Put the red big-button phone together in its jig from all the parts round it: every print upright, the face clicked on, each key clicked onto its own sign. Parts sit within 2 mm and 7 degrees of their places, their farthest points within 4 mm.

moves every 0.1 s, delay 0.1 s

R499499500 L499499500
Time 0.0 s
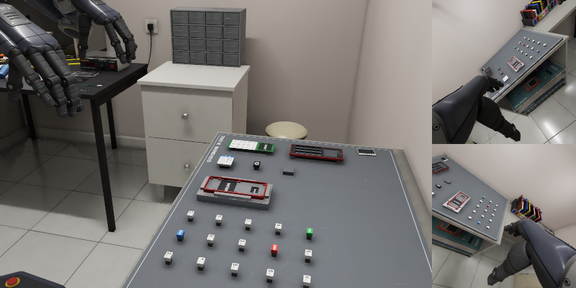C526 R435550389500600500592500461096t515488623i521606624m504606625r487607622l472604602e363556415 L435552474499600500408500539096t515512623i521394624m504394625r487393622l472396602e399542550

B502501500
B509503499
R499500499 L499500499 B518505498
B527507497
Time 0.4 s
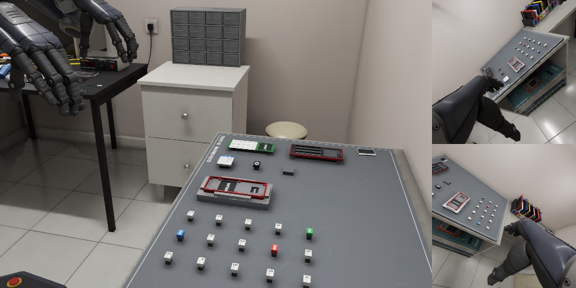C526 R436549389500600500592500461096t515488623i521606624m504606625r487607622l472604602e364556415 L437552474500600500408500539096t515512623i521394624m504394625r487393622l472396602e401542550

B534510497
B541512496
B546513495
B550514494
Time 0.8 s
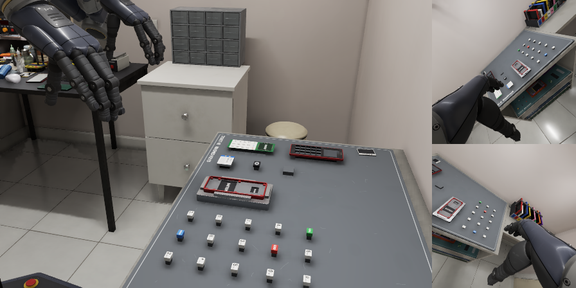C526 R453550385500600500592500460096t515488623i521606624m504606625r487607622l472604602e379556412 L455552470499600500408500540096t515512623i521394624m504394625r487393622l472396602e417542547

B553515494
B554516495
B554516495
B553515494
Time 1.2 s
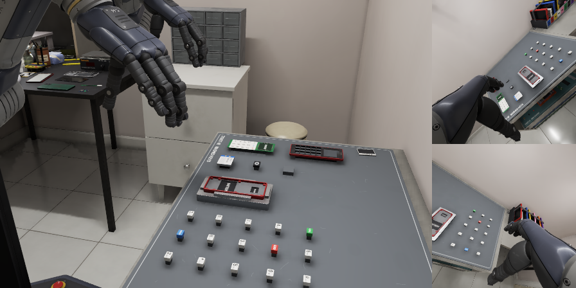C526 R476550379500600500591500458096t515488623i521606624m504606625r487607622l472604602e402556408 L479552465499600500409499541096t515512623i521394624m504394625r487393622l472396602e442542543

B550514494
B545513495
B540511496
B533509497
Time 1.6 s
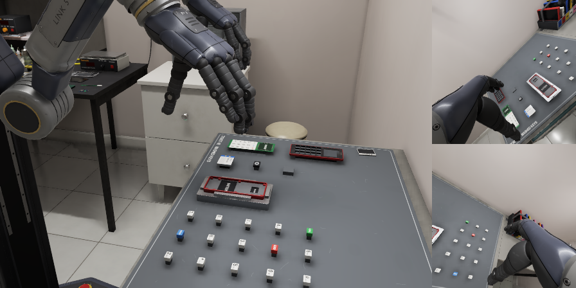C526 R497550374500600500590500457096t515488623i521606624m504606625r487607622l472604602e424556404 L502552460499600500410499543096t515512623i521394624m504394625r487393622l472396602e466542538

B526507498
B517505498
B509503499
hold
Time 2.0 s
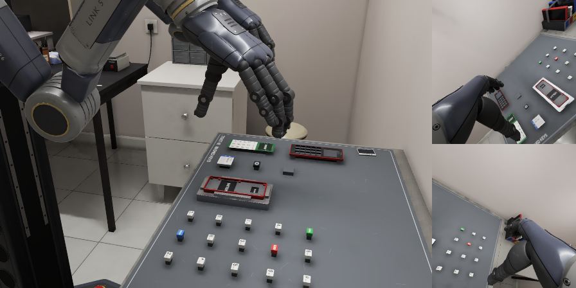C526 R507550372499600500590500456096t515488623i521606624m504606625r487607622l472604602e436556402 L512552457499600500410499544096t515512623i521394624m504394625r487393622l472396602e479542535

hold
hold
hold
hold
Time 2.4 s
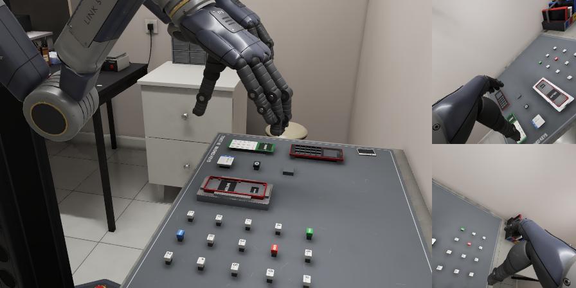C526 R506550372500600500590500456096t515488623i521606624m504606625r487607622l472604602e436556402 L511552457500600500410500544096t515512623i521394624m504394625r487393622l472396602e480542535

hold
hold
hold
hold
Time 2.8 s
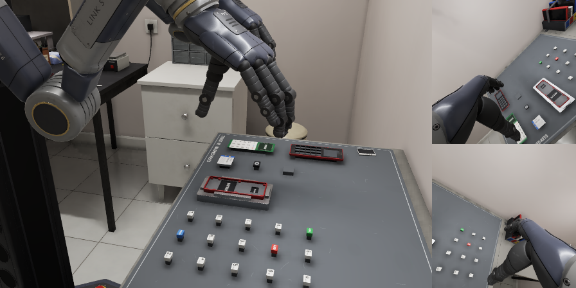C526 R507550372500600500590500456096t515488623i521606624m504606625r487607622l472604602e436556402 L512552457499600500410499544096t515512623i521394624m504394625r487393622l472396602e480542535

hold
R499502499 L499502499
R499507499e501507500 L499507499e501507499
R499514500e501515500 L499514500e502515500
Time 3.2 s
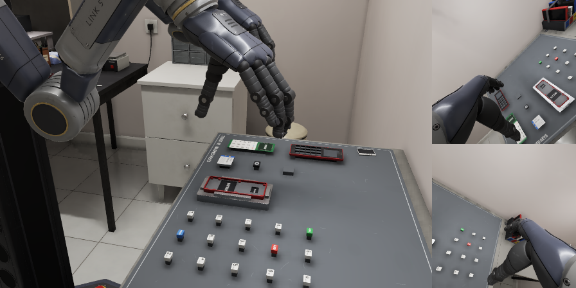C526 R507551372500600500590500456096t515488623i521606624m504606625r487607622l472604602e436556402 L512553457499600500410499544096t515512623i521394624m504394625r487393622l472396602e480542535

R499520500e500520500 L499520500e500521500
R499525500e497522500 L499524500e496523500
R498523500e498521500 L498523500e497522500
R498520499e499520500 L498521500e499521500
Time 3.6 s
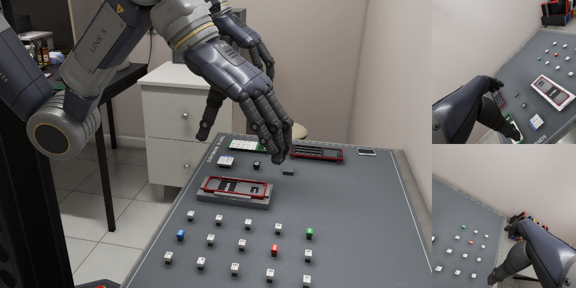C526 R507561372499600500590500456096t515488623i521606624m504606625r487607622l472604602e435565402 L512563457499600500410499543096t515512623i521394624m504394625r487393622l472396602e479551535

R498519499e500519499 L498519499e501520500
R499519500e501519499 L499518499e502519499
R499518500e502519500 L499517500e502519499
R499519499e501520500 L499519500e501520500
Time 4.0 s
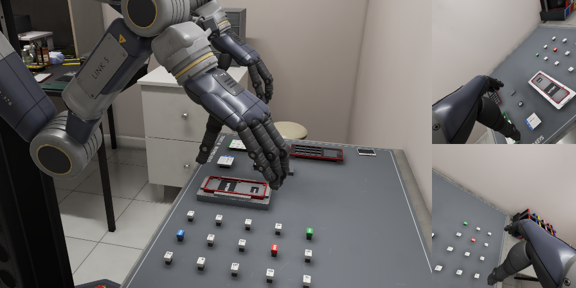C526 R507569372500600500590500456096t515488623i521606624m504606625r487607622l472604602e435574402 L512572457499600500410500544096t515512623i521394624m504394625r487393622l472396602e478560535

R499519499e501520500 L498520500e501520500
R498519500e501520500 L498519500e501520500
R498516500e503518500 L499516500e504518499
R499510500e504513499 L499509499e506512498
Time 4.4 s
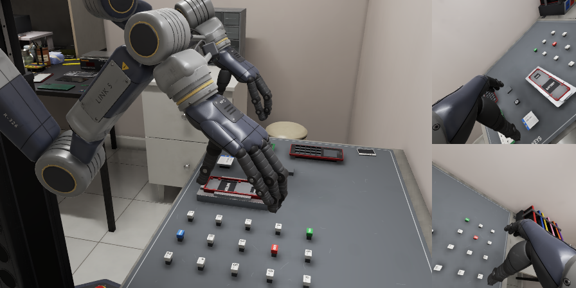C526 R507578372500600500590500456096t515488623i521606624m504606625r487607622l472604602e435583402 L512581457499600500410500544096t515512623i521394624m504394625r487393622l472396602e479569535

Re503505499 Le504505499
hold
L498500500
hold
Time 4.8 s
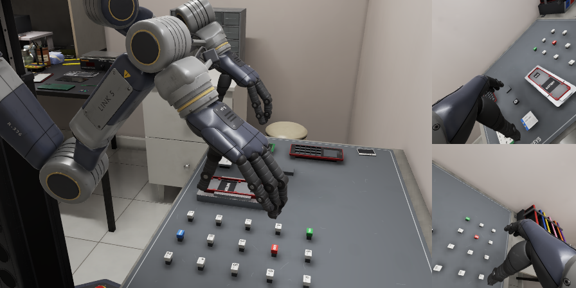C526 R507580372500600500590500456096t515488623i521606624m504606625r487607622l472604602e436586402 L512582457499600500410500544096t515512623i521394624m504394625r487393622l472396602e480572535

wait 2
Li499500500m500513500r500505501
Li496500500m500539491r500528499l501515506
Li495500500m501557468r501560478l505546502
Li495500500m502547454r502559452l507563478
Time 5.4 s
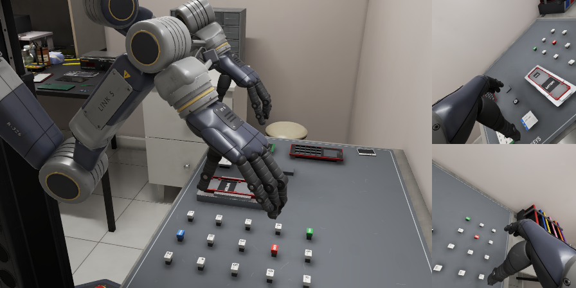C526 R507580372500600500590500456096t515488623i521606624m504606625r487607622l472604602e436586402 L512582457499600500410499544095t515512623i520394624m504410624r487402623l472399604e480572535

Lm502523460r504535447l506548454
Ll504520457
Lm500501492r500500488l500501478
Lr500500497l501500496
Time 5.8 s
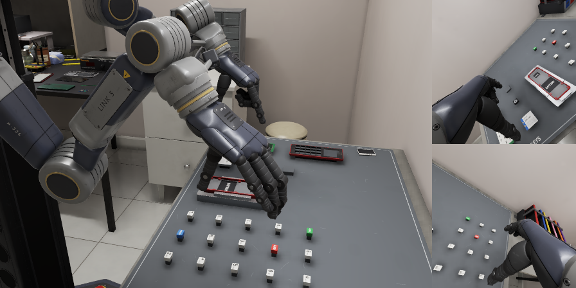C526 R507580372500600500590500456096t515488623i521606624m504606625r487607622l472604602e436586402 L512582457499600500410499544072t515512623i515395624m506456577r490460569l479463567e480572535

Lm500500499l501500498
Ri499500500m500491500r500498500 Ll501500498
Ri497500500m500470494r500475500l501490505 Ll500500499
Ri495500500m501447474r501445484l504460505 Ll500499499
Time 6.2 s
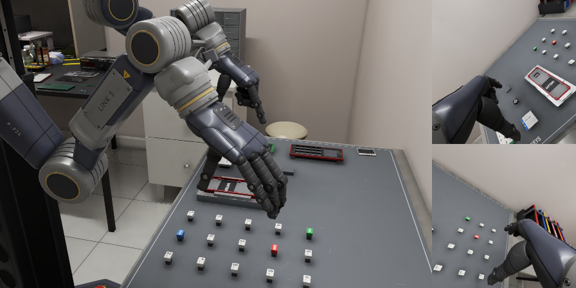C526 R507580372500600500590500456096t515488623i521606624m504601625r487605622l472604602e436586402 L512582457499600500410499544072t515512623i515395624m506456574r490460566l479462561e480572535

Ri495500500m502449453r502440459l507438484
Rm502469457r503461446l506448457
Rr502487461l503475456
Rm501499492l500497475
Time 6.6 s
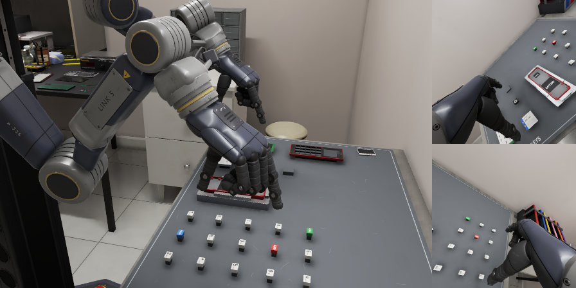C526 R507580372500600500590500456072t515488623i515605624m506544579r490540575l479538577e436586402 L512582457499600500410499544072t515512623i515395624m506456574r490460566l479461560e480572535

Rr500500496l500500493
Rm500500499l501500498
R497502501t500508502i500486502l501500496 L498502500t500492502i500514502
R494508504501500499500t500512501i500483498 L497506500500499500500t500488501i500517498
R490518510502500499500t500511501i500485496 L496510501499497500500t500489501i500515496
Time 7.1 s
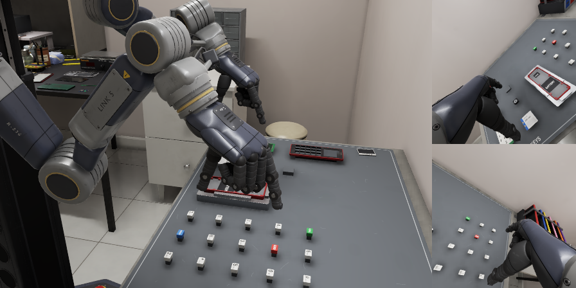C526 R506580372500600500590500456069t515489623i515602624m506544575r490540567l479539562e436587402 L512583457499600500410499544069t515511623i515398624m506456574r490460566l479461560e479572535

R485528516502500499500t500510498i500488486 L495513501499496500500t500490498i500512486
R481535520503500498500t500509494i501488485 L495516502499496500500t500491494i501512485
R480537520503501498500t500512486i501489488 L495519502498496501500t500488486i502511488
R483532517503501499500t500511484i501490495 L494521502498496501500t501489484i501503495
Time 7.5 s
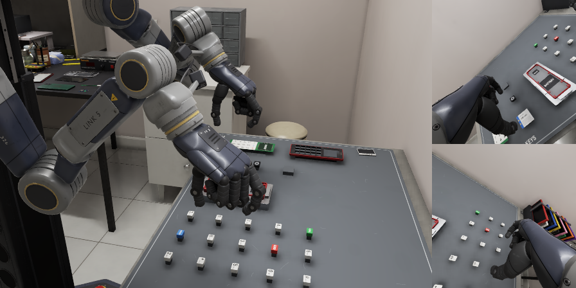C526 R501592379502600503590500456042t515504623i515580613m506544574r490540567l479539560e423594404 L510589458499600498408500539042t515496623i515420613m506456574r490460566l479461560e473577536

R489522512502500499500t501512488i501491499 L494521502499496500500t501489488i501502499e478509505
R494512506t501512494i501490500 L494520502499495500500t499497501i500505499l500500499e480507505
R497504502t501511498i500495500 L495520502498495500500t500487502i502516495m500500497r500499498l500500498
Rt501510499i500496500 L495519502498496500500t500498498i499500500m500501500r500499500l500500499
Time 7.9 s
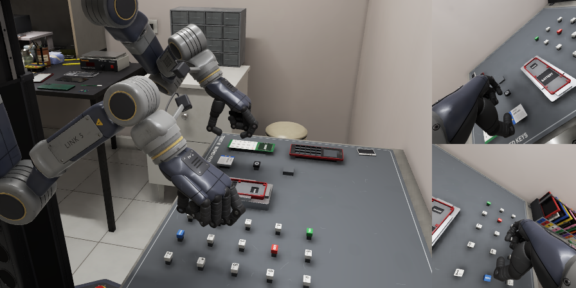C526 R496602384503600506590500456021t516519607i517568608m506544574r490540567l479539560e410599404 L508598459498600496405500533027t516483608i517426607m506456574r490460566l479461560e463581537

Rt501507500i500498500 L494517502499496500500t500501495i499495501m500500501l500500501
Rt500499500i501495499r500500499 L495515502499497500500r500500501
Rt501507496i503486493m500500498r500500498l500501498 L496512501499497500500t500501498i500498500
Rt500501500i500499500m500501500r500501500l500501500 L497508501499498500500t500499500i500499501
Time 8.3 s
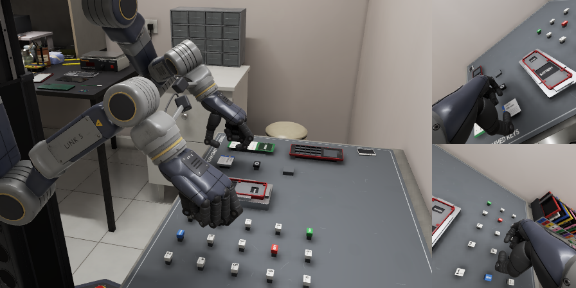C526 R496602384503600506590500456010t517529607i518564608m506543574r490540566l479539560e410599404 L506606460498600493404500527025t516481607i516427607m506457574r490459566l478461560e455583539

Rt500503499i500499500m500500499r500501500
Rt500498502i498508504m500500501r500500501l500500501
Rt500499501
hold
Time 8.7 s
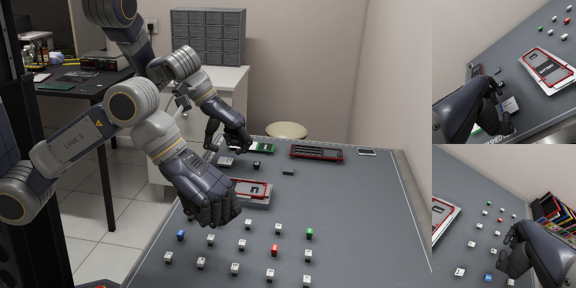C526 R496602384503600506590500456005t517531606i518560607m506544573r490541566l479540559e410599404 L506608460498600492403500525024t516480607i516426608m506456575r490460566l478461560e453583540

Ri500501500
hold
R498499500 L498499500
hold
hold
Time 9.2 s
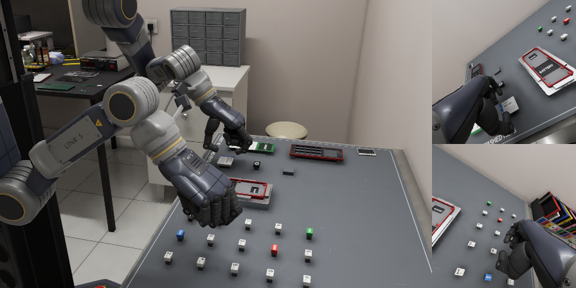C526 R496602384503600506590500456008t518530607i518563608m506544574r490540566l479539560e410599404 L506608460498600492403500525024t516480607i516426608m506456575r490460566l478461560e453583540

hold
L499506500
L499512500
L499512500e500496505
L499509500500500500500e504494506
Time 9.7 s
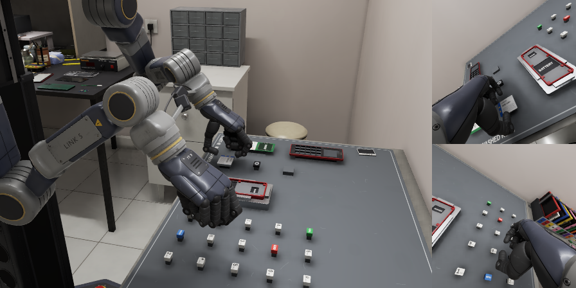C526 R496602384503600506590500456008t518530607i518563608m506544574r490540566l479539560e410599404 L505611460498600492403500525024t516480607i516426608m506456575r490460566l478461560e452582541

L498505500
hold
hold
R498498497500498500500 L499499500t501497500i501505500
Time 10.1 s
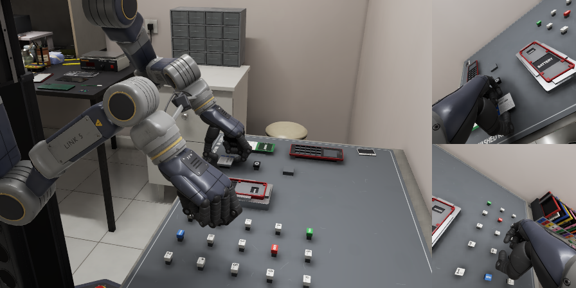C526 R496602385503600506590500456008t518530607i518563608m506544574r490540566l479539560e410599404 L505614460498600492403500525024t516480607i516426608m506456575r490460566l478461560e453581543

R497496493500495500500 Lt501496500
R496492487499491500500 Li501506500
R495489483498487501500 Lt500496500i500504500
R494487479498484501500
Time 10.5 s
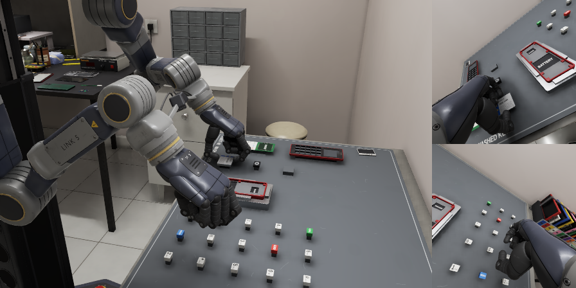C526 R495601381503600506593500463008t518530607i518563608m506544574r490540566l479539560e411598403 L505614460498600492403500525019t517477607i517431608m506456575r490460566l478461560e453581543

R493486477497483500500 Lt500502499i500501499
R493487478497484500500 Lt500500499i500504498m500500499r500500499l501500499
R494488481498486500500 L500499499t500497498i501506497m500500497r500500497l501500497
R496491486499490500500 L499493500t500495499
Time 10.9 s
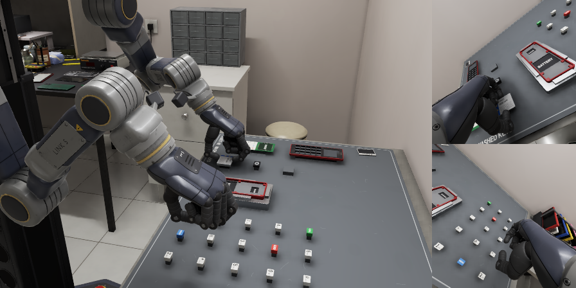C526 R492595372501600502599500486008t518530607i518563608m506544574r490540566l479539560e418596400 L505614460498600492403500525018t517477606i517432608m506456574r490460566l479461560e453581543

R497495492499494500500 L499485500t500494498i501506498m500500497r500500497l501500497
R498498496499497500500 L499479496m500500497r500500497l501500497
R498499499 L499477490m500500497
L499484476m500500497r500500497l500500498
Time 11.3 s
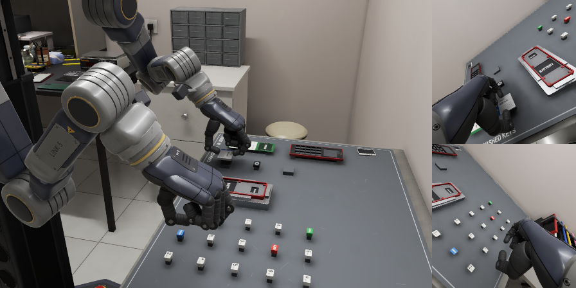C526 R491592368501600500600500498008t518530607i518563608m506544574r490540566l479539560e421595397 L506608459498600492403500525018t517476607i517432608m506456571r490460562l479461556e455582541

L499493460m500500497r500500497l500500498e532516458
L499498451e535513451
L498500448m500500497r500499497l500499498e533508450
R499499500 L497503452500501500500e528502456
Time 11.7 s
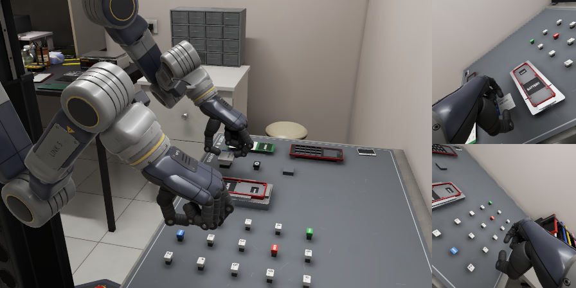C526 R491593368500600500600500497008t518530607i518563608m506544574r490540566l479539560e421595397 L506604444498600493403500525017t517476607i517432608m506456567r490460559l479461553e468588524

L497505460m500500497e521498466
L497509475
L498512490m500499498r499499499l500499499
L499508498
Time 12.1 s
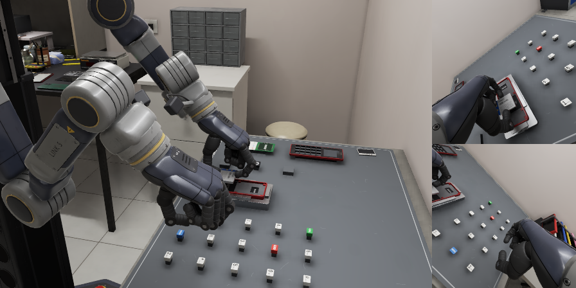C526 R491592367500600500600500497008t518530607i518563608m506544574r490540566l479539560e421595397 L505606427497600493403499526017t517476607i517432608m506456564r490459557l479460552e477588509

hold
Lr500498499l500499499
hold
L499500500
L499502501502500502500
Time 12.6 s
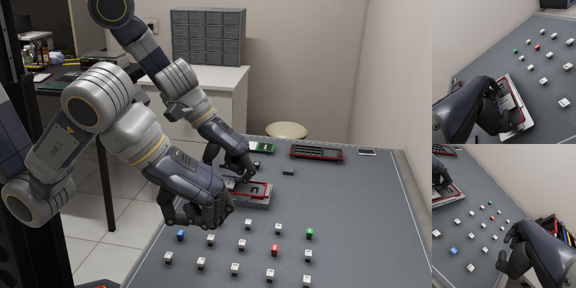C526 R491592368500600500600500497008t518530607i518563608m506544574r490540566l479539560e421595397 L505609426498600493403500526018t517476607i517432608m506455563r490457556l478458551e475589509

L499503502504500504500
L499503501504500503500
L499503500
hold
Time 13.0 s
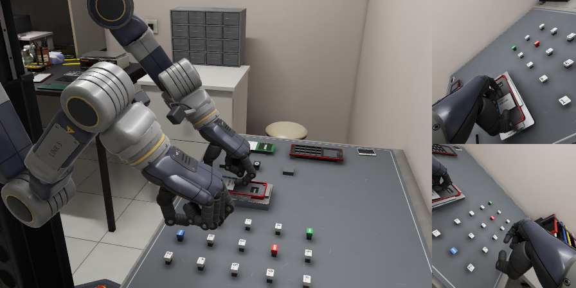C526 R491592368500600500600500497008t518530607i518563608m506544574r490540566l479539560e421595397 L505610427494600497404495526018t517476607i517432608m506455563r490457556l478458550e477588508

L499501501
L500500500
L500500499
L500499499
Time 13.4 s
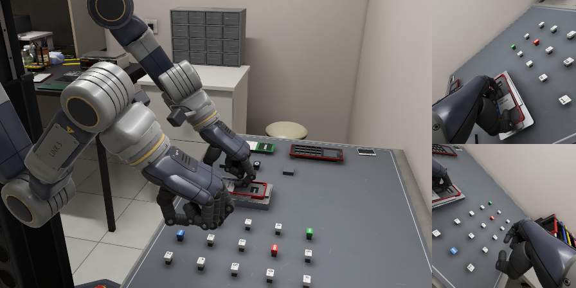C526 R491592368500600500600500497008t518530607i518563608m506544574r490540566l479539560e421595397 L505611427494600497404495526018t517476607i517432608m506455563r490457556l478458550e477588508

hold
L499501500498500499500
L499502501496500498500
L499501501495500497500
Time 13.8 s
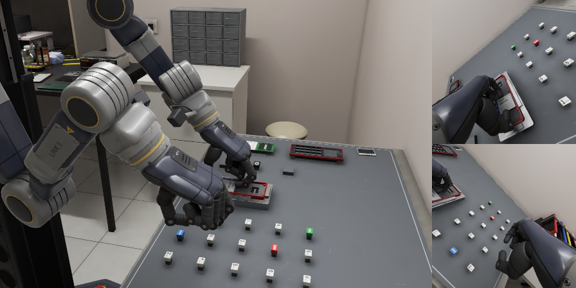C526 R491592368500600500600500497008t518530607i518563608m506544574r490540566l479539560e421595397 L505611426494600496404495526018t517476607i517432608m506455563r490457556l478458550e476589508

L499501501495500497500
hold
hold
hold
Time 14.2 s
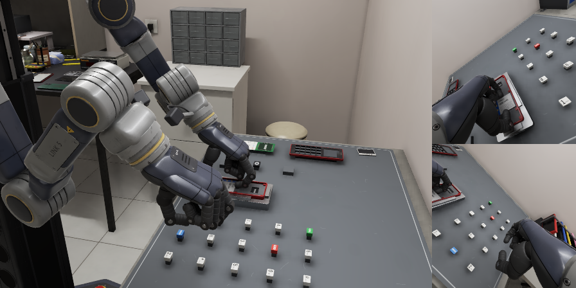C526 R491592368500600500600500497008t518530607i518563608m506544574r490540566l479539560e421595397 L505611426498599490403500526018t517476607i517432608m506455563r490457556l478458550e472590511

hold
Lt500497498i501505498
L499499500t500499499i500502499
Lt500501500i500499500
Lt500503500i500498500
Lt500504500i500496500
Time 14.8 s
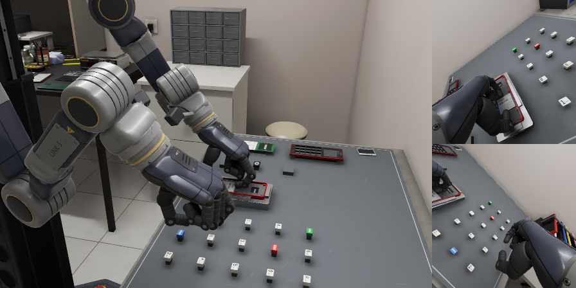C526 R491592368500600500600500497008t518530607i518563608m506544574r490540566l479539560e421595397 L505611426497599490403500526018t517477607i517432608m506455563r490457556l478458550e472590511

L499497501
L499494501
L499492500t500499500m500501504r500502504l500501503
L499492500m500501506
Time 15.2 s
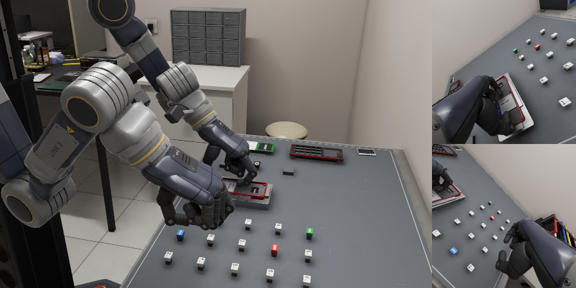C526 R491592368500600500600500497008t518530607i518563608m506544574r490540566l479539560e421595397 L505610426497599490403500526024t517480607i517428608m506455563r490457556l478458550e472590511

L499493500m500500507r500502507l501502506
Lm500500506r500500504l501501503
Lm500500505r500500504l501502503
Lm500501504r500500502l501501503
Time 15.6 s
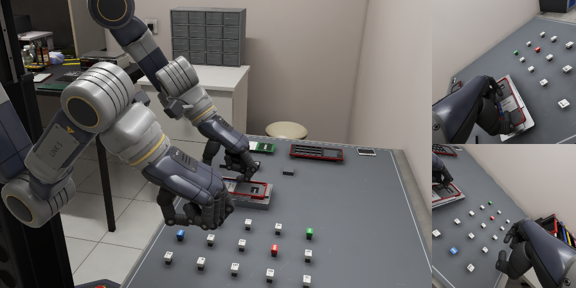C526 R491592368500600500600500497008t518530607i518563608m506544574r490540566l479539560e421595397 L505607426497599490403500526022t517479607i517428608m506456571r490459562l478460556e474590510

Lr500500502
L500499501t500496500i500505500r500501503l500500503
L501495503t500495500r500501502
L503492507i500505500
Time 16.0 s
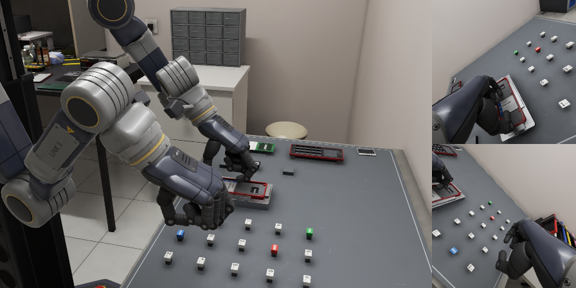C526 R491592368500600500600500497008t518530607i518563608m506544574r490540566l479539560e421595397 L505607427497599490403500526019t517477607i517430608m506457574r490459565l479461559e474590510

L510494518t500497500i500504500e499496514
L518497530501500500500e493496524
L524499540t500498500e486496530
L527500544501500500500t500497500e484495531
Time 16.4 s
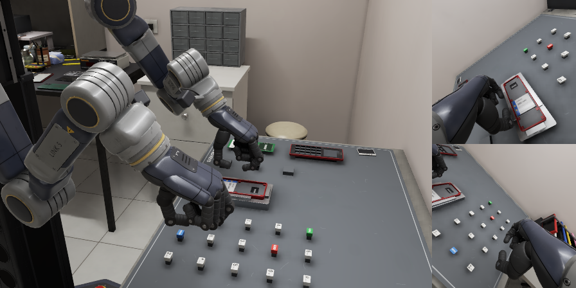C526 R491592368500600500600500497008t518530607i518563608m506544574r490540566l479539560e421595397 L512605436497600491403500526012t517473607i517435608m506457574r490460566l479461560e473588516

L526500543t500500499i500503499r500500499l500500499e485494528
L523501537501500499500t500499500i500500499r499500500e488494523
L515505524r500500501e490497514
L507508512i500499500r500500501l501500500
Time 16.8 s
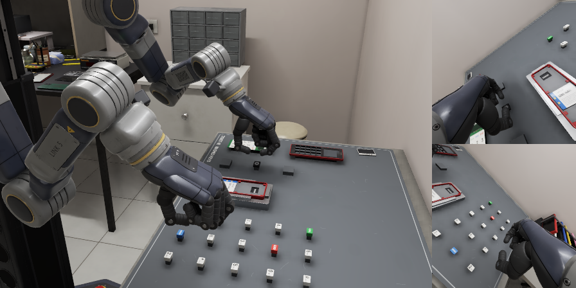C526 R491592368500600500600500497008t518530607i518563608m506544574r490540566l479539560e421595397 L523606454498600492403500526010t517471607i518436607m506457574r490460566l478461559e466586529

L502506504
hold
hold
hold
L498505499
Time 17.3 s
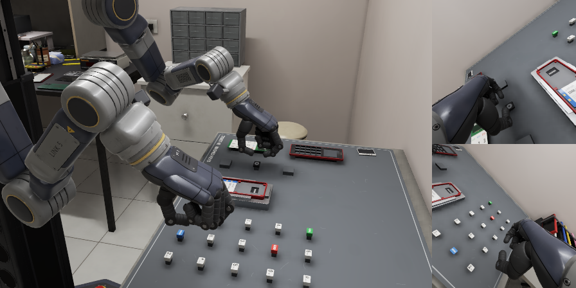C526 R491592368500600500600500497008t518530607i518563608m506544574r490540566l479539560e421595397 L524608455498600492403500526010t517471607i518435608m506457574r490460566l479461559e463586530

L498511499501499500500
L499512500
L499510500500500500500
L499505500
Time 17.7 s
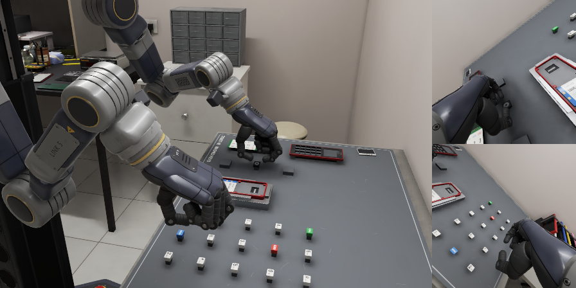C526 R491592368500600500600500497008t518530607i518563608m506544574r490540566l479539560e421595397 L524612455498600493403500525010t517471607i518435608m506457574r490460566l479461559e461587530

hold
hold
L499500500t500495499i500505500
hold
Li501505500
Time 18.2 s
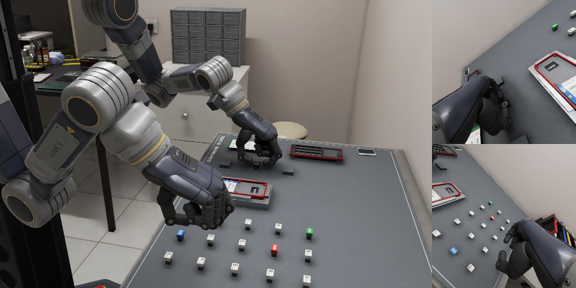C526 R491592368500600500600500497008t518530607i518563608m506544574r490540566l479539560e421595397 L524614455498600493403500525009t517470607i518436608m506457574r490460566l479461559e460588530

Li501504500
hold
Lt501502500i500502499r500500499
Lt501499499i500503498m500500498r500500497l500499498
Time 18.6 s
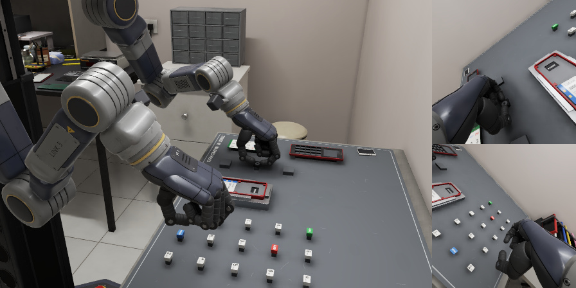C526 R491592368500600500600500497008t518530607i518563608m506544574r490540566l479539560e421595397 L524614455498600493403500525003t517467606i519441608m506457574r490460566l479461559e460588530

L499499500t501497497i500504497m500500497l500500497
L499493500m500500497r500500497
L499485500t500494497i501505498m500500497r500500497l501500498
L498479497t500495498i501506498m500500497r500500497l501499498
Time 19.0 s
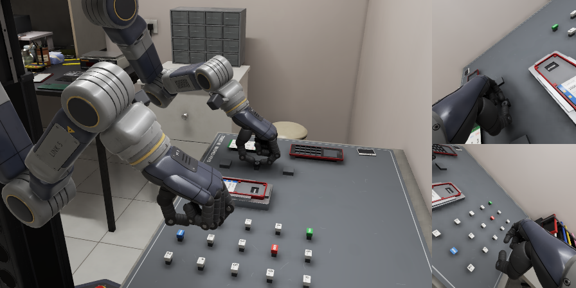C526 R491592368500600500600500497008t518530607i518563608m506544574r490540566l479539560e421595397 L524613455498600493403500525003t518467606i518441608m506457571r490460564l479461557e461588530

L497477491m500500497r500500497l501499498
L496484477m500500497r500500497l500500498e527494487
L494493462e532495477
L493498452500500500500i501506497m500500497r500499497l500500498e533496468
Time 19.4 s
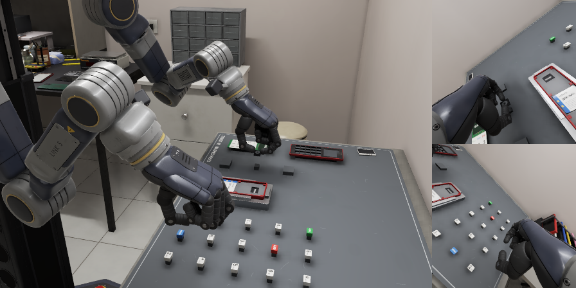C526 R491592368500600500600500497008t518530607i518563608m506544574r490540566l479539560e421595397 L523604450498600492403500526003t518467606i518441608m506457568r490460560l479460554e469586527

L492500449e531495464
L492501454e526494466
L493504462m500499498r500499499l500499499
L496509477
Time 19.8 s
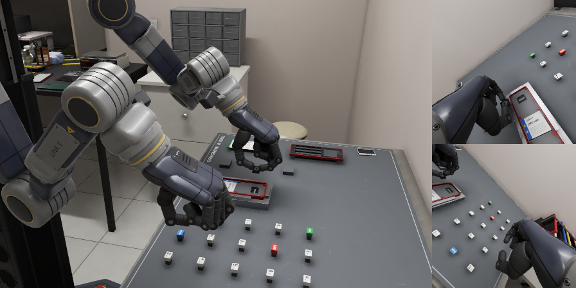C526 R491593368500600500600500497008t518530607i518563608m506544574r490540566l479539560e421595397 L520604429498600493403500525003t518467606i518441608m506457565r490459558l479460552e483583512

L497512491
L498508498m500499499r499499499l500499499
hold
hold
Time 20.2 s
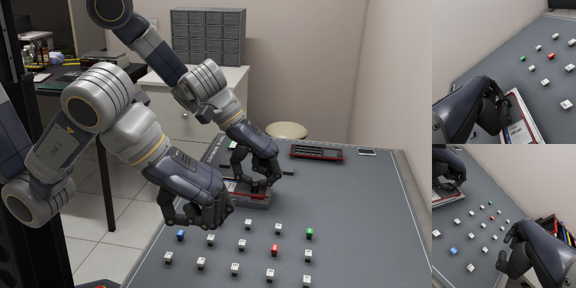C526 R491592368500600500600500497008t518530607i518563608m506544574r490540566l479539560e421595397 L519608423498600493403500525004t518467606i518441608m506456563r490458557l478459551e483584507

hold
L499503501504501494500
L499505501507501489500
L498504500505501492500
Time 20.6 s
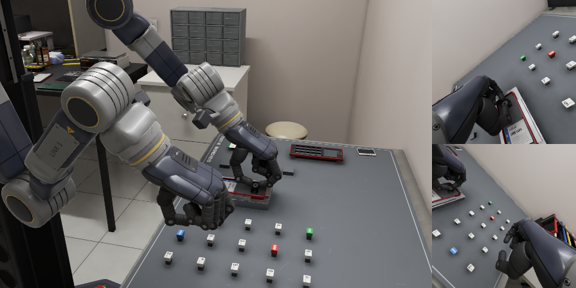C526 R491592368500600500600500497008t518530607i518563608m506544574r490540566l479539560e421595397 L520609423504600496404505526004t518467606i518441608m506455563r490458556l478458551e483584507

L499503500502501497500
hold
L499501501
L498500500
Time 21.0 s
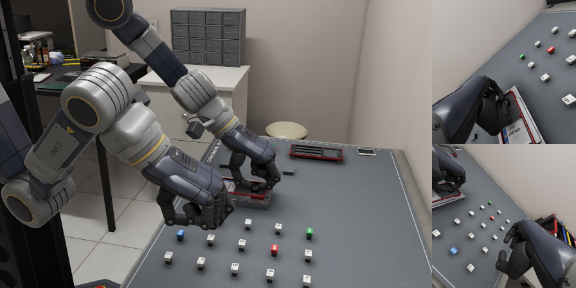C526 R491592368500600500600500497008t518530607i518563608m506544574r490540566l479539560e421595397 L520611423509600499404509527004t518467606i518441608m506455563r490458556l478458551e483584507

L497500499
L497500499
hold
L499500501499500501500
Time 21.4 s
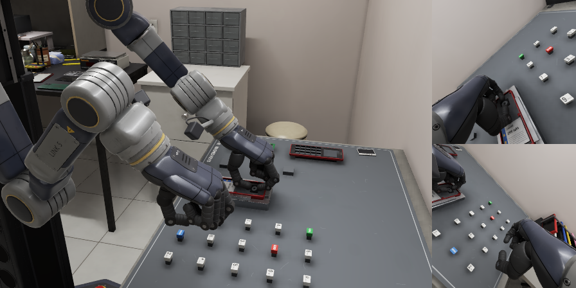C526 R491592368500600500600500497008t518530607i518563608m506544574r490540566l479539560e421595397 L519611423509600499404508527004t518467606i518441608m506455563r490458556l478458551e483584506

L499500501497500502500
L500500501497499502500
L500501501497499502500
L500501500498500502500
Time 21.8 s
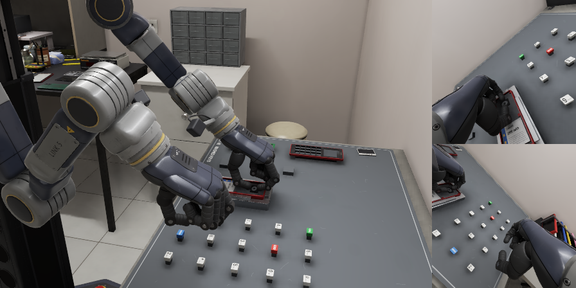C526 R491592368500600500600500497008t518530607i518563608m506544574r490540566l479539560e421595397 L519611423506600496404507527004t518467606i518441608m506455563r490458556l478458551e482585507

Lt499495498i501506497r500499499
hold
hold
L499500501t500497499i501503499
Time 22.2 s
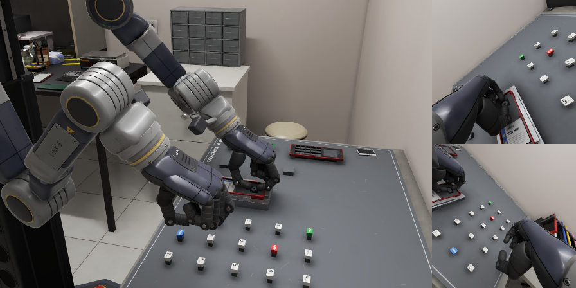C526 R491592368500600500600500497008t518530607i518563608m506544574r490540566l479539560e421595397 L519611423505600494404506527004t518467607i518442608m506455563r490457556l478458551e481585508

Lt500500499i500499500r500501500
Lt500501500i500498500
Lt500503500i499496500
L499499500e504497500
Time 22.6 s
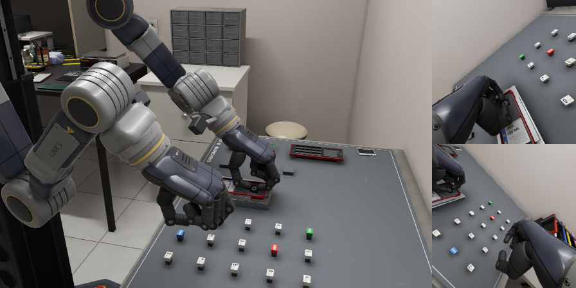C526 R491592368500600500600500497008t518530607i518563608m506544574r490540566l479539560e421595397 L519611423505600495404506527005t518468607i518441607m506455563r490458556l478458551e481585508

L499497500t500501500
L500494500
L500491500i500499500m500501504r500501502l500501503
L499491500m500501506r500501506
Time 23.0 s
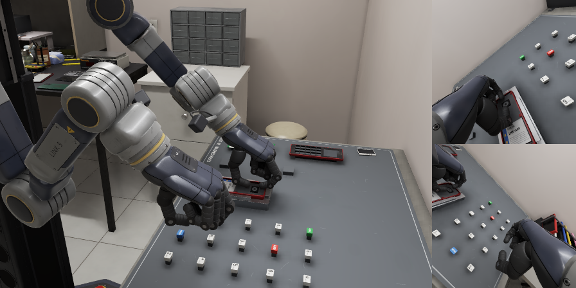C526 R491592368500600500600500497008t518530607i518563608m506544574r490540566l479539560e421595397 L519610423504600495404506527008t518469607i518438608m506455563r490458556l478458551e483584508

L498493500m500500506r500501505l501502506
Lm500500506l501501503
Lm500500505r500500502
Lm500501504r500500502l500500502
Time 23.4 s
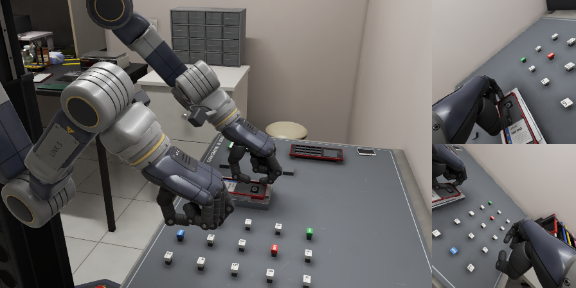C526 R491592368500600500600500497008t518530607i518563608m506544574r490540566l479539560e421595397 L519607423504600495404506527008t518469607i518437608m506456571r490459561l479460556e484584507

Lm500500502r500500502
L500499501t499504500i499496500m500500502r500500502
R500501503500502500500 L500496502500501500500t499512501i499488500r500500502l500500502
R501504507501505500500 L500493506500504500500t497516504i497482504r500500502
R502507513502509500500 L500494515500511500500t498514504r500500502
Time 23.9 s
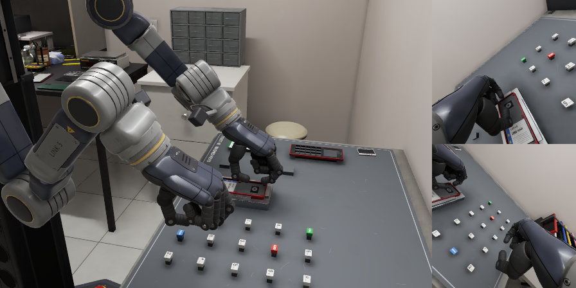C526 R491593368500600500600500496008t518530607i518563608m506544574r490540566l479539560e421595397 L519607423504600495404506527015t517474607i517432608m506456574r490460564l478460558e484584508

R504509518502513500500 L500497525500519500500e487497537
R505511522502515500500 L501499534500525501500i500498501e483492549
R505512523502516499500 L502499539501529501500e482485552
R505512522502516499500 L502499539501530501500e483478550
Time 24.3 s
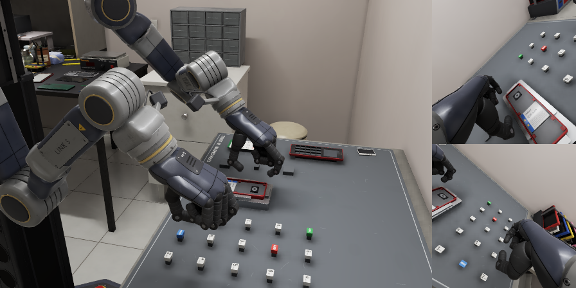C526 R493597375500600504598500478008t518530607i518563608m506544574r490540566l479539560e416597401 L520605433502600494414505551035t515487611i515418612m506456574r490460566l478460559e479582522

R504511518502515499500 L502500539501530501500e487472546
R503509513502511499500 L502501540501531501500e490471539
R501505508501506500500 L502500540501531501500e492474530
R500502504501503500500 L502499539501531500500
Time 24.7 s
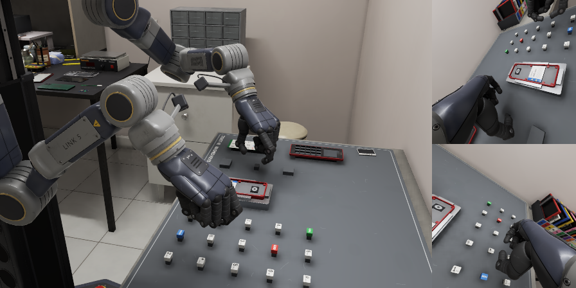C526 R496602384503600506591500458008t518530607i518563608m506544574r490540566l479539560e411599403 L521606451499600496446503584036t515488611i515418612m506456574r490460566l478460559e472571543

L502499538501531500500
L501499538501531501500
L500499537501530500500
L500499534501528500500
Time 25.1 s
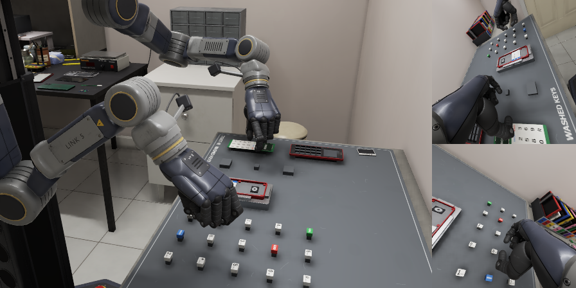C526 R496602385503600507589500455008t518530607i518563608m506544574r490540566l479539560e410599404 L522606469497600498490501599036t515488611i515418612m506456574r490460566l478460559e470563550

L500501529501524500500
L500505518501516500500
L500509508501507500500
L499507502501502500500
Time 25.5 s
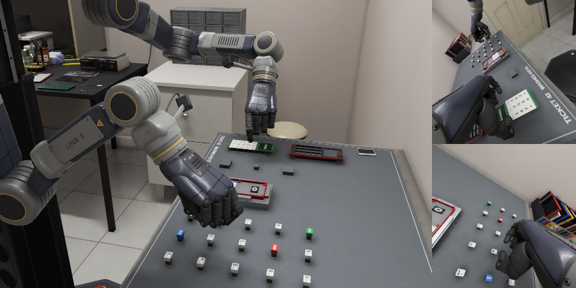C526 R496602385503600507590500455008t518530607i518563608m506544574r490540566l479539560e410599404 L523607482497600500524501597036t515488611i515418612m506456574r490460566l478460559e473560550

hold
L498499499
hold
L499500500
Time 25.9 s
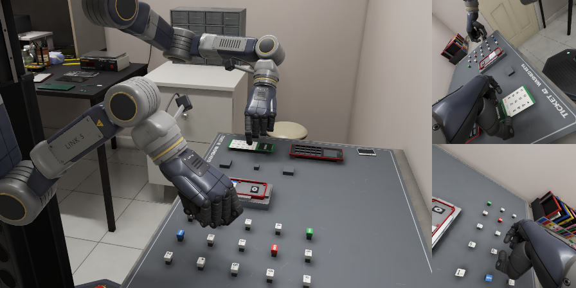C526 R496602385503600507590500455008t518530607i518563608m506544574r490540566l479539560e410599404 L523608482496600501526500597036t515488611i515418612m506456574r490460566l478460559e473561550

L498503500e500498501
L497507500
L497509500
L498511499
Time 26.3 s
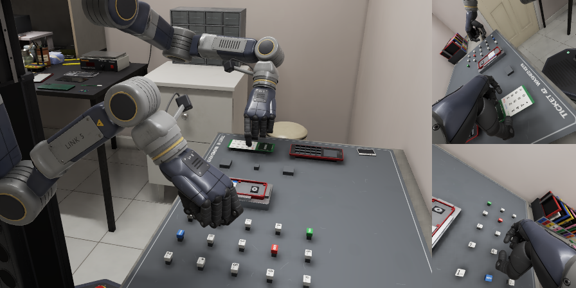C526 R496602385503600507590500455008t518530607i518563608m506544574r490540566l479539560e410599404 L523610482496600501526500597036t515488611i515418612m506456574r490460566l478460559e473561550

L499509500
L499505500
L499502499
hold
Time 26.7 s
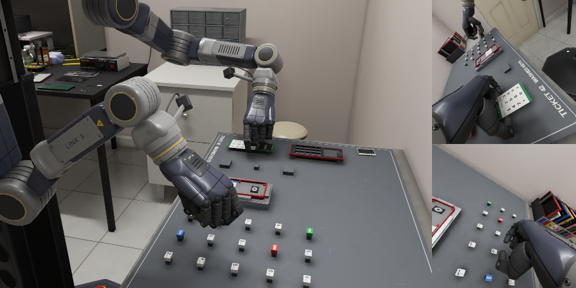C526 R496602385503600507590500455008t518530607i518563608m506544574r490540566l479539560e410599404 L523614482496600501526500597036t515488611i515418612m506456574r490460566l478460559e472563550

hold
hold
L498499500t501495495i501505495
hold
Li501505496
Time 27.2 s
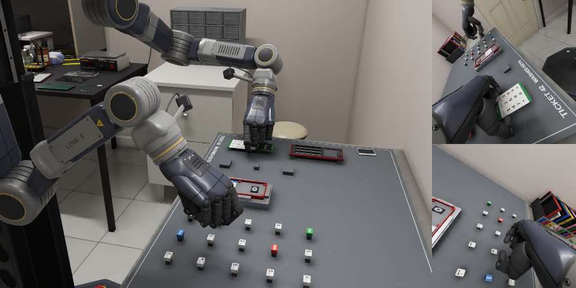C526 R496602385503600507590500455008t518530607i518563608m506544574r490540566l479539560e410599404 L522614482497600501526500597031t516485609i516421609m506456574r490460566l478460559e472563549

L499499500t500499499i500500499
Lt500497500i500503500m500500498r500500498l501500499
Lm500500497r500500497l501500497
Lm500500497
L499498500t500496499i500504499m500500497r500500497
L499492500m500500497r500500497l500500498
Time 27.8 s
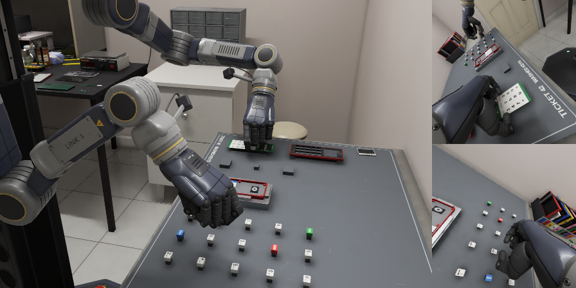C526 R496602385503600507590500455008t518530607i518563608m506544574r490540566l479539560e410599404 L522614482497600501526500597028t516482607i516423608m506456572r490460563l479460557e472563550

L499485499m500500497l500500498
L498478496
L496475490t500497499m500500497r500499498l500499498e507489502
L494482475e512492497
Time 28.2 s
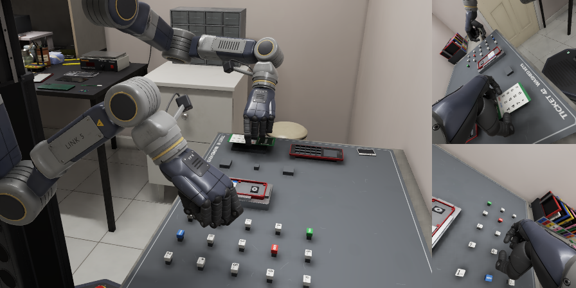C526 R496602385503600507590500455008t518530607i518563608m506544574r490540566l479539560e410599404 L522608482497600501526500597028t516482607i516423608m506456568r490460561l479460555e472561550

L491492459e518499489
L490497450e522503483
L489499446e524503479
L489499446500500499500e525502475
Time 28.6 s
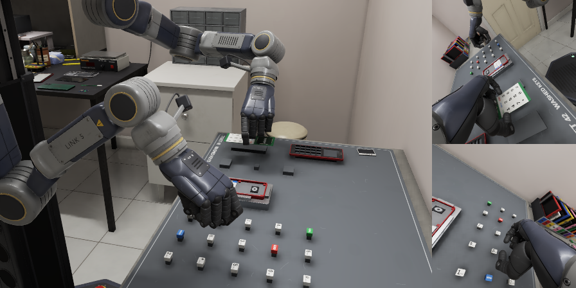C526 R496603385503600507590500455008t518530607i518563608m506544574r490540566l479539560e410599404 L519604466496600501526500597028t516482607i516423608m506456566r490459559l478459553e480559546

L488499446e525502472
L488499446e526501469
L489500447e525500467
L490500452e522500467
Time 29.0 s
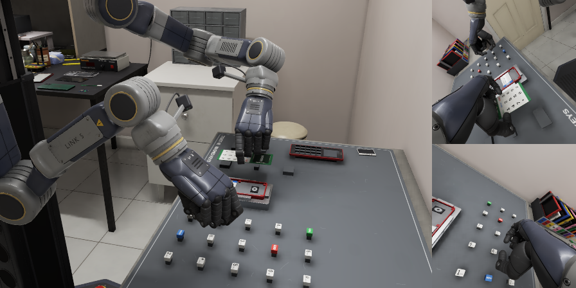C526 R496602385503600507590500455008t518530607i518563608m506544574r490540566l479539560e410598404 L515604442497600502526499597028t516482607i516423608m506456566r490459559l478459553e491560534

L491502459e517500470
L494506475
L497510490
L499507498
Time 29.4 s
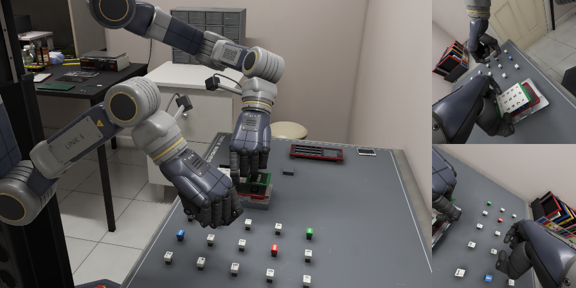C526 R496602384503600507590500455008t518530607i518563608m506544574r490540566l479539560e410598404 L511605425497600502526499597028t516482607i516423608m506456566r490459559l478459553e499560521

L499502500
hold
hold
L495502503499501498500
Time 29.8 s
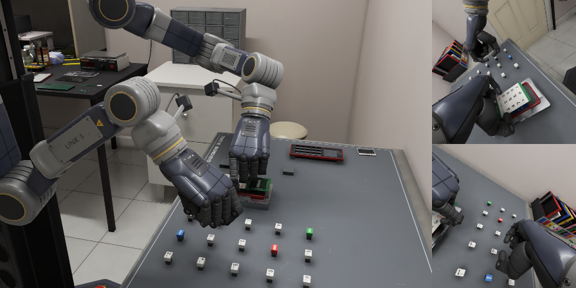C526 R496602385503600507590500455008t518530607i518563608m506544574r490540566l479539560e410598404 L511607424497600501526500597028t516482607i516423608m506456566r490459559l478459553e498561521

L492505505498501496500
L494505504498501497500
L497504502
hold
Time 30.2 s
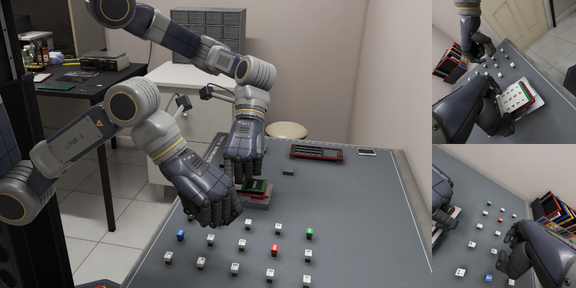C526 R496602385503600507590500455008t518530607i518563608m506544574r490540566l479539560e410598404 L509609426501600499527501596028t516482607i516423608m506456566r490459559l478459553e496563523

L499501499
L498500500
L496500501
hold
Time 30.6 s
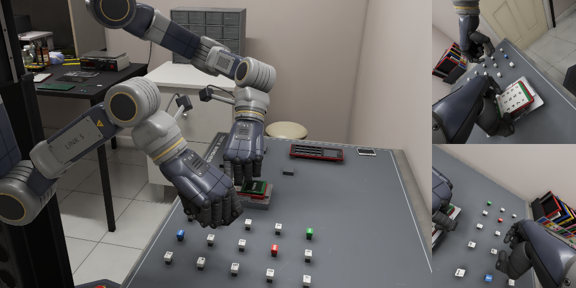C526 R496602385503600507590500455008t518530607i518563608m506544574r490540566l479539560e410598404 L509610426501600499527501596028t516482607i516423608m506456566r490459559l478459553e495563524

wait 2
Lt500499500i501502500
L499499500t499500500i500500501
Lt500502500i500498500
hold
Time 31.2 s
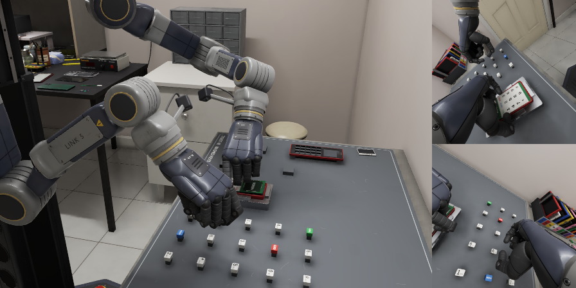C526 R496602385503600507590500455008t518530607i518563608m506544574r490540566l479539560e410598404 L509610426501600499527501596028t516482607i516423608m506456566r490459559l478459553e495563524

Li499498500
Lm500500502r500500502l500500502
Lm500500505r500501504l500501503
Lr500501503
L499499499i500500499r500500502
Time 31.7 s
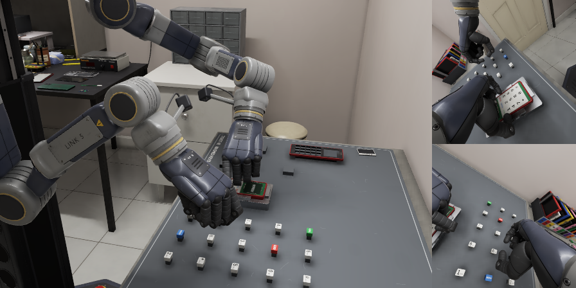C526 R496602385503600507590500455008t518530607i518563608m506544574r490540566l479539560e410598404 L509610426501600499527501596030t516484607i516421608m506456568r490459561l478460555e495563524

L499498499
L499496500m500500501r500500501l501500501
L499492500m500500502r500500502l500500502
L499491500m500500502
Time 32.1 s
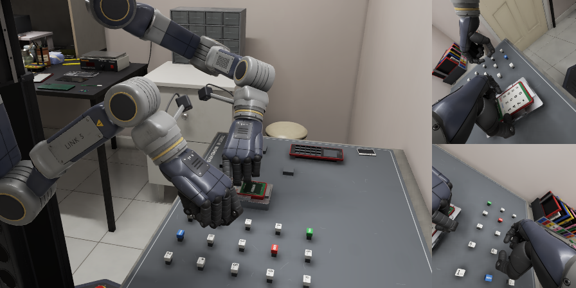C526 R496602385503600507590500455008t518530607i518563608m506544574r490540566l479539560e410598404 L509609426501600499527501596030t516484607i516421607m506456571r490459563l478460557e495563524

L498492500m500500502r500500502l500500502
L499494500
L499497500r500500501
hold
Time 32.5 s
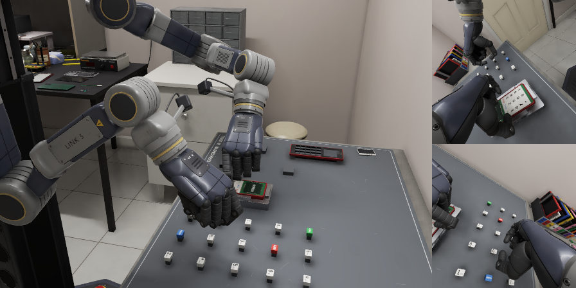C526 R496602385503600507590500455008t518530607i518563608m506544574r490540566l479539560e410598404 L509606426501600499527501596030t516484607i516421607m506456574r490460565l478460559e496562524

hold
L504498503500497500500i500501500
L510497506500494500500e500496506
L521498512500488500500e497496510
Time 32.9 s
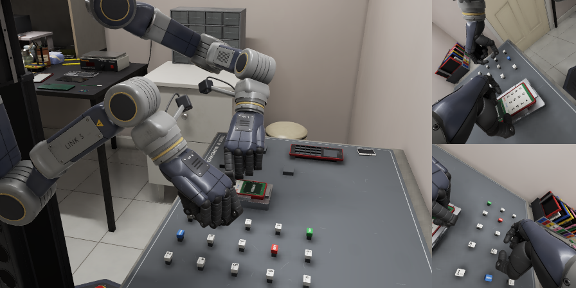C526 R496602385503600507590500455008t518530607i518563608m506544574r490540566l479539560e410598404 L510606427501600499524501597030t516484607i516422607m506456574r490460566l478460559e496562524

L531499518500482501500e494498512
L538499522500478501500e492499513
L542499525500477501500e493498512
L543499526500476501500e495497510
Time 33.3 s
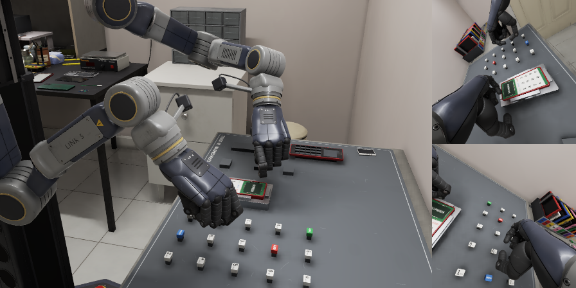C526 R496602385503600507590500455008t518530607i518563608m506544574r490540566l479539560e410599404 L525605435499600499496501600030t516484607i516422607m506456574r490460566l478460559e494561530

L543500525500475501500e496497508
L543499525500475501500
L543499525500476501500
L543499525500476501500
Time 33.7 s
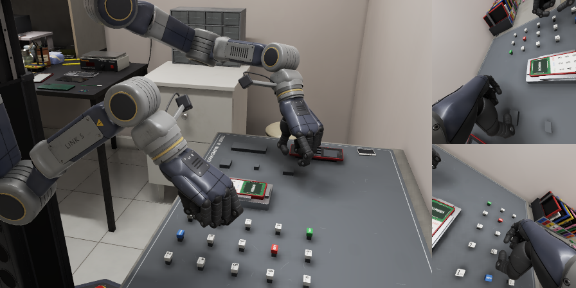C526 R496602385503600507590500455008t518530607i518563608m506544574r490540566l479539560e410598404 L545605446497600498459501591030t516484607i516422607m506456574r490460566l478460559e492559534

L543499525500475500500
L542499525500475500500e506493498
L542499524499476500500e508491496
L542499524499476501500e510492492
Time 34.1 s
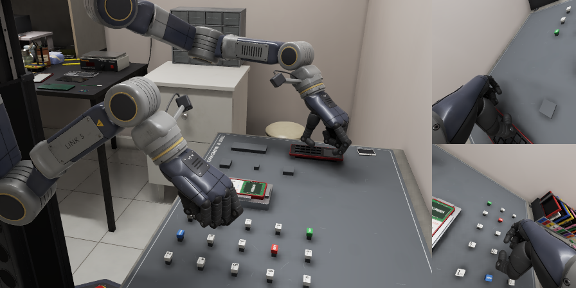C526 R496602385503600507590500455008t518530607i518563608m506544574r490540566l479539560e410599404 L565605457497600496428500569030t516484607i516422607m506456574r490460566l478460559e493558533

L542499525499475500500e511493490
L542499525499475500500
L542499524500476500500
L537500521500479500500
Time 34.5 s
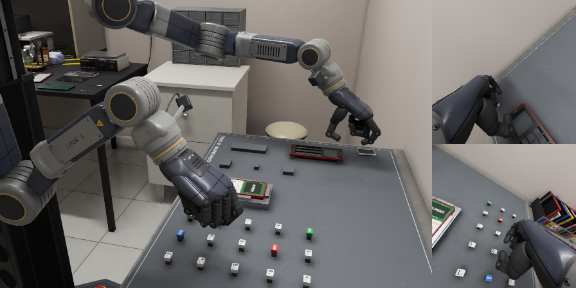C526 R496602385503600507590500455008t518530607i518563608m506544574r490540566l479539560e410599404 L584605468497600493407500538030t516484607i516422607m506456574r490460566l478460559e497554529

L530501518499482500500
L518505511500489499500
L507508505501495499500
L501506501
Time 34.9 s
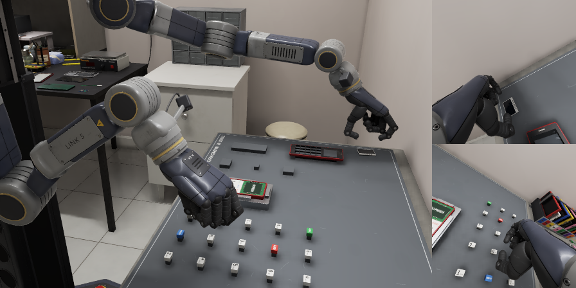C526 R496602385503600507590500455008t518530607i518563608m506544574r490540566l479539560e410599404 L596607475499600492401500516030t516484607i516422607m506456574r490460566l478460559e502552522

hold
hold
hold
L498499500
L498500500
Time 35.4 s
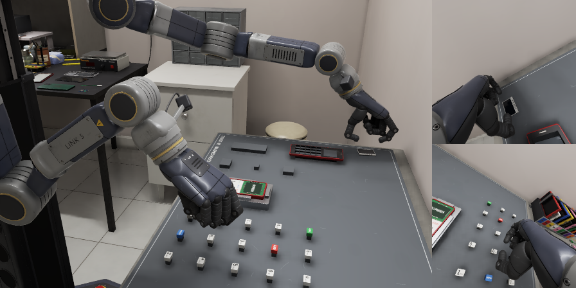C526 R496602385503600507590500455008t518530607i518563608m506544574r490540566l479539560e410599404 L596608475499600493401500516030t516484607i516422607m506456574r490460566l478460559e502553521

L499505500
L500510500
L500514500e500503495
L499515500499500500500e501503495
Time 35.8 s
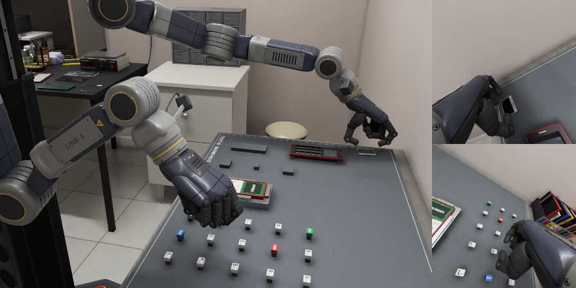C526 R496602385503600507590500455008t518530607i518563608m506544574r490540566l479539560e410599404 L597612475499600493401500516030t516484607i516422607m506456574r490460566l478460559e502554521

L499512500
L499508500
hold
L498503500t499500500
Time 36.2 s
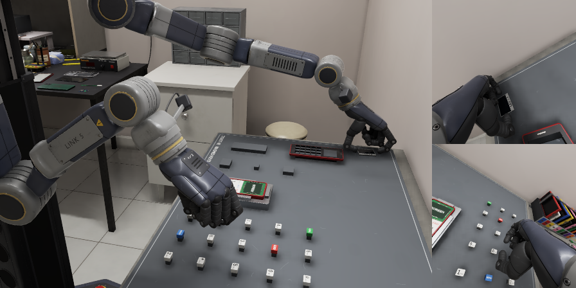C526 R496602385503600507590500455008t518530607i518563608m506544574r490540566l479539560e410598404 L597616476499600492401500516030t517484607i516422607m506456574r490460566l478460559e502555519

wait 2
L499501500t500496500i500504501
L499499500t501495500
Li501505500
Lt501496500i501505500
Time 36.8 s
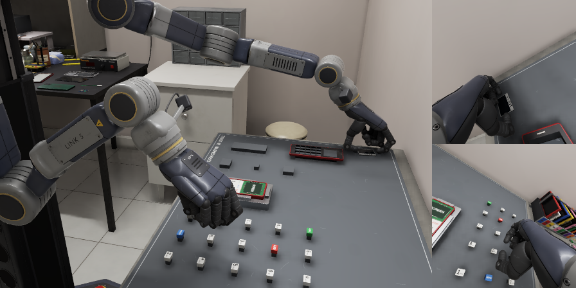C526 R496602385503600507590500455008t518530607i518563608m506544574r490540566l479539560e410598404 L597616475498600492401500516026t516481607i516424608m506456574r490460566l478460559e502555519

hold
Lt499502500i500501500
Lt499499499i500503499m500500499r500500499l501500499
L498498500m500500497r500500497l501500498
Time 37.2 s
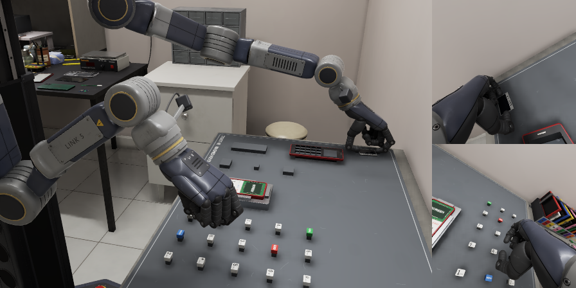C526 R496602385503600507590500455008t518530607i518563608m506544574r490540566l479539560e410598404 L597616476499600492401500515023t517479607i517427608m506456574r490460566l478460559e502555519

L499492500t500497499i500504499
L499485500t501495499i501506499m500500497r500500497l500500498
L498478499i501507498m500500497r500500497l500500498
L494474497500502500500t501494499m500500497l500500498
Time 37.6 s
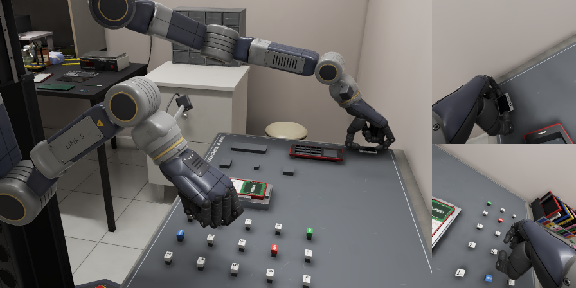C526 R496602385503600507590500455008t518530607i518563608m506544574r490540566l479539560e410598404 L597613476499600492401500516023t516480607i517428608m506456571r490460563l479460557e502554520

L486476491500508500500t500494498m500500497r500500497l501499498
L476483483500514500500m500500497r500500497l501499498
L466491477500520500500e491503514
L459496473500525500500m500500497r500499497l500500498e490505514
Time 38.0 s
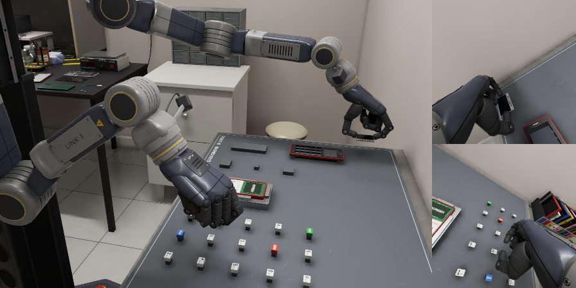C526 R496602385503600507590500455008t518530607i518563608m506544574r490540566l479539560e410598404 L591604472498600492404500527023t517480607i517428608m506456567r491460559l479460554e500552525

L457498471500526500500e491508510
L457499471500526500500e492509506
L457500471500526500500m500499498r499499499l500499499e494509502
L457499470500526500500e496507500
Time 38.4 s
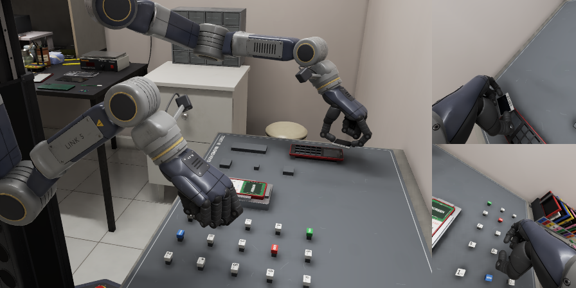C526 R496602385503600507590500455008t518530607i518563608m506544574r490540566l479539560e410599404 L573603460496600494421500561023t517480607i517428608m506456564r491459557l479460552e496555530

L457499470500526501500e499505497
L457499471500526501500r500498499l500499499e501504495
L457500471500526500500e502505493
L457500470500526500500e504504490
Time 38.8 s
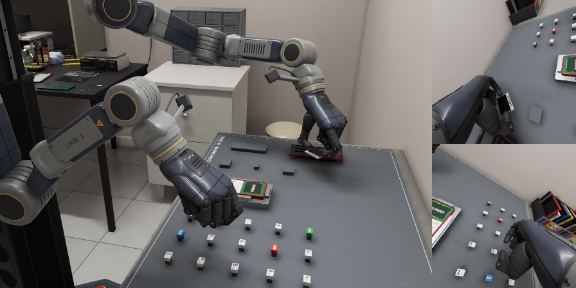C526 R496602385503600507590500455008t518530607i518563608m506544574r490540566l479539560e410599404 L554603447493600496451500587023t517480607i517428608m506455563r490458556l478458551e495558530

L457499470500526501500e506503487
L457499471500526501500e507502485
L458499471500526500500e508501483
L459499472500525500500e509501481
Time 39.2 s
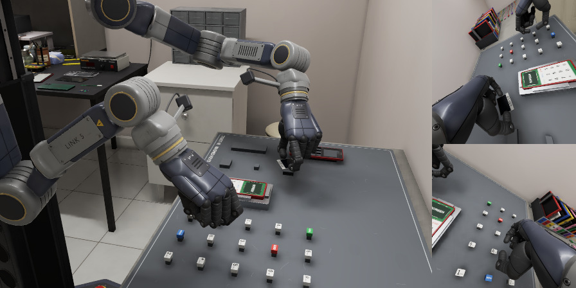C526 R496602385503600507590500455008t518530607i518563608m506544574r490540566l479539560e410599404 L535603434492600499489500599023t517480607i517428608m506455563r490457556l478458551e497559525

L464502476500521500500e508502481
L471505481500517500500e506502483
L483508488499510501500e502504488
L493511495e499505494
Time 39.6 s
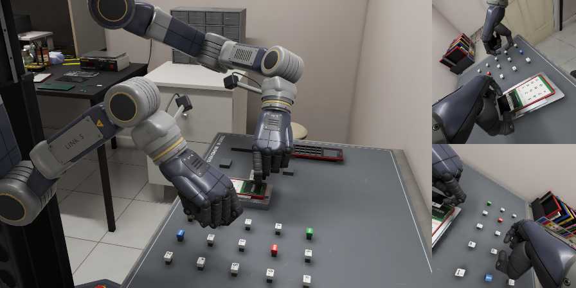C526 R496602385503600507590500455008t518530607i518563608m506544574r490540566l479539560e410599404 L520604424493600502522500597023t517480607i517428608m506455563r490457556l478458551e500560517

L497508499500501500500e499504498
hold
hold
hold
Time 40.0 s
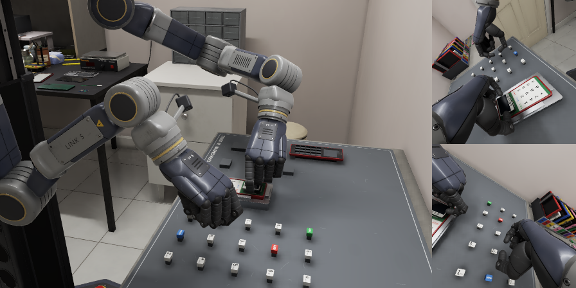C526 R496603385503600507590500455008t518530607i518563608m506544574r490540566l479539560e410599404 L518608423492600502526500597023t517480607i517428608m506455563r490457556l478458551e500562516

L500501501502498501500
L501503501504498502500
L501504501
L500503501501499500500
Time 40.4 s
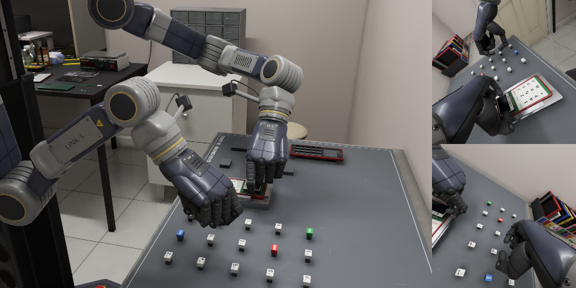C526 R496602385503600507590500455008t518530607i518563608m506544574r490540566l479539560e410599404 L518609423491599505524498597023t517480607i517428608m506455563r490457556l478458551e501561515

L498502500501499500500
hold
hold
L498499499
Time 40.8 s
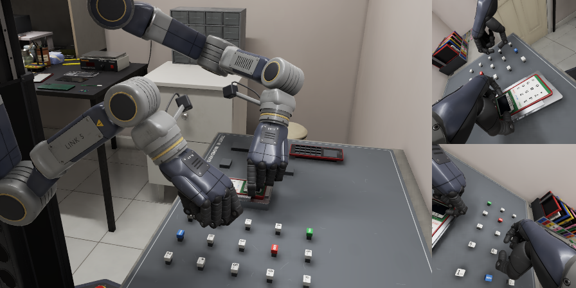C526 R496602385503600507590500455008t518530607i518563608m506544574r490540566l479539560e410599404 L518610423490599506523496597023t517480607i517428608m506455563r490457556l478458551e501561515

hold
hold
L498500500499500501500
L499500500499500503500
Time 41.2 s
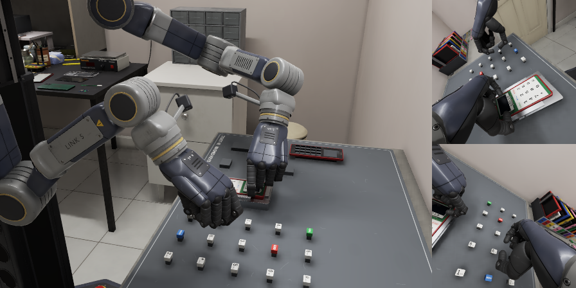C526 R496602385503600507590500455008t518530607i518563608m506544574r490540566l479539560e410599404 L518610423490599506523497597023t517480607i517428608m506455563r490457556l478458551e501561514

L500500500499500504500
L500501500498500503500
hold
hold
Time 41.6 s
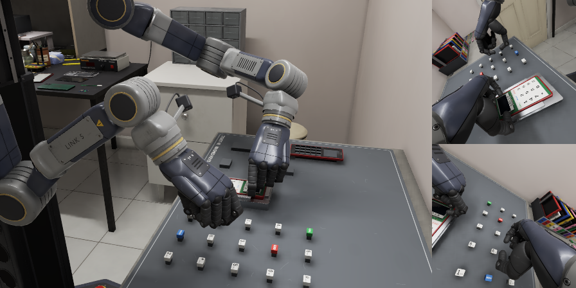C526 R496602385503600507590500455008t518530607i518563608m506544574r490540566l479539560e410599404 L518610423485599503523500597023t517480607i517428608m506455563r490457556l478458551e500562514

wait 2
L499499500t499495499i501506498
Lt500498499i501502499
Lt500501500i500499500
Lt500502500i500498500
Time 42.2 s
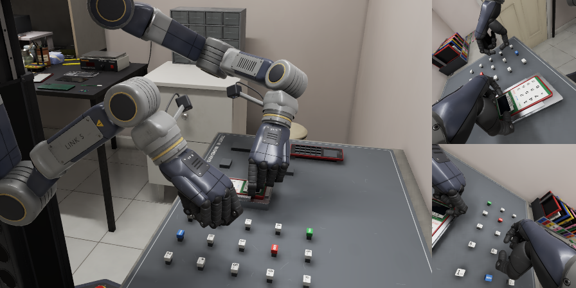C526 R496602385503600507590500455008t518530607i518563608m506544574r490540566l479539560e410599404 L518610423485599503523500597023t516480607i517428608m506455563r490457556l478458551e500562514

L498498500t498504500i499496500
L498497500t500503500m500501504r500501502l500501501
L499494500m500501507r500504504l501502505
L499491500t501500500m500502507r500501505l500501503
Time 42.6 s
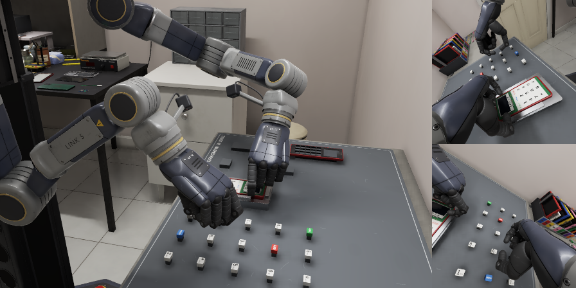C526 R496602385503600507590500455008t518530607i518563608m506544574r490540566l479539560e410599404 L518609423485599503523500597028t516483607i516424608m506455563r490457556l478458551e500562514

L499492500m500500506r500501503l501502505
L499493500m500500505r500499504l500500503
Lr500500504
Ll500500502
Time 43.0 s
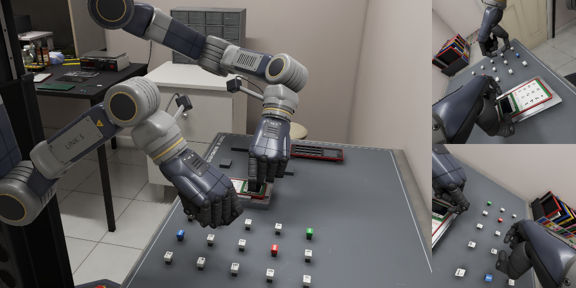C526 R496602385503600507590500455008t518530607i518563608m506544574r490540566l479539560e410599404 L518606423485599503523500597028t516483607i516424608m506457572r490459561l479460556e501561515

Lm500500501r500500502
Lr500500502
L499499501r500501501l500500501
L502498503r500501501
L507496508l500501501
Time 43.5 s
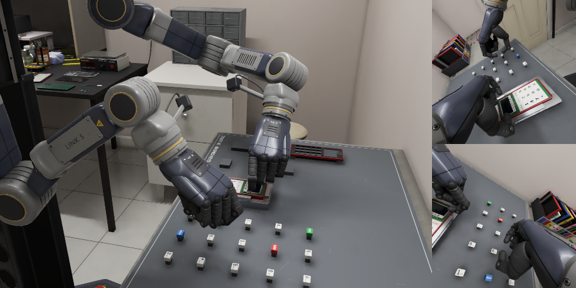C526 R496602385503600507590500455008t518530607i518563608m506544574r490540566l479539560e410599404 L518606423485599503523500597028t516483607i516424608m506457574r490459565l478460559e501561515

L515497516500501499500e501493507
L522499525500501498500
L528500531500500497500l501500500
L531499534500500496500
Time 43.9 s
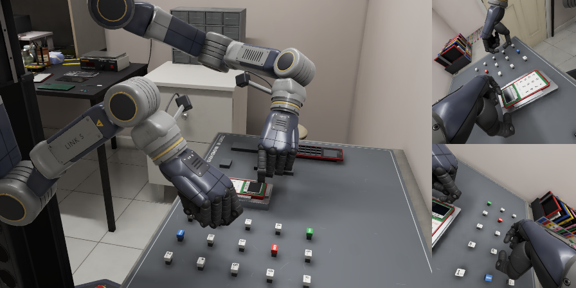C526 R496602385503600507590500455008t518530607i518563608m506544574r490540566l479539560e410599404 L525605430487599503524500597028t516483607i516424608m506457574r490460566l478461560e501559518

L532499535500501496500
L532499535500501497500e501492507
L532499535500500497500e502490506
L532499535500500497500e502490504
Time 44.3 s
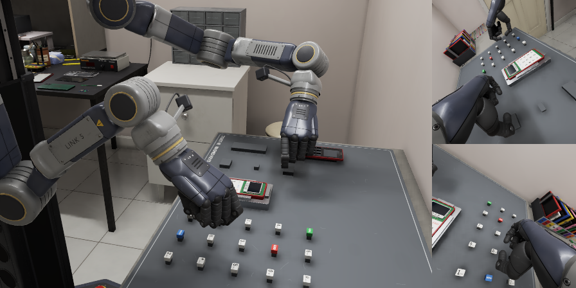C526 R496602385503600507590500455008t518530607i518563608m506544574r490540566l479539560e410599404 L540605445492600503525499597028t516483607i516424608m506457574r490460566l479461559e500557522

L531500534500501497500e503491500
L531499533500501496500e506490497
L529499531500500497500e506490495
L525499528500500497500e507490494
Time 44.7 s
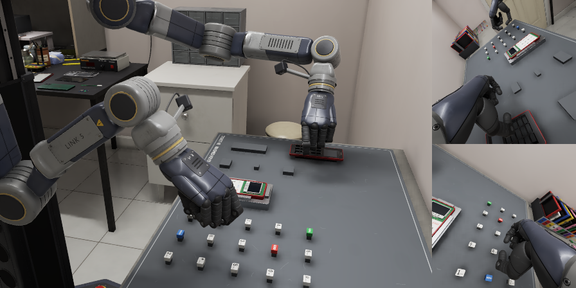C526 R496602385503600507590500455008t518530607i518563608m506544574r490540566l479539560e410599404 L555605461497600502525499597028t516483607i516424608m506457574r490460566l479461559e501553523

L518500520
L510500512500500498500
L503500505
hold
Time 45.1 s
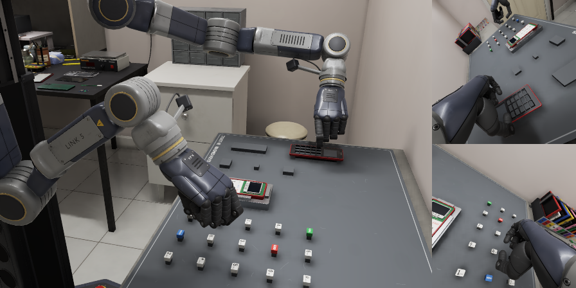C526 R496602385503600507590500455008t518530607i518563608m506544574r490540566l479539560e410599404 L564605470500600501526499597028t516483607i516424608m506457574r490460566l479461559e503550521

hold
L499499499
hold
hold
Lt500502503i500497505m500500504
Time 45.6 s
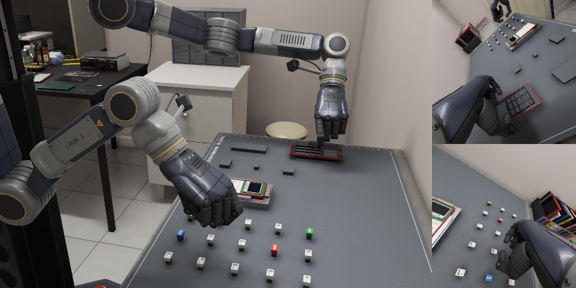C526 R496602385503600507590500455008t518530607i518563608m506544574r490540566l479539560e410599404 L564606470500600501525499597028t516483607i516424608m506457574r490460566l479461559e503550521

Lt502509513i501488514m499495523
Lt501519517i502477516m498476542
Lt498524512i504476509m497445544
Lt499519504i506488503m500445528
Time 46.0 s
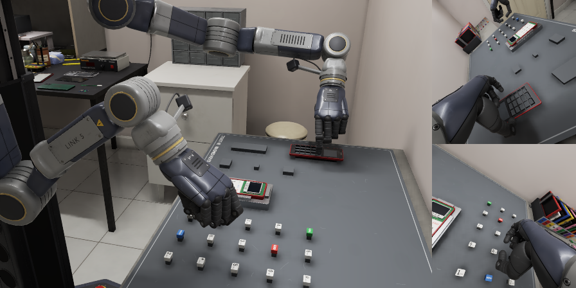C526 R496602385503600507590500455008t518530607i518563608m506544574r490540566l479539560e410599404 L564606470500600501525499597057t518496622i517404624m504445608r490460566l479461559e503550521

Lt498511500i506494500m503463508
Lt499505499m503483500
hold
Lt499494501i500504501m500503500
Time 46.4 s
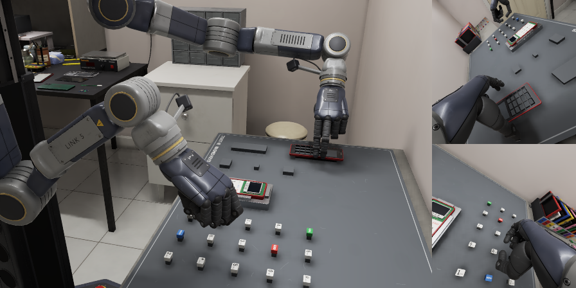C526 R496602385503600507590500455008t518530607i518563608m506544574r490540566l479539560e410599404 L564606470500600501525499597096t515512623i523394624m506396625r490460566l479461559e503550521

L499503499t500485502i500514501m500512500
L500509498i500514501m500512500
L500510498i500511500m500511500
L499509499t500496500i500504500m500505500
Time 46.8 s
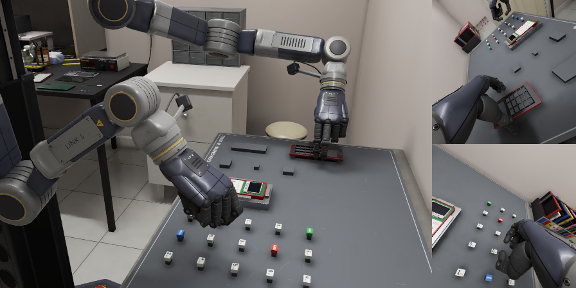C526 R496602385503600507590500455008t518530607i518563608m506544574r490540566l479539560e410599404 L565608470500600501525499597078t515499625i523408626m506406625r490460566l479461559e503551520

L498505500m500503500
Li500499500
Lt500502500i500503500m500503500
Lt500501500i501500500m500501500
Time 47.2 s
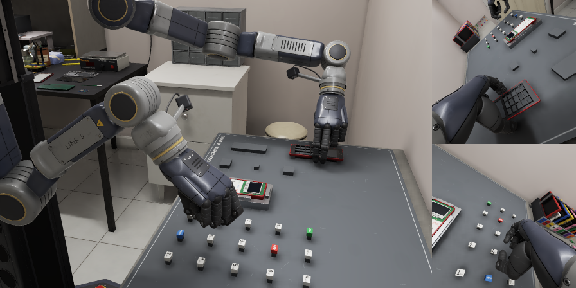C526 R496602385503600507590500455008t518530607i518563608m506544574r490540566l479539560e410599404 L565610470500600501525499597071t515498625i523412626m506411625r490460566l479461559e503552519

Lt500497500i500501500m500501500
Lt500492500i500501500m500502500r500500498l500500498
Lt500490500i500503500m500504500r500500497l500500497
L498498499t500501500i500499500m500499500r500500501l500500501
Ll500500502
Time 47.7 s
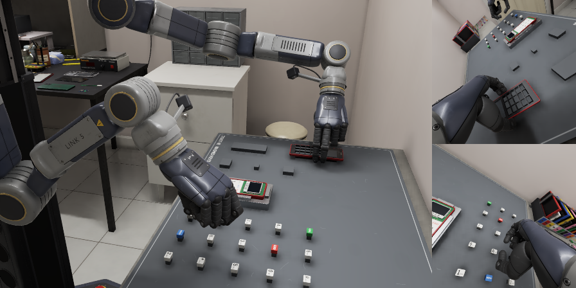C526 R496602385503600507590500455008t518530607i518563608m506544574r490540566l479539560e410599404 L565610470500600501525499597061t515490625i524413626m506414625r490460564l479461557e503552519

Lr500500502l500500502
L499499499
hold
Lt500495500i500505500m500505500
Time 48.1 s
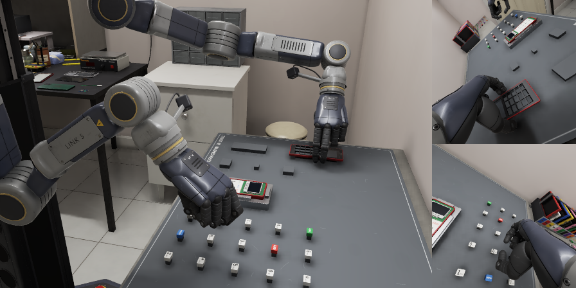C526 R496602385503600507590500455008t518530607i518563608m506544574r490540566l479539560e410599404 L565610470500600501525499597069t515495625i524411626m506411625r490460566l479461560e503552519

Lt500491500i500509500
Li500504500m500505500
Lt500498500i500504500m500505500
Li500501500m500501500
Lt500495499i500505499m500503499r500500499l500500499
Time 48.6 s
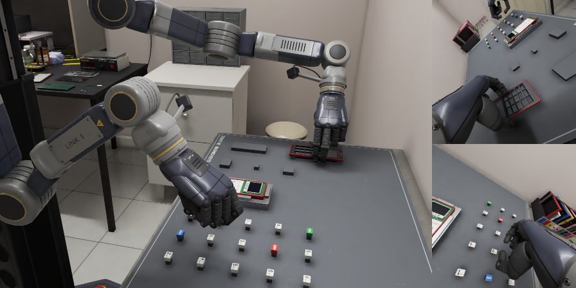C526 R496602385503600507590500455008t518530607i518563608m506544574r490540566l479539560e410599404 L565610470500600501525499597058t515489625i524416626m506416625r490460566l479461560e503552519

Lt501488499i499506499m500504499r500500497l501500497
Lt501486498m500505499
L498497500t501485498i499508499m500507499r500500497
L498490500m500508499r500500497l500500497
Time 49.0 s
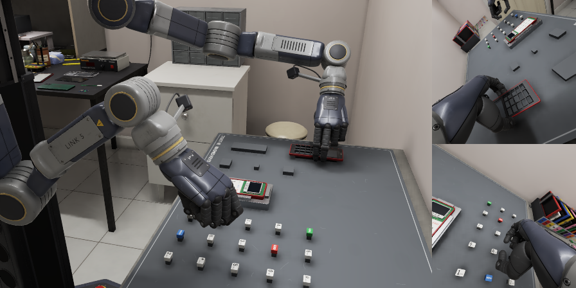C526 R496602385503600507590500455008t518530607i518563608m506544574r490540566l479539560e410599404 L565610470500600501525499597056t515488624i523418625m506417625r490460564l479461557e503552519

L498483499i500509499
L495477496t501485499i500509500r500500497
L488478491r500500497l500499498
L477487481e494502512
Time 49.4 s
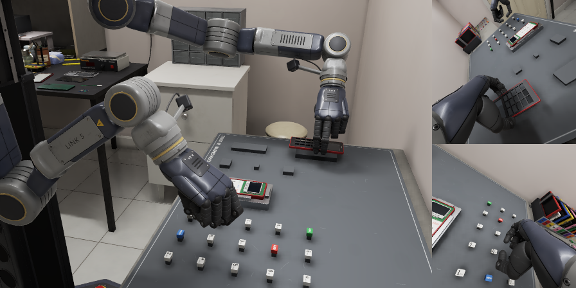C526 R496602385503600507590500455008t518530607i518563608m506544574r490540566l479539560e410599404 L564604469500600501525499597055t515488624i524419625m506418625r491460560l479461554e503550521

L466495471e492507512
L460498466i499508499r499499498l500499498e490511510
L459499465e492511506
L458500465
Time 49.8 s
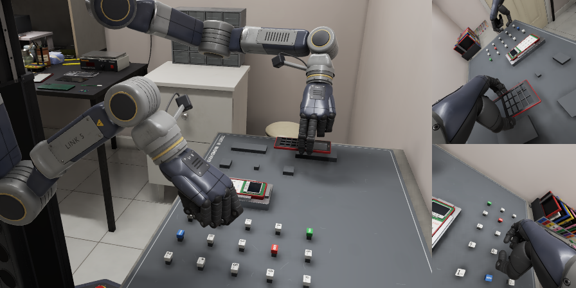C526 R496602385503600507590500455008t518530607i518563608m506544574r490540566l479539560e410599404 L551601458500600502525498597055t515489624i524419625m507418625r490460558l479460553e499553527

L458499464t501484498r500498499l500499499
L459499464
L459499464e501505494
L458499464e503503492
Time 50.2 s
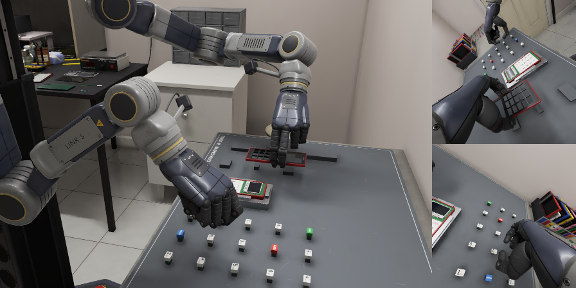C526 R496602385503600507590500455008t518530607i518563608m506544574r490540566l479539560e410599404 L533601442500600502525498597055t515488624i524419625m507418625r490458556l478458551e497558527

L460499466e504504488
L464499469e504504487
L470501475e504503488
L481504485
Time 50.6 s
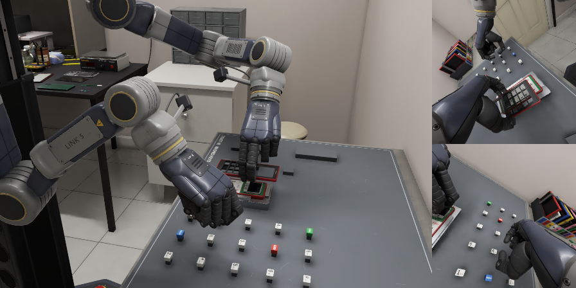C526 R496602385503600507590500455008t518530607i518563608m506544574r490540566l479539560e410599404 L515601428500600502525498597055t515488624i524419625m507418625r490458556l478458551e498559522

L491505493
hold
hold
L499499500
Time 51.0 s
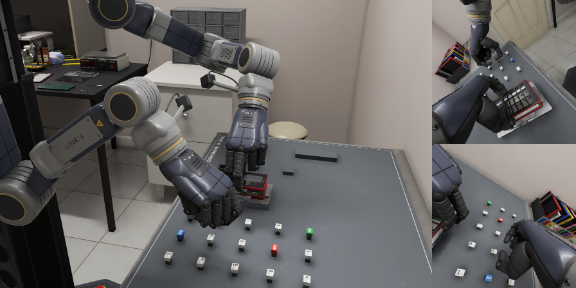C526 R496602385503600507590500455008t518530607i518563608m506544574r490540566l479539560e410599404 L510602423500600502525498597055t515488624i524419625m507418625r490458556l478458551e499560520

hold
L497501502499500500500
L494503507497499500500
L492504509496498500500
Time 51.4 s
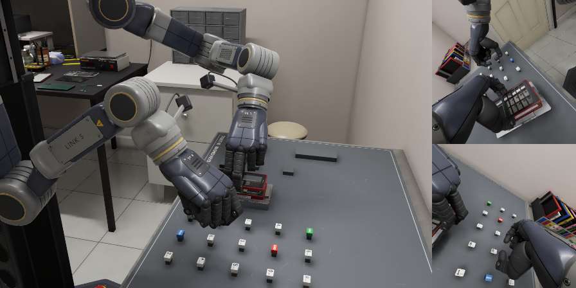C526 R496602385503600507590500455008t518530607i518563608m506544574r490540566l479539560e410599404 L510603424500600500525500597055t515488624i524419625m507418625r490458556l478458551e498561521

L495505507
L498505503
L499504500
L499502499
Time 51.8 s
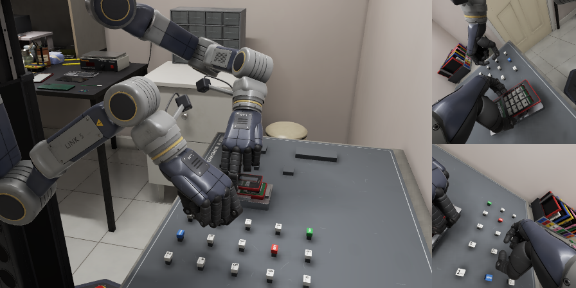C526 R496602385503600507590500455008t518530607i518563608m506544574r490540566l479539560e410599404 L508605426500600497524503597055t515488624i524419625m507418625r490458556l478458551e494564525

hold
hold
L498499498
L498499497
hold
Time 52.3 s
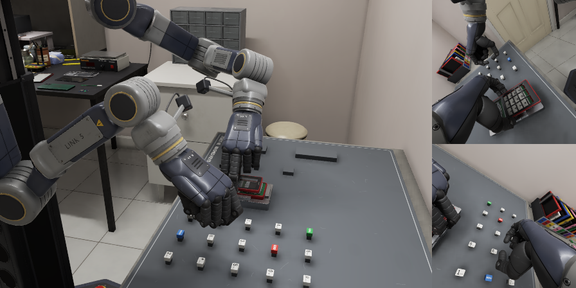C526 R496602385503600507590500455008t518530607i518563608m506544574r490540566l479539560e410599404 L508606426500600497524503597055t515488624i524419625m507418625r490458556l478458551e494565524

hold
hold
L499500501
hold
hold
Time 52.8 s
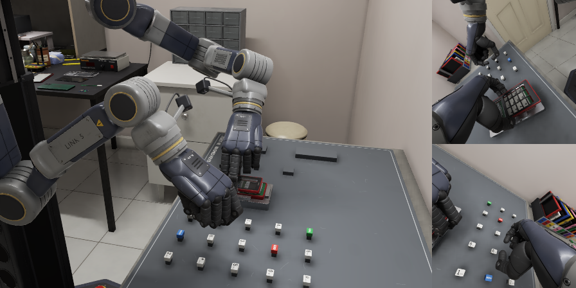C526 R496602385503600507590500455008t518530607i518563608m506544574r490540566l479539560e410599404 L508606426500600498524502597055t515488624i524419625m507418625r490458556l478458551e494565524

L499499500t500487499i500507500m500506500
Lt500495500i500503500m500502500
L499498500t500501500i500499500m500499500
Lt500502500i500498500m500498500
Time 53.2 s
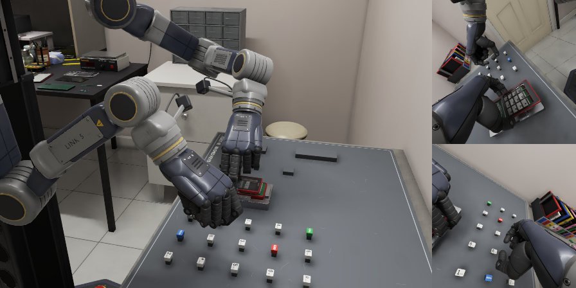C526 R496602385503600507590500455008t518530607i518563608m506544574r490540566l479539560e410599404 L508606426500600498524502597056t515489624i524418626m507418626r490458556l478458551e494565524

Lt500503500i500497500m500497500
Lt500504500i500496500m500496500
Li500496500r500500503l500501503
Lr500501504
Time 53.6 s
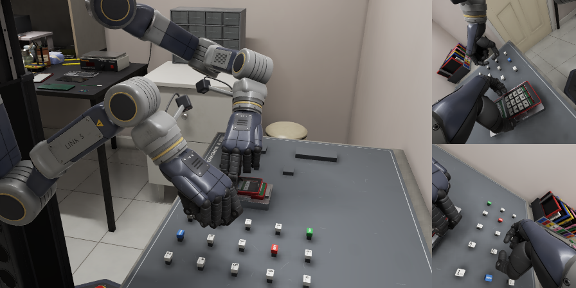C526 R496602385503600507590500455008t518530607i518563608m506544574r490540566l479539560e410599404 L508605426500600498524502597062t515492625i524415626m507415625r490458556l478458551e494565524

Lr500503504l501502506
Lr500501505l500501503
Lr500501505l500500503
L499499500r500500504l500500502
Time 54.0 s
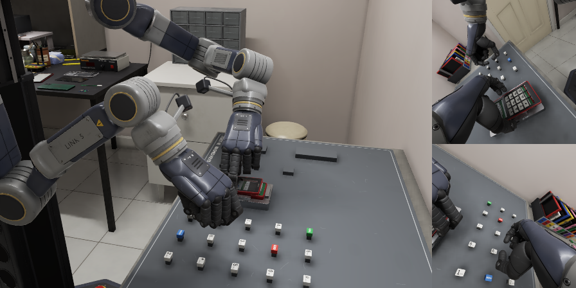C526 R496602385503600507590500455008t518530607i518563608m506544574r490540566l479539560e410599404 L508605426500600498524502597066t515494625i524413626m507413625r490460561l478460556e494565524

L499498500
L499495500r500500502
L499492500r500500501l501500501
L499491499
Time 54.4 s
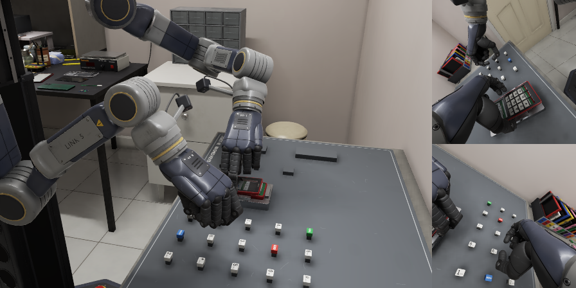C526 R496602385503600507590500455008t518530607i518563608m506544574r490540566l479539560e410599404 L508604426500600497524502597067t515494624i524413626m507413625r490460565l478460558e494564524

L498493500
L498496500l500501501
L499498500
hold
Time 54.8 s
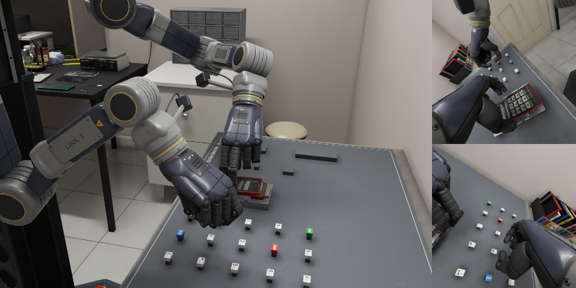C526 R496602385503600507590500455008t518530607i518563608m506544574r490540566l479539560e410599404 L508602426500600498524502597067t515494624i524413626m507413625r490460566l479460559e495563524

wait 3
L499500500
hold
hold
R500500506500499500500t500502500i500498500 L500498505500498499500
R502500514500498500500t500503499i500498499r500500499 L502496511500495499500e495498511
R505500526499496500500t500501500i500499500r499500500 L504495522500490500500e488498521
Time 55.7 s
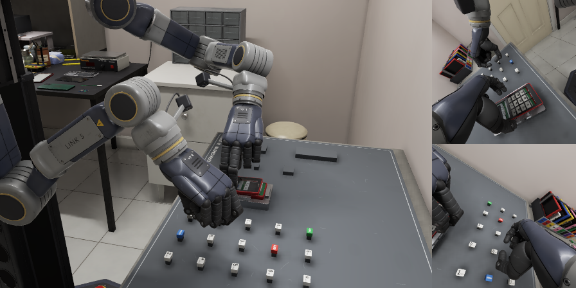C526 R496603386503600507590500456008t518531607i518563608m506544574r490540566l479539560e410599404 L508602427500600498523502597067t515494624i524413626m507413625r490460566l479461559e495563525

R508500536500495500500t500502499i500498499r500500499 L505493531500487500500e481500527
R510500543500494500500t501504498i501496498m500500497r500500497l500500497 L506492536500484500500e476501530
R510500546500493499500t500499500i500500501m500500501r500500501l500499500 L507491538500483500500e474500529
R510501547500493499500t500499501i500501501m500500501r500500501 L508491539501482500500e473499527
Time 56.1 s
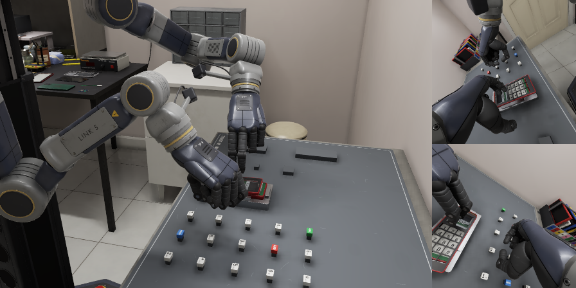C526 R500603400502600507593500463003t518534605i518561607m506544573r490540565l479539559e412598406 L511599439501600497503503600067t515494624i524413626m507413625r490460566l479461559e487563537

R510501545500494500500l500500502 L507491539501482501500e472498525
R508502540500495500500 L507491539501483501500
R507503532500495500500 L508491538501483500500
R504507519l501500500 L507492536501483500500
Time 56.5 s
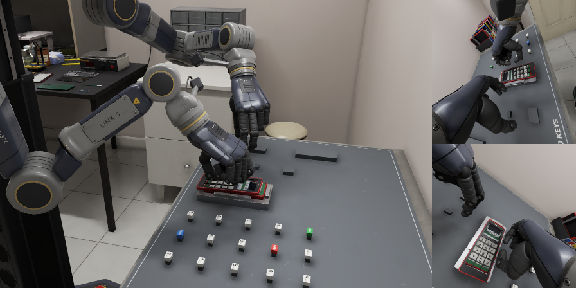C526 R505604420502600506596500471005t518533606i518562608m506543574r490540566l478539560e415596409 L515595457501600498476502597067t515494624i524413626m507413625r490460566l479461559e474563548

R501509507501499499500 L506493533501485500500
R498509501 L504494524501489500500e483496510
R498507499 L502496514500493500500e491495506
R499506499 L500498506e496498503
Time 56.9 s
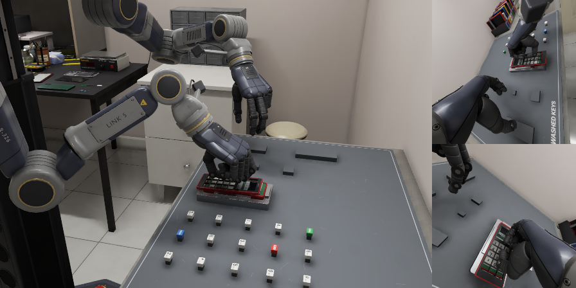C526 R506607426502600507597500474005t518533606i518562608m506543574r490540566l479539560e415596410 L518592471501600499455501589067t515494624i524413626m507413625r490460566l479461559e463562554

R499505499
hold
hold
R499502499i499501501
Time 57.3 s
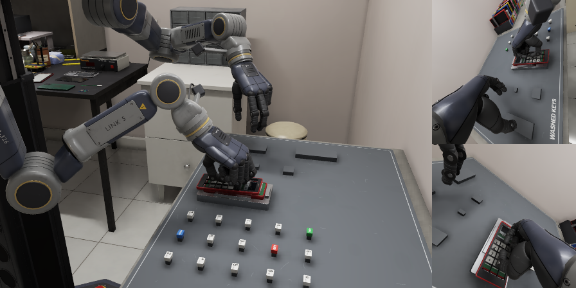C526 R506609425503600507597499474004t518533606i518561607m506543574r490540566l479539560e414597410 L519592472501600499453502588067t515494624i524413626m507413625r490460566l479461559e461562555

hold
R498502498500499501500
Ri499502502
hold
R498503498
R498507499i499502502
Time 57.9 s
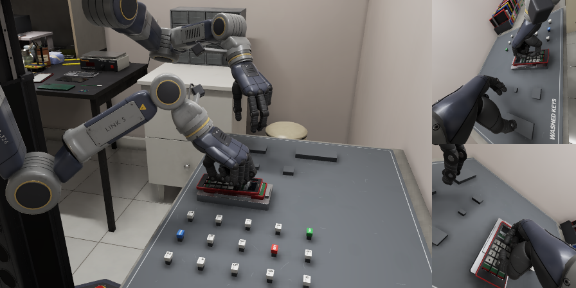C526 R506609425502600507597500475004t518533606i518561607m506543574r490540566l479539560e414597409 L519592472501600499453501588067t515494624i524413626m507413625r490460566l479461559e462562555

R498511499
R498515499i499503503
R498518499
R498518499t500499501i499503504
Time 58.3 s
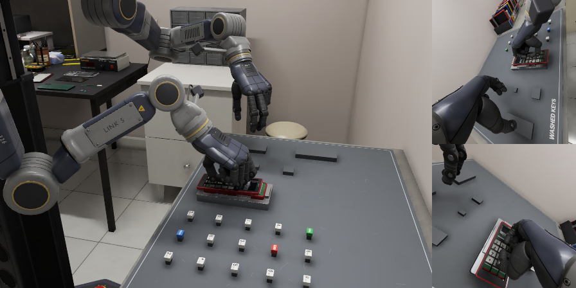C526 R507609425504600507597498475004t518533605i518561606m506543574r490540566l479539560e413597409 L518592472501600499453502588067t515494624i524413626m507413625r490460566l479461559e462562555

hold
Rt500499502i499503505
Ri499503504
Rt500502500i500500501m500500499r500500499l500500499
Rt500505499i500497500m500500497r500500497l500500497
Rl501500497 L503500499
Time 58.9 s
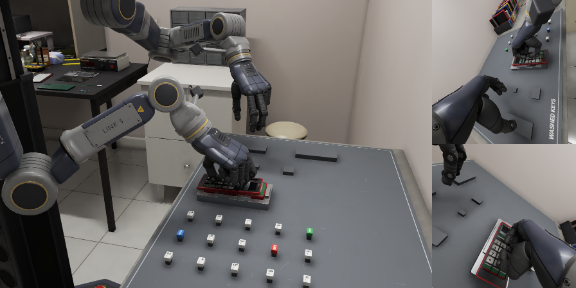C526 R507609425505600508597497475004t518533605i518561606m506543574r490540566l479539560e413597409 L518592473501600499453502588067t515494624i524413626m507413625r490460566l479461559e462562555

Rm500500497r500500497 L503500499
Rm500500497r500500497l501501497
Rm500500497
Rm500500497r500500497
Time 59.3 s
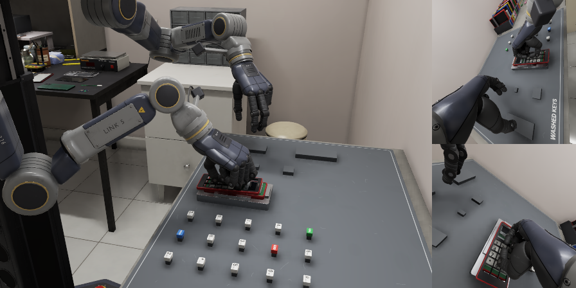C526 R507610425505600507597497475000t517536604i519558603m506544570r490540562l479539556e413597409 L519592472501600499453502588067t515494624i524413626m507413625r490460566l479461559e462562555

Rm500500497r500500497l500500498
R496517499t501501501i500501503m500500497l500500498
R496519499t500500501i499501503r500501498
R496521499t500499502i499502504m500501499r499502500l500501500
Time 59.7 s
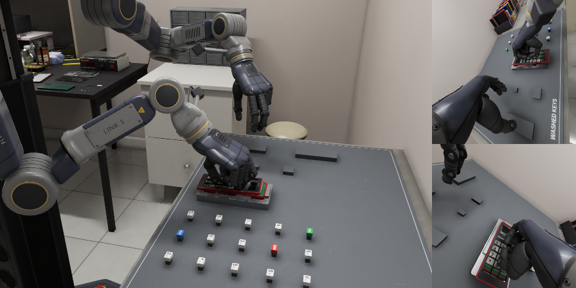C526 R507610425505600507597497475000t517536604i519559603m507544566r490540559l479540553e413597409 L519592472501600499453502588067t515494624i524413626m507413625r490460566l479461559e462562555

R496524499499500504500m500501501
R496526499t501500502i500501504l500500501
Ri500500503m500500501 L502501499
Rt501501501i500499503m500500499r500501499l500500499
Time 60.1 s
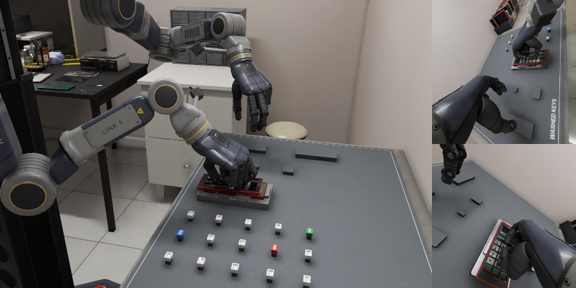C526 R507610425506600508597496474001t517536603i519559603m507544566r490541559l478541553e413597409 L518591472501600499453502588067t515494624i524413626m507413625r490460566l479461559e462562555

R496526499t501502501m500500498r500501498
Ri500498503m500500497l500501498
Rr500501498
hold
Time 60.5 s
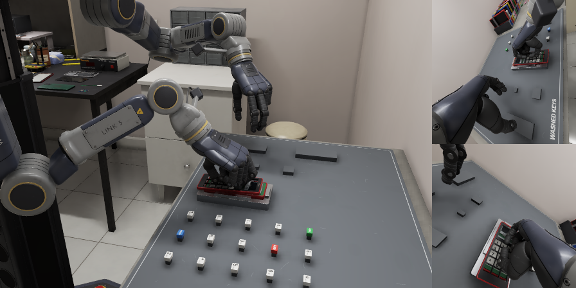C526 R507610426506599508597496474000t517537603i519558603m507544564r490542557l478541552e413598409 L519592472501600499453502588067t515494624i524413626m507413625r490460566l479461559e462562555

Rt501500503i499502504
Rt501499503i499503504
Rt501498503i499504504m500500502r500499502l501499501
Ri499504505m500500503r500499503l501499502
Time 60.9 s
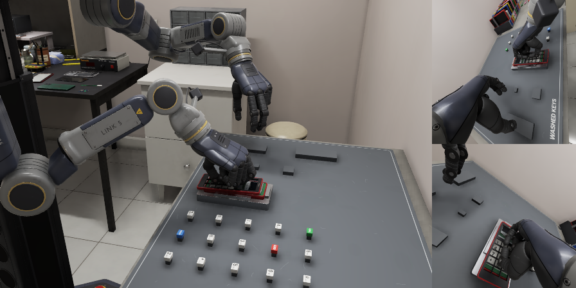C526 R507610426507599508597495475000t517537602i519556602m507544563r490543556l478542551e412598409 L518592473501600499453502588067t515494624i524413626m507413625r490460566l479461559e462562555

Rt501497504m500500504r500499504l501499503
Ri499505505m500499504r500499503l501499503
Rt501496504r500499503
Rm500500503l500500502
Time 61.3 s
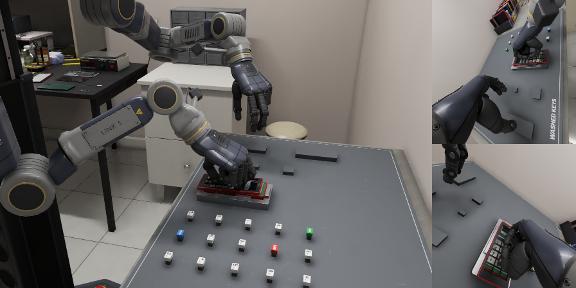C526 R507610426507599508597495475000t517537602i520557602m507544567r490542560l479540554e412598409 L518592473501600499453502588067t515494624i524413626m507413625r490460566l479461559e462562555

Rr500500502l500500502
Ri498505505m500500502
Rr500500501
Rt501497504i499504505
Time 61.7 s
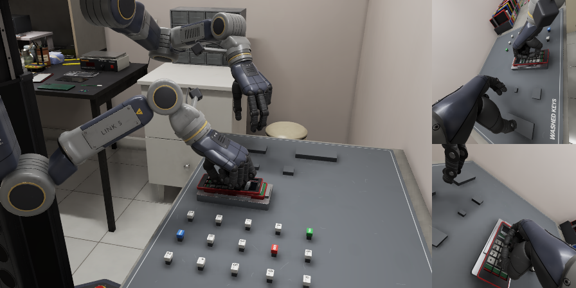C526 R507610426507599507597495475000t517537602i520556602m507544570r490541563l479540557e412598409 L519592473501600499453502588067t515494624i524413626m507413625r490460566l479461559e462562555

Rr500500499
Rm500500499l500500499
hold
hold
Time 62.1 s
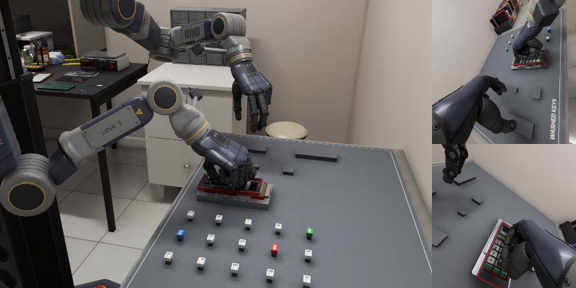C526 R507610426507599507597495475000t517537602i520556602m507543571r490541562l478540557e412598409 L519592473501600499453502588067t515494624i524413626m507413625r490460566l479461559e462562555

hold
hold
hold
hold
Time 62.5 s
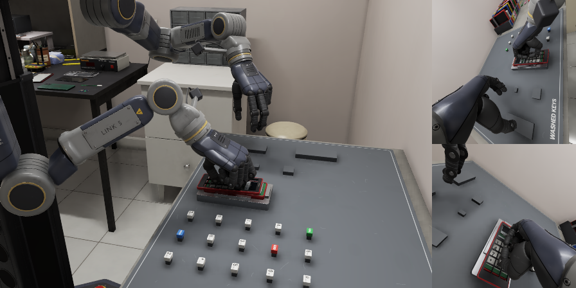C526 R507610426507599507597495475000t517537602i520556602m507543570r490541562l478540556e412598409 L519592473501600499453502588067t515494624i524413626m507413625r490460566l479461559e462562555

hold
hold
hold
hold
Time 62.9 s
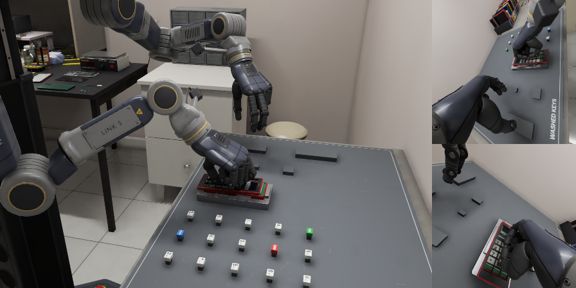C526 R507610426507599507597495475000t517537602i520556602m507543570r490541562l478540556e412598409 L519592473501600499453502588067t515494624i524413626m507413625r490460566l479461559e462562555

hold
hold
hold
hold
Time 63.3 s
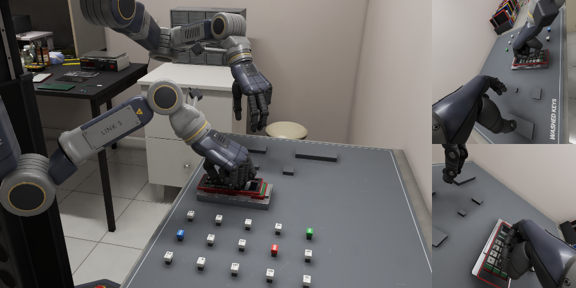C526 R507610426507599507597495475000t517537602i520556602m507543570r490541562l478540556e412598409 L519592473501600499453502588067t515494624i524413626m507413625r490460566l479461559e462562555

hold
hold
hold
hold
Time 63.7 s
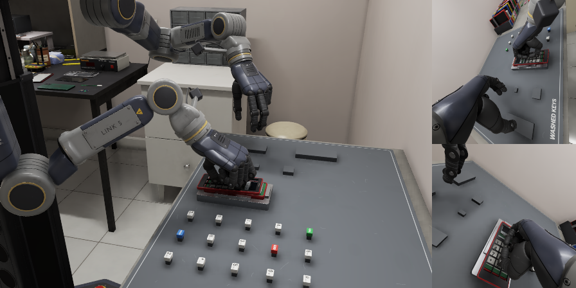C526 R507610426507599507597495475000t517537602i520556602m507543570r490541562l478540556e412598409 L519592473501600499453502588067t515494624i524413626m507413625r490460566l479461559e462562555

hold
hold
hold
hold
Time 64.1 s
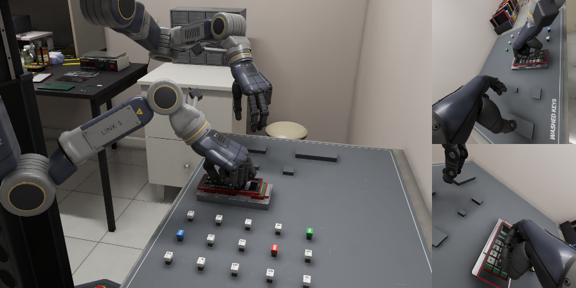C526 R507610426507599507597495475000t517537602i520556602m507543570r490541562l478540556e412598409 L519592473501600499453502588067t515494624i524413626m507413625r490460566l479461559e462562555

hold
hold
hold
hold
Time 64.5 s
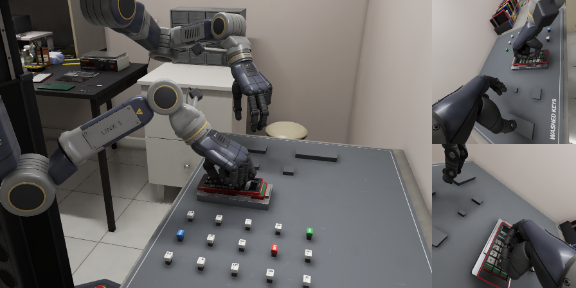C526 R507610426507599507597495475000t517537602i520556602m507543570r490541562l478540556e412598409 L519592473501600499453502588067t515494624i524413626m507413625r490460566l479461559e462562555

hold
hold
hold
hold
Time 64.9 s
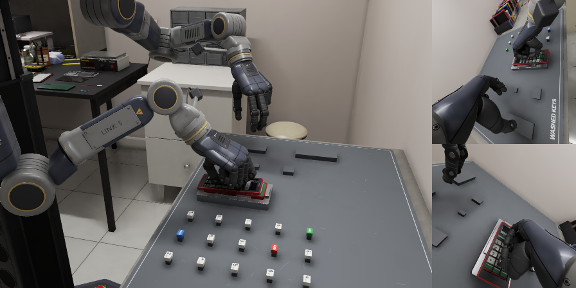C526 R507610426507599507597495475000t517537602i520556602m507543570r490541562l478540556e412598409 L519592473501600499453502588067t515494624i524413626m507413625r490460566l479461559e462562555

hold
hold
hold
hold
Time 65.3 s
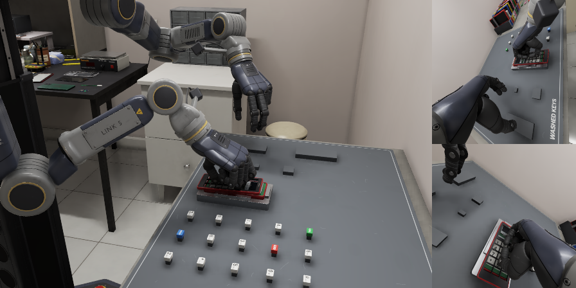C526 R507610426507599507597495475000t517537602i520556602m507543570r490541562l478540556e412598409 L519591473501600499453502588067t515494624i524413626m507413625r490460566l479461559e462562555

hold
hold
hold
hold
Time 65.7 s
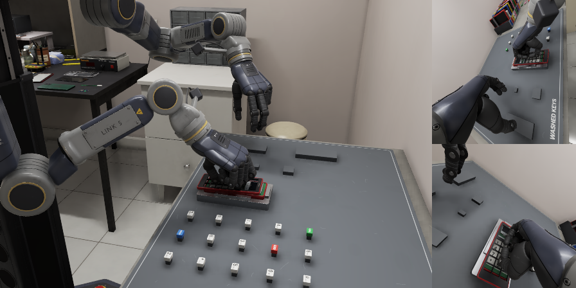C526 R507610426507599507597495475000t517537602i520556602m507543570r490541562l478540556e412598409 L519592473501600499453502588067t515494624i524413626m507413625r490460566l479461559e462562555

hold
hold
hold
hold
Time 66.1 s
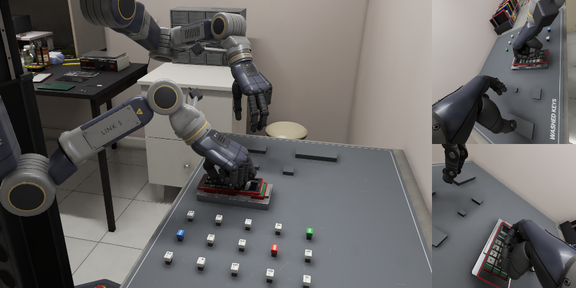C526 R507610426507599507597495475000t517537602i520556602m507543570r490541562l478540556e412598409 L519592473501600499453502588067t515494624i524413626m507413625r490460566l479461559e462562555

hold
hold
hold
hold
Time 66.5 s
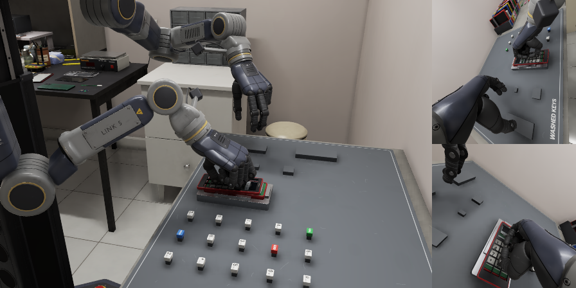C526 R507610426507599507597495475000t517537602i520556602m507543570r490541562l478540556e412598409 L519592473501600499453502588067t515494624i524413626m507413625r490460566l479461559e462562555

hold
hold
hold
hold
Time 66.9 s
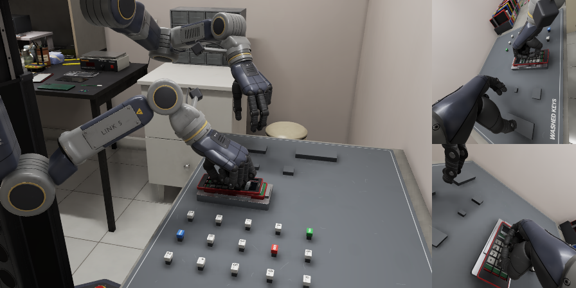C526 R507610426507599507597495475000t517537602i520556602m507543570r490541562l478540556e412598409 L519592473501600499453502588067t515494624i524413626m507413625r490460566l479461559e462562555

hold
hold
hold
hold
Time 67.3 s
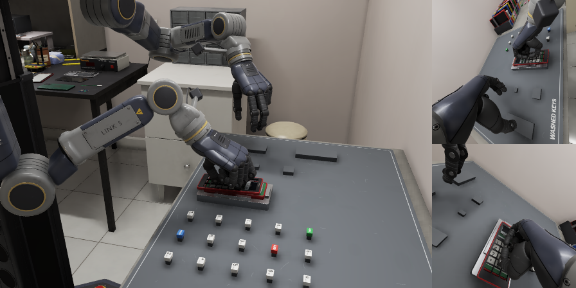C526 R507610426507599507597495475000t517537602i520556602m507543570r490541562l478540556e412598409 L519592473501600499453502588067t515494624i524413626m507413625r490460566l479461559e462562555

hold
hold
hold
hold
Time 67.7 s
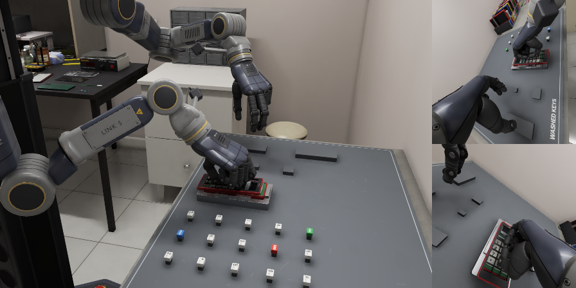C526 R507610426507599507597495475000t517537602i520556602m507543570r490541562l478540556e412598409 L519592473501600499453502588067t515494624i524413626m507413625r490460566l479461559e462562555

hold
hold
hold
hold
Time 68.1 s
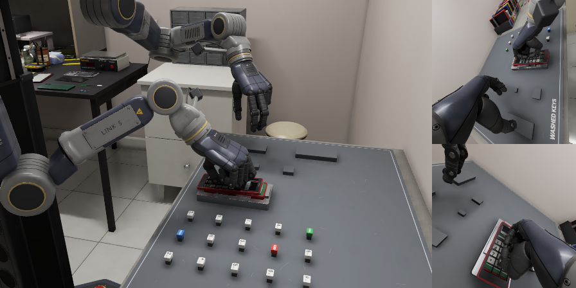C526 R507610426507599507597495475000t517537602i520556602m507543570r490541562l478540556e412598409 L519592473501600499453502588067t515494624i524413626m507413625r490460566l479461559e462562555

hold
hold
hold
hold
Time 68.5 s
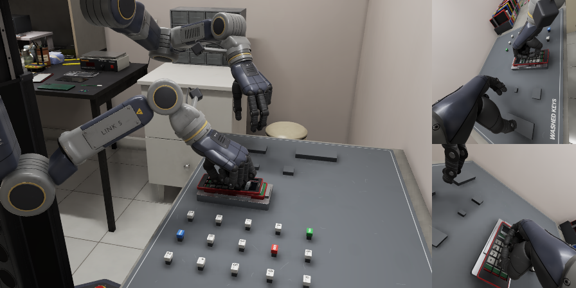C526 R507610426507599507597495475000t517537602i520556602m507543570r490541562l478540556e412598409 L519592473501600499453502588067t515494624i524413626m507413625r490460566l479461559e462562555

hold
R496524498 Lt500501500i500499500m500498500
R496518498 Li500498500
R497510498t500495504i498506505m500500502r500500502l501500502
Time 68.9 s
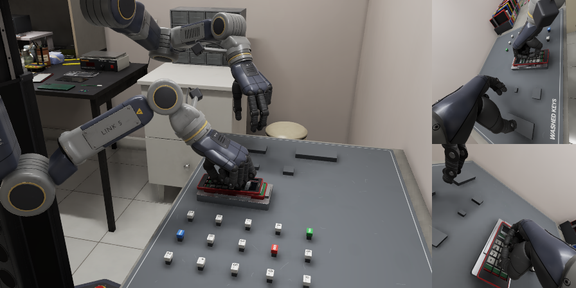C526 R507610426507600507597495475000t517537602i520556602m507543570r490541562l478540556e412598409 L519592473501600499453502588067t515494625i524413626m507413625r490460566l479461559e462562555

R497498498t500493504i498507505r500499503l500500502 Lt500501500
R497485497m500499503r500499503 L499500498
R496477490500502501500i499506503m500500502r500500502l500500502 L497500494501502500500
R493476482500503500500i500502501m499500502e506496504 L495501488501506500500
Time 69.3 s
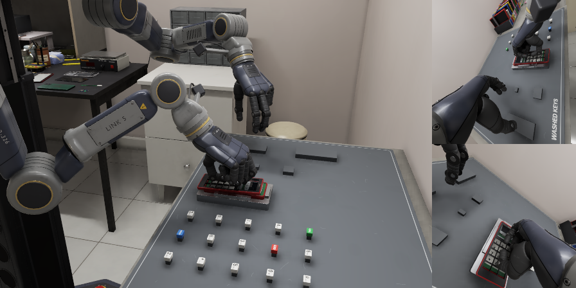C526 R507607425502600507597500475006t517532606i518562607m507543572r490540565l478540558e415597410 L519592472501600499453501588069t515495625i524411626m507411625r490460566l479461559e462562555

R490486468500504500500r500500501 L492503477500510500500
R487496456500506501500i500499500 L490505468500514500500
R486500449500507501500 L489507462501517500500
R486500448500507500500 L489507460501518500500
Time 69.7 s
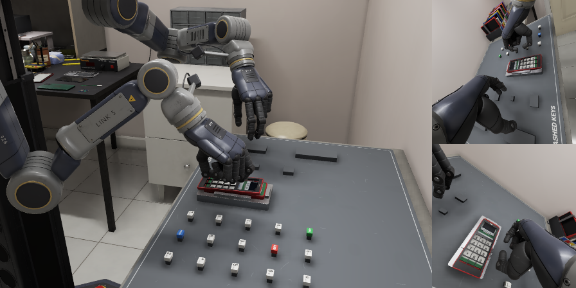C526 R503601412502600507595500468008t517530606i518564608m506543574r490540566l478540559e415597409 L517593463500600499466501594070t515495625i524411626m507411625r490460566l479461559e470562551

R487500451500507500500 L488507460500518500500
R488500455500507500500 L488507460500518500500e531498475
R490500467500505500500 L488506460500518500500e531496472
R493500479499503500500 L488506461500518500500e529497469
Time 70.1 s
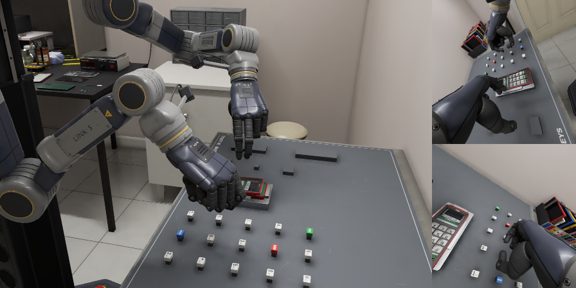C526 R497601390503600507591500458008t517530606i518564608m506543574r490540566l478540560e412598405 L512597445500600501494499600070t515495625i524411626m507411625r490460566l479461559e484561541

R497500490 L489506464500517500500
L490506468500515500500
R499500500 L493506477500510499500
L495505487500506499500
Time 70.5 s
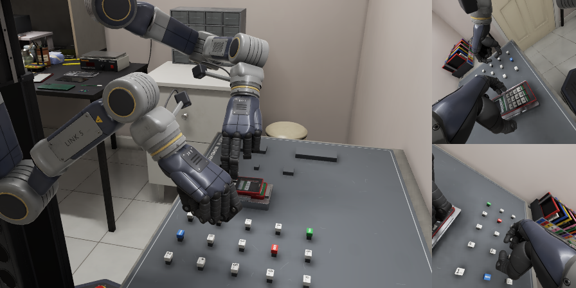C526 R496601385503600506590500456008t517530606i518564608m506543574r490540566l478540560e411598404 L508599429500600501520499598070t515495625i524411626m507411625r490460566l479461559e495560527

L497503495
hold
hold
hold
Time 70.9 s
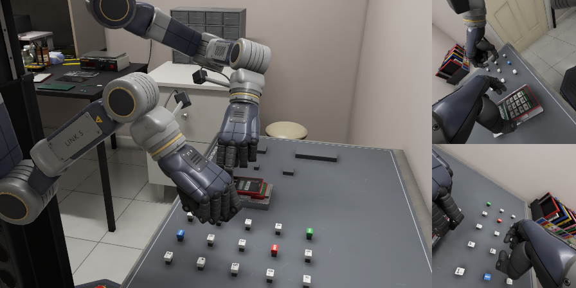C526 R496601385503600506590500456008t517530606i518564608m506543574r490540566l478540560e411598404 L507601426501600501525498597070t515495625i524411626m507411625r490460566l479461559e497561523

hold
R499500500
L498499500
L497499501
hold
L498500500
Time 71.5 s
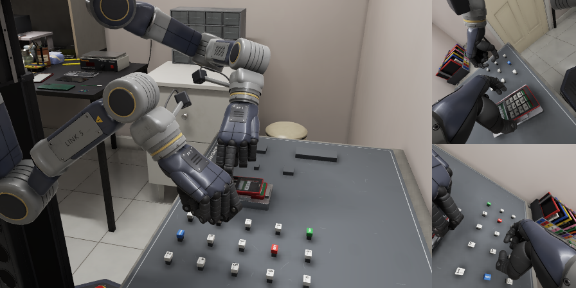C526 R496601385503600506590500456008t517530606i518564608m506543574r490540566l478540560e411598404 L506601426501600501525499597070t515495625i524411626m507411625r490460566l479461559e497561524

hold
hold
L500506500
L500512500500501501500
L500512500
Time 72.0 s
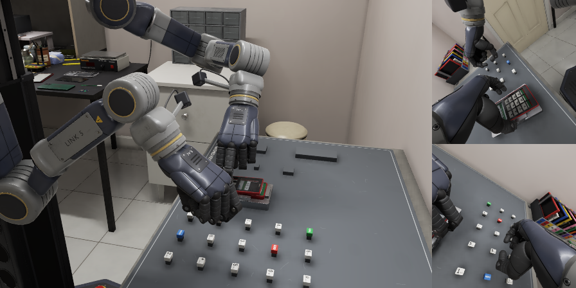C526 R496601385503600506590500456008t517530606i518564608m506543574r490540566l478540560e411598404 L506603426500600501525498597070t515495625i524411626m507411625r490460566l479461559e496562524

L499510500
L499505500
hold
hold
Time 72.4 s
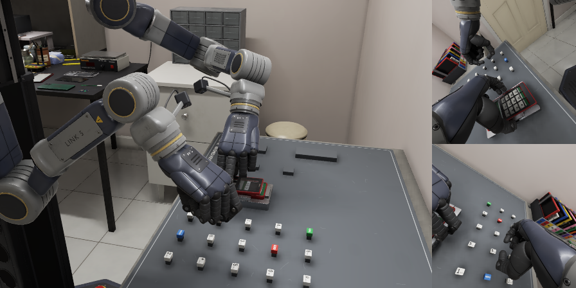C526 R496601385503600506590500456008t517530606i518564608m506543574r490540566l478540560e411598404 L506606426500600501526499597070t515495625i524411626m507411625r490460566l479461559e495564523

L499500500500500499500t500496500i500504500m500504500
Li500509500m500505500
Lt500496500i500504500m500505500
Lt500496500i500505500m500505500
Lt500496500i499500500m499500500
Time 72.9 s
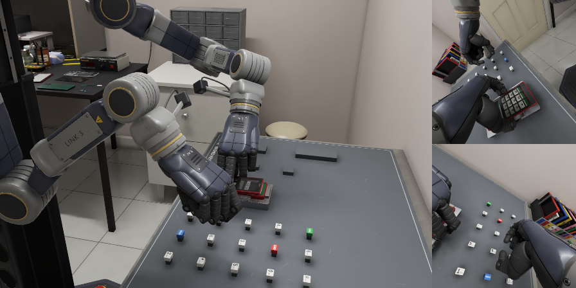C526 R496601385503600506590500456008t517530606i518564608m506543574r490540566l478540560e411598404 L506606426500600501526499597061t515492625i524417626m507415625r490460566l479461559e495564524

Lt500496500
L499499500t500498500i500501500m500502500
Lt501494499i500505499m500505499r500500498l500499499
L499496500t501488499i500509499m500508499r500500497l501500497
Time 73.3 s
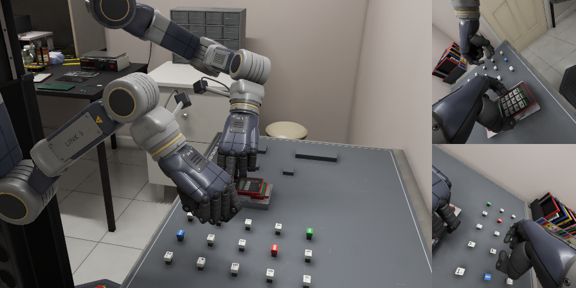C526 R496601385503600506590500456008t517530606i518564608m506543574r490540566l478540560e411598404 L506606426500600501526499597059t515489625i523416626m506415625r490460566l479461559e495564523

L500492499t501487499l501499497
L503492497t501485499i499510500m500508499r500500497e506493497
L507494495r500500497l501500498
L508497494l500500498
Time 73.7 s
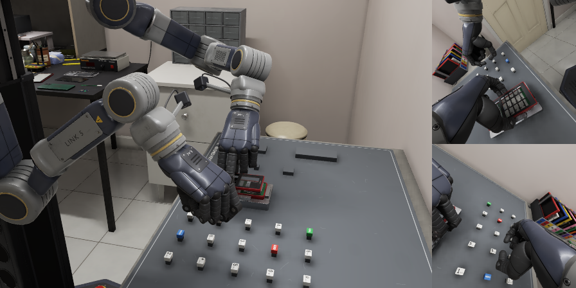C526 R496601385503600506590500456008t517530606i518564608m506543574r490540566l478540560e411598404 L507604426500600501526499597055t515488624i524419625m506418625r490460563l479460556e496562523

L507499495t501484498m500506499r500500497l500500498
L504499497
L501499499r500499497l500499498
Lt501485498m500507499l500499498
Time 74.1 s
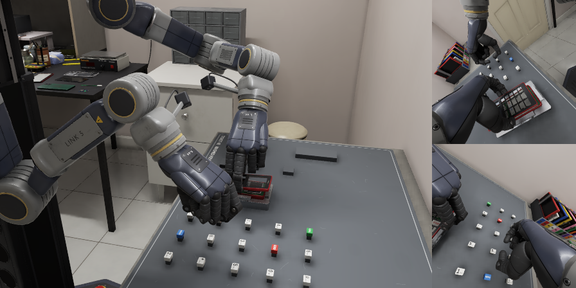C526 R496601385503600506590500456008t517530606i518564608m506543574r490540566l478540560e411598404 L511603424500600501526499597050t515486624i523421626m506420625r490460560l479460554e498561520

Lt499510501i501494500m500496501r500500505l500501504
hold
Ll500501504
Ll500500502
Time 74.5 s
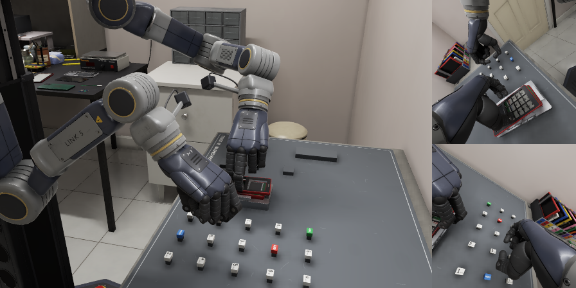C526 R496601385503600506590500456008t517530606i518564608m506543574r490540566l478540560e411598404 L511603424500600501526499597044t515481624i524423625m506422625r491460562l479461556e498561520

Lt500503500i500498500m500498500r500500502l500500502
L499498501t500510500i500490500m500490500
L499497501500499500500m500491500
L499497502500498500500
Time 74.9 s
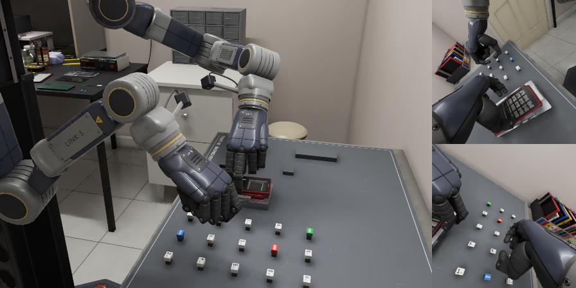C526 R496601385503600506590500456008t517530606i518564608m506543574r490540566l478540560e411598404 L511603424500600501526499597061t515491624i524415625m506415625r490460565l478461559e498561521

L499498503500498500500
L500498503499498500500r500500501
L500499502499497500500
L499499502
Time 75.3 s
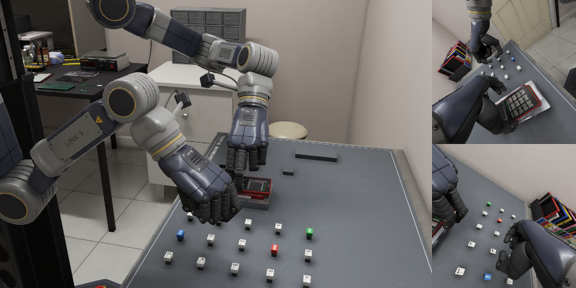C526 R496601385503600506590500456008t517530606i518564608m506543574r490540566l478540560e411598404 L511602425500600500522500598069t515495624i524411625m506411625r490460566l478461559e497561522

L499499502500498500500
L499500502
L499501502500499500500
L499502501
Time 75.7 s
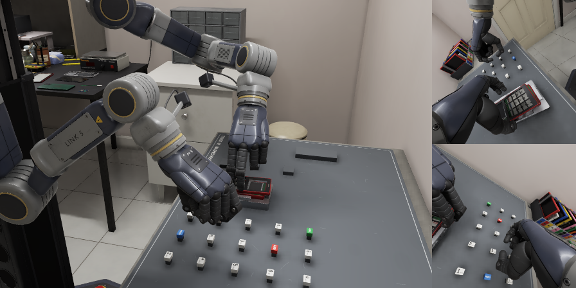C526 R496601385503600506590500456008t517530606i518564608m506543574r490540566l478540560e411598404 L511602426500600500520500598070t515496624i524411625m506411625r490460566l478461559e497562523

L498503500
L498505500
L499505500
L499505500
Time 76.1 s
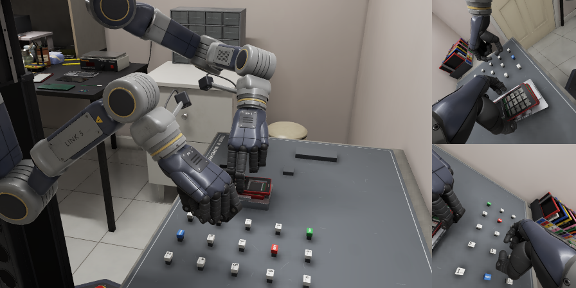C526 R496601385503600506590500456008t517530606i518564608m506543574r490540566l478540560e411598404 L511604426500600500519500598070t515496624i524411625m506411625r490460566l478461559e496563524

L499505499
L499503499
L499501500
hold
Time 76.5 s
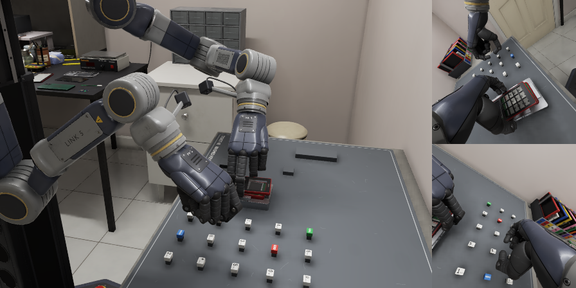C526 R496601385503600506590500456008t517530606i518564608m506543574r490540566l478540560e411598404 L511606426500600500519500598070t515496624i524411625m506411625r490460566l478461559e495564523

L499500500
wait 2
Lt500495500i500504500m500503500
L499499500500499499500t500493500i500506500m500505500
Lm500505500
L499499500t500494500i500505500m500500499
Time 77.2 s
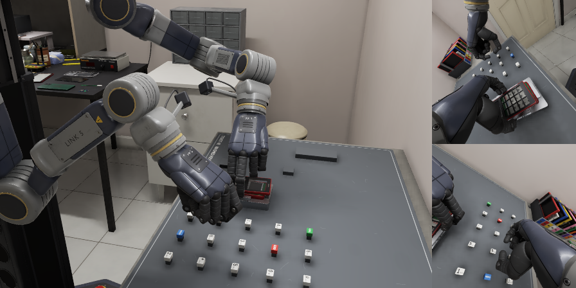C526 R496601385503600506590500456008t517530606i518564608m506543574r490540566l478540560e411598404 L511606426500600500519500598064t515492624i524414625m506412625r490460566l478461559e495564524

Lt500497500i500501500m500502499
Lt501492500i499504500m500504499r500499498l501500499
Lt501487499i499507500m500506500r500500497l501500497
Lt501487499m500506500
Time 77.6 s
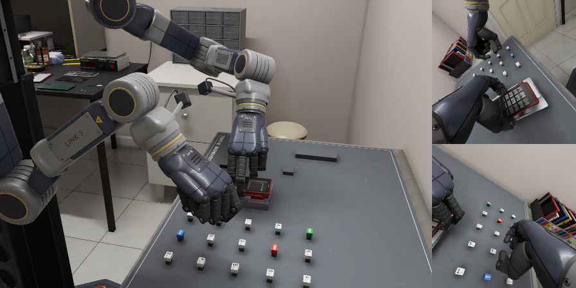C526 R496601385503600506590500456008t517530606i518564608m506543574r490540566l478540560e411598404 L511606426501600500518500598058t515488624i524416625m506414625r490460566l479461559e495564524

L499498500t501486499i499510500m500507500r500500497
L499497500i499511499r500500497l501500498
L498497500499501500500l501499498
L496497500499503500500t501485498r499500497l500499498
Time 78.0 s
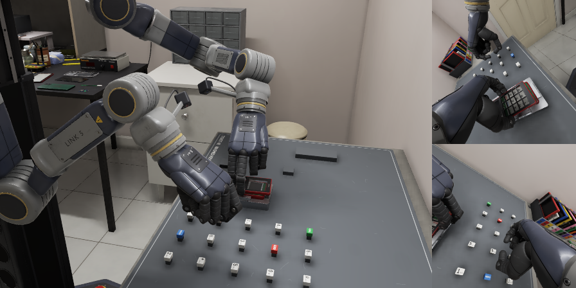C526 R496601385503600506590500456008t517530606i518564608m506543574r490540566l478540560e411598404 L511606426501600500518500598055t515487624i523417626m506417625r491460562l479461556e495564524

L496498500499504500500i500508499l500500498
L496499500498504500500r500500497l500500498e501498500
L496500500499503500500
L497500500499502500500
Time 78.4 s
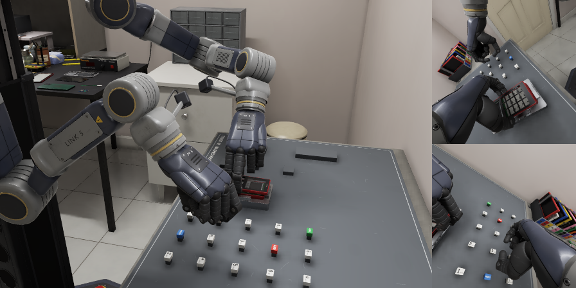C526 R496601385503600506590500456008t517530606i518564608m506543574r490540566l478540560e411598404 L510605426500600498524502597055t515487624i524418625m506417625r490460559l479460553e495564524

Lr500499499l500499499
L499500500
hold
Lr499499499l500499499
hold
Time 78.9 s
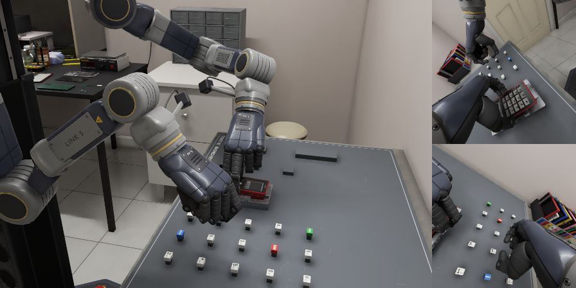C526 R496601385503600506590500456008t517530606i518564608m506543574r490540566l478540560e411598404 L509605426500600497525503597055t515487624i524418625m507417625r491459557l479459552e495564524

L498500500500499498500
L498501500499499497500r500499499
L498502500499499498500
L498502500
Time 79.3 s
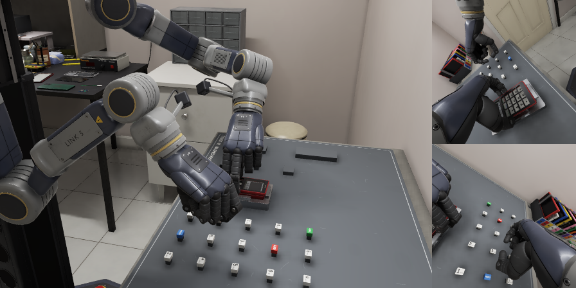C526 R496601385503600506590500456008t517530606i518564608m506543574r490540566l478540560e411598404 L509606426503600496524503597055t515487624i524418625m507417625r490458556l478458551e494564525

hold
hold
L499500498
L498500497
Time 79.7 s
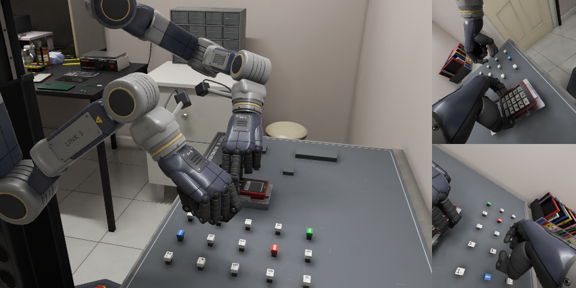C526 R496601385503600506590500456008t517530606i518564608m506543574r490540566l478540560e411598404 L509606426503600496524503597055t515487624i524418625m507417625r490458556l478458551e494565525

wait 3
L499500499
L499500500
hold
hold
Lt501488499i499506500m500504499r500499500
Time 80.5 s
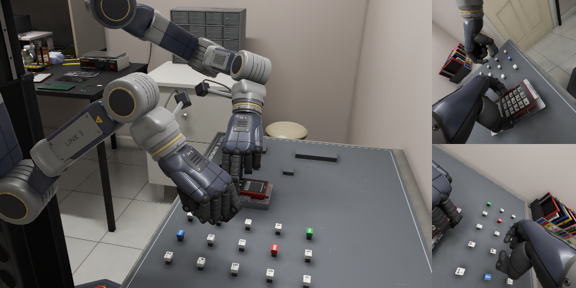C526 R496601385503600506590500456008t517530606i518564608m506543574r490540566l478540560e411598404 L509606426503600496524503597055t515487624i524418625m507417625r490458556l478458551e494565525

Lt500496500i500502500m500501500
L499499499t500501500i500499500m500499500r500501500
Lt500502500i500498500m500498500r500501500
Lt500503500i500497500m500496500
Lt500504500i500495500m500495500
Lt500505500i500497500m500498500r500500503l500500503
Lt500503500r500501504l500501503
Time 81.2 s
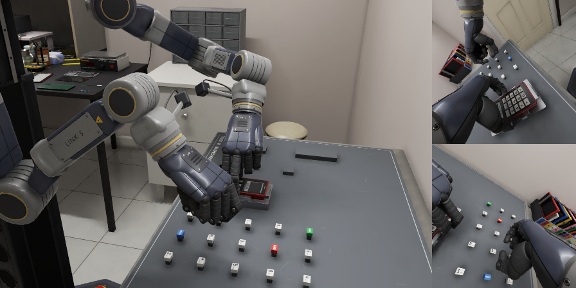C526 R496601385503600506590500456008t517530606i518564608m506543574r490540566l478540560e411598404 L509606425503600496524503597063t515491624i524414625m507413625r490458556l478458551e494565525

Lr500501507l501502506
hold
Lr500500504l500500503
L499499500l500500502
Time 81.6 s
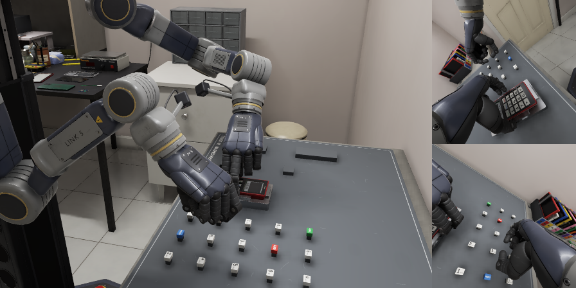C526 R496601385503600506590500456008t517530606i518564608m506543574r490540566l478540560e411598404 L509606425503600496524503597067t514494624i524413625m507413625r490460563l479460557e494565525

L499497500r500500502
L499494500
L498492500l500501501
L498492500
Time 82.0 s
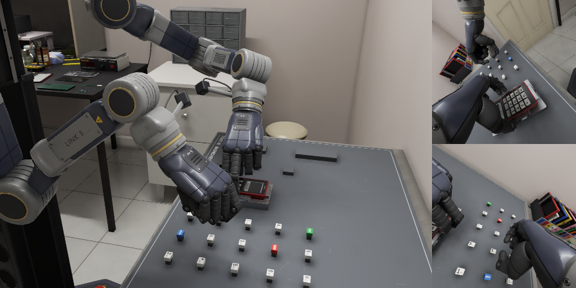C526 R496601385503600506590500456008t517530606i518564608m506543574r490540566l478540560e411598404 L509605425503600496524503597067t514494624i524413625m507413625r490459565l479460559e494564525

L499493500
hold
hold
hold
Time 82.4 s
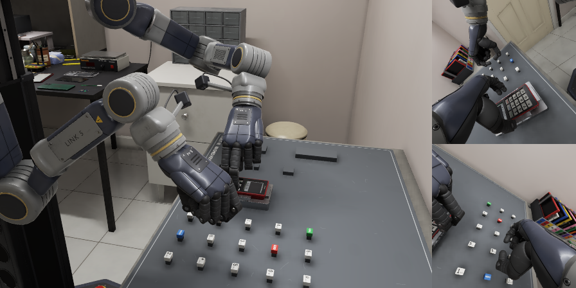C526 R496601385503600506590500456008t517530606i518564608m506543574r490540566l478540560e411598404 L509602425503600496524503597067t514494624i524413625m507413625r490460566l478461559e495563525

R501500506t500501499i500498499 L500498505500498499500
R503500513500498500500t501504499i501496499m500501498r500500498l501500498 L501496511500495500500
R506501525500496500500t500501500i500499500m500501500r499500500l501500500 L504494521500490500500
R509501536500495499500t500503499i500497499m500500499r500500499l500500499 L506493531501486500500e483498526
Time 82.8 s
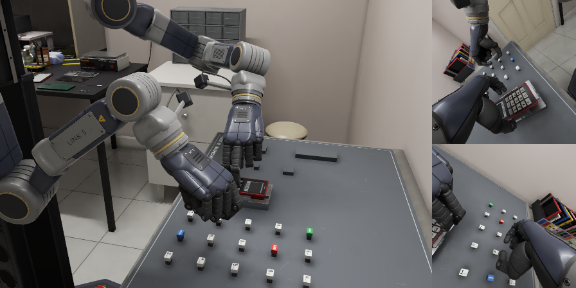C526 R497601387503600506590500457006t517532606i518562607m506543573r490540566l479540559e411598404 L510602428504600496520503598067t514494624i524413625m507413625r490460566l478461559e493563527

R511502543500494499500t500499500i500499500m500500502r500500501l500500501 L507492536501484501500e479498529
R512503546500493500500t500502500i500497499m501500500r500500499l500500499 L507491538501483501500e476498529
R512502546501494500500t500499501i500501500m500500501r500500501l500500501 L508491539501482501500e474498527
R512502545501494500500i500501501m500500501 L508491539501482501500e473498525
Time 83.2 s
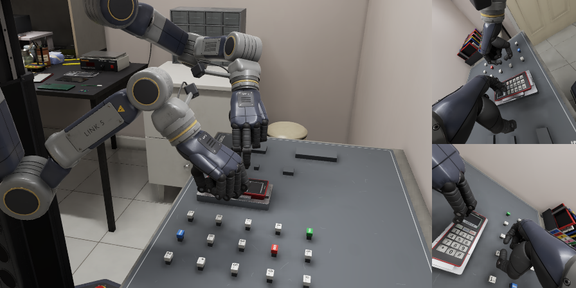C526 R502602405502600506594500465004t517533605i518560607m506543573r490540565l479540559e413597407 L513598443503600498497502600067t514494624i524413625m507413625r490460566l478461559e484563540

R510504539500494500500 L508491539501483501500e472499523
R508506531500495499500 L507491538501483501500e473498520
R504509518 L507491536500483501500e474497517
R500511507 L506492532500485501500
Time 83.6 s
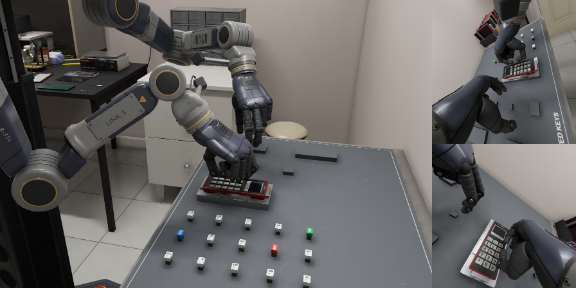C526 R507604423502600506596500473005t517533606i518562608m506543574r490540566l478539560e417596410 L517595461502600499470501595067t514494624i524413625m507413625r490460566l478461559e471562550

R499510501 L504494523501489500500
R499508499500499500500 L502496514501494500500
R499506499 L501498507500497500500
R499505499
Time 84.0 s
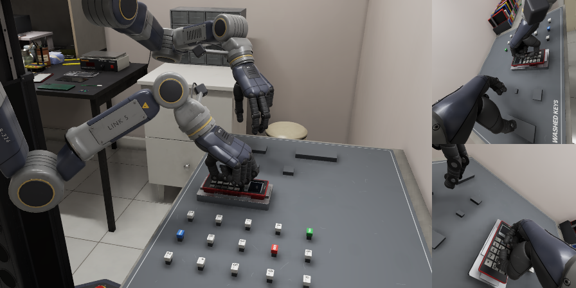C526 R508609425502600507597500474005t517533606i518562608m506543574r490540566l478539560e415597410 L519592471501600500454501589067t514494624i524413625m507413625r490460566l478461559e463562554

R499507499
R498509499
R498513499i499501501
R498516499i499501501
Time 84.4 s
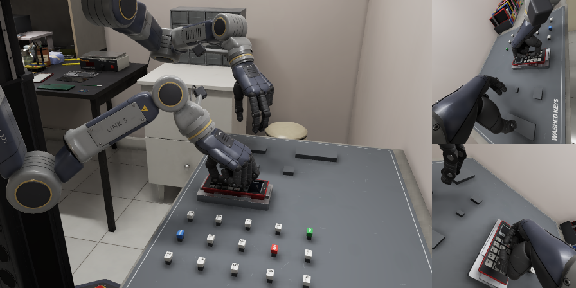C526 R508610425503600507597498475004t517533606i518561607m506543574r490540566l478539560e414597410 L519592472502600500453501588067t514494624i524413625m507413625r490460566l478461559e463562555

R498516499
Rt501499502
Rt501501501i500500501
Rt501503500i500498500m500500498r500500498l501500498
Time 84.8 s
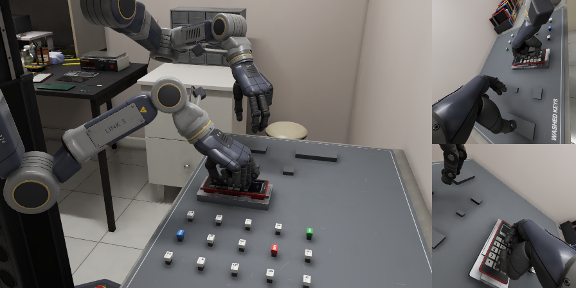C526 R508610425504600507597498475004t517533605i518562606m506543574r490540566l478539560e414597409 L519592472502600500453501588067t514494624i524413625m507413625r490460566l478461559e463562554

Rt501505499i501496499m500500497r500500497
Rm500500497l501500497
Rm500500497r500500497 L502500499
Ri500497500m500500497r500500497l501500498 L503500499
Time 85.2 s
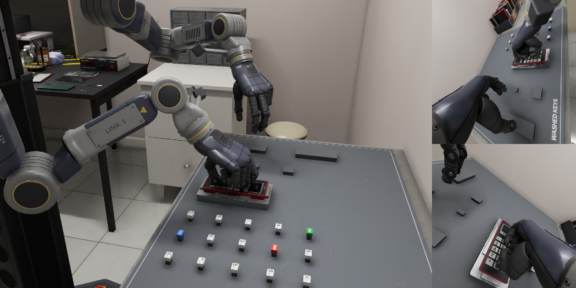C526 R507610425504600507597498475003t517534604i519561606m506543572r490540564l479540558e414597409 L519592472502600500453501588067t514494624i524413625m507413625r490460566l478461559e463562554

Rm500500497r500500497l500500498
hold
Rm500500497r500500497l500500498
hold
R500511498t500502500i500498500m500500499r500500499
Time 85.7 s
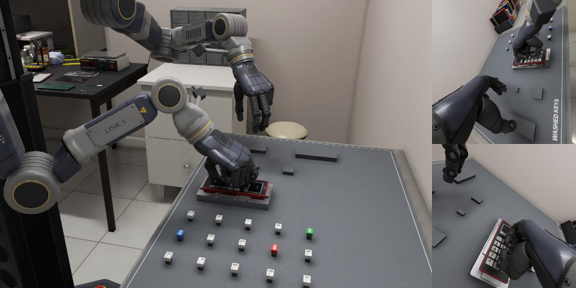C526 R507610425504600507597498475003t517534604i518561606m506543568r490540560l479540555e414597409 L520592472502600500453501588067t514494624i524413625m507413625r490460566l478461559e463562554

R500504498t500501500i500499500m500500502r500500501l500500501
R501496496t500499500i500501500
R503487492 L500500499
R506483481500501500500i500501500r500500501
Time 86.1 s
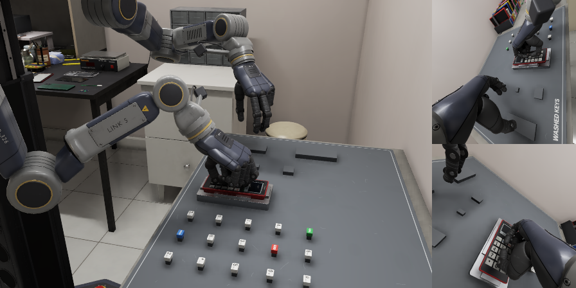C526 R508610425502600507597500475004t518533606i518560606m506543568r490540560l479540554e415597410 L520592472501600500453501588067t514494624i524413625m507413625r490460566l478461559e463562554

R512490465
R519498451500502499500t496504496
R525504439t493508494
R530509429t486515490 L504502496501500501500
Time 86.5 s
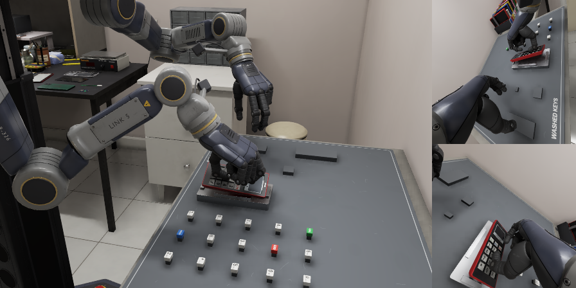C526 R510604417502600508597500476017t532520612i518561606m506543568r490540561l478540555e420595409 L519591473502600499453502588067t514494624i524413625m507413625r490460566l478461559e463562555

R535514426498505500500t481523485
R500505513501498502500t488507488i498511501m500500502r500500502l500500502 L507504496500500501500 B500500500
Rt496489501i498512501m500500504
Rt499486505m500500504r500500502l500500503 L492495506
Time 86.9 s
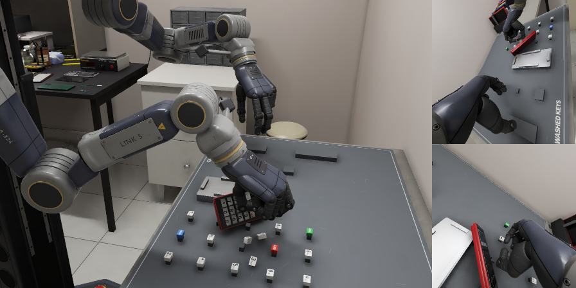C526 R517606401499599510597503476004t517534600i518564606m506543569r490540561l478540555e424593406 L522593470500600500453500588067t514494624i524413625m507413625r490460566l478461559e464562554

R493495502500501499500t501491505m500500503r500500502
Ri500502500m500500502r500500502
Rt501498501l500500501
R501500499t501503501i500496501m500500501r500501502l501499502 Lt501502500i500498500m500498500
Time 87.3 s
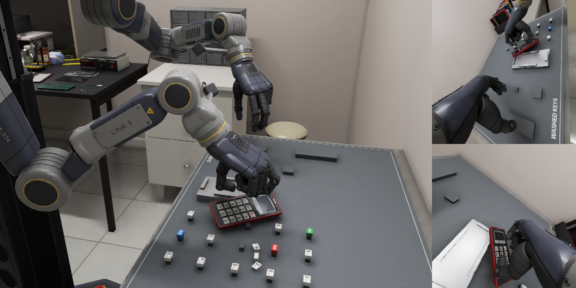C526 R513603407500600509597502477023t516520606i517573607m506543573r491539564l478540558e422594407 L519592473501600499453501588067t514494624i524413625m507413625r490460566l478461559e463562555

R498492500t502510500i501490501
R495485497t500502500i500499500l501500500 L497499500
R488485484499498500500t500501500i500498500l500501500 L498500493501500500500
R481490471498496500500t500499500i501496500 L499500483502501501500
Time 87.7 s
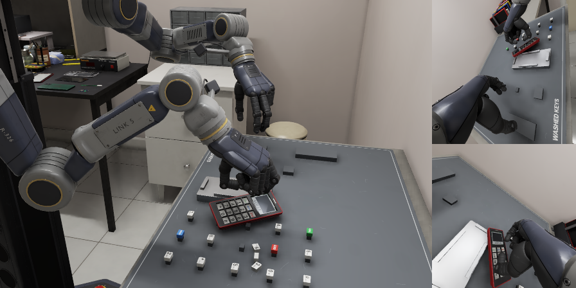C526 R513601406500600509597502477014t517526606i517568608m506543574r491540566l479539560e423594407 L520592472501600499453501588070t515496624i524411625m507411625r490460566l478461559e463562555

R475494462498494500500t501502500i501495500 L498501469504502502500
R470496456498493500500t501504500i501496500l500499500 L498501457506503502500
R468496455497493500500t500504500i500498500 L497501450506503502500
R469496455497494500500 L497501448506503503500e552487461
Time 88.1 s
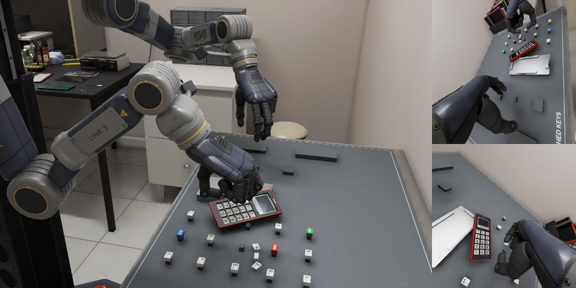C526 R503597391500600506599501485013t517526607i518565608m506543574r491540566l479540560e419596403 L519593460499600505456495589070t515496624i524411625m507411625r490460566l478461559e477560548

R470496457497494500500t500499499 L497501447506503503500e549485455
R472497460498494500500t500501499i500497499m500500499r499500499l500501499 L497502446506503502500e543487449
R478498469498495500500t500499500i500499500m500501500r499500500l500501500 L496502447506504502500e537487443
R486498480t500502499i500497498m500500499r500500499l500500499 L496501447506504503500
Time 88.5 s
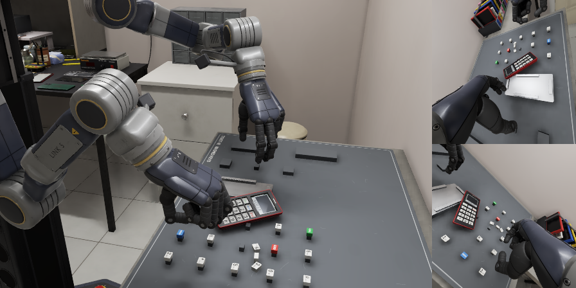C526 R490596372500600502600500494010t517528606i518563608m506543574r490540566l479539559e416597398 L519594437495599515460484590070t515496624i524411625m507411625r490460566l478461559e498554528

R493499491500499500500t500501500i500501500m500500501r500500501l500500501 L496502447506503503500
L497503448506503502500
L497506455506503501500
L497510464504503501500e504493457
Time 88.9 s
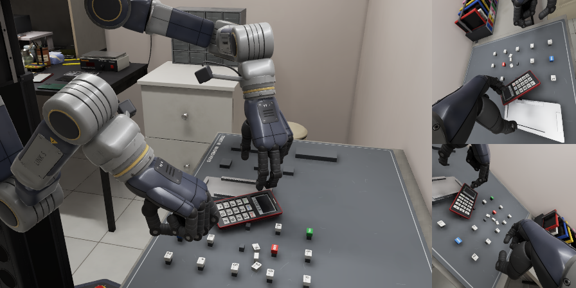C526 R486596366500600501600500497008t517530606i518563607m506543574r490540566l478539560e416597397 L518595414491596526466473590070t515496624i524411625m507411625r490460566l478461559e508549502

R499499501 L498514479
L499514493500501500500
L499509500
hold
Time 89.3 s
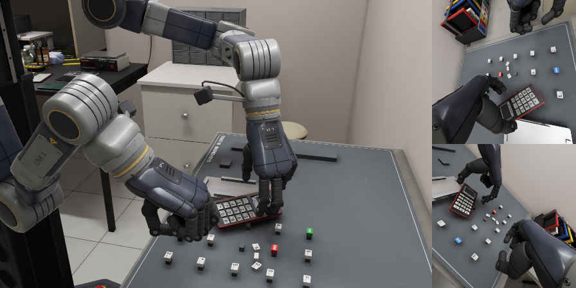C526 R486596366500600501600500497008t517530606i518563608m506543574r490540566l478539560e416597397 L517600404491595531469468589070t515496624i524411625m507411625r490460566l478461559e509548489

hold
hold
hold
hold
R500499501 L498499502
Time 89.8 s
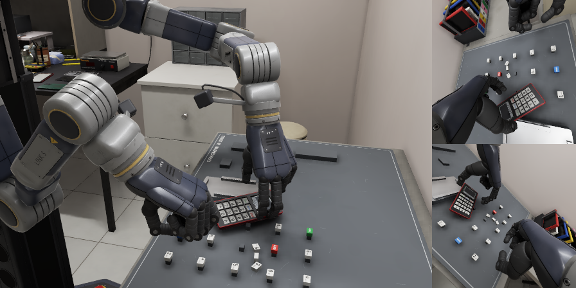C526 R486596366500600501600500497008t517530606i518563608m506543574r490540566l478539560e416597397 L517601404491595530469469590070t515496624i524411625m507411625r490460566l478461559e509549490

L497499502
hold
hold
L499505503
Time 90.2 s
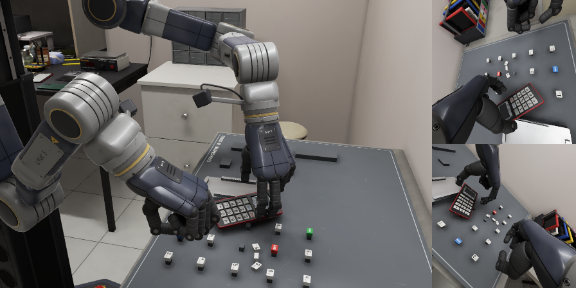C526 R486596366500600501600500497008t517530606i518563608m506543574r490540566l478539560e416597397 L516601404491595530469469590070t515496624i524411625m507411625r490460566l478461559e509549490

L499510505500499499500
L498513505
L498513505
L498511504
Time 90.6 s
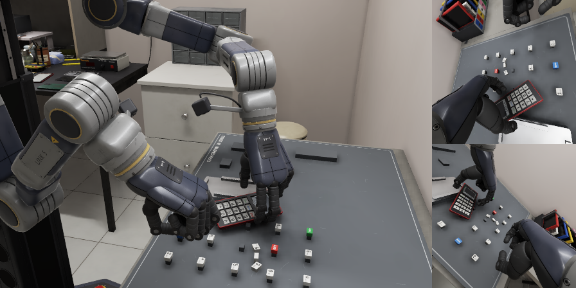C526 R486596366500600501600500497008t517530606i518563608m506543574r490540566l478539560e416597397 L516605406491595530468469589070t515496624i524411625m507411625r490460566l478461559e508551491

L499507503
L499503502
hold
hold
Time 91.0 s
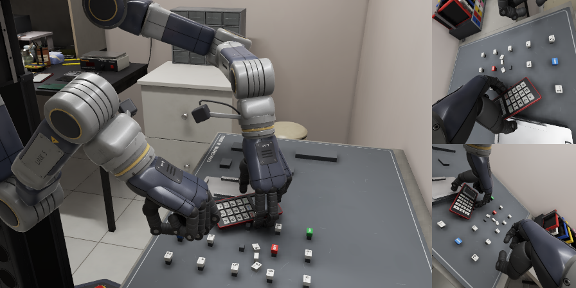C526 R486596366500600501600500497008t517530606i518563608m506543574r490540566l478539560e416597397 L516608407491595530468469589070t515496624i524411625m507411625r490460566l478461559e507553493

hold
L499499500t500492500i500509500m500508500
L500499499t500497500i500502500m500501500
Lt500490500i499505500m500504499r500500499l501500499
L499499500t500496500i500505500m500505500r500500501l501500500
Lt500496500m500505500
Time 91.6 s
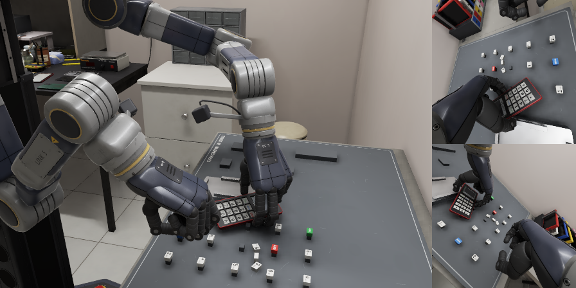C526 R486596366500600501600500497008t517530606i518563608m506543574r490540566l478539560e416597397 L516608406491595530468469589061t515491625i524415625m507414625r490460565l479461559e507553492

Lt500501500i500501500m500500501r500500501l500500501
Lt500490499i499503500m500502499r500500499l500500499
Lt501482498i499507500m499506499r500500497l500500498
Lt501477497i499510499m499510498l501500497
Li499511499r500500497
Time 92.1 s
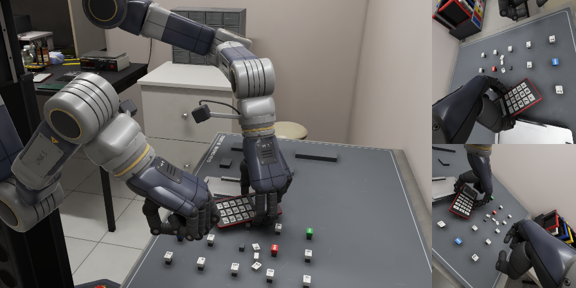C526 R486596366500600501600500497008t517530606i518563608m506543574r490540566l478539560e416597397 L516608406491595530468469589056t515488624i524417625m507417625r490460565l479461558e507553492

L499498500t501478497i499513499m500512498r500500497l501499497
L499497500
L499496500r500500497l500500498
L499496501r500500497l500500498
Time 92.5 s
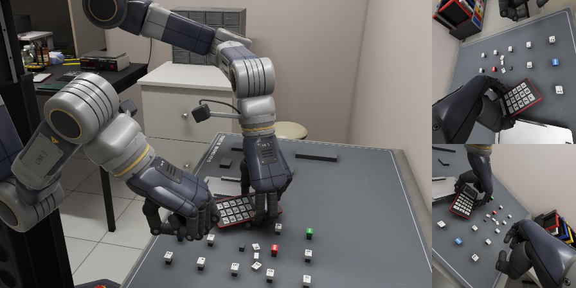C526 R486596366500600501600500497008t517530606i518563608m506543574r490540566l478539560e416597397 L516608406491595530468469589054t515487625i523418626m506418625r491460561l480460555e507553492

hold
Lr499499497l500499498
L499499500
hold
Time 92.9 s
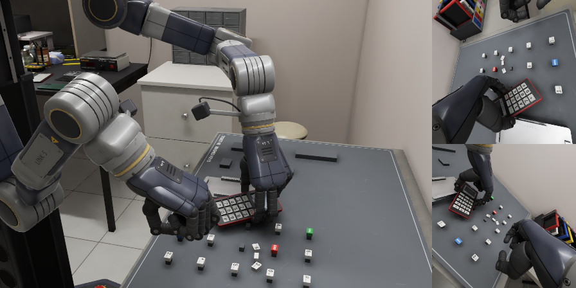C526 R486596366500600501600500497008t517530606i518563608m506543574r490540566l478539560e416597397 L516607406491595530468469589054t515487625i523418626m506418625r490460558l479460553e508553493

L499498500r500499499l500499499
L499492500
L499487501499501499500e503492501
L499486505498504499500t502477496r500499499l500499499
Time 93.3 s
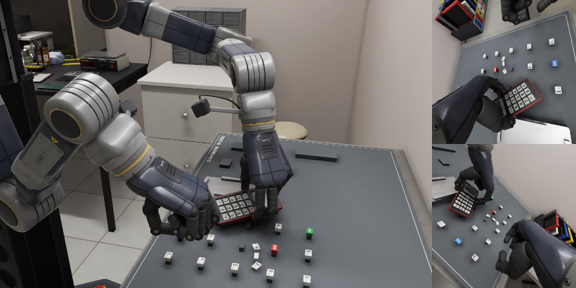C526 R486596366500600501600500497008t517530606i518563608m506543574r490540566l478539560e416597397 L516605406492595530468469589054t515487625i523418626m506418625r490458557l478459551e508552492

L498489509496508498500
L497493512494511498500
L497497514493513498500
L497499514493513498500
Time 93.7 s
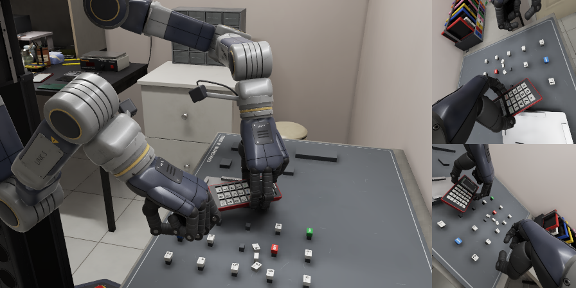C526 R486596366500600501600500497008t517530606i518563608m506543574r490540566l478539560e416597397 L516601410498597524479476595054t515487625i523418626m506418625r490458556l478458551e508551499

L497499515493513498500
L497499515492514499500
L498499515492514499500e491507522
L498499515493514500500
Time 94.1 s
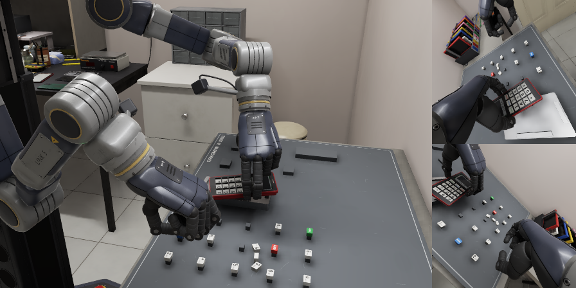C526 R486596366500600501600500497008t517530606i518563608m506543574r490540566l478539560e416597397 L515601416504599512500488599054t515487625i523418626m506418625r490458556l478458551e504556510

L498499515493514500500
L498498513493513500500
L498499512494512501500
L498503509496508501500
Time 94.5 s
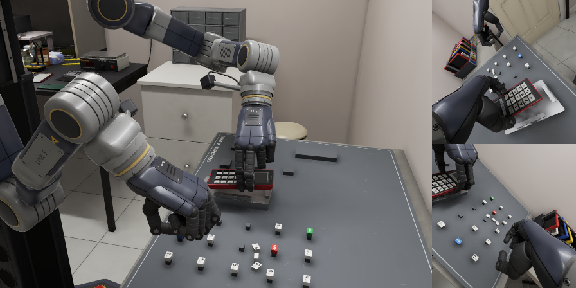C526 R486595366500600501600500497008t517530606i518563608m506543574r490540566l478539560e416597397 L515601422505600500520499598054t515487625i523418626m506418625r490458556l478458551e499560519

L499507504498504500500
L499505501
hold
L499499500500500500500
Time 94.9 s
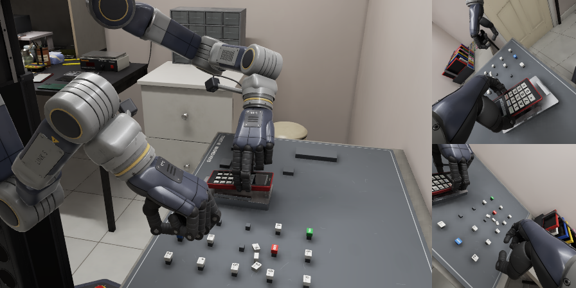C526 R486596366500600501600500497008t517530606i518563608m506543574r490540566l478539560e416597397 L515603423505600497526502597054t515487625i523418626m506418625r490458556l478458551e497563521

hold
L499500501
L497500502499500500500
L495501502498501500500
L494502502498501500500
L495503502498500500500
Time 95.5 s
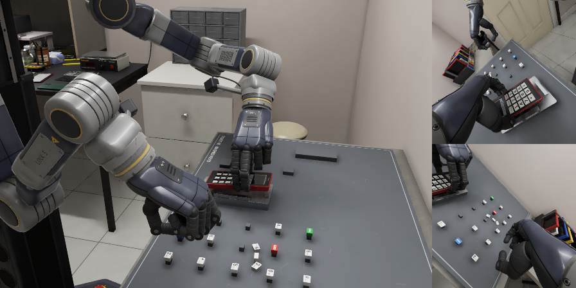C526 R486596366500600501600500497008t517530606i518563608m506543574r490540566l478539560e416597397 L514603424505600495526504596054t515487625i523418626m506418625r490458556l478458551e495564522

L497503501
L498502501499500500500
L498501501
L498501500
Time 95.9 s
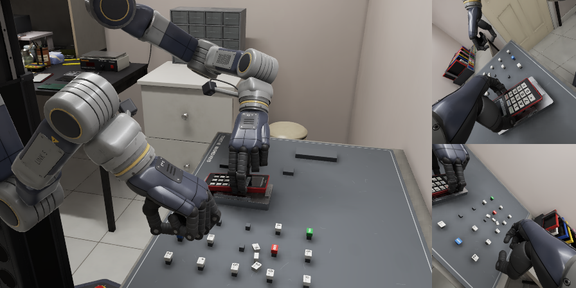C526 R486596366500600501600500497008t517530606i518563608m506543574r490540566l478539560e416597397 L513605424504600493526506596054t515487625i523418626m506418625r490458556l478458551e493566524

L498500501
Lt500477496r500499500
L498499502
hold
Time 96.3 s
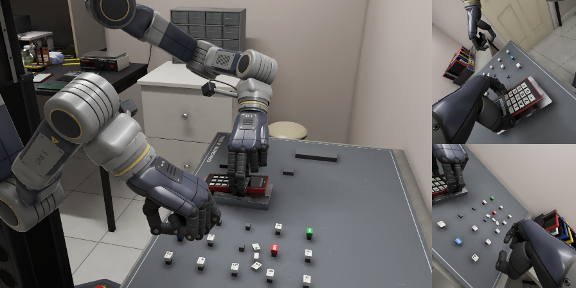C526 R486596366500600501600500497008t517530606i518563608m506543574r490540566l478539560e416597397 L512605425504600492526506596054t515487625i523418626m506418625r490457556l478458551e493566524

L498500501
hold
L499500500501500500500
L499501500502500500500
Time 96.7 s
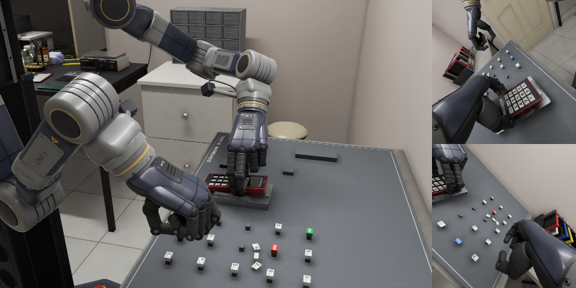C526 R486596366500600501600500497008t517530606i518563608m506543574r490540566l478539560e416597397 L512605425504600492526506596054t515487624i523418626m506418625r490457556l478458551e493566525

L499501499502500500500
L499501499502500500500
hold
hold
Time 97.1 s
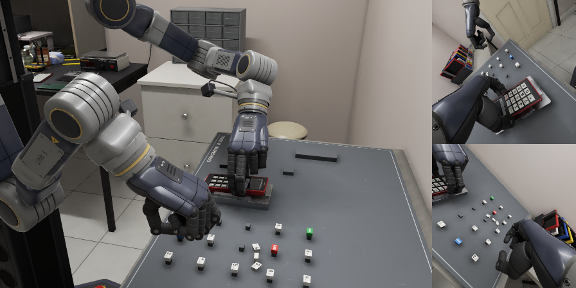C526 R486596366500600501600500497008t517530606i518563608m506543574r490540566l478539560e416597397 L512606425504600495526503596054t514487624i523418626m506418625r490457556l478458551e494566523

hold
Lt501489499i500506500m500505500
L499500500t500501500i500501500m500501500
Lt500502500i500499500m500499500
Lt500502500i500497500m500497500
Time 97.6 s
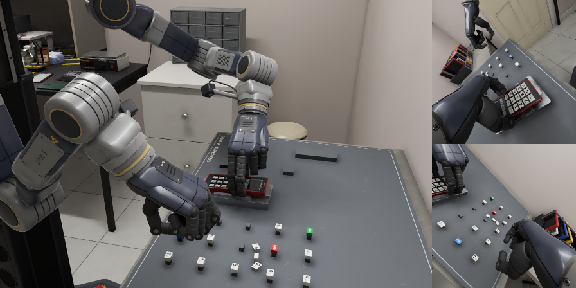C526 R486596366500600501600500497008t517530606i518563608m506543574r490540566l478539560e416597397 L512606425504600496526503596057t515489625i524417626m506417626r490457556l478458551e494566523

L499499500t500503500i500496500m500496500
Lt500506500i500495500m500495500r500501502l500501501
L499498500i500497500m500498500r500500504l501503503e503495500
L499496500t500503500i500499500m500499500r500501504l500501504e503495500
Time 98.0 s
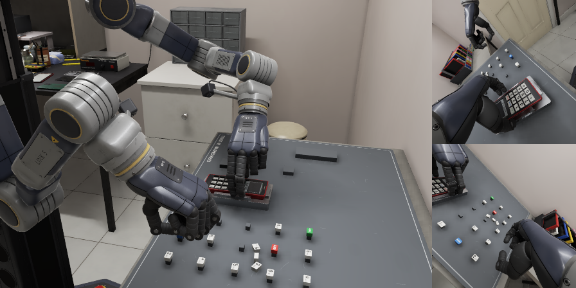C526 R486595366500600501600500497008t517530606i518563608m506543574r490540566l478539560e416597397 L512606425504600496526503596066t514493625i524412626m506412626r490457557l478459551e494566523

R499500500 L499494500r500503504l500501503
L498492500r500502504l500501506
L499491500r500501505
L499491500
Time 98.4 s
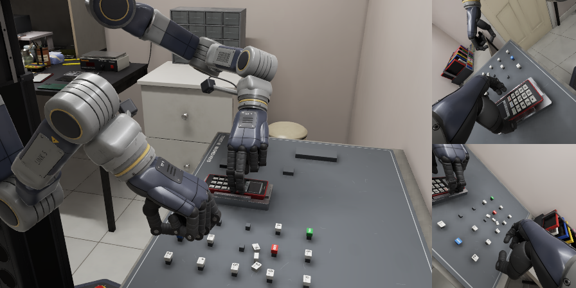C526 R486596366500600501600500497008t517530606i518563608m506543574r490540566l478539560e416597397 L512604425504600496526503596068t514495625i524412626m506412626r490460563l478461557e495564523

hold
L499498500r500500501
hold
hold
R505501499500501500500 L500499506501497500500t501499500
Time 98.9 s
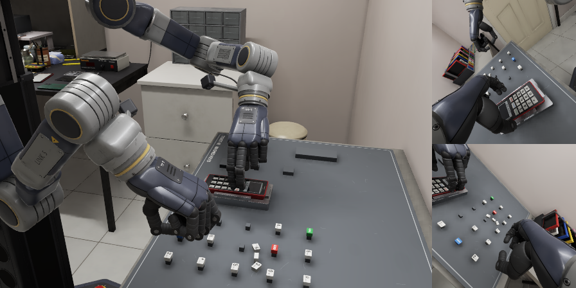C526 R486596366500600501600500497008t517530606i518563608m506543574r490540566l478539560e416597397 L512602425504600496526503596068t514495625i524412626m506412626r490460566l478461559e495563523

R514503498500502500500 L501497514501494500500
R526506497501504500500 L503495524500489500500
R536508496501507500500 L505494533500485500500e480501529
R543510495501508499500 L506493539501482501500e477499531
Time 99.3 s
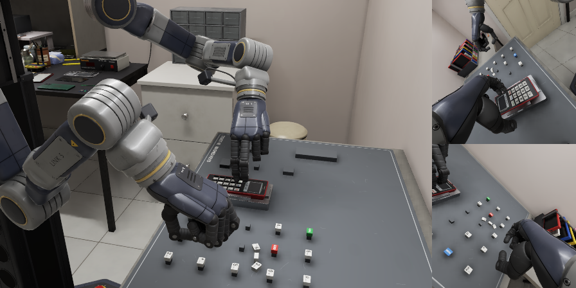C526 R495598365500600502600501492008t517530606i518563608m506543574r490540566l478539560e419595396 L513600433505600497514503599067t515494624i524412626m506412626r490460566l478461559e492564529

R547511494502508499500 L506493541501481501500e474500530
R548511493502508499500 L506493540501481501500e472501527
R548511493501509499500 L506493540501481501500e471500524
R546511494501509499500 L506493541500482501500e470499522
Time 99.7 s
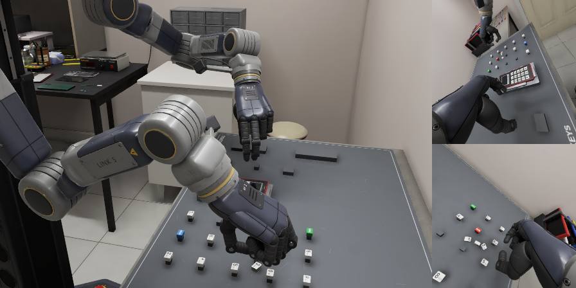C526 R516603362500600505598501480008t517530606i518563608m506543574r490540566l478539560e430590395 L517597451504600499485502599067t515494624i524412626m506412626r490460566l478461559e480564542

R541511495501507498500 L505493541500482501500
R529514496501505498500 L505492540501481502500
R515517497 L506492540501481502500
R505517498500502499500 L506493539501482501500
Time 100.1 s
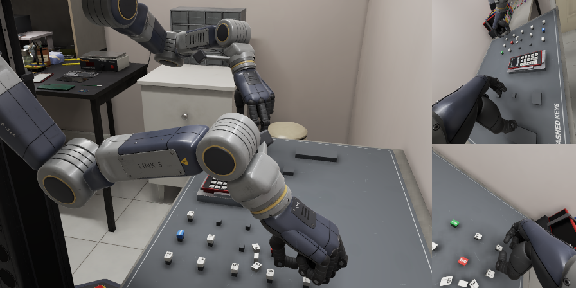C526 R532609360501600507596501471008t517530606i518563608m506543574r490540566l478539560e439583394 L520594469502600500457501590067t515494624i524412626m506412626r490460566l478461559e466564552

R501513499 L504493535500484501500e477497510
R499507500 L503495526500488501500e484496508
R498503500 L502497517500492500500
L501498508
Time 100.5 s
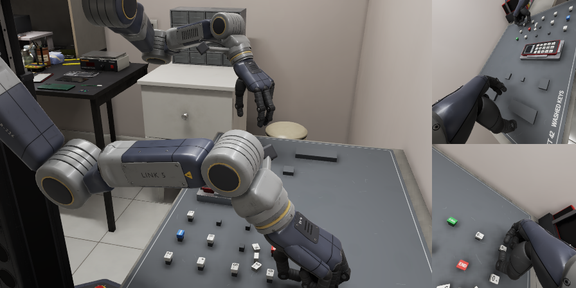C526 R533614360502600507595500470008t517530606i518563608m506543574r490540566l478539560e439584394 L522592483500600500438500579067t515494624i524412626m506412626r490460566l478461559e455563556

hold
R499499499 L499499499501500500500
hold
hold
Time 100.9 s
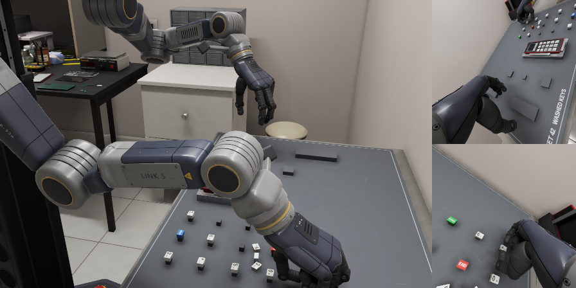C526 R533614360502600507595500470008t517530606i518563608m506543574r490540566l478539560e439584394 L522592484500600500437500577067t515494624i524412626m506412626r490460566l478461559e454563557

hold
hold
L498500499
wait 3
Rt500504500i500495500
R499498499
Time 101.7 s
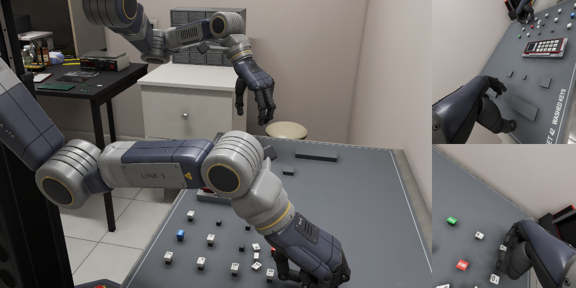C526 R533614360502600507595500470008t517530606i518563608m506543574r490540566l478539560e439584394 L522592484500600500437500577067t515494624i524412626m506412626r490460566l478461559e454563557

R499498499500501500500t500504500
Rt500503500i500495500
Ri500495500
Rt500502500
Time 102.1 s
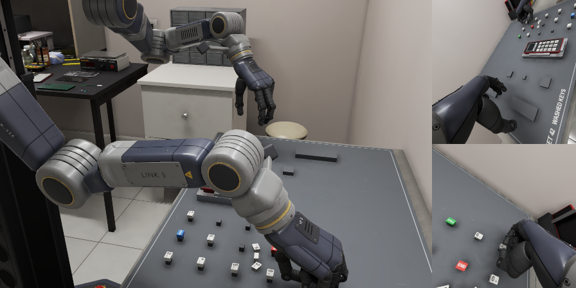C526 R533614360502600507595500469001t517535606i518557608m506543574r490540566l478539560e439584394 L522592484500600500437500577067t515494624i524412626m506412626r490460566l478461559e454563557

Rt500499500i500499499
R499499500t501502498i501497497m500500498r500500498l501500498
R499494500t501504497i501495496m500500497r500500497
R498488501t501505497m500500497l501500497
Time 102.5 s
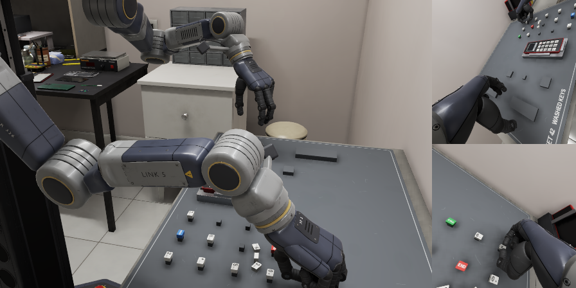C526 R533613360502600507595500469000t518534606i519556607m506543573r490540565l479539559e439584394 L522592484500600500437500577067t515494624i524412626m506412626r490460566l478461559e454563557

R494485507t500506497i501494498m500500497r500500497
R490486515m500500497r500500497l501500497
R483491528m500500497
R477495538m500500497r500500497l500500498
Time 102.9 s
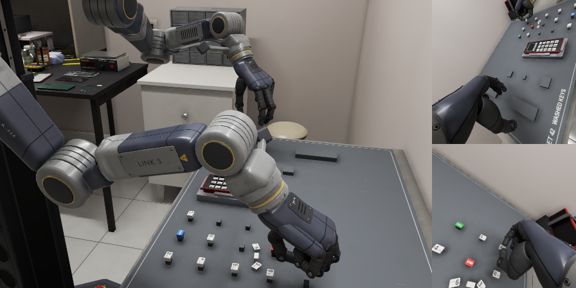C526 R530608365502600506595500469000t518534606i519556608m506543569r490540562l479539556e438584395 L522592484500600500437500578067t515494624i524412626m506412626r490460566l478461559e454563557

R474497543m500500497l500500498e477516520
R473497545
R473497545m500500497r500501497l500501498
R473497545
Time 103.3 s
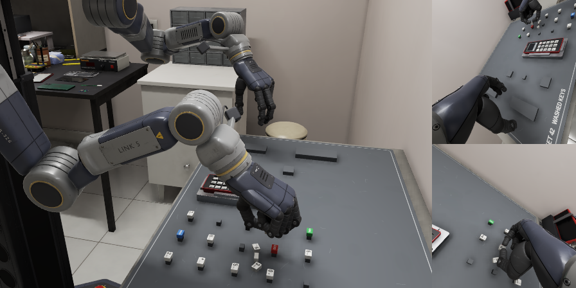C526 R519606385502600506595500469000t517535606i519556608m507543566r490540559l479540554e428592403 L522592484500600500437500577067t515494624i524412626m506412626r490460566l478461559e454563557

R473498546 L499499499
R473498546t501506497m500501498r500501499l500501499
R473497545
R473497544
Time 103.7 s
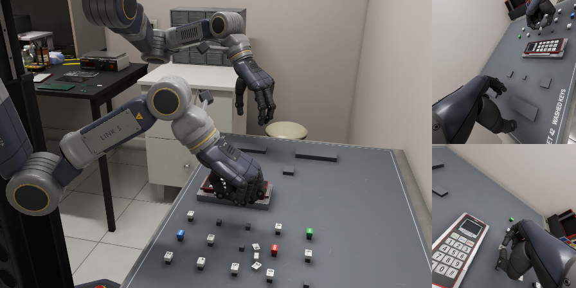C526 R508605405502600506595500469000t517535606i519556608m507544563r490541557l478541552e417596407 L522592484500600500437500578067t515494624i524412626m506412626r490460566l478461559e454563557

R475498540m500501500r499501499l500501499
R479500534
R487504522
R494508510
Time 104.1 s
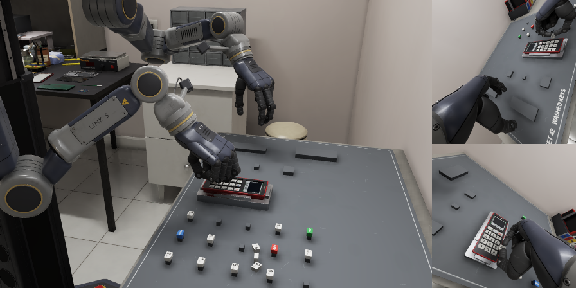C526 R498605422502600506595500469001t518535606i519556608m507545563r490542556l478542551e410598409 L522592484500600500437500578067t515494624i524412626m506412626r490460566l478461559e454563557

R497506503
hold
R499500499
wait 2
R499501499500499500500
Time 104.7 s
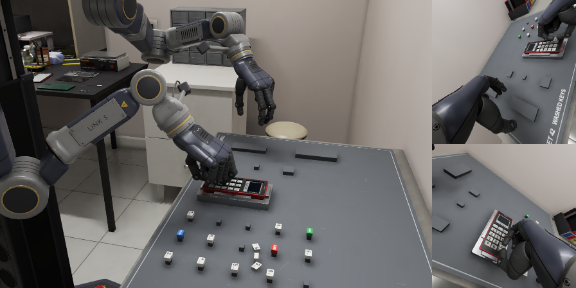C526 R497607423502600507595500469001t518535606i519556608m507545563r489542556l478542551e408599408 L522592484500600500437500578067t515494624i524412626m506412626r490460566l478461559e454563557

R498503499500498500500
R498505499
R499505499
R499503499
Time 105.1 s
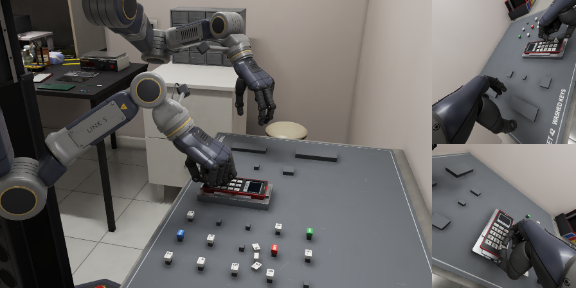C526 R497609423502600507596500471001t518535606i519556608m507545563r489542556l478542551e407599408 L522592484500600500437500577067t515494624i524412626m506412626r490460566l478461559e454563557

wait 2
R499501499t500503499i500497499
R499500499t500501500i500499500
Rt500498500i500502500
Rt500497500i500503500
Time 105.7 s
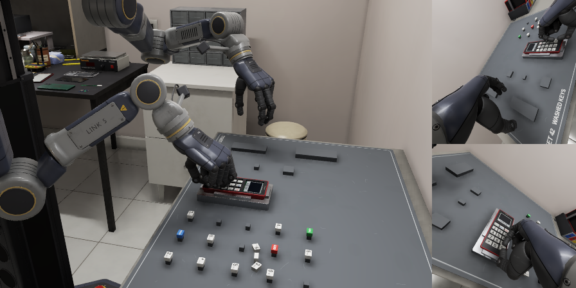C526 R497609423502600507596500471001t518534606i519555608m507545563r489542556l478542551e407599407 L522592484500600500437500577067t515494624i524412626m506412626r490460566l478461559e455563557

R497497500t500495501i499505500
R495493501501500501500t500496500i499507500m500499503r500499502l500499501
R490493503501500502500t500499500m500499507r501497503l501498505
R486496503501500504500m500498507r500499506l500499503
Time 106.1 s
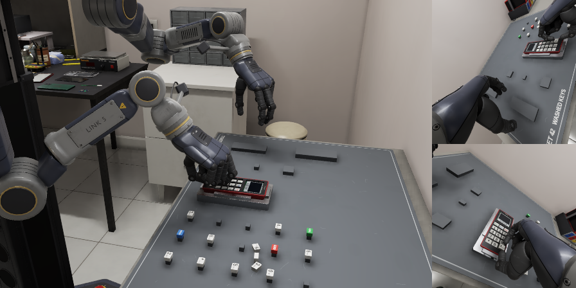C526 R496607423501600507596502471009t518529607i518562608m507545564r490542557l478542552e408599408 L522592484500600500437500578067t515494624i524412626m506412626r490460566l478461559e454563557

R488501502m500499507r500499504l501498505
R494504501501500501500m500500505r500500503l501499504
R497508501r500500502
R499512500500500501500r500500502
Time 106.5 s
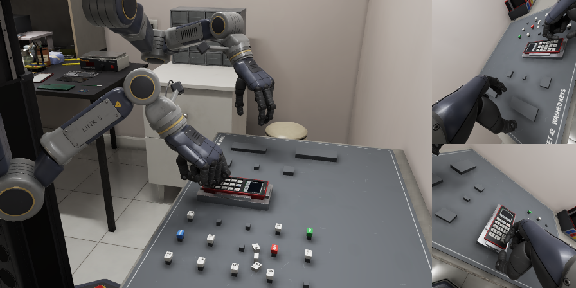C526 R492608424498600509595505470008t518530606i518564608m507543573r490540562l479539557e406599407 L522592484500600500437500578067t515494624i524412626m506412626r490460566l478461559e454563557

R498517500r500500502l500500502
R496520501r500500502
R495519501i499503505r500500502
Ri499504508
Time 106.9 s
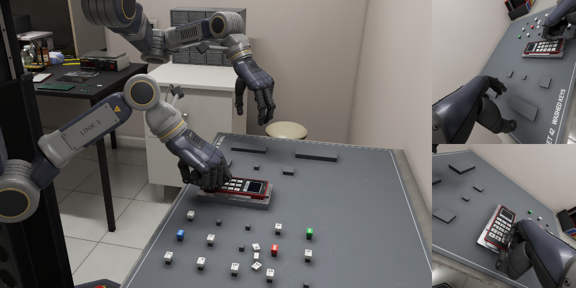C526 R493610424500600509595503470007t518530606i519561602m507544574r490540565l478539560e405599407 L522592484501600500437500577067t515494624i524412626m506412626r490460566l478461559e454563557

R494517501i498505509
Ri498506510
R494516501i497507511
R494510501i497508512
R495503501i497509512
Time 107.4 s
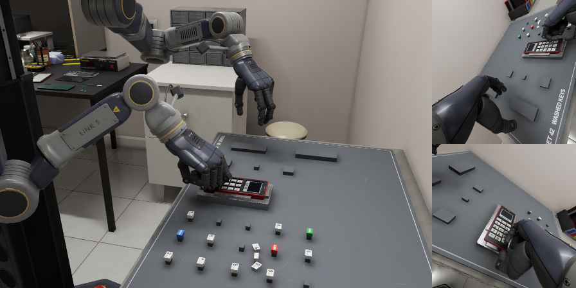C526 R493610424501600509595502470007t518530606i519561604m507544574r490540566l478539560e405600406 L522592484501600500437500578067t515494624i524412626m506412626r490460566l478461559e455563557

R498496497
R504490492
R516492480500500501500i499507503
R526498469i500501498
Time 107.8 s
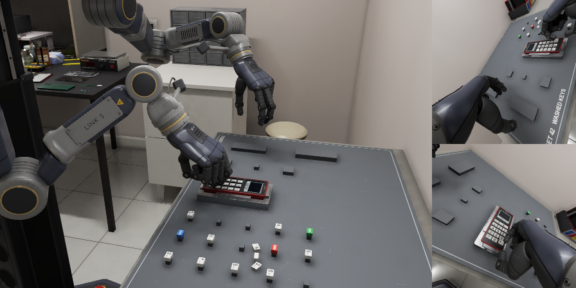C526 R494606422497600508595505471010t518530606i516568614m507544574r490540566l478539560e408599408 L522592484500600500437500577067t515494624i524412626m506412626r490460566l478461559e454563557

R532500463500500499500i501496494
R534501460499500498500i502495495
R535501460499500498500i501496496e523490500
R535501460499500498500
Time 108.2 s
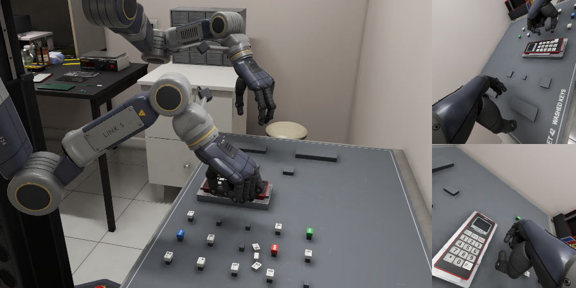C526 R509607405498600508596504471009t518530606i518565609m507544574r490540566l478539560e417596407 L522592484500600500437500578067t515494624i524412626m506412626r490460566l478461559e454563557

R535501460500500497500
R535502459
R535502460499501498500
R534502461499501498500
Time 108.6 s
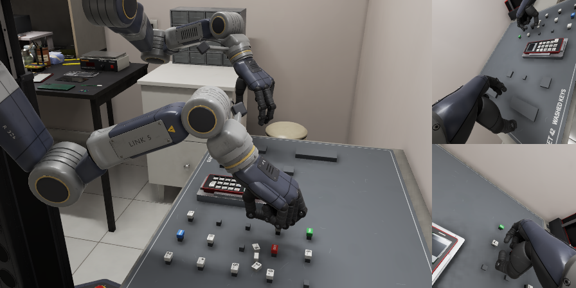C526 R525608388500600508596503471008t518530606i518564608m507544574r490540566l478539560e429590405 L522592484500600500437500577067t515494624i524412626m506412626r490460566l478461559e454563557

R528504468499500498500
R520507477499500498500
R510511488
R502513496
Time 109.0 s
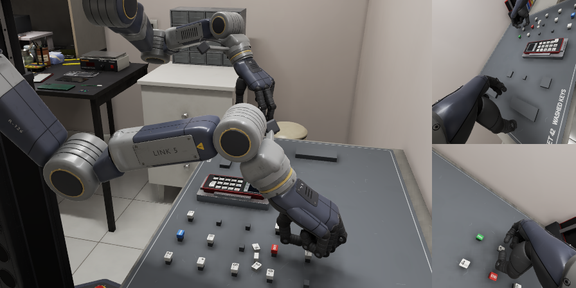C526 R537610375501600507596501470008t518530606i518564608m507544574r490540566l478539560e439584400 L522592484500600500437500577067t515494624i524412626m506412626r490460566l478461559e454563557

R499509499
hold
hold
R499499500500501499500t500502500i501496500
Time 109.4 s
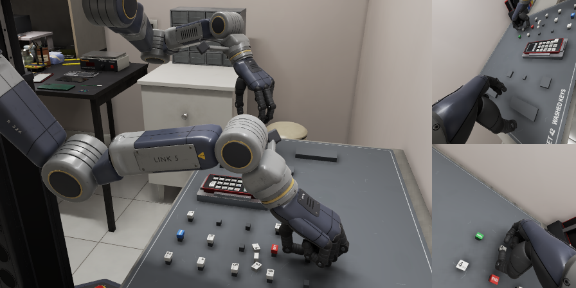C526 R537614375502600507596500470008t518530606i518564608m507544574r490540566l478539560e439584399 L522592484500600500437500578067t515494624i524412626m506412626r490460566l478461559e454563557

Rt500503500i501495500
R498499500500501500500t500503500
Rt500503500i500495500
Rt500503500i500495500
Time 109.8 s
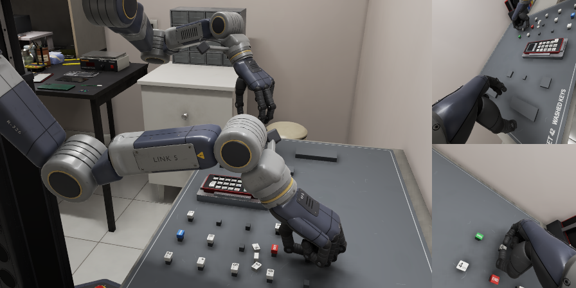C526 R537613375502600506595500469003t518533606i519559608m507544574r490540566l478539560e439584399 L522592484500600500437500578067t515494624i524412626m506412626r490460566l478461559e454563557

Ri501495500
Rt500498500i500499500
R499499499t500501498i500498498l500500499
R499495499t500503498i500497498m500500497r500501498l500500497
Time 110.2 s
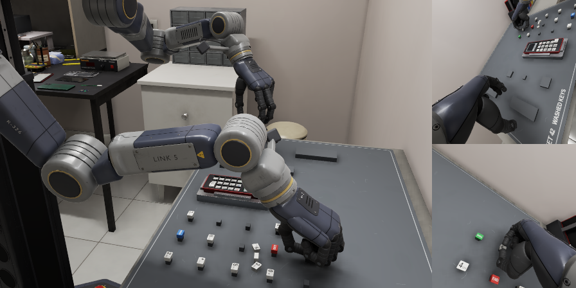C526 R537613375502600506595500469001t518534607i519556608m507544574r490540566l478539560e439584399 L522592484500600500437500578067t515494624i524412626m506412626r490460566l478461559e454563557

R498489500t500503498r500500497
R495485505t501504498i501496498m500500497
R490485513t500505498i501495498m500500497r500500497l501501498
R482490524t500506498i501494497m500500497r500500497l501501498
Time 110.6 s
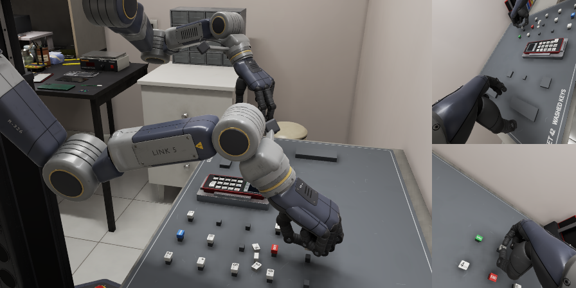C526 R536609376503600507595500469000t518534606i519556608m507544571r490540563l478539557e439584400 L522592484500600500437500578067t515494624i524412626m506412626r490460566l478461559e454563557

R475494533t500506497i501493496m500500497l501501498
R471497539t501507497i501493496m500500497r500500497l500501498
R470497541
R469497541m500500497r500501497l500500498
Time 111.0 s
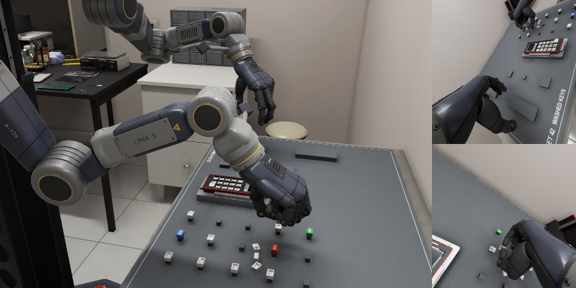C526 R525606392503600506595499469000t517534607i519555608m507544567r490540560l479541554e431589405 L522592484500600500437500578067t515494624i524412626m506412626r490460566l478461559e454563557

R469497540
R470497541m500501497r500501498l500501498
R471497540
R473498536
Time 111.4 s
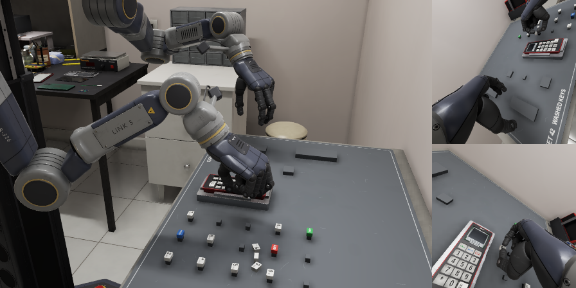C526 R512605410503600506595499469001t518534607i519555608m507544564r490541557l478541552e420595408 L522592484500600500437500578067t515494624i524412626m506412626r490460566l478461559e454563557

R477499530r500501499l500500499
R485504519
R493508508
R498506502
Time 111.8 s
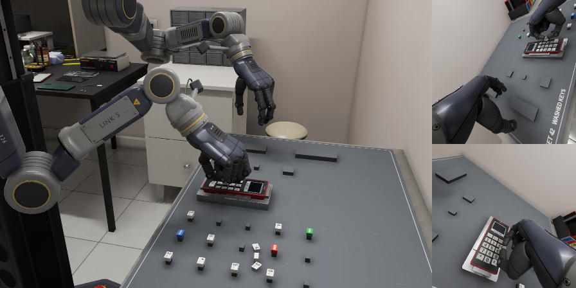C526 R504606421503600506595499469001t518534607i519555608m507545563r490542556l478542551e414597409 L522592484500600500437500578067t515494624i524412626m506412626r490460566l478461559e454563557

hold
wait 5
R498499499
hold
hold
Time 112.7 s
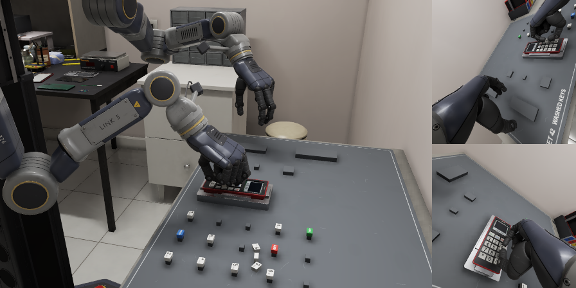C526 R504607422502600507595500469001t518534607i519555608m507545563r490542556l478542551e413597409 L522592484500600500437500577067t515494624i524412626m506412626r490460566l478461559e454563557

hold
R499501500500499500500
R499501500500498500500
R499502500500498500500
R499503500500498500500
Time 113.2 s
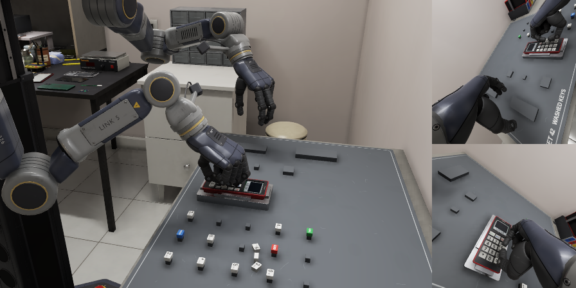C526 R504607422502600506596500470001t518534607i519555608m507545563r490542556l478542551e413597409 L522592484500600500437500578067t515494624i524412626m506412626r490460566l478461559e454563557

R499504500
R498504500
R498503500
hold
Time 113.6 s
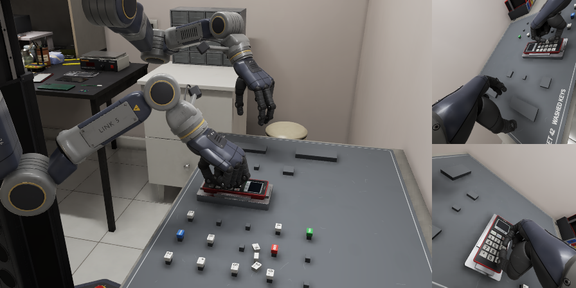C526 R504609422502600506596500472001t518534607i519555608m507545563r490542556l478542551e412597409 L522592484500600500437500578067t515494624i524412626m506412626r490460566l478461559e454563557

hold
Rt500504498i500497499
R499500499t500500501i500499500
Rt500498500i500501500
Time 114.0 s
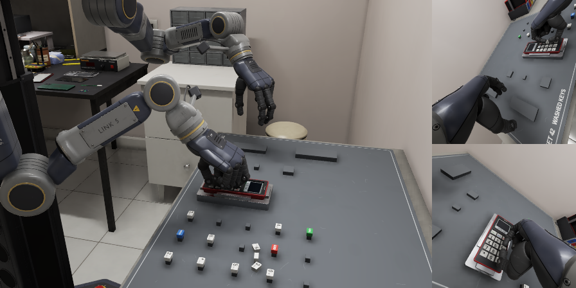C526 R504609422502600506596500472001t518534607i519555608m507545563r490542556l478542551e412597409 L522592484500600500437500578067t515494624i524412626m506412626r490460566l478461559e454563557

R499499500t500497500i500503499
R497497500t500495501i499505500
R495494501501500501500t500496500i499507500m500499503r500499502l500499501e501499505
R489494502501500503500t500499499i499506500m500499507r500497503l501497503
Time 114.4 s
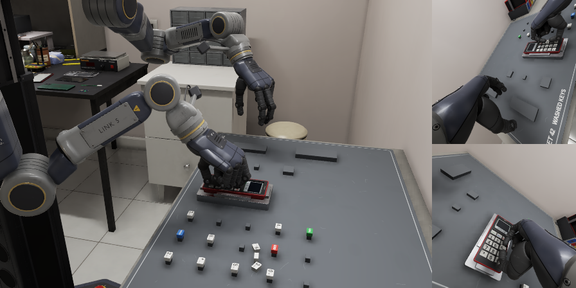C526 R504608422502600506596500472005t518531607i518558607m507545563r490542556l478542551e412597409 L522592484500600500437500577067t515494624i524412626m506412626r490460566l478461559e454563557

R485496502501500504500t500501499m500498507r500499506l500499504
R488500501501500503500m500500506r500499504l501499503
R494503500501500502500m499500505r500500503l500501504
R498508500r500500502l501499504
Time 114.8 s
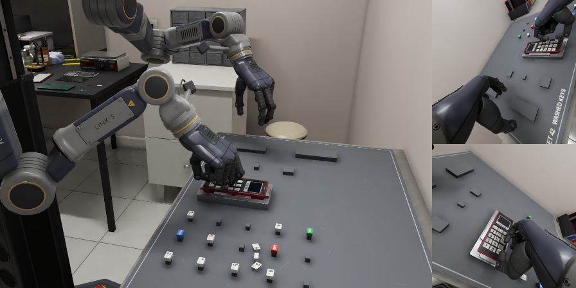C526 R499607423497600508596505472008t518530606i518564607m507543570r490540561l478540555e411597410 L522592484500600500437500577067t515494624i524412626m506412626r490460566l478461559e454563557

R499513499r500500502l500499504
R497516499r500500502
R496519500i500501503r500500502
R497520500i499501504r500500502
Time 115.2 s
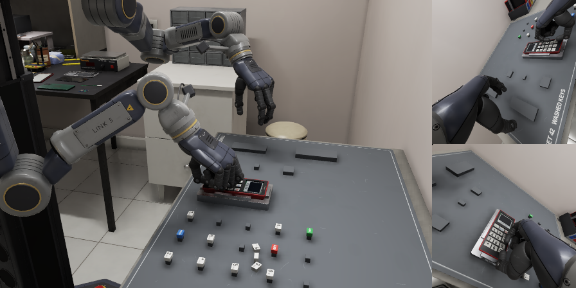C526 R499609423499600509596504472007t518531605i518563605m506543573r490540564l478539559e410598409 L522592484501600500437500578067t515494624i524412626m506412626r490460566l478461559e454563557

Rt500499502i499501505m500500501
Rt500498503i499502506
Rt500498504i499503507
Ri499504507
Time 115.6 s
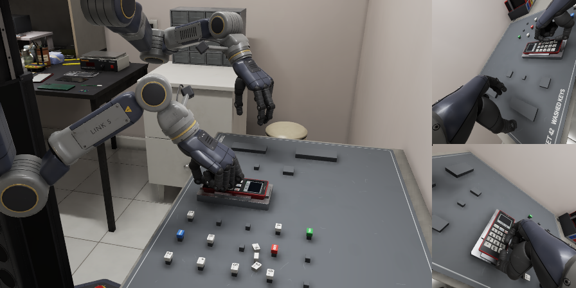C526 R499609423500600509596503472006t518531604i518561604m506543574r490540565l478539559e409598409 L522592484501600500437500578067t515494624i524412626m506412626r490460566l478461559e454563557

R496513500t500497504i498505507
R496506500t500497504i498506507
R499497498i498506507
R503490494
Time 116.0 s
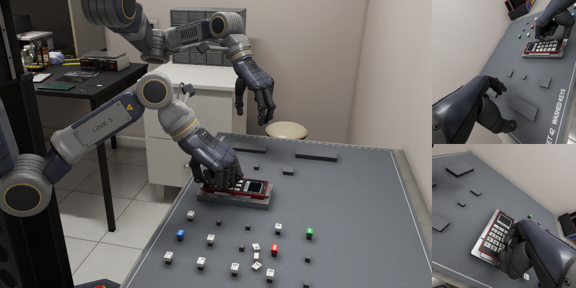C526 R499608423498600509596504472007t518530607i518562608m506543574r490540566l478539559e410598409 L522592484500600500437500577067t515494624i524412626m506412626r490460566l478461559e454563557

R516491485t500500499i499505504
R528496476500501499500t500501498i500500498
R536500470i501497496
R540502467499501498500i501496496
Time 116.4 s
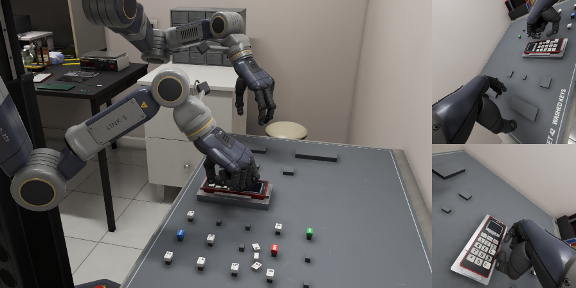C526 R508606415497600509596505471010t518530607i517567611m506543574r490540566l478539559e417596410 L522592484500600500437500577067t515494624i524412626m506412626r490460566l478461559e454563557

R541502467499502497500i501498497
R540502467
R540501467499501497500
R540502467499502497500
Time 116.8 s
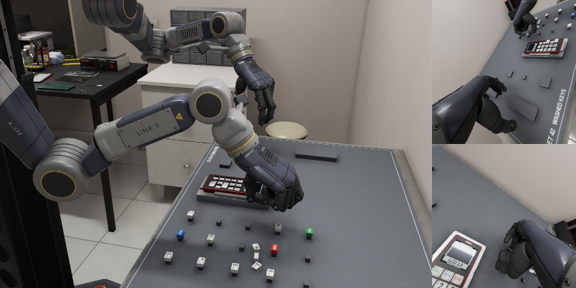C526 R527607400499600508595503470008t518530607i518564608m506543574r490540566l478539559e430590408 L522592484500600500437500577067t515494624i524412626m506412626r490460566l478461559e454563557

R533505473
R524508480499501498500
R513511489
R503512496
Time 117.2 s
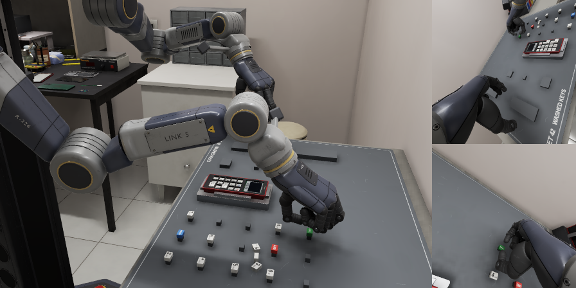C526 R540610390501600507595501468008t518530607i518564608m506543574r490540566l478539559e440583404 L522592484500600500437500577067t515494624i524412626m506412626r490460566l478461559e454563557

R499508499
hold
R499500500
hold
hold
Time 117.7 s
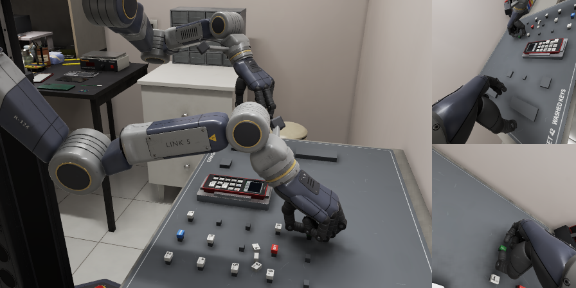C526 R541613389502600506595500468008t518530607i518564608m506543574r490540566l478539559e440583404 L522592484500600500437500578067t515494624i524412626m506412626r490460566l478461559e454563557

hold
R498499500500499500500t500504500i500495500
R499499499
R499499499501499499500i500495500
Rt500502500i501495500
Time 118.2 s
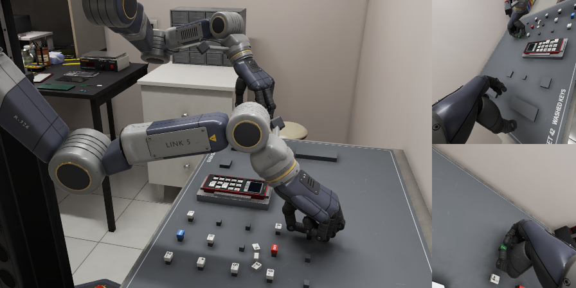C526 R541613389502600506595500469003t518533607i518560608m506543574r490540566l478539559e440583404 L522592484500600500437500578067t515494624i524412626m506412626r490460566l478461559e454563557

R499499499500500500500t500502500i501495500
Rt500502500i501495500
Rt500498499i500499499
R498499500t500501498i500498498m500500499
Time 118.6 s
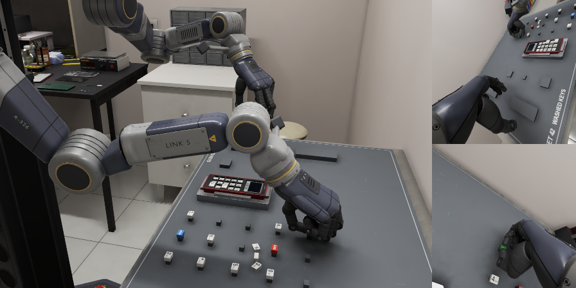C526 R541613389502600507595500469000t518535607i519556609m506543574r490540566l478539559e440583404 L522592484500600500437500578067t515494624i524412626m506412626r490460566l478461559e454563557

R498494500t500503498i500497498m500500497r500501498l501501498
R498488501i500496498r500500497
R494485506t501504498m500500497l501501497
R489485513t501505498i501495498m500500497r500500497
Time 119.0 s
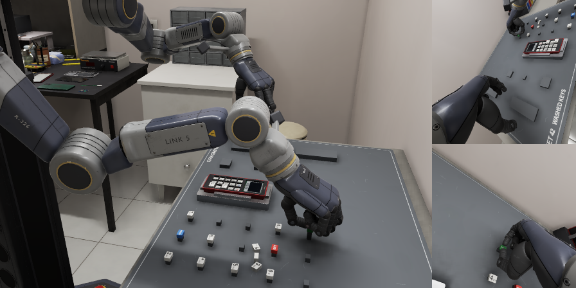C526 R540610390502600507595500469000t517534606i519555607m506543572r491540563l479540558e440583404 L522592484500600500437500577067t515494624i524412626m506412626r490460566l478461559e454563557

R481490525t501506497i501494498m500500497r500500497l500500498e489508513
R473494535t500507497i501494497m500500497l500500498
R469496540i501494497m500500497r499500497l500500498
R468496541
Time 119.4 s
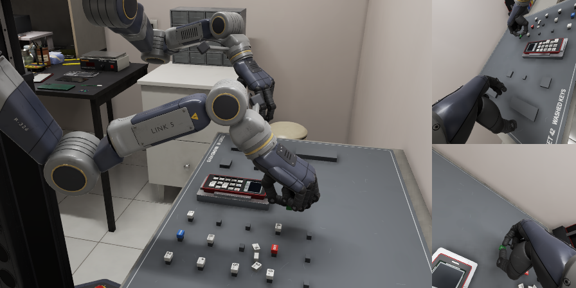C526 R531606402503600507595500469000t517534607i519555608m506543568r491540560l479540555e435587408 L522592484500600500437500577067t515494624i524412626m506412626r490460566l478461559e454563557

R468496541m500500497r500501497l500501498
R469496541
R472497537
R476499531m500501498r499501499l500501498
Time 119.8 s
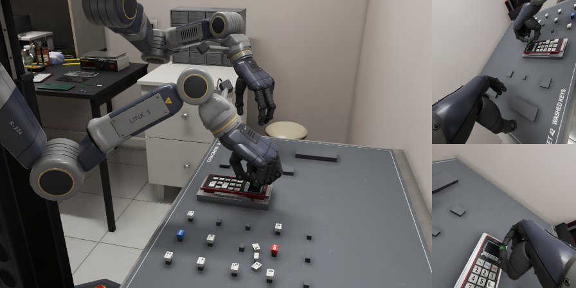C526 R518604421503600507595499469000t517534607i519555608m506543565r490541557l479541553e425592413 L522592484500600500437500578067t515494624i524412626m506412626r490460566l478461559e454563557

R484504520
R492508508
R497506502m500501499r500501499
hold
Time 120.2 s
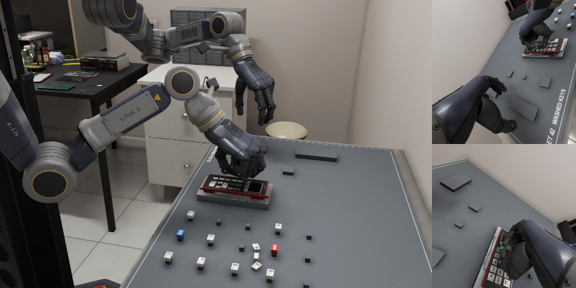C526 R512607428502600507595500469001t517534607i519555608m506544563r490542557l478542551e420594414 L522592484500600500437500577067t515494624i524412626m506412626r490460566l478461559e454563557

hold
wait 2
R499500500500501500500
R499502500500502500500
R499503501
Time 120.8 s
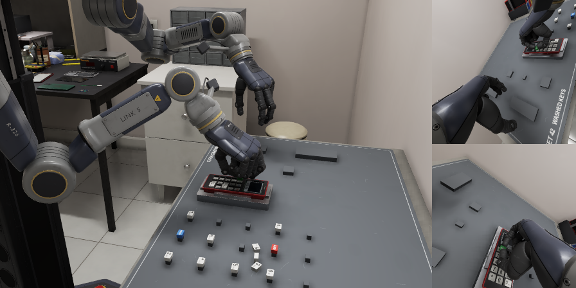C526 R512607428502600507595500469001t517534607i519555608m506545562r490542556l478542551e420594414 L522592484500600500437500577067t515494624i524412626m506412626r490460566l478461559e454563557

R499504500
R499504500
hold
R499501499
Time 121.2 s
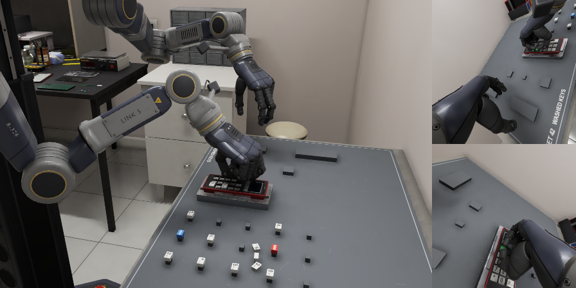C526 R512609429502600507595500467001t517534607i519555608m506545562r490542556l478542551e419594414 L522592484500600500437500578067t515494624i524412626m506412626r490460566l478461559e454563557

hold
hold
R499500499t501504498i501497498
Rt500500501i500499500
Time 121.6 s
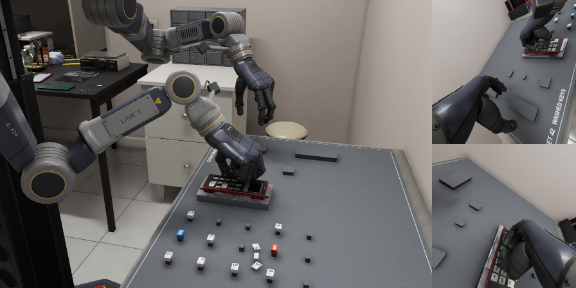C526 R512609428502600507595500468001t517534607i519555608m506545562r490542556l478542551e419594414 L522592484500600500437500578067t515494624i524412626m506412626r490460566l478461559e454563557

R499499499t500498500i500502500
Rt500497500i500503500
R497496500t500495500i499505500
R495493501500500501500t500497500i499507500m500499505r500500503l500498504
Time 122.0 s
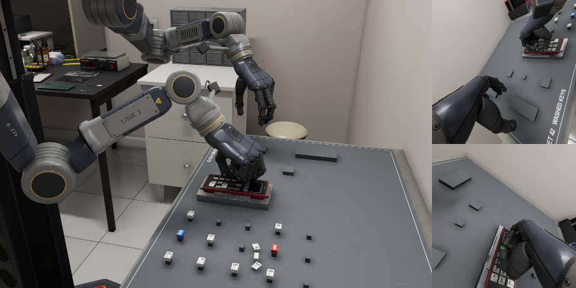C526 R513609428502600507595500467003t517532607i519556608m506545562r490542556l478542551e419594414 L522592484500600500437500577067t515494624i524412626m506412626r490460566l478461559e454563557

R489494502501500503500t500499500m500498507r500499504l500499503
R485496503502500504500m500498508r500498507l501498506
R488500502501500503500m500500506l501500503
R494504501m500500505r500500504l500500503
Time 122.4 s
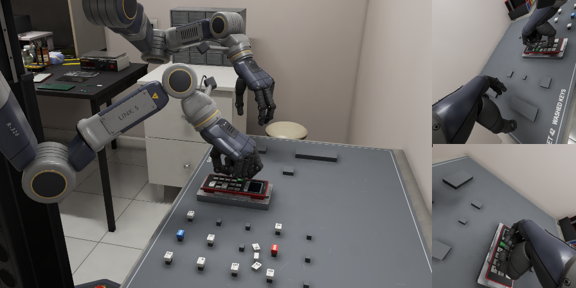C526 R508607429498600508594504467008t517530607i518563608m506543569r490541560l478540555e419594414 L522592484500600500437500578067t515494624i524412626m506412626r490460566l478461559e454563557

R497508500500500501500m500500502r500500502l500500502
R499512499m500500502r500500502
R498516499r500500502
R497519500i499502502l501500501
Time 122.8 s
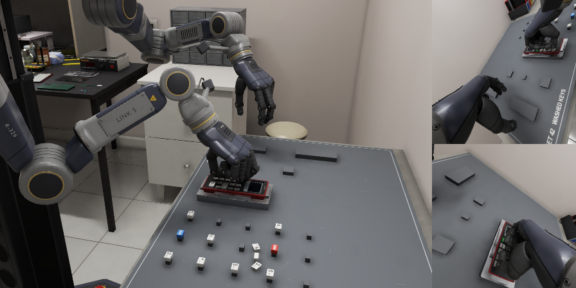C526 R508609430498600508594505467007t517530607i518562606m506543573r490540565l478540558e418595414 L522592484500600500437500578067t515494624i524412626m506412626r490460566l478461559e454563557

R496518500i499504505r500500501
hold
Rt501500501i498505507l500499501
Ri498506508
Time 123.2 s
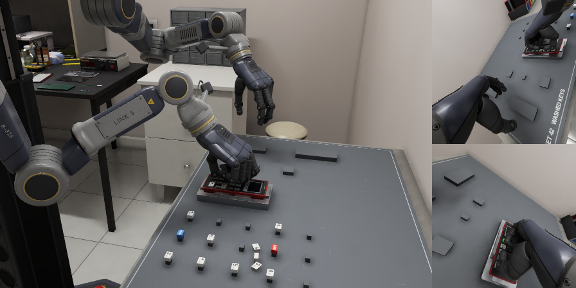C526 R508610430500600509594503467006t517531606i519561603m506543574r490540566l479539559e417595413 L522592484501600500437500578067t515494624i524412626m506412626r490460566l478461559e454563557

R496516500i498507509
R496510499t501499501
R496502499i498509510
R497494495i497509509
R499488488500500502500
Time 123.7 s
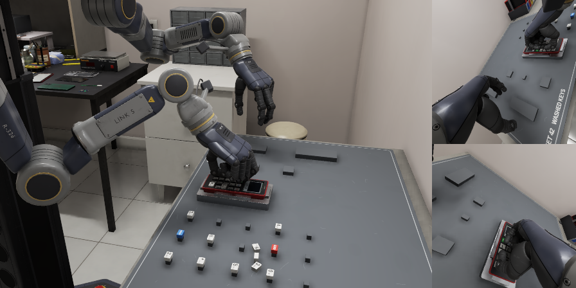C526 R507608430499600508594504467007t518530607i518562608m506543574r490540566l479539560e418595413 L522592484500600500437500577067t515494624i524412626m506412626r490460566l478461559e454563557

R504491473i498506503
R507497460500499499500t499500499i500498497
R508500451i501495494
R508501448i502495495
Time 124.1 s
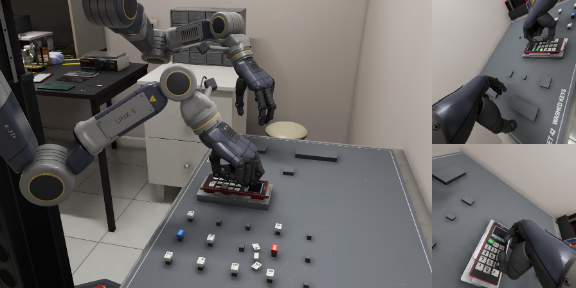C526 R509606419498600508595505468011t518530607i516569613m506543574r490540566l479539560e420594411 L522592484500600500437500578067t515494624i524412626m506412626r490460566l478461559e455563557

R509501447500500498500i501497497e506498492
R510502447499499498500
R510502447499499498500
R509502447
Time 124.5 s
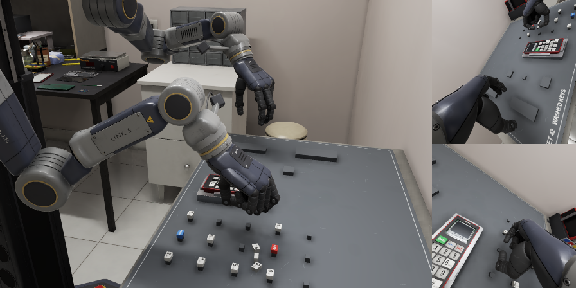C526 R513606396499600508595503469009t517530606i518564608m506543574r490540566l479539560e422594407 L522592484500600500437500578067t515494624i524412626m506412626r490460566l478461559e454563557

R509502447499500498500
R509502449
R507504457500499498500
R504508469
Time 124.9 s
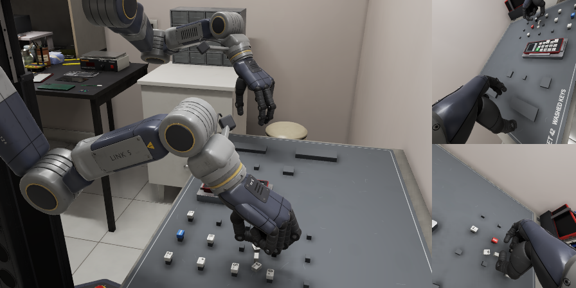C526 R518608372501600507595501470009t517530606i518564608m506543574r490540566l479539560e428591401 L522592484500600500437500577067t515494624i524412626m506412626r490460566l478461559e454563557

R502512483499500499500
R500513494
R498508500
hold
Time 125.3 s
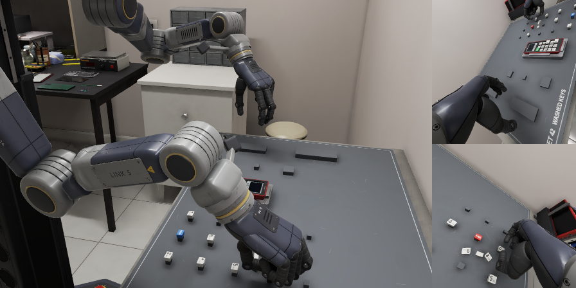C526 R520612364502600507596500471009t517530606i518564608m506543574r490540566l479539560e429591398 L522592484500600500437500578067t515494624i524412626m506412626r490460566l478461559e454563557

R499500500
hold
Rt500503501i500496500
R499499500500501500500i500495500
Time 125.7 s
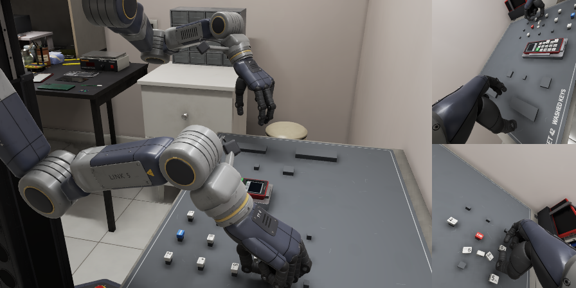C526 R520613364502600507596500470009t517530606i518564608m506543574r490540566l479539560e429591398 L522592484500600500437500577067t515494624i524412626m506412626r490460566l478461559e454563557

Rt501503500i501495500
R499499500500501500500t501503500i501495500
Ri500495500
Rt500502500i500495500
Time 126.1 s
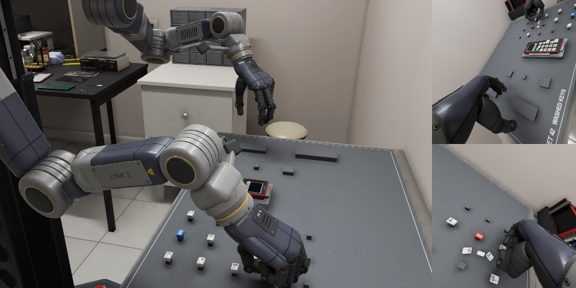C526 R520613364502600506595500469002t518533607i519559608m506543574r490540566l479539560e429591398 L522592484500600500437500578067t515494624i524412626m506412626r490460566l478461559e454563557

Rt500503500i501495500
Rt500499499i501498499
Rt500502497i501497497m500500499r500500498l500501498
R498495500i500497497m500500497r500500497l501500497
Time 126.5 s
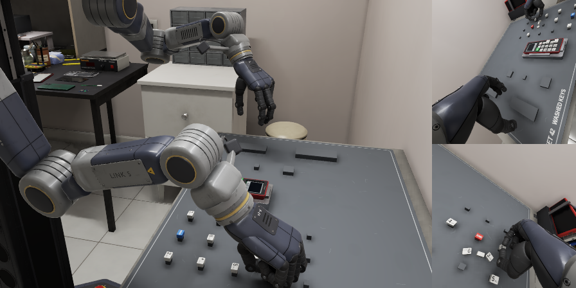C526 R520613364502600506595500469000t518534607i519555609m506543574r490540566l479539560e429591398 L522592484500600500437500577067t515494624i524412626m506412626r490460566l478461559e454563557

R498489501t500505498i500496498l501500497
R497485505i501495498m500500497r500500497l501501497
R495485513t501506498i501494497m500500497r500500497l501500497
R490490526t501507497i501493496m500500497l500500498
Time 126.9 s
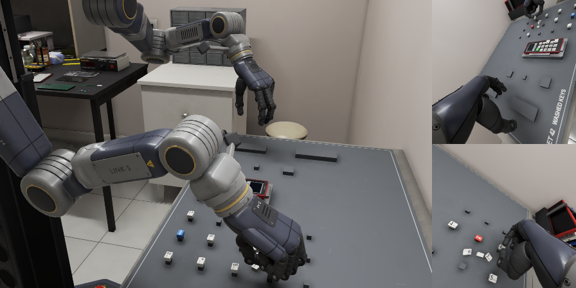C526 R519609365502600507595500469000t517534606i519555608m506543571r490540563l479539556e430590398 L522592484500600500437500578067t515494624i524412626m506412626r490460566l478461559e454563557

R486495538m500500497r500500497l500500498
R484497544
R483497546m500500497r500501497l500501498
R483497547
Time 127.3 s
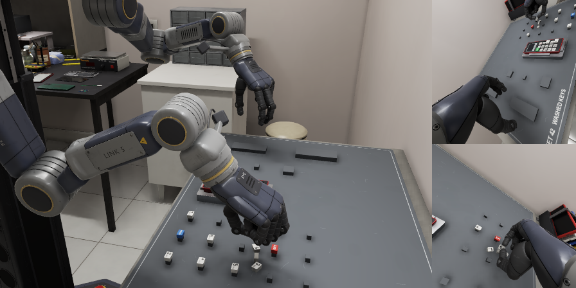C526 R514606380502600506595500469000t518534607i519555608m506543567r490540560l479540554e423594403 L522592484500600500437500578067t515494624i524412626m506412626r490460566l478461559e454563557

R483497547m500500497r500501498l500501498
R484498547
R484498547
R483497547m500501499r499501499l500501499
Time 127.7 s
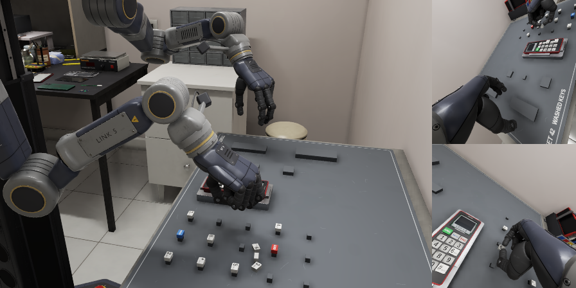C526 R507605401502600506595500469000t518534607i519555608m506543564r490541557l478541552e416596407 L522592484500600500437500578067t515494624i524412626m506412626r490460566l478461559e454563557

R483497546
R485498541
R488499534e496500509
R492504520
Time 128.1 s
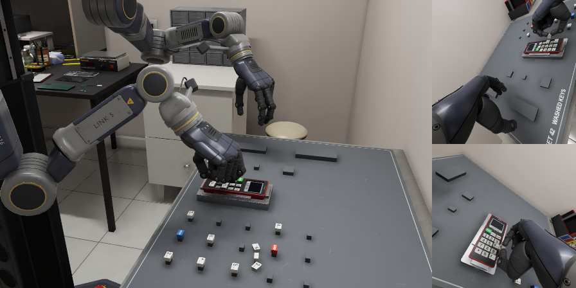C526 R501604422502600506595500469001t518534607i519555608m506544563r490542556l478542551e412597409 L522592484500600500437500577067t515494624i524412626m506412626r490460566l478461559e454563557

R496508509
R498506502
hold
hold
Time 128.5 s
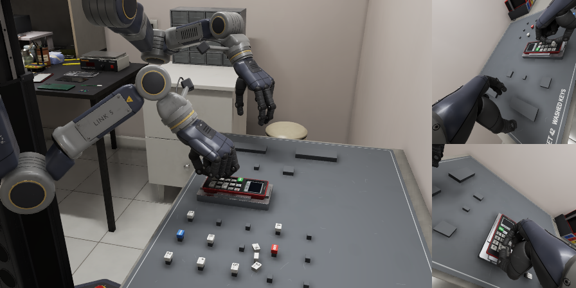C526 R499607428502600506595500469001t518534607i519555608m506544563r490542556l478542551e410598411 L522592484500600500437500577067t515494624i524412626m506412626r490460566l478461559e454563557

hold
R498500499500499500500
R498501498500498500500
R498502498501498500500
R498503499501498500500
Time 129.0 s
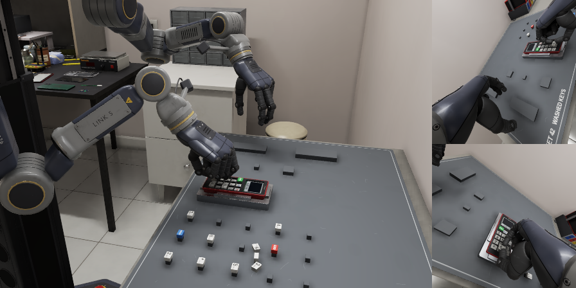C526 R499607427502600506596500470001t518534607i519555608m506544563r490542556l478542551e410598410 L522592484500600500437500577067t515494624i524412626m506412626r490460566l478461559e454563557

R498504499
R498504500
R499503500
hold
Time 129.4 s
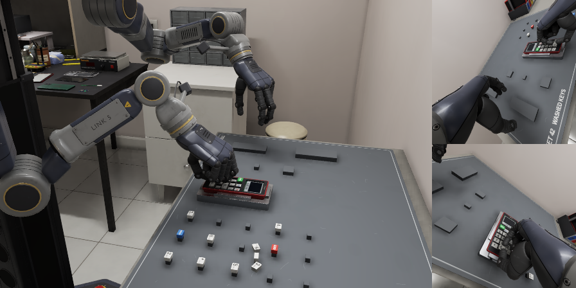C526 R498609427502600507596501472001t518534607i519555608m506544563r490542556l478542551e408598409 L522592484500600500437500578067t515494624i524412626m506412626r490460566l478461559e454563557

hold
R499499500t501506498i501495498r500501499
Rt500502499i500498499r500501500
Rt500499500i500501500r500499500
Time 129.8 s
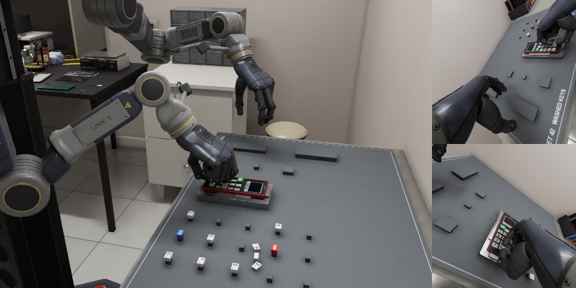C526 R498609427502600507596501472001t518534607i519555608m506544563r490542556l478542551e409598409 L522592484500600500437500578067t515494624i524412626m506412626r490460566l478461559e454563557

R498499499t500497500i500502500r500499500
R497496500t500496501i499504500
R495494501500500501500t500495500i499508500m500499504r500500503l500499501
R490494503501500503500t500498500m500500506r500499504l501498505
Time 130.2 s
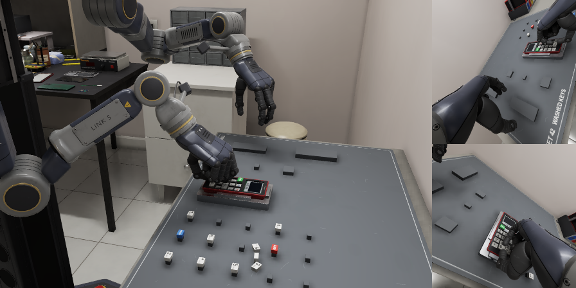C526 R498608427501600507596501472004t517532607i518557608m506544563r490541556l478542551e408598409 L522592484500600500437500577067t515494624i524412626m506412626r490460566l478461559e454563557

R485496503501500504500t500500499m500500506r500501505l500499504
R488500502501500503500m500500506r500499506l500500504
R494504501m500500505l501499504
R498508500r500498503l501499504
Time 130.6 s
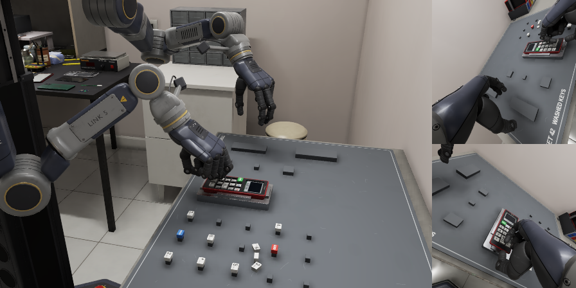C526 R493607429497600508596505472009t517530606i518564608m506544570r490541562l478540555e408598410 L522592484500600500437500578067t515494624i524412626m506412626r490460566l478461559e454563557

R499512500m500500502r500500502l501499503
R498516500500500501500
R496520500
R496519501i499503505r500500501
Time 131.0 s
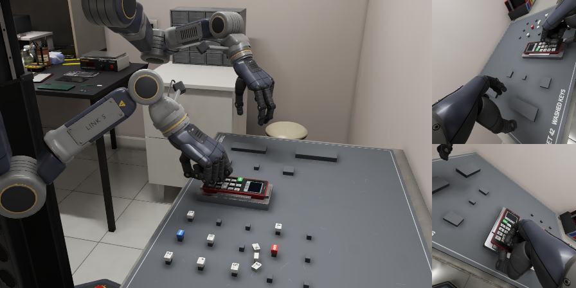C526 R494609429499600509596504472007t517530606i519561604m506543574r490540565l479539559e407599409 L522592484501600500437500578067t515494624i524412626m506412626r490460566l478461559e454563557

Ri498505507
Ri498506509
Ri498507510
R494515501i497508511
R495510501i497509511
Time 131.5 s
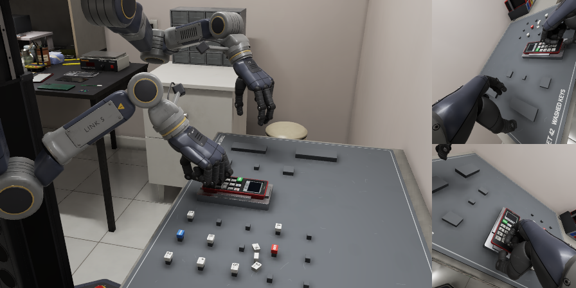C526 R494610428500600510596503471006t517530606i519560602m506543574r490540566l479539559e406599408 L522592484501600500437500578067t515494624i524412626m506412626r490460566l478461559e454563557

R495504501i497510511
R497496498i497510509
R501490494i498509507
R509491482
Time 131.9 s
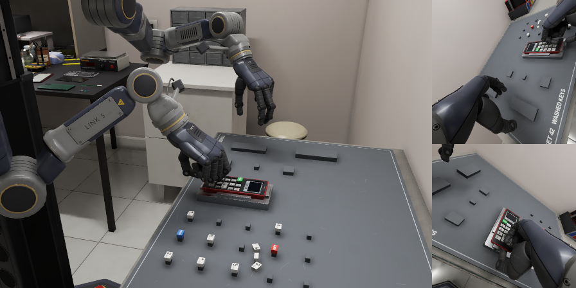C526 R493608429498600509596505472009t517530606i517564611m506543574r490540566l479539559e407599409 L522592484500600500437500577067t515494624i524412626m506412626r490460566l478461559e454563557

R517496470500500500500i500500499
R521500463500500499500i501494495
R523501459499501498500i502494494
R525502457499501498500
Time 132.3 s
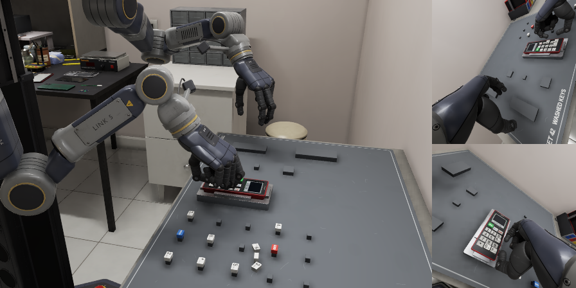C526 R500606417497600509596506472011t517530606i516568612m506543574r490540566l479539559e413597409 L522592484500600500437500578067t515494624i524412626m506412626r490460566l478461559e454563557

R525502457500501498500
R525502457500501498500i500499499
R524501457499501498500
R524501458499501498500
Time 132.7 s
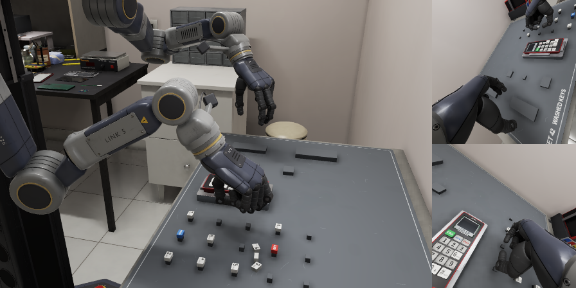C526 R512607398499600508596503471008t517530606i518564608m506543574r490540566l479539559e420595407 L522592484500600500437500577067t515494624i524412626m506412626r490460566l478461559e454563557

R523503460499501498500
R518506468
R512509478500500498500
R505511489
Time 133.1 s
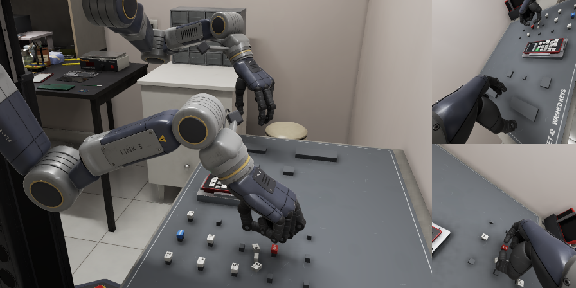C526 R522609381501600507595502470008t517530606i518564608m506543574r490540566l479539559e429591403 L522592484500600500437500577067t515494624i524412626m506412626r490460566l478461559e454563557

R500512497e497502503
R499508500
hold
R499499500
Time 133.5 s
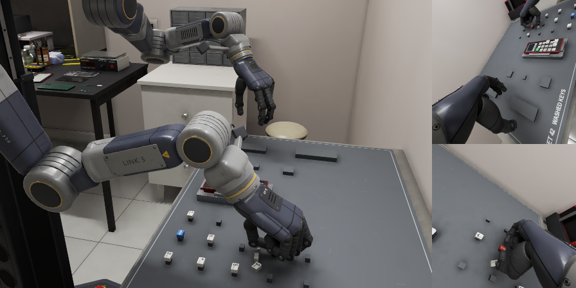C526 R523613378502600507595500470008t517530606i518564608m506543574r490540566l479539559e429591403 L522592484500600500437500577067t515494624i524412626m506412626r490460566l478461559e454563557

hold
Rt500504500i500496500
Ri500495500
R498499499499501500500t500504500
Ri501495500
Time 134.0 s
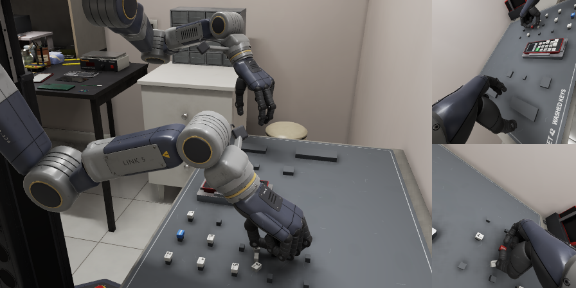C526 R524613378502600507595500470004t517533606i518561608m506543574r490540566l479539559e428591403 L522592484500600500437500578067t515494624i524412626m506412626r490460566l478461559e454563557

Rt500502500i501495500
Ri501495500
Rt500499500
Rt500500499i500498499r500500499
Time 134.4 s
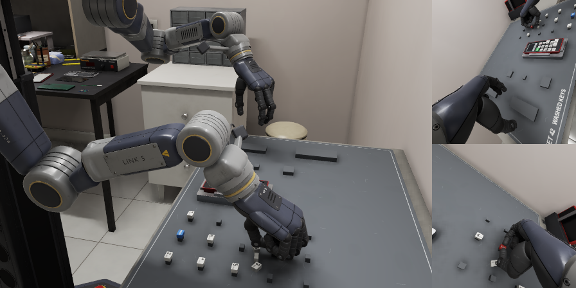C526 R523613378502600506595500469000t517535607i519556608m506543574r490540566l479539559e428591403 L522592484500600500437500577067t515494624i524412626m506412626r490460566l478461559e454563557

R499499500t500503498i500497498m500500498r500500497l500500498
R499494500t501503498i500498498m500500497
R499489501t501505498i501495498m500500497r500500497l501500497
R497486505t501506498i501495497m500500497r500500497
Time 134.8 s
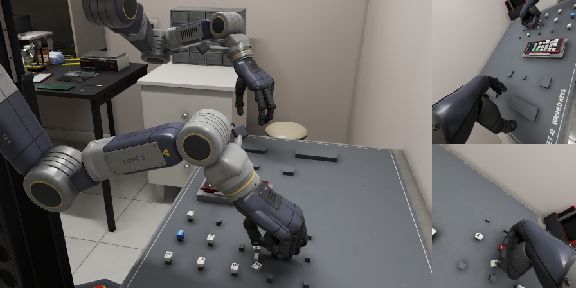C526 R523612378502600506595500469000t517534606i519556608m507544572r490540564l479539558e429591403 L522592484500600500437500577067t515494624i524412626m506412626r490460566l478461559e454563557

R495485512i501494497m500500497r500500497l501501498
R491489525t500507497i501493496m500500497r500500497l500500498
R487494538
R484496544m500500497r500501497l500500498
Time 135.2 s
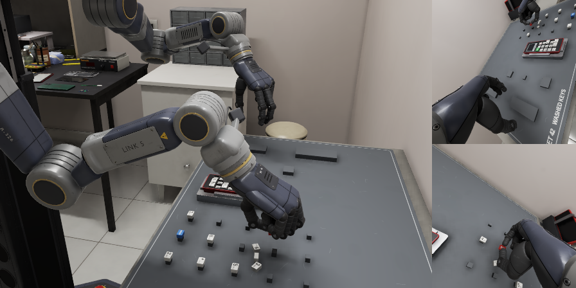C526 R522607384502600506595500469000t518534607i519555608m507544569r490540561l479540555e428591405 L522592484500600500437500578067t515494624i524412626m506412626r490460566l478461559e454563557

R483496546
R484496546
R484496545t501508496m500500497r500501498l500501498
R486497541
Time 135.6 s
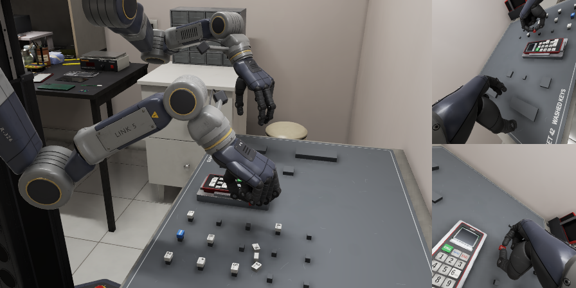C526 R515605405502600506595500469000t517534607i519555608m507544566r490541558l479540553e422594409 L522592484500600500437500578067t515494624i524412626m506412626r490460566l478461559e454563557

R488499534
R492503520m500501499r499501499l500501499
R496507508
R498506502
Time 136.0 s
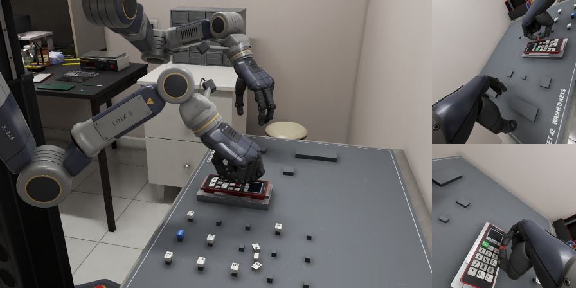C526 R510605419502600506595500469000t517534607i519555608m507544563r490542556l478541551e418595412 L522592484500600500437500577067t515494624i524412626m506412626r490460566l478461559e454563557

hold
hold
hold
R499500499500501500500
R499501499500502500500
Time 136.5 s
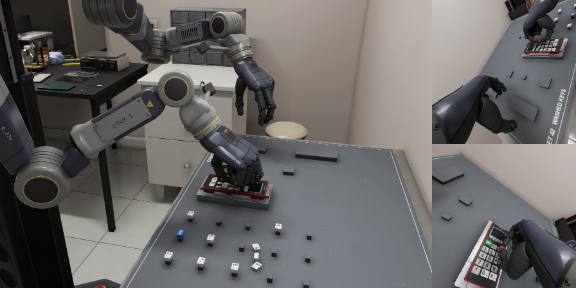C526 R510607420502600506595500469001t517534607i519555608m507545563r490542556l478541551e418595412 L522592484500600500437500578067t515494624i524412626m506412626r490460566l478461559e454563557

R499502500
R499503500501501499500
R499504499
R499503499500501500500
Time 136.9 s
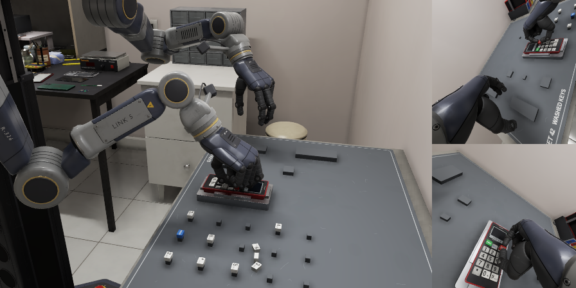C526 R510608420502600507594500467001t517534607i519555608m507545563r490542556l478541551e417595411 L522592484500600500437500577067t515494624i524412626m506412626r490460566l478461559e454563557

R498502500
R499502500
hold
R499501499
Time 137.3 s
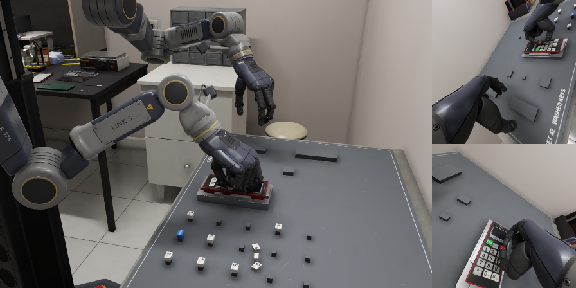C526 R510609420502600507594500466001t517534607i519555608m507545563r490542556l478541551e417596411 L522592484500600500437500577067t515494624i524412626m506412626r490460566l478461559e454563557

Rt501506497i501495498r500501500
Rt500502499i500498499
R499499499t500499500i500501500r500499500
Rt500497500i500502499r500499500
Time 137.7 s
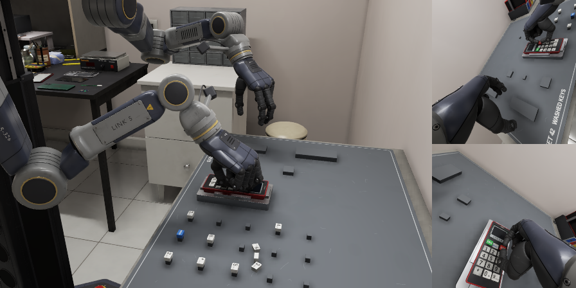C526 R510609420502600507594500466001t517534607i519555608m507545563r490543556l478541551e417596411 L522592484500600500437500578067t515494624i524412626m506412626r490460566l478461559e454563557

Rt500496501i500504500
R498496500t500495500i499508500m500499504r500499502l501499502
R495493501500500501500t500498500m500499506r500499506l501498505
R489494503501500503500m500500506r500499505l500499504
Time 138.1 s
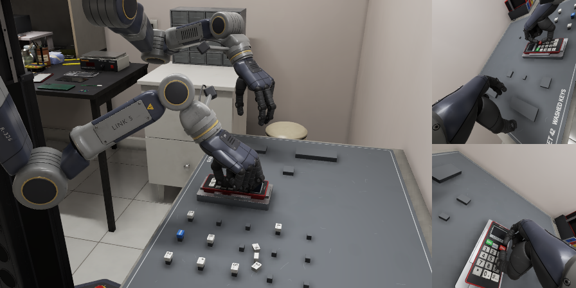C526 R510608420502600507594500466007t517530607i518559608m507544564r490541557l478541551e417596411 L522592484500600500437500577067t515494624i524412626m506412626r490460566l478461559e454563557

R485496504502500504500m500500506
R488500502m500500505r500500502l500500502
R494503501501499501500t501501500m500500504r500500502
R497509500r500500502
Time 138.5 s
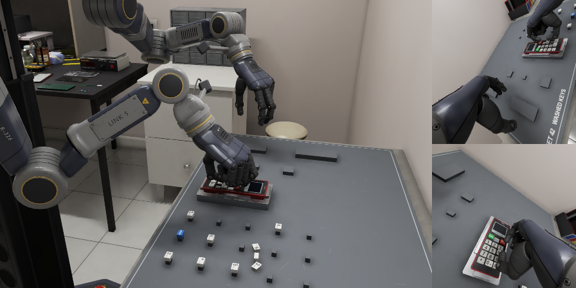C526 R505607421498600508594505466009t517530607i518564608m507544572r490540562l478540556e416596412 L522592484500600500437500578067t515494624i524412626m506412626r490460566l478461559e454563557

R499513499500500501500r500500502l501500502
R498515500r500500502
R497519500r500500502
R497519499t500500501i499502504m499500501r500500502l500500501
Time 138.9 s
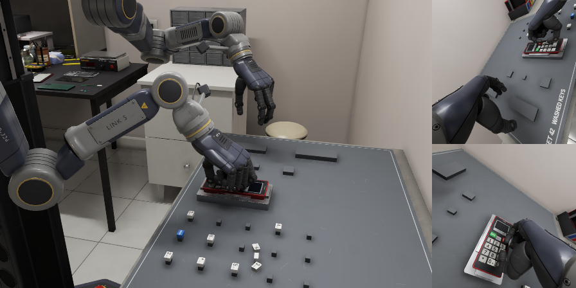C526 R505609422499600509594504466007t518530606i518562605m507544573r490540564l479540558e415596411 L522592484501600500437500578067t515494624i524412626m506412626r490460566l478461559e454563557

Ri499502505
R497518499
Rt500498503i499503506
R496517499i499504506
R496512499t500498504i499504507
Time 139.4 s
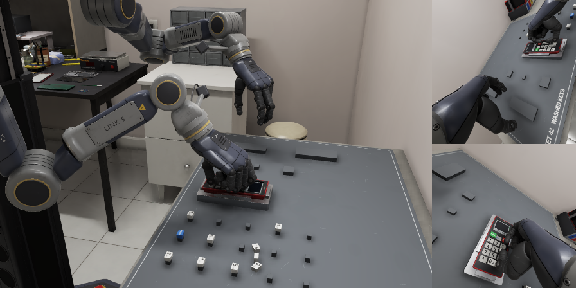C526 R506609422500600509594503466006t518531605i518562605m506544574r490540566l478540559e414596411 L522592484501600500437500578067t515494624i524412626m506412626r490460566l478461559e454563557

R497505499i498505507
R498496498
R501489494t499497502i498506505
R510490483499499500500t500500499
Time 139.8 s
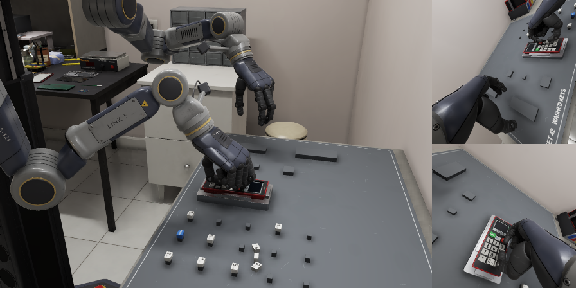C526 R505607421497600509594505467009t518530608i517565611m506544574r490540566l478540559e416596411 L522592484500600500437500577067t515494624i524412626m506412626r490460566l478461559e454563557

R519496474i500499498
R525501467500499498500t500501498i501497496
R528502462500498497500i501497496e516493497
R529503461499498497500
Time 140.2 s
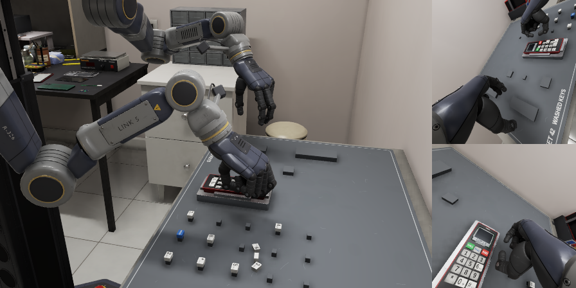C526 R515606409499600508595504468009t518530607i517565609m506544574r490540566l478540559e422594410 L522592484500600500437500577067t515494624i524412626m506412626r490460566l478461559e454563557

R528503463499499497500
R522506470
R514510479499499498500
R506512490
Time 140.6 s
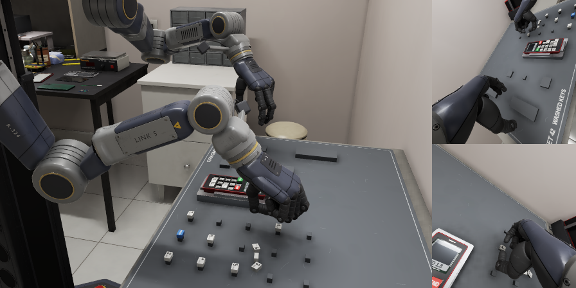C526 R526609394501600507595501470009t517530606i518564608m506544574r490540566l478540559e430590408 L522592484500600500437500577067t515494624i524412626m506412626r490460566l478461559e454563557

R501512497500500499500
R499507500
hold
hold
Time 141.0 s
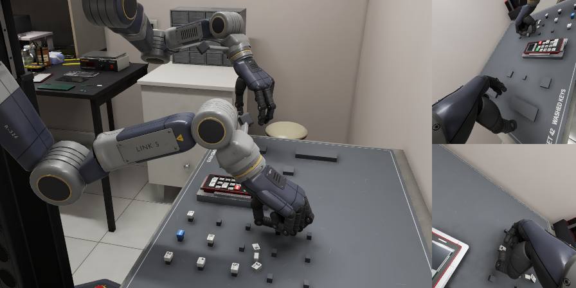C526 R527613393502600507596500470009t517530606i518564608m506544574r490540566l478540559e429590407 L522592484500600500437500578067t515494624i524412626m506412626r490460566l478461559e454563557

hold
R498500499500501500500t500504500i500495500
hold
R499500500500501500500i501495500
Rt500502500i501494500
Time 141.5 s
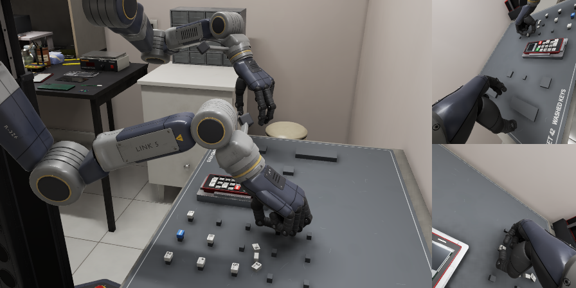C526 R527613393502600507595500469004t517533607i518561608m506544574r490540566l478540559e429590407 L522592484500600500437500578067t515494624i524412626m506412626r490460566l478461559e454563557

Rt500502500
Rt500502500i500495500
R498499499t500498499i500499499
R498499499t500500499i500497498m500500499r500500499
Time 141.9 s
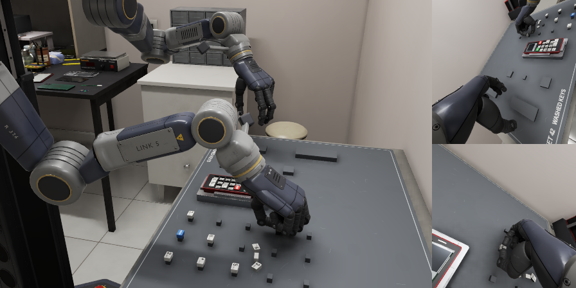C526 R527613393502600507595500469000t517535607i519556609m506544574r490540566l478540559e429590407 L522592484500600500437500577067t515494624i524412626m506412626r490460566l478461559e454563557

R499495499t501502498i501496497m500500497r500500497l501500498
R498489500t501504499i501495498
R496485505t501505498i501495498m500500497r500500497l501500497
R493485511t500506497i501494497m500500497r500500497
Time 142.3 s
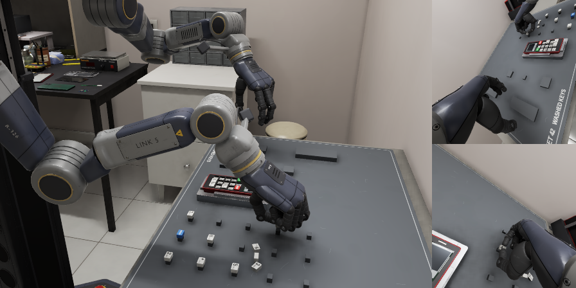C526 R527610393502600507595500469001t518534607i519555608m506544571r490540564l479540557e430590407 L522592484500600500437500578067t515494624i524412626m506412626r490460566l478461559e454563557

R486488522t500507497i501493497m500500497l500500498
R480494533t500507496m500500497r500500497l500500498
R476496539
R475496541m500500497r500501497l500501498
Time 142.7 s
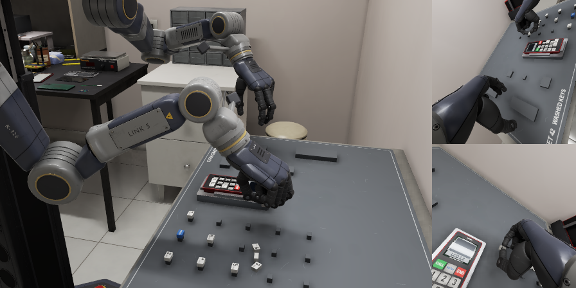C526 R521606405502600507595500469000t518534607i519555609m506544568r490540560l479540555e427592409 L522592484500600500437500578067t515494624i524412626m506412626r490460566l478461559e454563557

R475496541500500500500
R475497541m500500497r500501497l500501498
R478497536
R482499529m500501498r500501498l500501498
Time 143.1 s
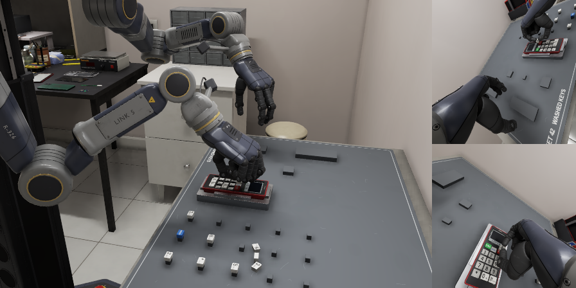C526 R510605423503600506595500469000t517534607i519555609m506544565r490541557l478541552e419595412 L522592484500600500437500578067t515494624i524412626m506412626r490460566l478461559e454563557

R488504518
R494508508
Rr499501499
R499501499
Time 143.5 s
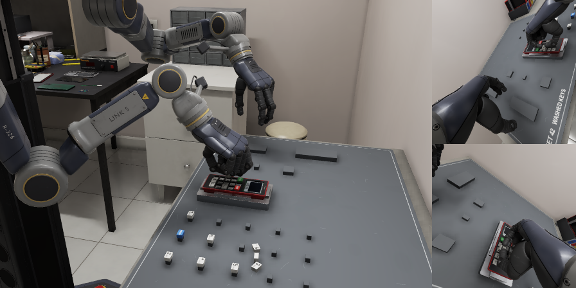C526 R506607430502600506595500469001t517534607i519555609m506545563r490542556l478542551e416596413 L522592484500600500437500577067t515494624i524412626m506412626r490460566l478461559e454563557

R499500499
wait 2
R498501500
R498503500500501500500
R499505500
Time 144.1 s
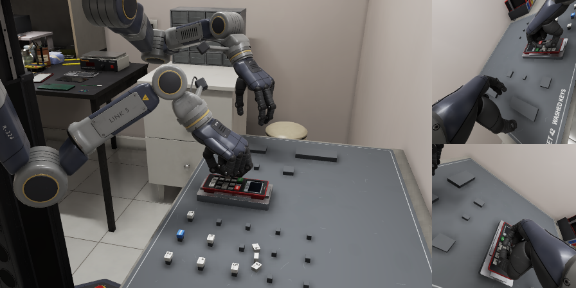C526 R506607430502600507595500469001t517534607i519555609m506545563r490542556l478542551e415596413 L522592484500600500437500577067t515494624i524412626m506412626r490460566l478461559e454563557

R499505500
hold
hold
hold
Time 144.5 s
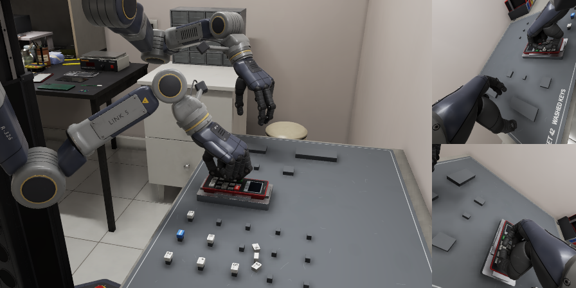C526 R506609430502600507595500468001t517534606i519555609m506545563r490542556l478542551e415596413 L522592484500600500437500578067t515494624i524412626m506412626r490460566l478461559e454563557

Rt500503499i501496498
R499499500t500500501i500499500
Rt500498500i500502500
R499499500t500497500i499503500
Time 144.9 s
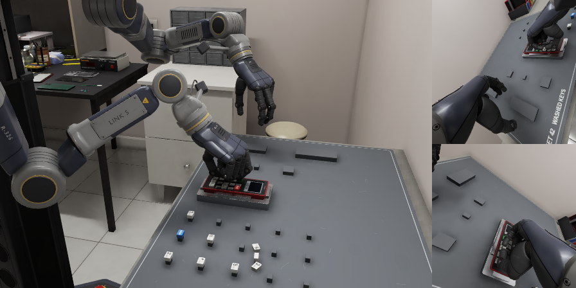C526 R506609430502600507595500468001t517534607i519555609m506545563r490542556l478542551e415596413 L522592484500600500437500577067t515494624i524412626m506412626r490460566l478461559e454563557

R497496500t500496500i499505500
R495494500500500501500t500496500i499509499m500499504r500498503l500499501
R489494502501500503500t500499500i499506499m500500506r500498506l501498505
R485496503502500504500m500500506r500499505l500498504
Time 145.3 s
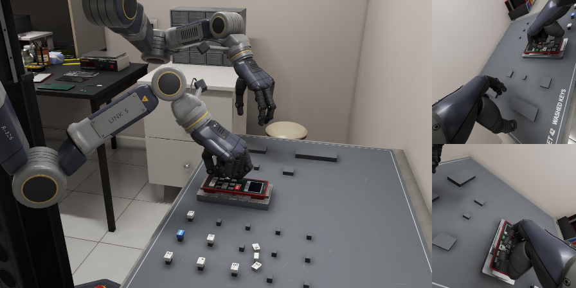C526 R505607430501600506595501468007t517530607i518560609m506544564r490542556l478542551e415596413 L522592484500600500437500577067t515494624i524412626m506412626r490460566l478461559e454563557

R488500502501500503500m500500506r500500503l501498504
R494504501m500499504r500500502l501499504
R497508500m500499504l501500504
R498512500m500500502r500500502
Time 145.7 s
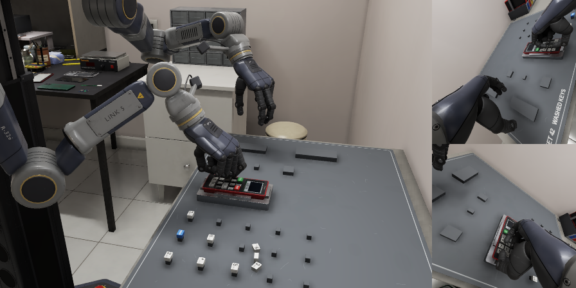C526 R501608431497600508595505468008t517530607i518564608m506544572r490541562l478539556e414596413 L522592484500600500437500578067t515494624i524412626m506412626r490460566l478461559e454563557

R498516500m500500502r500500502
R496520500r500500502
R495519501500499503500i499502504r500500502
Rr500500502
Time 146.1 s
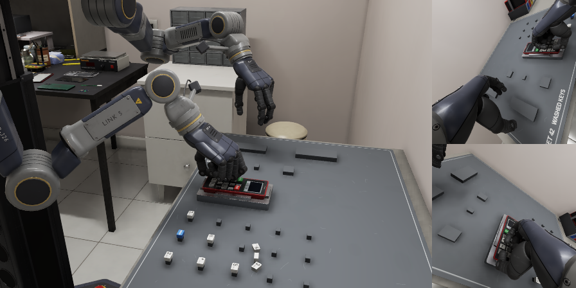C526 R501609431501600509595502468007t517530606i518562604m506543574r490540564l479539559e412597412 L522592484501600500437500578067t515494624i524412626m506412626r490460566l478461559e454563557

Ri499502507
Ri498503508
R495516501
R495511501i498504509
R495504501i498505509
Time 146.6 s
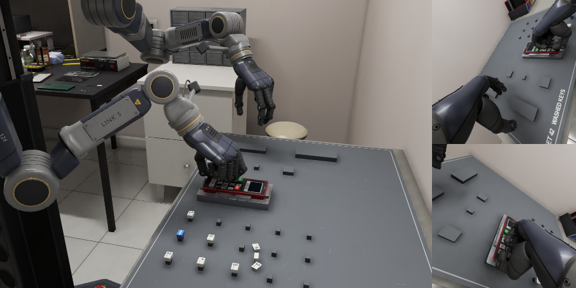C526 R502609431501600509595502468007t517531606i518561604m506543574r490540566l479539559e412597412 L522592484501600500437500578067t515494624i524412626m506412626r490460566l478461559e454563557

R496495498i498506508
R497489491
R500491475
R502496461500500499500i500499497
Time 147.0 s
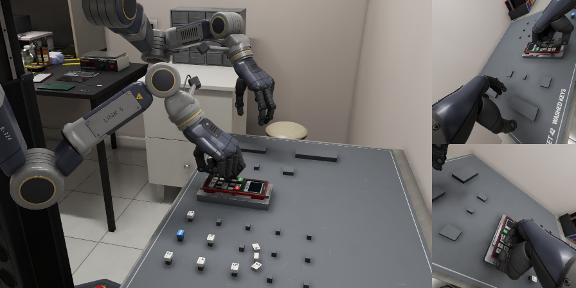C526 R501606430497600508595505469009t517531606i517567613m506543574r490540566l479539559e414596412 L522592484500600500437500577067t515494624i524412626m506412626r490460566l478461559e454563557

R503500452i501497495
R504501448500499499500i501497495
R504502448499499499500e499500494
R504502448499500498500e501500495
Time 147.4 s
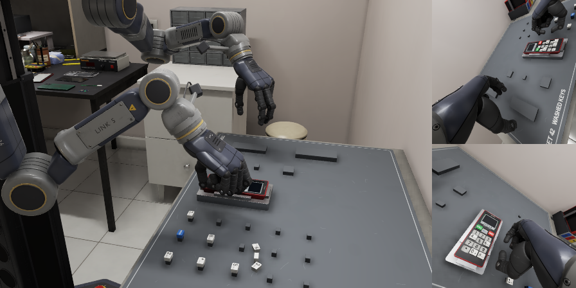C526 R502606410498600508595504469008t517530607i517565609m506543574r490540566l479539559e414597408 L522592484500600500437500578067t515494624i524412626m506412626r490460566l478461559e454563557

R504502447499500498500
R503502447
R504501448500499498500
R504502450
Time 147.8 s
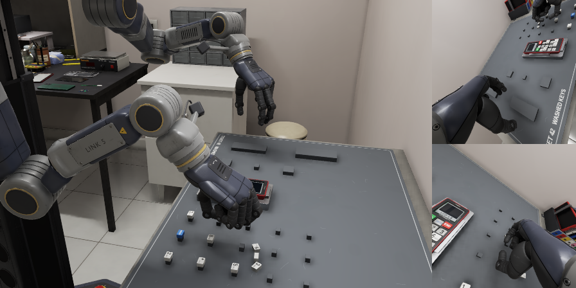C526 R504607387500600507595502470008t517530607i518564608m506543574r490540566l479539559e416597405 L522592484500600500437500577067t515494624i524412626m506412626r490460566l478461559e454563557

R503506458499500499500
R502509470499500499500
R500512484
R499512495
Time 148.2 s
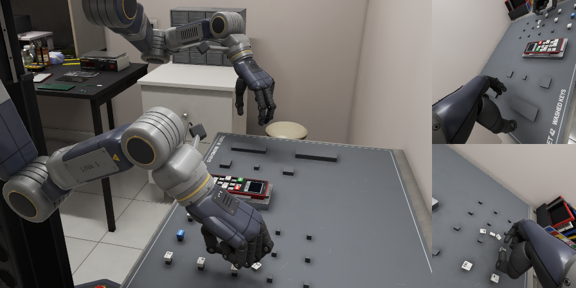C526 R506610368501600507596501471008t517530607i518564608m506543574r490540566l479539559e420595401 L522592484500600500437500578067t515494624i524412626m506412626r490460566l478461559e454563557

R498508500
hold
hold
hold
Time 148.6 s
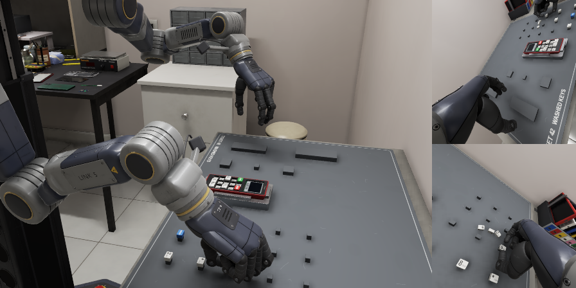C526 R506613367502600507596500470008t517530607i518564608m506543574r490540566l479539559e418596401 L522592484500600500437500577067t515494624i524412626m506412626r490460566l478461559e454563557

R499499500500501499500t500503500i500496500
R499499500500502499500i501495500
Rt500503500i501495500
Rt500503500i501495500
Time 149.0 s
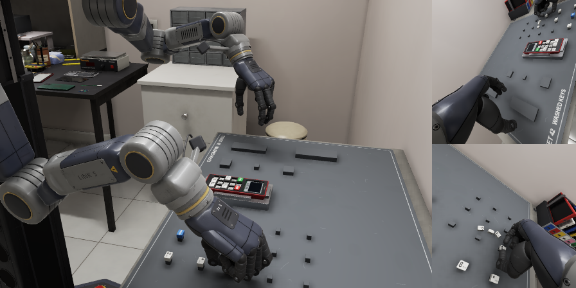C526 R506613367503600507595500469004t517533607i518561608m506543574r490540566l479539559e418596401 L522592484500600500437500578067t515494624i524412626m506412626r490460566l478461559e454563557

Ri500495500
Rt500502500i500495500
Rt500502500i500495500
Rt500499499i500498499
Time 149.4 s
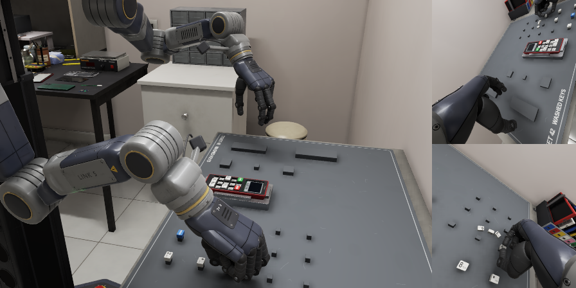C526 R506613367503600507595500469000t517535607i518556609m506543574r490540566l479539559e418596401 L522592484500600500437500577067t515494624i524412626m506412626r490460566l478461559e454563557

R499495499t501502498i501497497m500500498r500500499l500500499
R499489501t501505496i501495495m500500497r500500497l500500497
R499485507i501495497m500500497l501500497
R498486516t500507497i501494498m500500497r500500497
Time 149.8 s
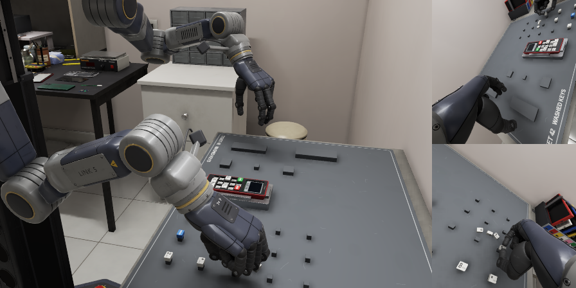C526 R506610368503600507595500469000t518534606i519555607m506543572r490540564l478539557e419596401 L522592484500600500437500577067t515494624i524412626m506412626r490460566l478461559e454563557

R498490530m500500497r500500497l501501498
R498495542i501494497m500500497l500500498
R498496549m500500497r500500497l500500498
R497497551m500500497r500501497l500500498
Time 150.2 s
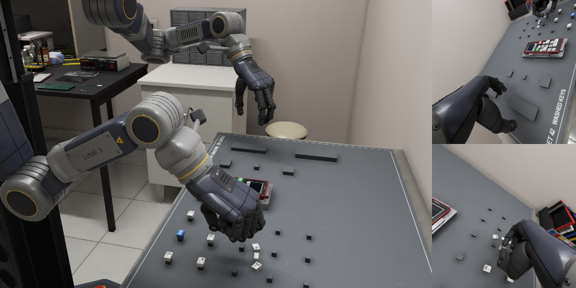C526 R506606383503600507595499469000t517534607i519555609m506543568r490540561l479540555e417596404 L522592484500600500437500577067t515494624i524412626m506412626r490460566l478461559e454563557

R497497551
R498496551m500500497r500501497l500501498
R498497551
R497497550e501498513
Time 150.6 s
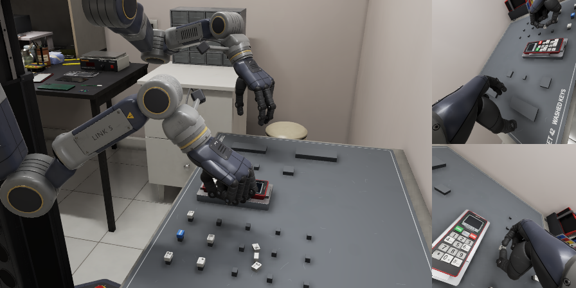C526 R506605406503600506595499469000t517534607i519555609m506543565r490541558l478540552e414597407 L522592484500600500437500577067t515494624i524412626m506412626r490460566l478461559e454563557

R498497545m500501498r500501499l500501499
R498499538
R498504523
R498508510
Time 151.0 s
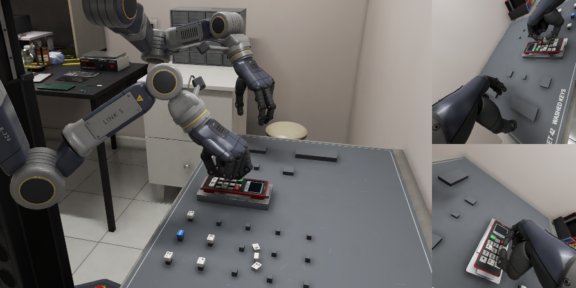C526 R505604425503600506595499469000t517534607i519555609m506544563r490542556l478541551e415596412 L522592484500600500437500577067t515494624i524412626m506412626r490460566l478461559e454563557

hold
R499502500
hold
hold
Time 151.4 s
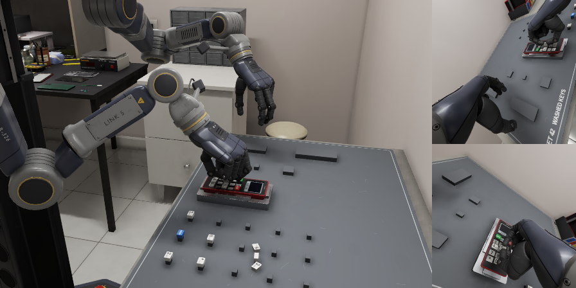C526 R505607426503600507595500469000t517534607i519555609m506544563r490542556l478542551e414596412 L522592484500600500437500578067t515494624i524412626m506412626r490460566l478461559e454563557

hold
R499500500500501500500
R499502500500502500500
R498503500
R498504499
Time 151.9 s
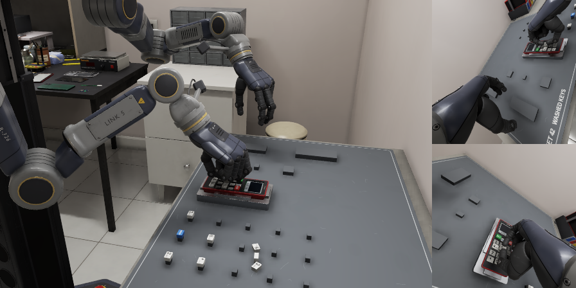C526 R505607426503600507595500467000t517534607i519555609m506544563r490542556l478542551e414596412 L522592484500600500437500577067t515494624i524412626m506412626r490460566l478461559e454563557

R499504499
hold
hold
Rt501505498i501495497m500501500r500501499
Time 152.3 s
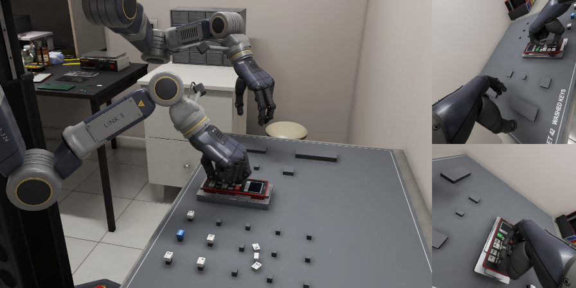C526 R505609426503600507594500467001t517534607i519555608m506544563r490542556l478542551e413597412 L522592484500600500437500578067t515494624i524412626m506412626r490460566l478461559e454563557

R499499499t500502499i500498499m500501500r500501500
Rt500499500i500501500m500499500r500499500
R499499500t500498500i500502500m500499500r500499500
R497496500t500496500i500504500
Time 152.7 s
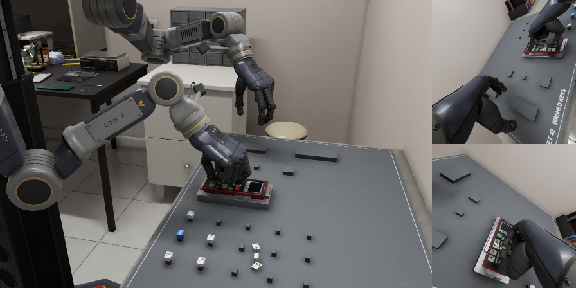C526 R505609426502600507594500467001t517534607i519555608m506545563r490543556l478542551e413597412 L522592484500600500437500577067t515494624i524412626m506412626r490460566l478461559e454563557

R495494501500500501500t500494501i499508500m500500503r500499502l500499501
R489494502501500503500t500498500m500499506r500499506l500499503
R485496503502500504500
R488500502501500503500m500500506l501498506
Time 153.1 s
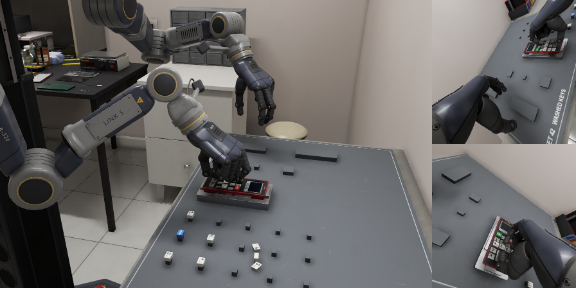C526 R503607427500600507594502467009t517529607i518562608m506544565r490541559l478541552e413596412 L522592484500600500437500578067t515494624i524412626m506412626r490460566l478461559e454563557

R494504501501500502500m500500506r500500502l501500503
R497508500r500500502l500500503
R499512499r500500502l500500502
R498516499r500500502l500499503
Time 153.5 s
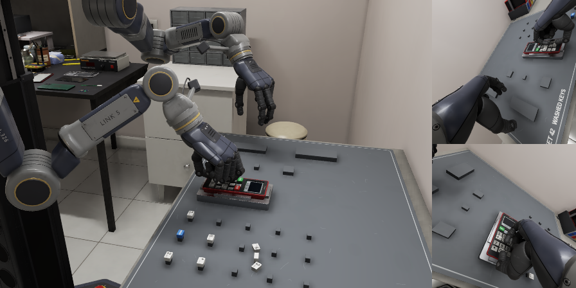C526 R500608427497600509594505467008t517530607i518563607m506543573r490541563l478540557e412597412 L522592484500600500437500578067t515494624i524412626m506412626r490460566l478461559e454563557

R496519500r500500502l500500501
R496520500t501500501l501500501
Ri499503505
hold
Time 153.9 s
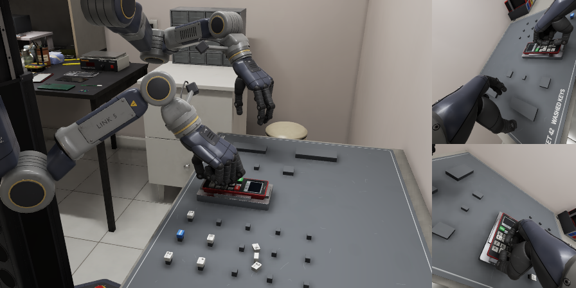C526 R500609427501600509594503467006t517531605i518562604m506543574r490541565l478539559e411597411 L522592484501600500437500578067t515494624i524412626m506412626r490460566l478461559e454563557

Rt501498503i499504507
R496517499
R496511500i498505507
R496504499t500497504i498506507
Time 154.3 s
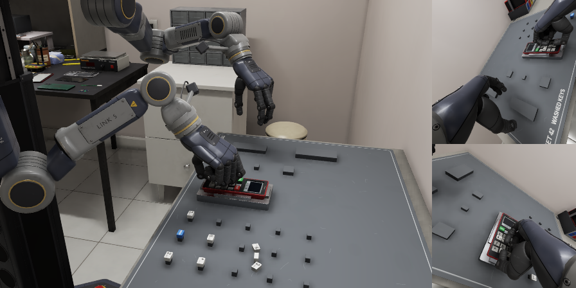C526 R500609427501600509594503467005t518532605i519562605m506543574r490541566l479539560e411597411 L522592484501600500437500578067t515494624i524412626m506412626r490460566l478461559e454563557

R496495495i498506507
R496489489
R495490473499500500500t500500499i499504503
R494495459499499499500t500501498i501498498
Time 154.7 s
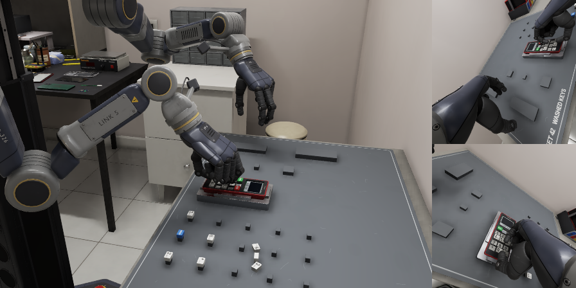C526 R499607425497600509594506467011t518529608i517567612m506543574r490541566l479539560e413597412 L523592484500600500437500577067t515494624i524412626m506412626r490460566l478461559e455563557

R493501450500499499500i501496496
R493502446500499498500i501496496
R493502445
R494502445499499498500
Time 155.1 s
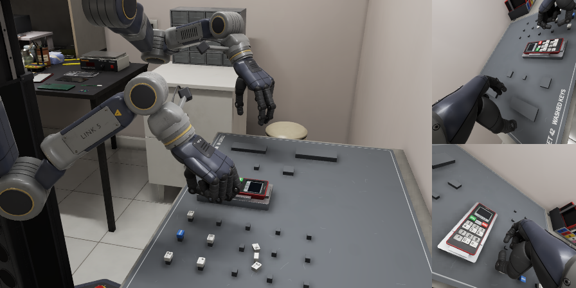C526 R497606405499600508595504468009t518530606i518564609m506543574r490541566l479539560e408599406 L522592484500600500437500578067t515494624i524412626m506412626r490460566l478461559e454563557

R493502445499499498500
R493503446499499498500
R494505454
R495508465
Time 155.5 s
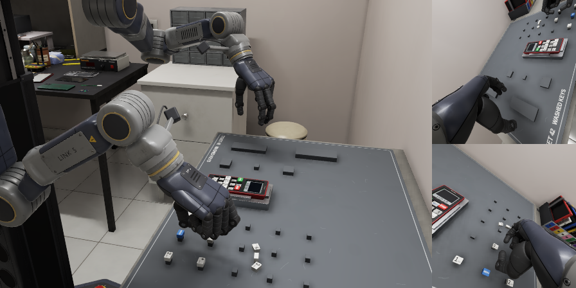C526 R494607380501600507595501470008t518530606i518564608m506543574r490541566l479539560e407599403 L522592484500600500437500577067t515494624i524412626m506412626r490460566l478461559e454563557

R497512481500500499500
R498514494
R498509499
R499503500
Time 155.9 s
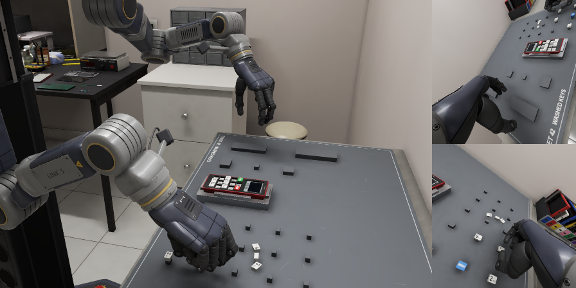C526 R493612371502600507595500470008t518530606i518564608m506543574r490541566l479539560e406600402 L522592484500600500437500577067t515494624i524412626m506412626r490460566l478461559e454563557

hold
hold
R499500500499500500500t500502500i501496500
R498500500499501500500t500503500i501494500
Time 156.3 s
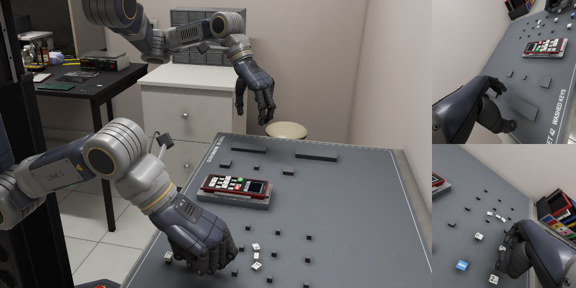C526 R493613371502600507595500470008t518530606i518563608m506543574r490541566l479539560e405600402 L522592484500600500437500578067t515494624i524412626m506412626r490460566l478461559e454563557

Rt500503500
R499499500t500503500i500494500
Rt500503500i501494500
Rt500503500i501494500
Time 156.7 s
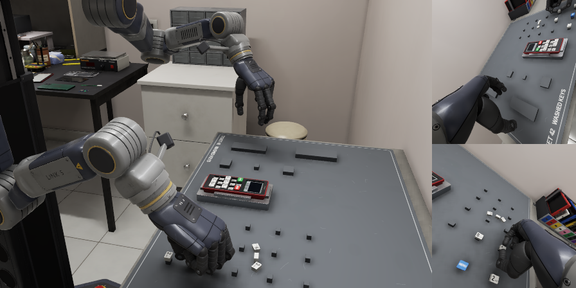C526 R493613371502600506595500469001t518534607i519556609m506543574r490541566l479539560e405600402 L522592484500600500437500577067t515494624i524412626m506412626r490460566l478461559e454563557

Rt500499500i500499499
Rt500501498i500497497l500500499
R498495500t501504497i501495496m500500497r500500497l500500497
R499488501t501506497e508498504
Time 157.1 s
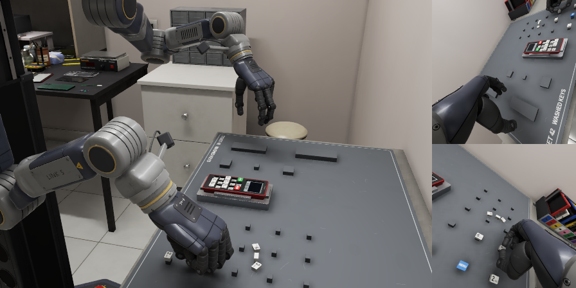C526 R493613371502600506595500469001t518533607i519554608m506543574r490541566l479539559e405600402 L522592484500600500437500577067t515494624i524412626m506412626r490460566l478461559e454563557

R500485508m500500497
R501486518t500507497i501493497m500500497r500500497l501500498
R502490532m500500497l501501498
R503494544t500507496m500500497r500500497l501501498
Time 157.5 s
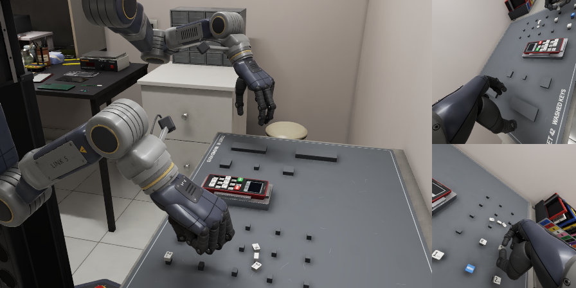C526 R494607377502600506595500469000t518534607i520554608m506543569r490540562l479539556e408599403 L522592484500600500437500578067t515494624i524412626m506412626r490460566l478461559e454563557

R504497550m500500497r500500497l500500498
R505497552
R505497552m500500497r499501497l500500498
R504497552
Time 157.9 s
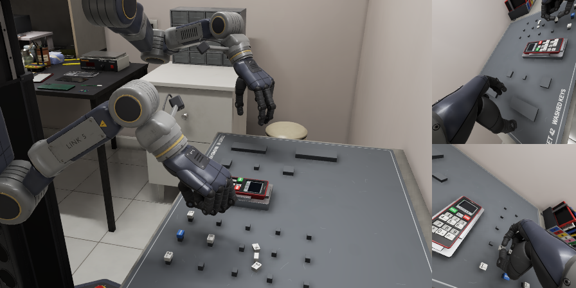C526 R496606399502600506595500469000t518534607i520554609m507543566r491540559l479540554e406599405 L522592484500600500437500577067t515494624i524412626m506412626r490460566l478461559e454563557

R504498552
R504497551m500501498r500501499l500501499
R504497547
R503499540
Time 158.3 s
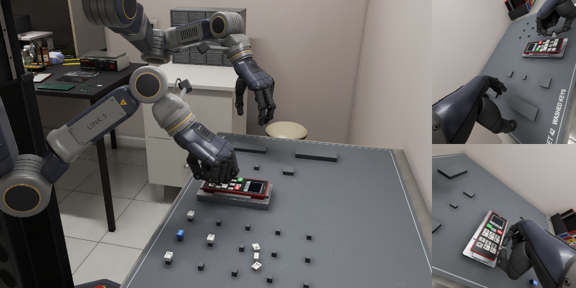C526 R499604422502600506595500469000t518534607i520554609m507544563r490542557l479541552e409598409 L522592484500600500437500577067t515494624i524412626m506412626r490460566l478461559e454563557

R501504525m500501500r500501499l500501499
R500508510
R499506503
hold
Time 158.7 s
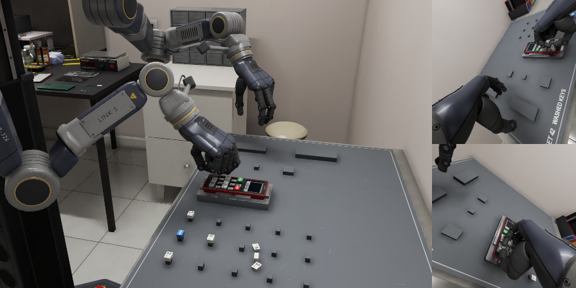C526 R500607432502600506595500469001t518534607i520554609m506545563r490542556l478542551e412597412 L522592484500600500437500577067t515494624i524412626m506412626r490460566l478461559e454563557

hold
hold
R499499499500501500500
R499500499500502500500
R498500499501503500500
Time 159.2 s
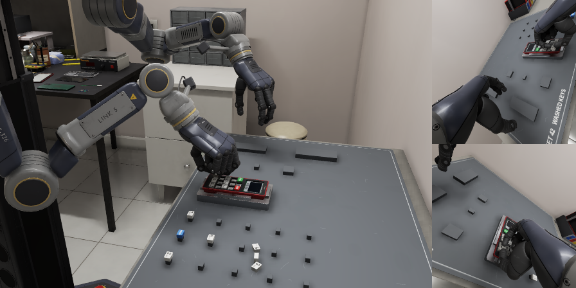C526 R500607432502600506595500468001t518534607i520554609m506545563r490542556l478542551e411597412 L522592484500600500437500578067t515494624i524412626m506412626r490460566l478461559e454563557

R498500499501503500500
R498501499500502500500
R499502499500502500500t502506496i501493495
R499503499
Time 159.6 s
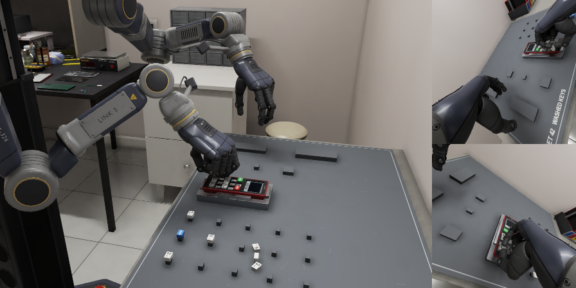C526 R499607431502600507593500465001t518534607i520554609m506545563r490542556l478542551e411597412 L522592484500600500437500577067t515494624i524412626m506412626r490460566l478461559e454563557

R499504500
R498503500
hold
hold
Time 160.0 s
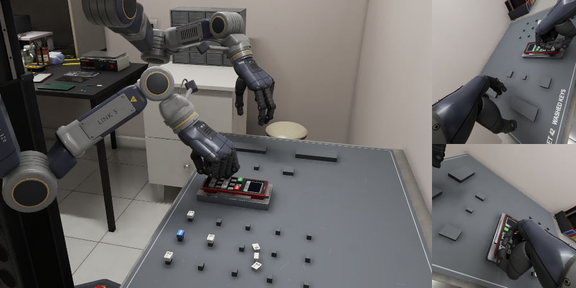C526 R499609431502600507593500464001t519534607i520555608m506545563r490542556l478542551e411597412 L522592484500600500437500578067t515494624i524412626m506412626r490460566l478461559e454563557

R499500500t500505498i500494497
R499499500t500502499i500498499
Rt500499500i500501500
Rt500498500i500502500
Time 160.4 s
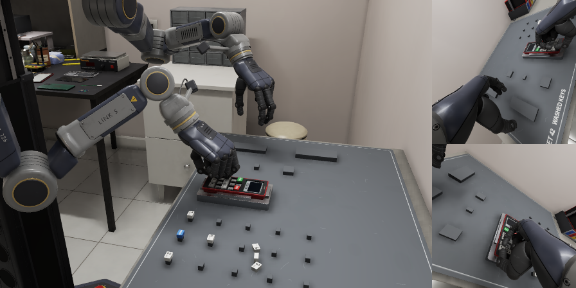C526 R499609431502600507593500464001t518534607i520555608m506545563r490542556l478542551e411597412 L522592484500600500437500577067t515494624i524412626m506412626r490460566l478461559e454563557

R497496500t500496501i500504500
R495494501500500501500t500495500i499509500m500499504r500498502l500499501
R489494503501500503500t500498500m500498507r500498506l500499503
R485496504502500504500i498505499m500498508r500500505l500499504
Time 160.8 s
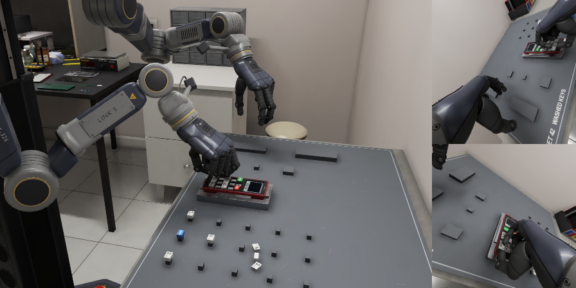C526 R498607432501600507593502464008t518529607i519561608m507544565r490541557l478541551e411597412 L522592484500600500437500577067t515494624i524412626m506412626r490460566l478461559e454563557

R488500503501500503500t499501500m500500506r500500504l501498506
R494504501i499500500m500501504
R498509500m500501503r500500502l501499504
R499512500r500500502
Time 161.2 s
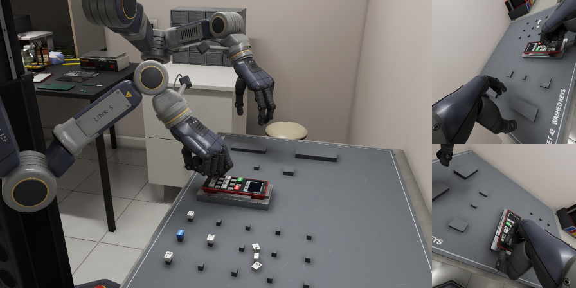C526 R494608433497600508593505464009t517530607i518564608m507544573r490541562l479539558e410597412 L522592484500600500437500578067t515494624i524412626m506412626r490460566l478461559e454563557

R498516500r500500502
R496520500500499502500r500500502l500500501
Ri499503505
R495517501r500500502
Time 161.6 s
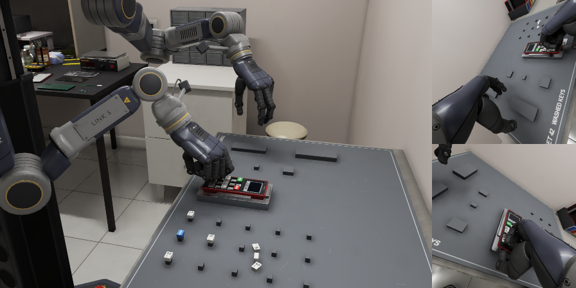C526 R495610433500600509593503464007t517530607i519561602m507544574r490541565l479539559e408598411 L522592484501600500437500578067t515494624i524412626m506412626r490460566l478461559e454563557

Ri498505509r500499501
Ri498506510
R494515501i497507511
R495510501i497508511
R495504501i497509511
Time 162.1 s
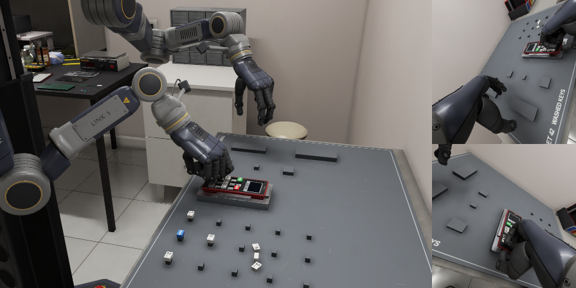C526 R495609433501600509593502464007t517530607i519561604m507544574r490540566l479539560e408598410 L522592484501600500437500578067t515494624i524412626m506412626r490460566l478461559e454563557

R496497498
R498490493e505497507
R500492479i499506503
R501496466500499500500i500500498
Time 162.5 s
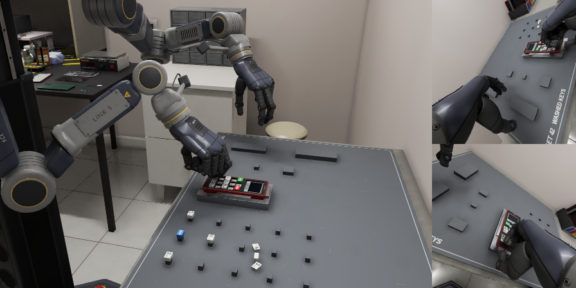C526 R494606432498600508593505464010t517530607i516567614m507544574r490540566l479539560e410597412 L522592484500600500437500577067t515494624i524412626m506412626r490460566l478461559e454563557

R501500456500498498500i501496495
R502501451500498498500i501495495
R502503450499498498500i501496496
R502503450499498498500
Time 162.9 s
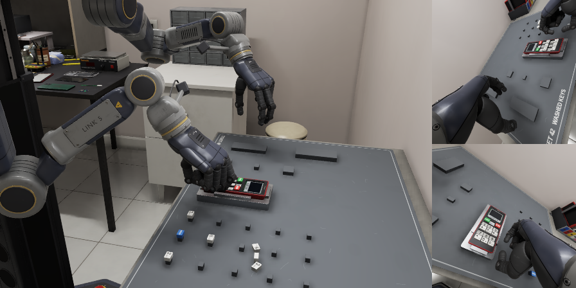C526 R495606414499600508594504466010t517530607i517566610m507544574r490540566l479539560e408599408 L522592484500600500437500578067t515494624i524412626m506412626r490460566l478461559e454563557

R502502451499498498500
R502503453499498498500
R501506462
R500509473
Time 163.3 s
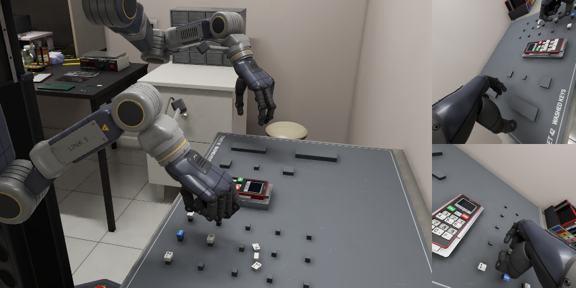C526 R496608393501600507595501470008t517530607i518564608m507544574r490540566l479539560e407599405 L522592484500600500437500577067t515494624i524412626m506412626r490460566l478461559e454563557

R500512486500500499500
R499512495
R499507499
hold
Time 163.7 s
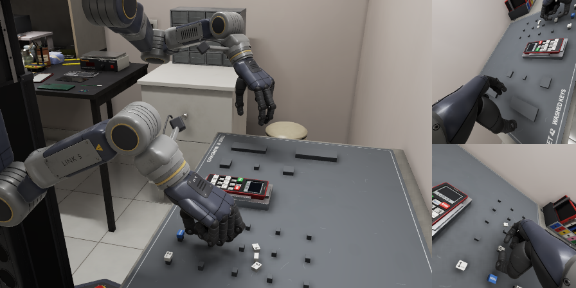C526 R497612385502600507595500470008t517530607i518564608m507544574r490540566l479539560e405599404 L522592484500600500437500577067t515494624i524412626m506412626r490460566l478461559e454563557

hold
hold
R498500500t500503500i500495500
R498500501499501500500
Rt500503500i500495500
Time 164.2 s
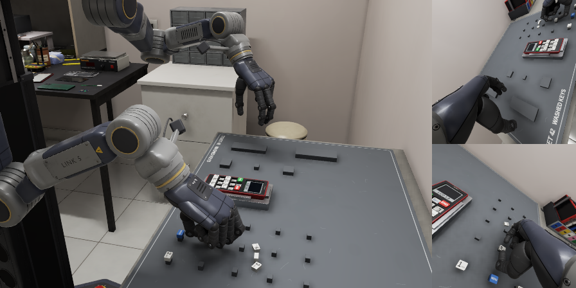C526 R497613385502600507595500470007t517531607i518563608m507544574r490540566l479539560e404600404 L522592484500600500437500577067t515494624i524412626m506412626r490460566l478461559e454563557

Rt500503500i501495500
Ri501495500
Rt500503500i501495500
Rt500498499i500499499
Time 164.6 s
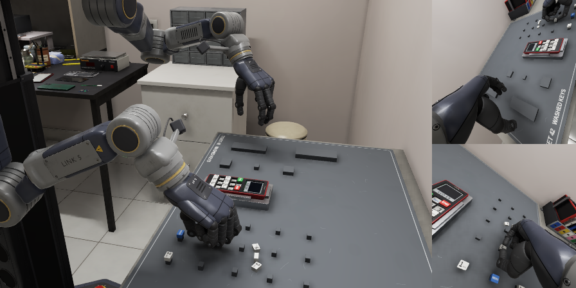C526 R497613385502600506595500469001t517534607i519556608m507544574r490540566l479539560e404600404 L522592484500600500437500578067t515494624i524412626m506412626r490460566l478461559e454563557

R499499499t500501498i500498498m500500499r500500499l500500499
R499495499t501503497i501497497m500500497r500500497l500500498
R499490500i501496498l501500497
R499486505t501505498i501495498m500500497r500500497
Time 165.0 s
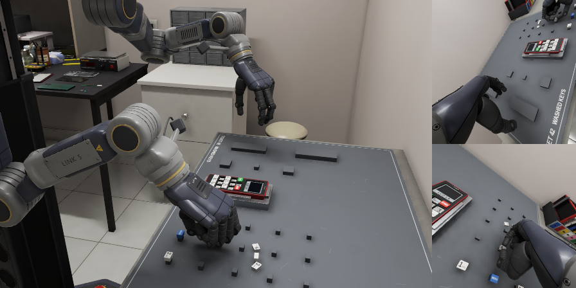C526 R497612385502600506595500469001t517534606i519555608m507544573r490540565l479539559e405599404 L522592484500600500437500578067t515494624i524412626m506412626r490460566l478461559e454563557

R500485513t500505498i500494497m500500497r500500497l501501497
R502489525t500506497i501493496m500500497r500500497
R503494537t500507497m500500497r500500497l500500498
R503496544m500500497r500500497l500500498
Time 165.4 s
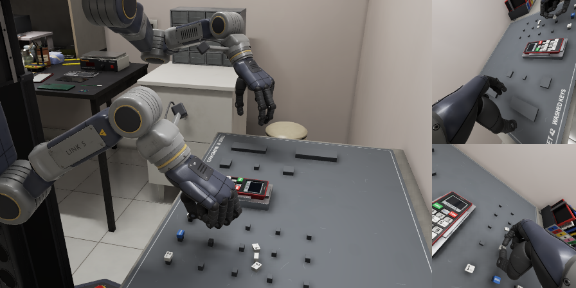C526 R498607392502600506595500469001t518534607i519555608m507544569r490540561l479540555e408599405 L522592484500600500437500578067t515494624i524412626m506412626r490460566l478461559e454563557

R504496547
R504496547i501493497m500500497r500501498l500501498
R504496546
R503497540e508497513
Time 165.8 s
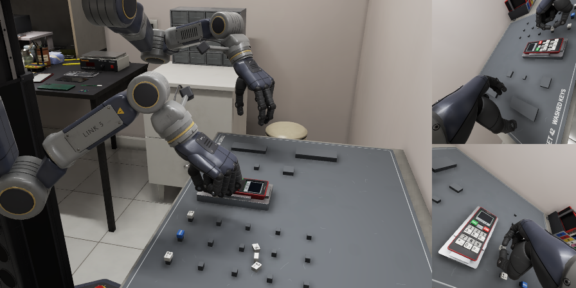C526 R500605412502600506595500469000t517534607i519555608m507544566r491540558l479540553e410598408 L522592484500600500437500577067t515494624i524412626m506412626r490460566l478461559e454563557

R502499532t501507496m500501498r499501499l500501499
R501504520
R500507508
R499506501r500501499l500501499
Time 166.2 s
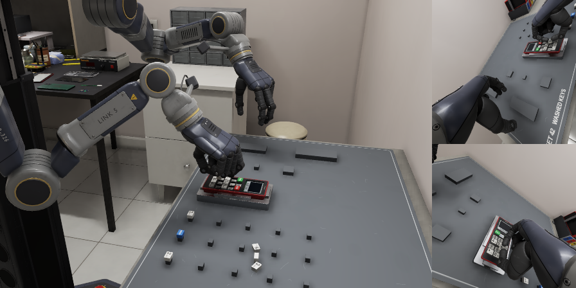C526 R501605426502600506595500469001t517534607i519555609m507545563r490541557l478541552e412597412 L522592484500600500437500577067t515494624i524412626m506412626r490460566l478461559e454563557

R499502500
hold
hold
R499499500501501499500
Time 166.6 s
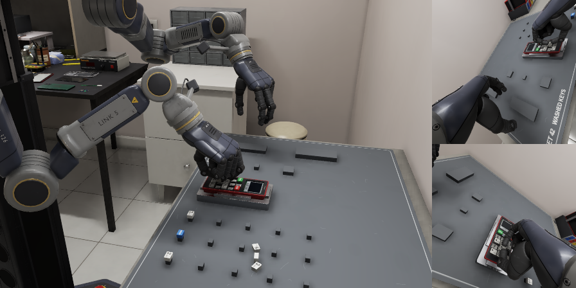C526 R502607427502600506595500469001t517534607i519555609m507545563r490542556l478542551e412597412 L522592484500600500437500578067t515494624i524412626m506412626r490460566l478461559e454563557

R498499499501502499500
R498500499500503500500
R499502499
R499503500500501500500
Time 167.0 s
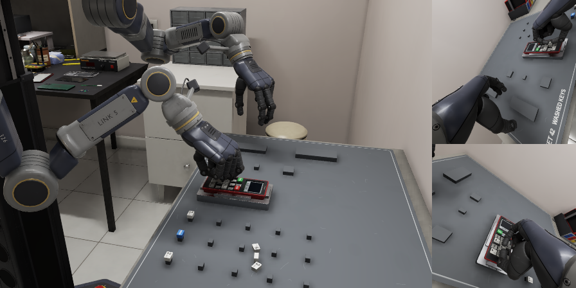C526 R501607427502600506594500466001t517534607i519555609m507545563r490542556l478542551e411597412 L522592484500600500437500577067t515494624i524412626m506412626r490460566l478461559e454563557

R499504499
R499503499
hold
hold
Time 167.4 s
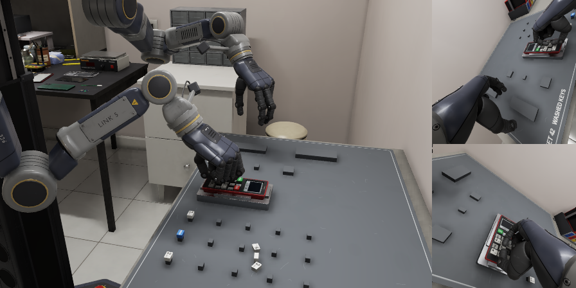C526 R502608427503600507594500466001t517534607i519555609m507545563r490542556l478542551e411597412 L522592484500600500437500577067t515494624i524412626m506412626r490460566l478461559e454563557

R498500500t501503499i500496498
R498499500t499500500i500499500
Rt500498500i500502500
Rt500497500i500503500
R497497500t500495500i500505500
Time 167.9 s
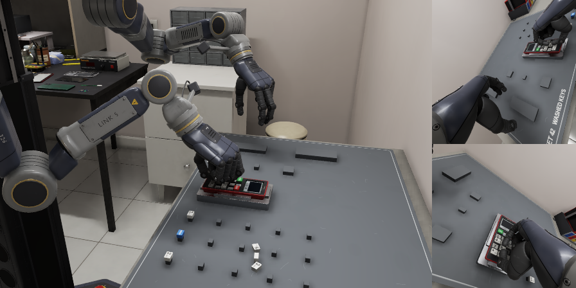C526 R501608427502600506594500465001t517534607i519555609m507545563r490542556l478542551e411597412 L522592484500600500437500577067t515494624i524412626m506412626r490460566l478461559e454563557

R495495501501500501500t500495500i499508500m500499503r500499502l500499501
R490495502501500503500t501499500m500499507r500497503l501498504
R485497503502500504500m500498507r500499506l500499503
R488500503501500503500i499501499m500499507r500499504l501498505
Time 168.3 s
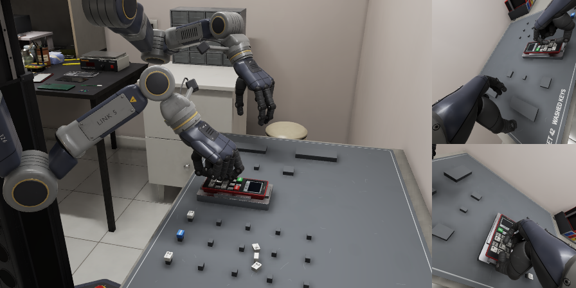C526 R499607427500600507594502465010t517528607i519563608m507544566r490541558l478541552e411597412 L522592484500600500437500578067t515494624i524412626m506412626r490460566l478461559e454563557

R494503501m500500505r500500503l500500503
R497508500r500500502l500500503
R499512500r500500502l500500502
R498515500501500501500r500500502
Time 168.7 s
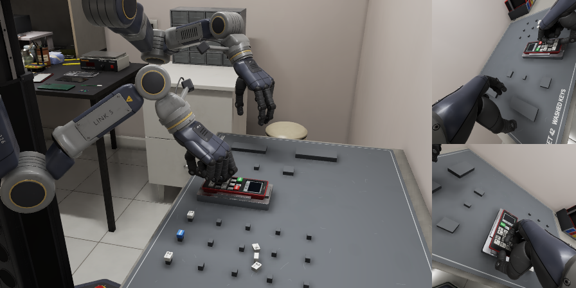C526 R496608428498600508594505465008t518530607i518563607m507543573r490540562l478540557e410598411 L522592484500600500437500578067t515494624i524412626m506412626r490460566l478461559e454563557

R497519500i499502503r500500502
R496518500i499503505r500500502l500500501
Ri499504506
R496517500t499500500i498504507l500499501
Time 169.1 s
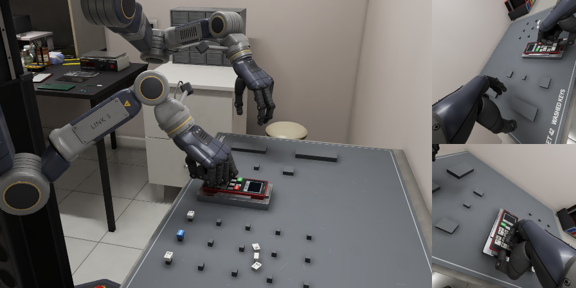C526 R497610428501600510594503465007t518530606i519561603m507543574r490540565l478540558e408598410 L522592484501600500437500578067t515494624i524412626m506412626r490460566l478461559e454563557

Ri498505508l501499501
R496516500t499500501i498506509
R496510501
R495502500i498508510
R495494496
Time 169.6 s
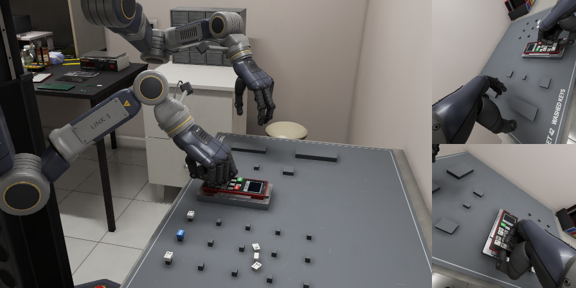C526 R497609428501600509594503465007t517530607i518561605m507543574r490540566l479539560e408598411 L522592484501600500437500577067t515494624i524412626m506412626r490460566l478461559e454563557

R494489488i498507506
R491491473499499500500
R487497460i500499497
R484501451500499499500i501495495
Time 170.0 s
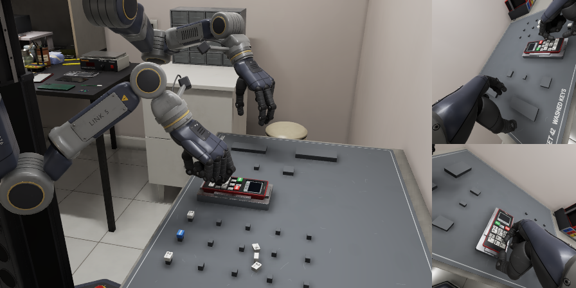C526 R494606423498600508594505466011t517530607i516569614m507544574r490540566l479539560e409598410 L523592484500600500437500577067t515494624i524412626m506412626r490460566l478461559e455563557

R484502448500498498500i501495495
R484502448i501497497
R484502448499499499500
R484503447499499498500
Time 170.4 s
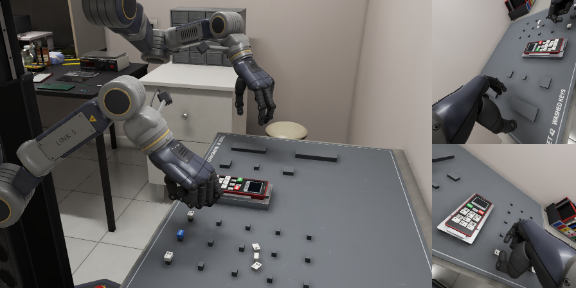C526 R487606401500600508595503468008t517530607i517564609m507544574r490540566l479539560e400600404 L522592484500600500437500578067t515494624i524412626m506412626r490460566l478461559e454563557

R484503449499498498500
R486505457
R490508467499499499500
R494512482
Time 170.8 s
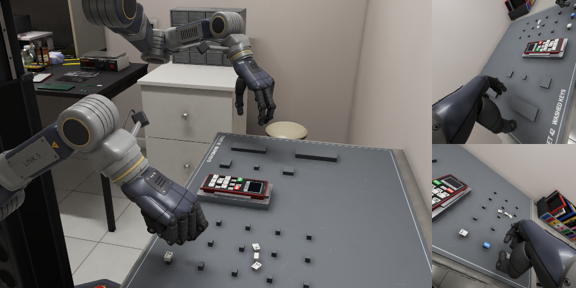C526 R481608379502600507595501470008t517530607i518564608m507544574r490540566l479539560e395601402 L522592484500600500437500577067t515494624i524412626m506412626r490460566l478461559e454563557

R497514494
R498509499
hold
hold
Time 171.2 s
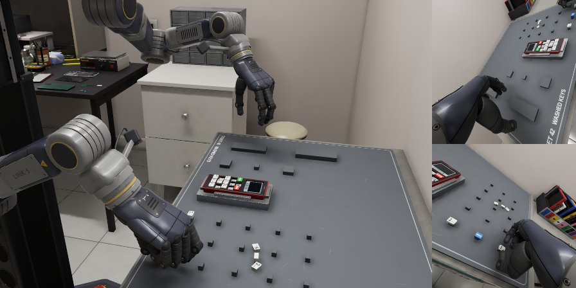C526 R480613374502600507596500471008t517530607i518564608m507544574r490540566l479539560e391601402 L522592484500600500437500577067t515494624i524412626m506412626r490460566l478461559e454563557

hold
R500500500501501500500t501504500i501495500
R500500501501502500500
R499500501500502499500i500495500
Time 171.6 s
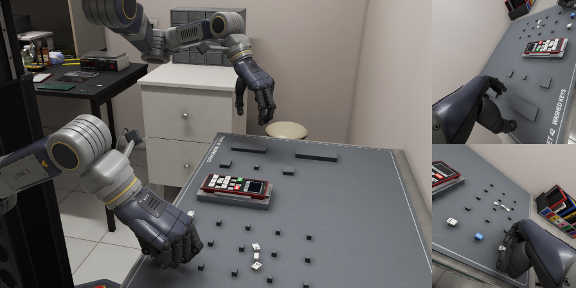C526 R480613374502600507595500470005t517532607i518561608m507544574r490540566l479539560e392601402 L522592484500600500437500577067t515494624i524412626m506412626r490460566l478461559e454563557

Rt500502499i500495500
Rt500502499i500495500
Rt500502500i501495500
Rt500498499i500499499
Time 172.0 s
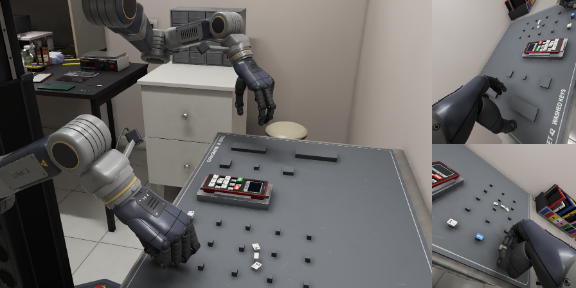C526 R480613375503600507595499469000t518535607i518556609m507544574r490540566l479539560e391601401 L522592484500600500437500577067t515494624i524412626m506412626r490460566l478461559e454563557

R499499499t500501498i500497497l500500499
R499495499t501504497i501495496m500500497r500500497l500500497
R499489500t501506497
R502486506m500500497r500500497l501500497
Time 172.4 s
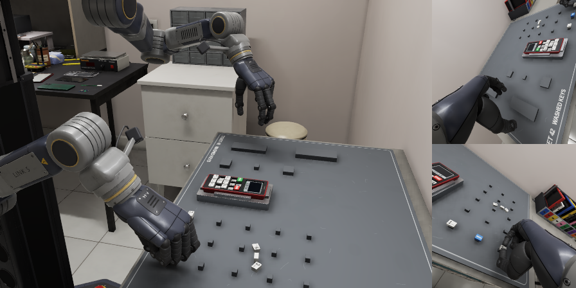C526 R480611375503600507595499469000t518534606i519555608m507544572r490540564l479539558e391601402 L522592484500600500437500577067t515494624i524412626m506412626r490460566l478461559e454563557

R507486514t500507497i501494497m500500497r500500497l501501497
R514490527m500500497r500500497
R519494537m500500497r500500497l500500498
R522496543m500500497r500500497l500500498e517498508
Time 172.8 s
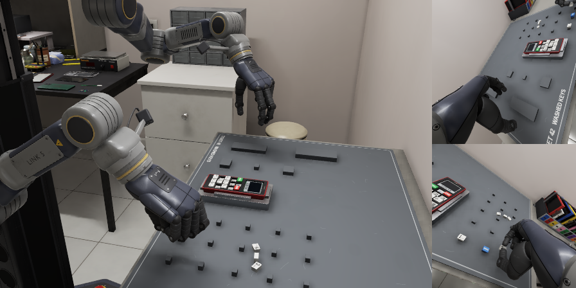C526 R485607383503600507595499469000t518534607i519555608m507544568r490540561l479540555e397601402 L522592484500600500437500577067t515494624i524412626m506412626r490460566l478461559e454563557

R523496544
R524497544m500500497r500501498l500501498
R524497544
R523496544
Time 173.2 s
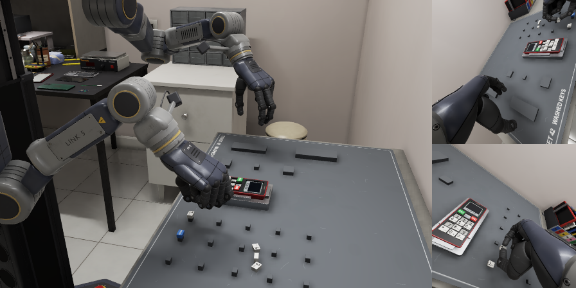C526 R496605403503600507595500468000t518534607i519555608m507544565r491540558l479540552e405600406 L522592484500600500437500577067t515494624i524412626m506412626r490460566l478461559e454563557

R522496543m500501498r499501499l500501499
R520497539
R517499533
R510504520r500502499
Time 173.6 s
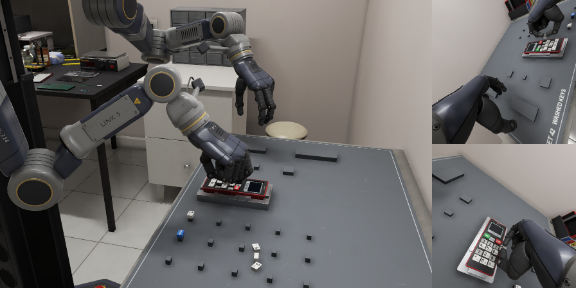C526 R506604421503600507595500468001t518534607i519555608m507545563r490541557l478541551e414596412 L522592484500600500437500577067t515494624i524412626m506412626r490460566l478461559e454563557

R503508508
R500506502
hold
hold
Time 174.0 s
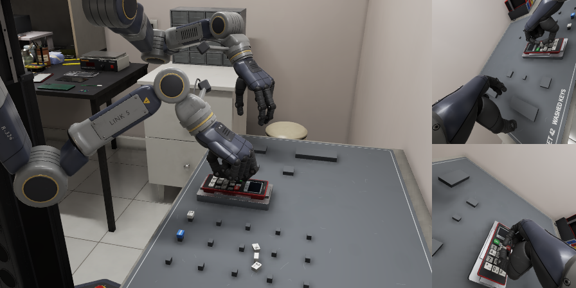C526 R508607425503600507595499468001t518534607i519555608m507545563r490543556l478541551e416596413 L522592484500600500437500578067t515494624i524412626m506412626r490460566l478461559e454563557

hold
R498500500500501500500
R498500500500502501500
R498501500500502501500
R498501500500502500500
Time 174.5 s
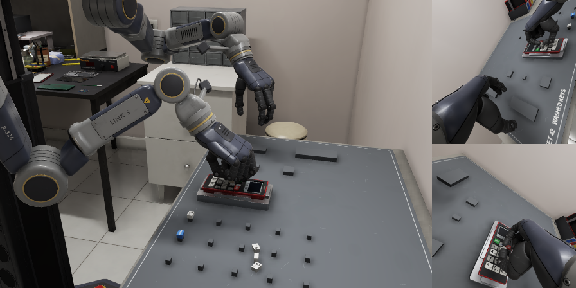C526 R508607425502600507594500467001t518534607i519555608m507545563r490543556l478541551e416595413 L522592484500600500437500577067t515494624i524412626m506412626r490460566l478461559e454563557

R498503500500502500500
R499504500
R499503500
R499501499
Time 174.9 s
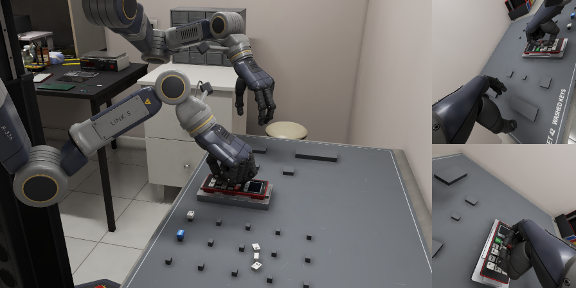C526 R508608425502600507594500465001t517534607i519555608m507545563r490543556l478541551e416596413 L522592484500600500437500577067t515494624i524412626m506412626r490460566l478461559e454563557

hold
hold
Rt501504498i501497499
R499499500t500501500i500499500
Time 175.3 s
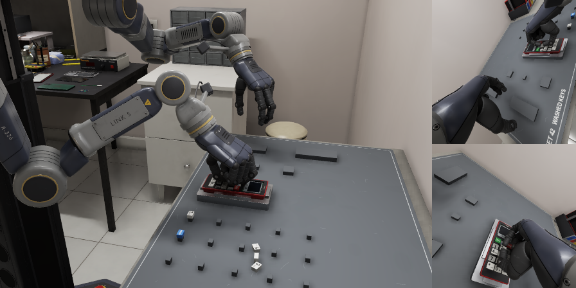C526 R508609425502600507594500465001t517534607i519555608m507545563r490543556l478541551e416596413 L522592484500600500437500577067t515494624i524412626m506412626r490460566l478461559e454563557

R499498500t500498500i500501500
R498498500t500497500i499503500
R497496500t500495500i499505500
R495495500500500501500t500497500i499507500m500499505r500498503l500499503
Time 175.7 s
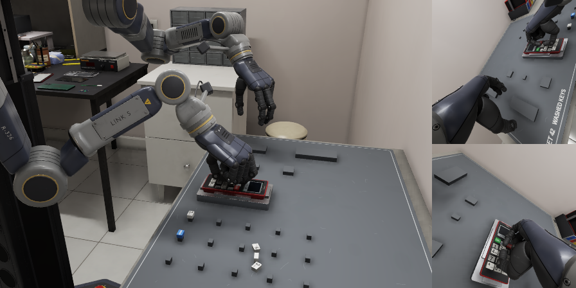C526 R508608425502600507594501465004t518532606i518557608m507545563r490543556l478541551e416596413 L522592484500600500437500578067t515494624i524412626m506412626r490460566l478461559e454563557

R490495502501500503500m500499506r500498507
R485497503502500504500m500500506l501497504
R488500502m499500506r500500503l501499504
R494503500501500501500m499500505r500500502l500499504
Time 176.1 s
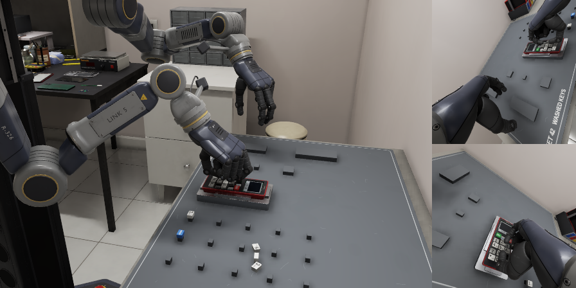C526 R503607426498600508593505465008t517530606i518563608m507544569r490541562l479539555e415596414 L522592484500600500437500578067t515494624i524412626m506412626r490460566l478461559e454563557

R498508500m500500504r500500502
R499513500500500501500m500500502l500500502
R498516500r500500502l501500502
R496519500i499502502m500500501
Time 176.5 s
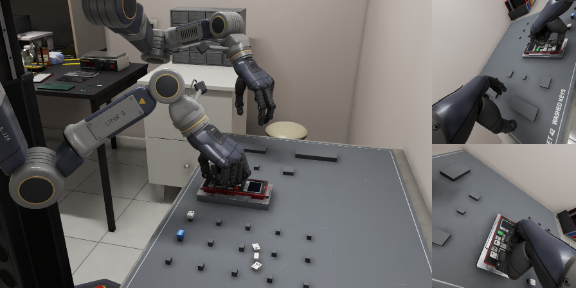C526 R503609427499600509593505465008t517530606i518562605m506544574r490541564l478539559e414596413 L522592484500600500437500578067t515494624i524412626m506412626r490460566l478461559e454563557

R496519500t500500501i499502503
Ri499502504
Ri499502505
Rt500499503i499503506
hold
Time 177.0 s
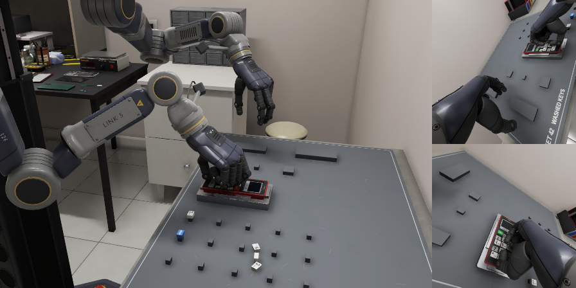C526 R503609427500600509593503464007t518531604i518563604m506544574r490541566l479539560e413597412 L522592484501600500437500578067t515494624i524412626m506412626r490460566l478461559e454563557

R496512500t500498504i499503507
R496505500i499504507
R495497497
R493489493500499502500i499504505
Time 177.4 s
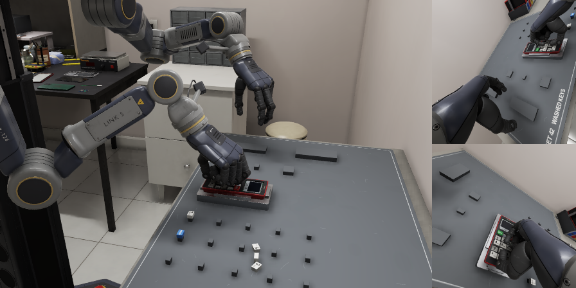C526 R503608427499600509593504464007t518531607i518562608m506544574r490541566l479539560e414596413 L522592484500600500437500577067t515494624i524412626m506412626r490460566l478461559e454563557

R489490480500499500500t500500499i499503503
R483496467499498499500i500499498
R478501457499498498500t500501498i500498496
R476502453500498498500i501498496
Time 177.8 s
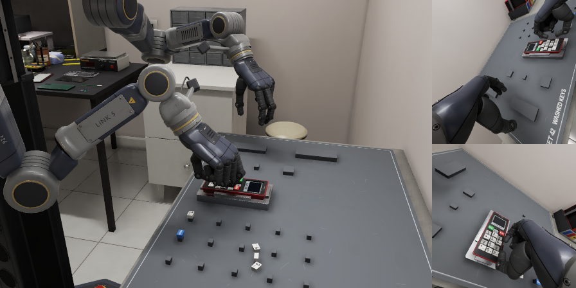C526 R498606418498600508594505466010t518530608i517566612m506544574r490541566l479539560e411598410 L522592484500600500437500578067t515494624i524412626m506412626r490460566l478461559e455563557

R475503452499498498500
R476504453499498498500i500499499
R480506460
R484508469499499499500
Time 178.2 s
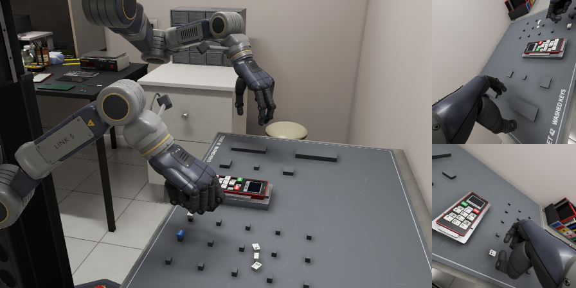C526 R488607398501600507595501469008t518531606i518564608m506544574r490541566l479539560e399601403 L522592484500600500437500578067t515494624i524412626m506412626r490460566l478461559e454563557

R490511482
R495513493
R498510498
R499504500
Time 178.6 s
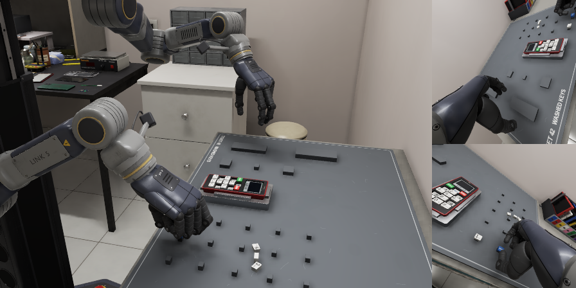C526 R483612389502600507595500470008t517531606i518564608m506544574r490541566l479539560e392601401 L522592484500600500437500577067t515494624i524412626m506412626r490460566l478461559e454563557

hold
R499500500
Rt500502500i500497500
Rt500504500i501495500
R499500500501501499500t500504500i501495500
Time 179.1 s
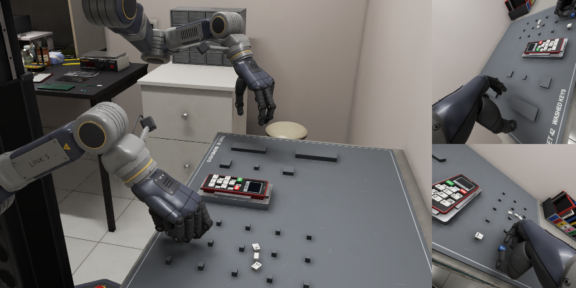C526 R483613389502600506595500470007t517531606i518563608m506544574r490541566l479539560e391601401 L522592484500600500437500577067t515494624i524412626m506412626r490460566l478461559e454563557

Rt500503500i501495500
Rt500502500i500495500
Rt500502500i500495500
Rt500501500i500497500
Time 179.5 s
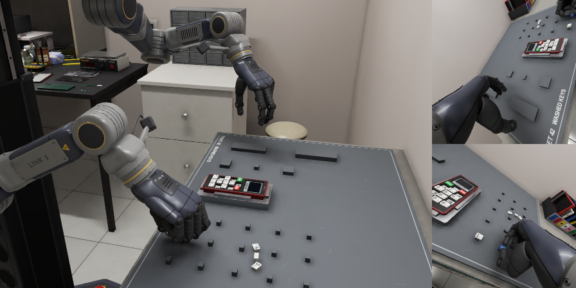C526 R484613389503600507595500469000t518535606i519557608m506544574r490541566l479539560e390601401 L522592484500600500437500577067t515494624i524412626m506412626r490460566l478461559e454563557

Rt500500498i500498498m500500499l500500499
Rt501503497i501496497m500500497r500500498l500500498
R499496500t501505496i501495496r500500497l501500497
R499490500m500500497
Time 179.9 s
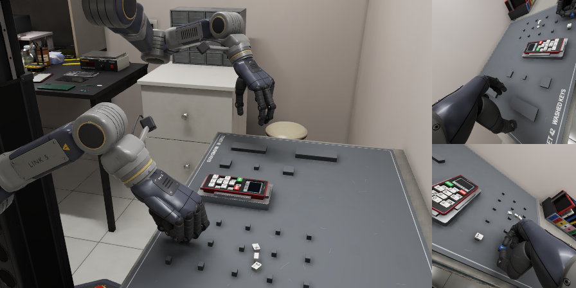C526 R484613389502600507595500469000t517534606i519556608m506544573r490541565l479539559e391601401 L522592484500600500437500577067t515494624i524412626m506412626r490460566l478461559e454563557

R502486504t500507497i501494497m500500497r500500497l501501497
R507485510m500500497r500500497
R515488520i501493497m500500497l500500498
R523493530m500500497r500500497l500500498e525496512
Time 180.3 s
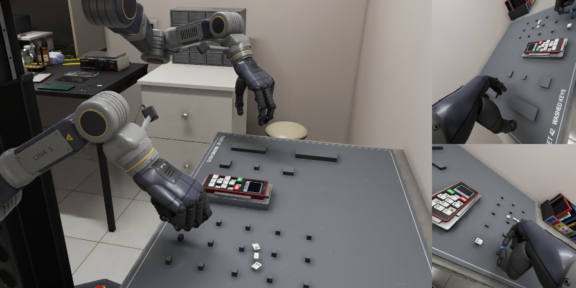C526 R485608391503600507595500469000t518535606i519556608m507544569r490541561l479540555e395601402 L522592484500600500437500577067t515494624i524412626m506412626r490460566l478461559e454563557

R527496536
R528496539m500500497r500501497l500501498
R529495539
R529495539
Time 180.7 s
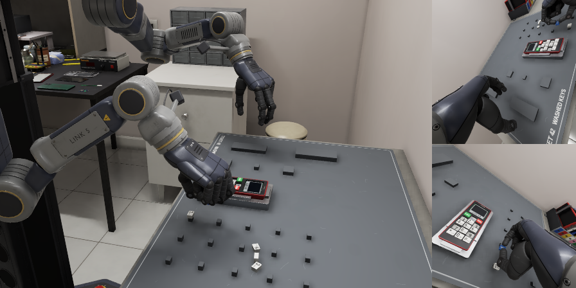C526 R497605406502600507595500469000t517535606i519556608m507544566r490541558l479540553e407599407 L522592484500600500437500577067t515494624i524412626m506412626r490460566l478461559e454563557

R526496535m500501498r499501498l500501499
R521498530
R514502519
R506507508
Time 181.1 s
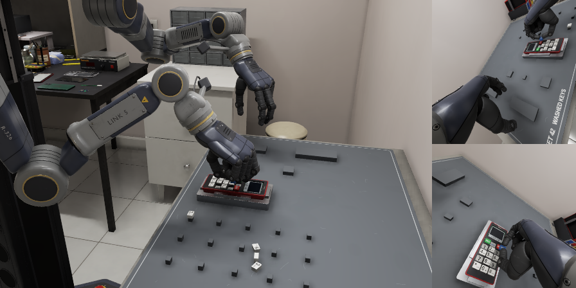C526 R509604422502600507595500469001t517535606i519556608m507545563r490542556l478541552e418595414 L522592484500600500437500577067t515494624i524412626m506412626r490460566l478461559e454563557

R501506502
hold
hold
hold
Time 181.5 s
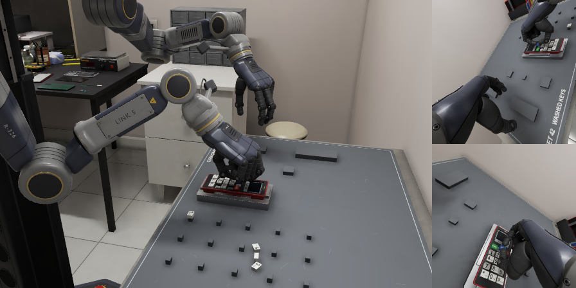C526 R511606424502600507595500469001t517535606i519556608m507545563r490542556l478541552e418594414 L522592484500600500437500578067t515494624i524412626m506412626r490460566l478461559e454563557

R499501500500501500500
R499501500500502500500
R498502500500502500500
R498502500
R499503499499501500500
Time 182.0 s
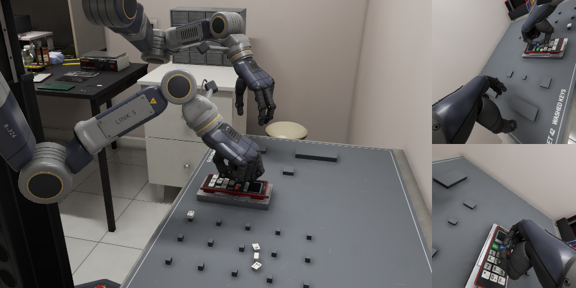C526 R511607424502600507594500467001t517535606i519556608m507545563r490542556l478541552e418594414 L522592484500600500437500577067t515494624i524412626m506412626r490460566l478461559e454563557

R499504499
hold
hold
hold
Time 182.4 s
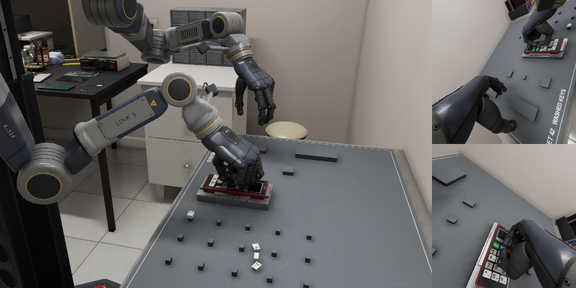C526 R511609424502600506594500466001t517535606i519556608m507545563r490542556l478541552e417595414 L522592484500600500437500578067t515494624i524412626m506412626r490460566l478461559e454563557

Rt501503499i501496498
R499499500t500500501i500499500
Rt500498500i500502500
R498499500t500497500i500503500
R497497500t500495500i499505500
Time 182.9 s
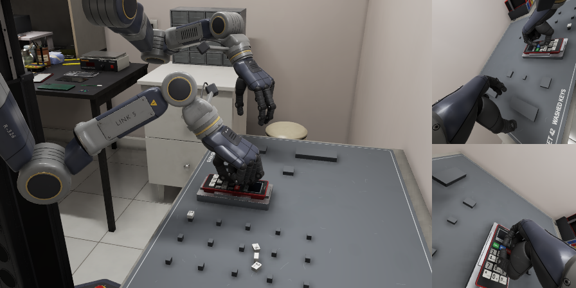C526 R511608424502600506594500466001t517534607i519555609m507545563r490542556l478541552e418595414 L522592484500600500437500578067t515494624i524412626m506412626r490460566l478461559e454563557

R495494500501500501500i499507500m500499504r500498503l500499503
R490494502502500503500t500499500m500500506r500498506
R486497503502500504500m500500506r500499505
R488500503501500503500m500500506r500500503l501498503
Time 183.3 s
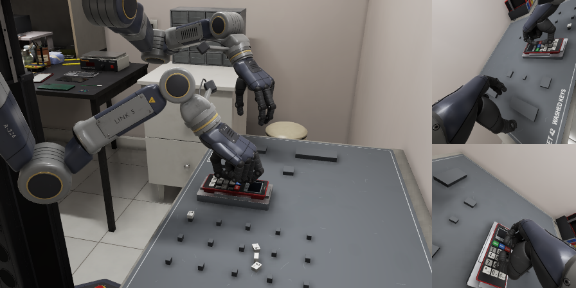C526 R509607425500600508594503466008t517530607i518563608m507544566r490540559l478540554e418594414 L522592484500600500437500577067t515494624i524412626m506412626r490460566l478461559e454563557

R494503501m500499505r500500502l501498503
R497509500i500500499r500500502l501499503
R498513499m499500502r500500502
R498516499500499501500r500500502l500500502
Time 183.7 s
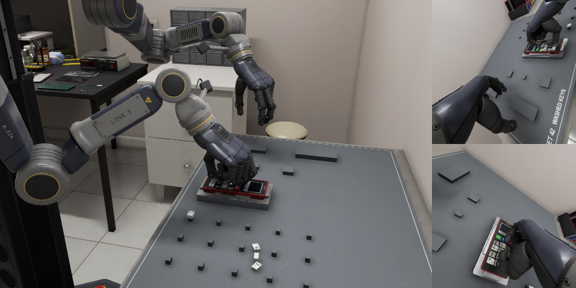C526 R506608426498600509594505466008t517531606i518563607m507543573r490540563l479538557e416595414 L522592484500600500437500578067t515494624i524412626m506412626r490460566l478461559e454563557

R497519499i499502503m500500501r500500502
R496519500500500503500m500500501r500500502
R496519500i499504506l501501501
Rt501497503
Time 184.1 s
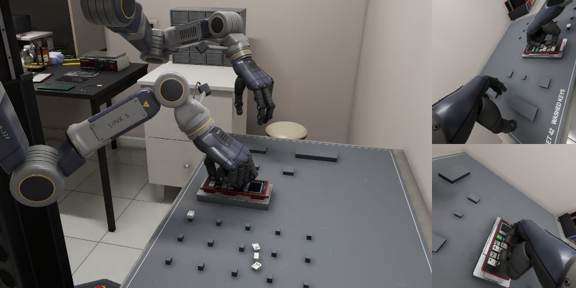C526 R506609426500600509594503466005t517532604i518561604m506543574r490540565l478538559e415595413 L522592484501600500437500578067t515494624i524412626m506412626r490460566l478461559e454563557

Rt501497504i499505507
R496517499t501496505i498506508
R496511499i498507509
R496504499t501495505i498508509
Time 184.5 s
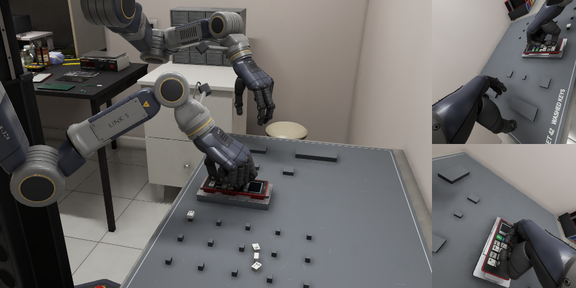C526 R506609426500600510594503466004t517532605i519560605m506543574r490540566l479539560e415596413 L522592484501600500437500578067t515494624i524412626m506412626r490460566l478461559e454563557

R494496497i497509508
R491490492t500496502
R484492480499499500500t499501499i498506503
R475498470499498498500t499502497i500500498
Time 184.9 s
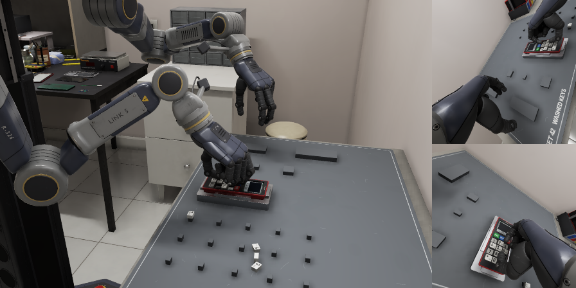C526 R504606424497600509594506467014t518527609i516569614m506544574r490540566l479539560e416595414 L523592484500600500437500577067t515494624i524412626m506412626r490460566l478461559e454563557

R469502464499498497500i501496495
R468504462499499497500t500502499i501495495
R473507467499499498500t500501500i501496497
R480510476499499498500
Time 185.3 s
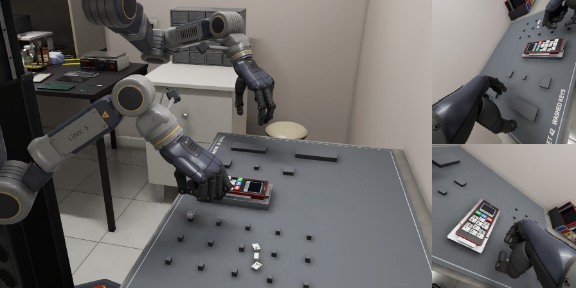C526 R491607408501600507595501469009t517530606i517565609m506543574r490540566l479539560e403600406 L522592484500600500437500578067t515494624i524412626m506412626r490460566l478461559e454563557

R489513487
R496513496
R499508499
R499503500
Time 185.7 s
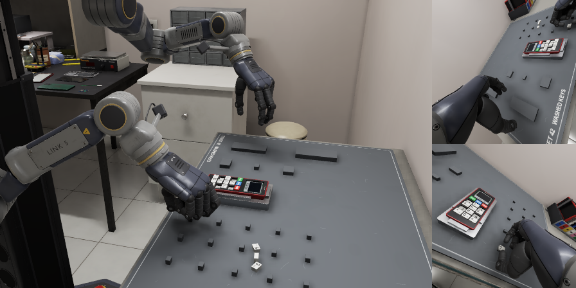C526 R487613403502600506595500470008t517530607i518564608m506543574r490540566l479539560e394601402 L522592484500600500437500578067t515494624i524412626m506412626r490460566l478461559e454563557

hold
hold
Rt500502500i500495500
R499499500t500503500
R499499500501501500500i501494500
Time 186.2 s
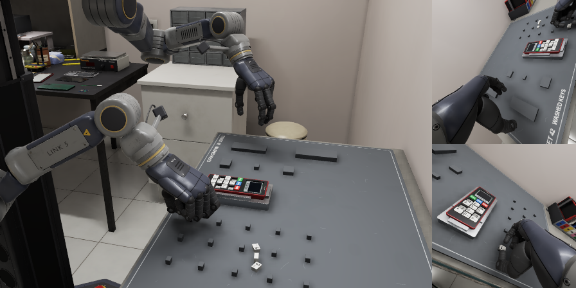C526 R487613403502600506595500470006t517531607i518562608m506543574r490540566l479539560e393601402 L522592484500600500437500577067t515494624i524412626m506412626r490460566l478461559e454563557

Rt500503500i501494500
R499500500500500500500i501494500
Rt500503500i500494500
Rt500499500i500497499
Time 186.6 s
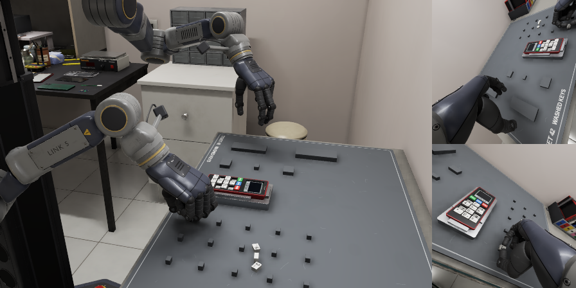C526 R487613403502600507595500469000t517534607i519556609m506543574r490540566l479539560e393601402 L522592484500600500437500578067t515494624i524412626m506412626r490460566l478461559e454563557

R499499499t501501498i501497497m500500499r500500499l500500499
R499495499t501504497i501495496m500500497r500500497l500500498
R500489500t501506496i501495496l500500497
R503485505m500500497r500500497
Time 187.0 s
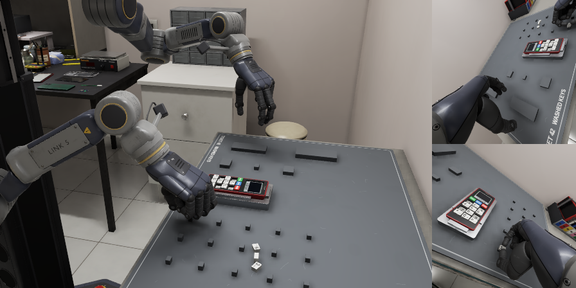C526 R487611403502600507595500469000t518534607i519555608m506544572r490540564l479539558e394601402 L522592484500600500437500578067t515494624i524412626m506412626r490460566l478461559e454563557

R508485511t500507497i501493497m500500497r500500497l501501497
R517489522m500500497r500500497
R525494531m500500497r500500497l501501498e529494518
R530495536t501507496m500500497r500501497l500500498
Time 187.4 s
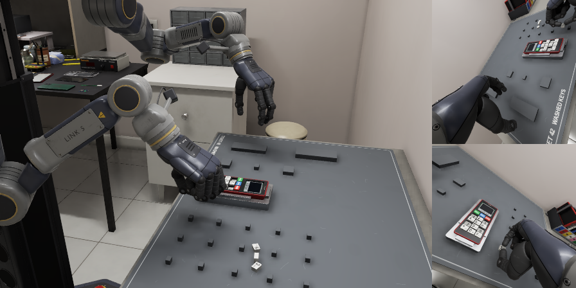C526 R493606411502600507595500469000t517534607i519555609m506544569r490540561l479540555e402600405 L522592484500600500437500577067t515494624i524412626m506412626r490460566l478461559e454563557

R530495537
R526495533m500500497r500501497l500500498
R521497527
R513502516
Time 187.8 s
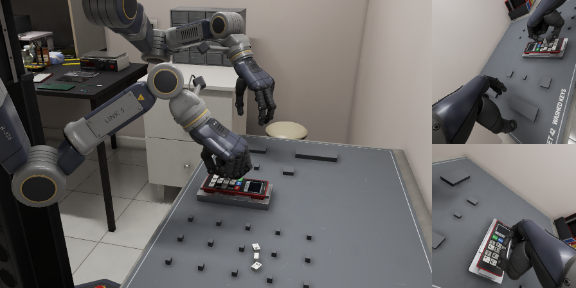C526 R506604426502600507595500469000t517534607i519555609m506544565r490541558l479540553e415596414 L522592484500600500437500577067t515494624i524412626m506412626r490460566l478461559e454563557

R505507507m500501498r500501499l500501499
R500506502
R499502500
Rr499501499l500501499
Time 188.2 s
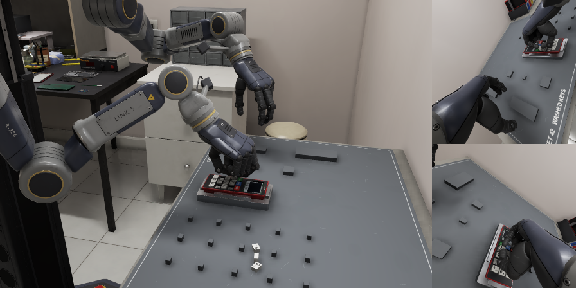C526 R509607429502600507595500469001t517534607i519555609m506545563r490542557l478541551e417595415 L522592484500600500437500578067t515494624i524412626m506412626r490460566l478461559e454563557

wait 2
R499501499
R499503499500501500500
R499504499
R499504500
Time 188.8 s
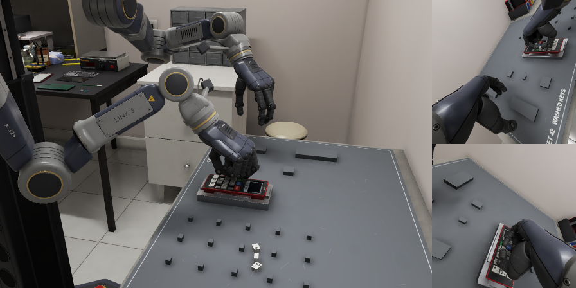C526 R509608429502600507595500468001t517534607i519555609m506545563r490542556l478542551e417595415 L522592484500600500437500577067t515494624i524412626m506412626r490460566l478461559e454563557

R499503500
hold
R499501499
hold
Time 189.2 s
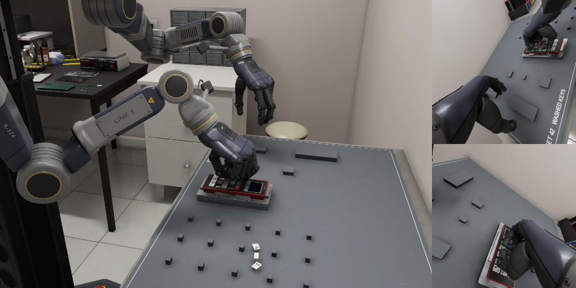C526 R509608429502600507595500468001t517534607i519555609m506545563r490542556l478542551e417595415 L522592484500600500437500577067t515494624i524412626m506412626r490460566l478461559e454563557

Rt500505497i501495497
Rt500502499i500498499
R499500499t500499500i500501500
Rt500498500i500502500
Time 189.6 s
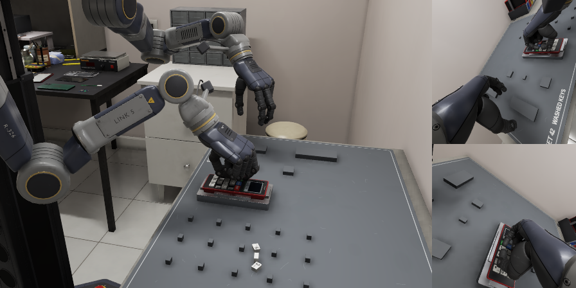C526 R509608429502600507595500468001t517534607i519555609m506545563r490542556l478542551e417595415 L522592484500600500437500577067t515494624i524412626m506412626r490460566l478461559e454563557

R498499500t500496500i499504500
R497497500t500495500i499506500
R495495501500500501500i499509500m500499505r500500503l500498503
R489495502501500503500t500500499i499506500m500498507r500499503l501497505
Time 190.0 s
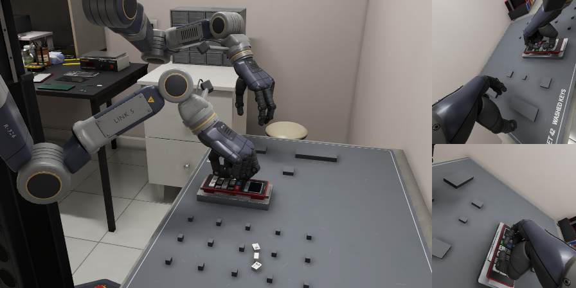C526 R509608429502600507595500468008t517529607i518559608m506545563r490542556l478542551e417595415 L522592484500600500437500578067t515494624i524412626m506412626r490460566l478461559e454563557

R485496503502500505500m500498507r500498507l500499503
R488500502t500502500m500500506r500500504l501499505
R494503501i500500499m500501504r500499503
R497508500m500501503r500500502l501499504
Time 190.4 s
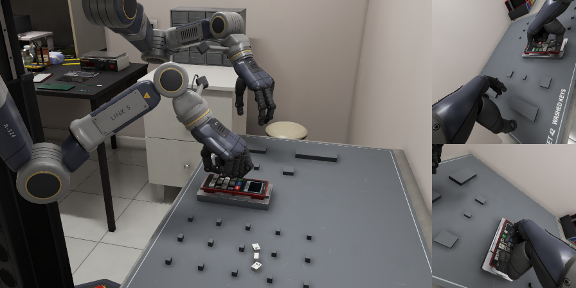C526 R504607430497600508595505468008t517530606i517564608m506543572r490541562l478540556e416595415 L522592484500600500437500578067t515494624i524412626m506412626r490460566l478461559e454563557

R498512500r500500502
R498516500500500501500i500500501r500500502
R497519500r500500502
R496519500
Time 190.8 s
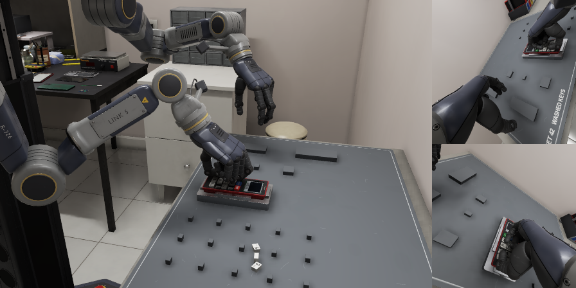C526 R504609430499600509595504468008t517530606i518563605m506543574r490541564l479539559e415596414 L522592484501600500437500578067t515494624i524412626m506412626r490460566l478461559e454563557

Ri499501504
R497519499
Ri499500505
Rt501499503i499502506
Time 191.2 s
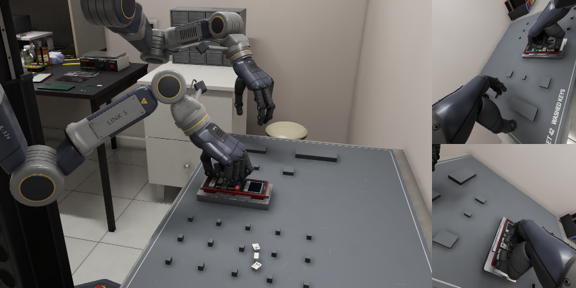C526 R505609430500600509595503468006t517531605i518562605m506543574r490541565l479539559e414596414 L522592484501600500437500578067t515494624i524412626m506412626r490460566l478461559e454563557

Ri499503507
Rt501498503
Ri498505507
R495518501i498505507
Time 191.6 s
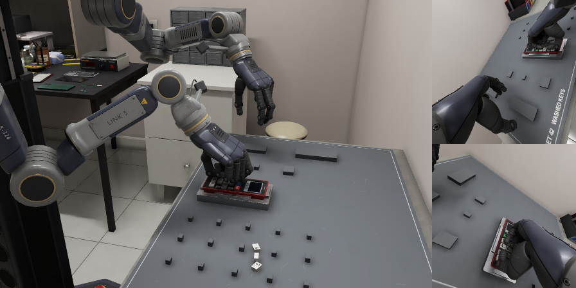C526 R505609430500600509595503468006t518531606i518561605m506543574r490541565l479539559e414596414 L522592484501600500437500578067t515494624i524412626m506412626r490460566l478461559e454563557

R495513501t500497502i498506508
R495505500i498507508
R495497498
R497490494t500499500i498507506
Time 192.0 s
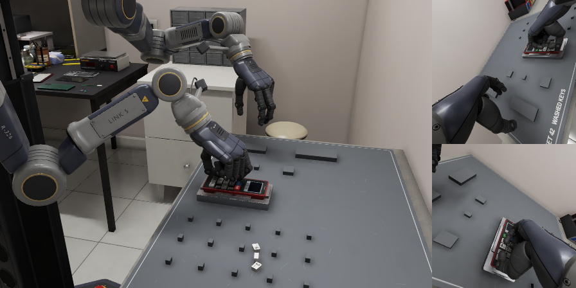C526 R504608430498600509595504468009t518529608i518563609m506543574r490541565l479539559e415596414 L522592484500600500437500577067t515494624i524412626m506412626r490460566l478461559e454563557

R502490479500502501500t500501499i499506503
R506493464500503500500i500500498
R507498454500504499500t500501499i501496495
R509499449499504498500i501495495
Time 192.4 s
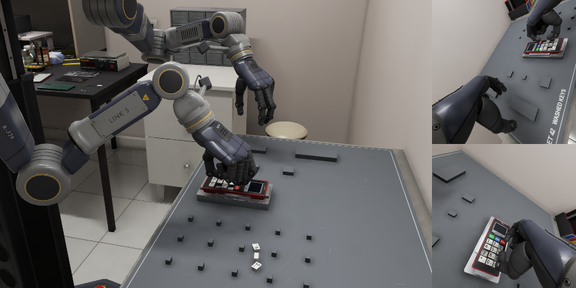C526 R506605419497600509594505465011t518530607i517568612m506543574r490541565l479539559e417595414 L522592484500600500437500578067t515494624i524412626m506412626r490460566l478461559e455563557

R509500446499504498500e506498494
R510500446499504498500
R510500447499504498500
R509500446499505499500
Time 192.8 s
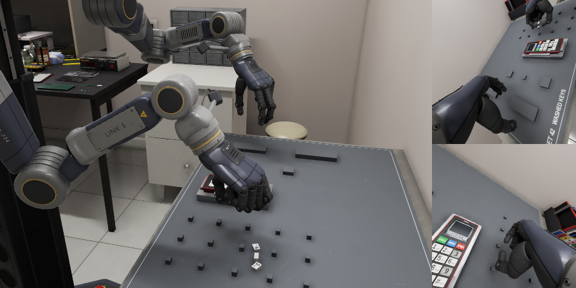C526 R511605396500600508591503460009t518530607i518564608m506543574r490541565l479539559e420595410 L522592484500600500437500578067t515494624i524412626m506412626r490460566l478461559e454563557

R509500447499505499500
R508504451499504498500
R506512465499503498500
R503521480500502499500
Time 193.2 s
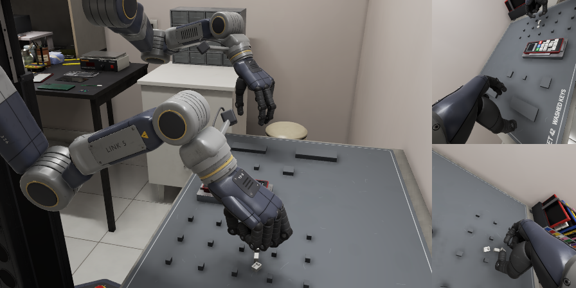C526 R515607373502600506589501453009t518530607i518564608m506543574r490541565l479539559e426592406 L522592484500600500437500577067t515494624i524412626m506412626r490460566l478461559e454563557

R500521491
R498517497
R498509500
R499503501
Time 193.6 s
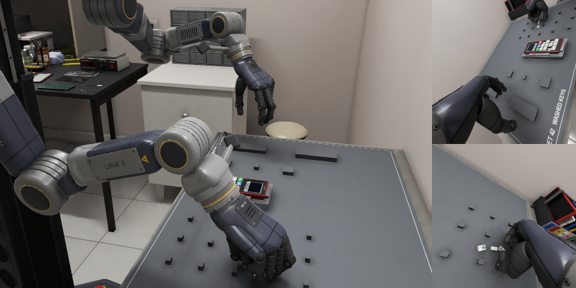C526 R515615370503600507588501453008t518530606i518564608m506543574r490541565l479539559e424594404 L522592484500600500437500577067t515494624i524412626m506412626r490460566l478461559e454563557

hold
hold
R498502500500501500500t500501501i500496500
Rt500502501i501494500
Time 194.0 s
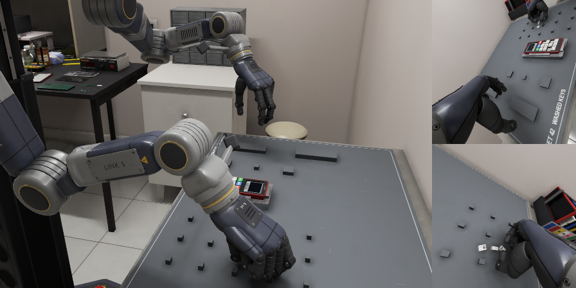C526 R515615370503600506588500452008t517530606i518564608m506543574r490541565l479539559e423594404 L522592484500600500437500578067t515494624i524412626m506412626r490460566l478461559e454563557

Rt500502501
R498502500t501503501i501494500
Ri501494500
Rt500503501i500494500
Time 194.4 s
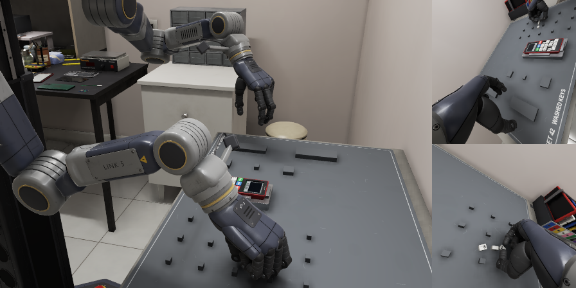C526 R515615370503600506588500452001t517534606i519557609m506543574r490541565l479539559e423594404 L522592484500600500437500577067t515494624i524412626m506412626r490460566l478461559e454563557

Ri500498499
R499501500t500502501i500500499
R498496500t500502501
R498490500t500502501
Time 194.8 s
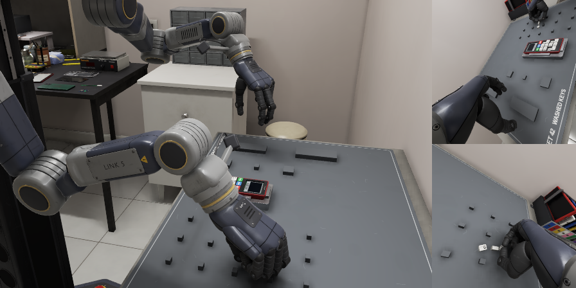C526 R515615370503600506588500452000t518537606i519554608m506543574r490541565l479539559e423594404 L522592484500600500437500577067t515494624i524412626m506412626r490460566l478461559e454563557

R499483501t500504500
R498481504499499499500t500504500
R496485516499496500500t500502500
R495491528500492500500t500501499i500497499
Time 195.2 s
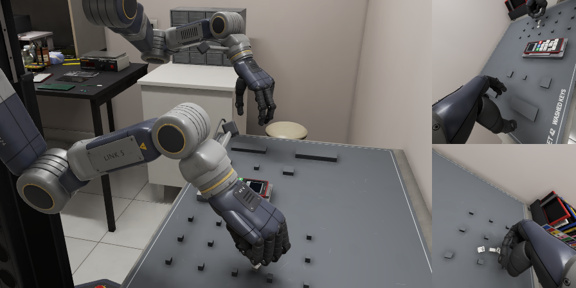C526 R515608372504600506588499453000t518541606i519554608m506543574r490541565l479539559e425593404 L522592484500600500437500577067t515494624i524412626m506412626r490460566l478461559e454563557

R493495539501489500500t501503497i501494497m500500497r500500498l500501498
R491496547500487500500t501505497i501493497r500500497l501500497
R491496551500487500500t501503498i501496498m500500497l501501497
R491496550501487500500t500501500i500499500m500500497r500500497l501501498
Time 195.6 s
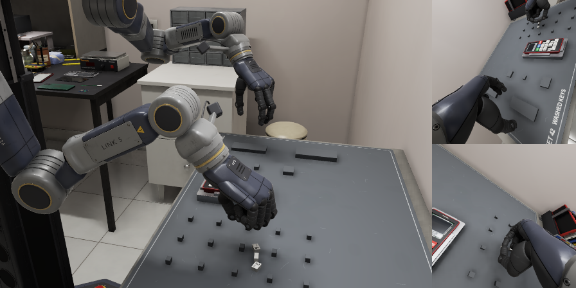C526 R512606390502600506595500469000t518541606i519552607m506543571r490541563l479539557e421595407 L522592484500600500437500578067t515494624i524412626m506412626r490460566l478461559e454563557

R492497550501486500500m500500497r500500497l500500498
R492497549500486500500m500500497r500501497l500500498e495501509
R492497544500488500500t500501499r500501499
R493499536501491500500
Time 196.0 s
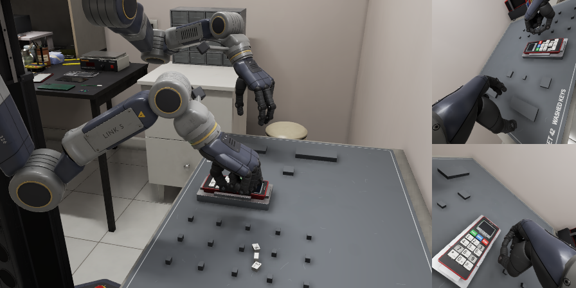C526 R509605413501600506599500489000t518541606i519552608m507544568r490541560l479540555e417596410 L522592484500600500437500577067t515494624i524412626m506412626r490460566l478461559e454563557

R495504522501494500500m500500501
R497508509500497500500t500502499i500498499m500500501
R498506502
hold
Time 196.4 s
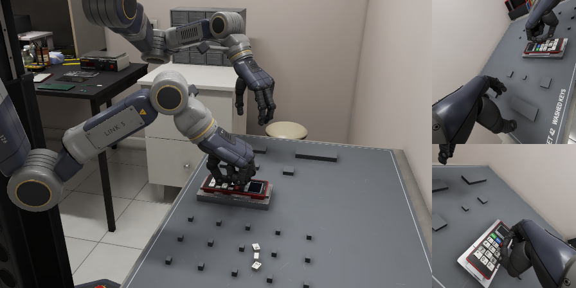C526 R507607421500600506600500497000t518540606i519552608m507543568r490542560l479540554e415596411 L522592484500600500437500577067t515494624i524412626m506412626r490460566l478461559e454563557

hold
hold
R500496497t500501499i500499499r500500501l500500501
R500493493500502500500t500497500i499504500m500500502r500500502l500500502
R502494482500505500500t500491502i499509500m500501504r500500503
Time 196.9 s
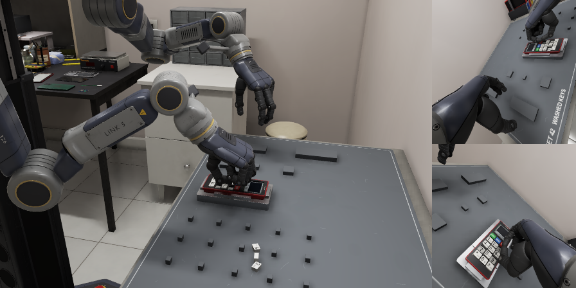C526 R508606420500600507600500496000t517540606i519552608m507543568r490542561l478540555e415596411 L522592484500600500437500577067t515494624i524412626m506412626r490460566l478461559e454563557

R504498470500508500500t500490501i499510500r500501503l500500502
R505500460501511500500m500500502r500500502l500500502
R505500454501513500500m499500502r500500502
R506499452500514500500l500500502
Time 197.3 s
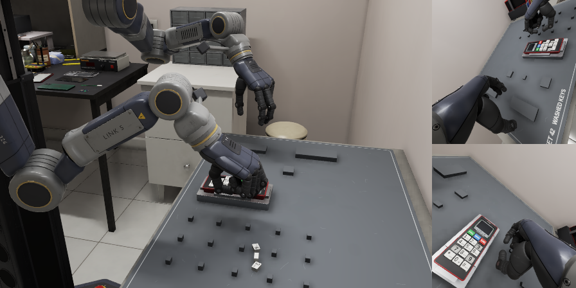C526 R510605406501600507598500482007t517531607i518563608m507544572r490542564l478540557e417596409 L522592484500600500437500577067t515494624i524412626m506412626r490460566l478461559e454563557

R507499452499514500500m500500502r500499501
R506500452500513500500r500499501
R506501452500513500500l501499501
R506503456499512499500r500499501
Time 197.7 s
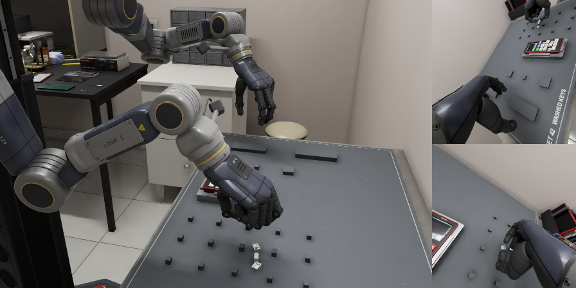C526 R513605385502600507593501462008t517530607i518563608m506544574r490541565l478540559e422594407 L522592484500600500437500577067t515494624i524412626m506412626r490460566l478461559e454563557

R504507462500511499500
R502514475500507500500
R501520488499503500500
R499519496
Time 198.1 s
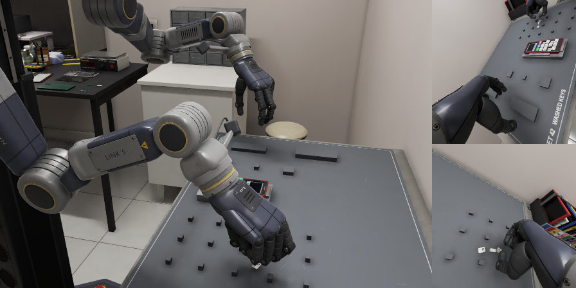C526 R515610371503600507587501450008t517530607i518563608m506544574r490540566l479539560e425593404 L522592484500600500437500577067t515494624i524412626m506412626r490460566l478461559e454563557

R498514499
R499507500
hold
hold
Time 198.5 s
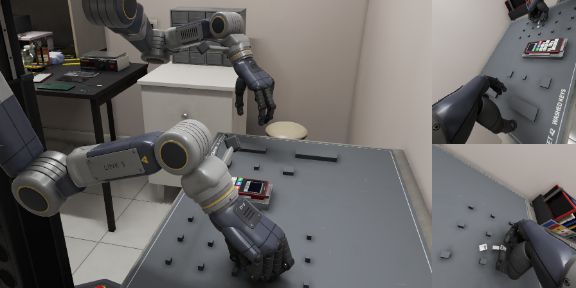C526 R515616370503600506587500450008t517530607i518563608m506544574r490540566l479539560e422594404 L522592484500600500437500577067t515494624i524412626m506412626r490460566l478461559e454563557

hold
R498499500501501500500t500505500i500495500
R498499500501502499500
Ri500495500
Rt500502500i500495500
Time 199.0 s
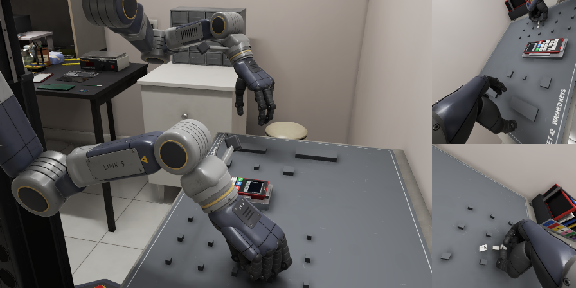C526 R515615370504600507586500449002t517534607i518559608m507544574r490540566l479539560e422594404 L522592484500600500437500577067t515494624i524412626m506412626r490460566l478461559e454563557

Ri501495500
Rt500502500i501495500
Rt500500499i500499499
R499499500t500502497i500498497m500500498r500500498l500500498
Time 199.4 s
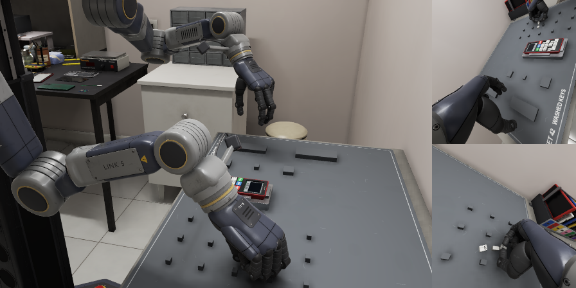C526 R515615370504600507586500449000t517535607i519556609m507544574r490540566l479539560e422594404 L522592484500600500437500578067t515494624i524412626m506412626r490460566l478461559e454563557

R499494500m500500497r500500497
R499488500t501505498i501495498m500500497r500500497l501500497
R498483500m500500497r500500497e508495504
R498482503500499500500t501506498i501494498m500500497r500500497l501501497
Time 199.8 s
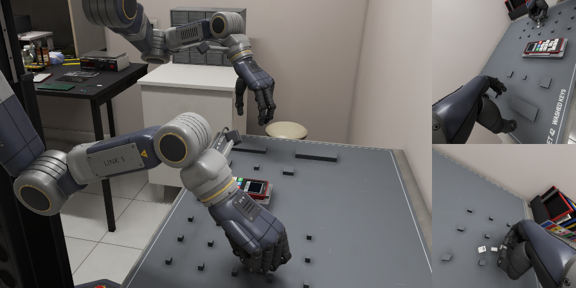C526 R515612370504600507586500449000t517535606i519556608m507544571r490540563l479539557e423594404 L522592484500600500437500578067t515494624i524412626m506412626r490460566l478461559e454563557

R497486516500497500500t501507497i501494497m500500497r500500497
R494491529500494500500m500500497r500500497l500500498
R492494539500492500500m500500497r500500497l500500498
R492495547500490500500
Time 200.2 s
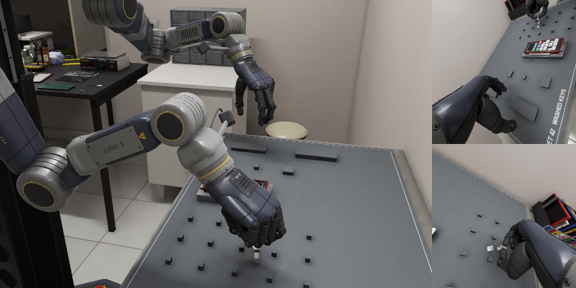C526 R514607380504600507589500454000t517534607i519555608m507544567r490540560l479540554e423593406 L522592484500600500437500577067t515494624i524412626m506412626r490460566l478461559e454563557

R491497550500489501500m500500497r500501498l500501498
R491497550500489501500
R491496549500490500500
R492496548501490500500m500501498r499501499l500501499
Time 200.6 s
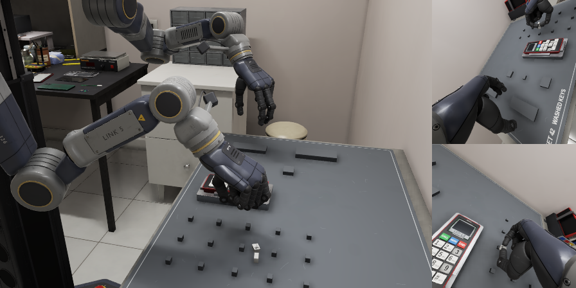C526 R510605402502600506595500469000t517534607i519555608m507544564r491541558l479540552e419595409 L522592484500600500437500577067t515494624i524412626m506412626r490460566l478461559e454563557

R493497544501491500500
R493499536500492500500
R495503522500495500500r500501499l500501499
R497507510
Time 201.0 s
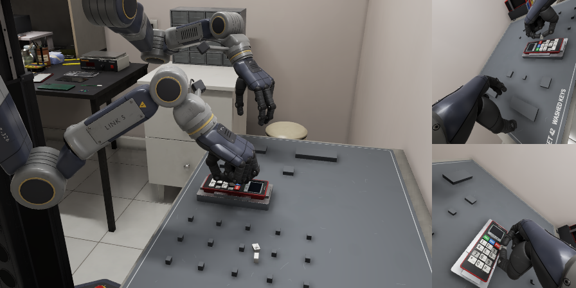C526 R508604420501600507598500482001t517534607i519555608m507545563r490541557l478541552e416595411 L522592484500600500437500577067t515494624i524412626m506412626r490460566l478461559e454563557

R498506502
R499502500
hold
hold
hold
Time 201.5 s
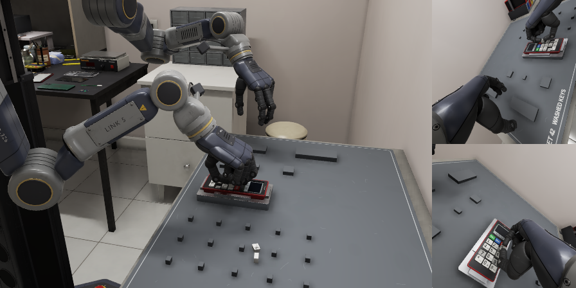C526 R507607421501600507598500482001t517534607i519555608m507545563r490542556l478542551e415596411 L522592484500600500437500578067t515494624i524412626m506412626r490460566l478461559e454563557

R499499499500502499500
R499500499500503499500
R498500500500503500500
R498500500500503500500
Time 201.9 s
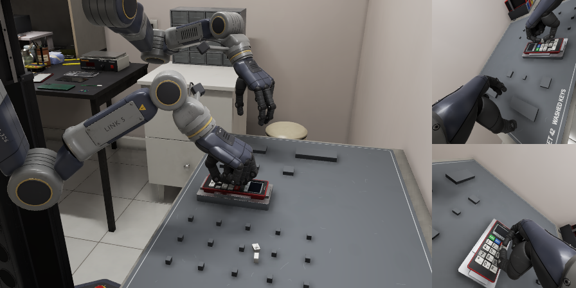C526 R508607421502600507598500479001t517534607i519555608m507545563r490542556l478542551e415596411 L522592484500600500437500577067t515494624i524412626m506412626r490460566l478461559e454563557

R498500500500503500500
R498500499500503500500
R499499499500503500500
R499499500500503500500
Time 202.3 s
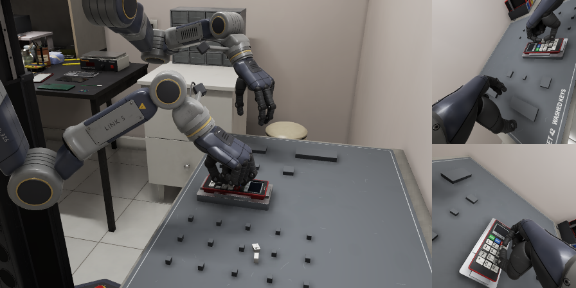C526 R507607421502600507597500475001t517534607i519555608m507545563r490542556l478542551e415596412 L522592484500600500437500577067t515494624i524412626m506412626r490460566l478461559e454563557

R499500500501503500500
R498501500500503500500
R498501500500503500500
R498503500
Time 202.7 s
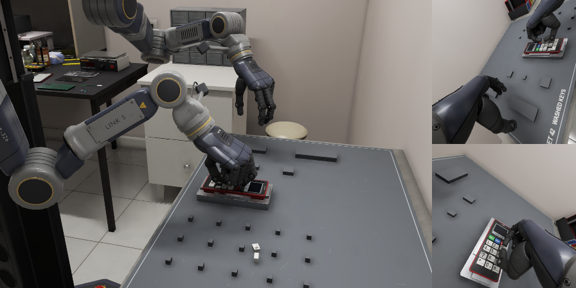C526 R507607421502600507595500470001t517534607i519555608m507545563r490542556l478542551e415596412 L522592484500600500437500578067t515494624i524412626m506412626r490460566l478461559e454563557

R499504499
R499503499
hold
hold
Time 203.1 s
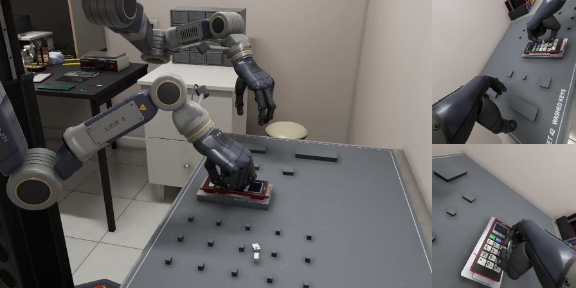C526 R507608421502600507595500469001t517534607i519555608m507545563r490542556l478542551e414596412 L522592484500600500437500578067t515494624i524412626m506412626r490460566l478461559e454563557

Rt501505498i501495498r500501500
R499499500t500502499i500498499
Rt500499500i500501500r500499500
R499499500t500498500i500503500r500499500
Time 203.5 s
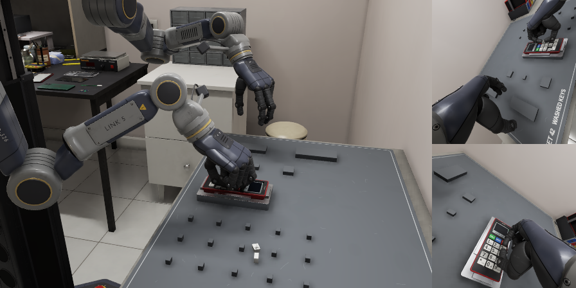C526 R507608421502600507595500469001t517534607i519555608m507545563r490543556l478542551e414596412 L522592484500600500437500577067t515494624i524412626m506412626r490460566l478461559e454563557

R498496500t500496500i499504500
R495494500500500501500t500495500i499507500m500499504r500499502l500499501
R489495501501500503500t500498500m500498507r500499506l501498505
R485497502502500504500m500499508r500499505l500498504
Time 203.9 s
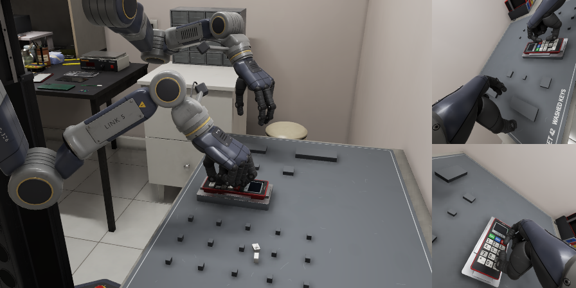C526 R506607421501600507595502469007t517530607i518561608m507544565r490541557l478542551e414596412 L522592484500600500437500577067t515494624i524412626m506412626r490460566l478461559e454563557

R488500502501500503500m500500506l501498504
R494503501m499500505r500500502l500499504
R497508500r500500502l501499504
R498513499r500500502l500500503
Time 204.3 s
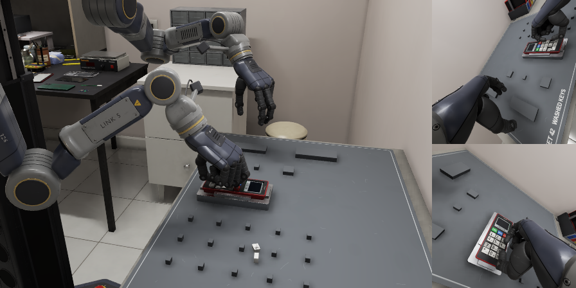C526 R502608422497600509595505469008t517531607i518563608m506543573r490540562l478539557e413596412 L522592484500600500437500578067t515494624i524412626m506412626r490460566l478461559e454563557

R498516499500500501500r500500502
R497519500r500500502
R496519500i499503504r500500502
R497519499
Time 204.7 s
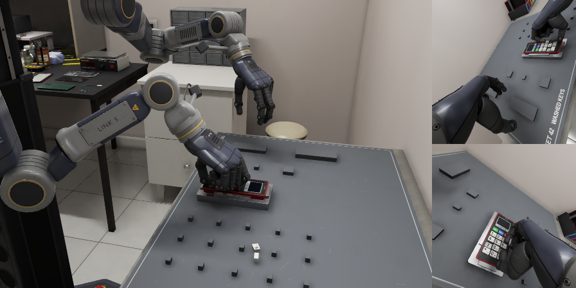C526 R502609422500600509595503469006t517531605i518563605m506543574r490540565l478539559e412597411 L522592484501600500437500578067t515494624i524412626m506412626r490460566l478461559e454563557

Ri499502505
Rt501498502
Ri499504506
R496518500t501497503i499504507
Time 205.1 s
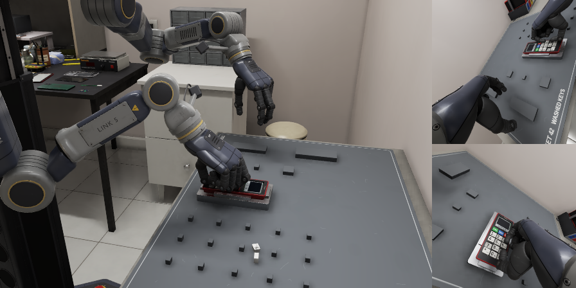C526 R502609422500600509595503469006t517531605i518562605m506543574r490540566l478539559e411597411 L522592484501600500437500578067t515494624i524412626m506412626r490460566l478461559e454563557

R496513500i498505507
R496506500t501497504i498506508
R497497499500499503500
R498489496500498502500i498506506
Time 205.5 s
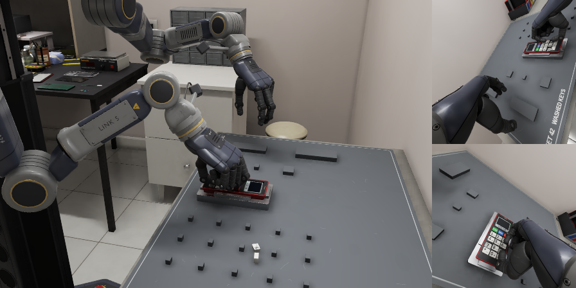C526 R502608422498600509595504469008t518529608i518562608m506543574r490540566l478539559e412597411 L522592484500600500437500577067t515494624i524412626m506412626r490460566l478461559e454563557

R502489489500494501500t500501499e508497504
R505493481500489500500t499502498i500500498
R508497475500484499500i501497496
R510499472500482498500i501496496
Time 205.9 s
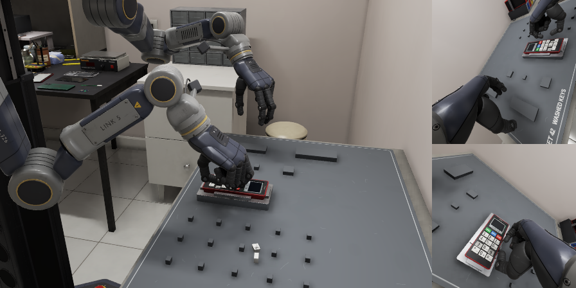C526 R504605417496600509598505481010t518530607i517567612m506543574r490540566l478539559e415596412 L522592484500600500437500578067t515494624i524412626m506412626r490460566l478461559e455563557

R511500471500482498500i501497497
R511500470500482498500
R510499470500481498500
R510500470500481498500
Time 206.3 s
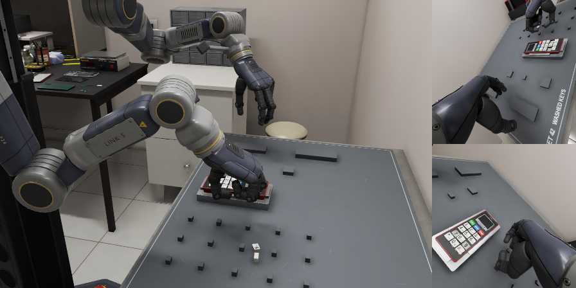C526 R509605404496600508599503510008t517531607i518564608m506543574r490540566l478539559e420595408 L522592484500600500437500578067t515494624i524412626m506412626r490460566l478461559e454563557

R510500470500482498500
R510500470500482499500
R510500471500482499500
R510502472500482498500
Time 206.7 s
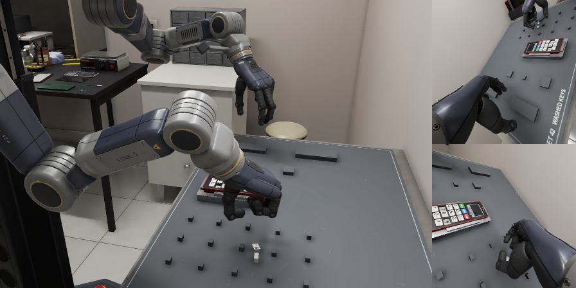C526 R514605390496600507593501537008t517531607i518564608m506543574r490540566l478539559e429591402 L522592484500600500437500577067t515494624i524412626m506412626r490460566l478461559e454563557

R507511479500486498500
R503521487500492499500
R500522494
R499518498
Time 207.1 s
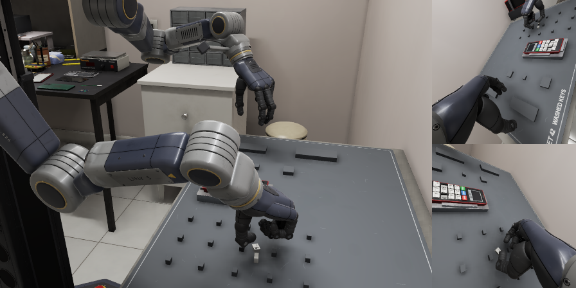C526 R517612382496600507585500553008t517531607i518564608m506543574r490540566l478539559e435587396 L522592484500600500437500577067t515494624i524412626m506412626r490460566l478461559e454563557

R499510500
R499503500
hold
hold
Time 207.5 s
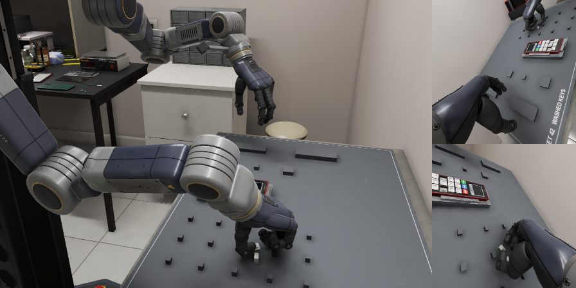C526 R517615382497600506585499553008t517531606i518564608m506543574r490540566l478539559e434588396 L522592484500600500437500578067t515494624i524412626m506412626r490460566l478461559e454563557

R498502500500503500500t500503501i500495500
R498502501500506500500
R498502501500505501500i500495500
Rt501502501i501495500
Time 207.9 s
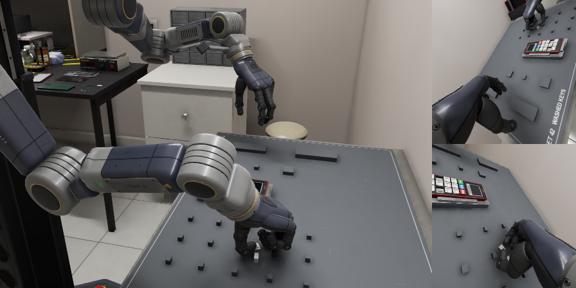C526 R517615382497600506588499548003t517533606i518560608m506543574r490540566l478539559e433588396 L522592484500600500437500578067t515494624i524412626m506412626r490460566l478461559e454563557

Rt501502501i501495500
Ri501495500
Rt500502501i500495499
Rt500502501i500500499
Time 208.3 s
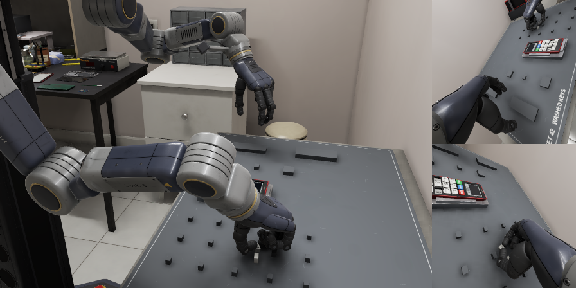C526 R517615382497600506588500547000t518535605i519555609m506543574r490540566l478539559e433589396 L522592484500600500437500578067t515494624i524412626m506412626r490460566l478461559e454563557

R499496500t500502501
R498489500t500502501
R499482501500499500500t500503500
R498480502500497500500t500504500
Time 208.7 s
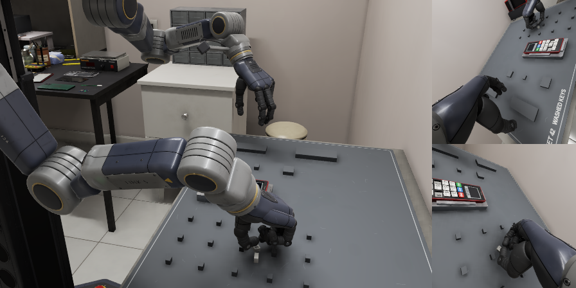C526 R517612382496600506588500548000t518538606i519555607m506543574r490540566l478539559e433588396 L522592484500600500437500577067t515494624i524412626m506412626r490460566l478461559e454563557

R497486504500492499500t500504500
R496494506500487499500t500500499i500499500
R495498508500484500500t500502498i500496498m500500499r500500499l501500499e508493499
R495499509500482500500t501504497i501494497m501500497r500500497l501500497
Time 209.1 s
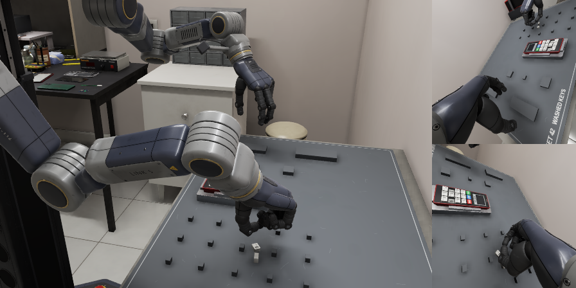C526 R516607385496600506580500560000t518541606i519555608m506543574r490540566l478539559e436586395 L522592484500600500437500577067t515494624i524412626m506412626r490460566l478461559e454563557

R495499510500481500500i501494497
R494499509500481500500t500502499i500497499m500500497r500500497
R495498509500482500500t499500500i500499500m500500497r500500497l501500498
R495499510500482500500t500501500m500500497l500500498
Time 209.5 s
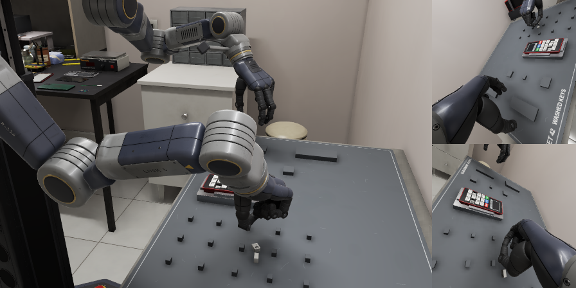C526 R514607389495600504559500580000t518542605i519553607m507543570r490540562l479539556e439583394 L522592484500600500437500577067t515494624i524412626m506412626r490460566l478461559e454563557

R495499510500481500500t500501500r500501498l500501498
R494499509501481500500i500499500m500501499
R495498509501481500500l500501500
R495498510500481500500
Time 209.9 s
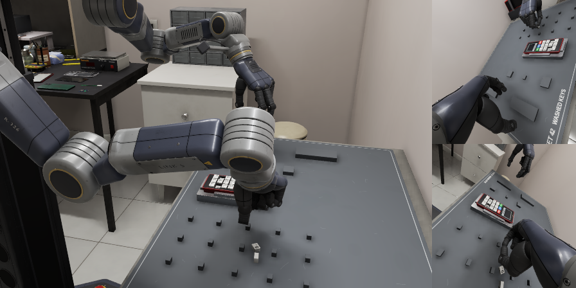C526 R512607393494600503534500594000t517541606i519553607m507544568r491541560l479540554e443580392 L522592484500600500437500577067t515494624i524412626m506412626r490460566l478461559e454563557

R495498510500481500500
R494499509500481500500
R494499509500482500500r499500500
R495498510500482500500
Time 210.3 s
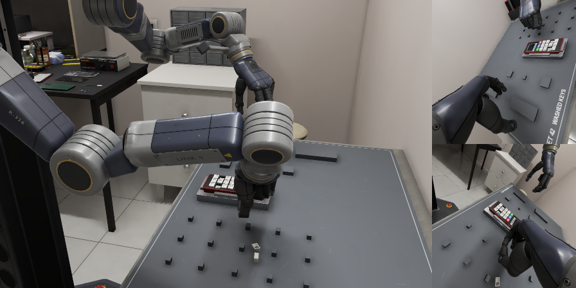C526 R510606398493600500505500600000t517541606i519553608m507544568r490541560l479540555e446576391 L522592484500600500437500577067t515494624i524412626m506412626r490460566l478461559e454563557

R495498510500481500500
R494498510500481500500e508491496
R494499510500481500500e506491487
R495499509500481500500e506488482
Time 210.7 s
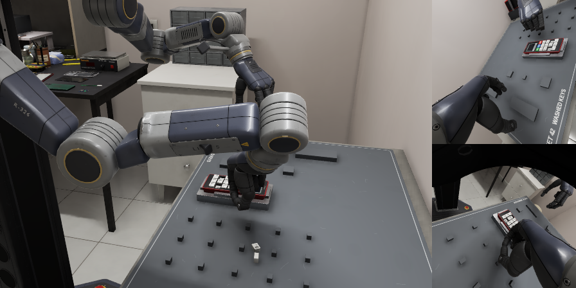C526 R509606402493600498476500597000t517541606i519553608m507544568r490541560l478540555e450572391 L522592484500600500437500577067t515494624i524412626m506412626r490460566l478461559e454563557

R495499509501482500500e506487484
R494499509501482500500e507486488
R494499509500481500500e508484490
R494499509500481500500e509483493
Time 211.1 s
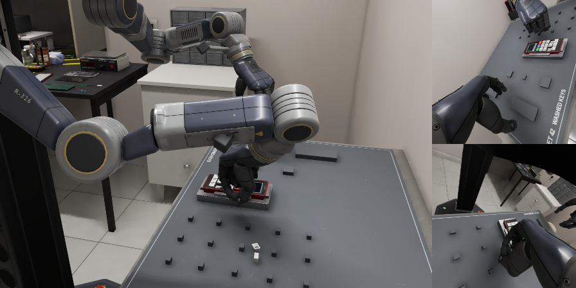C526 R507606407494600496449500586000t517541606i519553608m507544568r490541560l478540555e452567384 L522592484500600500437500578067t515494624i524412626m506412626r490460566l478461559e454563557

R494498509501482500500e509483496
R494498510501482500500e510481498
R494499510500481500500e510480501
R494499509500481500500e510481503
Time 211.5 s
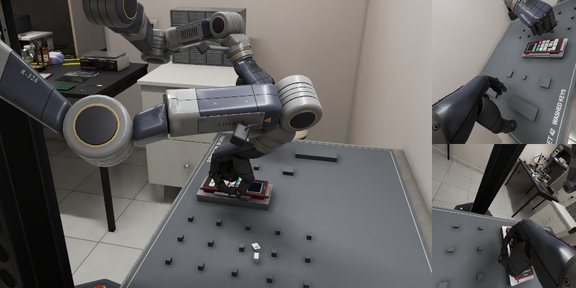C526 R505605411495600495427500568000t517541606i519553608m507544568r490541560l478540555e456560382 L522592484500600500437500578067t515494624i524412626m506412626r490460566l478461559e454563557

R494498509500481500500e510482505
R494498510500481500500e509482507
R494499510500482500500e509482509
R495499509500482500500e508482511
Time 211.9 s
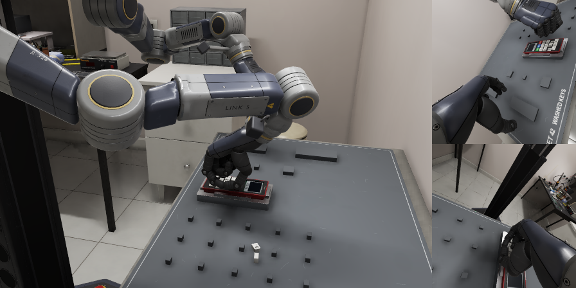C526 R503605415497600493410500543000t517541606i519553608m507544568r490541560l478540555e460552383 L522592484500600500437500577067t515494624i524412626m506412626r490460566l478461559e454563557

R494498509501481500500e507484511
R494498510501481500500e506486512
R494499509500481500500e505488513
R494499509500482500500e504488512
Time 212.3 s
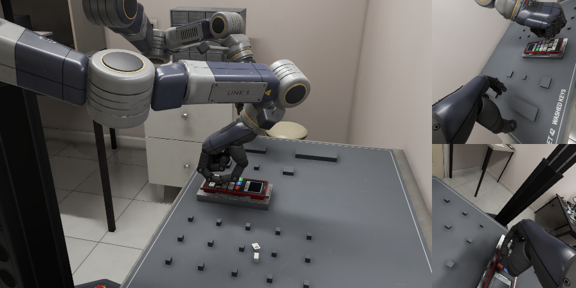C526 R501605420499600493401500516000t517541606i519553608m507544568r490541560l478540555e463545388 L522592484500600500437500578067t515494624i524412626m506412626r490460566l478461559e454563557

R494498509500483500500e504489512
R495500507500485500500e502492510
R496504504500490500500
R497508502500496500500
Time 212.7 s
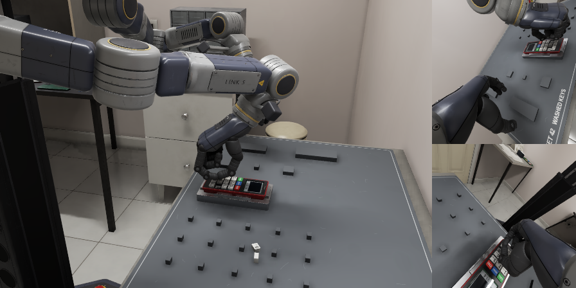C526 R500605423500600493400500491000t517541606i519553608m507544568r490541560l478540555e465541392 L522592484500600500437500577067t515494624i524412626m506412626r490460566l478461559e454563557

R498507500500499500500
hold
hold
R498499500
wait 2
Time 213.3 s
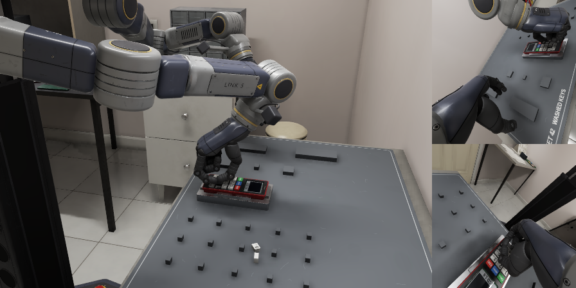C526 R499607424500600493401500489000t517541606i519553608m507544568r490541560l478540555e465542393 L522592484500600500437500578067t515494624i524412626m506412626r490460566l478461559e454563557

R499496498500502500500t500500499i500500499m500500501r500500501
R500493496500506500500t500496500i499504500m500499503r500500502l500500502
R502494492500513499500t500491502i499508500m500499504r500499505l500500503
R504497487500521499500t500490501i499509500m500499504
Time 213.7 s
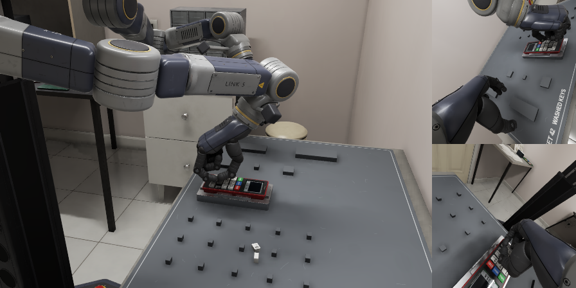C526 R500605423500600493400500496000t517539606i519555607m507544570r490541561l478540556e465541392 L522592484500600500437500577067t515494624i524412626m506412626r490460566l478461559e454563557

R506499483500527500500i499507500m500499503
R507500482501531500500m500500502r500500502l500500501
R506500482501532500500m500501502e494503475
R506500481500531500500
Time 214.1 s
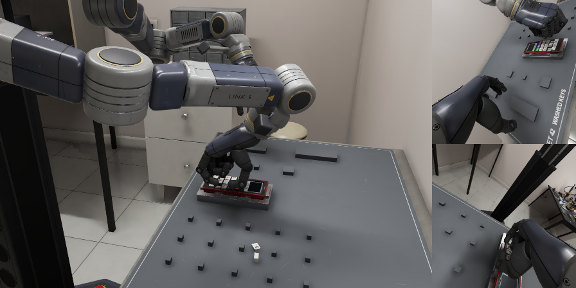C526 R503605416497600494408500538008t517531606i518564607m507543573r490540566l478540558e463543384 L522592484500600500437500578067t515494624i524412626m506412626r490460566l478461559e454563557

R506499481500531500500l501499501
R506499482500532500500
R506499482500532500500
R506500482500531499500e484506469
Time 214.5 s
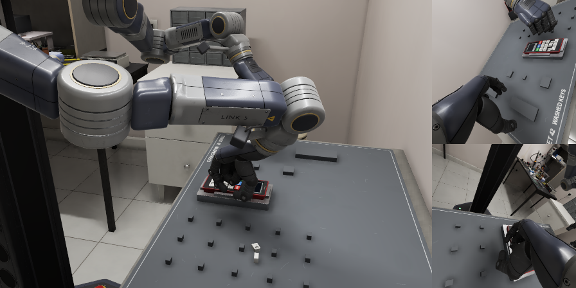C526 R506605408494600496436500577008t517530606i518564607m507544574r490540566l479539559e458545371 L522592484500600500437500577067t515494624i524412626m506412626r490460566l478461559e454563557

R507500481500531499500e482505470
R507499481500532500500e480507472
R506499482500532500500e478508473
R506499482500531500500e477507475
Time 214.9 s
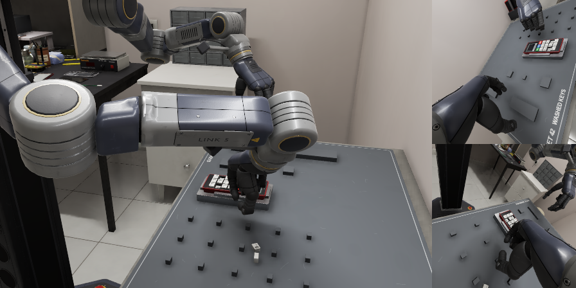C526 R510605400493600498480500598008t517530606i518564607m507544574r490540566l479539559e450548358 L522592484500600500437500577067t515494624i524412626m506412626r490460566l478461559e454563557

R506499481500531500500e476507477
R506500481501531500500e475508479
R506500482500532499500e475507480
R506499482500532500500e476504482
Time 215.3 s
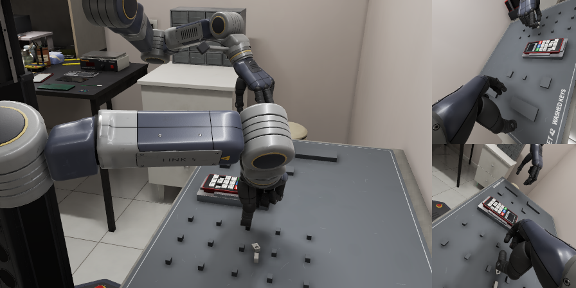C526 R513605391493600502528500596008t517530606i518564607m507544574r490540566l479539559e440552348 L522592484500600500437500578067t515494624i524412626m506412626r490460566l478461559e454563557

R506500482500531500500
R506502483500529500500
R504510488500522500500
R502518492500514500500
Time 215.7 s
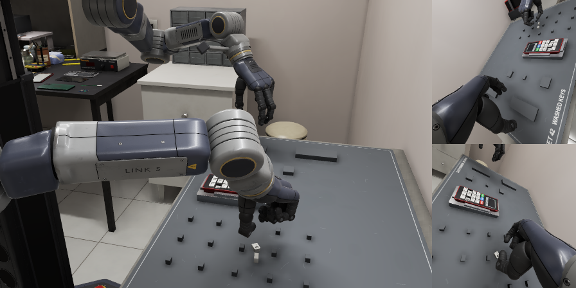C526 R516606384495600505567500574008t517530606i518564607m507544574r490540566l479539559e430554341 L522592484500600500437500578067t515494624i524412626m506412626r490460566l478461559e454563557

R500519496
R499515499500502499500
R499509500
hold
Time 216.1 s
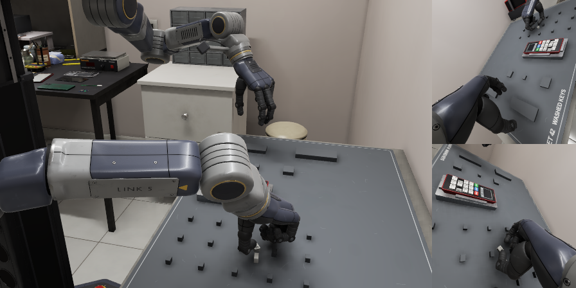C526 R517614383496600506574499568008t517530606i518564607m507544574r490540566l479539559e427558341 L522592484500600500437500577067t515494624i524412626m506412626r490460566l478461559e454563557

hold
hold
R498502501
R498505501
R498506501
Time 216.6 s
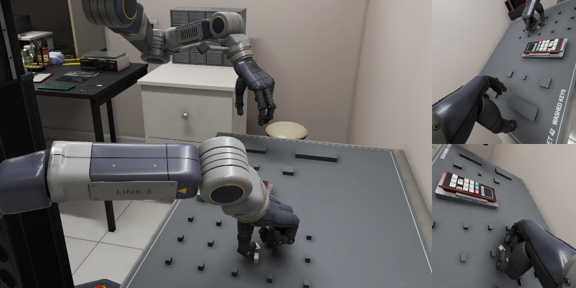C526 R517615383496600506574499568008t517531606i518564607m507544574r490540566l479539559e427558341 L522592484500600500437500578067t515494624i524412626m506412626r490460566l478461559e454563557

R498506500499500501500
R499506500
hold
Rt501498503
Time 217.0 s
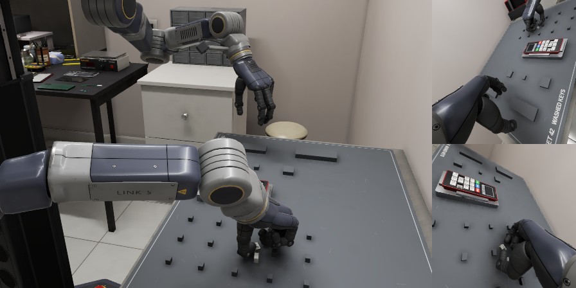C526 R516616383495600505574500567007t517532604i518564607m507544574r490540566l479539559e427559342 L522592484501600500437500578067t515494624i524412626m506412626r490460566l478461559e454563557

Rt501498504
Rt500494504i499502500e500499500
R498501501t500493504i500502500
R498497501t500493504i500502500
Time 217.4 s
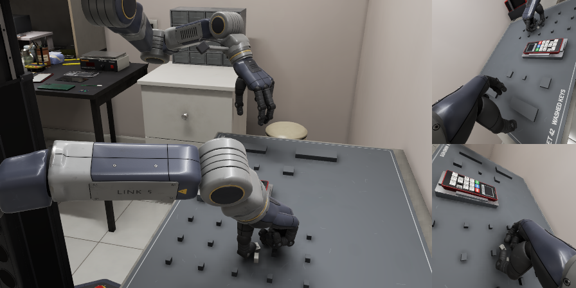C526 R516615383495600505574501567009t517530605i517565608m507544574r490540566l479539559e427558342 L522592484500600500437500578067t515494624i524412626m506412626r490460566l478461559e454563557

R498497500t501495503
R498497499t500501500
R497499499t500503498
R498500499
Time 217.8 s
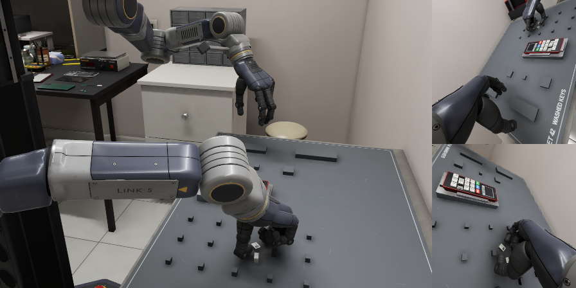C526 R516615383495600505574501568015t518525608i518566608m507544574r490540566l479539559e427558341 L522592484500600500437500577067t515494624i524412626m506412626r490460566l478461559e454563557

R499501500
R499501500
R499501500
hold
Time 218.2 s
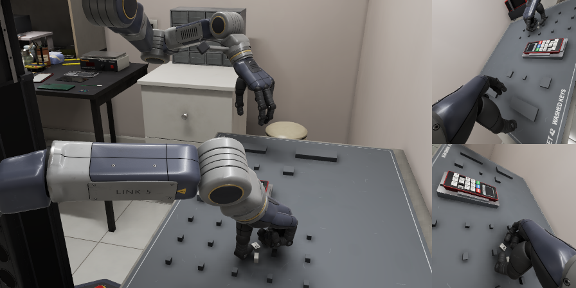C526 R516615382495600505574501568013t518527606i518566608m507544574r490540566l479539559e427558341 L522592484500600500437500577067t515494624i524412626m506412626r490460566l478461559e454563557

hold
hold
R499499501501491499500t500504500i500495500
R499499502501484499500
R499500502500488500500
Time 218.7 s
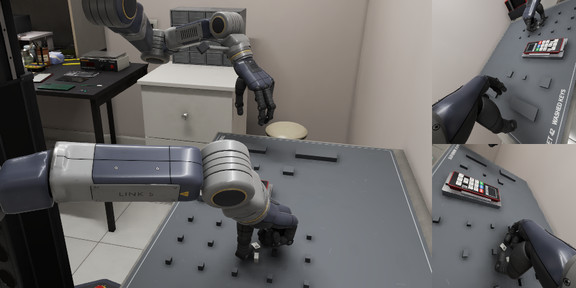C526 R516615383495600505567500574010t518529606i518564608m507544574r490540566l479539559e427558342 L522592484500600500437500578067t515494624i524412626m506412626r490460566l478461559e454563557

Rt500503500i501495500
R499499500i501495500
Rt500502500i501495500
Rt500503500i500495500
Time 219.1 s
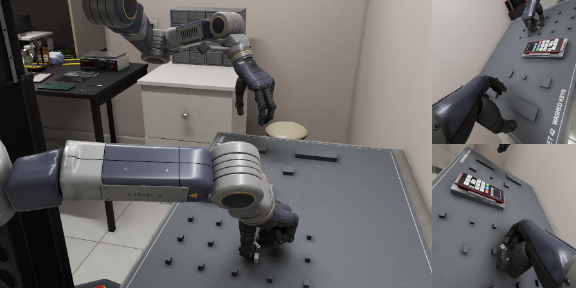C526 R516615383495600504562500579003t518533606i519558608m507544574r490540566l479539559e430558343 L522592484500600500437500578067t515494624i524412626m506412626r490460566l478461559e454563557

Rt500503500i500495500
Rt500503500i500495500
Rt500501499i500499499r500500499
Rt501503497i501497497m500500497r500500498l500500499
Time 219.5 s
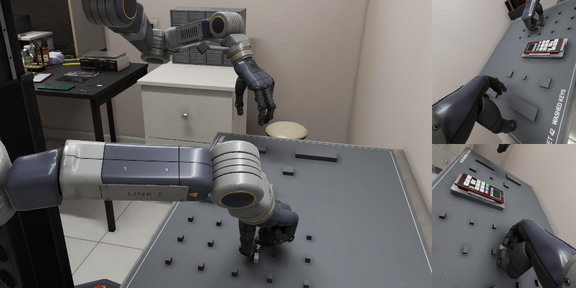C526 R516615383495600504562500578000t517534607i519555609m507544574r490540566l479539559e430558343 L522592484500600500437500578067t515494624i524412626m506412626r490460566l478461559e454563557

Rt501505496i501496496r500500497l500500497
Rt500507497i501493497m500500497r500500497
Rm500500497r500500497
R499498500m500500497r500500497l501501498
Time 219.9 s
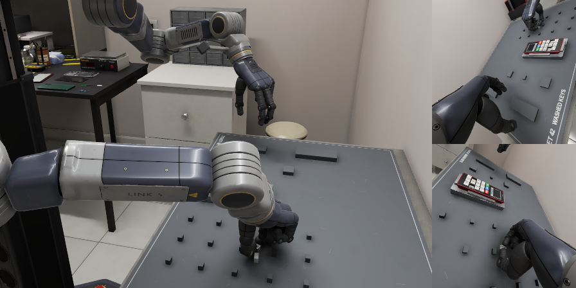C526 R516615383494600504562500578000t518534606i519555608m507544571r490540563l478540556e430558343 L522592484500600500437500577067t515494624i524412626m506412626r490460566l478461559e454563557

R499496499m500500497r500500497l501501498
R499493499m500500497r500500497l501501498
R499491500i501493496m500500497r500501497l500500498
hold
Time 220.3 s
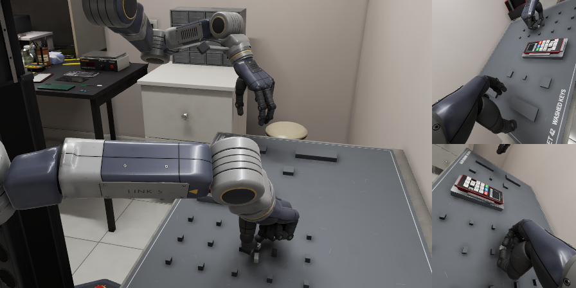C526 R516613383494600504562500578000t517534607i519555609m507544567r490540560l479541554e430558343 L522592484500600500437500577067t515494624i524412626m506412626r490460566l478461559e454563557

Rt501507496m500500497r500501498l500500498
hold
hold
R499492500m500501498r500501499l500501499e501494497
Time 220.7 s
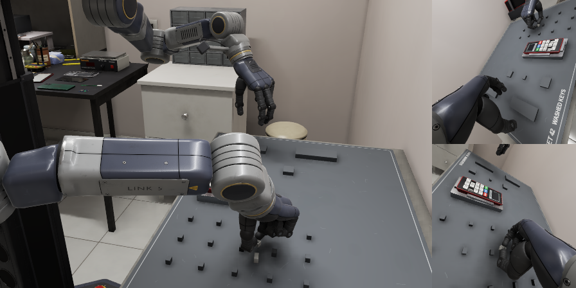C526 R516613383494600504562500578000t517534607i519555609m507544564r490541558l478541552e430557343 L522592484500600500437500578067t515494624i524412626m506412626r490460566l478461559e454563557

R498485500500499500500e501491496
R497481503500495500500e504492499
R496479508500489500500t501507497r499501499e508489501
R493486515500481500500
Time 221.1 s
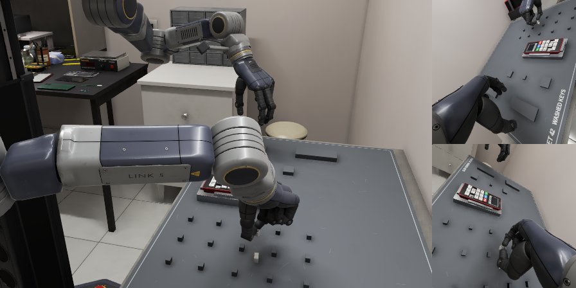C526 R515606384494600504558500582001t517534607i519555609m507545563r490542557l478541551e430554342 L522592484500600500437500578067t515494624i524412626m506412626r490460566l478461559e454563557

R491495519500474500500
R490499522500471500500
R490500522500470500500
R490500522500469500500e525492521
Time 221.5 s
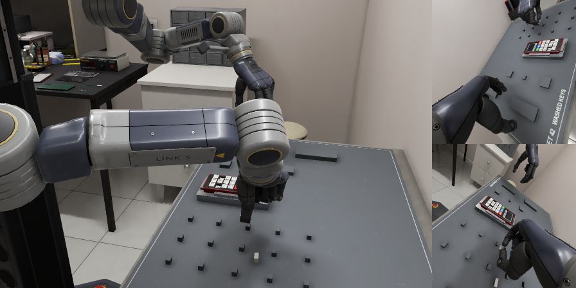C526 R512604393493600501521500598001t517534607i519555609m507545562r489542556l478542551e438552346 L522592484500600500437500577067t515494624i524412626m506412626r490460566l478461559e454563557

R490499522500469500500e525491523
R490499523500470500500e524492525
R490499523500470500500e521492526
R490499522500470500500e520493528
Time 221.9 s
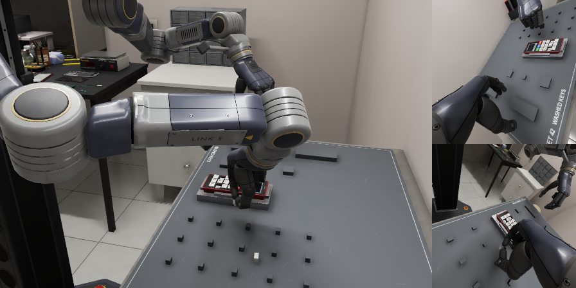C526 R508604403493600498475500597001t517534607i519555609m507545562r489542556l478542551e448549356 L522592484500600500437500577067t515494624i524412626m506412626r490460566l478461559e454563557

R489500522500470500500e520494530
R489500521500470500500e519493531
R489499521500470500500
R489499522500470500500
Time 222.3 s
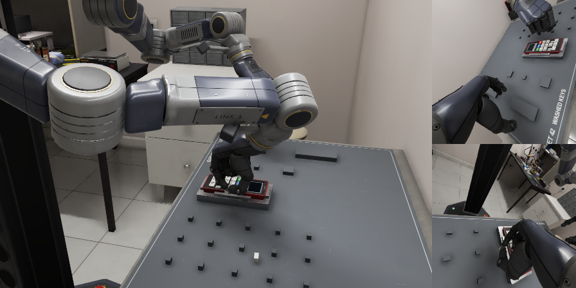C526 R504604412495600496434500575001t517534607i519555609m507545562r489542556l478542551e457546368 L522592484500600500437500577067t515494624i524412626m506412626r490460566l478461559e454563557

R490500522500470500500
R491500520500473500500
R491501516500477500500
R494505509500485499500
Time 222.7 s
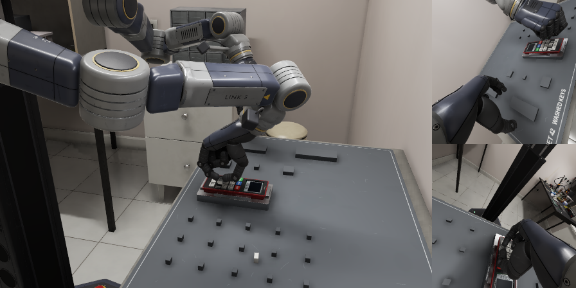C526 R501604422497600494408500540001t517534607i519555609m507545562r489542556l478542551e462544382 L522592484500600500437500577067t515494624i524412626m506412626r490460566l478461559e454563557

R496508504500493499500
R498506501
hold
hold
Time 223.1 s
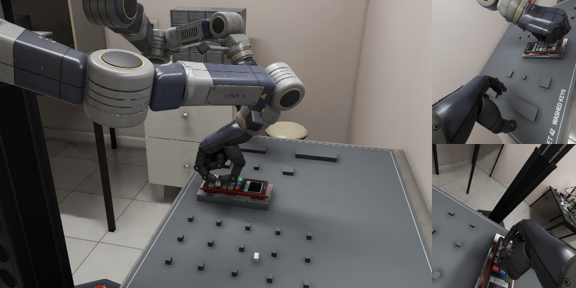C526 R500607424498600494405500530001t517534607i519555609m507545562r489542556l478542551e463544386 L522592484500600500437500578067t515494624i524412626m506412626r490460566l478461559e454563557

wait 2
R497501500500499500500
R496503500
R496504500500499500500
R498505499e501499503
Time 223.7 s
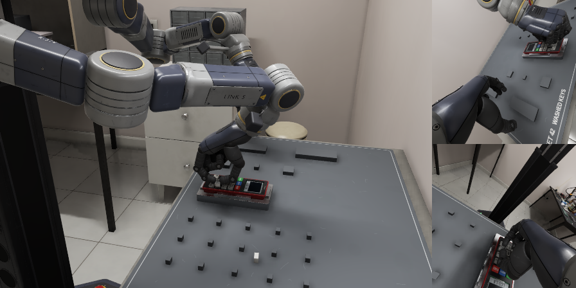C526 R499607424498600494404500529001t517534607i519555609m507545562r489542556l478542551e463545386 L522592484500600500437500577067t515494624i524412626m506412626r490460566l478461559e454563557

hold
hold
R498501500
hold
Rt501505498i501495497
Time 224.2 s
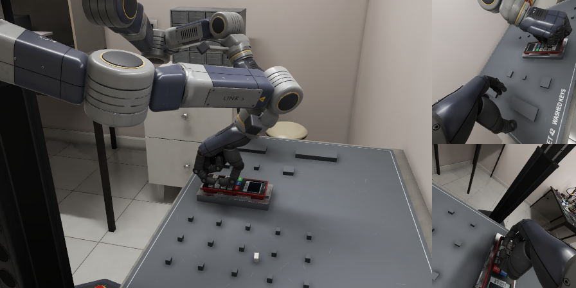C526 R499608424498600494404500529001t517534607i519554608m507545562r489542556l478542551e463545386 L522592484500600500437500578067t515494624i524412626m506412626r490460566l478461559e454563557

Rt500502499i500498499
R498500500t500499500i500501500
Rt500498500i500502500
R498499499t500496500i499504500
R500497499t500495500i499505500
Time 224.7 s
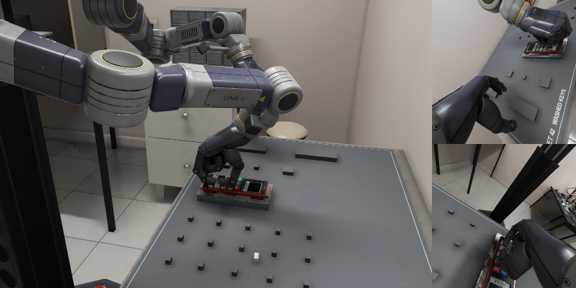C526 R499608424498600494404500529002t518533607i519555608m507545562r489542556l478542551e463545386 L522592484500600500437500577067t515494624i524412626m506412626r490460566l478461559e454563557

R503495499499500499500t500495500i499508500m500499505r500500503l500499501
R508495498499500497500t500500499i499506500m500499506r500499504l501498505
R513496497499500495500t500502500m499500506r500498507l500499504
R510499497i500501500m499500506l500499503
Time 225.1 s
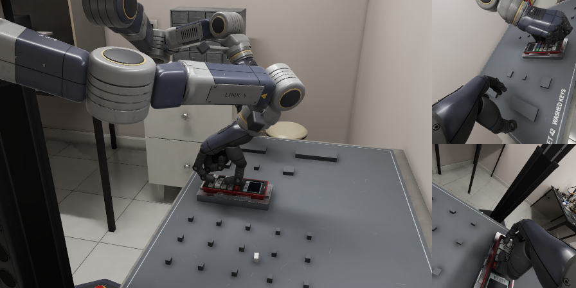C526 R501607424500600493404502529010t517528607i518563608m507544566r490542559l478540553e464543387 L522592484500600500437500577067t515494624i524412626m506412626r490460566l478461559e454563557

R504503499t500501500m500500505r500500503l500500502
R500509499m500500502r500500502
R499513499499500499500m500500502r500500502l501500502
R499516499m500500502
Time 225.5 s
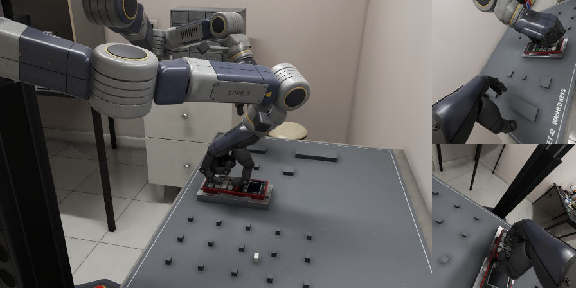C526 R505608423503600492404505529008t518530607i518563607m506544572r490540564l478540557e464543390 L522592484500600500437500577067t515494624i524412626m506412626r490460566l478461559e454563557

R500519498r500500502l501500502
R501519498i499501504
R501519498500500499500t500499502
Rt500499503i499502507l500499501
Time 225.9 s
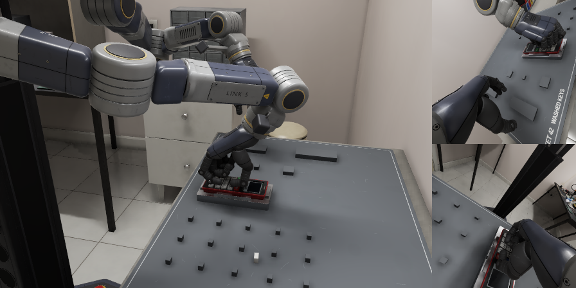C526 R504609423503600492404505529007t518531604i519563604m506544574r490540566l479540559e464543393 L522592484501600500437500577067t515494624i524412626m506412626r490460566l478461559e454563557

hold
R501517498t500498504i498502508
R501512497i498503508
R501504497i498503508
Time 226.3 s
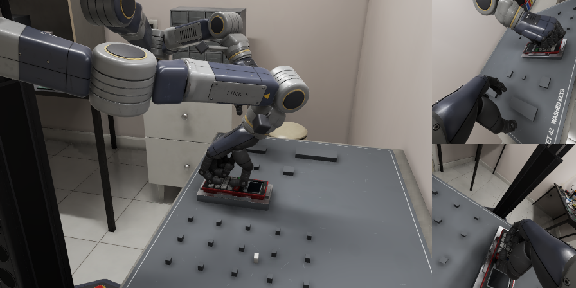C526 R504609423502600492404505529007t518531605i519562605m506544574r490540566l478539560e464544393 L522592484501600500437500578067t515494624i524412626m506412626r490460566l478461559e454563557

R501494497i498504508
R501486495500503499500t500498501i498504506e501492489
R502485487500510499500t500500499e500490482
R503489478500519500500t500501498i501499496e496496476
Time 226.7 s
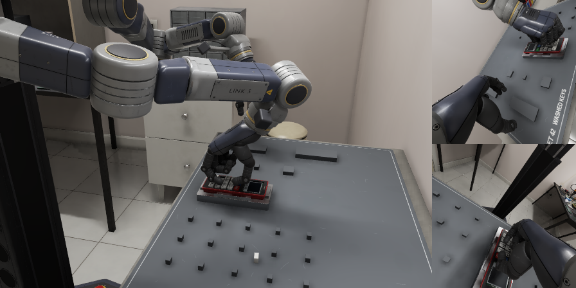C526 R505606422503600492405505530010t518529608i517566613m506544574r490540566l478539560e464542389 L523592484500600500437500577067t515494624i524412626m506412626r490460566l478461559e455563557

R505495470501526500500i501498495
R507499465501531501500i501498495
R508499463501532501500
R508500463501532501500
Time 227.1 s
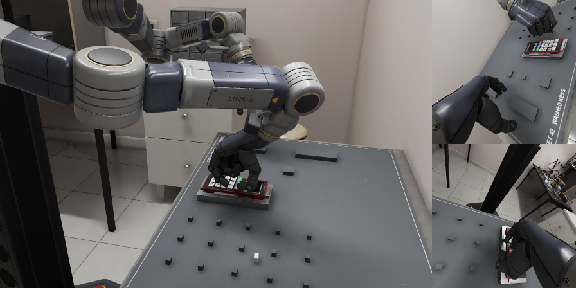C526 R508603410499600492423504563009t518530606i518564609m506544574r490540566l478539560e461542376 L522592484500600500437500577067t515494624i524412626m506412626r490460566l478461559e454563557

R507500463501533501500e484503468
R507499463501533500500
R508499462501532500500
R508500463502531500500
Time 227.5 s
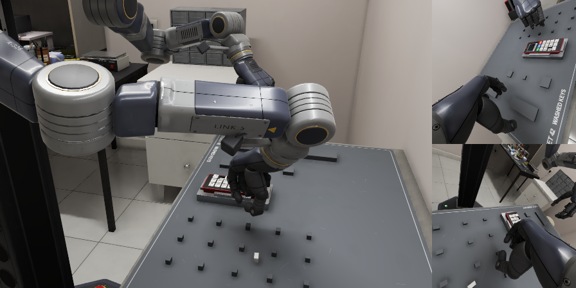C526 R512603394494600495463502593008t518530606i518564608m506544574r490540566l478539560e454544362 L522592484500600500437500578067t515494624i524412626m506412626r490460566l478461559e454563557

R507500466502530500500
R505501470501526500500e482503479
R503504479500517499500
R501507490500509499500
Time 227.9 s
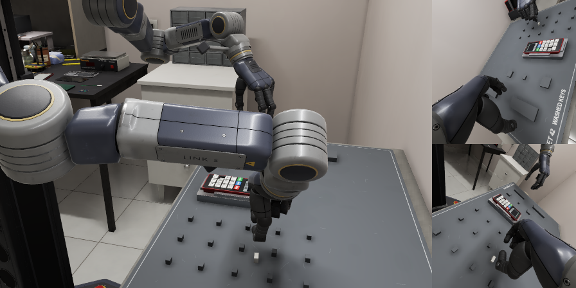C526 R515603379492600501507500600008t518530606i518564608m506544574r490540566l478539560e445547351 L522592484500600500437500577067t515494624i524412626m506412626r490460566l478461559e454563557

R499506497
hold
R499500500
hold
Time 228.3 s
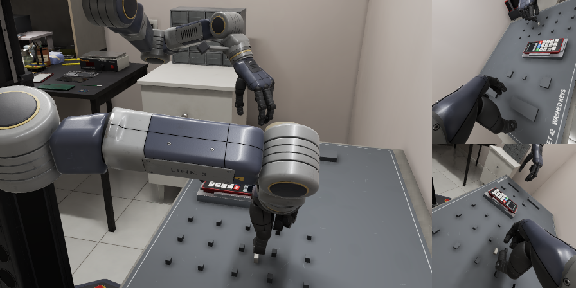C526 R516606376493600501515500599008t518530606i518564608m506544574r490540566l478539560e443548349 L522592484500600500437500578067t515494624i524412626m506412626r490460566l478461559e454563557

Rt500497500i500503500
R498500500499500498500
R498500500499500495500
R497500500499500491500
R497500500498500487500
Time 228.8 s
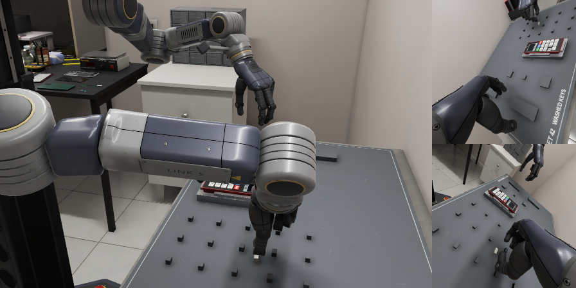C526 R516606376496600500515500599012t517528606i518566608m506544574r490540566l478539560e441549348 L522592484500600500437500578067t515494624i524412626m506412626r490460566l478461559e454563557

R497501500498499485500
R497502500498499484500
R497501500498500484500e475512488
R497501500498500484500
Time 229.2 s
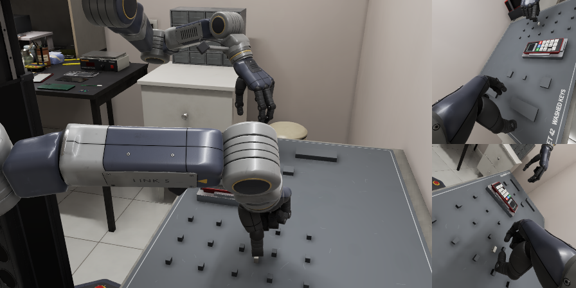C526 R516607376518598497514500599012t518528606i518567608m506544574r490540566l478539560e431554342 L522592484500600500437500578067t515494624i524412626m506412626r490460566l478461559e454563557

R497502501498499485500
R497502501498499485500
R497502500498499484500
R497502500498500484500
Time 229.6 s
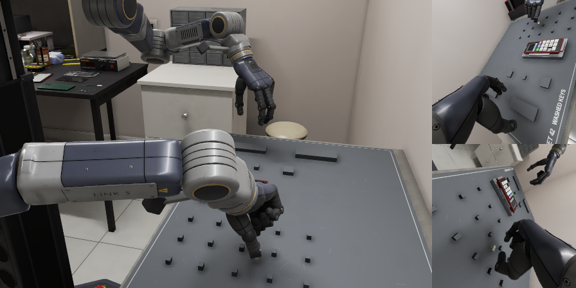C526 R516607376541591494514500599012t518528606i518567608m506544574r490540566l478539560e420560339 L522592484500600500437500577067t515494624i524412626m506412626r490460566l478461559e454563557

R498502500498500484500e477516502
R498502500498499485500
R498502500499499486500
R498503501499500487500
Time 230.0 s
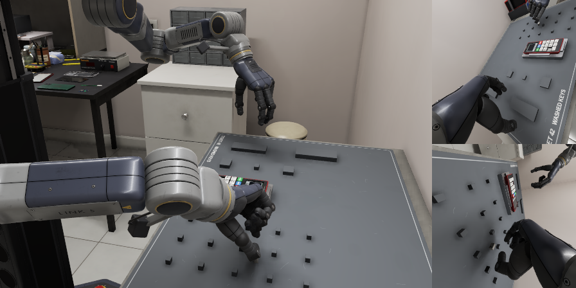C526 R516608376561579491513500599013t518528606i518567608m506544574r490540566l478539560e409568340 L522592484500600500437500578067t515494624i524412626m506412626r490460566l478461559e454563557

R498509500499500491500
R498516500
R499515500500500499500
R500510501
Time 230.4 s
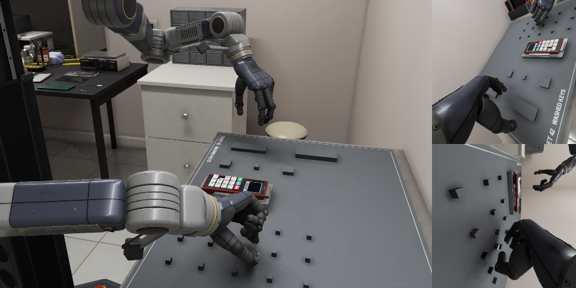C526 R516611376571570491513500599013t518528606i518567608m506544574r490540566l478539560e403575344 L522592484500600500437500577067t515494624i524412626m506412626r490460566l478461559e454563557

R499505500
hold
hold
hold
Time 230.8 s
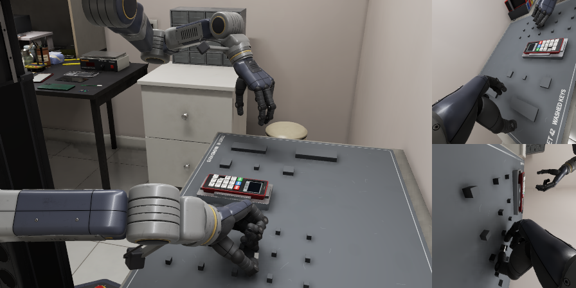C526 R516614376571569491513500599013t518528606i518567608m506544574r490540566l478539560e403577345 L522592484500600500437500577067t515494624i524412626m506412626r490460566l478461559e454563557

Rt500505500i500495500
hold
Ri500495500
Ri501495500
Rt500501500i501495500
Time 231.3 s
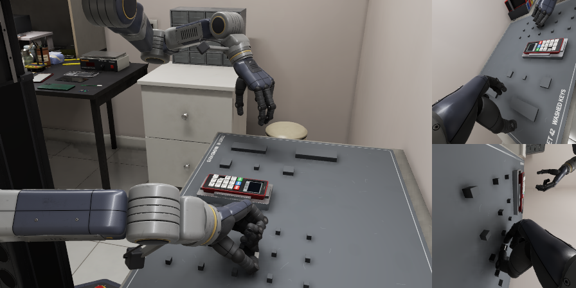C526 R516614376571569491513500599006t518532606i518562608m506544574r490540566l478539560e403577345 L522592484500600500437500578067t515494624i524412626m506412626r490460566l478461559e454563557

Rt500501500i501495500
Rt500499499i500498499
Rt500502498i500497498m500500499r500500498l501501499
Rt501505497i501496497m500500497r500500497l501500497
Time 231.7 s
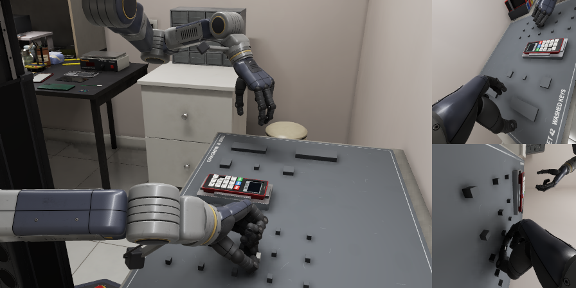C526 R516614376571569491513500599004t517532607i519558608m506544574r490540566l478539560e403577345 L522592484500600500437500577067t515494624i524412626m506412626r490460566l478461559e454563557

R499498501t501506498i501495497
R499493501t500506498i501493497m500500497r500500497l501500497
R499488500m500500497r500500497e503492493
R497486499500501503500t500506497m500500497l501501498e503488490
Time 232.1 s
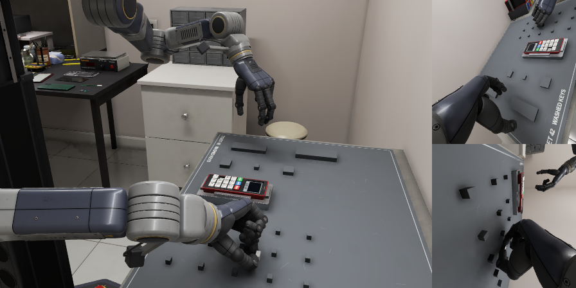C526 R516613377571570491513500599003t518533606i518558608m507544571r490540563l479539557e403576345 L522592484500600500437500577067t515494624i524412626m506412626r490460566l478461559e454563557

R494487499501503506500m500500497r500500497l500500498
R490491498502506509500
R488495497502508512500m500500497r500501497l500500498
R487498497503508514500
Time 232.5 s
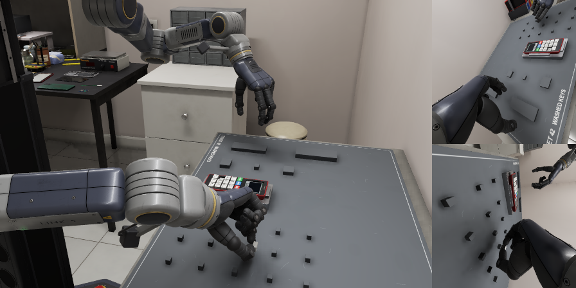C526 R514608376565575489518500598003t518533607i518558608m507544568r490540560l479539554e404571341 L522592484500600500437500578067t515494624i524412626m506412626r490460566l478461559e454563557

R486498497503508515500
R486498497504508515500m500500497r500501498l500501499
R487498497505508514500
R487499497505509514500e504488494
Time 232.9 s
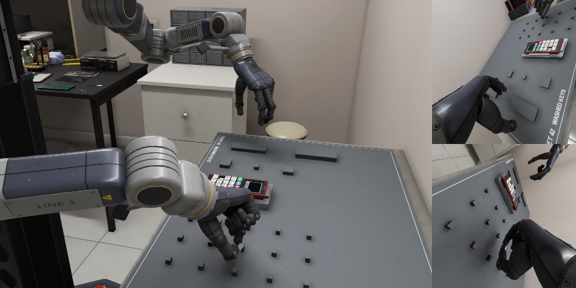C526 R507608374545588486530500595003t518533607i518558608m507544565r490541558l479540553e405566337 L522592484500600500437500578067t515494624i524412626m506412626r490460566l478461559e454563557

R486499496505509514500m500501499r500501499l500501499
R486499496506508514500
R487499496506508513500
R487499496506508513500
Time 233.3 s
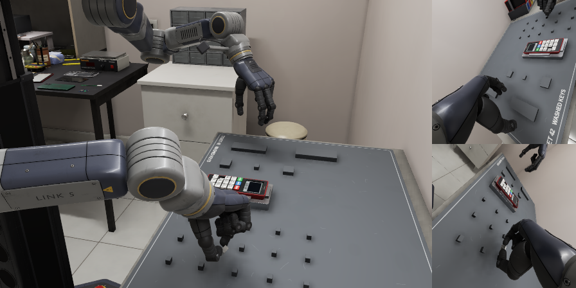C526 R501608373523597489542500591003t518533607i518558608m507545563r490542557l478541551e407562335 L522592484500600500437500578067t515494624i524412626m506412626r490460566l478461559e454563557

R486499495507508513500
R486499495508509513500
R486499495508509513500e499496497
R486500495508508512500e499496497
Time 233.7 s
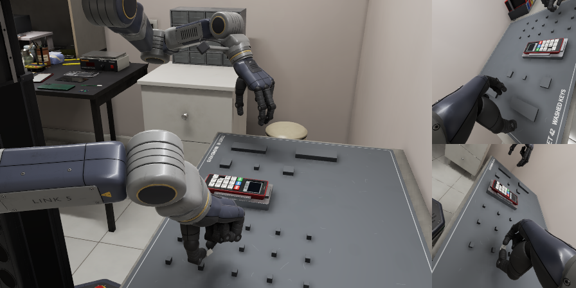C526 R494608371502600498554500584004t518533607i518558608m507545562r490542556l478541551e406560334 L522592484500600500437500577067t515494624i524412626m506412626r490460566l478461559e454563557

R486500495509508512500
R487499495509508512500
R486500495509508511500
R486501495510509511500
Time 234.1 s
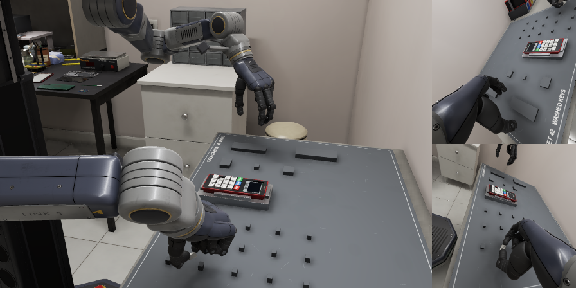C526 R488608370484598513564500577004t518533607i518558608m507545562r490542556l478541551e405560334 L522592484500600500437500577067t515494624i524412626m506412626r490460566l478461559e454563557

R485500495510509511500
R485500495510508510500
R486501494511508510500
R488504495510507508500e494503501
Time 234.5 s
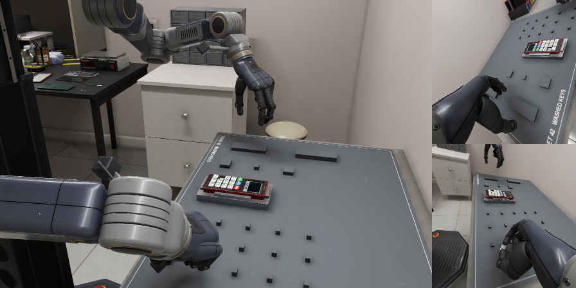C526 R481608368472591530574500567004t518533607i518558608m507545562r490542556l478541551e402562334 L522592484500600500437500578067t515494624i524412626m506412626r490460566l478461559e454563557

R490508497507505506500
R494512498503503503500
R498515500501501501500
R499513500
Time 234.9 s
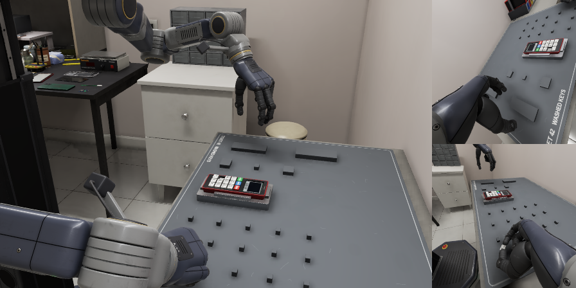C526 R477611367467584543579500561004t518533607i518558608m507545562r490542556l478541551e399564335 L522592483500600500437500578067t515494624i524412626m506412626r490460566l478461559e454563557

R499508501
R499504500
hold
hold
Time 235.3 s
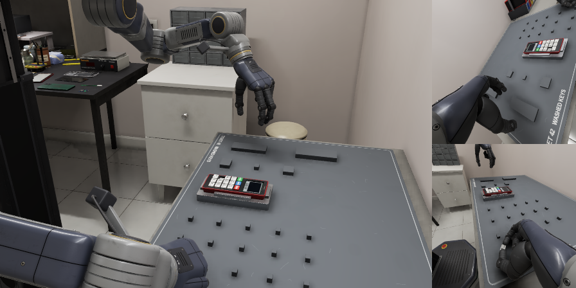C526 R477615367467584543579500561003t518533607i518558608m507545562r490542556l478541551e399566336 L522592484500600500437500577067t515494624i524412626m506412626r490460566l478461559e454563557

Rt500505497i501495497r500501499
R500500500t500502499i500498499r500501500
Rt500499500i500501500r500499500
R499499501t500497500i500502500r500499500
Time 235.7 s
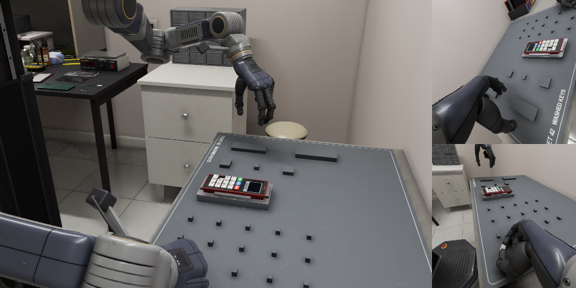C526 R477615367467584543579500561003t518533607i518558608m507545562r490543556l478541551e400566336 L522592484500600500437500578067t515494624i524412626m506412626r490460566l478461559e454563557

Rt500496501i500504500
Rt499495500i499506500m500500501r500500501
Ri499507500m500499505r500499504l501498503
Rm500498507l501498505
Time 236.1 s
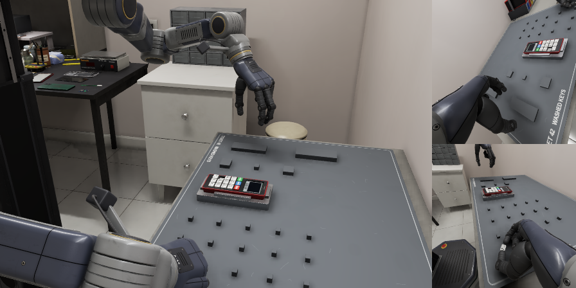C526 R477615367467584543579500561009t518529607i518562608m507545563r490542556l478541551e400566336 L522592484500600500437500577067t515494624i524412626m506412626r490460566l478461559e454563557

Ri500502500m500498508r500499507l500499504
Rm500500506l500500502
Rm500501504r500500504l500500502
Rm500501503
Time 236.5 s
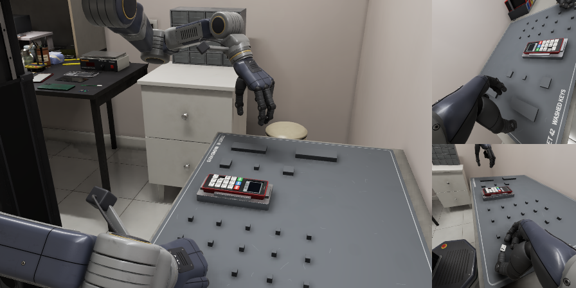C526 R477615367467584543579500561013t517527606i517567608m507543571r490540563l478540556e400566336 L522592484500600500437500577067t515494624i524412626m506412626r490460566l478461559e454563557

Rr500500502l500500502
Rl500500502
R499499500
R499494500
R499489500500499500500l501500501
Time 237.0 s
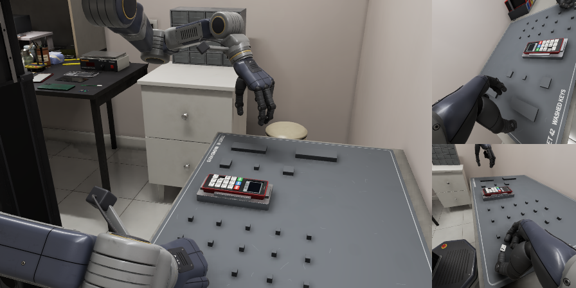C526 R477615367467584543579500561013t517527606i517567608m507544574r490540566l478539559e400566336 L522592484500600500437500578067t515494624i524412626m506412626r490460566l478461559e454563557

R499488500499496499500
R500488501498492498500
R500492502497485497500
R500497502496479495500e523487497
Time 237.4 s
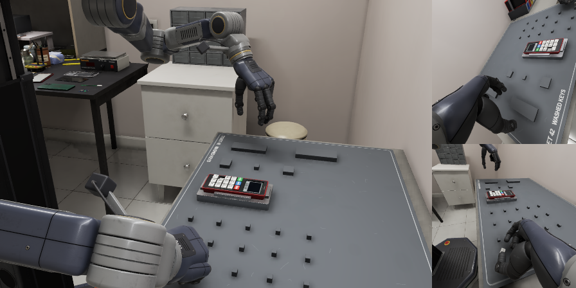C526 R477610367465585538573500568013t517527606i517567608m507544574r490540566l479539559e401564335 L522592484500600500437500577067t515494624i524412626m506412626r490460566l478461559e454563557

R500499502495475493500
R499498503495473493500
R498498503496473492500
R498498502497473491500
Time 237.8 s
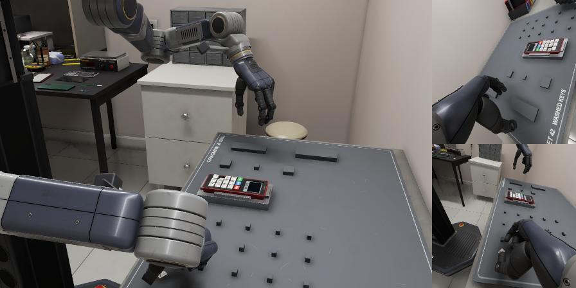C526 R477610367463591517542500591013t517527606i517567608m507544574r490540566l479539559e411559335 L522592484500600500437500578067t515494624i524412626m506412626r490460566l478461559e454563557

R498498502498473491500e519489502
R498498502498472492500
R498499502499472492500
R498499501501473491500
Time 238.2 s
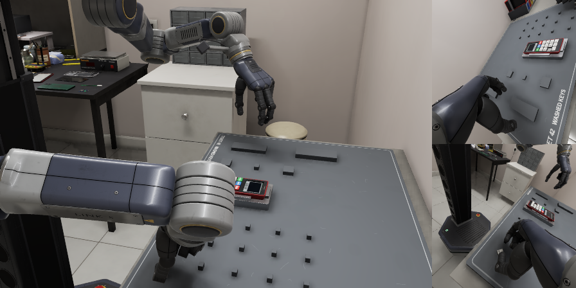C526 R477609367472596500500500600013t517527606i517567608m507544574r490540566l479539559e419555336 L522592484500600500437500578067t515494624i524412626m506412626r490460566l478461559e454563557

R497499500502473491500
R497499501502473491500e510493502
R497499500503474492500
R498498500504476493500
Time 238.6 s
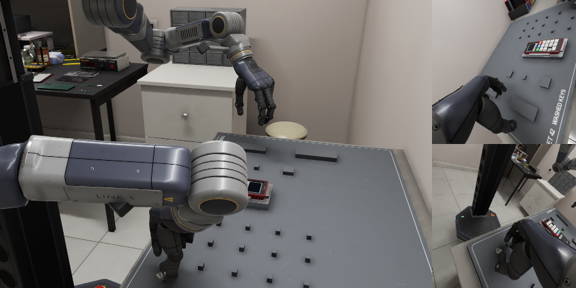C526 R477609367487599494460500592013t517527606i517567608m507544574r490540566l479539559e424553337 L522592484500600500437500578067t515494624i524412626m506412626r490460566l478461559e454563557

R498499500503482495500
R499499500502489497500
R499499500501495499500
R499500500
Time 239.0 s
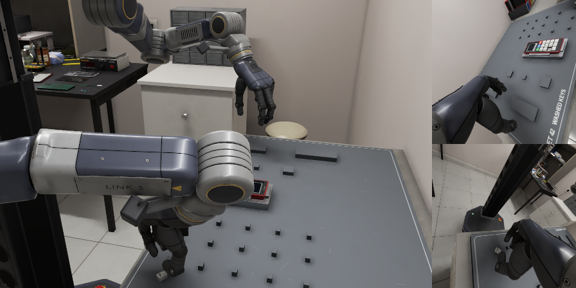C526 R477609367494600496439500579013t517527606i517567608m507544574r490540566l479539559e426552338 L522592484500600500437500577067t515494624i524412626m506412626r490460566l478461559e454563557

R498500500500500500500
hold
R499500500t500502500i500499499
R499503500500501500500t500503499i500497498m500500499r500500499
R499506500500503500500t500502500i500498500m499500500r499500500
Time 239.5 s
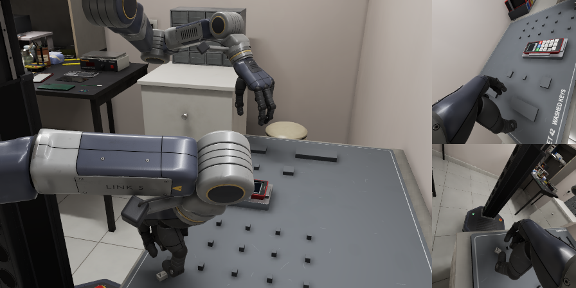C526 R477609367494600496439500579012t517528606i517566608m507544574r490540566l479539559e426552338 L522592484500600500437500577067t515494624i524412626m506412626r490460566l478461559e454563557

R499509500500504500500t500501499i500498499r500500499
R499512500500504500500t501503499i501496499m500500498r500500497l500500498e500503501
R499511500500503500500t500501500i500499500m500500501r500500501l500499500
R499508500i500499500m501500500r500500501
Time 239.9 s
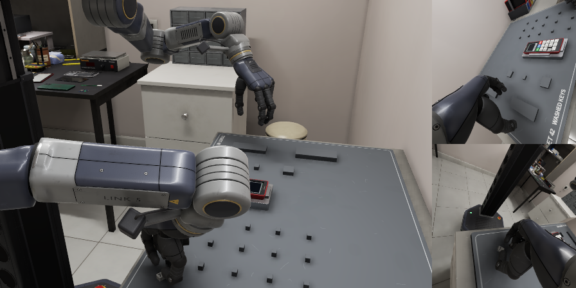C526 R477614367494600496443500582007t518531605i518563607m506544573r490540564l479539558e425553338 L522592484500600500437500577067t515494624i524412626m506412626r490460566l478461559e454563557

R499504500t500499501i500502501m500500501l500500501
Ri500501501
hold
hold
R499499500500500499500t500505500i500495500
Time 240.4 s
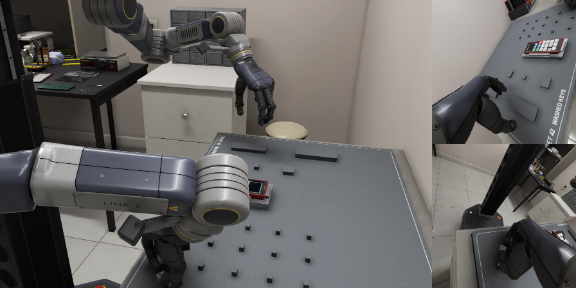C526 R477615367494600496444500583009t518530606i518564608m506544574r490540566l479539559e425554338 L522592484500600500437500577067t515494624i524412626m506412626r490460566l478461559e454563557

hold
Ri501495500
Ri501495500
Rt500501500i501495500
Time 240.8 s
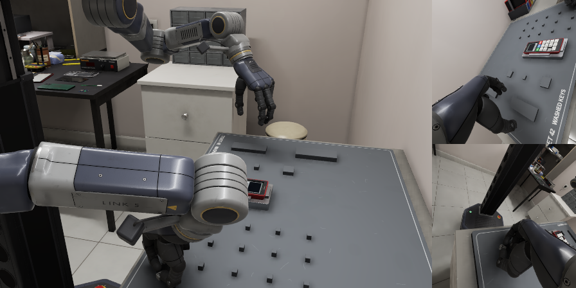C526 R477615367495600496444500583001t518535606i518559608m506544574r490540566l479539559e425554338 L522592484500600500437500577067t515494624i524412626m506412626r490460566l478461559e454563557

Rt500501500i500495500
Rt500498500i500499499
R500500499t500501499i500497498r500500499
Rt500502498m500500497r500500497l500500498
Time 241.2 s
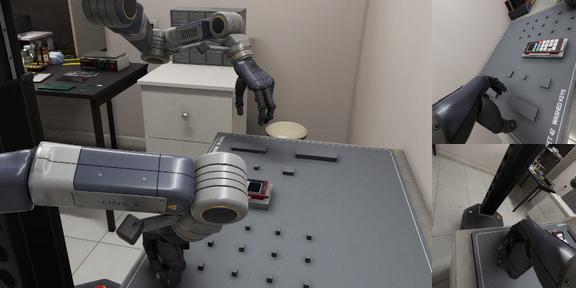C526 R477615367494600496444500583001t518534607i519556608m506544574r490540566l479539559e425554338 L522592484500600500437500577067t515494624i524412626m506412626r490460566l478461559e454563557

hold
R498498500t501505498i501495498m500500497r500500497l501500497
R498496500m500500497r500500497
R499493500t501506497i501494497m500500497r500500497l501501498
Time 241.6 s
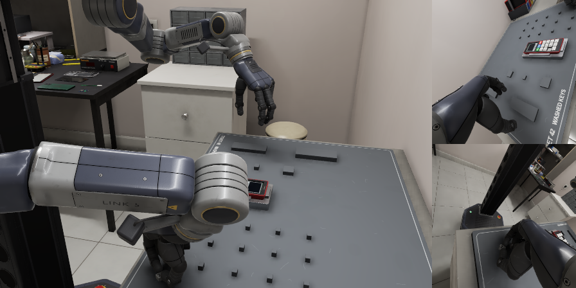C526 R477615367494600496444500583000t518534606i519556608m506544571r490540563l479539557e425554338 L522592484500600500437500577067t515494624i524412626m506412626r490460566l478461559e454563557

R499492500t500507497i501493497m500500497r500500497l500500498
R499494500m500500497r500500497l500500498
Rm500500497l500500498
Rm500500497r500501497l500501498
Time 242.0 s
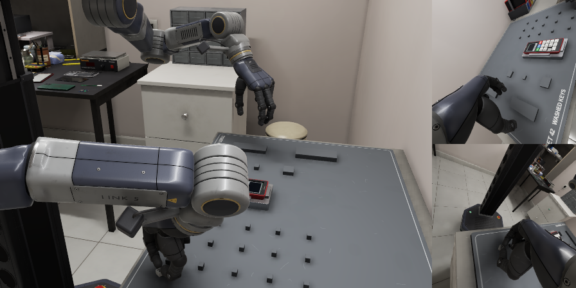C526 R477612367495600496444500583000t517534607i519555609m506544567r491540559l479539554e425553338 L522592484500600500437500577067t515494624i524412626m506412626r490460566l478461559e454563557

hold
R499499500t501508496m500501498l500501498
R499493500r499501499
R499486501500501500500
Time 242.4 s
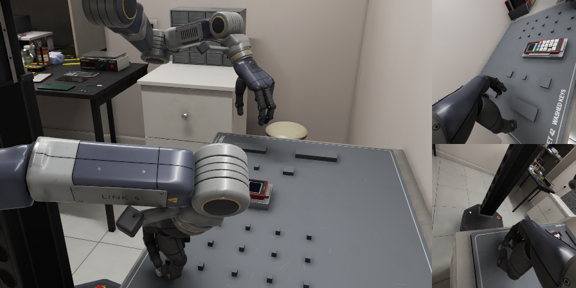C526 R477612367494600496444500583000t517534607i519555609m506544564r491541557l479541552e425553338 L522592484500600500437500577067t515494624i524412626m506412626r490460566l478461559e454563557

R501481505500506500500
R503480511500512500500m500500499r500502499l500501499
R506487518500520500500e493501497
R508496524500527500500e490506498
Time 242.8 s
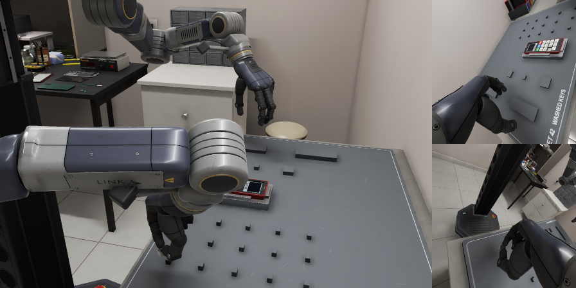C526 R479604371494600497455500589001t517534607i519555609m506545563r490543556l478541551e424552336 L522592484500600500437500578067t515494624i524412626m506412626r490460566l478461559e454563557

R509500527500531500500e487511499
R510499527500532499500e486513499
R510499527500532499500e486513500
R510499527501531500500e487512501
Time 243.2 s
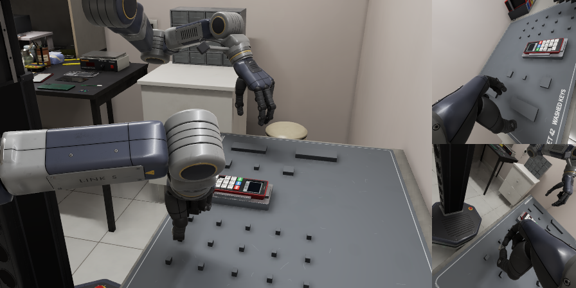C526 R484604383493600499501501600001t517534607i519555609m506545562r490543556l478542550e418556336 L522592484500600500437500577067t515494624i524412626m506412626r490460566l478461559e454563557

R509500527501531500500e488511501
R509500527500532500500e490509501
R509499528500532500500e494507502
R509500527500532499500e498506503
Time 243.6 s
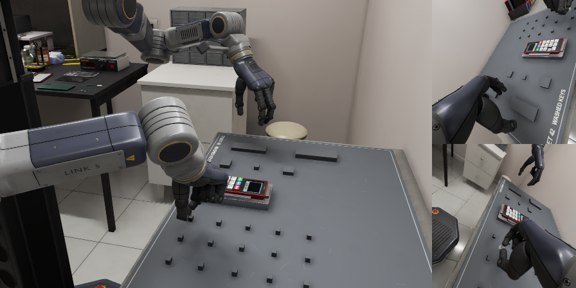C526 R488604395493600502547501588001t517534607i519555609m506545562r490543556l478542550e413560336 L522592484500600500437500577067t515494624i524412626m506412626r490460566l478461559e454563557

R509500527500532499500e503505504
R509499528501531500500
R509500528501531500500
R510500528500532500500
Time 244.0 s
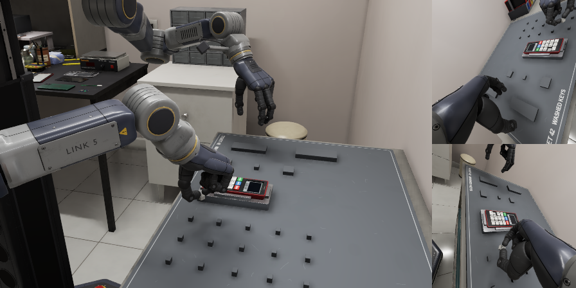C526 R493604407496600505582501557001t517534607i519555609m506545562r490543556l478542550e415563338 L522592484500600500437500577067t515494624i524412626m506412626r490460566l478461559e454563557

R510499527500533499500
R510499527500533499500
R510499527500532500500
R510499526500531500500e535508537
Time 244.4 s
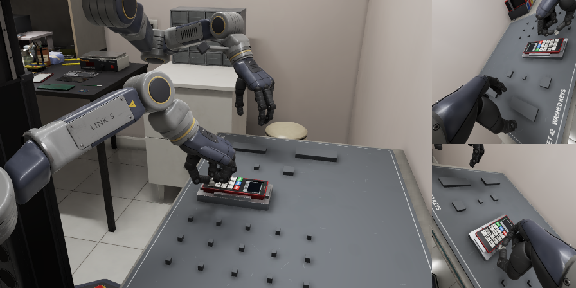C526 R498604420499600507599500511001t517534607i519555609m506545562r490543556l478542550e425570348 L522592484500600500437500577067t515494624i524412626m506412626r490460566l478461559e454563557

R509500524500529499500e533504536
R507501521500525499500e527502534
R504505513500516500500
R501509506500508500500
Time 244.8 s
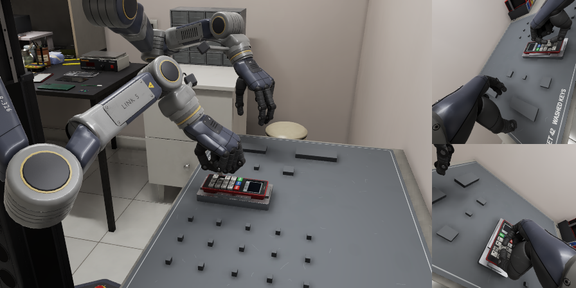C526 R502605430502600507596500472001t517534607i519555609m506545562r490543556l478542550e439572364 L522592484500600500437500577067t515494624i524412626m506412626r490460566l478461559e454563557

R499507501
hold
hold
hold
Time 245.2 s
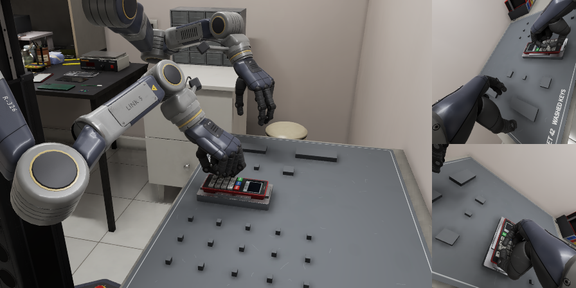C526 R503607430502600507595500468001t517534607i519555609m506545562r490543556l478542550e440573367 L522592484500600500437500578067t515494624i524412626m506412626r490460566l478461559e454563557

R499500500
R498502500
R498504500
R499503500
R499502500t502507497i502493496
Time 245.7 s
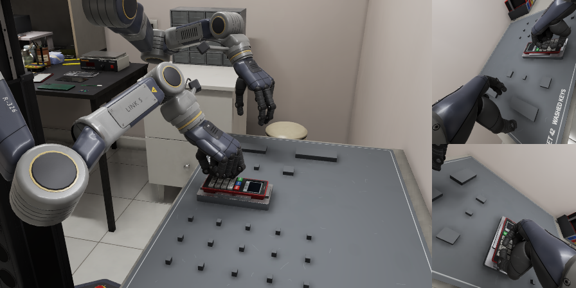C526 R502608431502600507595500468001t517534607i519555609m506545562r490543556l478542550e440574367 L522592484500600500437500577067t515494624i524412626m506412626r490460566l478461559e454563557

hold
hold
hold
Rt500506497i500495497
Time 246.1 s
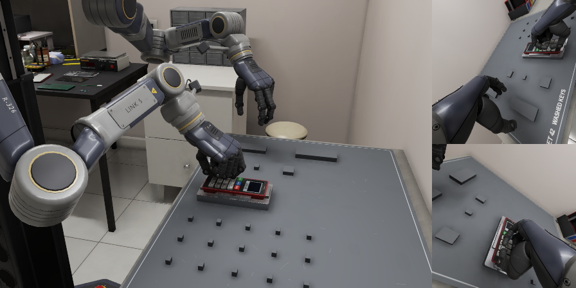C526 R503608430502600507595500468000t518534607i520555608m506545562r490543556l478542550e440574367 L522592484500600500437500578067t515494624i524412626m506412626r490460566l478461559e454563557

R498499501t500502499i500498499
Rt500499500i500501500
R499499500t500497500i500502500
R497497500t500496500i500504500
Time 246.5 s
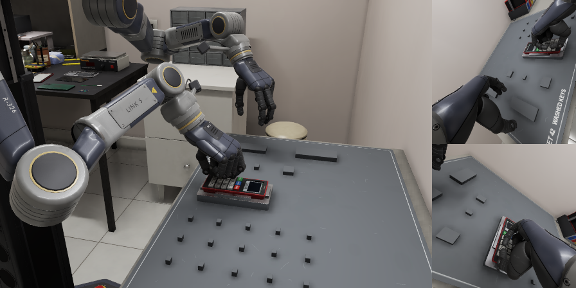C526 R502608431502600507595500468001t518534607i520555608m506545562r490543556l478542550e440574367 L522592484500600500437500577067t515494624i524412626m506412626r490460566l478461559e454563557

R495494500500501501500t500495500i500506500m500500501
R490495502501501503500t500497500i499507500m500499505r500499502l500499501
R485497504502500504500t500499500i498505500m500498507r500498506l501498505
R488500503501499503500t500501500m500498508r500498504l501497505
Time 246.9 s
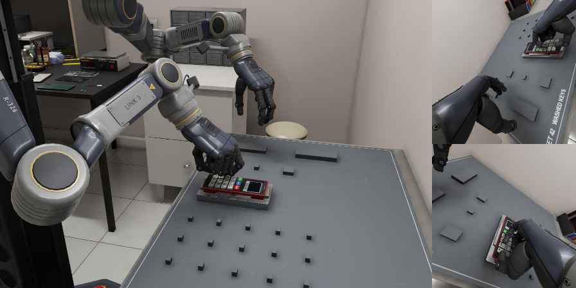C526 R499607432499600508594503467009t518529607i519562608m506544565r490543557l478541551e440574368 L522592484500600500437500577067t515494624i524412626m506412626r490460566l478461559e454563557

R494503501m500500506r500498507l501499506
R497509500m500501504
R499513499m500501503r500499505l500500503e497502499
R498516500500500501500r500500502
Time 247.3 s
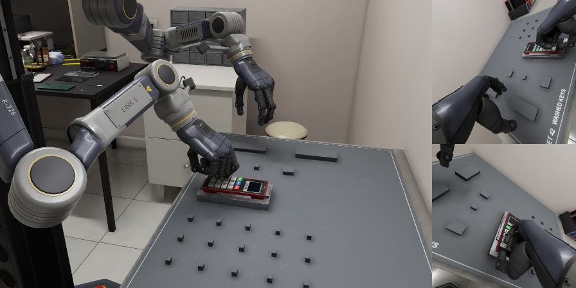C526 R497608432498600508595505468008t518530607i518562606m506543573r490540564l479539558e439575368 L522592484500600500437500578067t515494624i524412626m506412626r490460566l478461559e454563557

R496519500l500500502
R495518501i499504505
Ri498504506
Ri498505507
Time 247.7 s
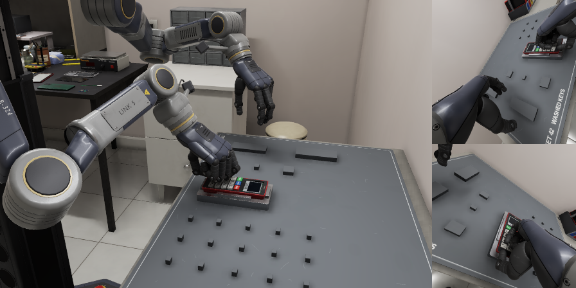C526 R498610432501600509595502468007t518531606i519561603m506543574r490540566l478539560e438576368 L522592484501600500437500578067t515494624i524412626m506412626r490460566l478461559e454563557

Ri498505508
R495515500i498506509
R495506501
R495497501i497508510
R496490500
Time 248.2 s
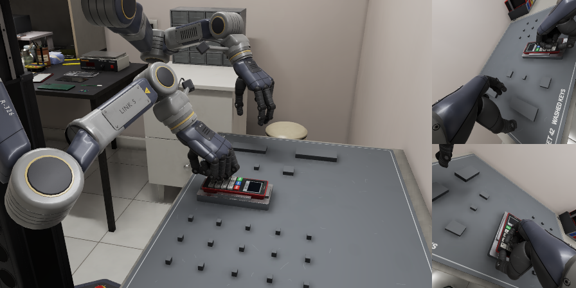C526 R497609432499600508595504468007t518530606i518562607m506544574r490540566l478539560e438575368 L522592484500600500437500577067t515494624i524412626m506412626r490460566l478461559e454563557

R498485499i498506505e508492500
R498488499i499502501e507492500
R498495500i501496496
Ri502495494
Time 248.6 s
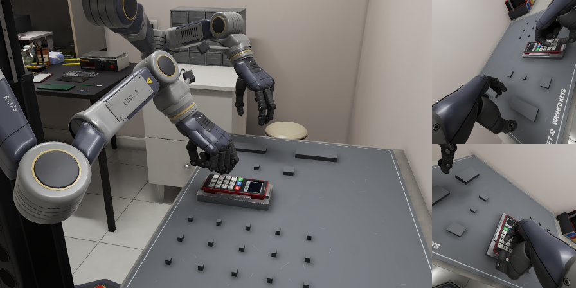C526 R497604432497600508595506468011t518530607i516569614m506544574r490540566l478539560e441573368 L522592484500600500437500577067t515494624i524412626m506412626r490460566l478461559e454563557

R499499500i501496495
R499499499t500496500i500502498
R498496495500501500500t499488501i499512499
R497491489499502500500t497486501i498513500
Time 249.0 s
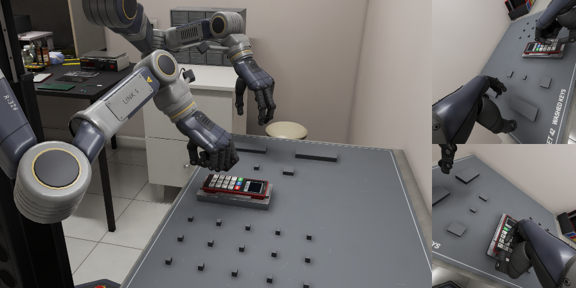C526 R497604432497600508594506468011t518528607i517566608m506544574r490540566l478539560e441573368 L522592484500600500437500578067t515494624i524412626m506412626r490460566l478461559e454563557

R495483480498503499500t498490501
R493476473498503499500t499496500i499504500
R492473469497504499500
R492472467496504499500e497488483
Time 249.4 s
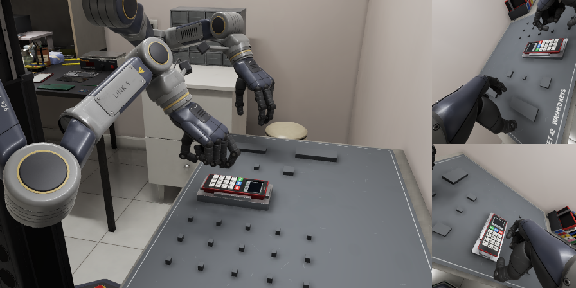C526 R495595423498600506593504463029t516516608i516577608m506544574r490540566l478539560e439572364 L522592484500600500437500578067t515494624i524412626m506412626r490460566l478461559e454563557

R492473468497504499500e497487483
R493474471497504499500e497489485
R494481479498503499500e498492490
R495488486498502500500
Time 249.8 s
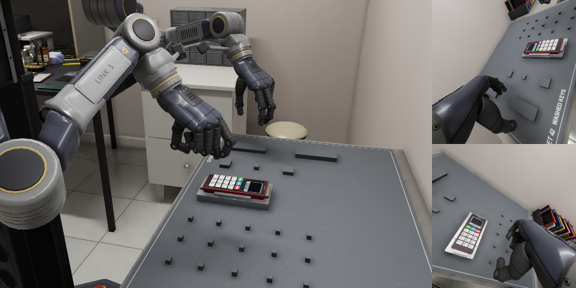C526 R492584409500600501591500458029t516517607i516578608m506544574r490540566l478539560e438567357 L522592484500600500437500578067t515494624i524412626m506412626r490460566l478461559e454563557

R497494493
hold
hold
hold
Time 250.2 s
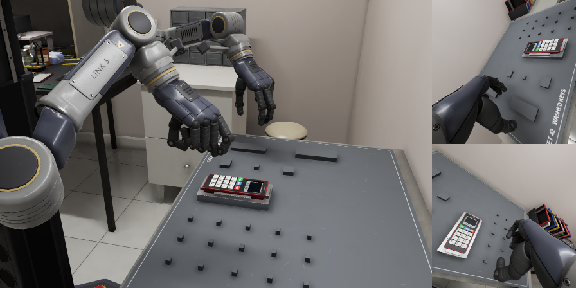C526 R491582407500600500590500457029t516517607i516578608m506544574r490540566l478539560e437565355 L522592484500600500437500577067t515494624i524412626m506412626r490460566l478461559e454563557

hold
hold
hold
hold
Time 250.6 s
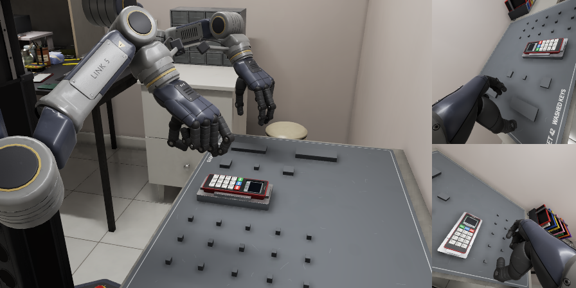C526 R491582407500600500590500457029t516517607i516578608m506544574r490540566l478539560e437565355 L522592484500600500437500578067t515494624i524412626m506412626r490460566l478461559e454563557

hold
hold
hold
hold
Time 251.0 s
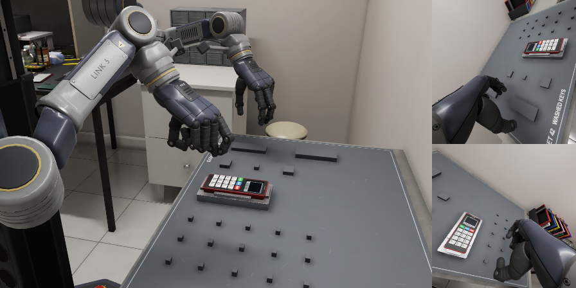C526 R491582407500600500590500457029t516517607i516578608m506544574r490540566l478539560e437565355 L522592484500600500437500578067t515494624i524412626m506412626r490460566l478461559e454563557

done
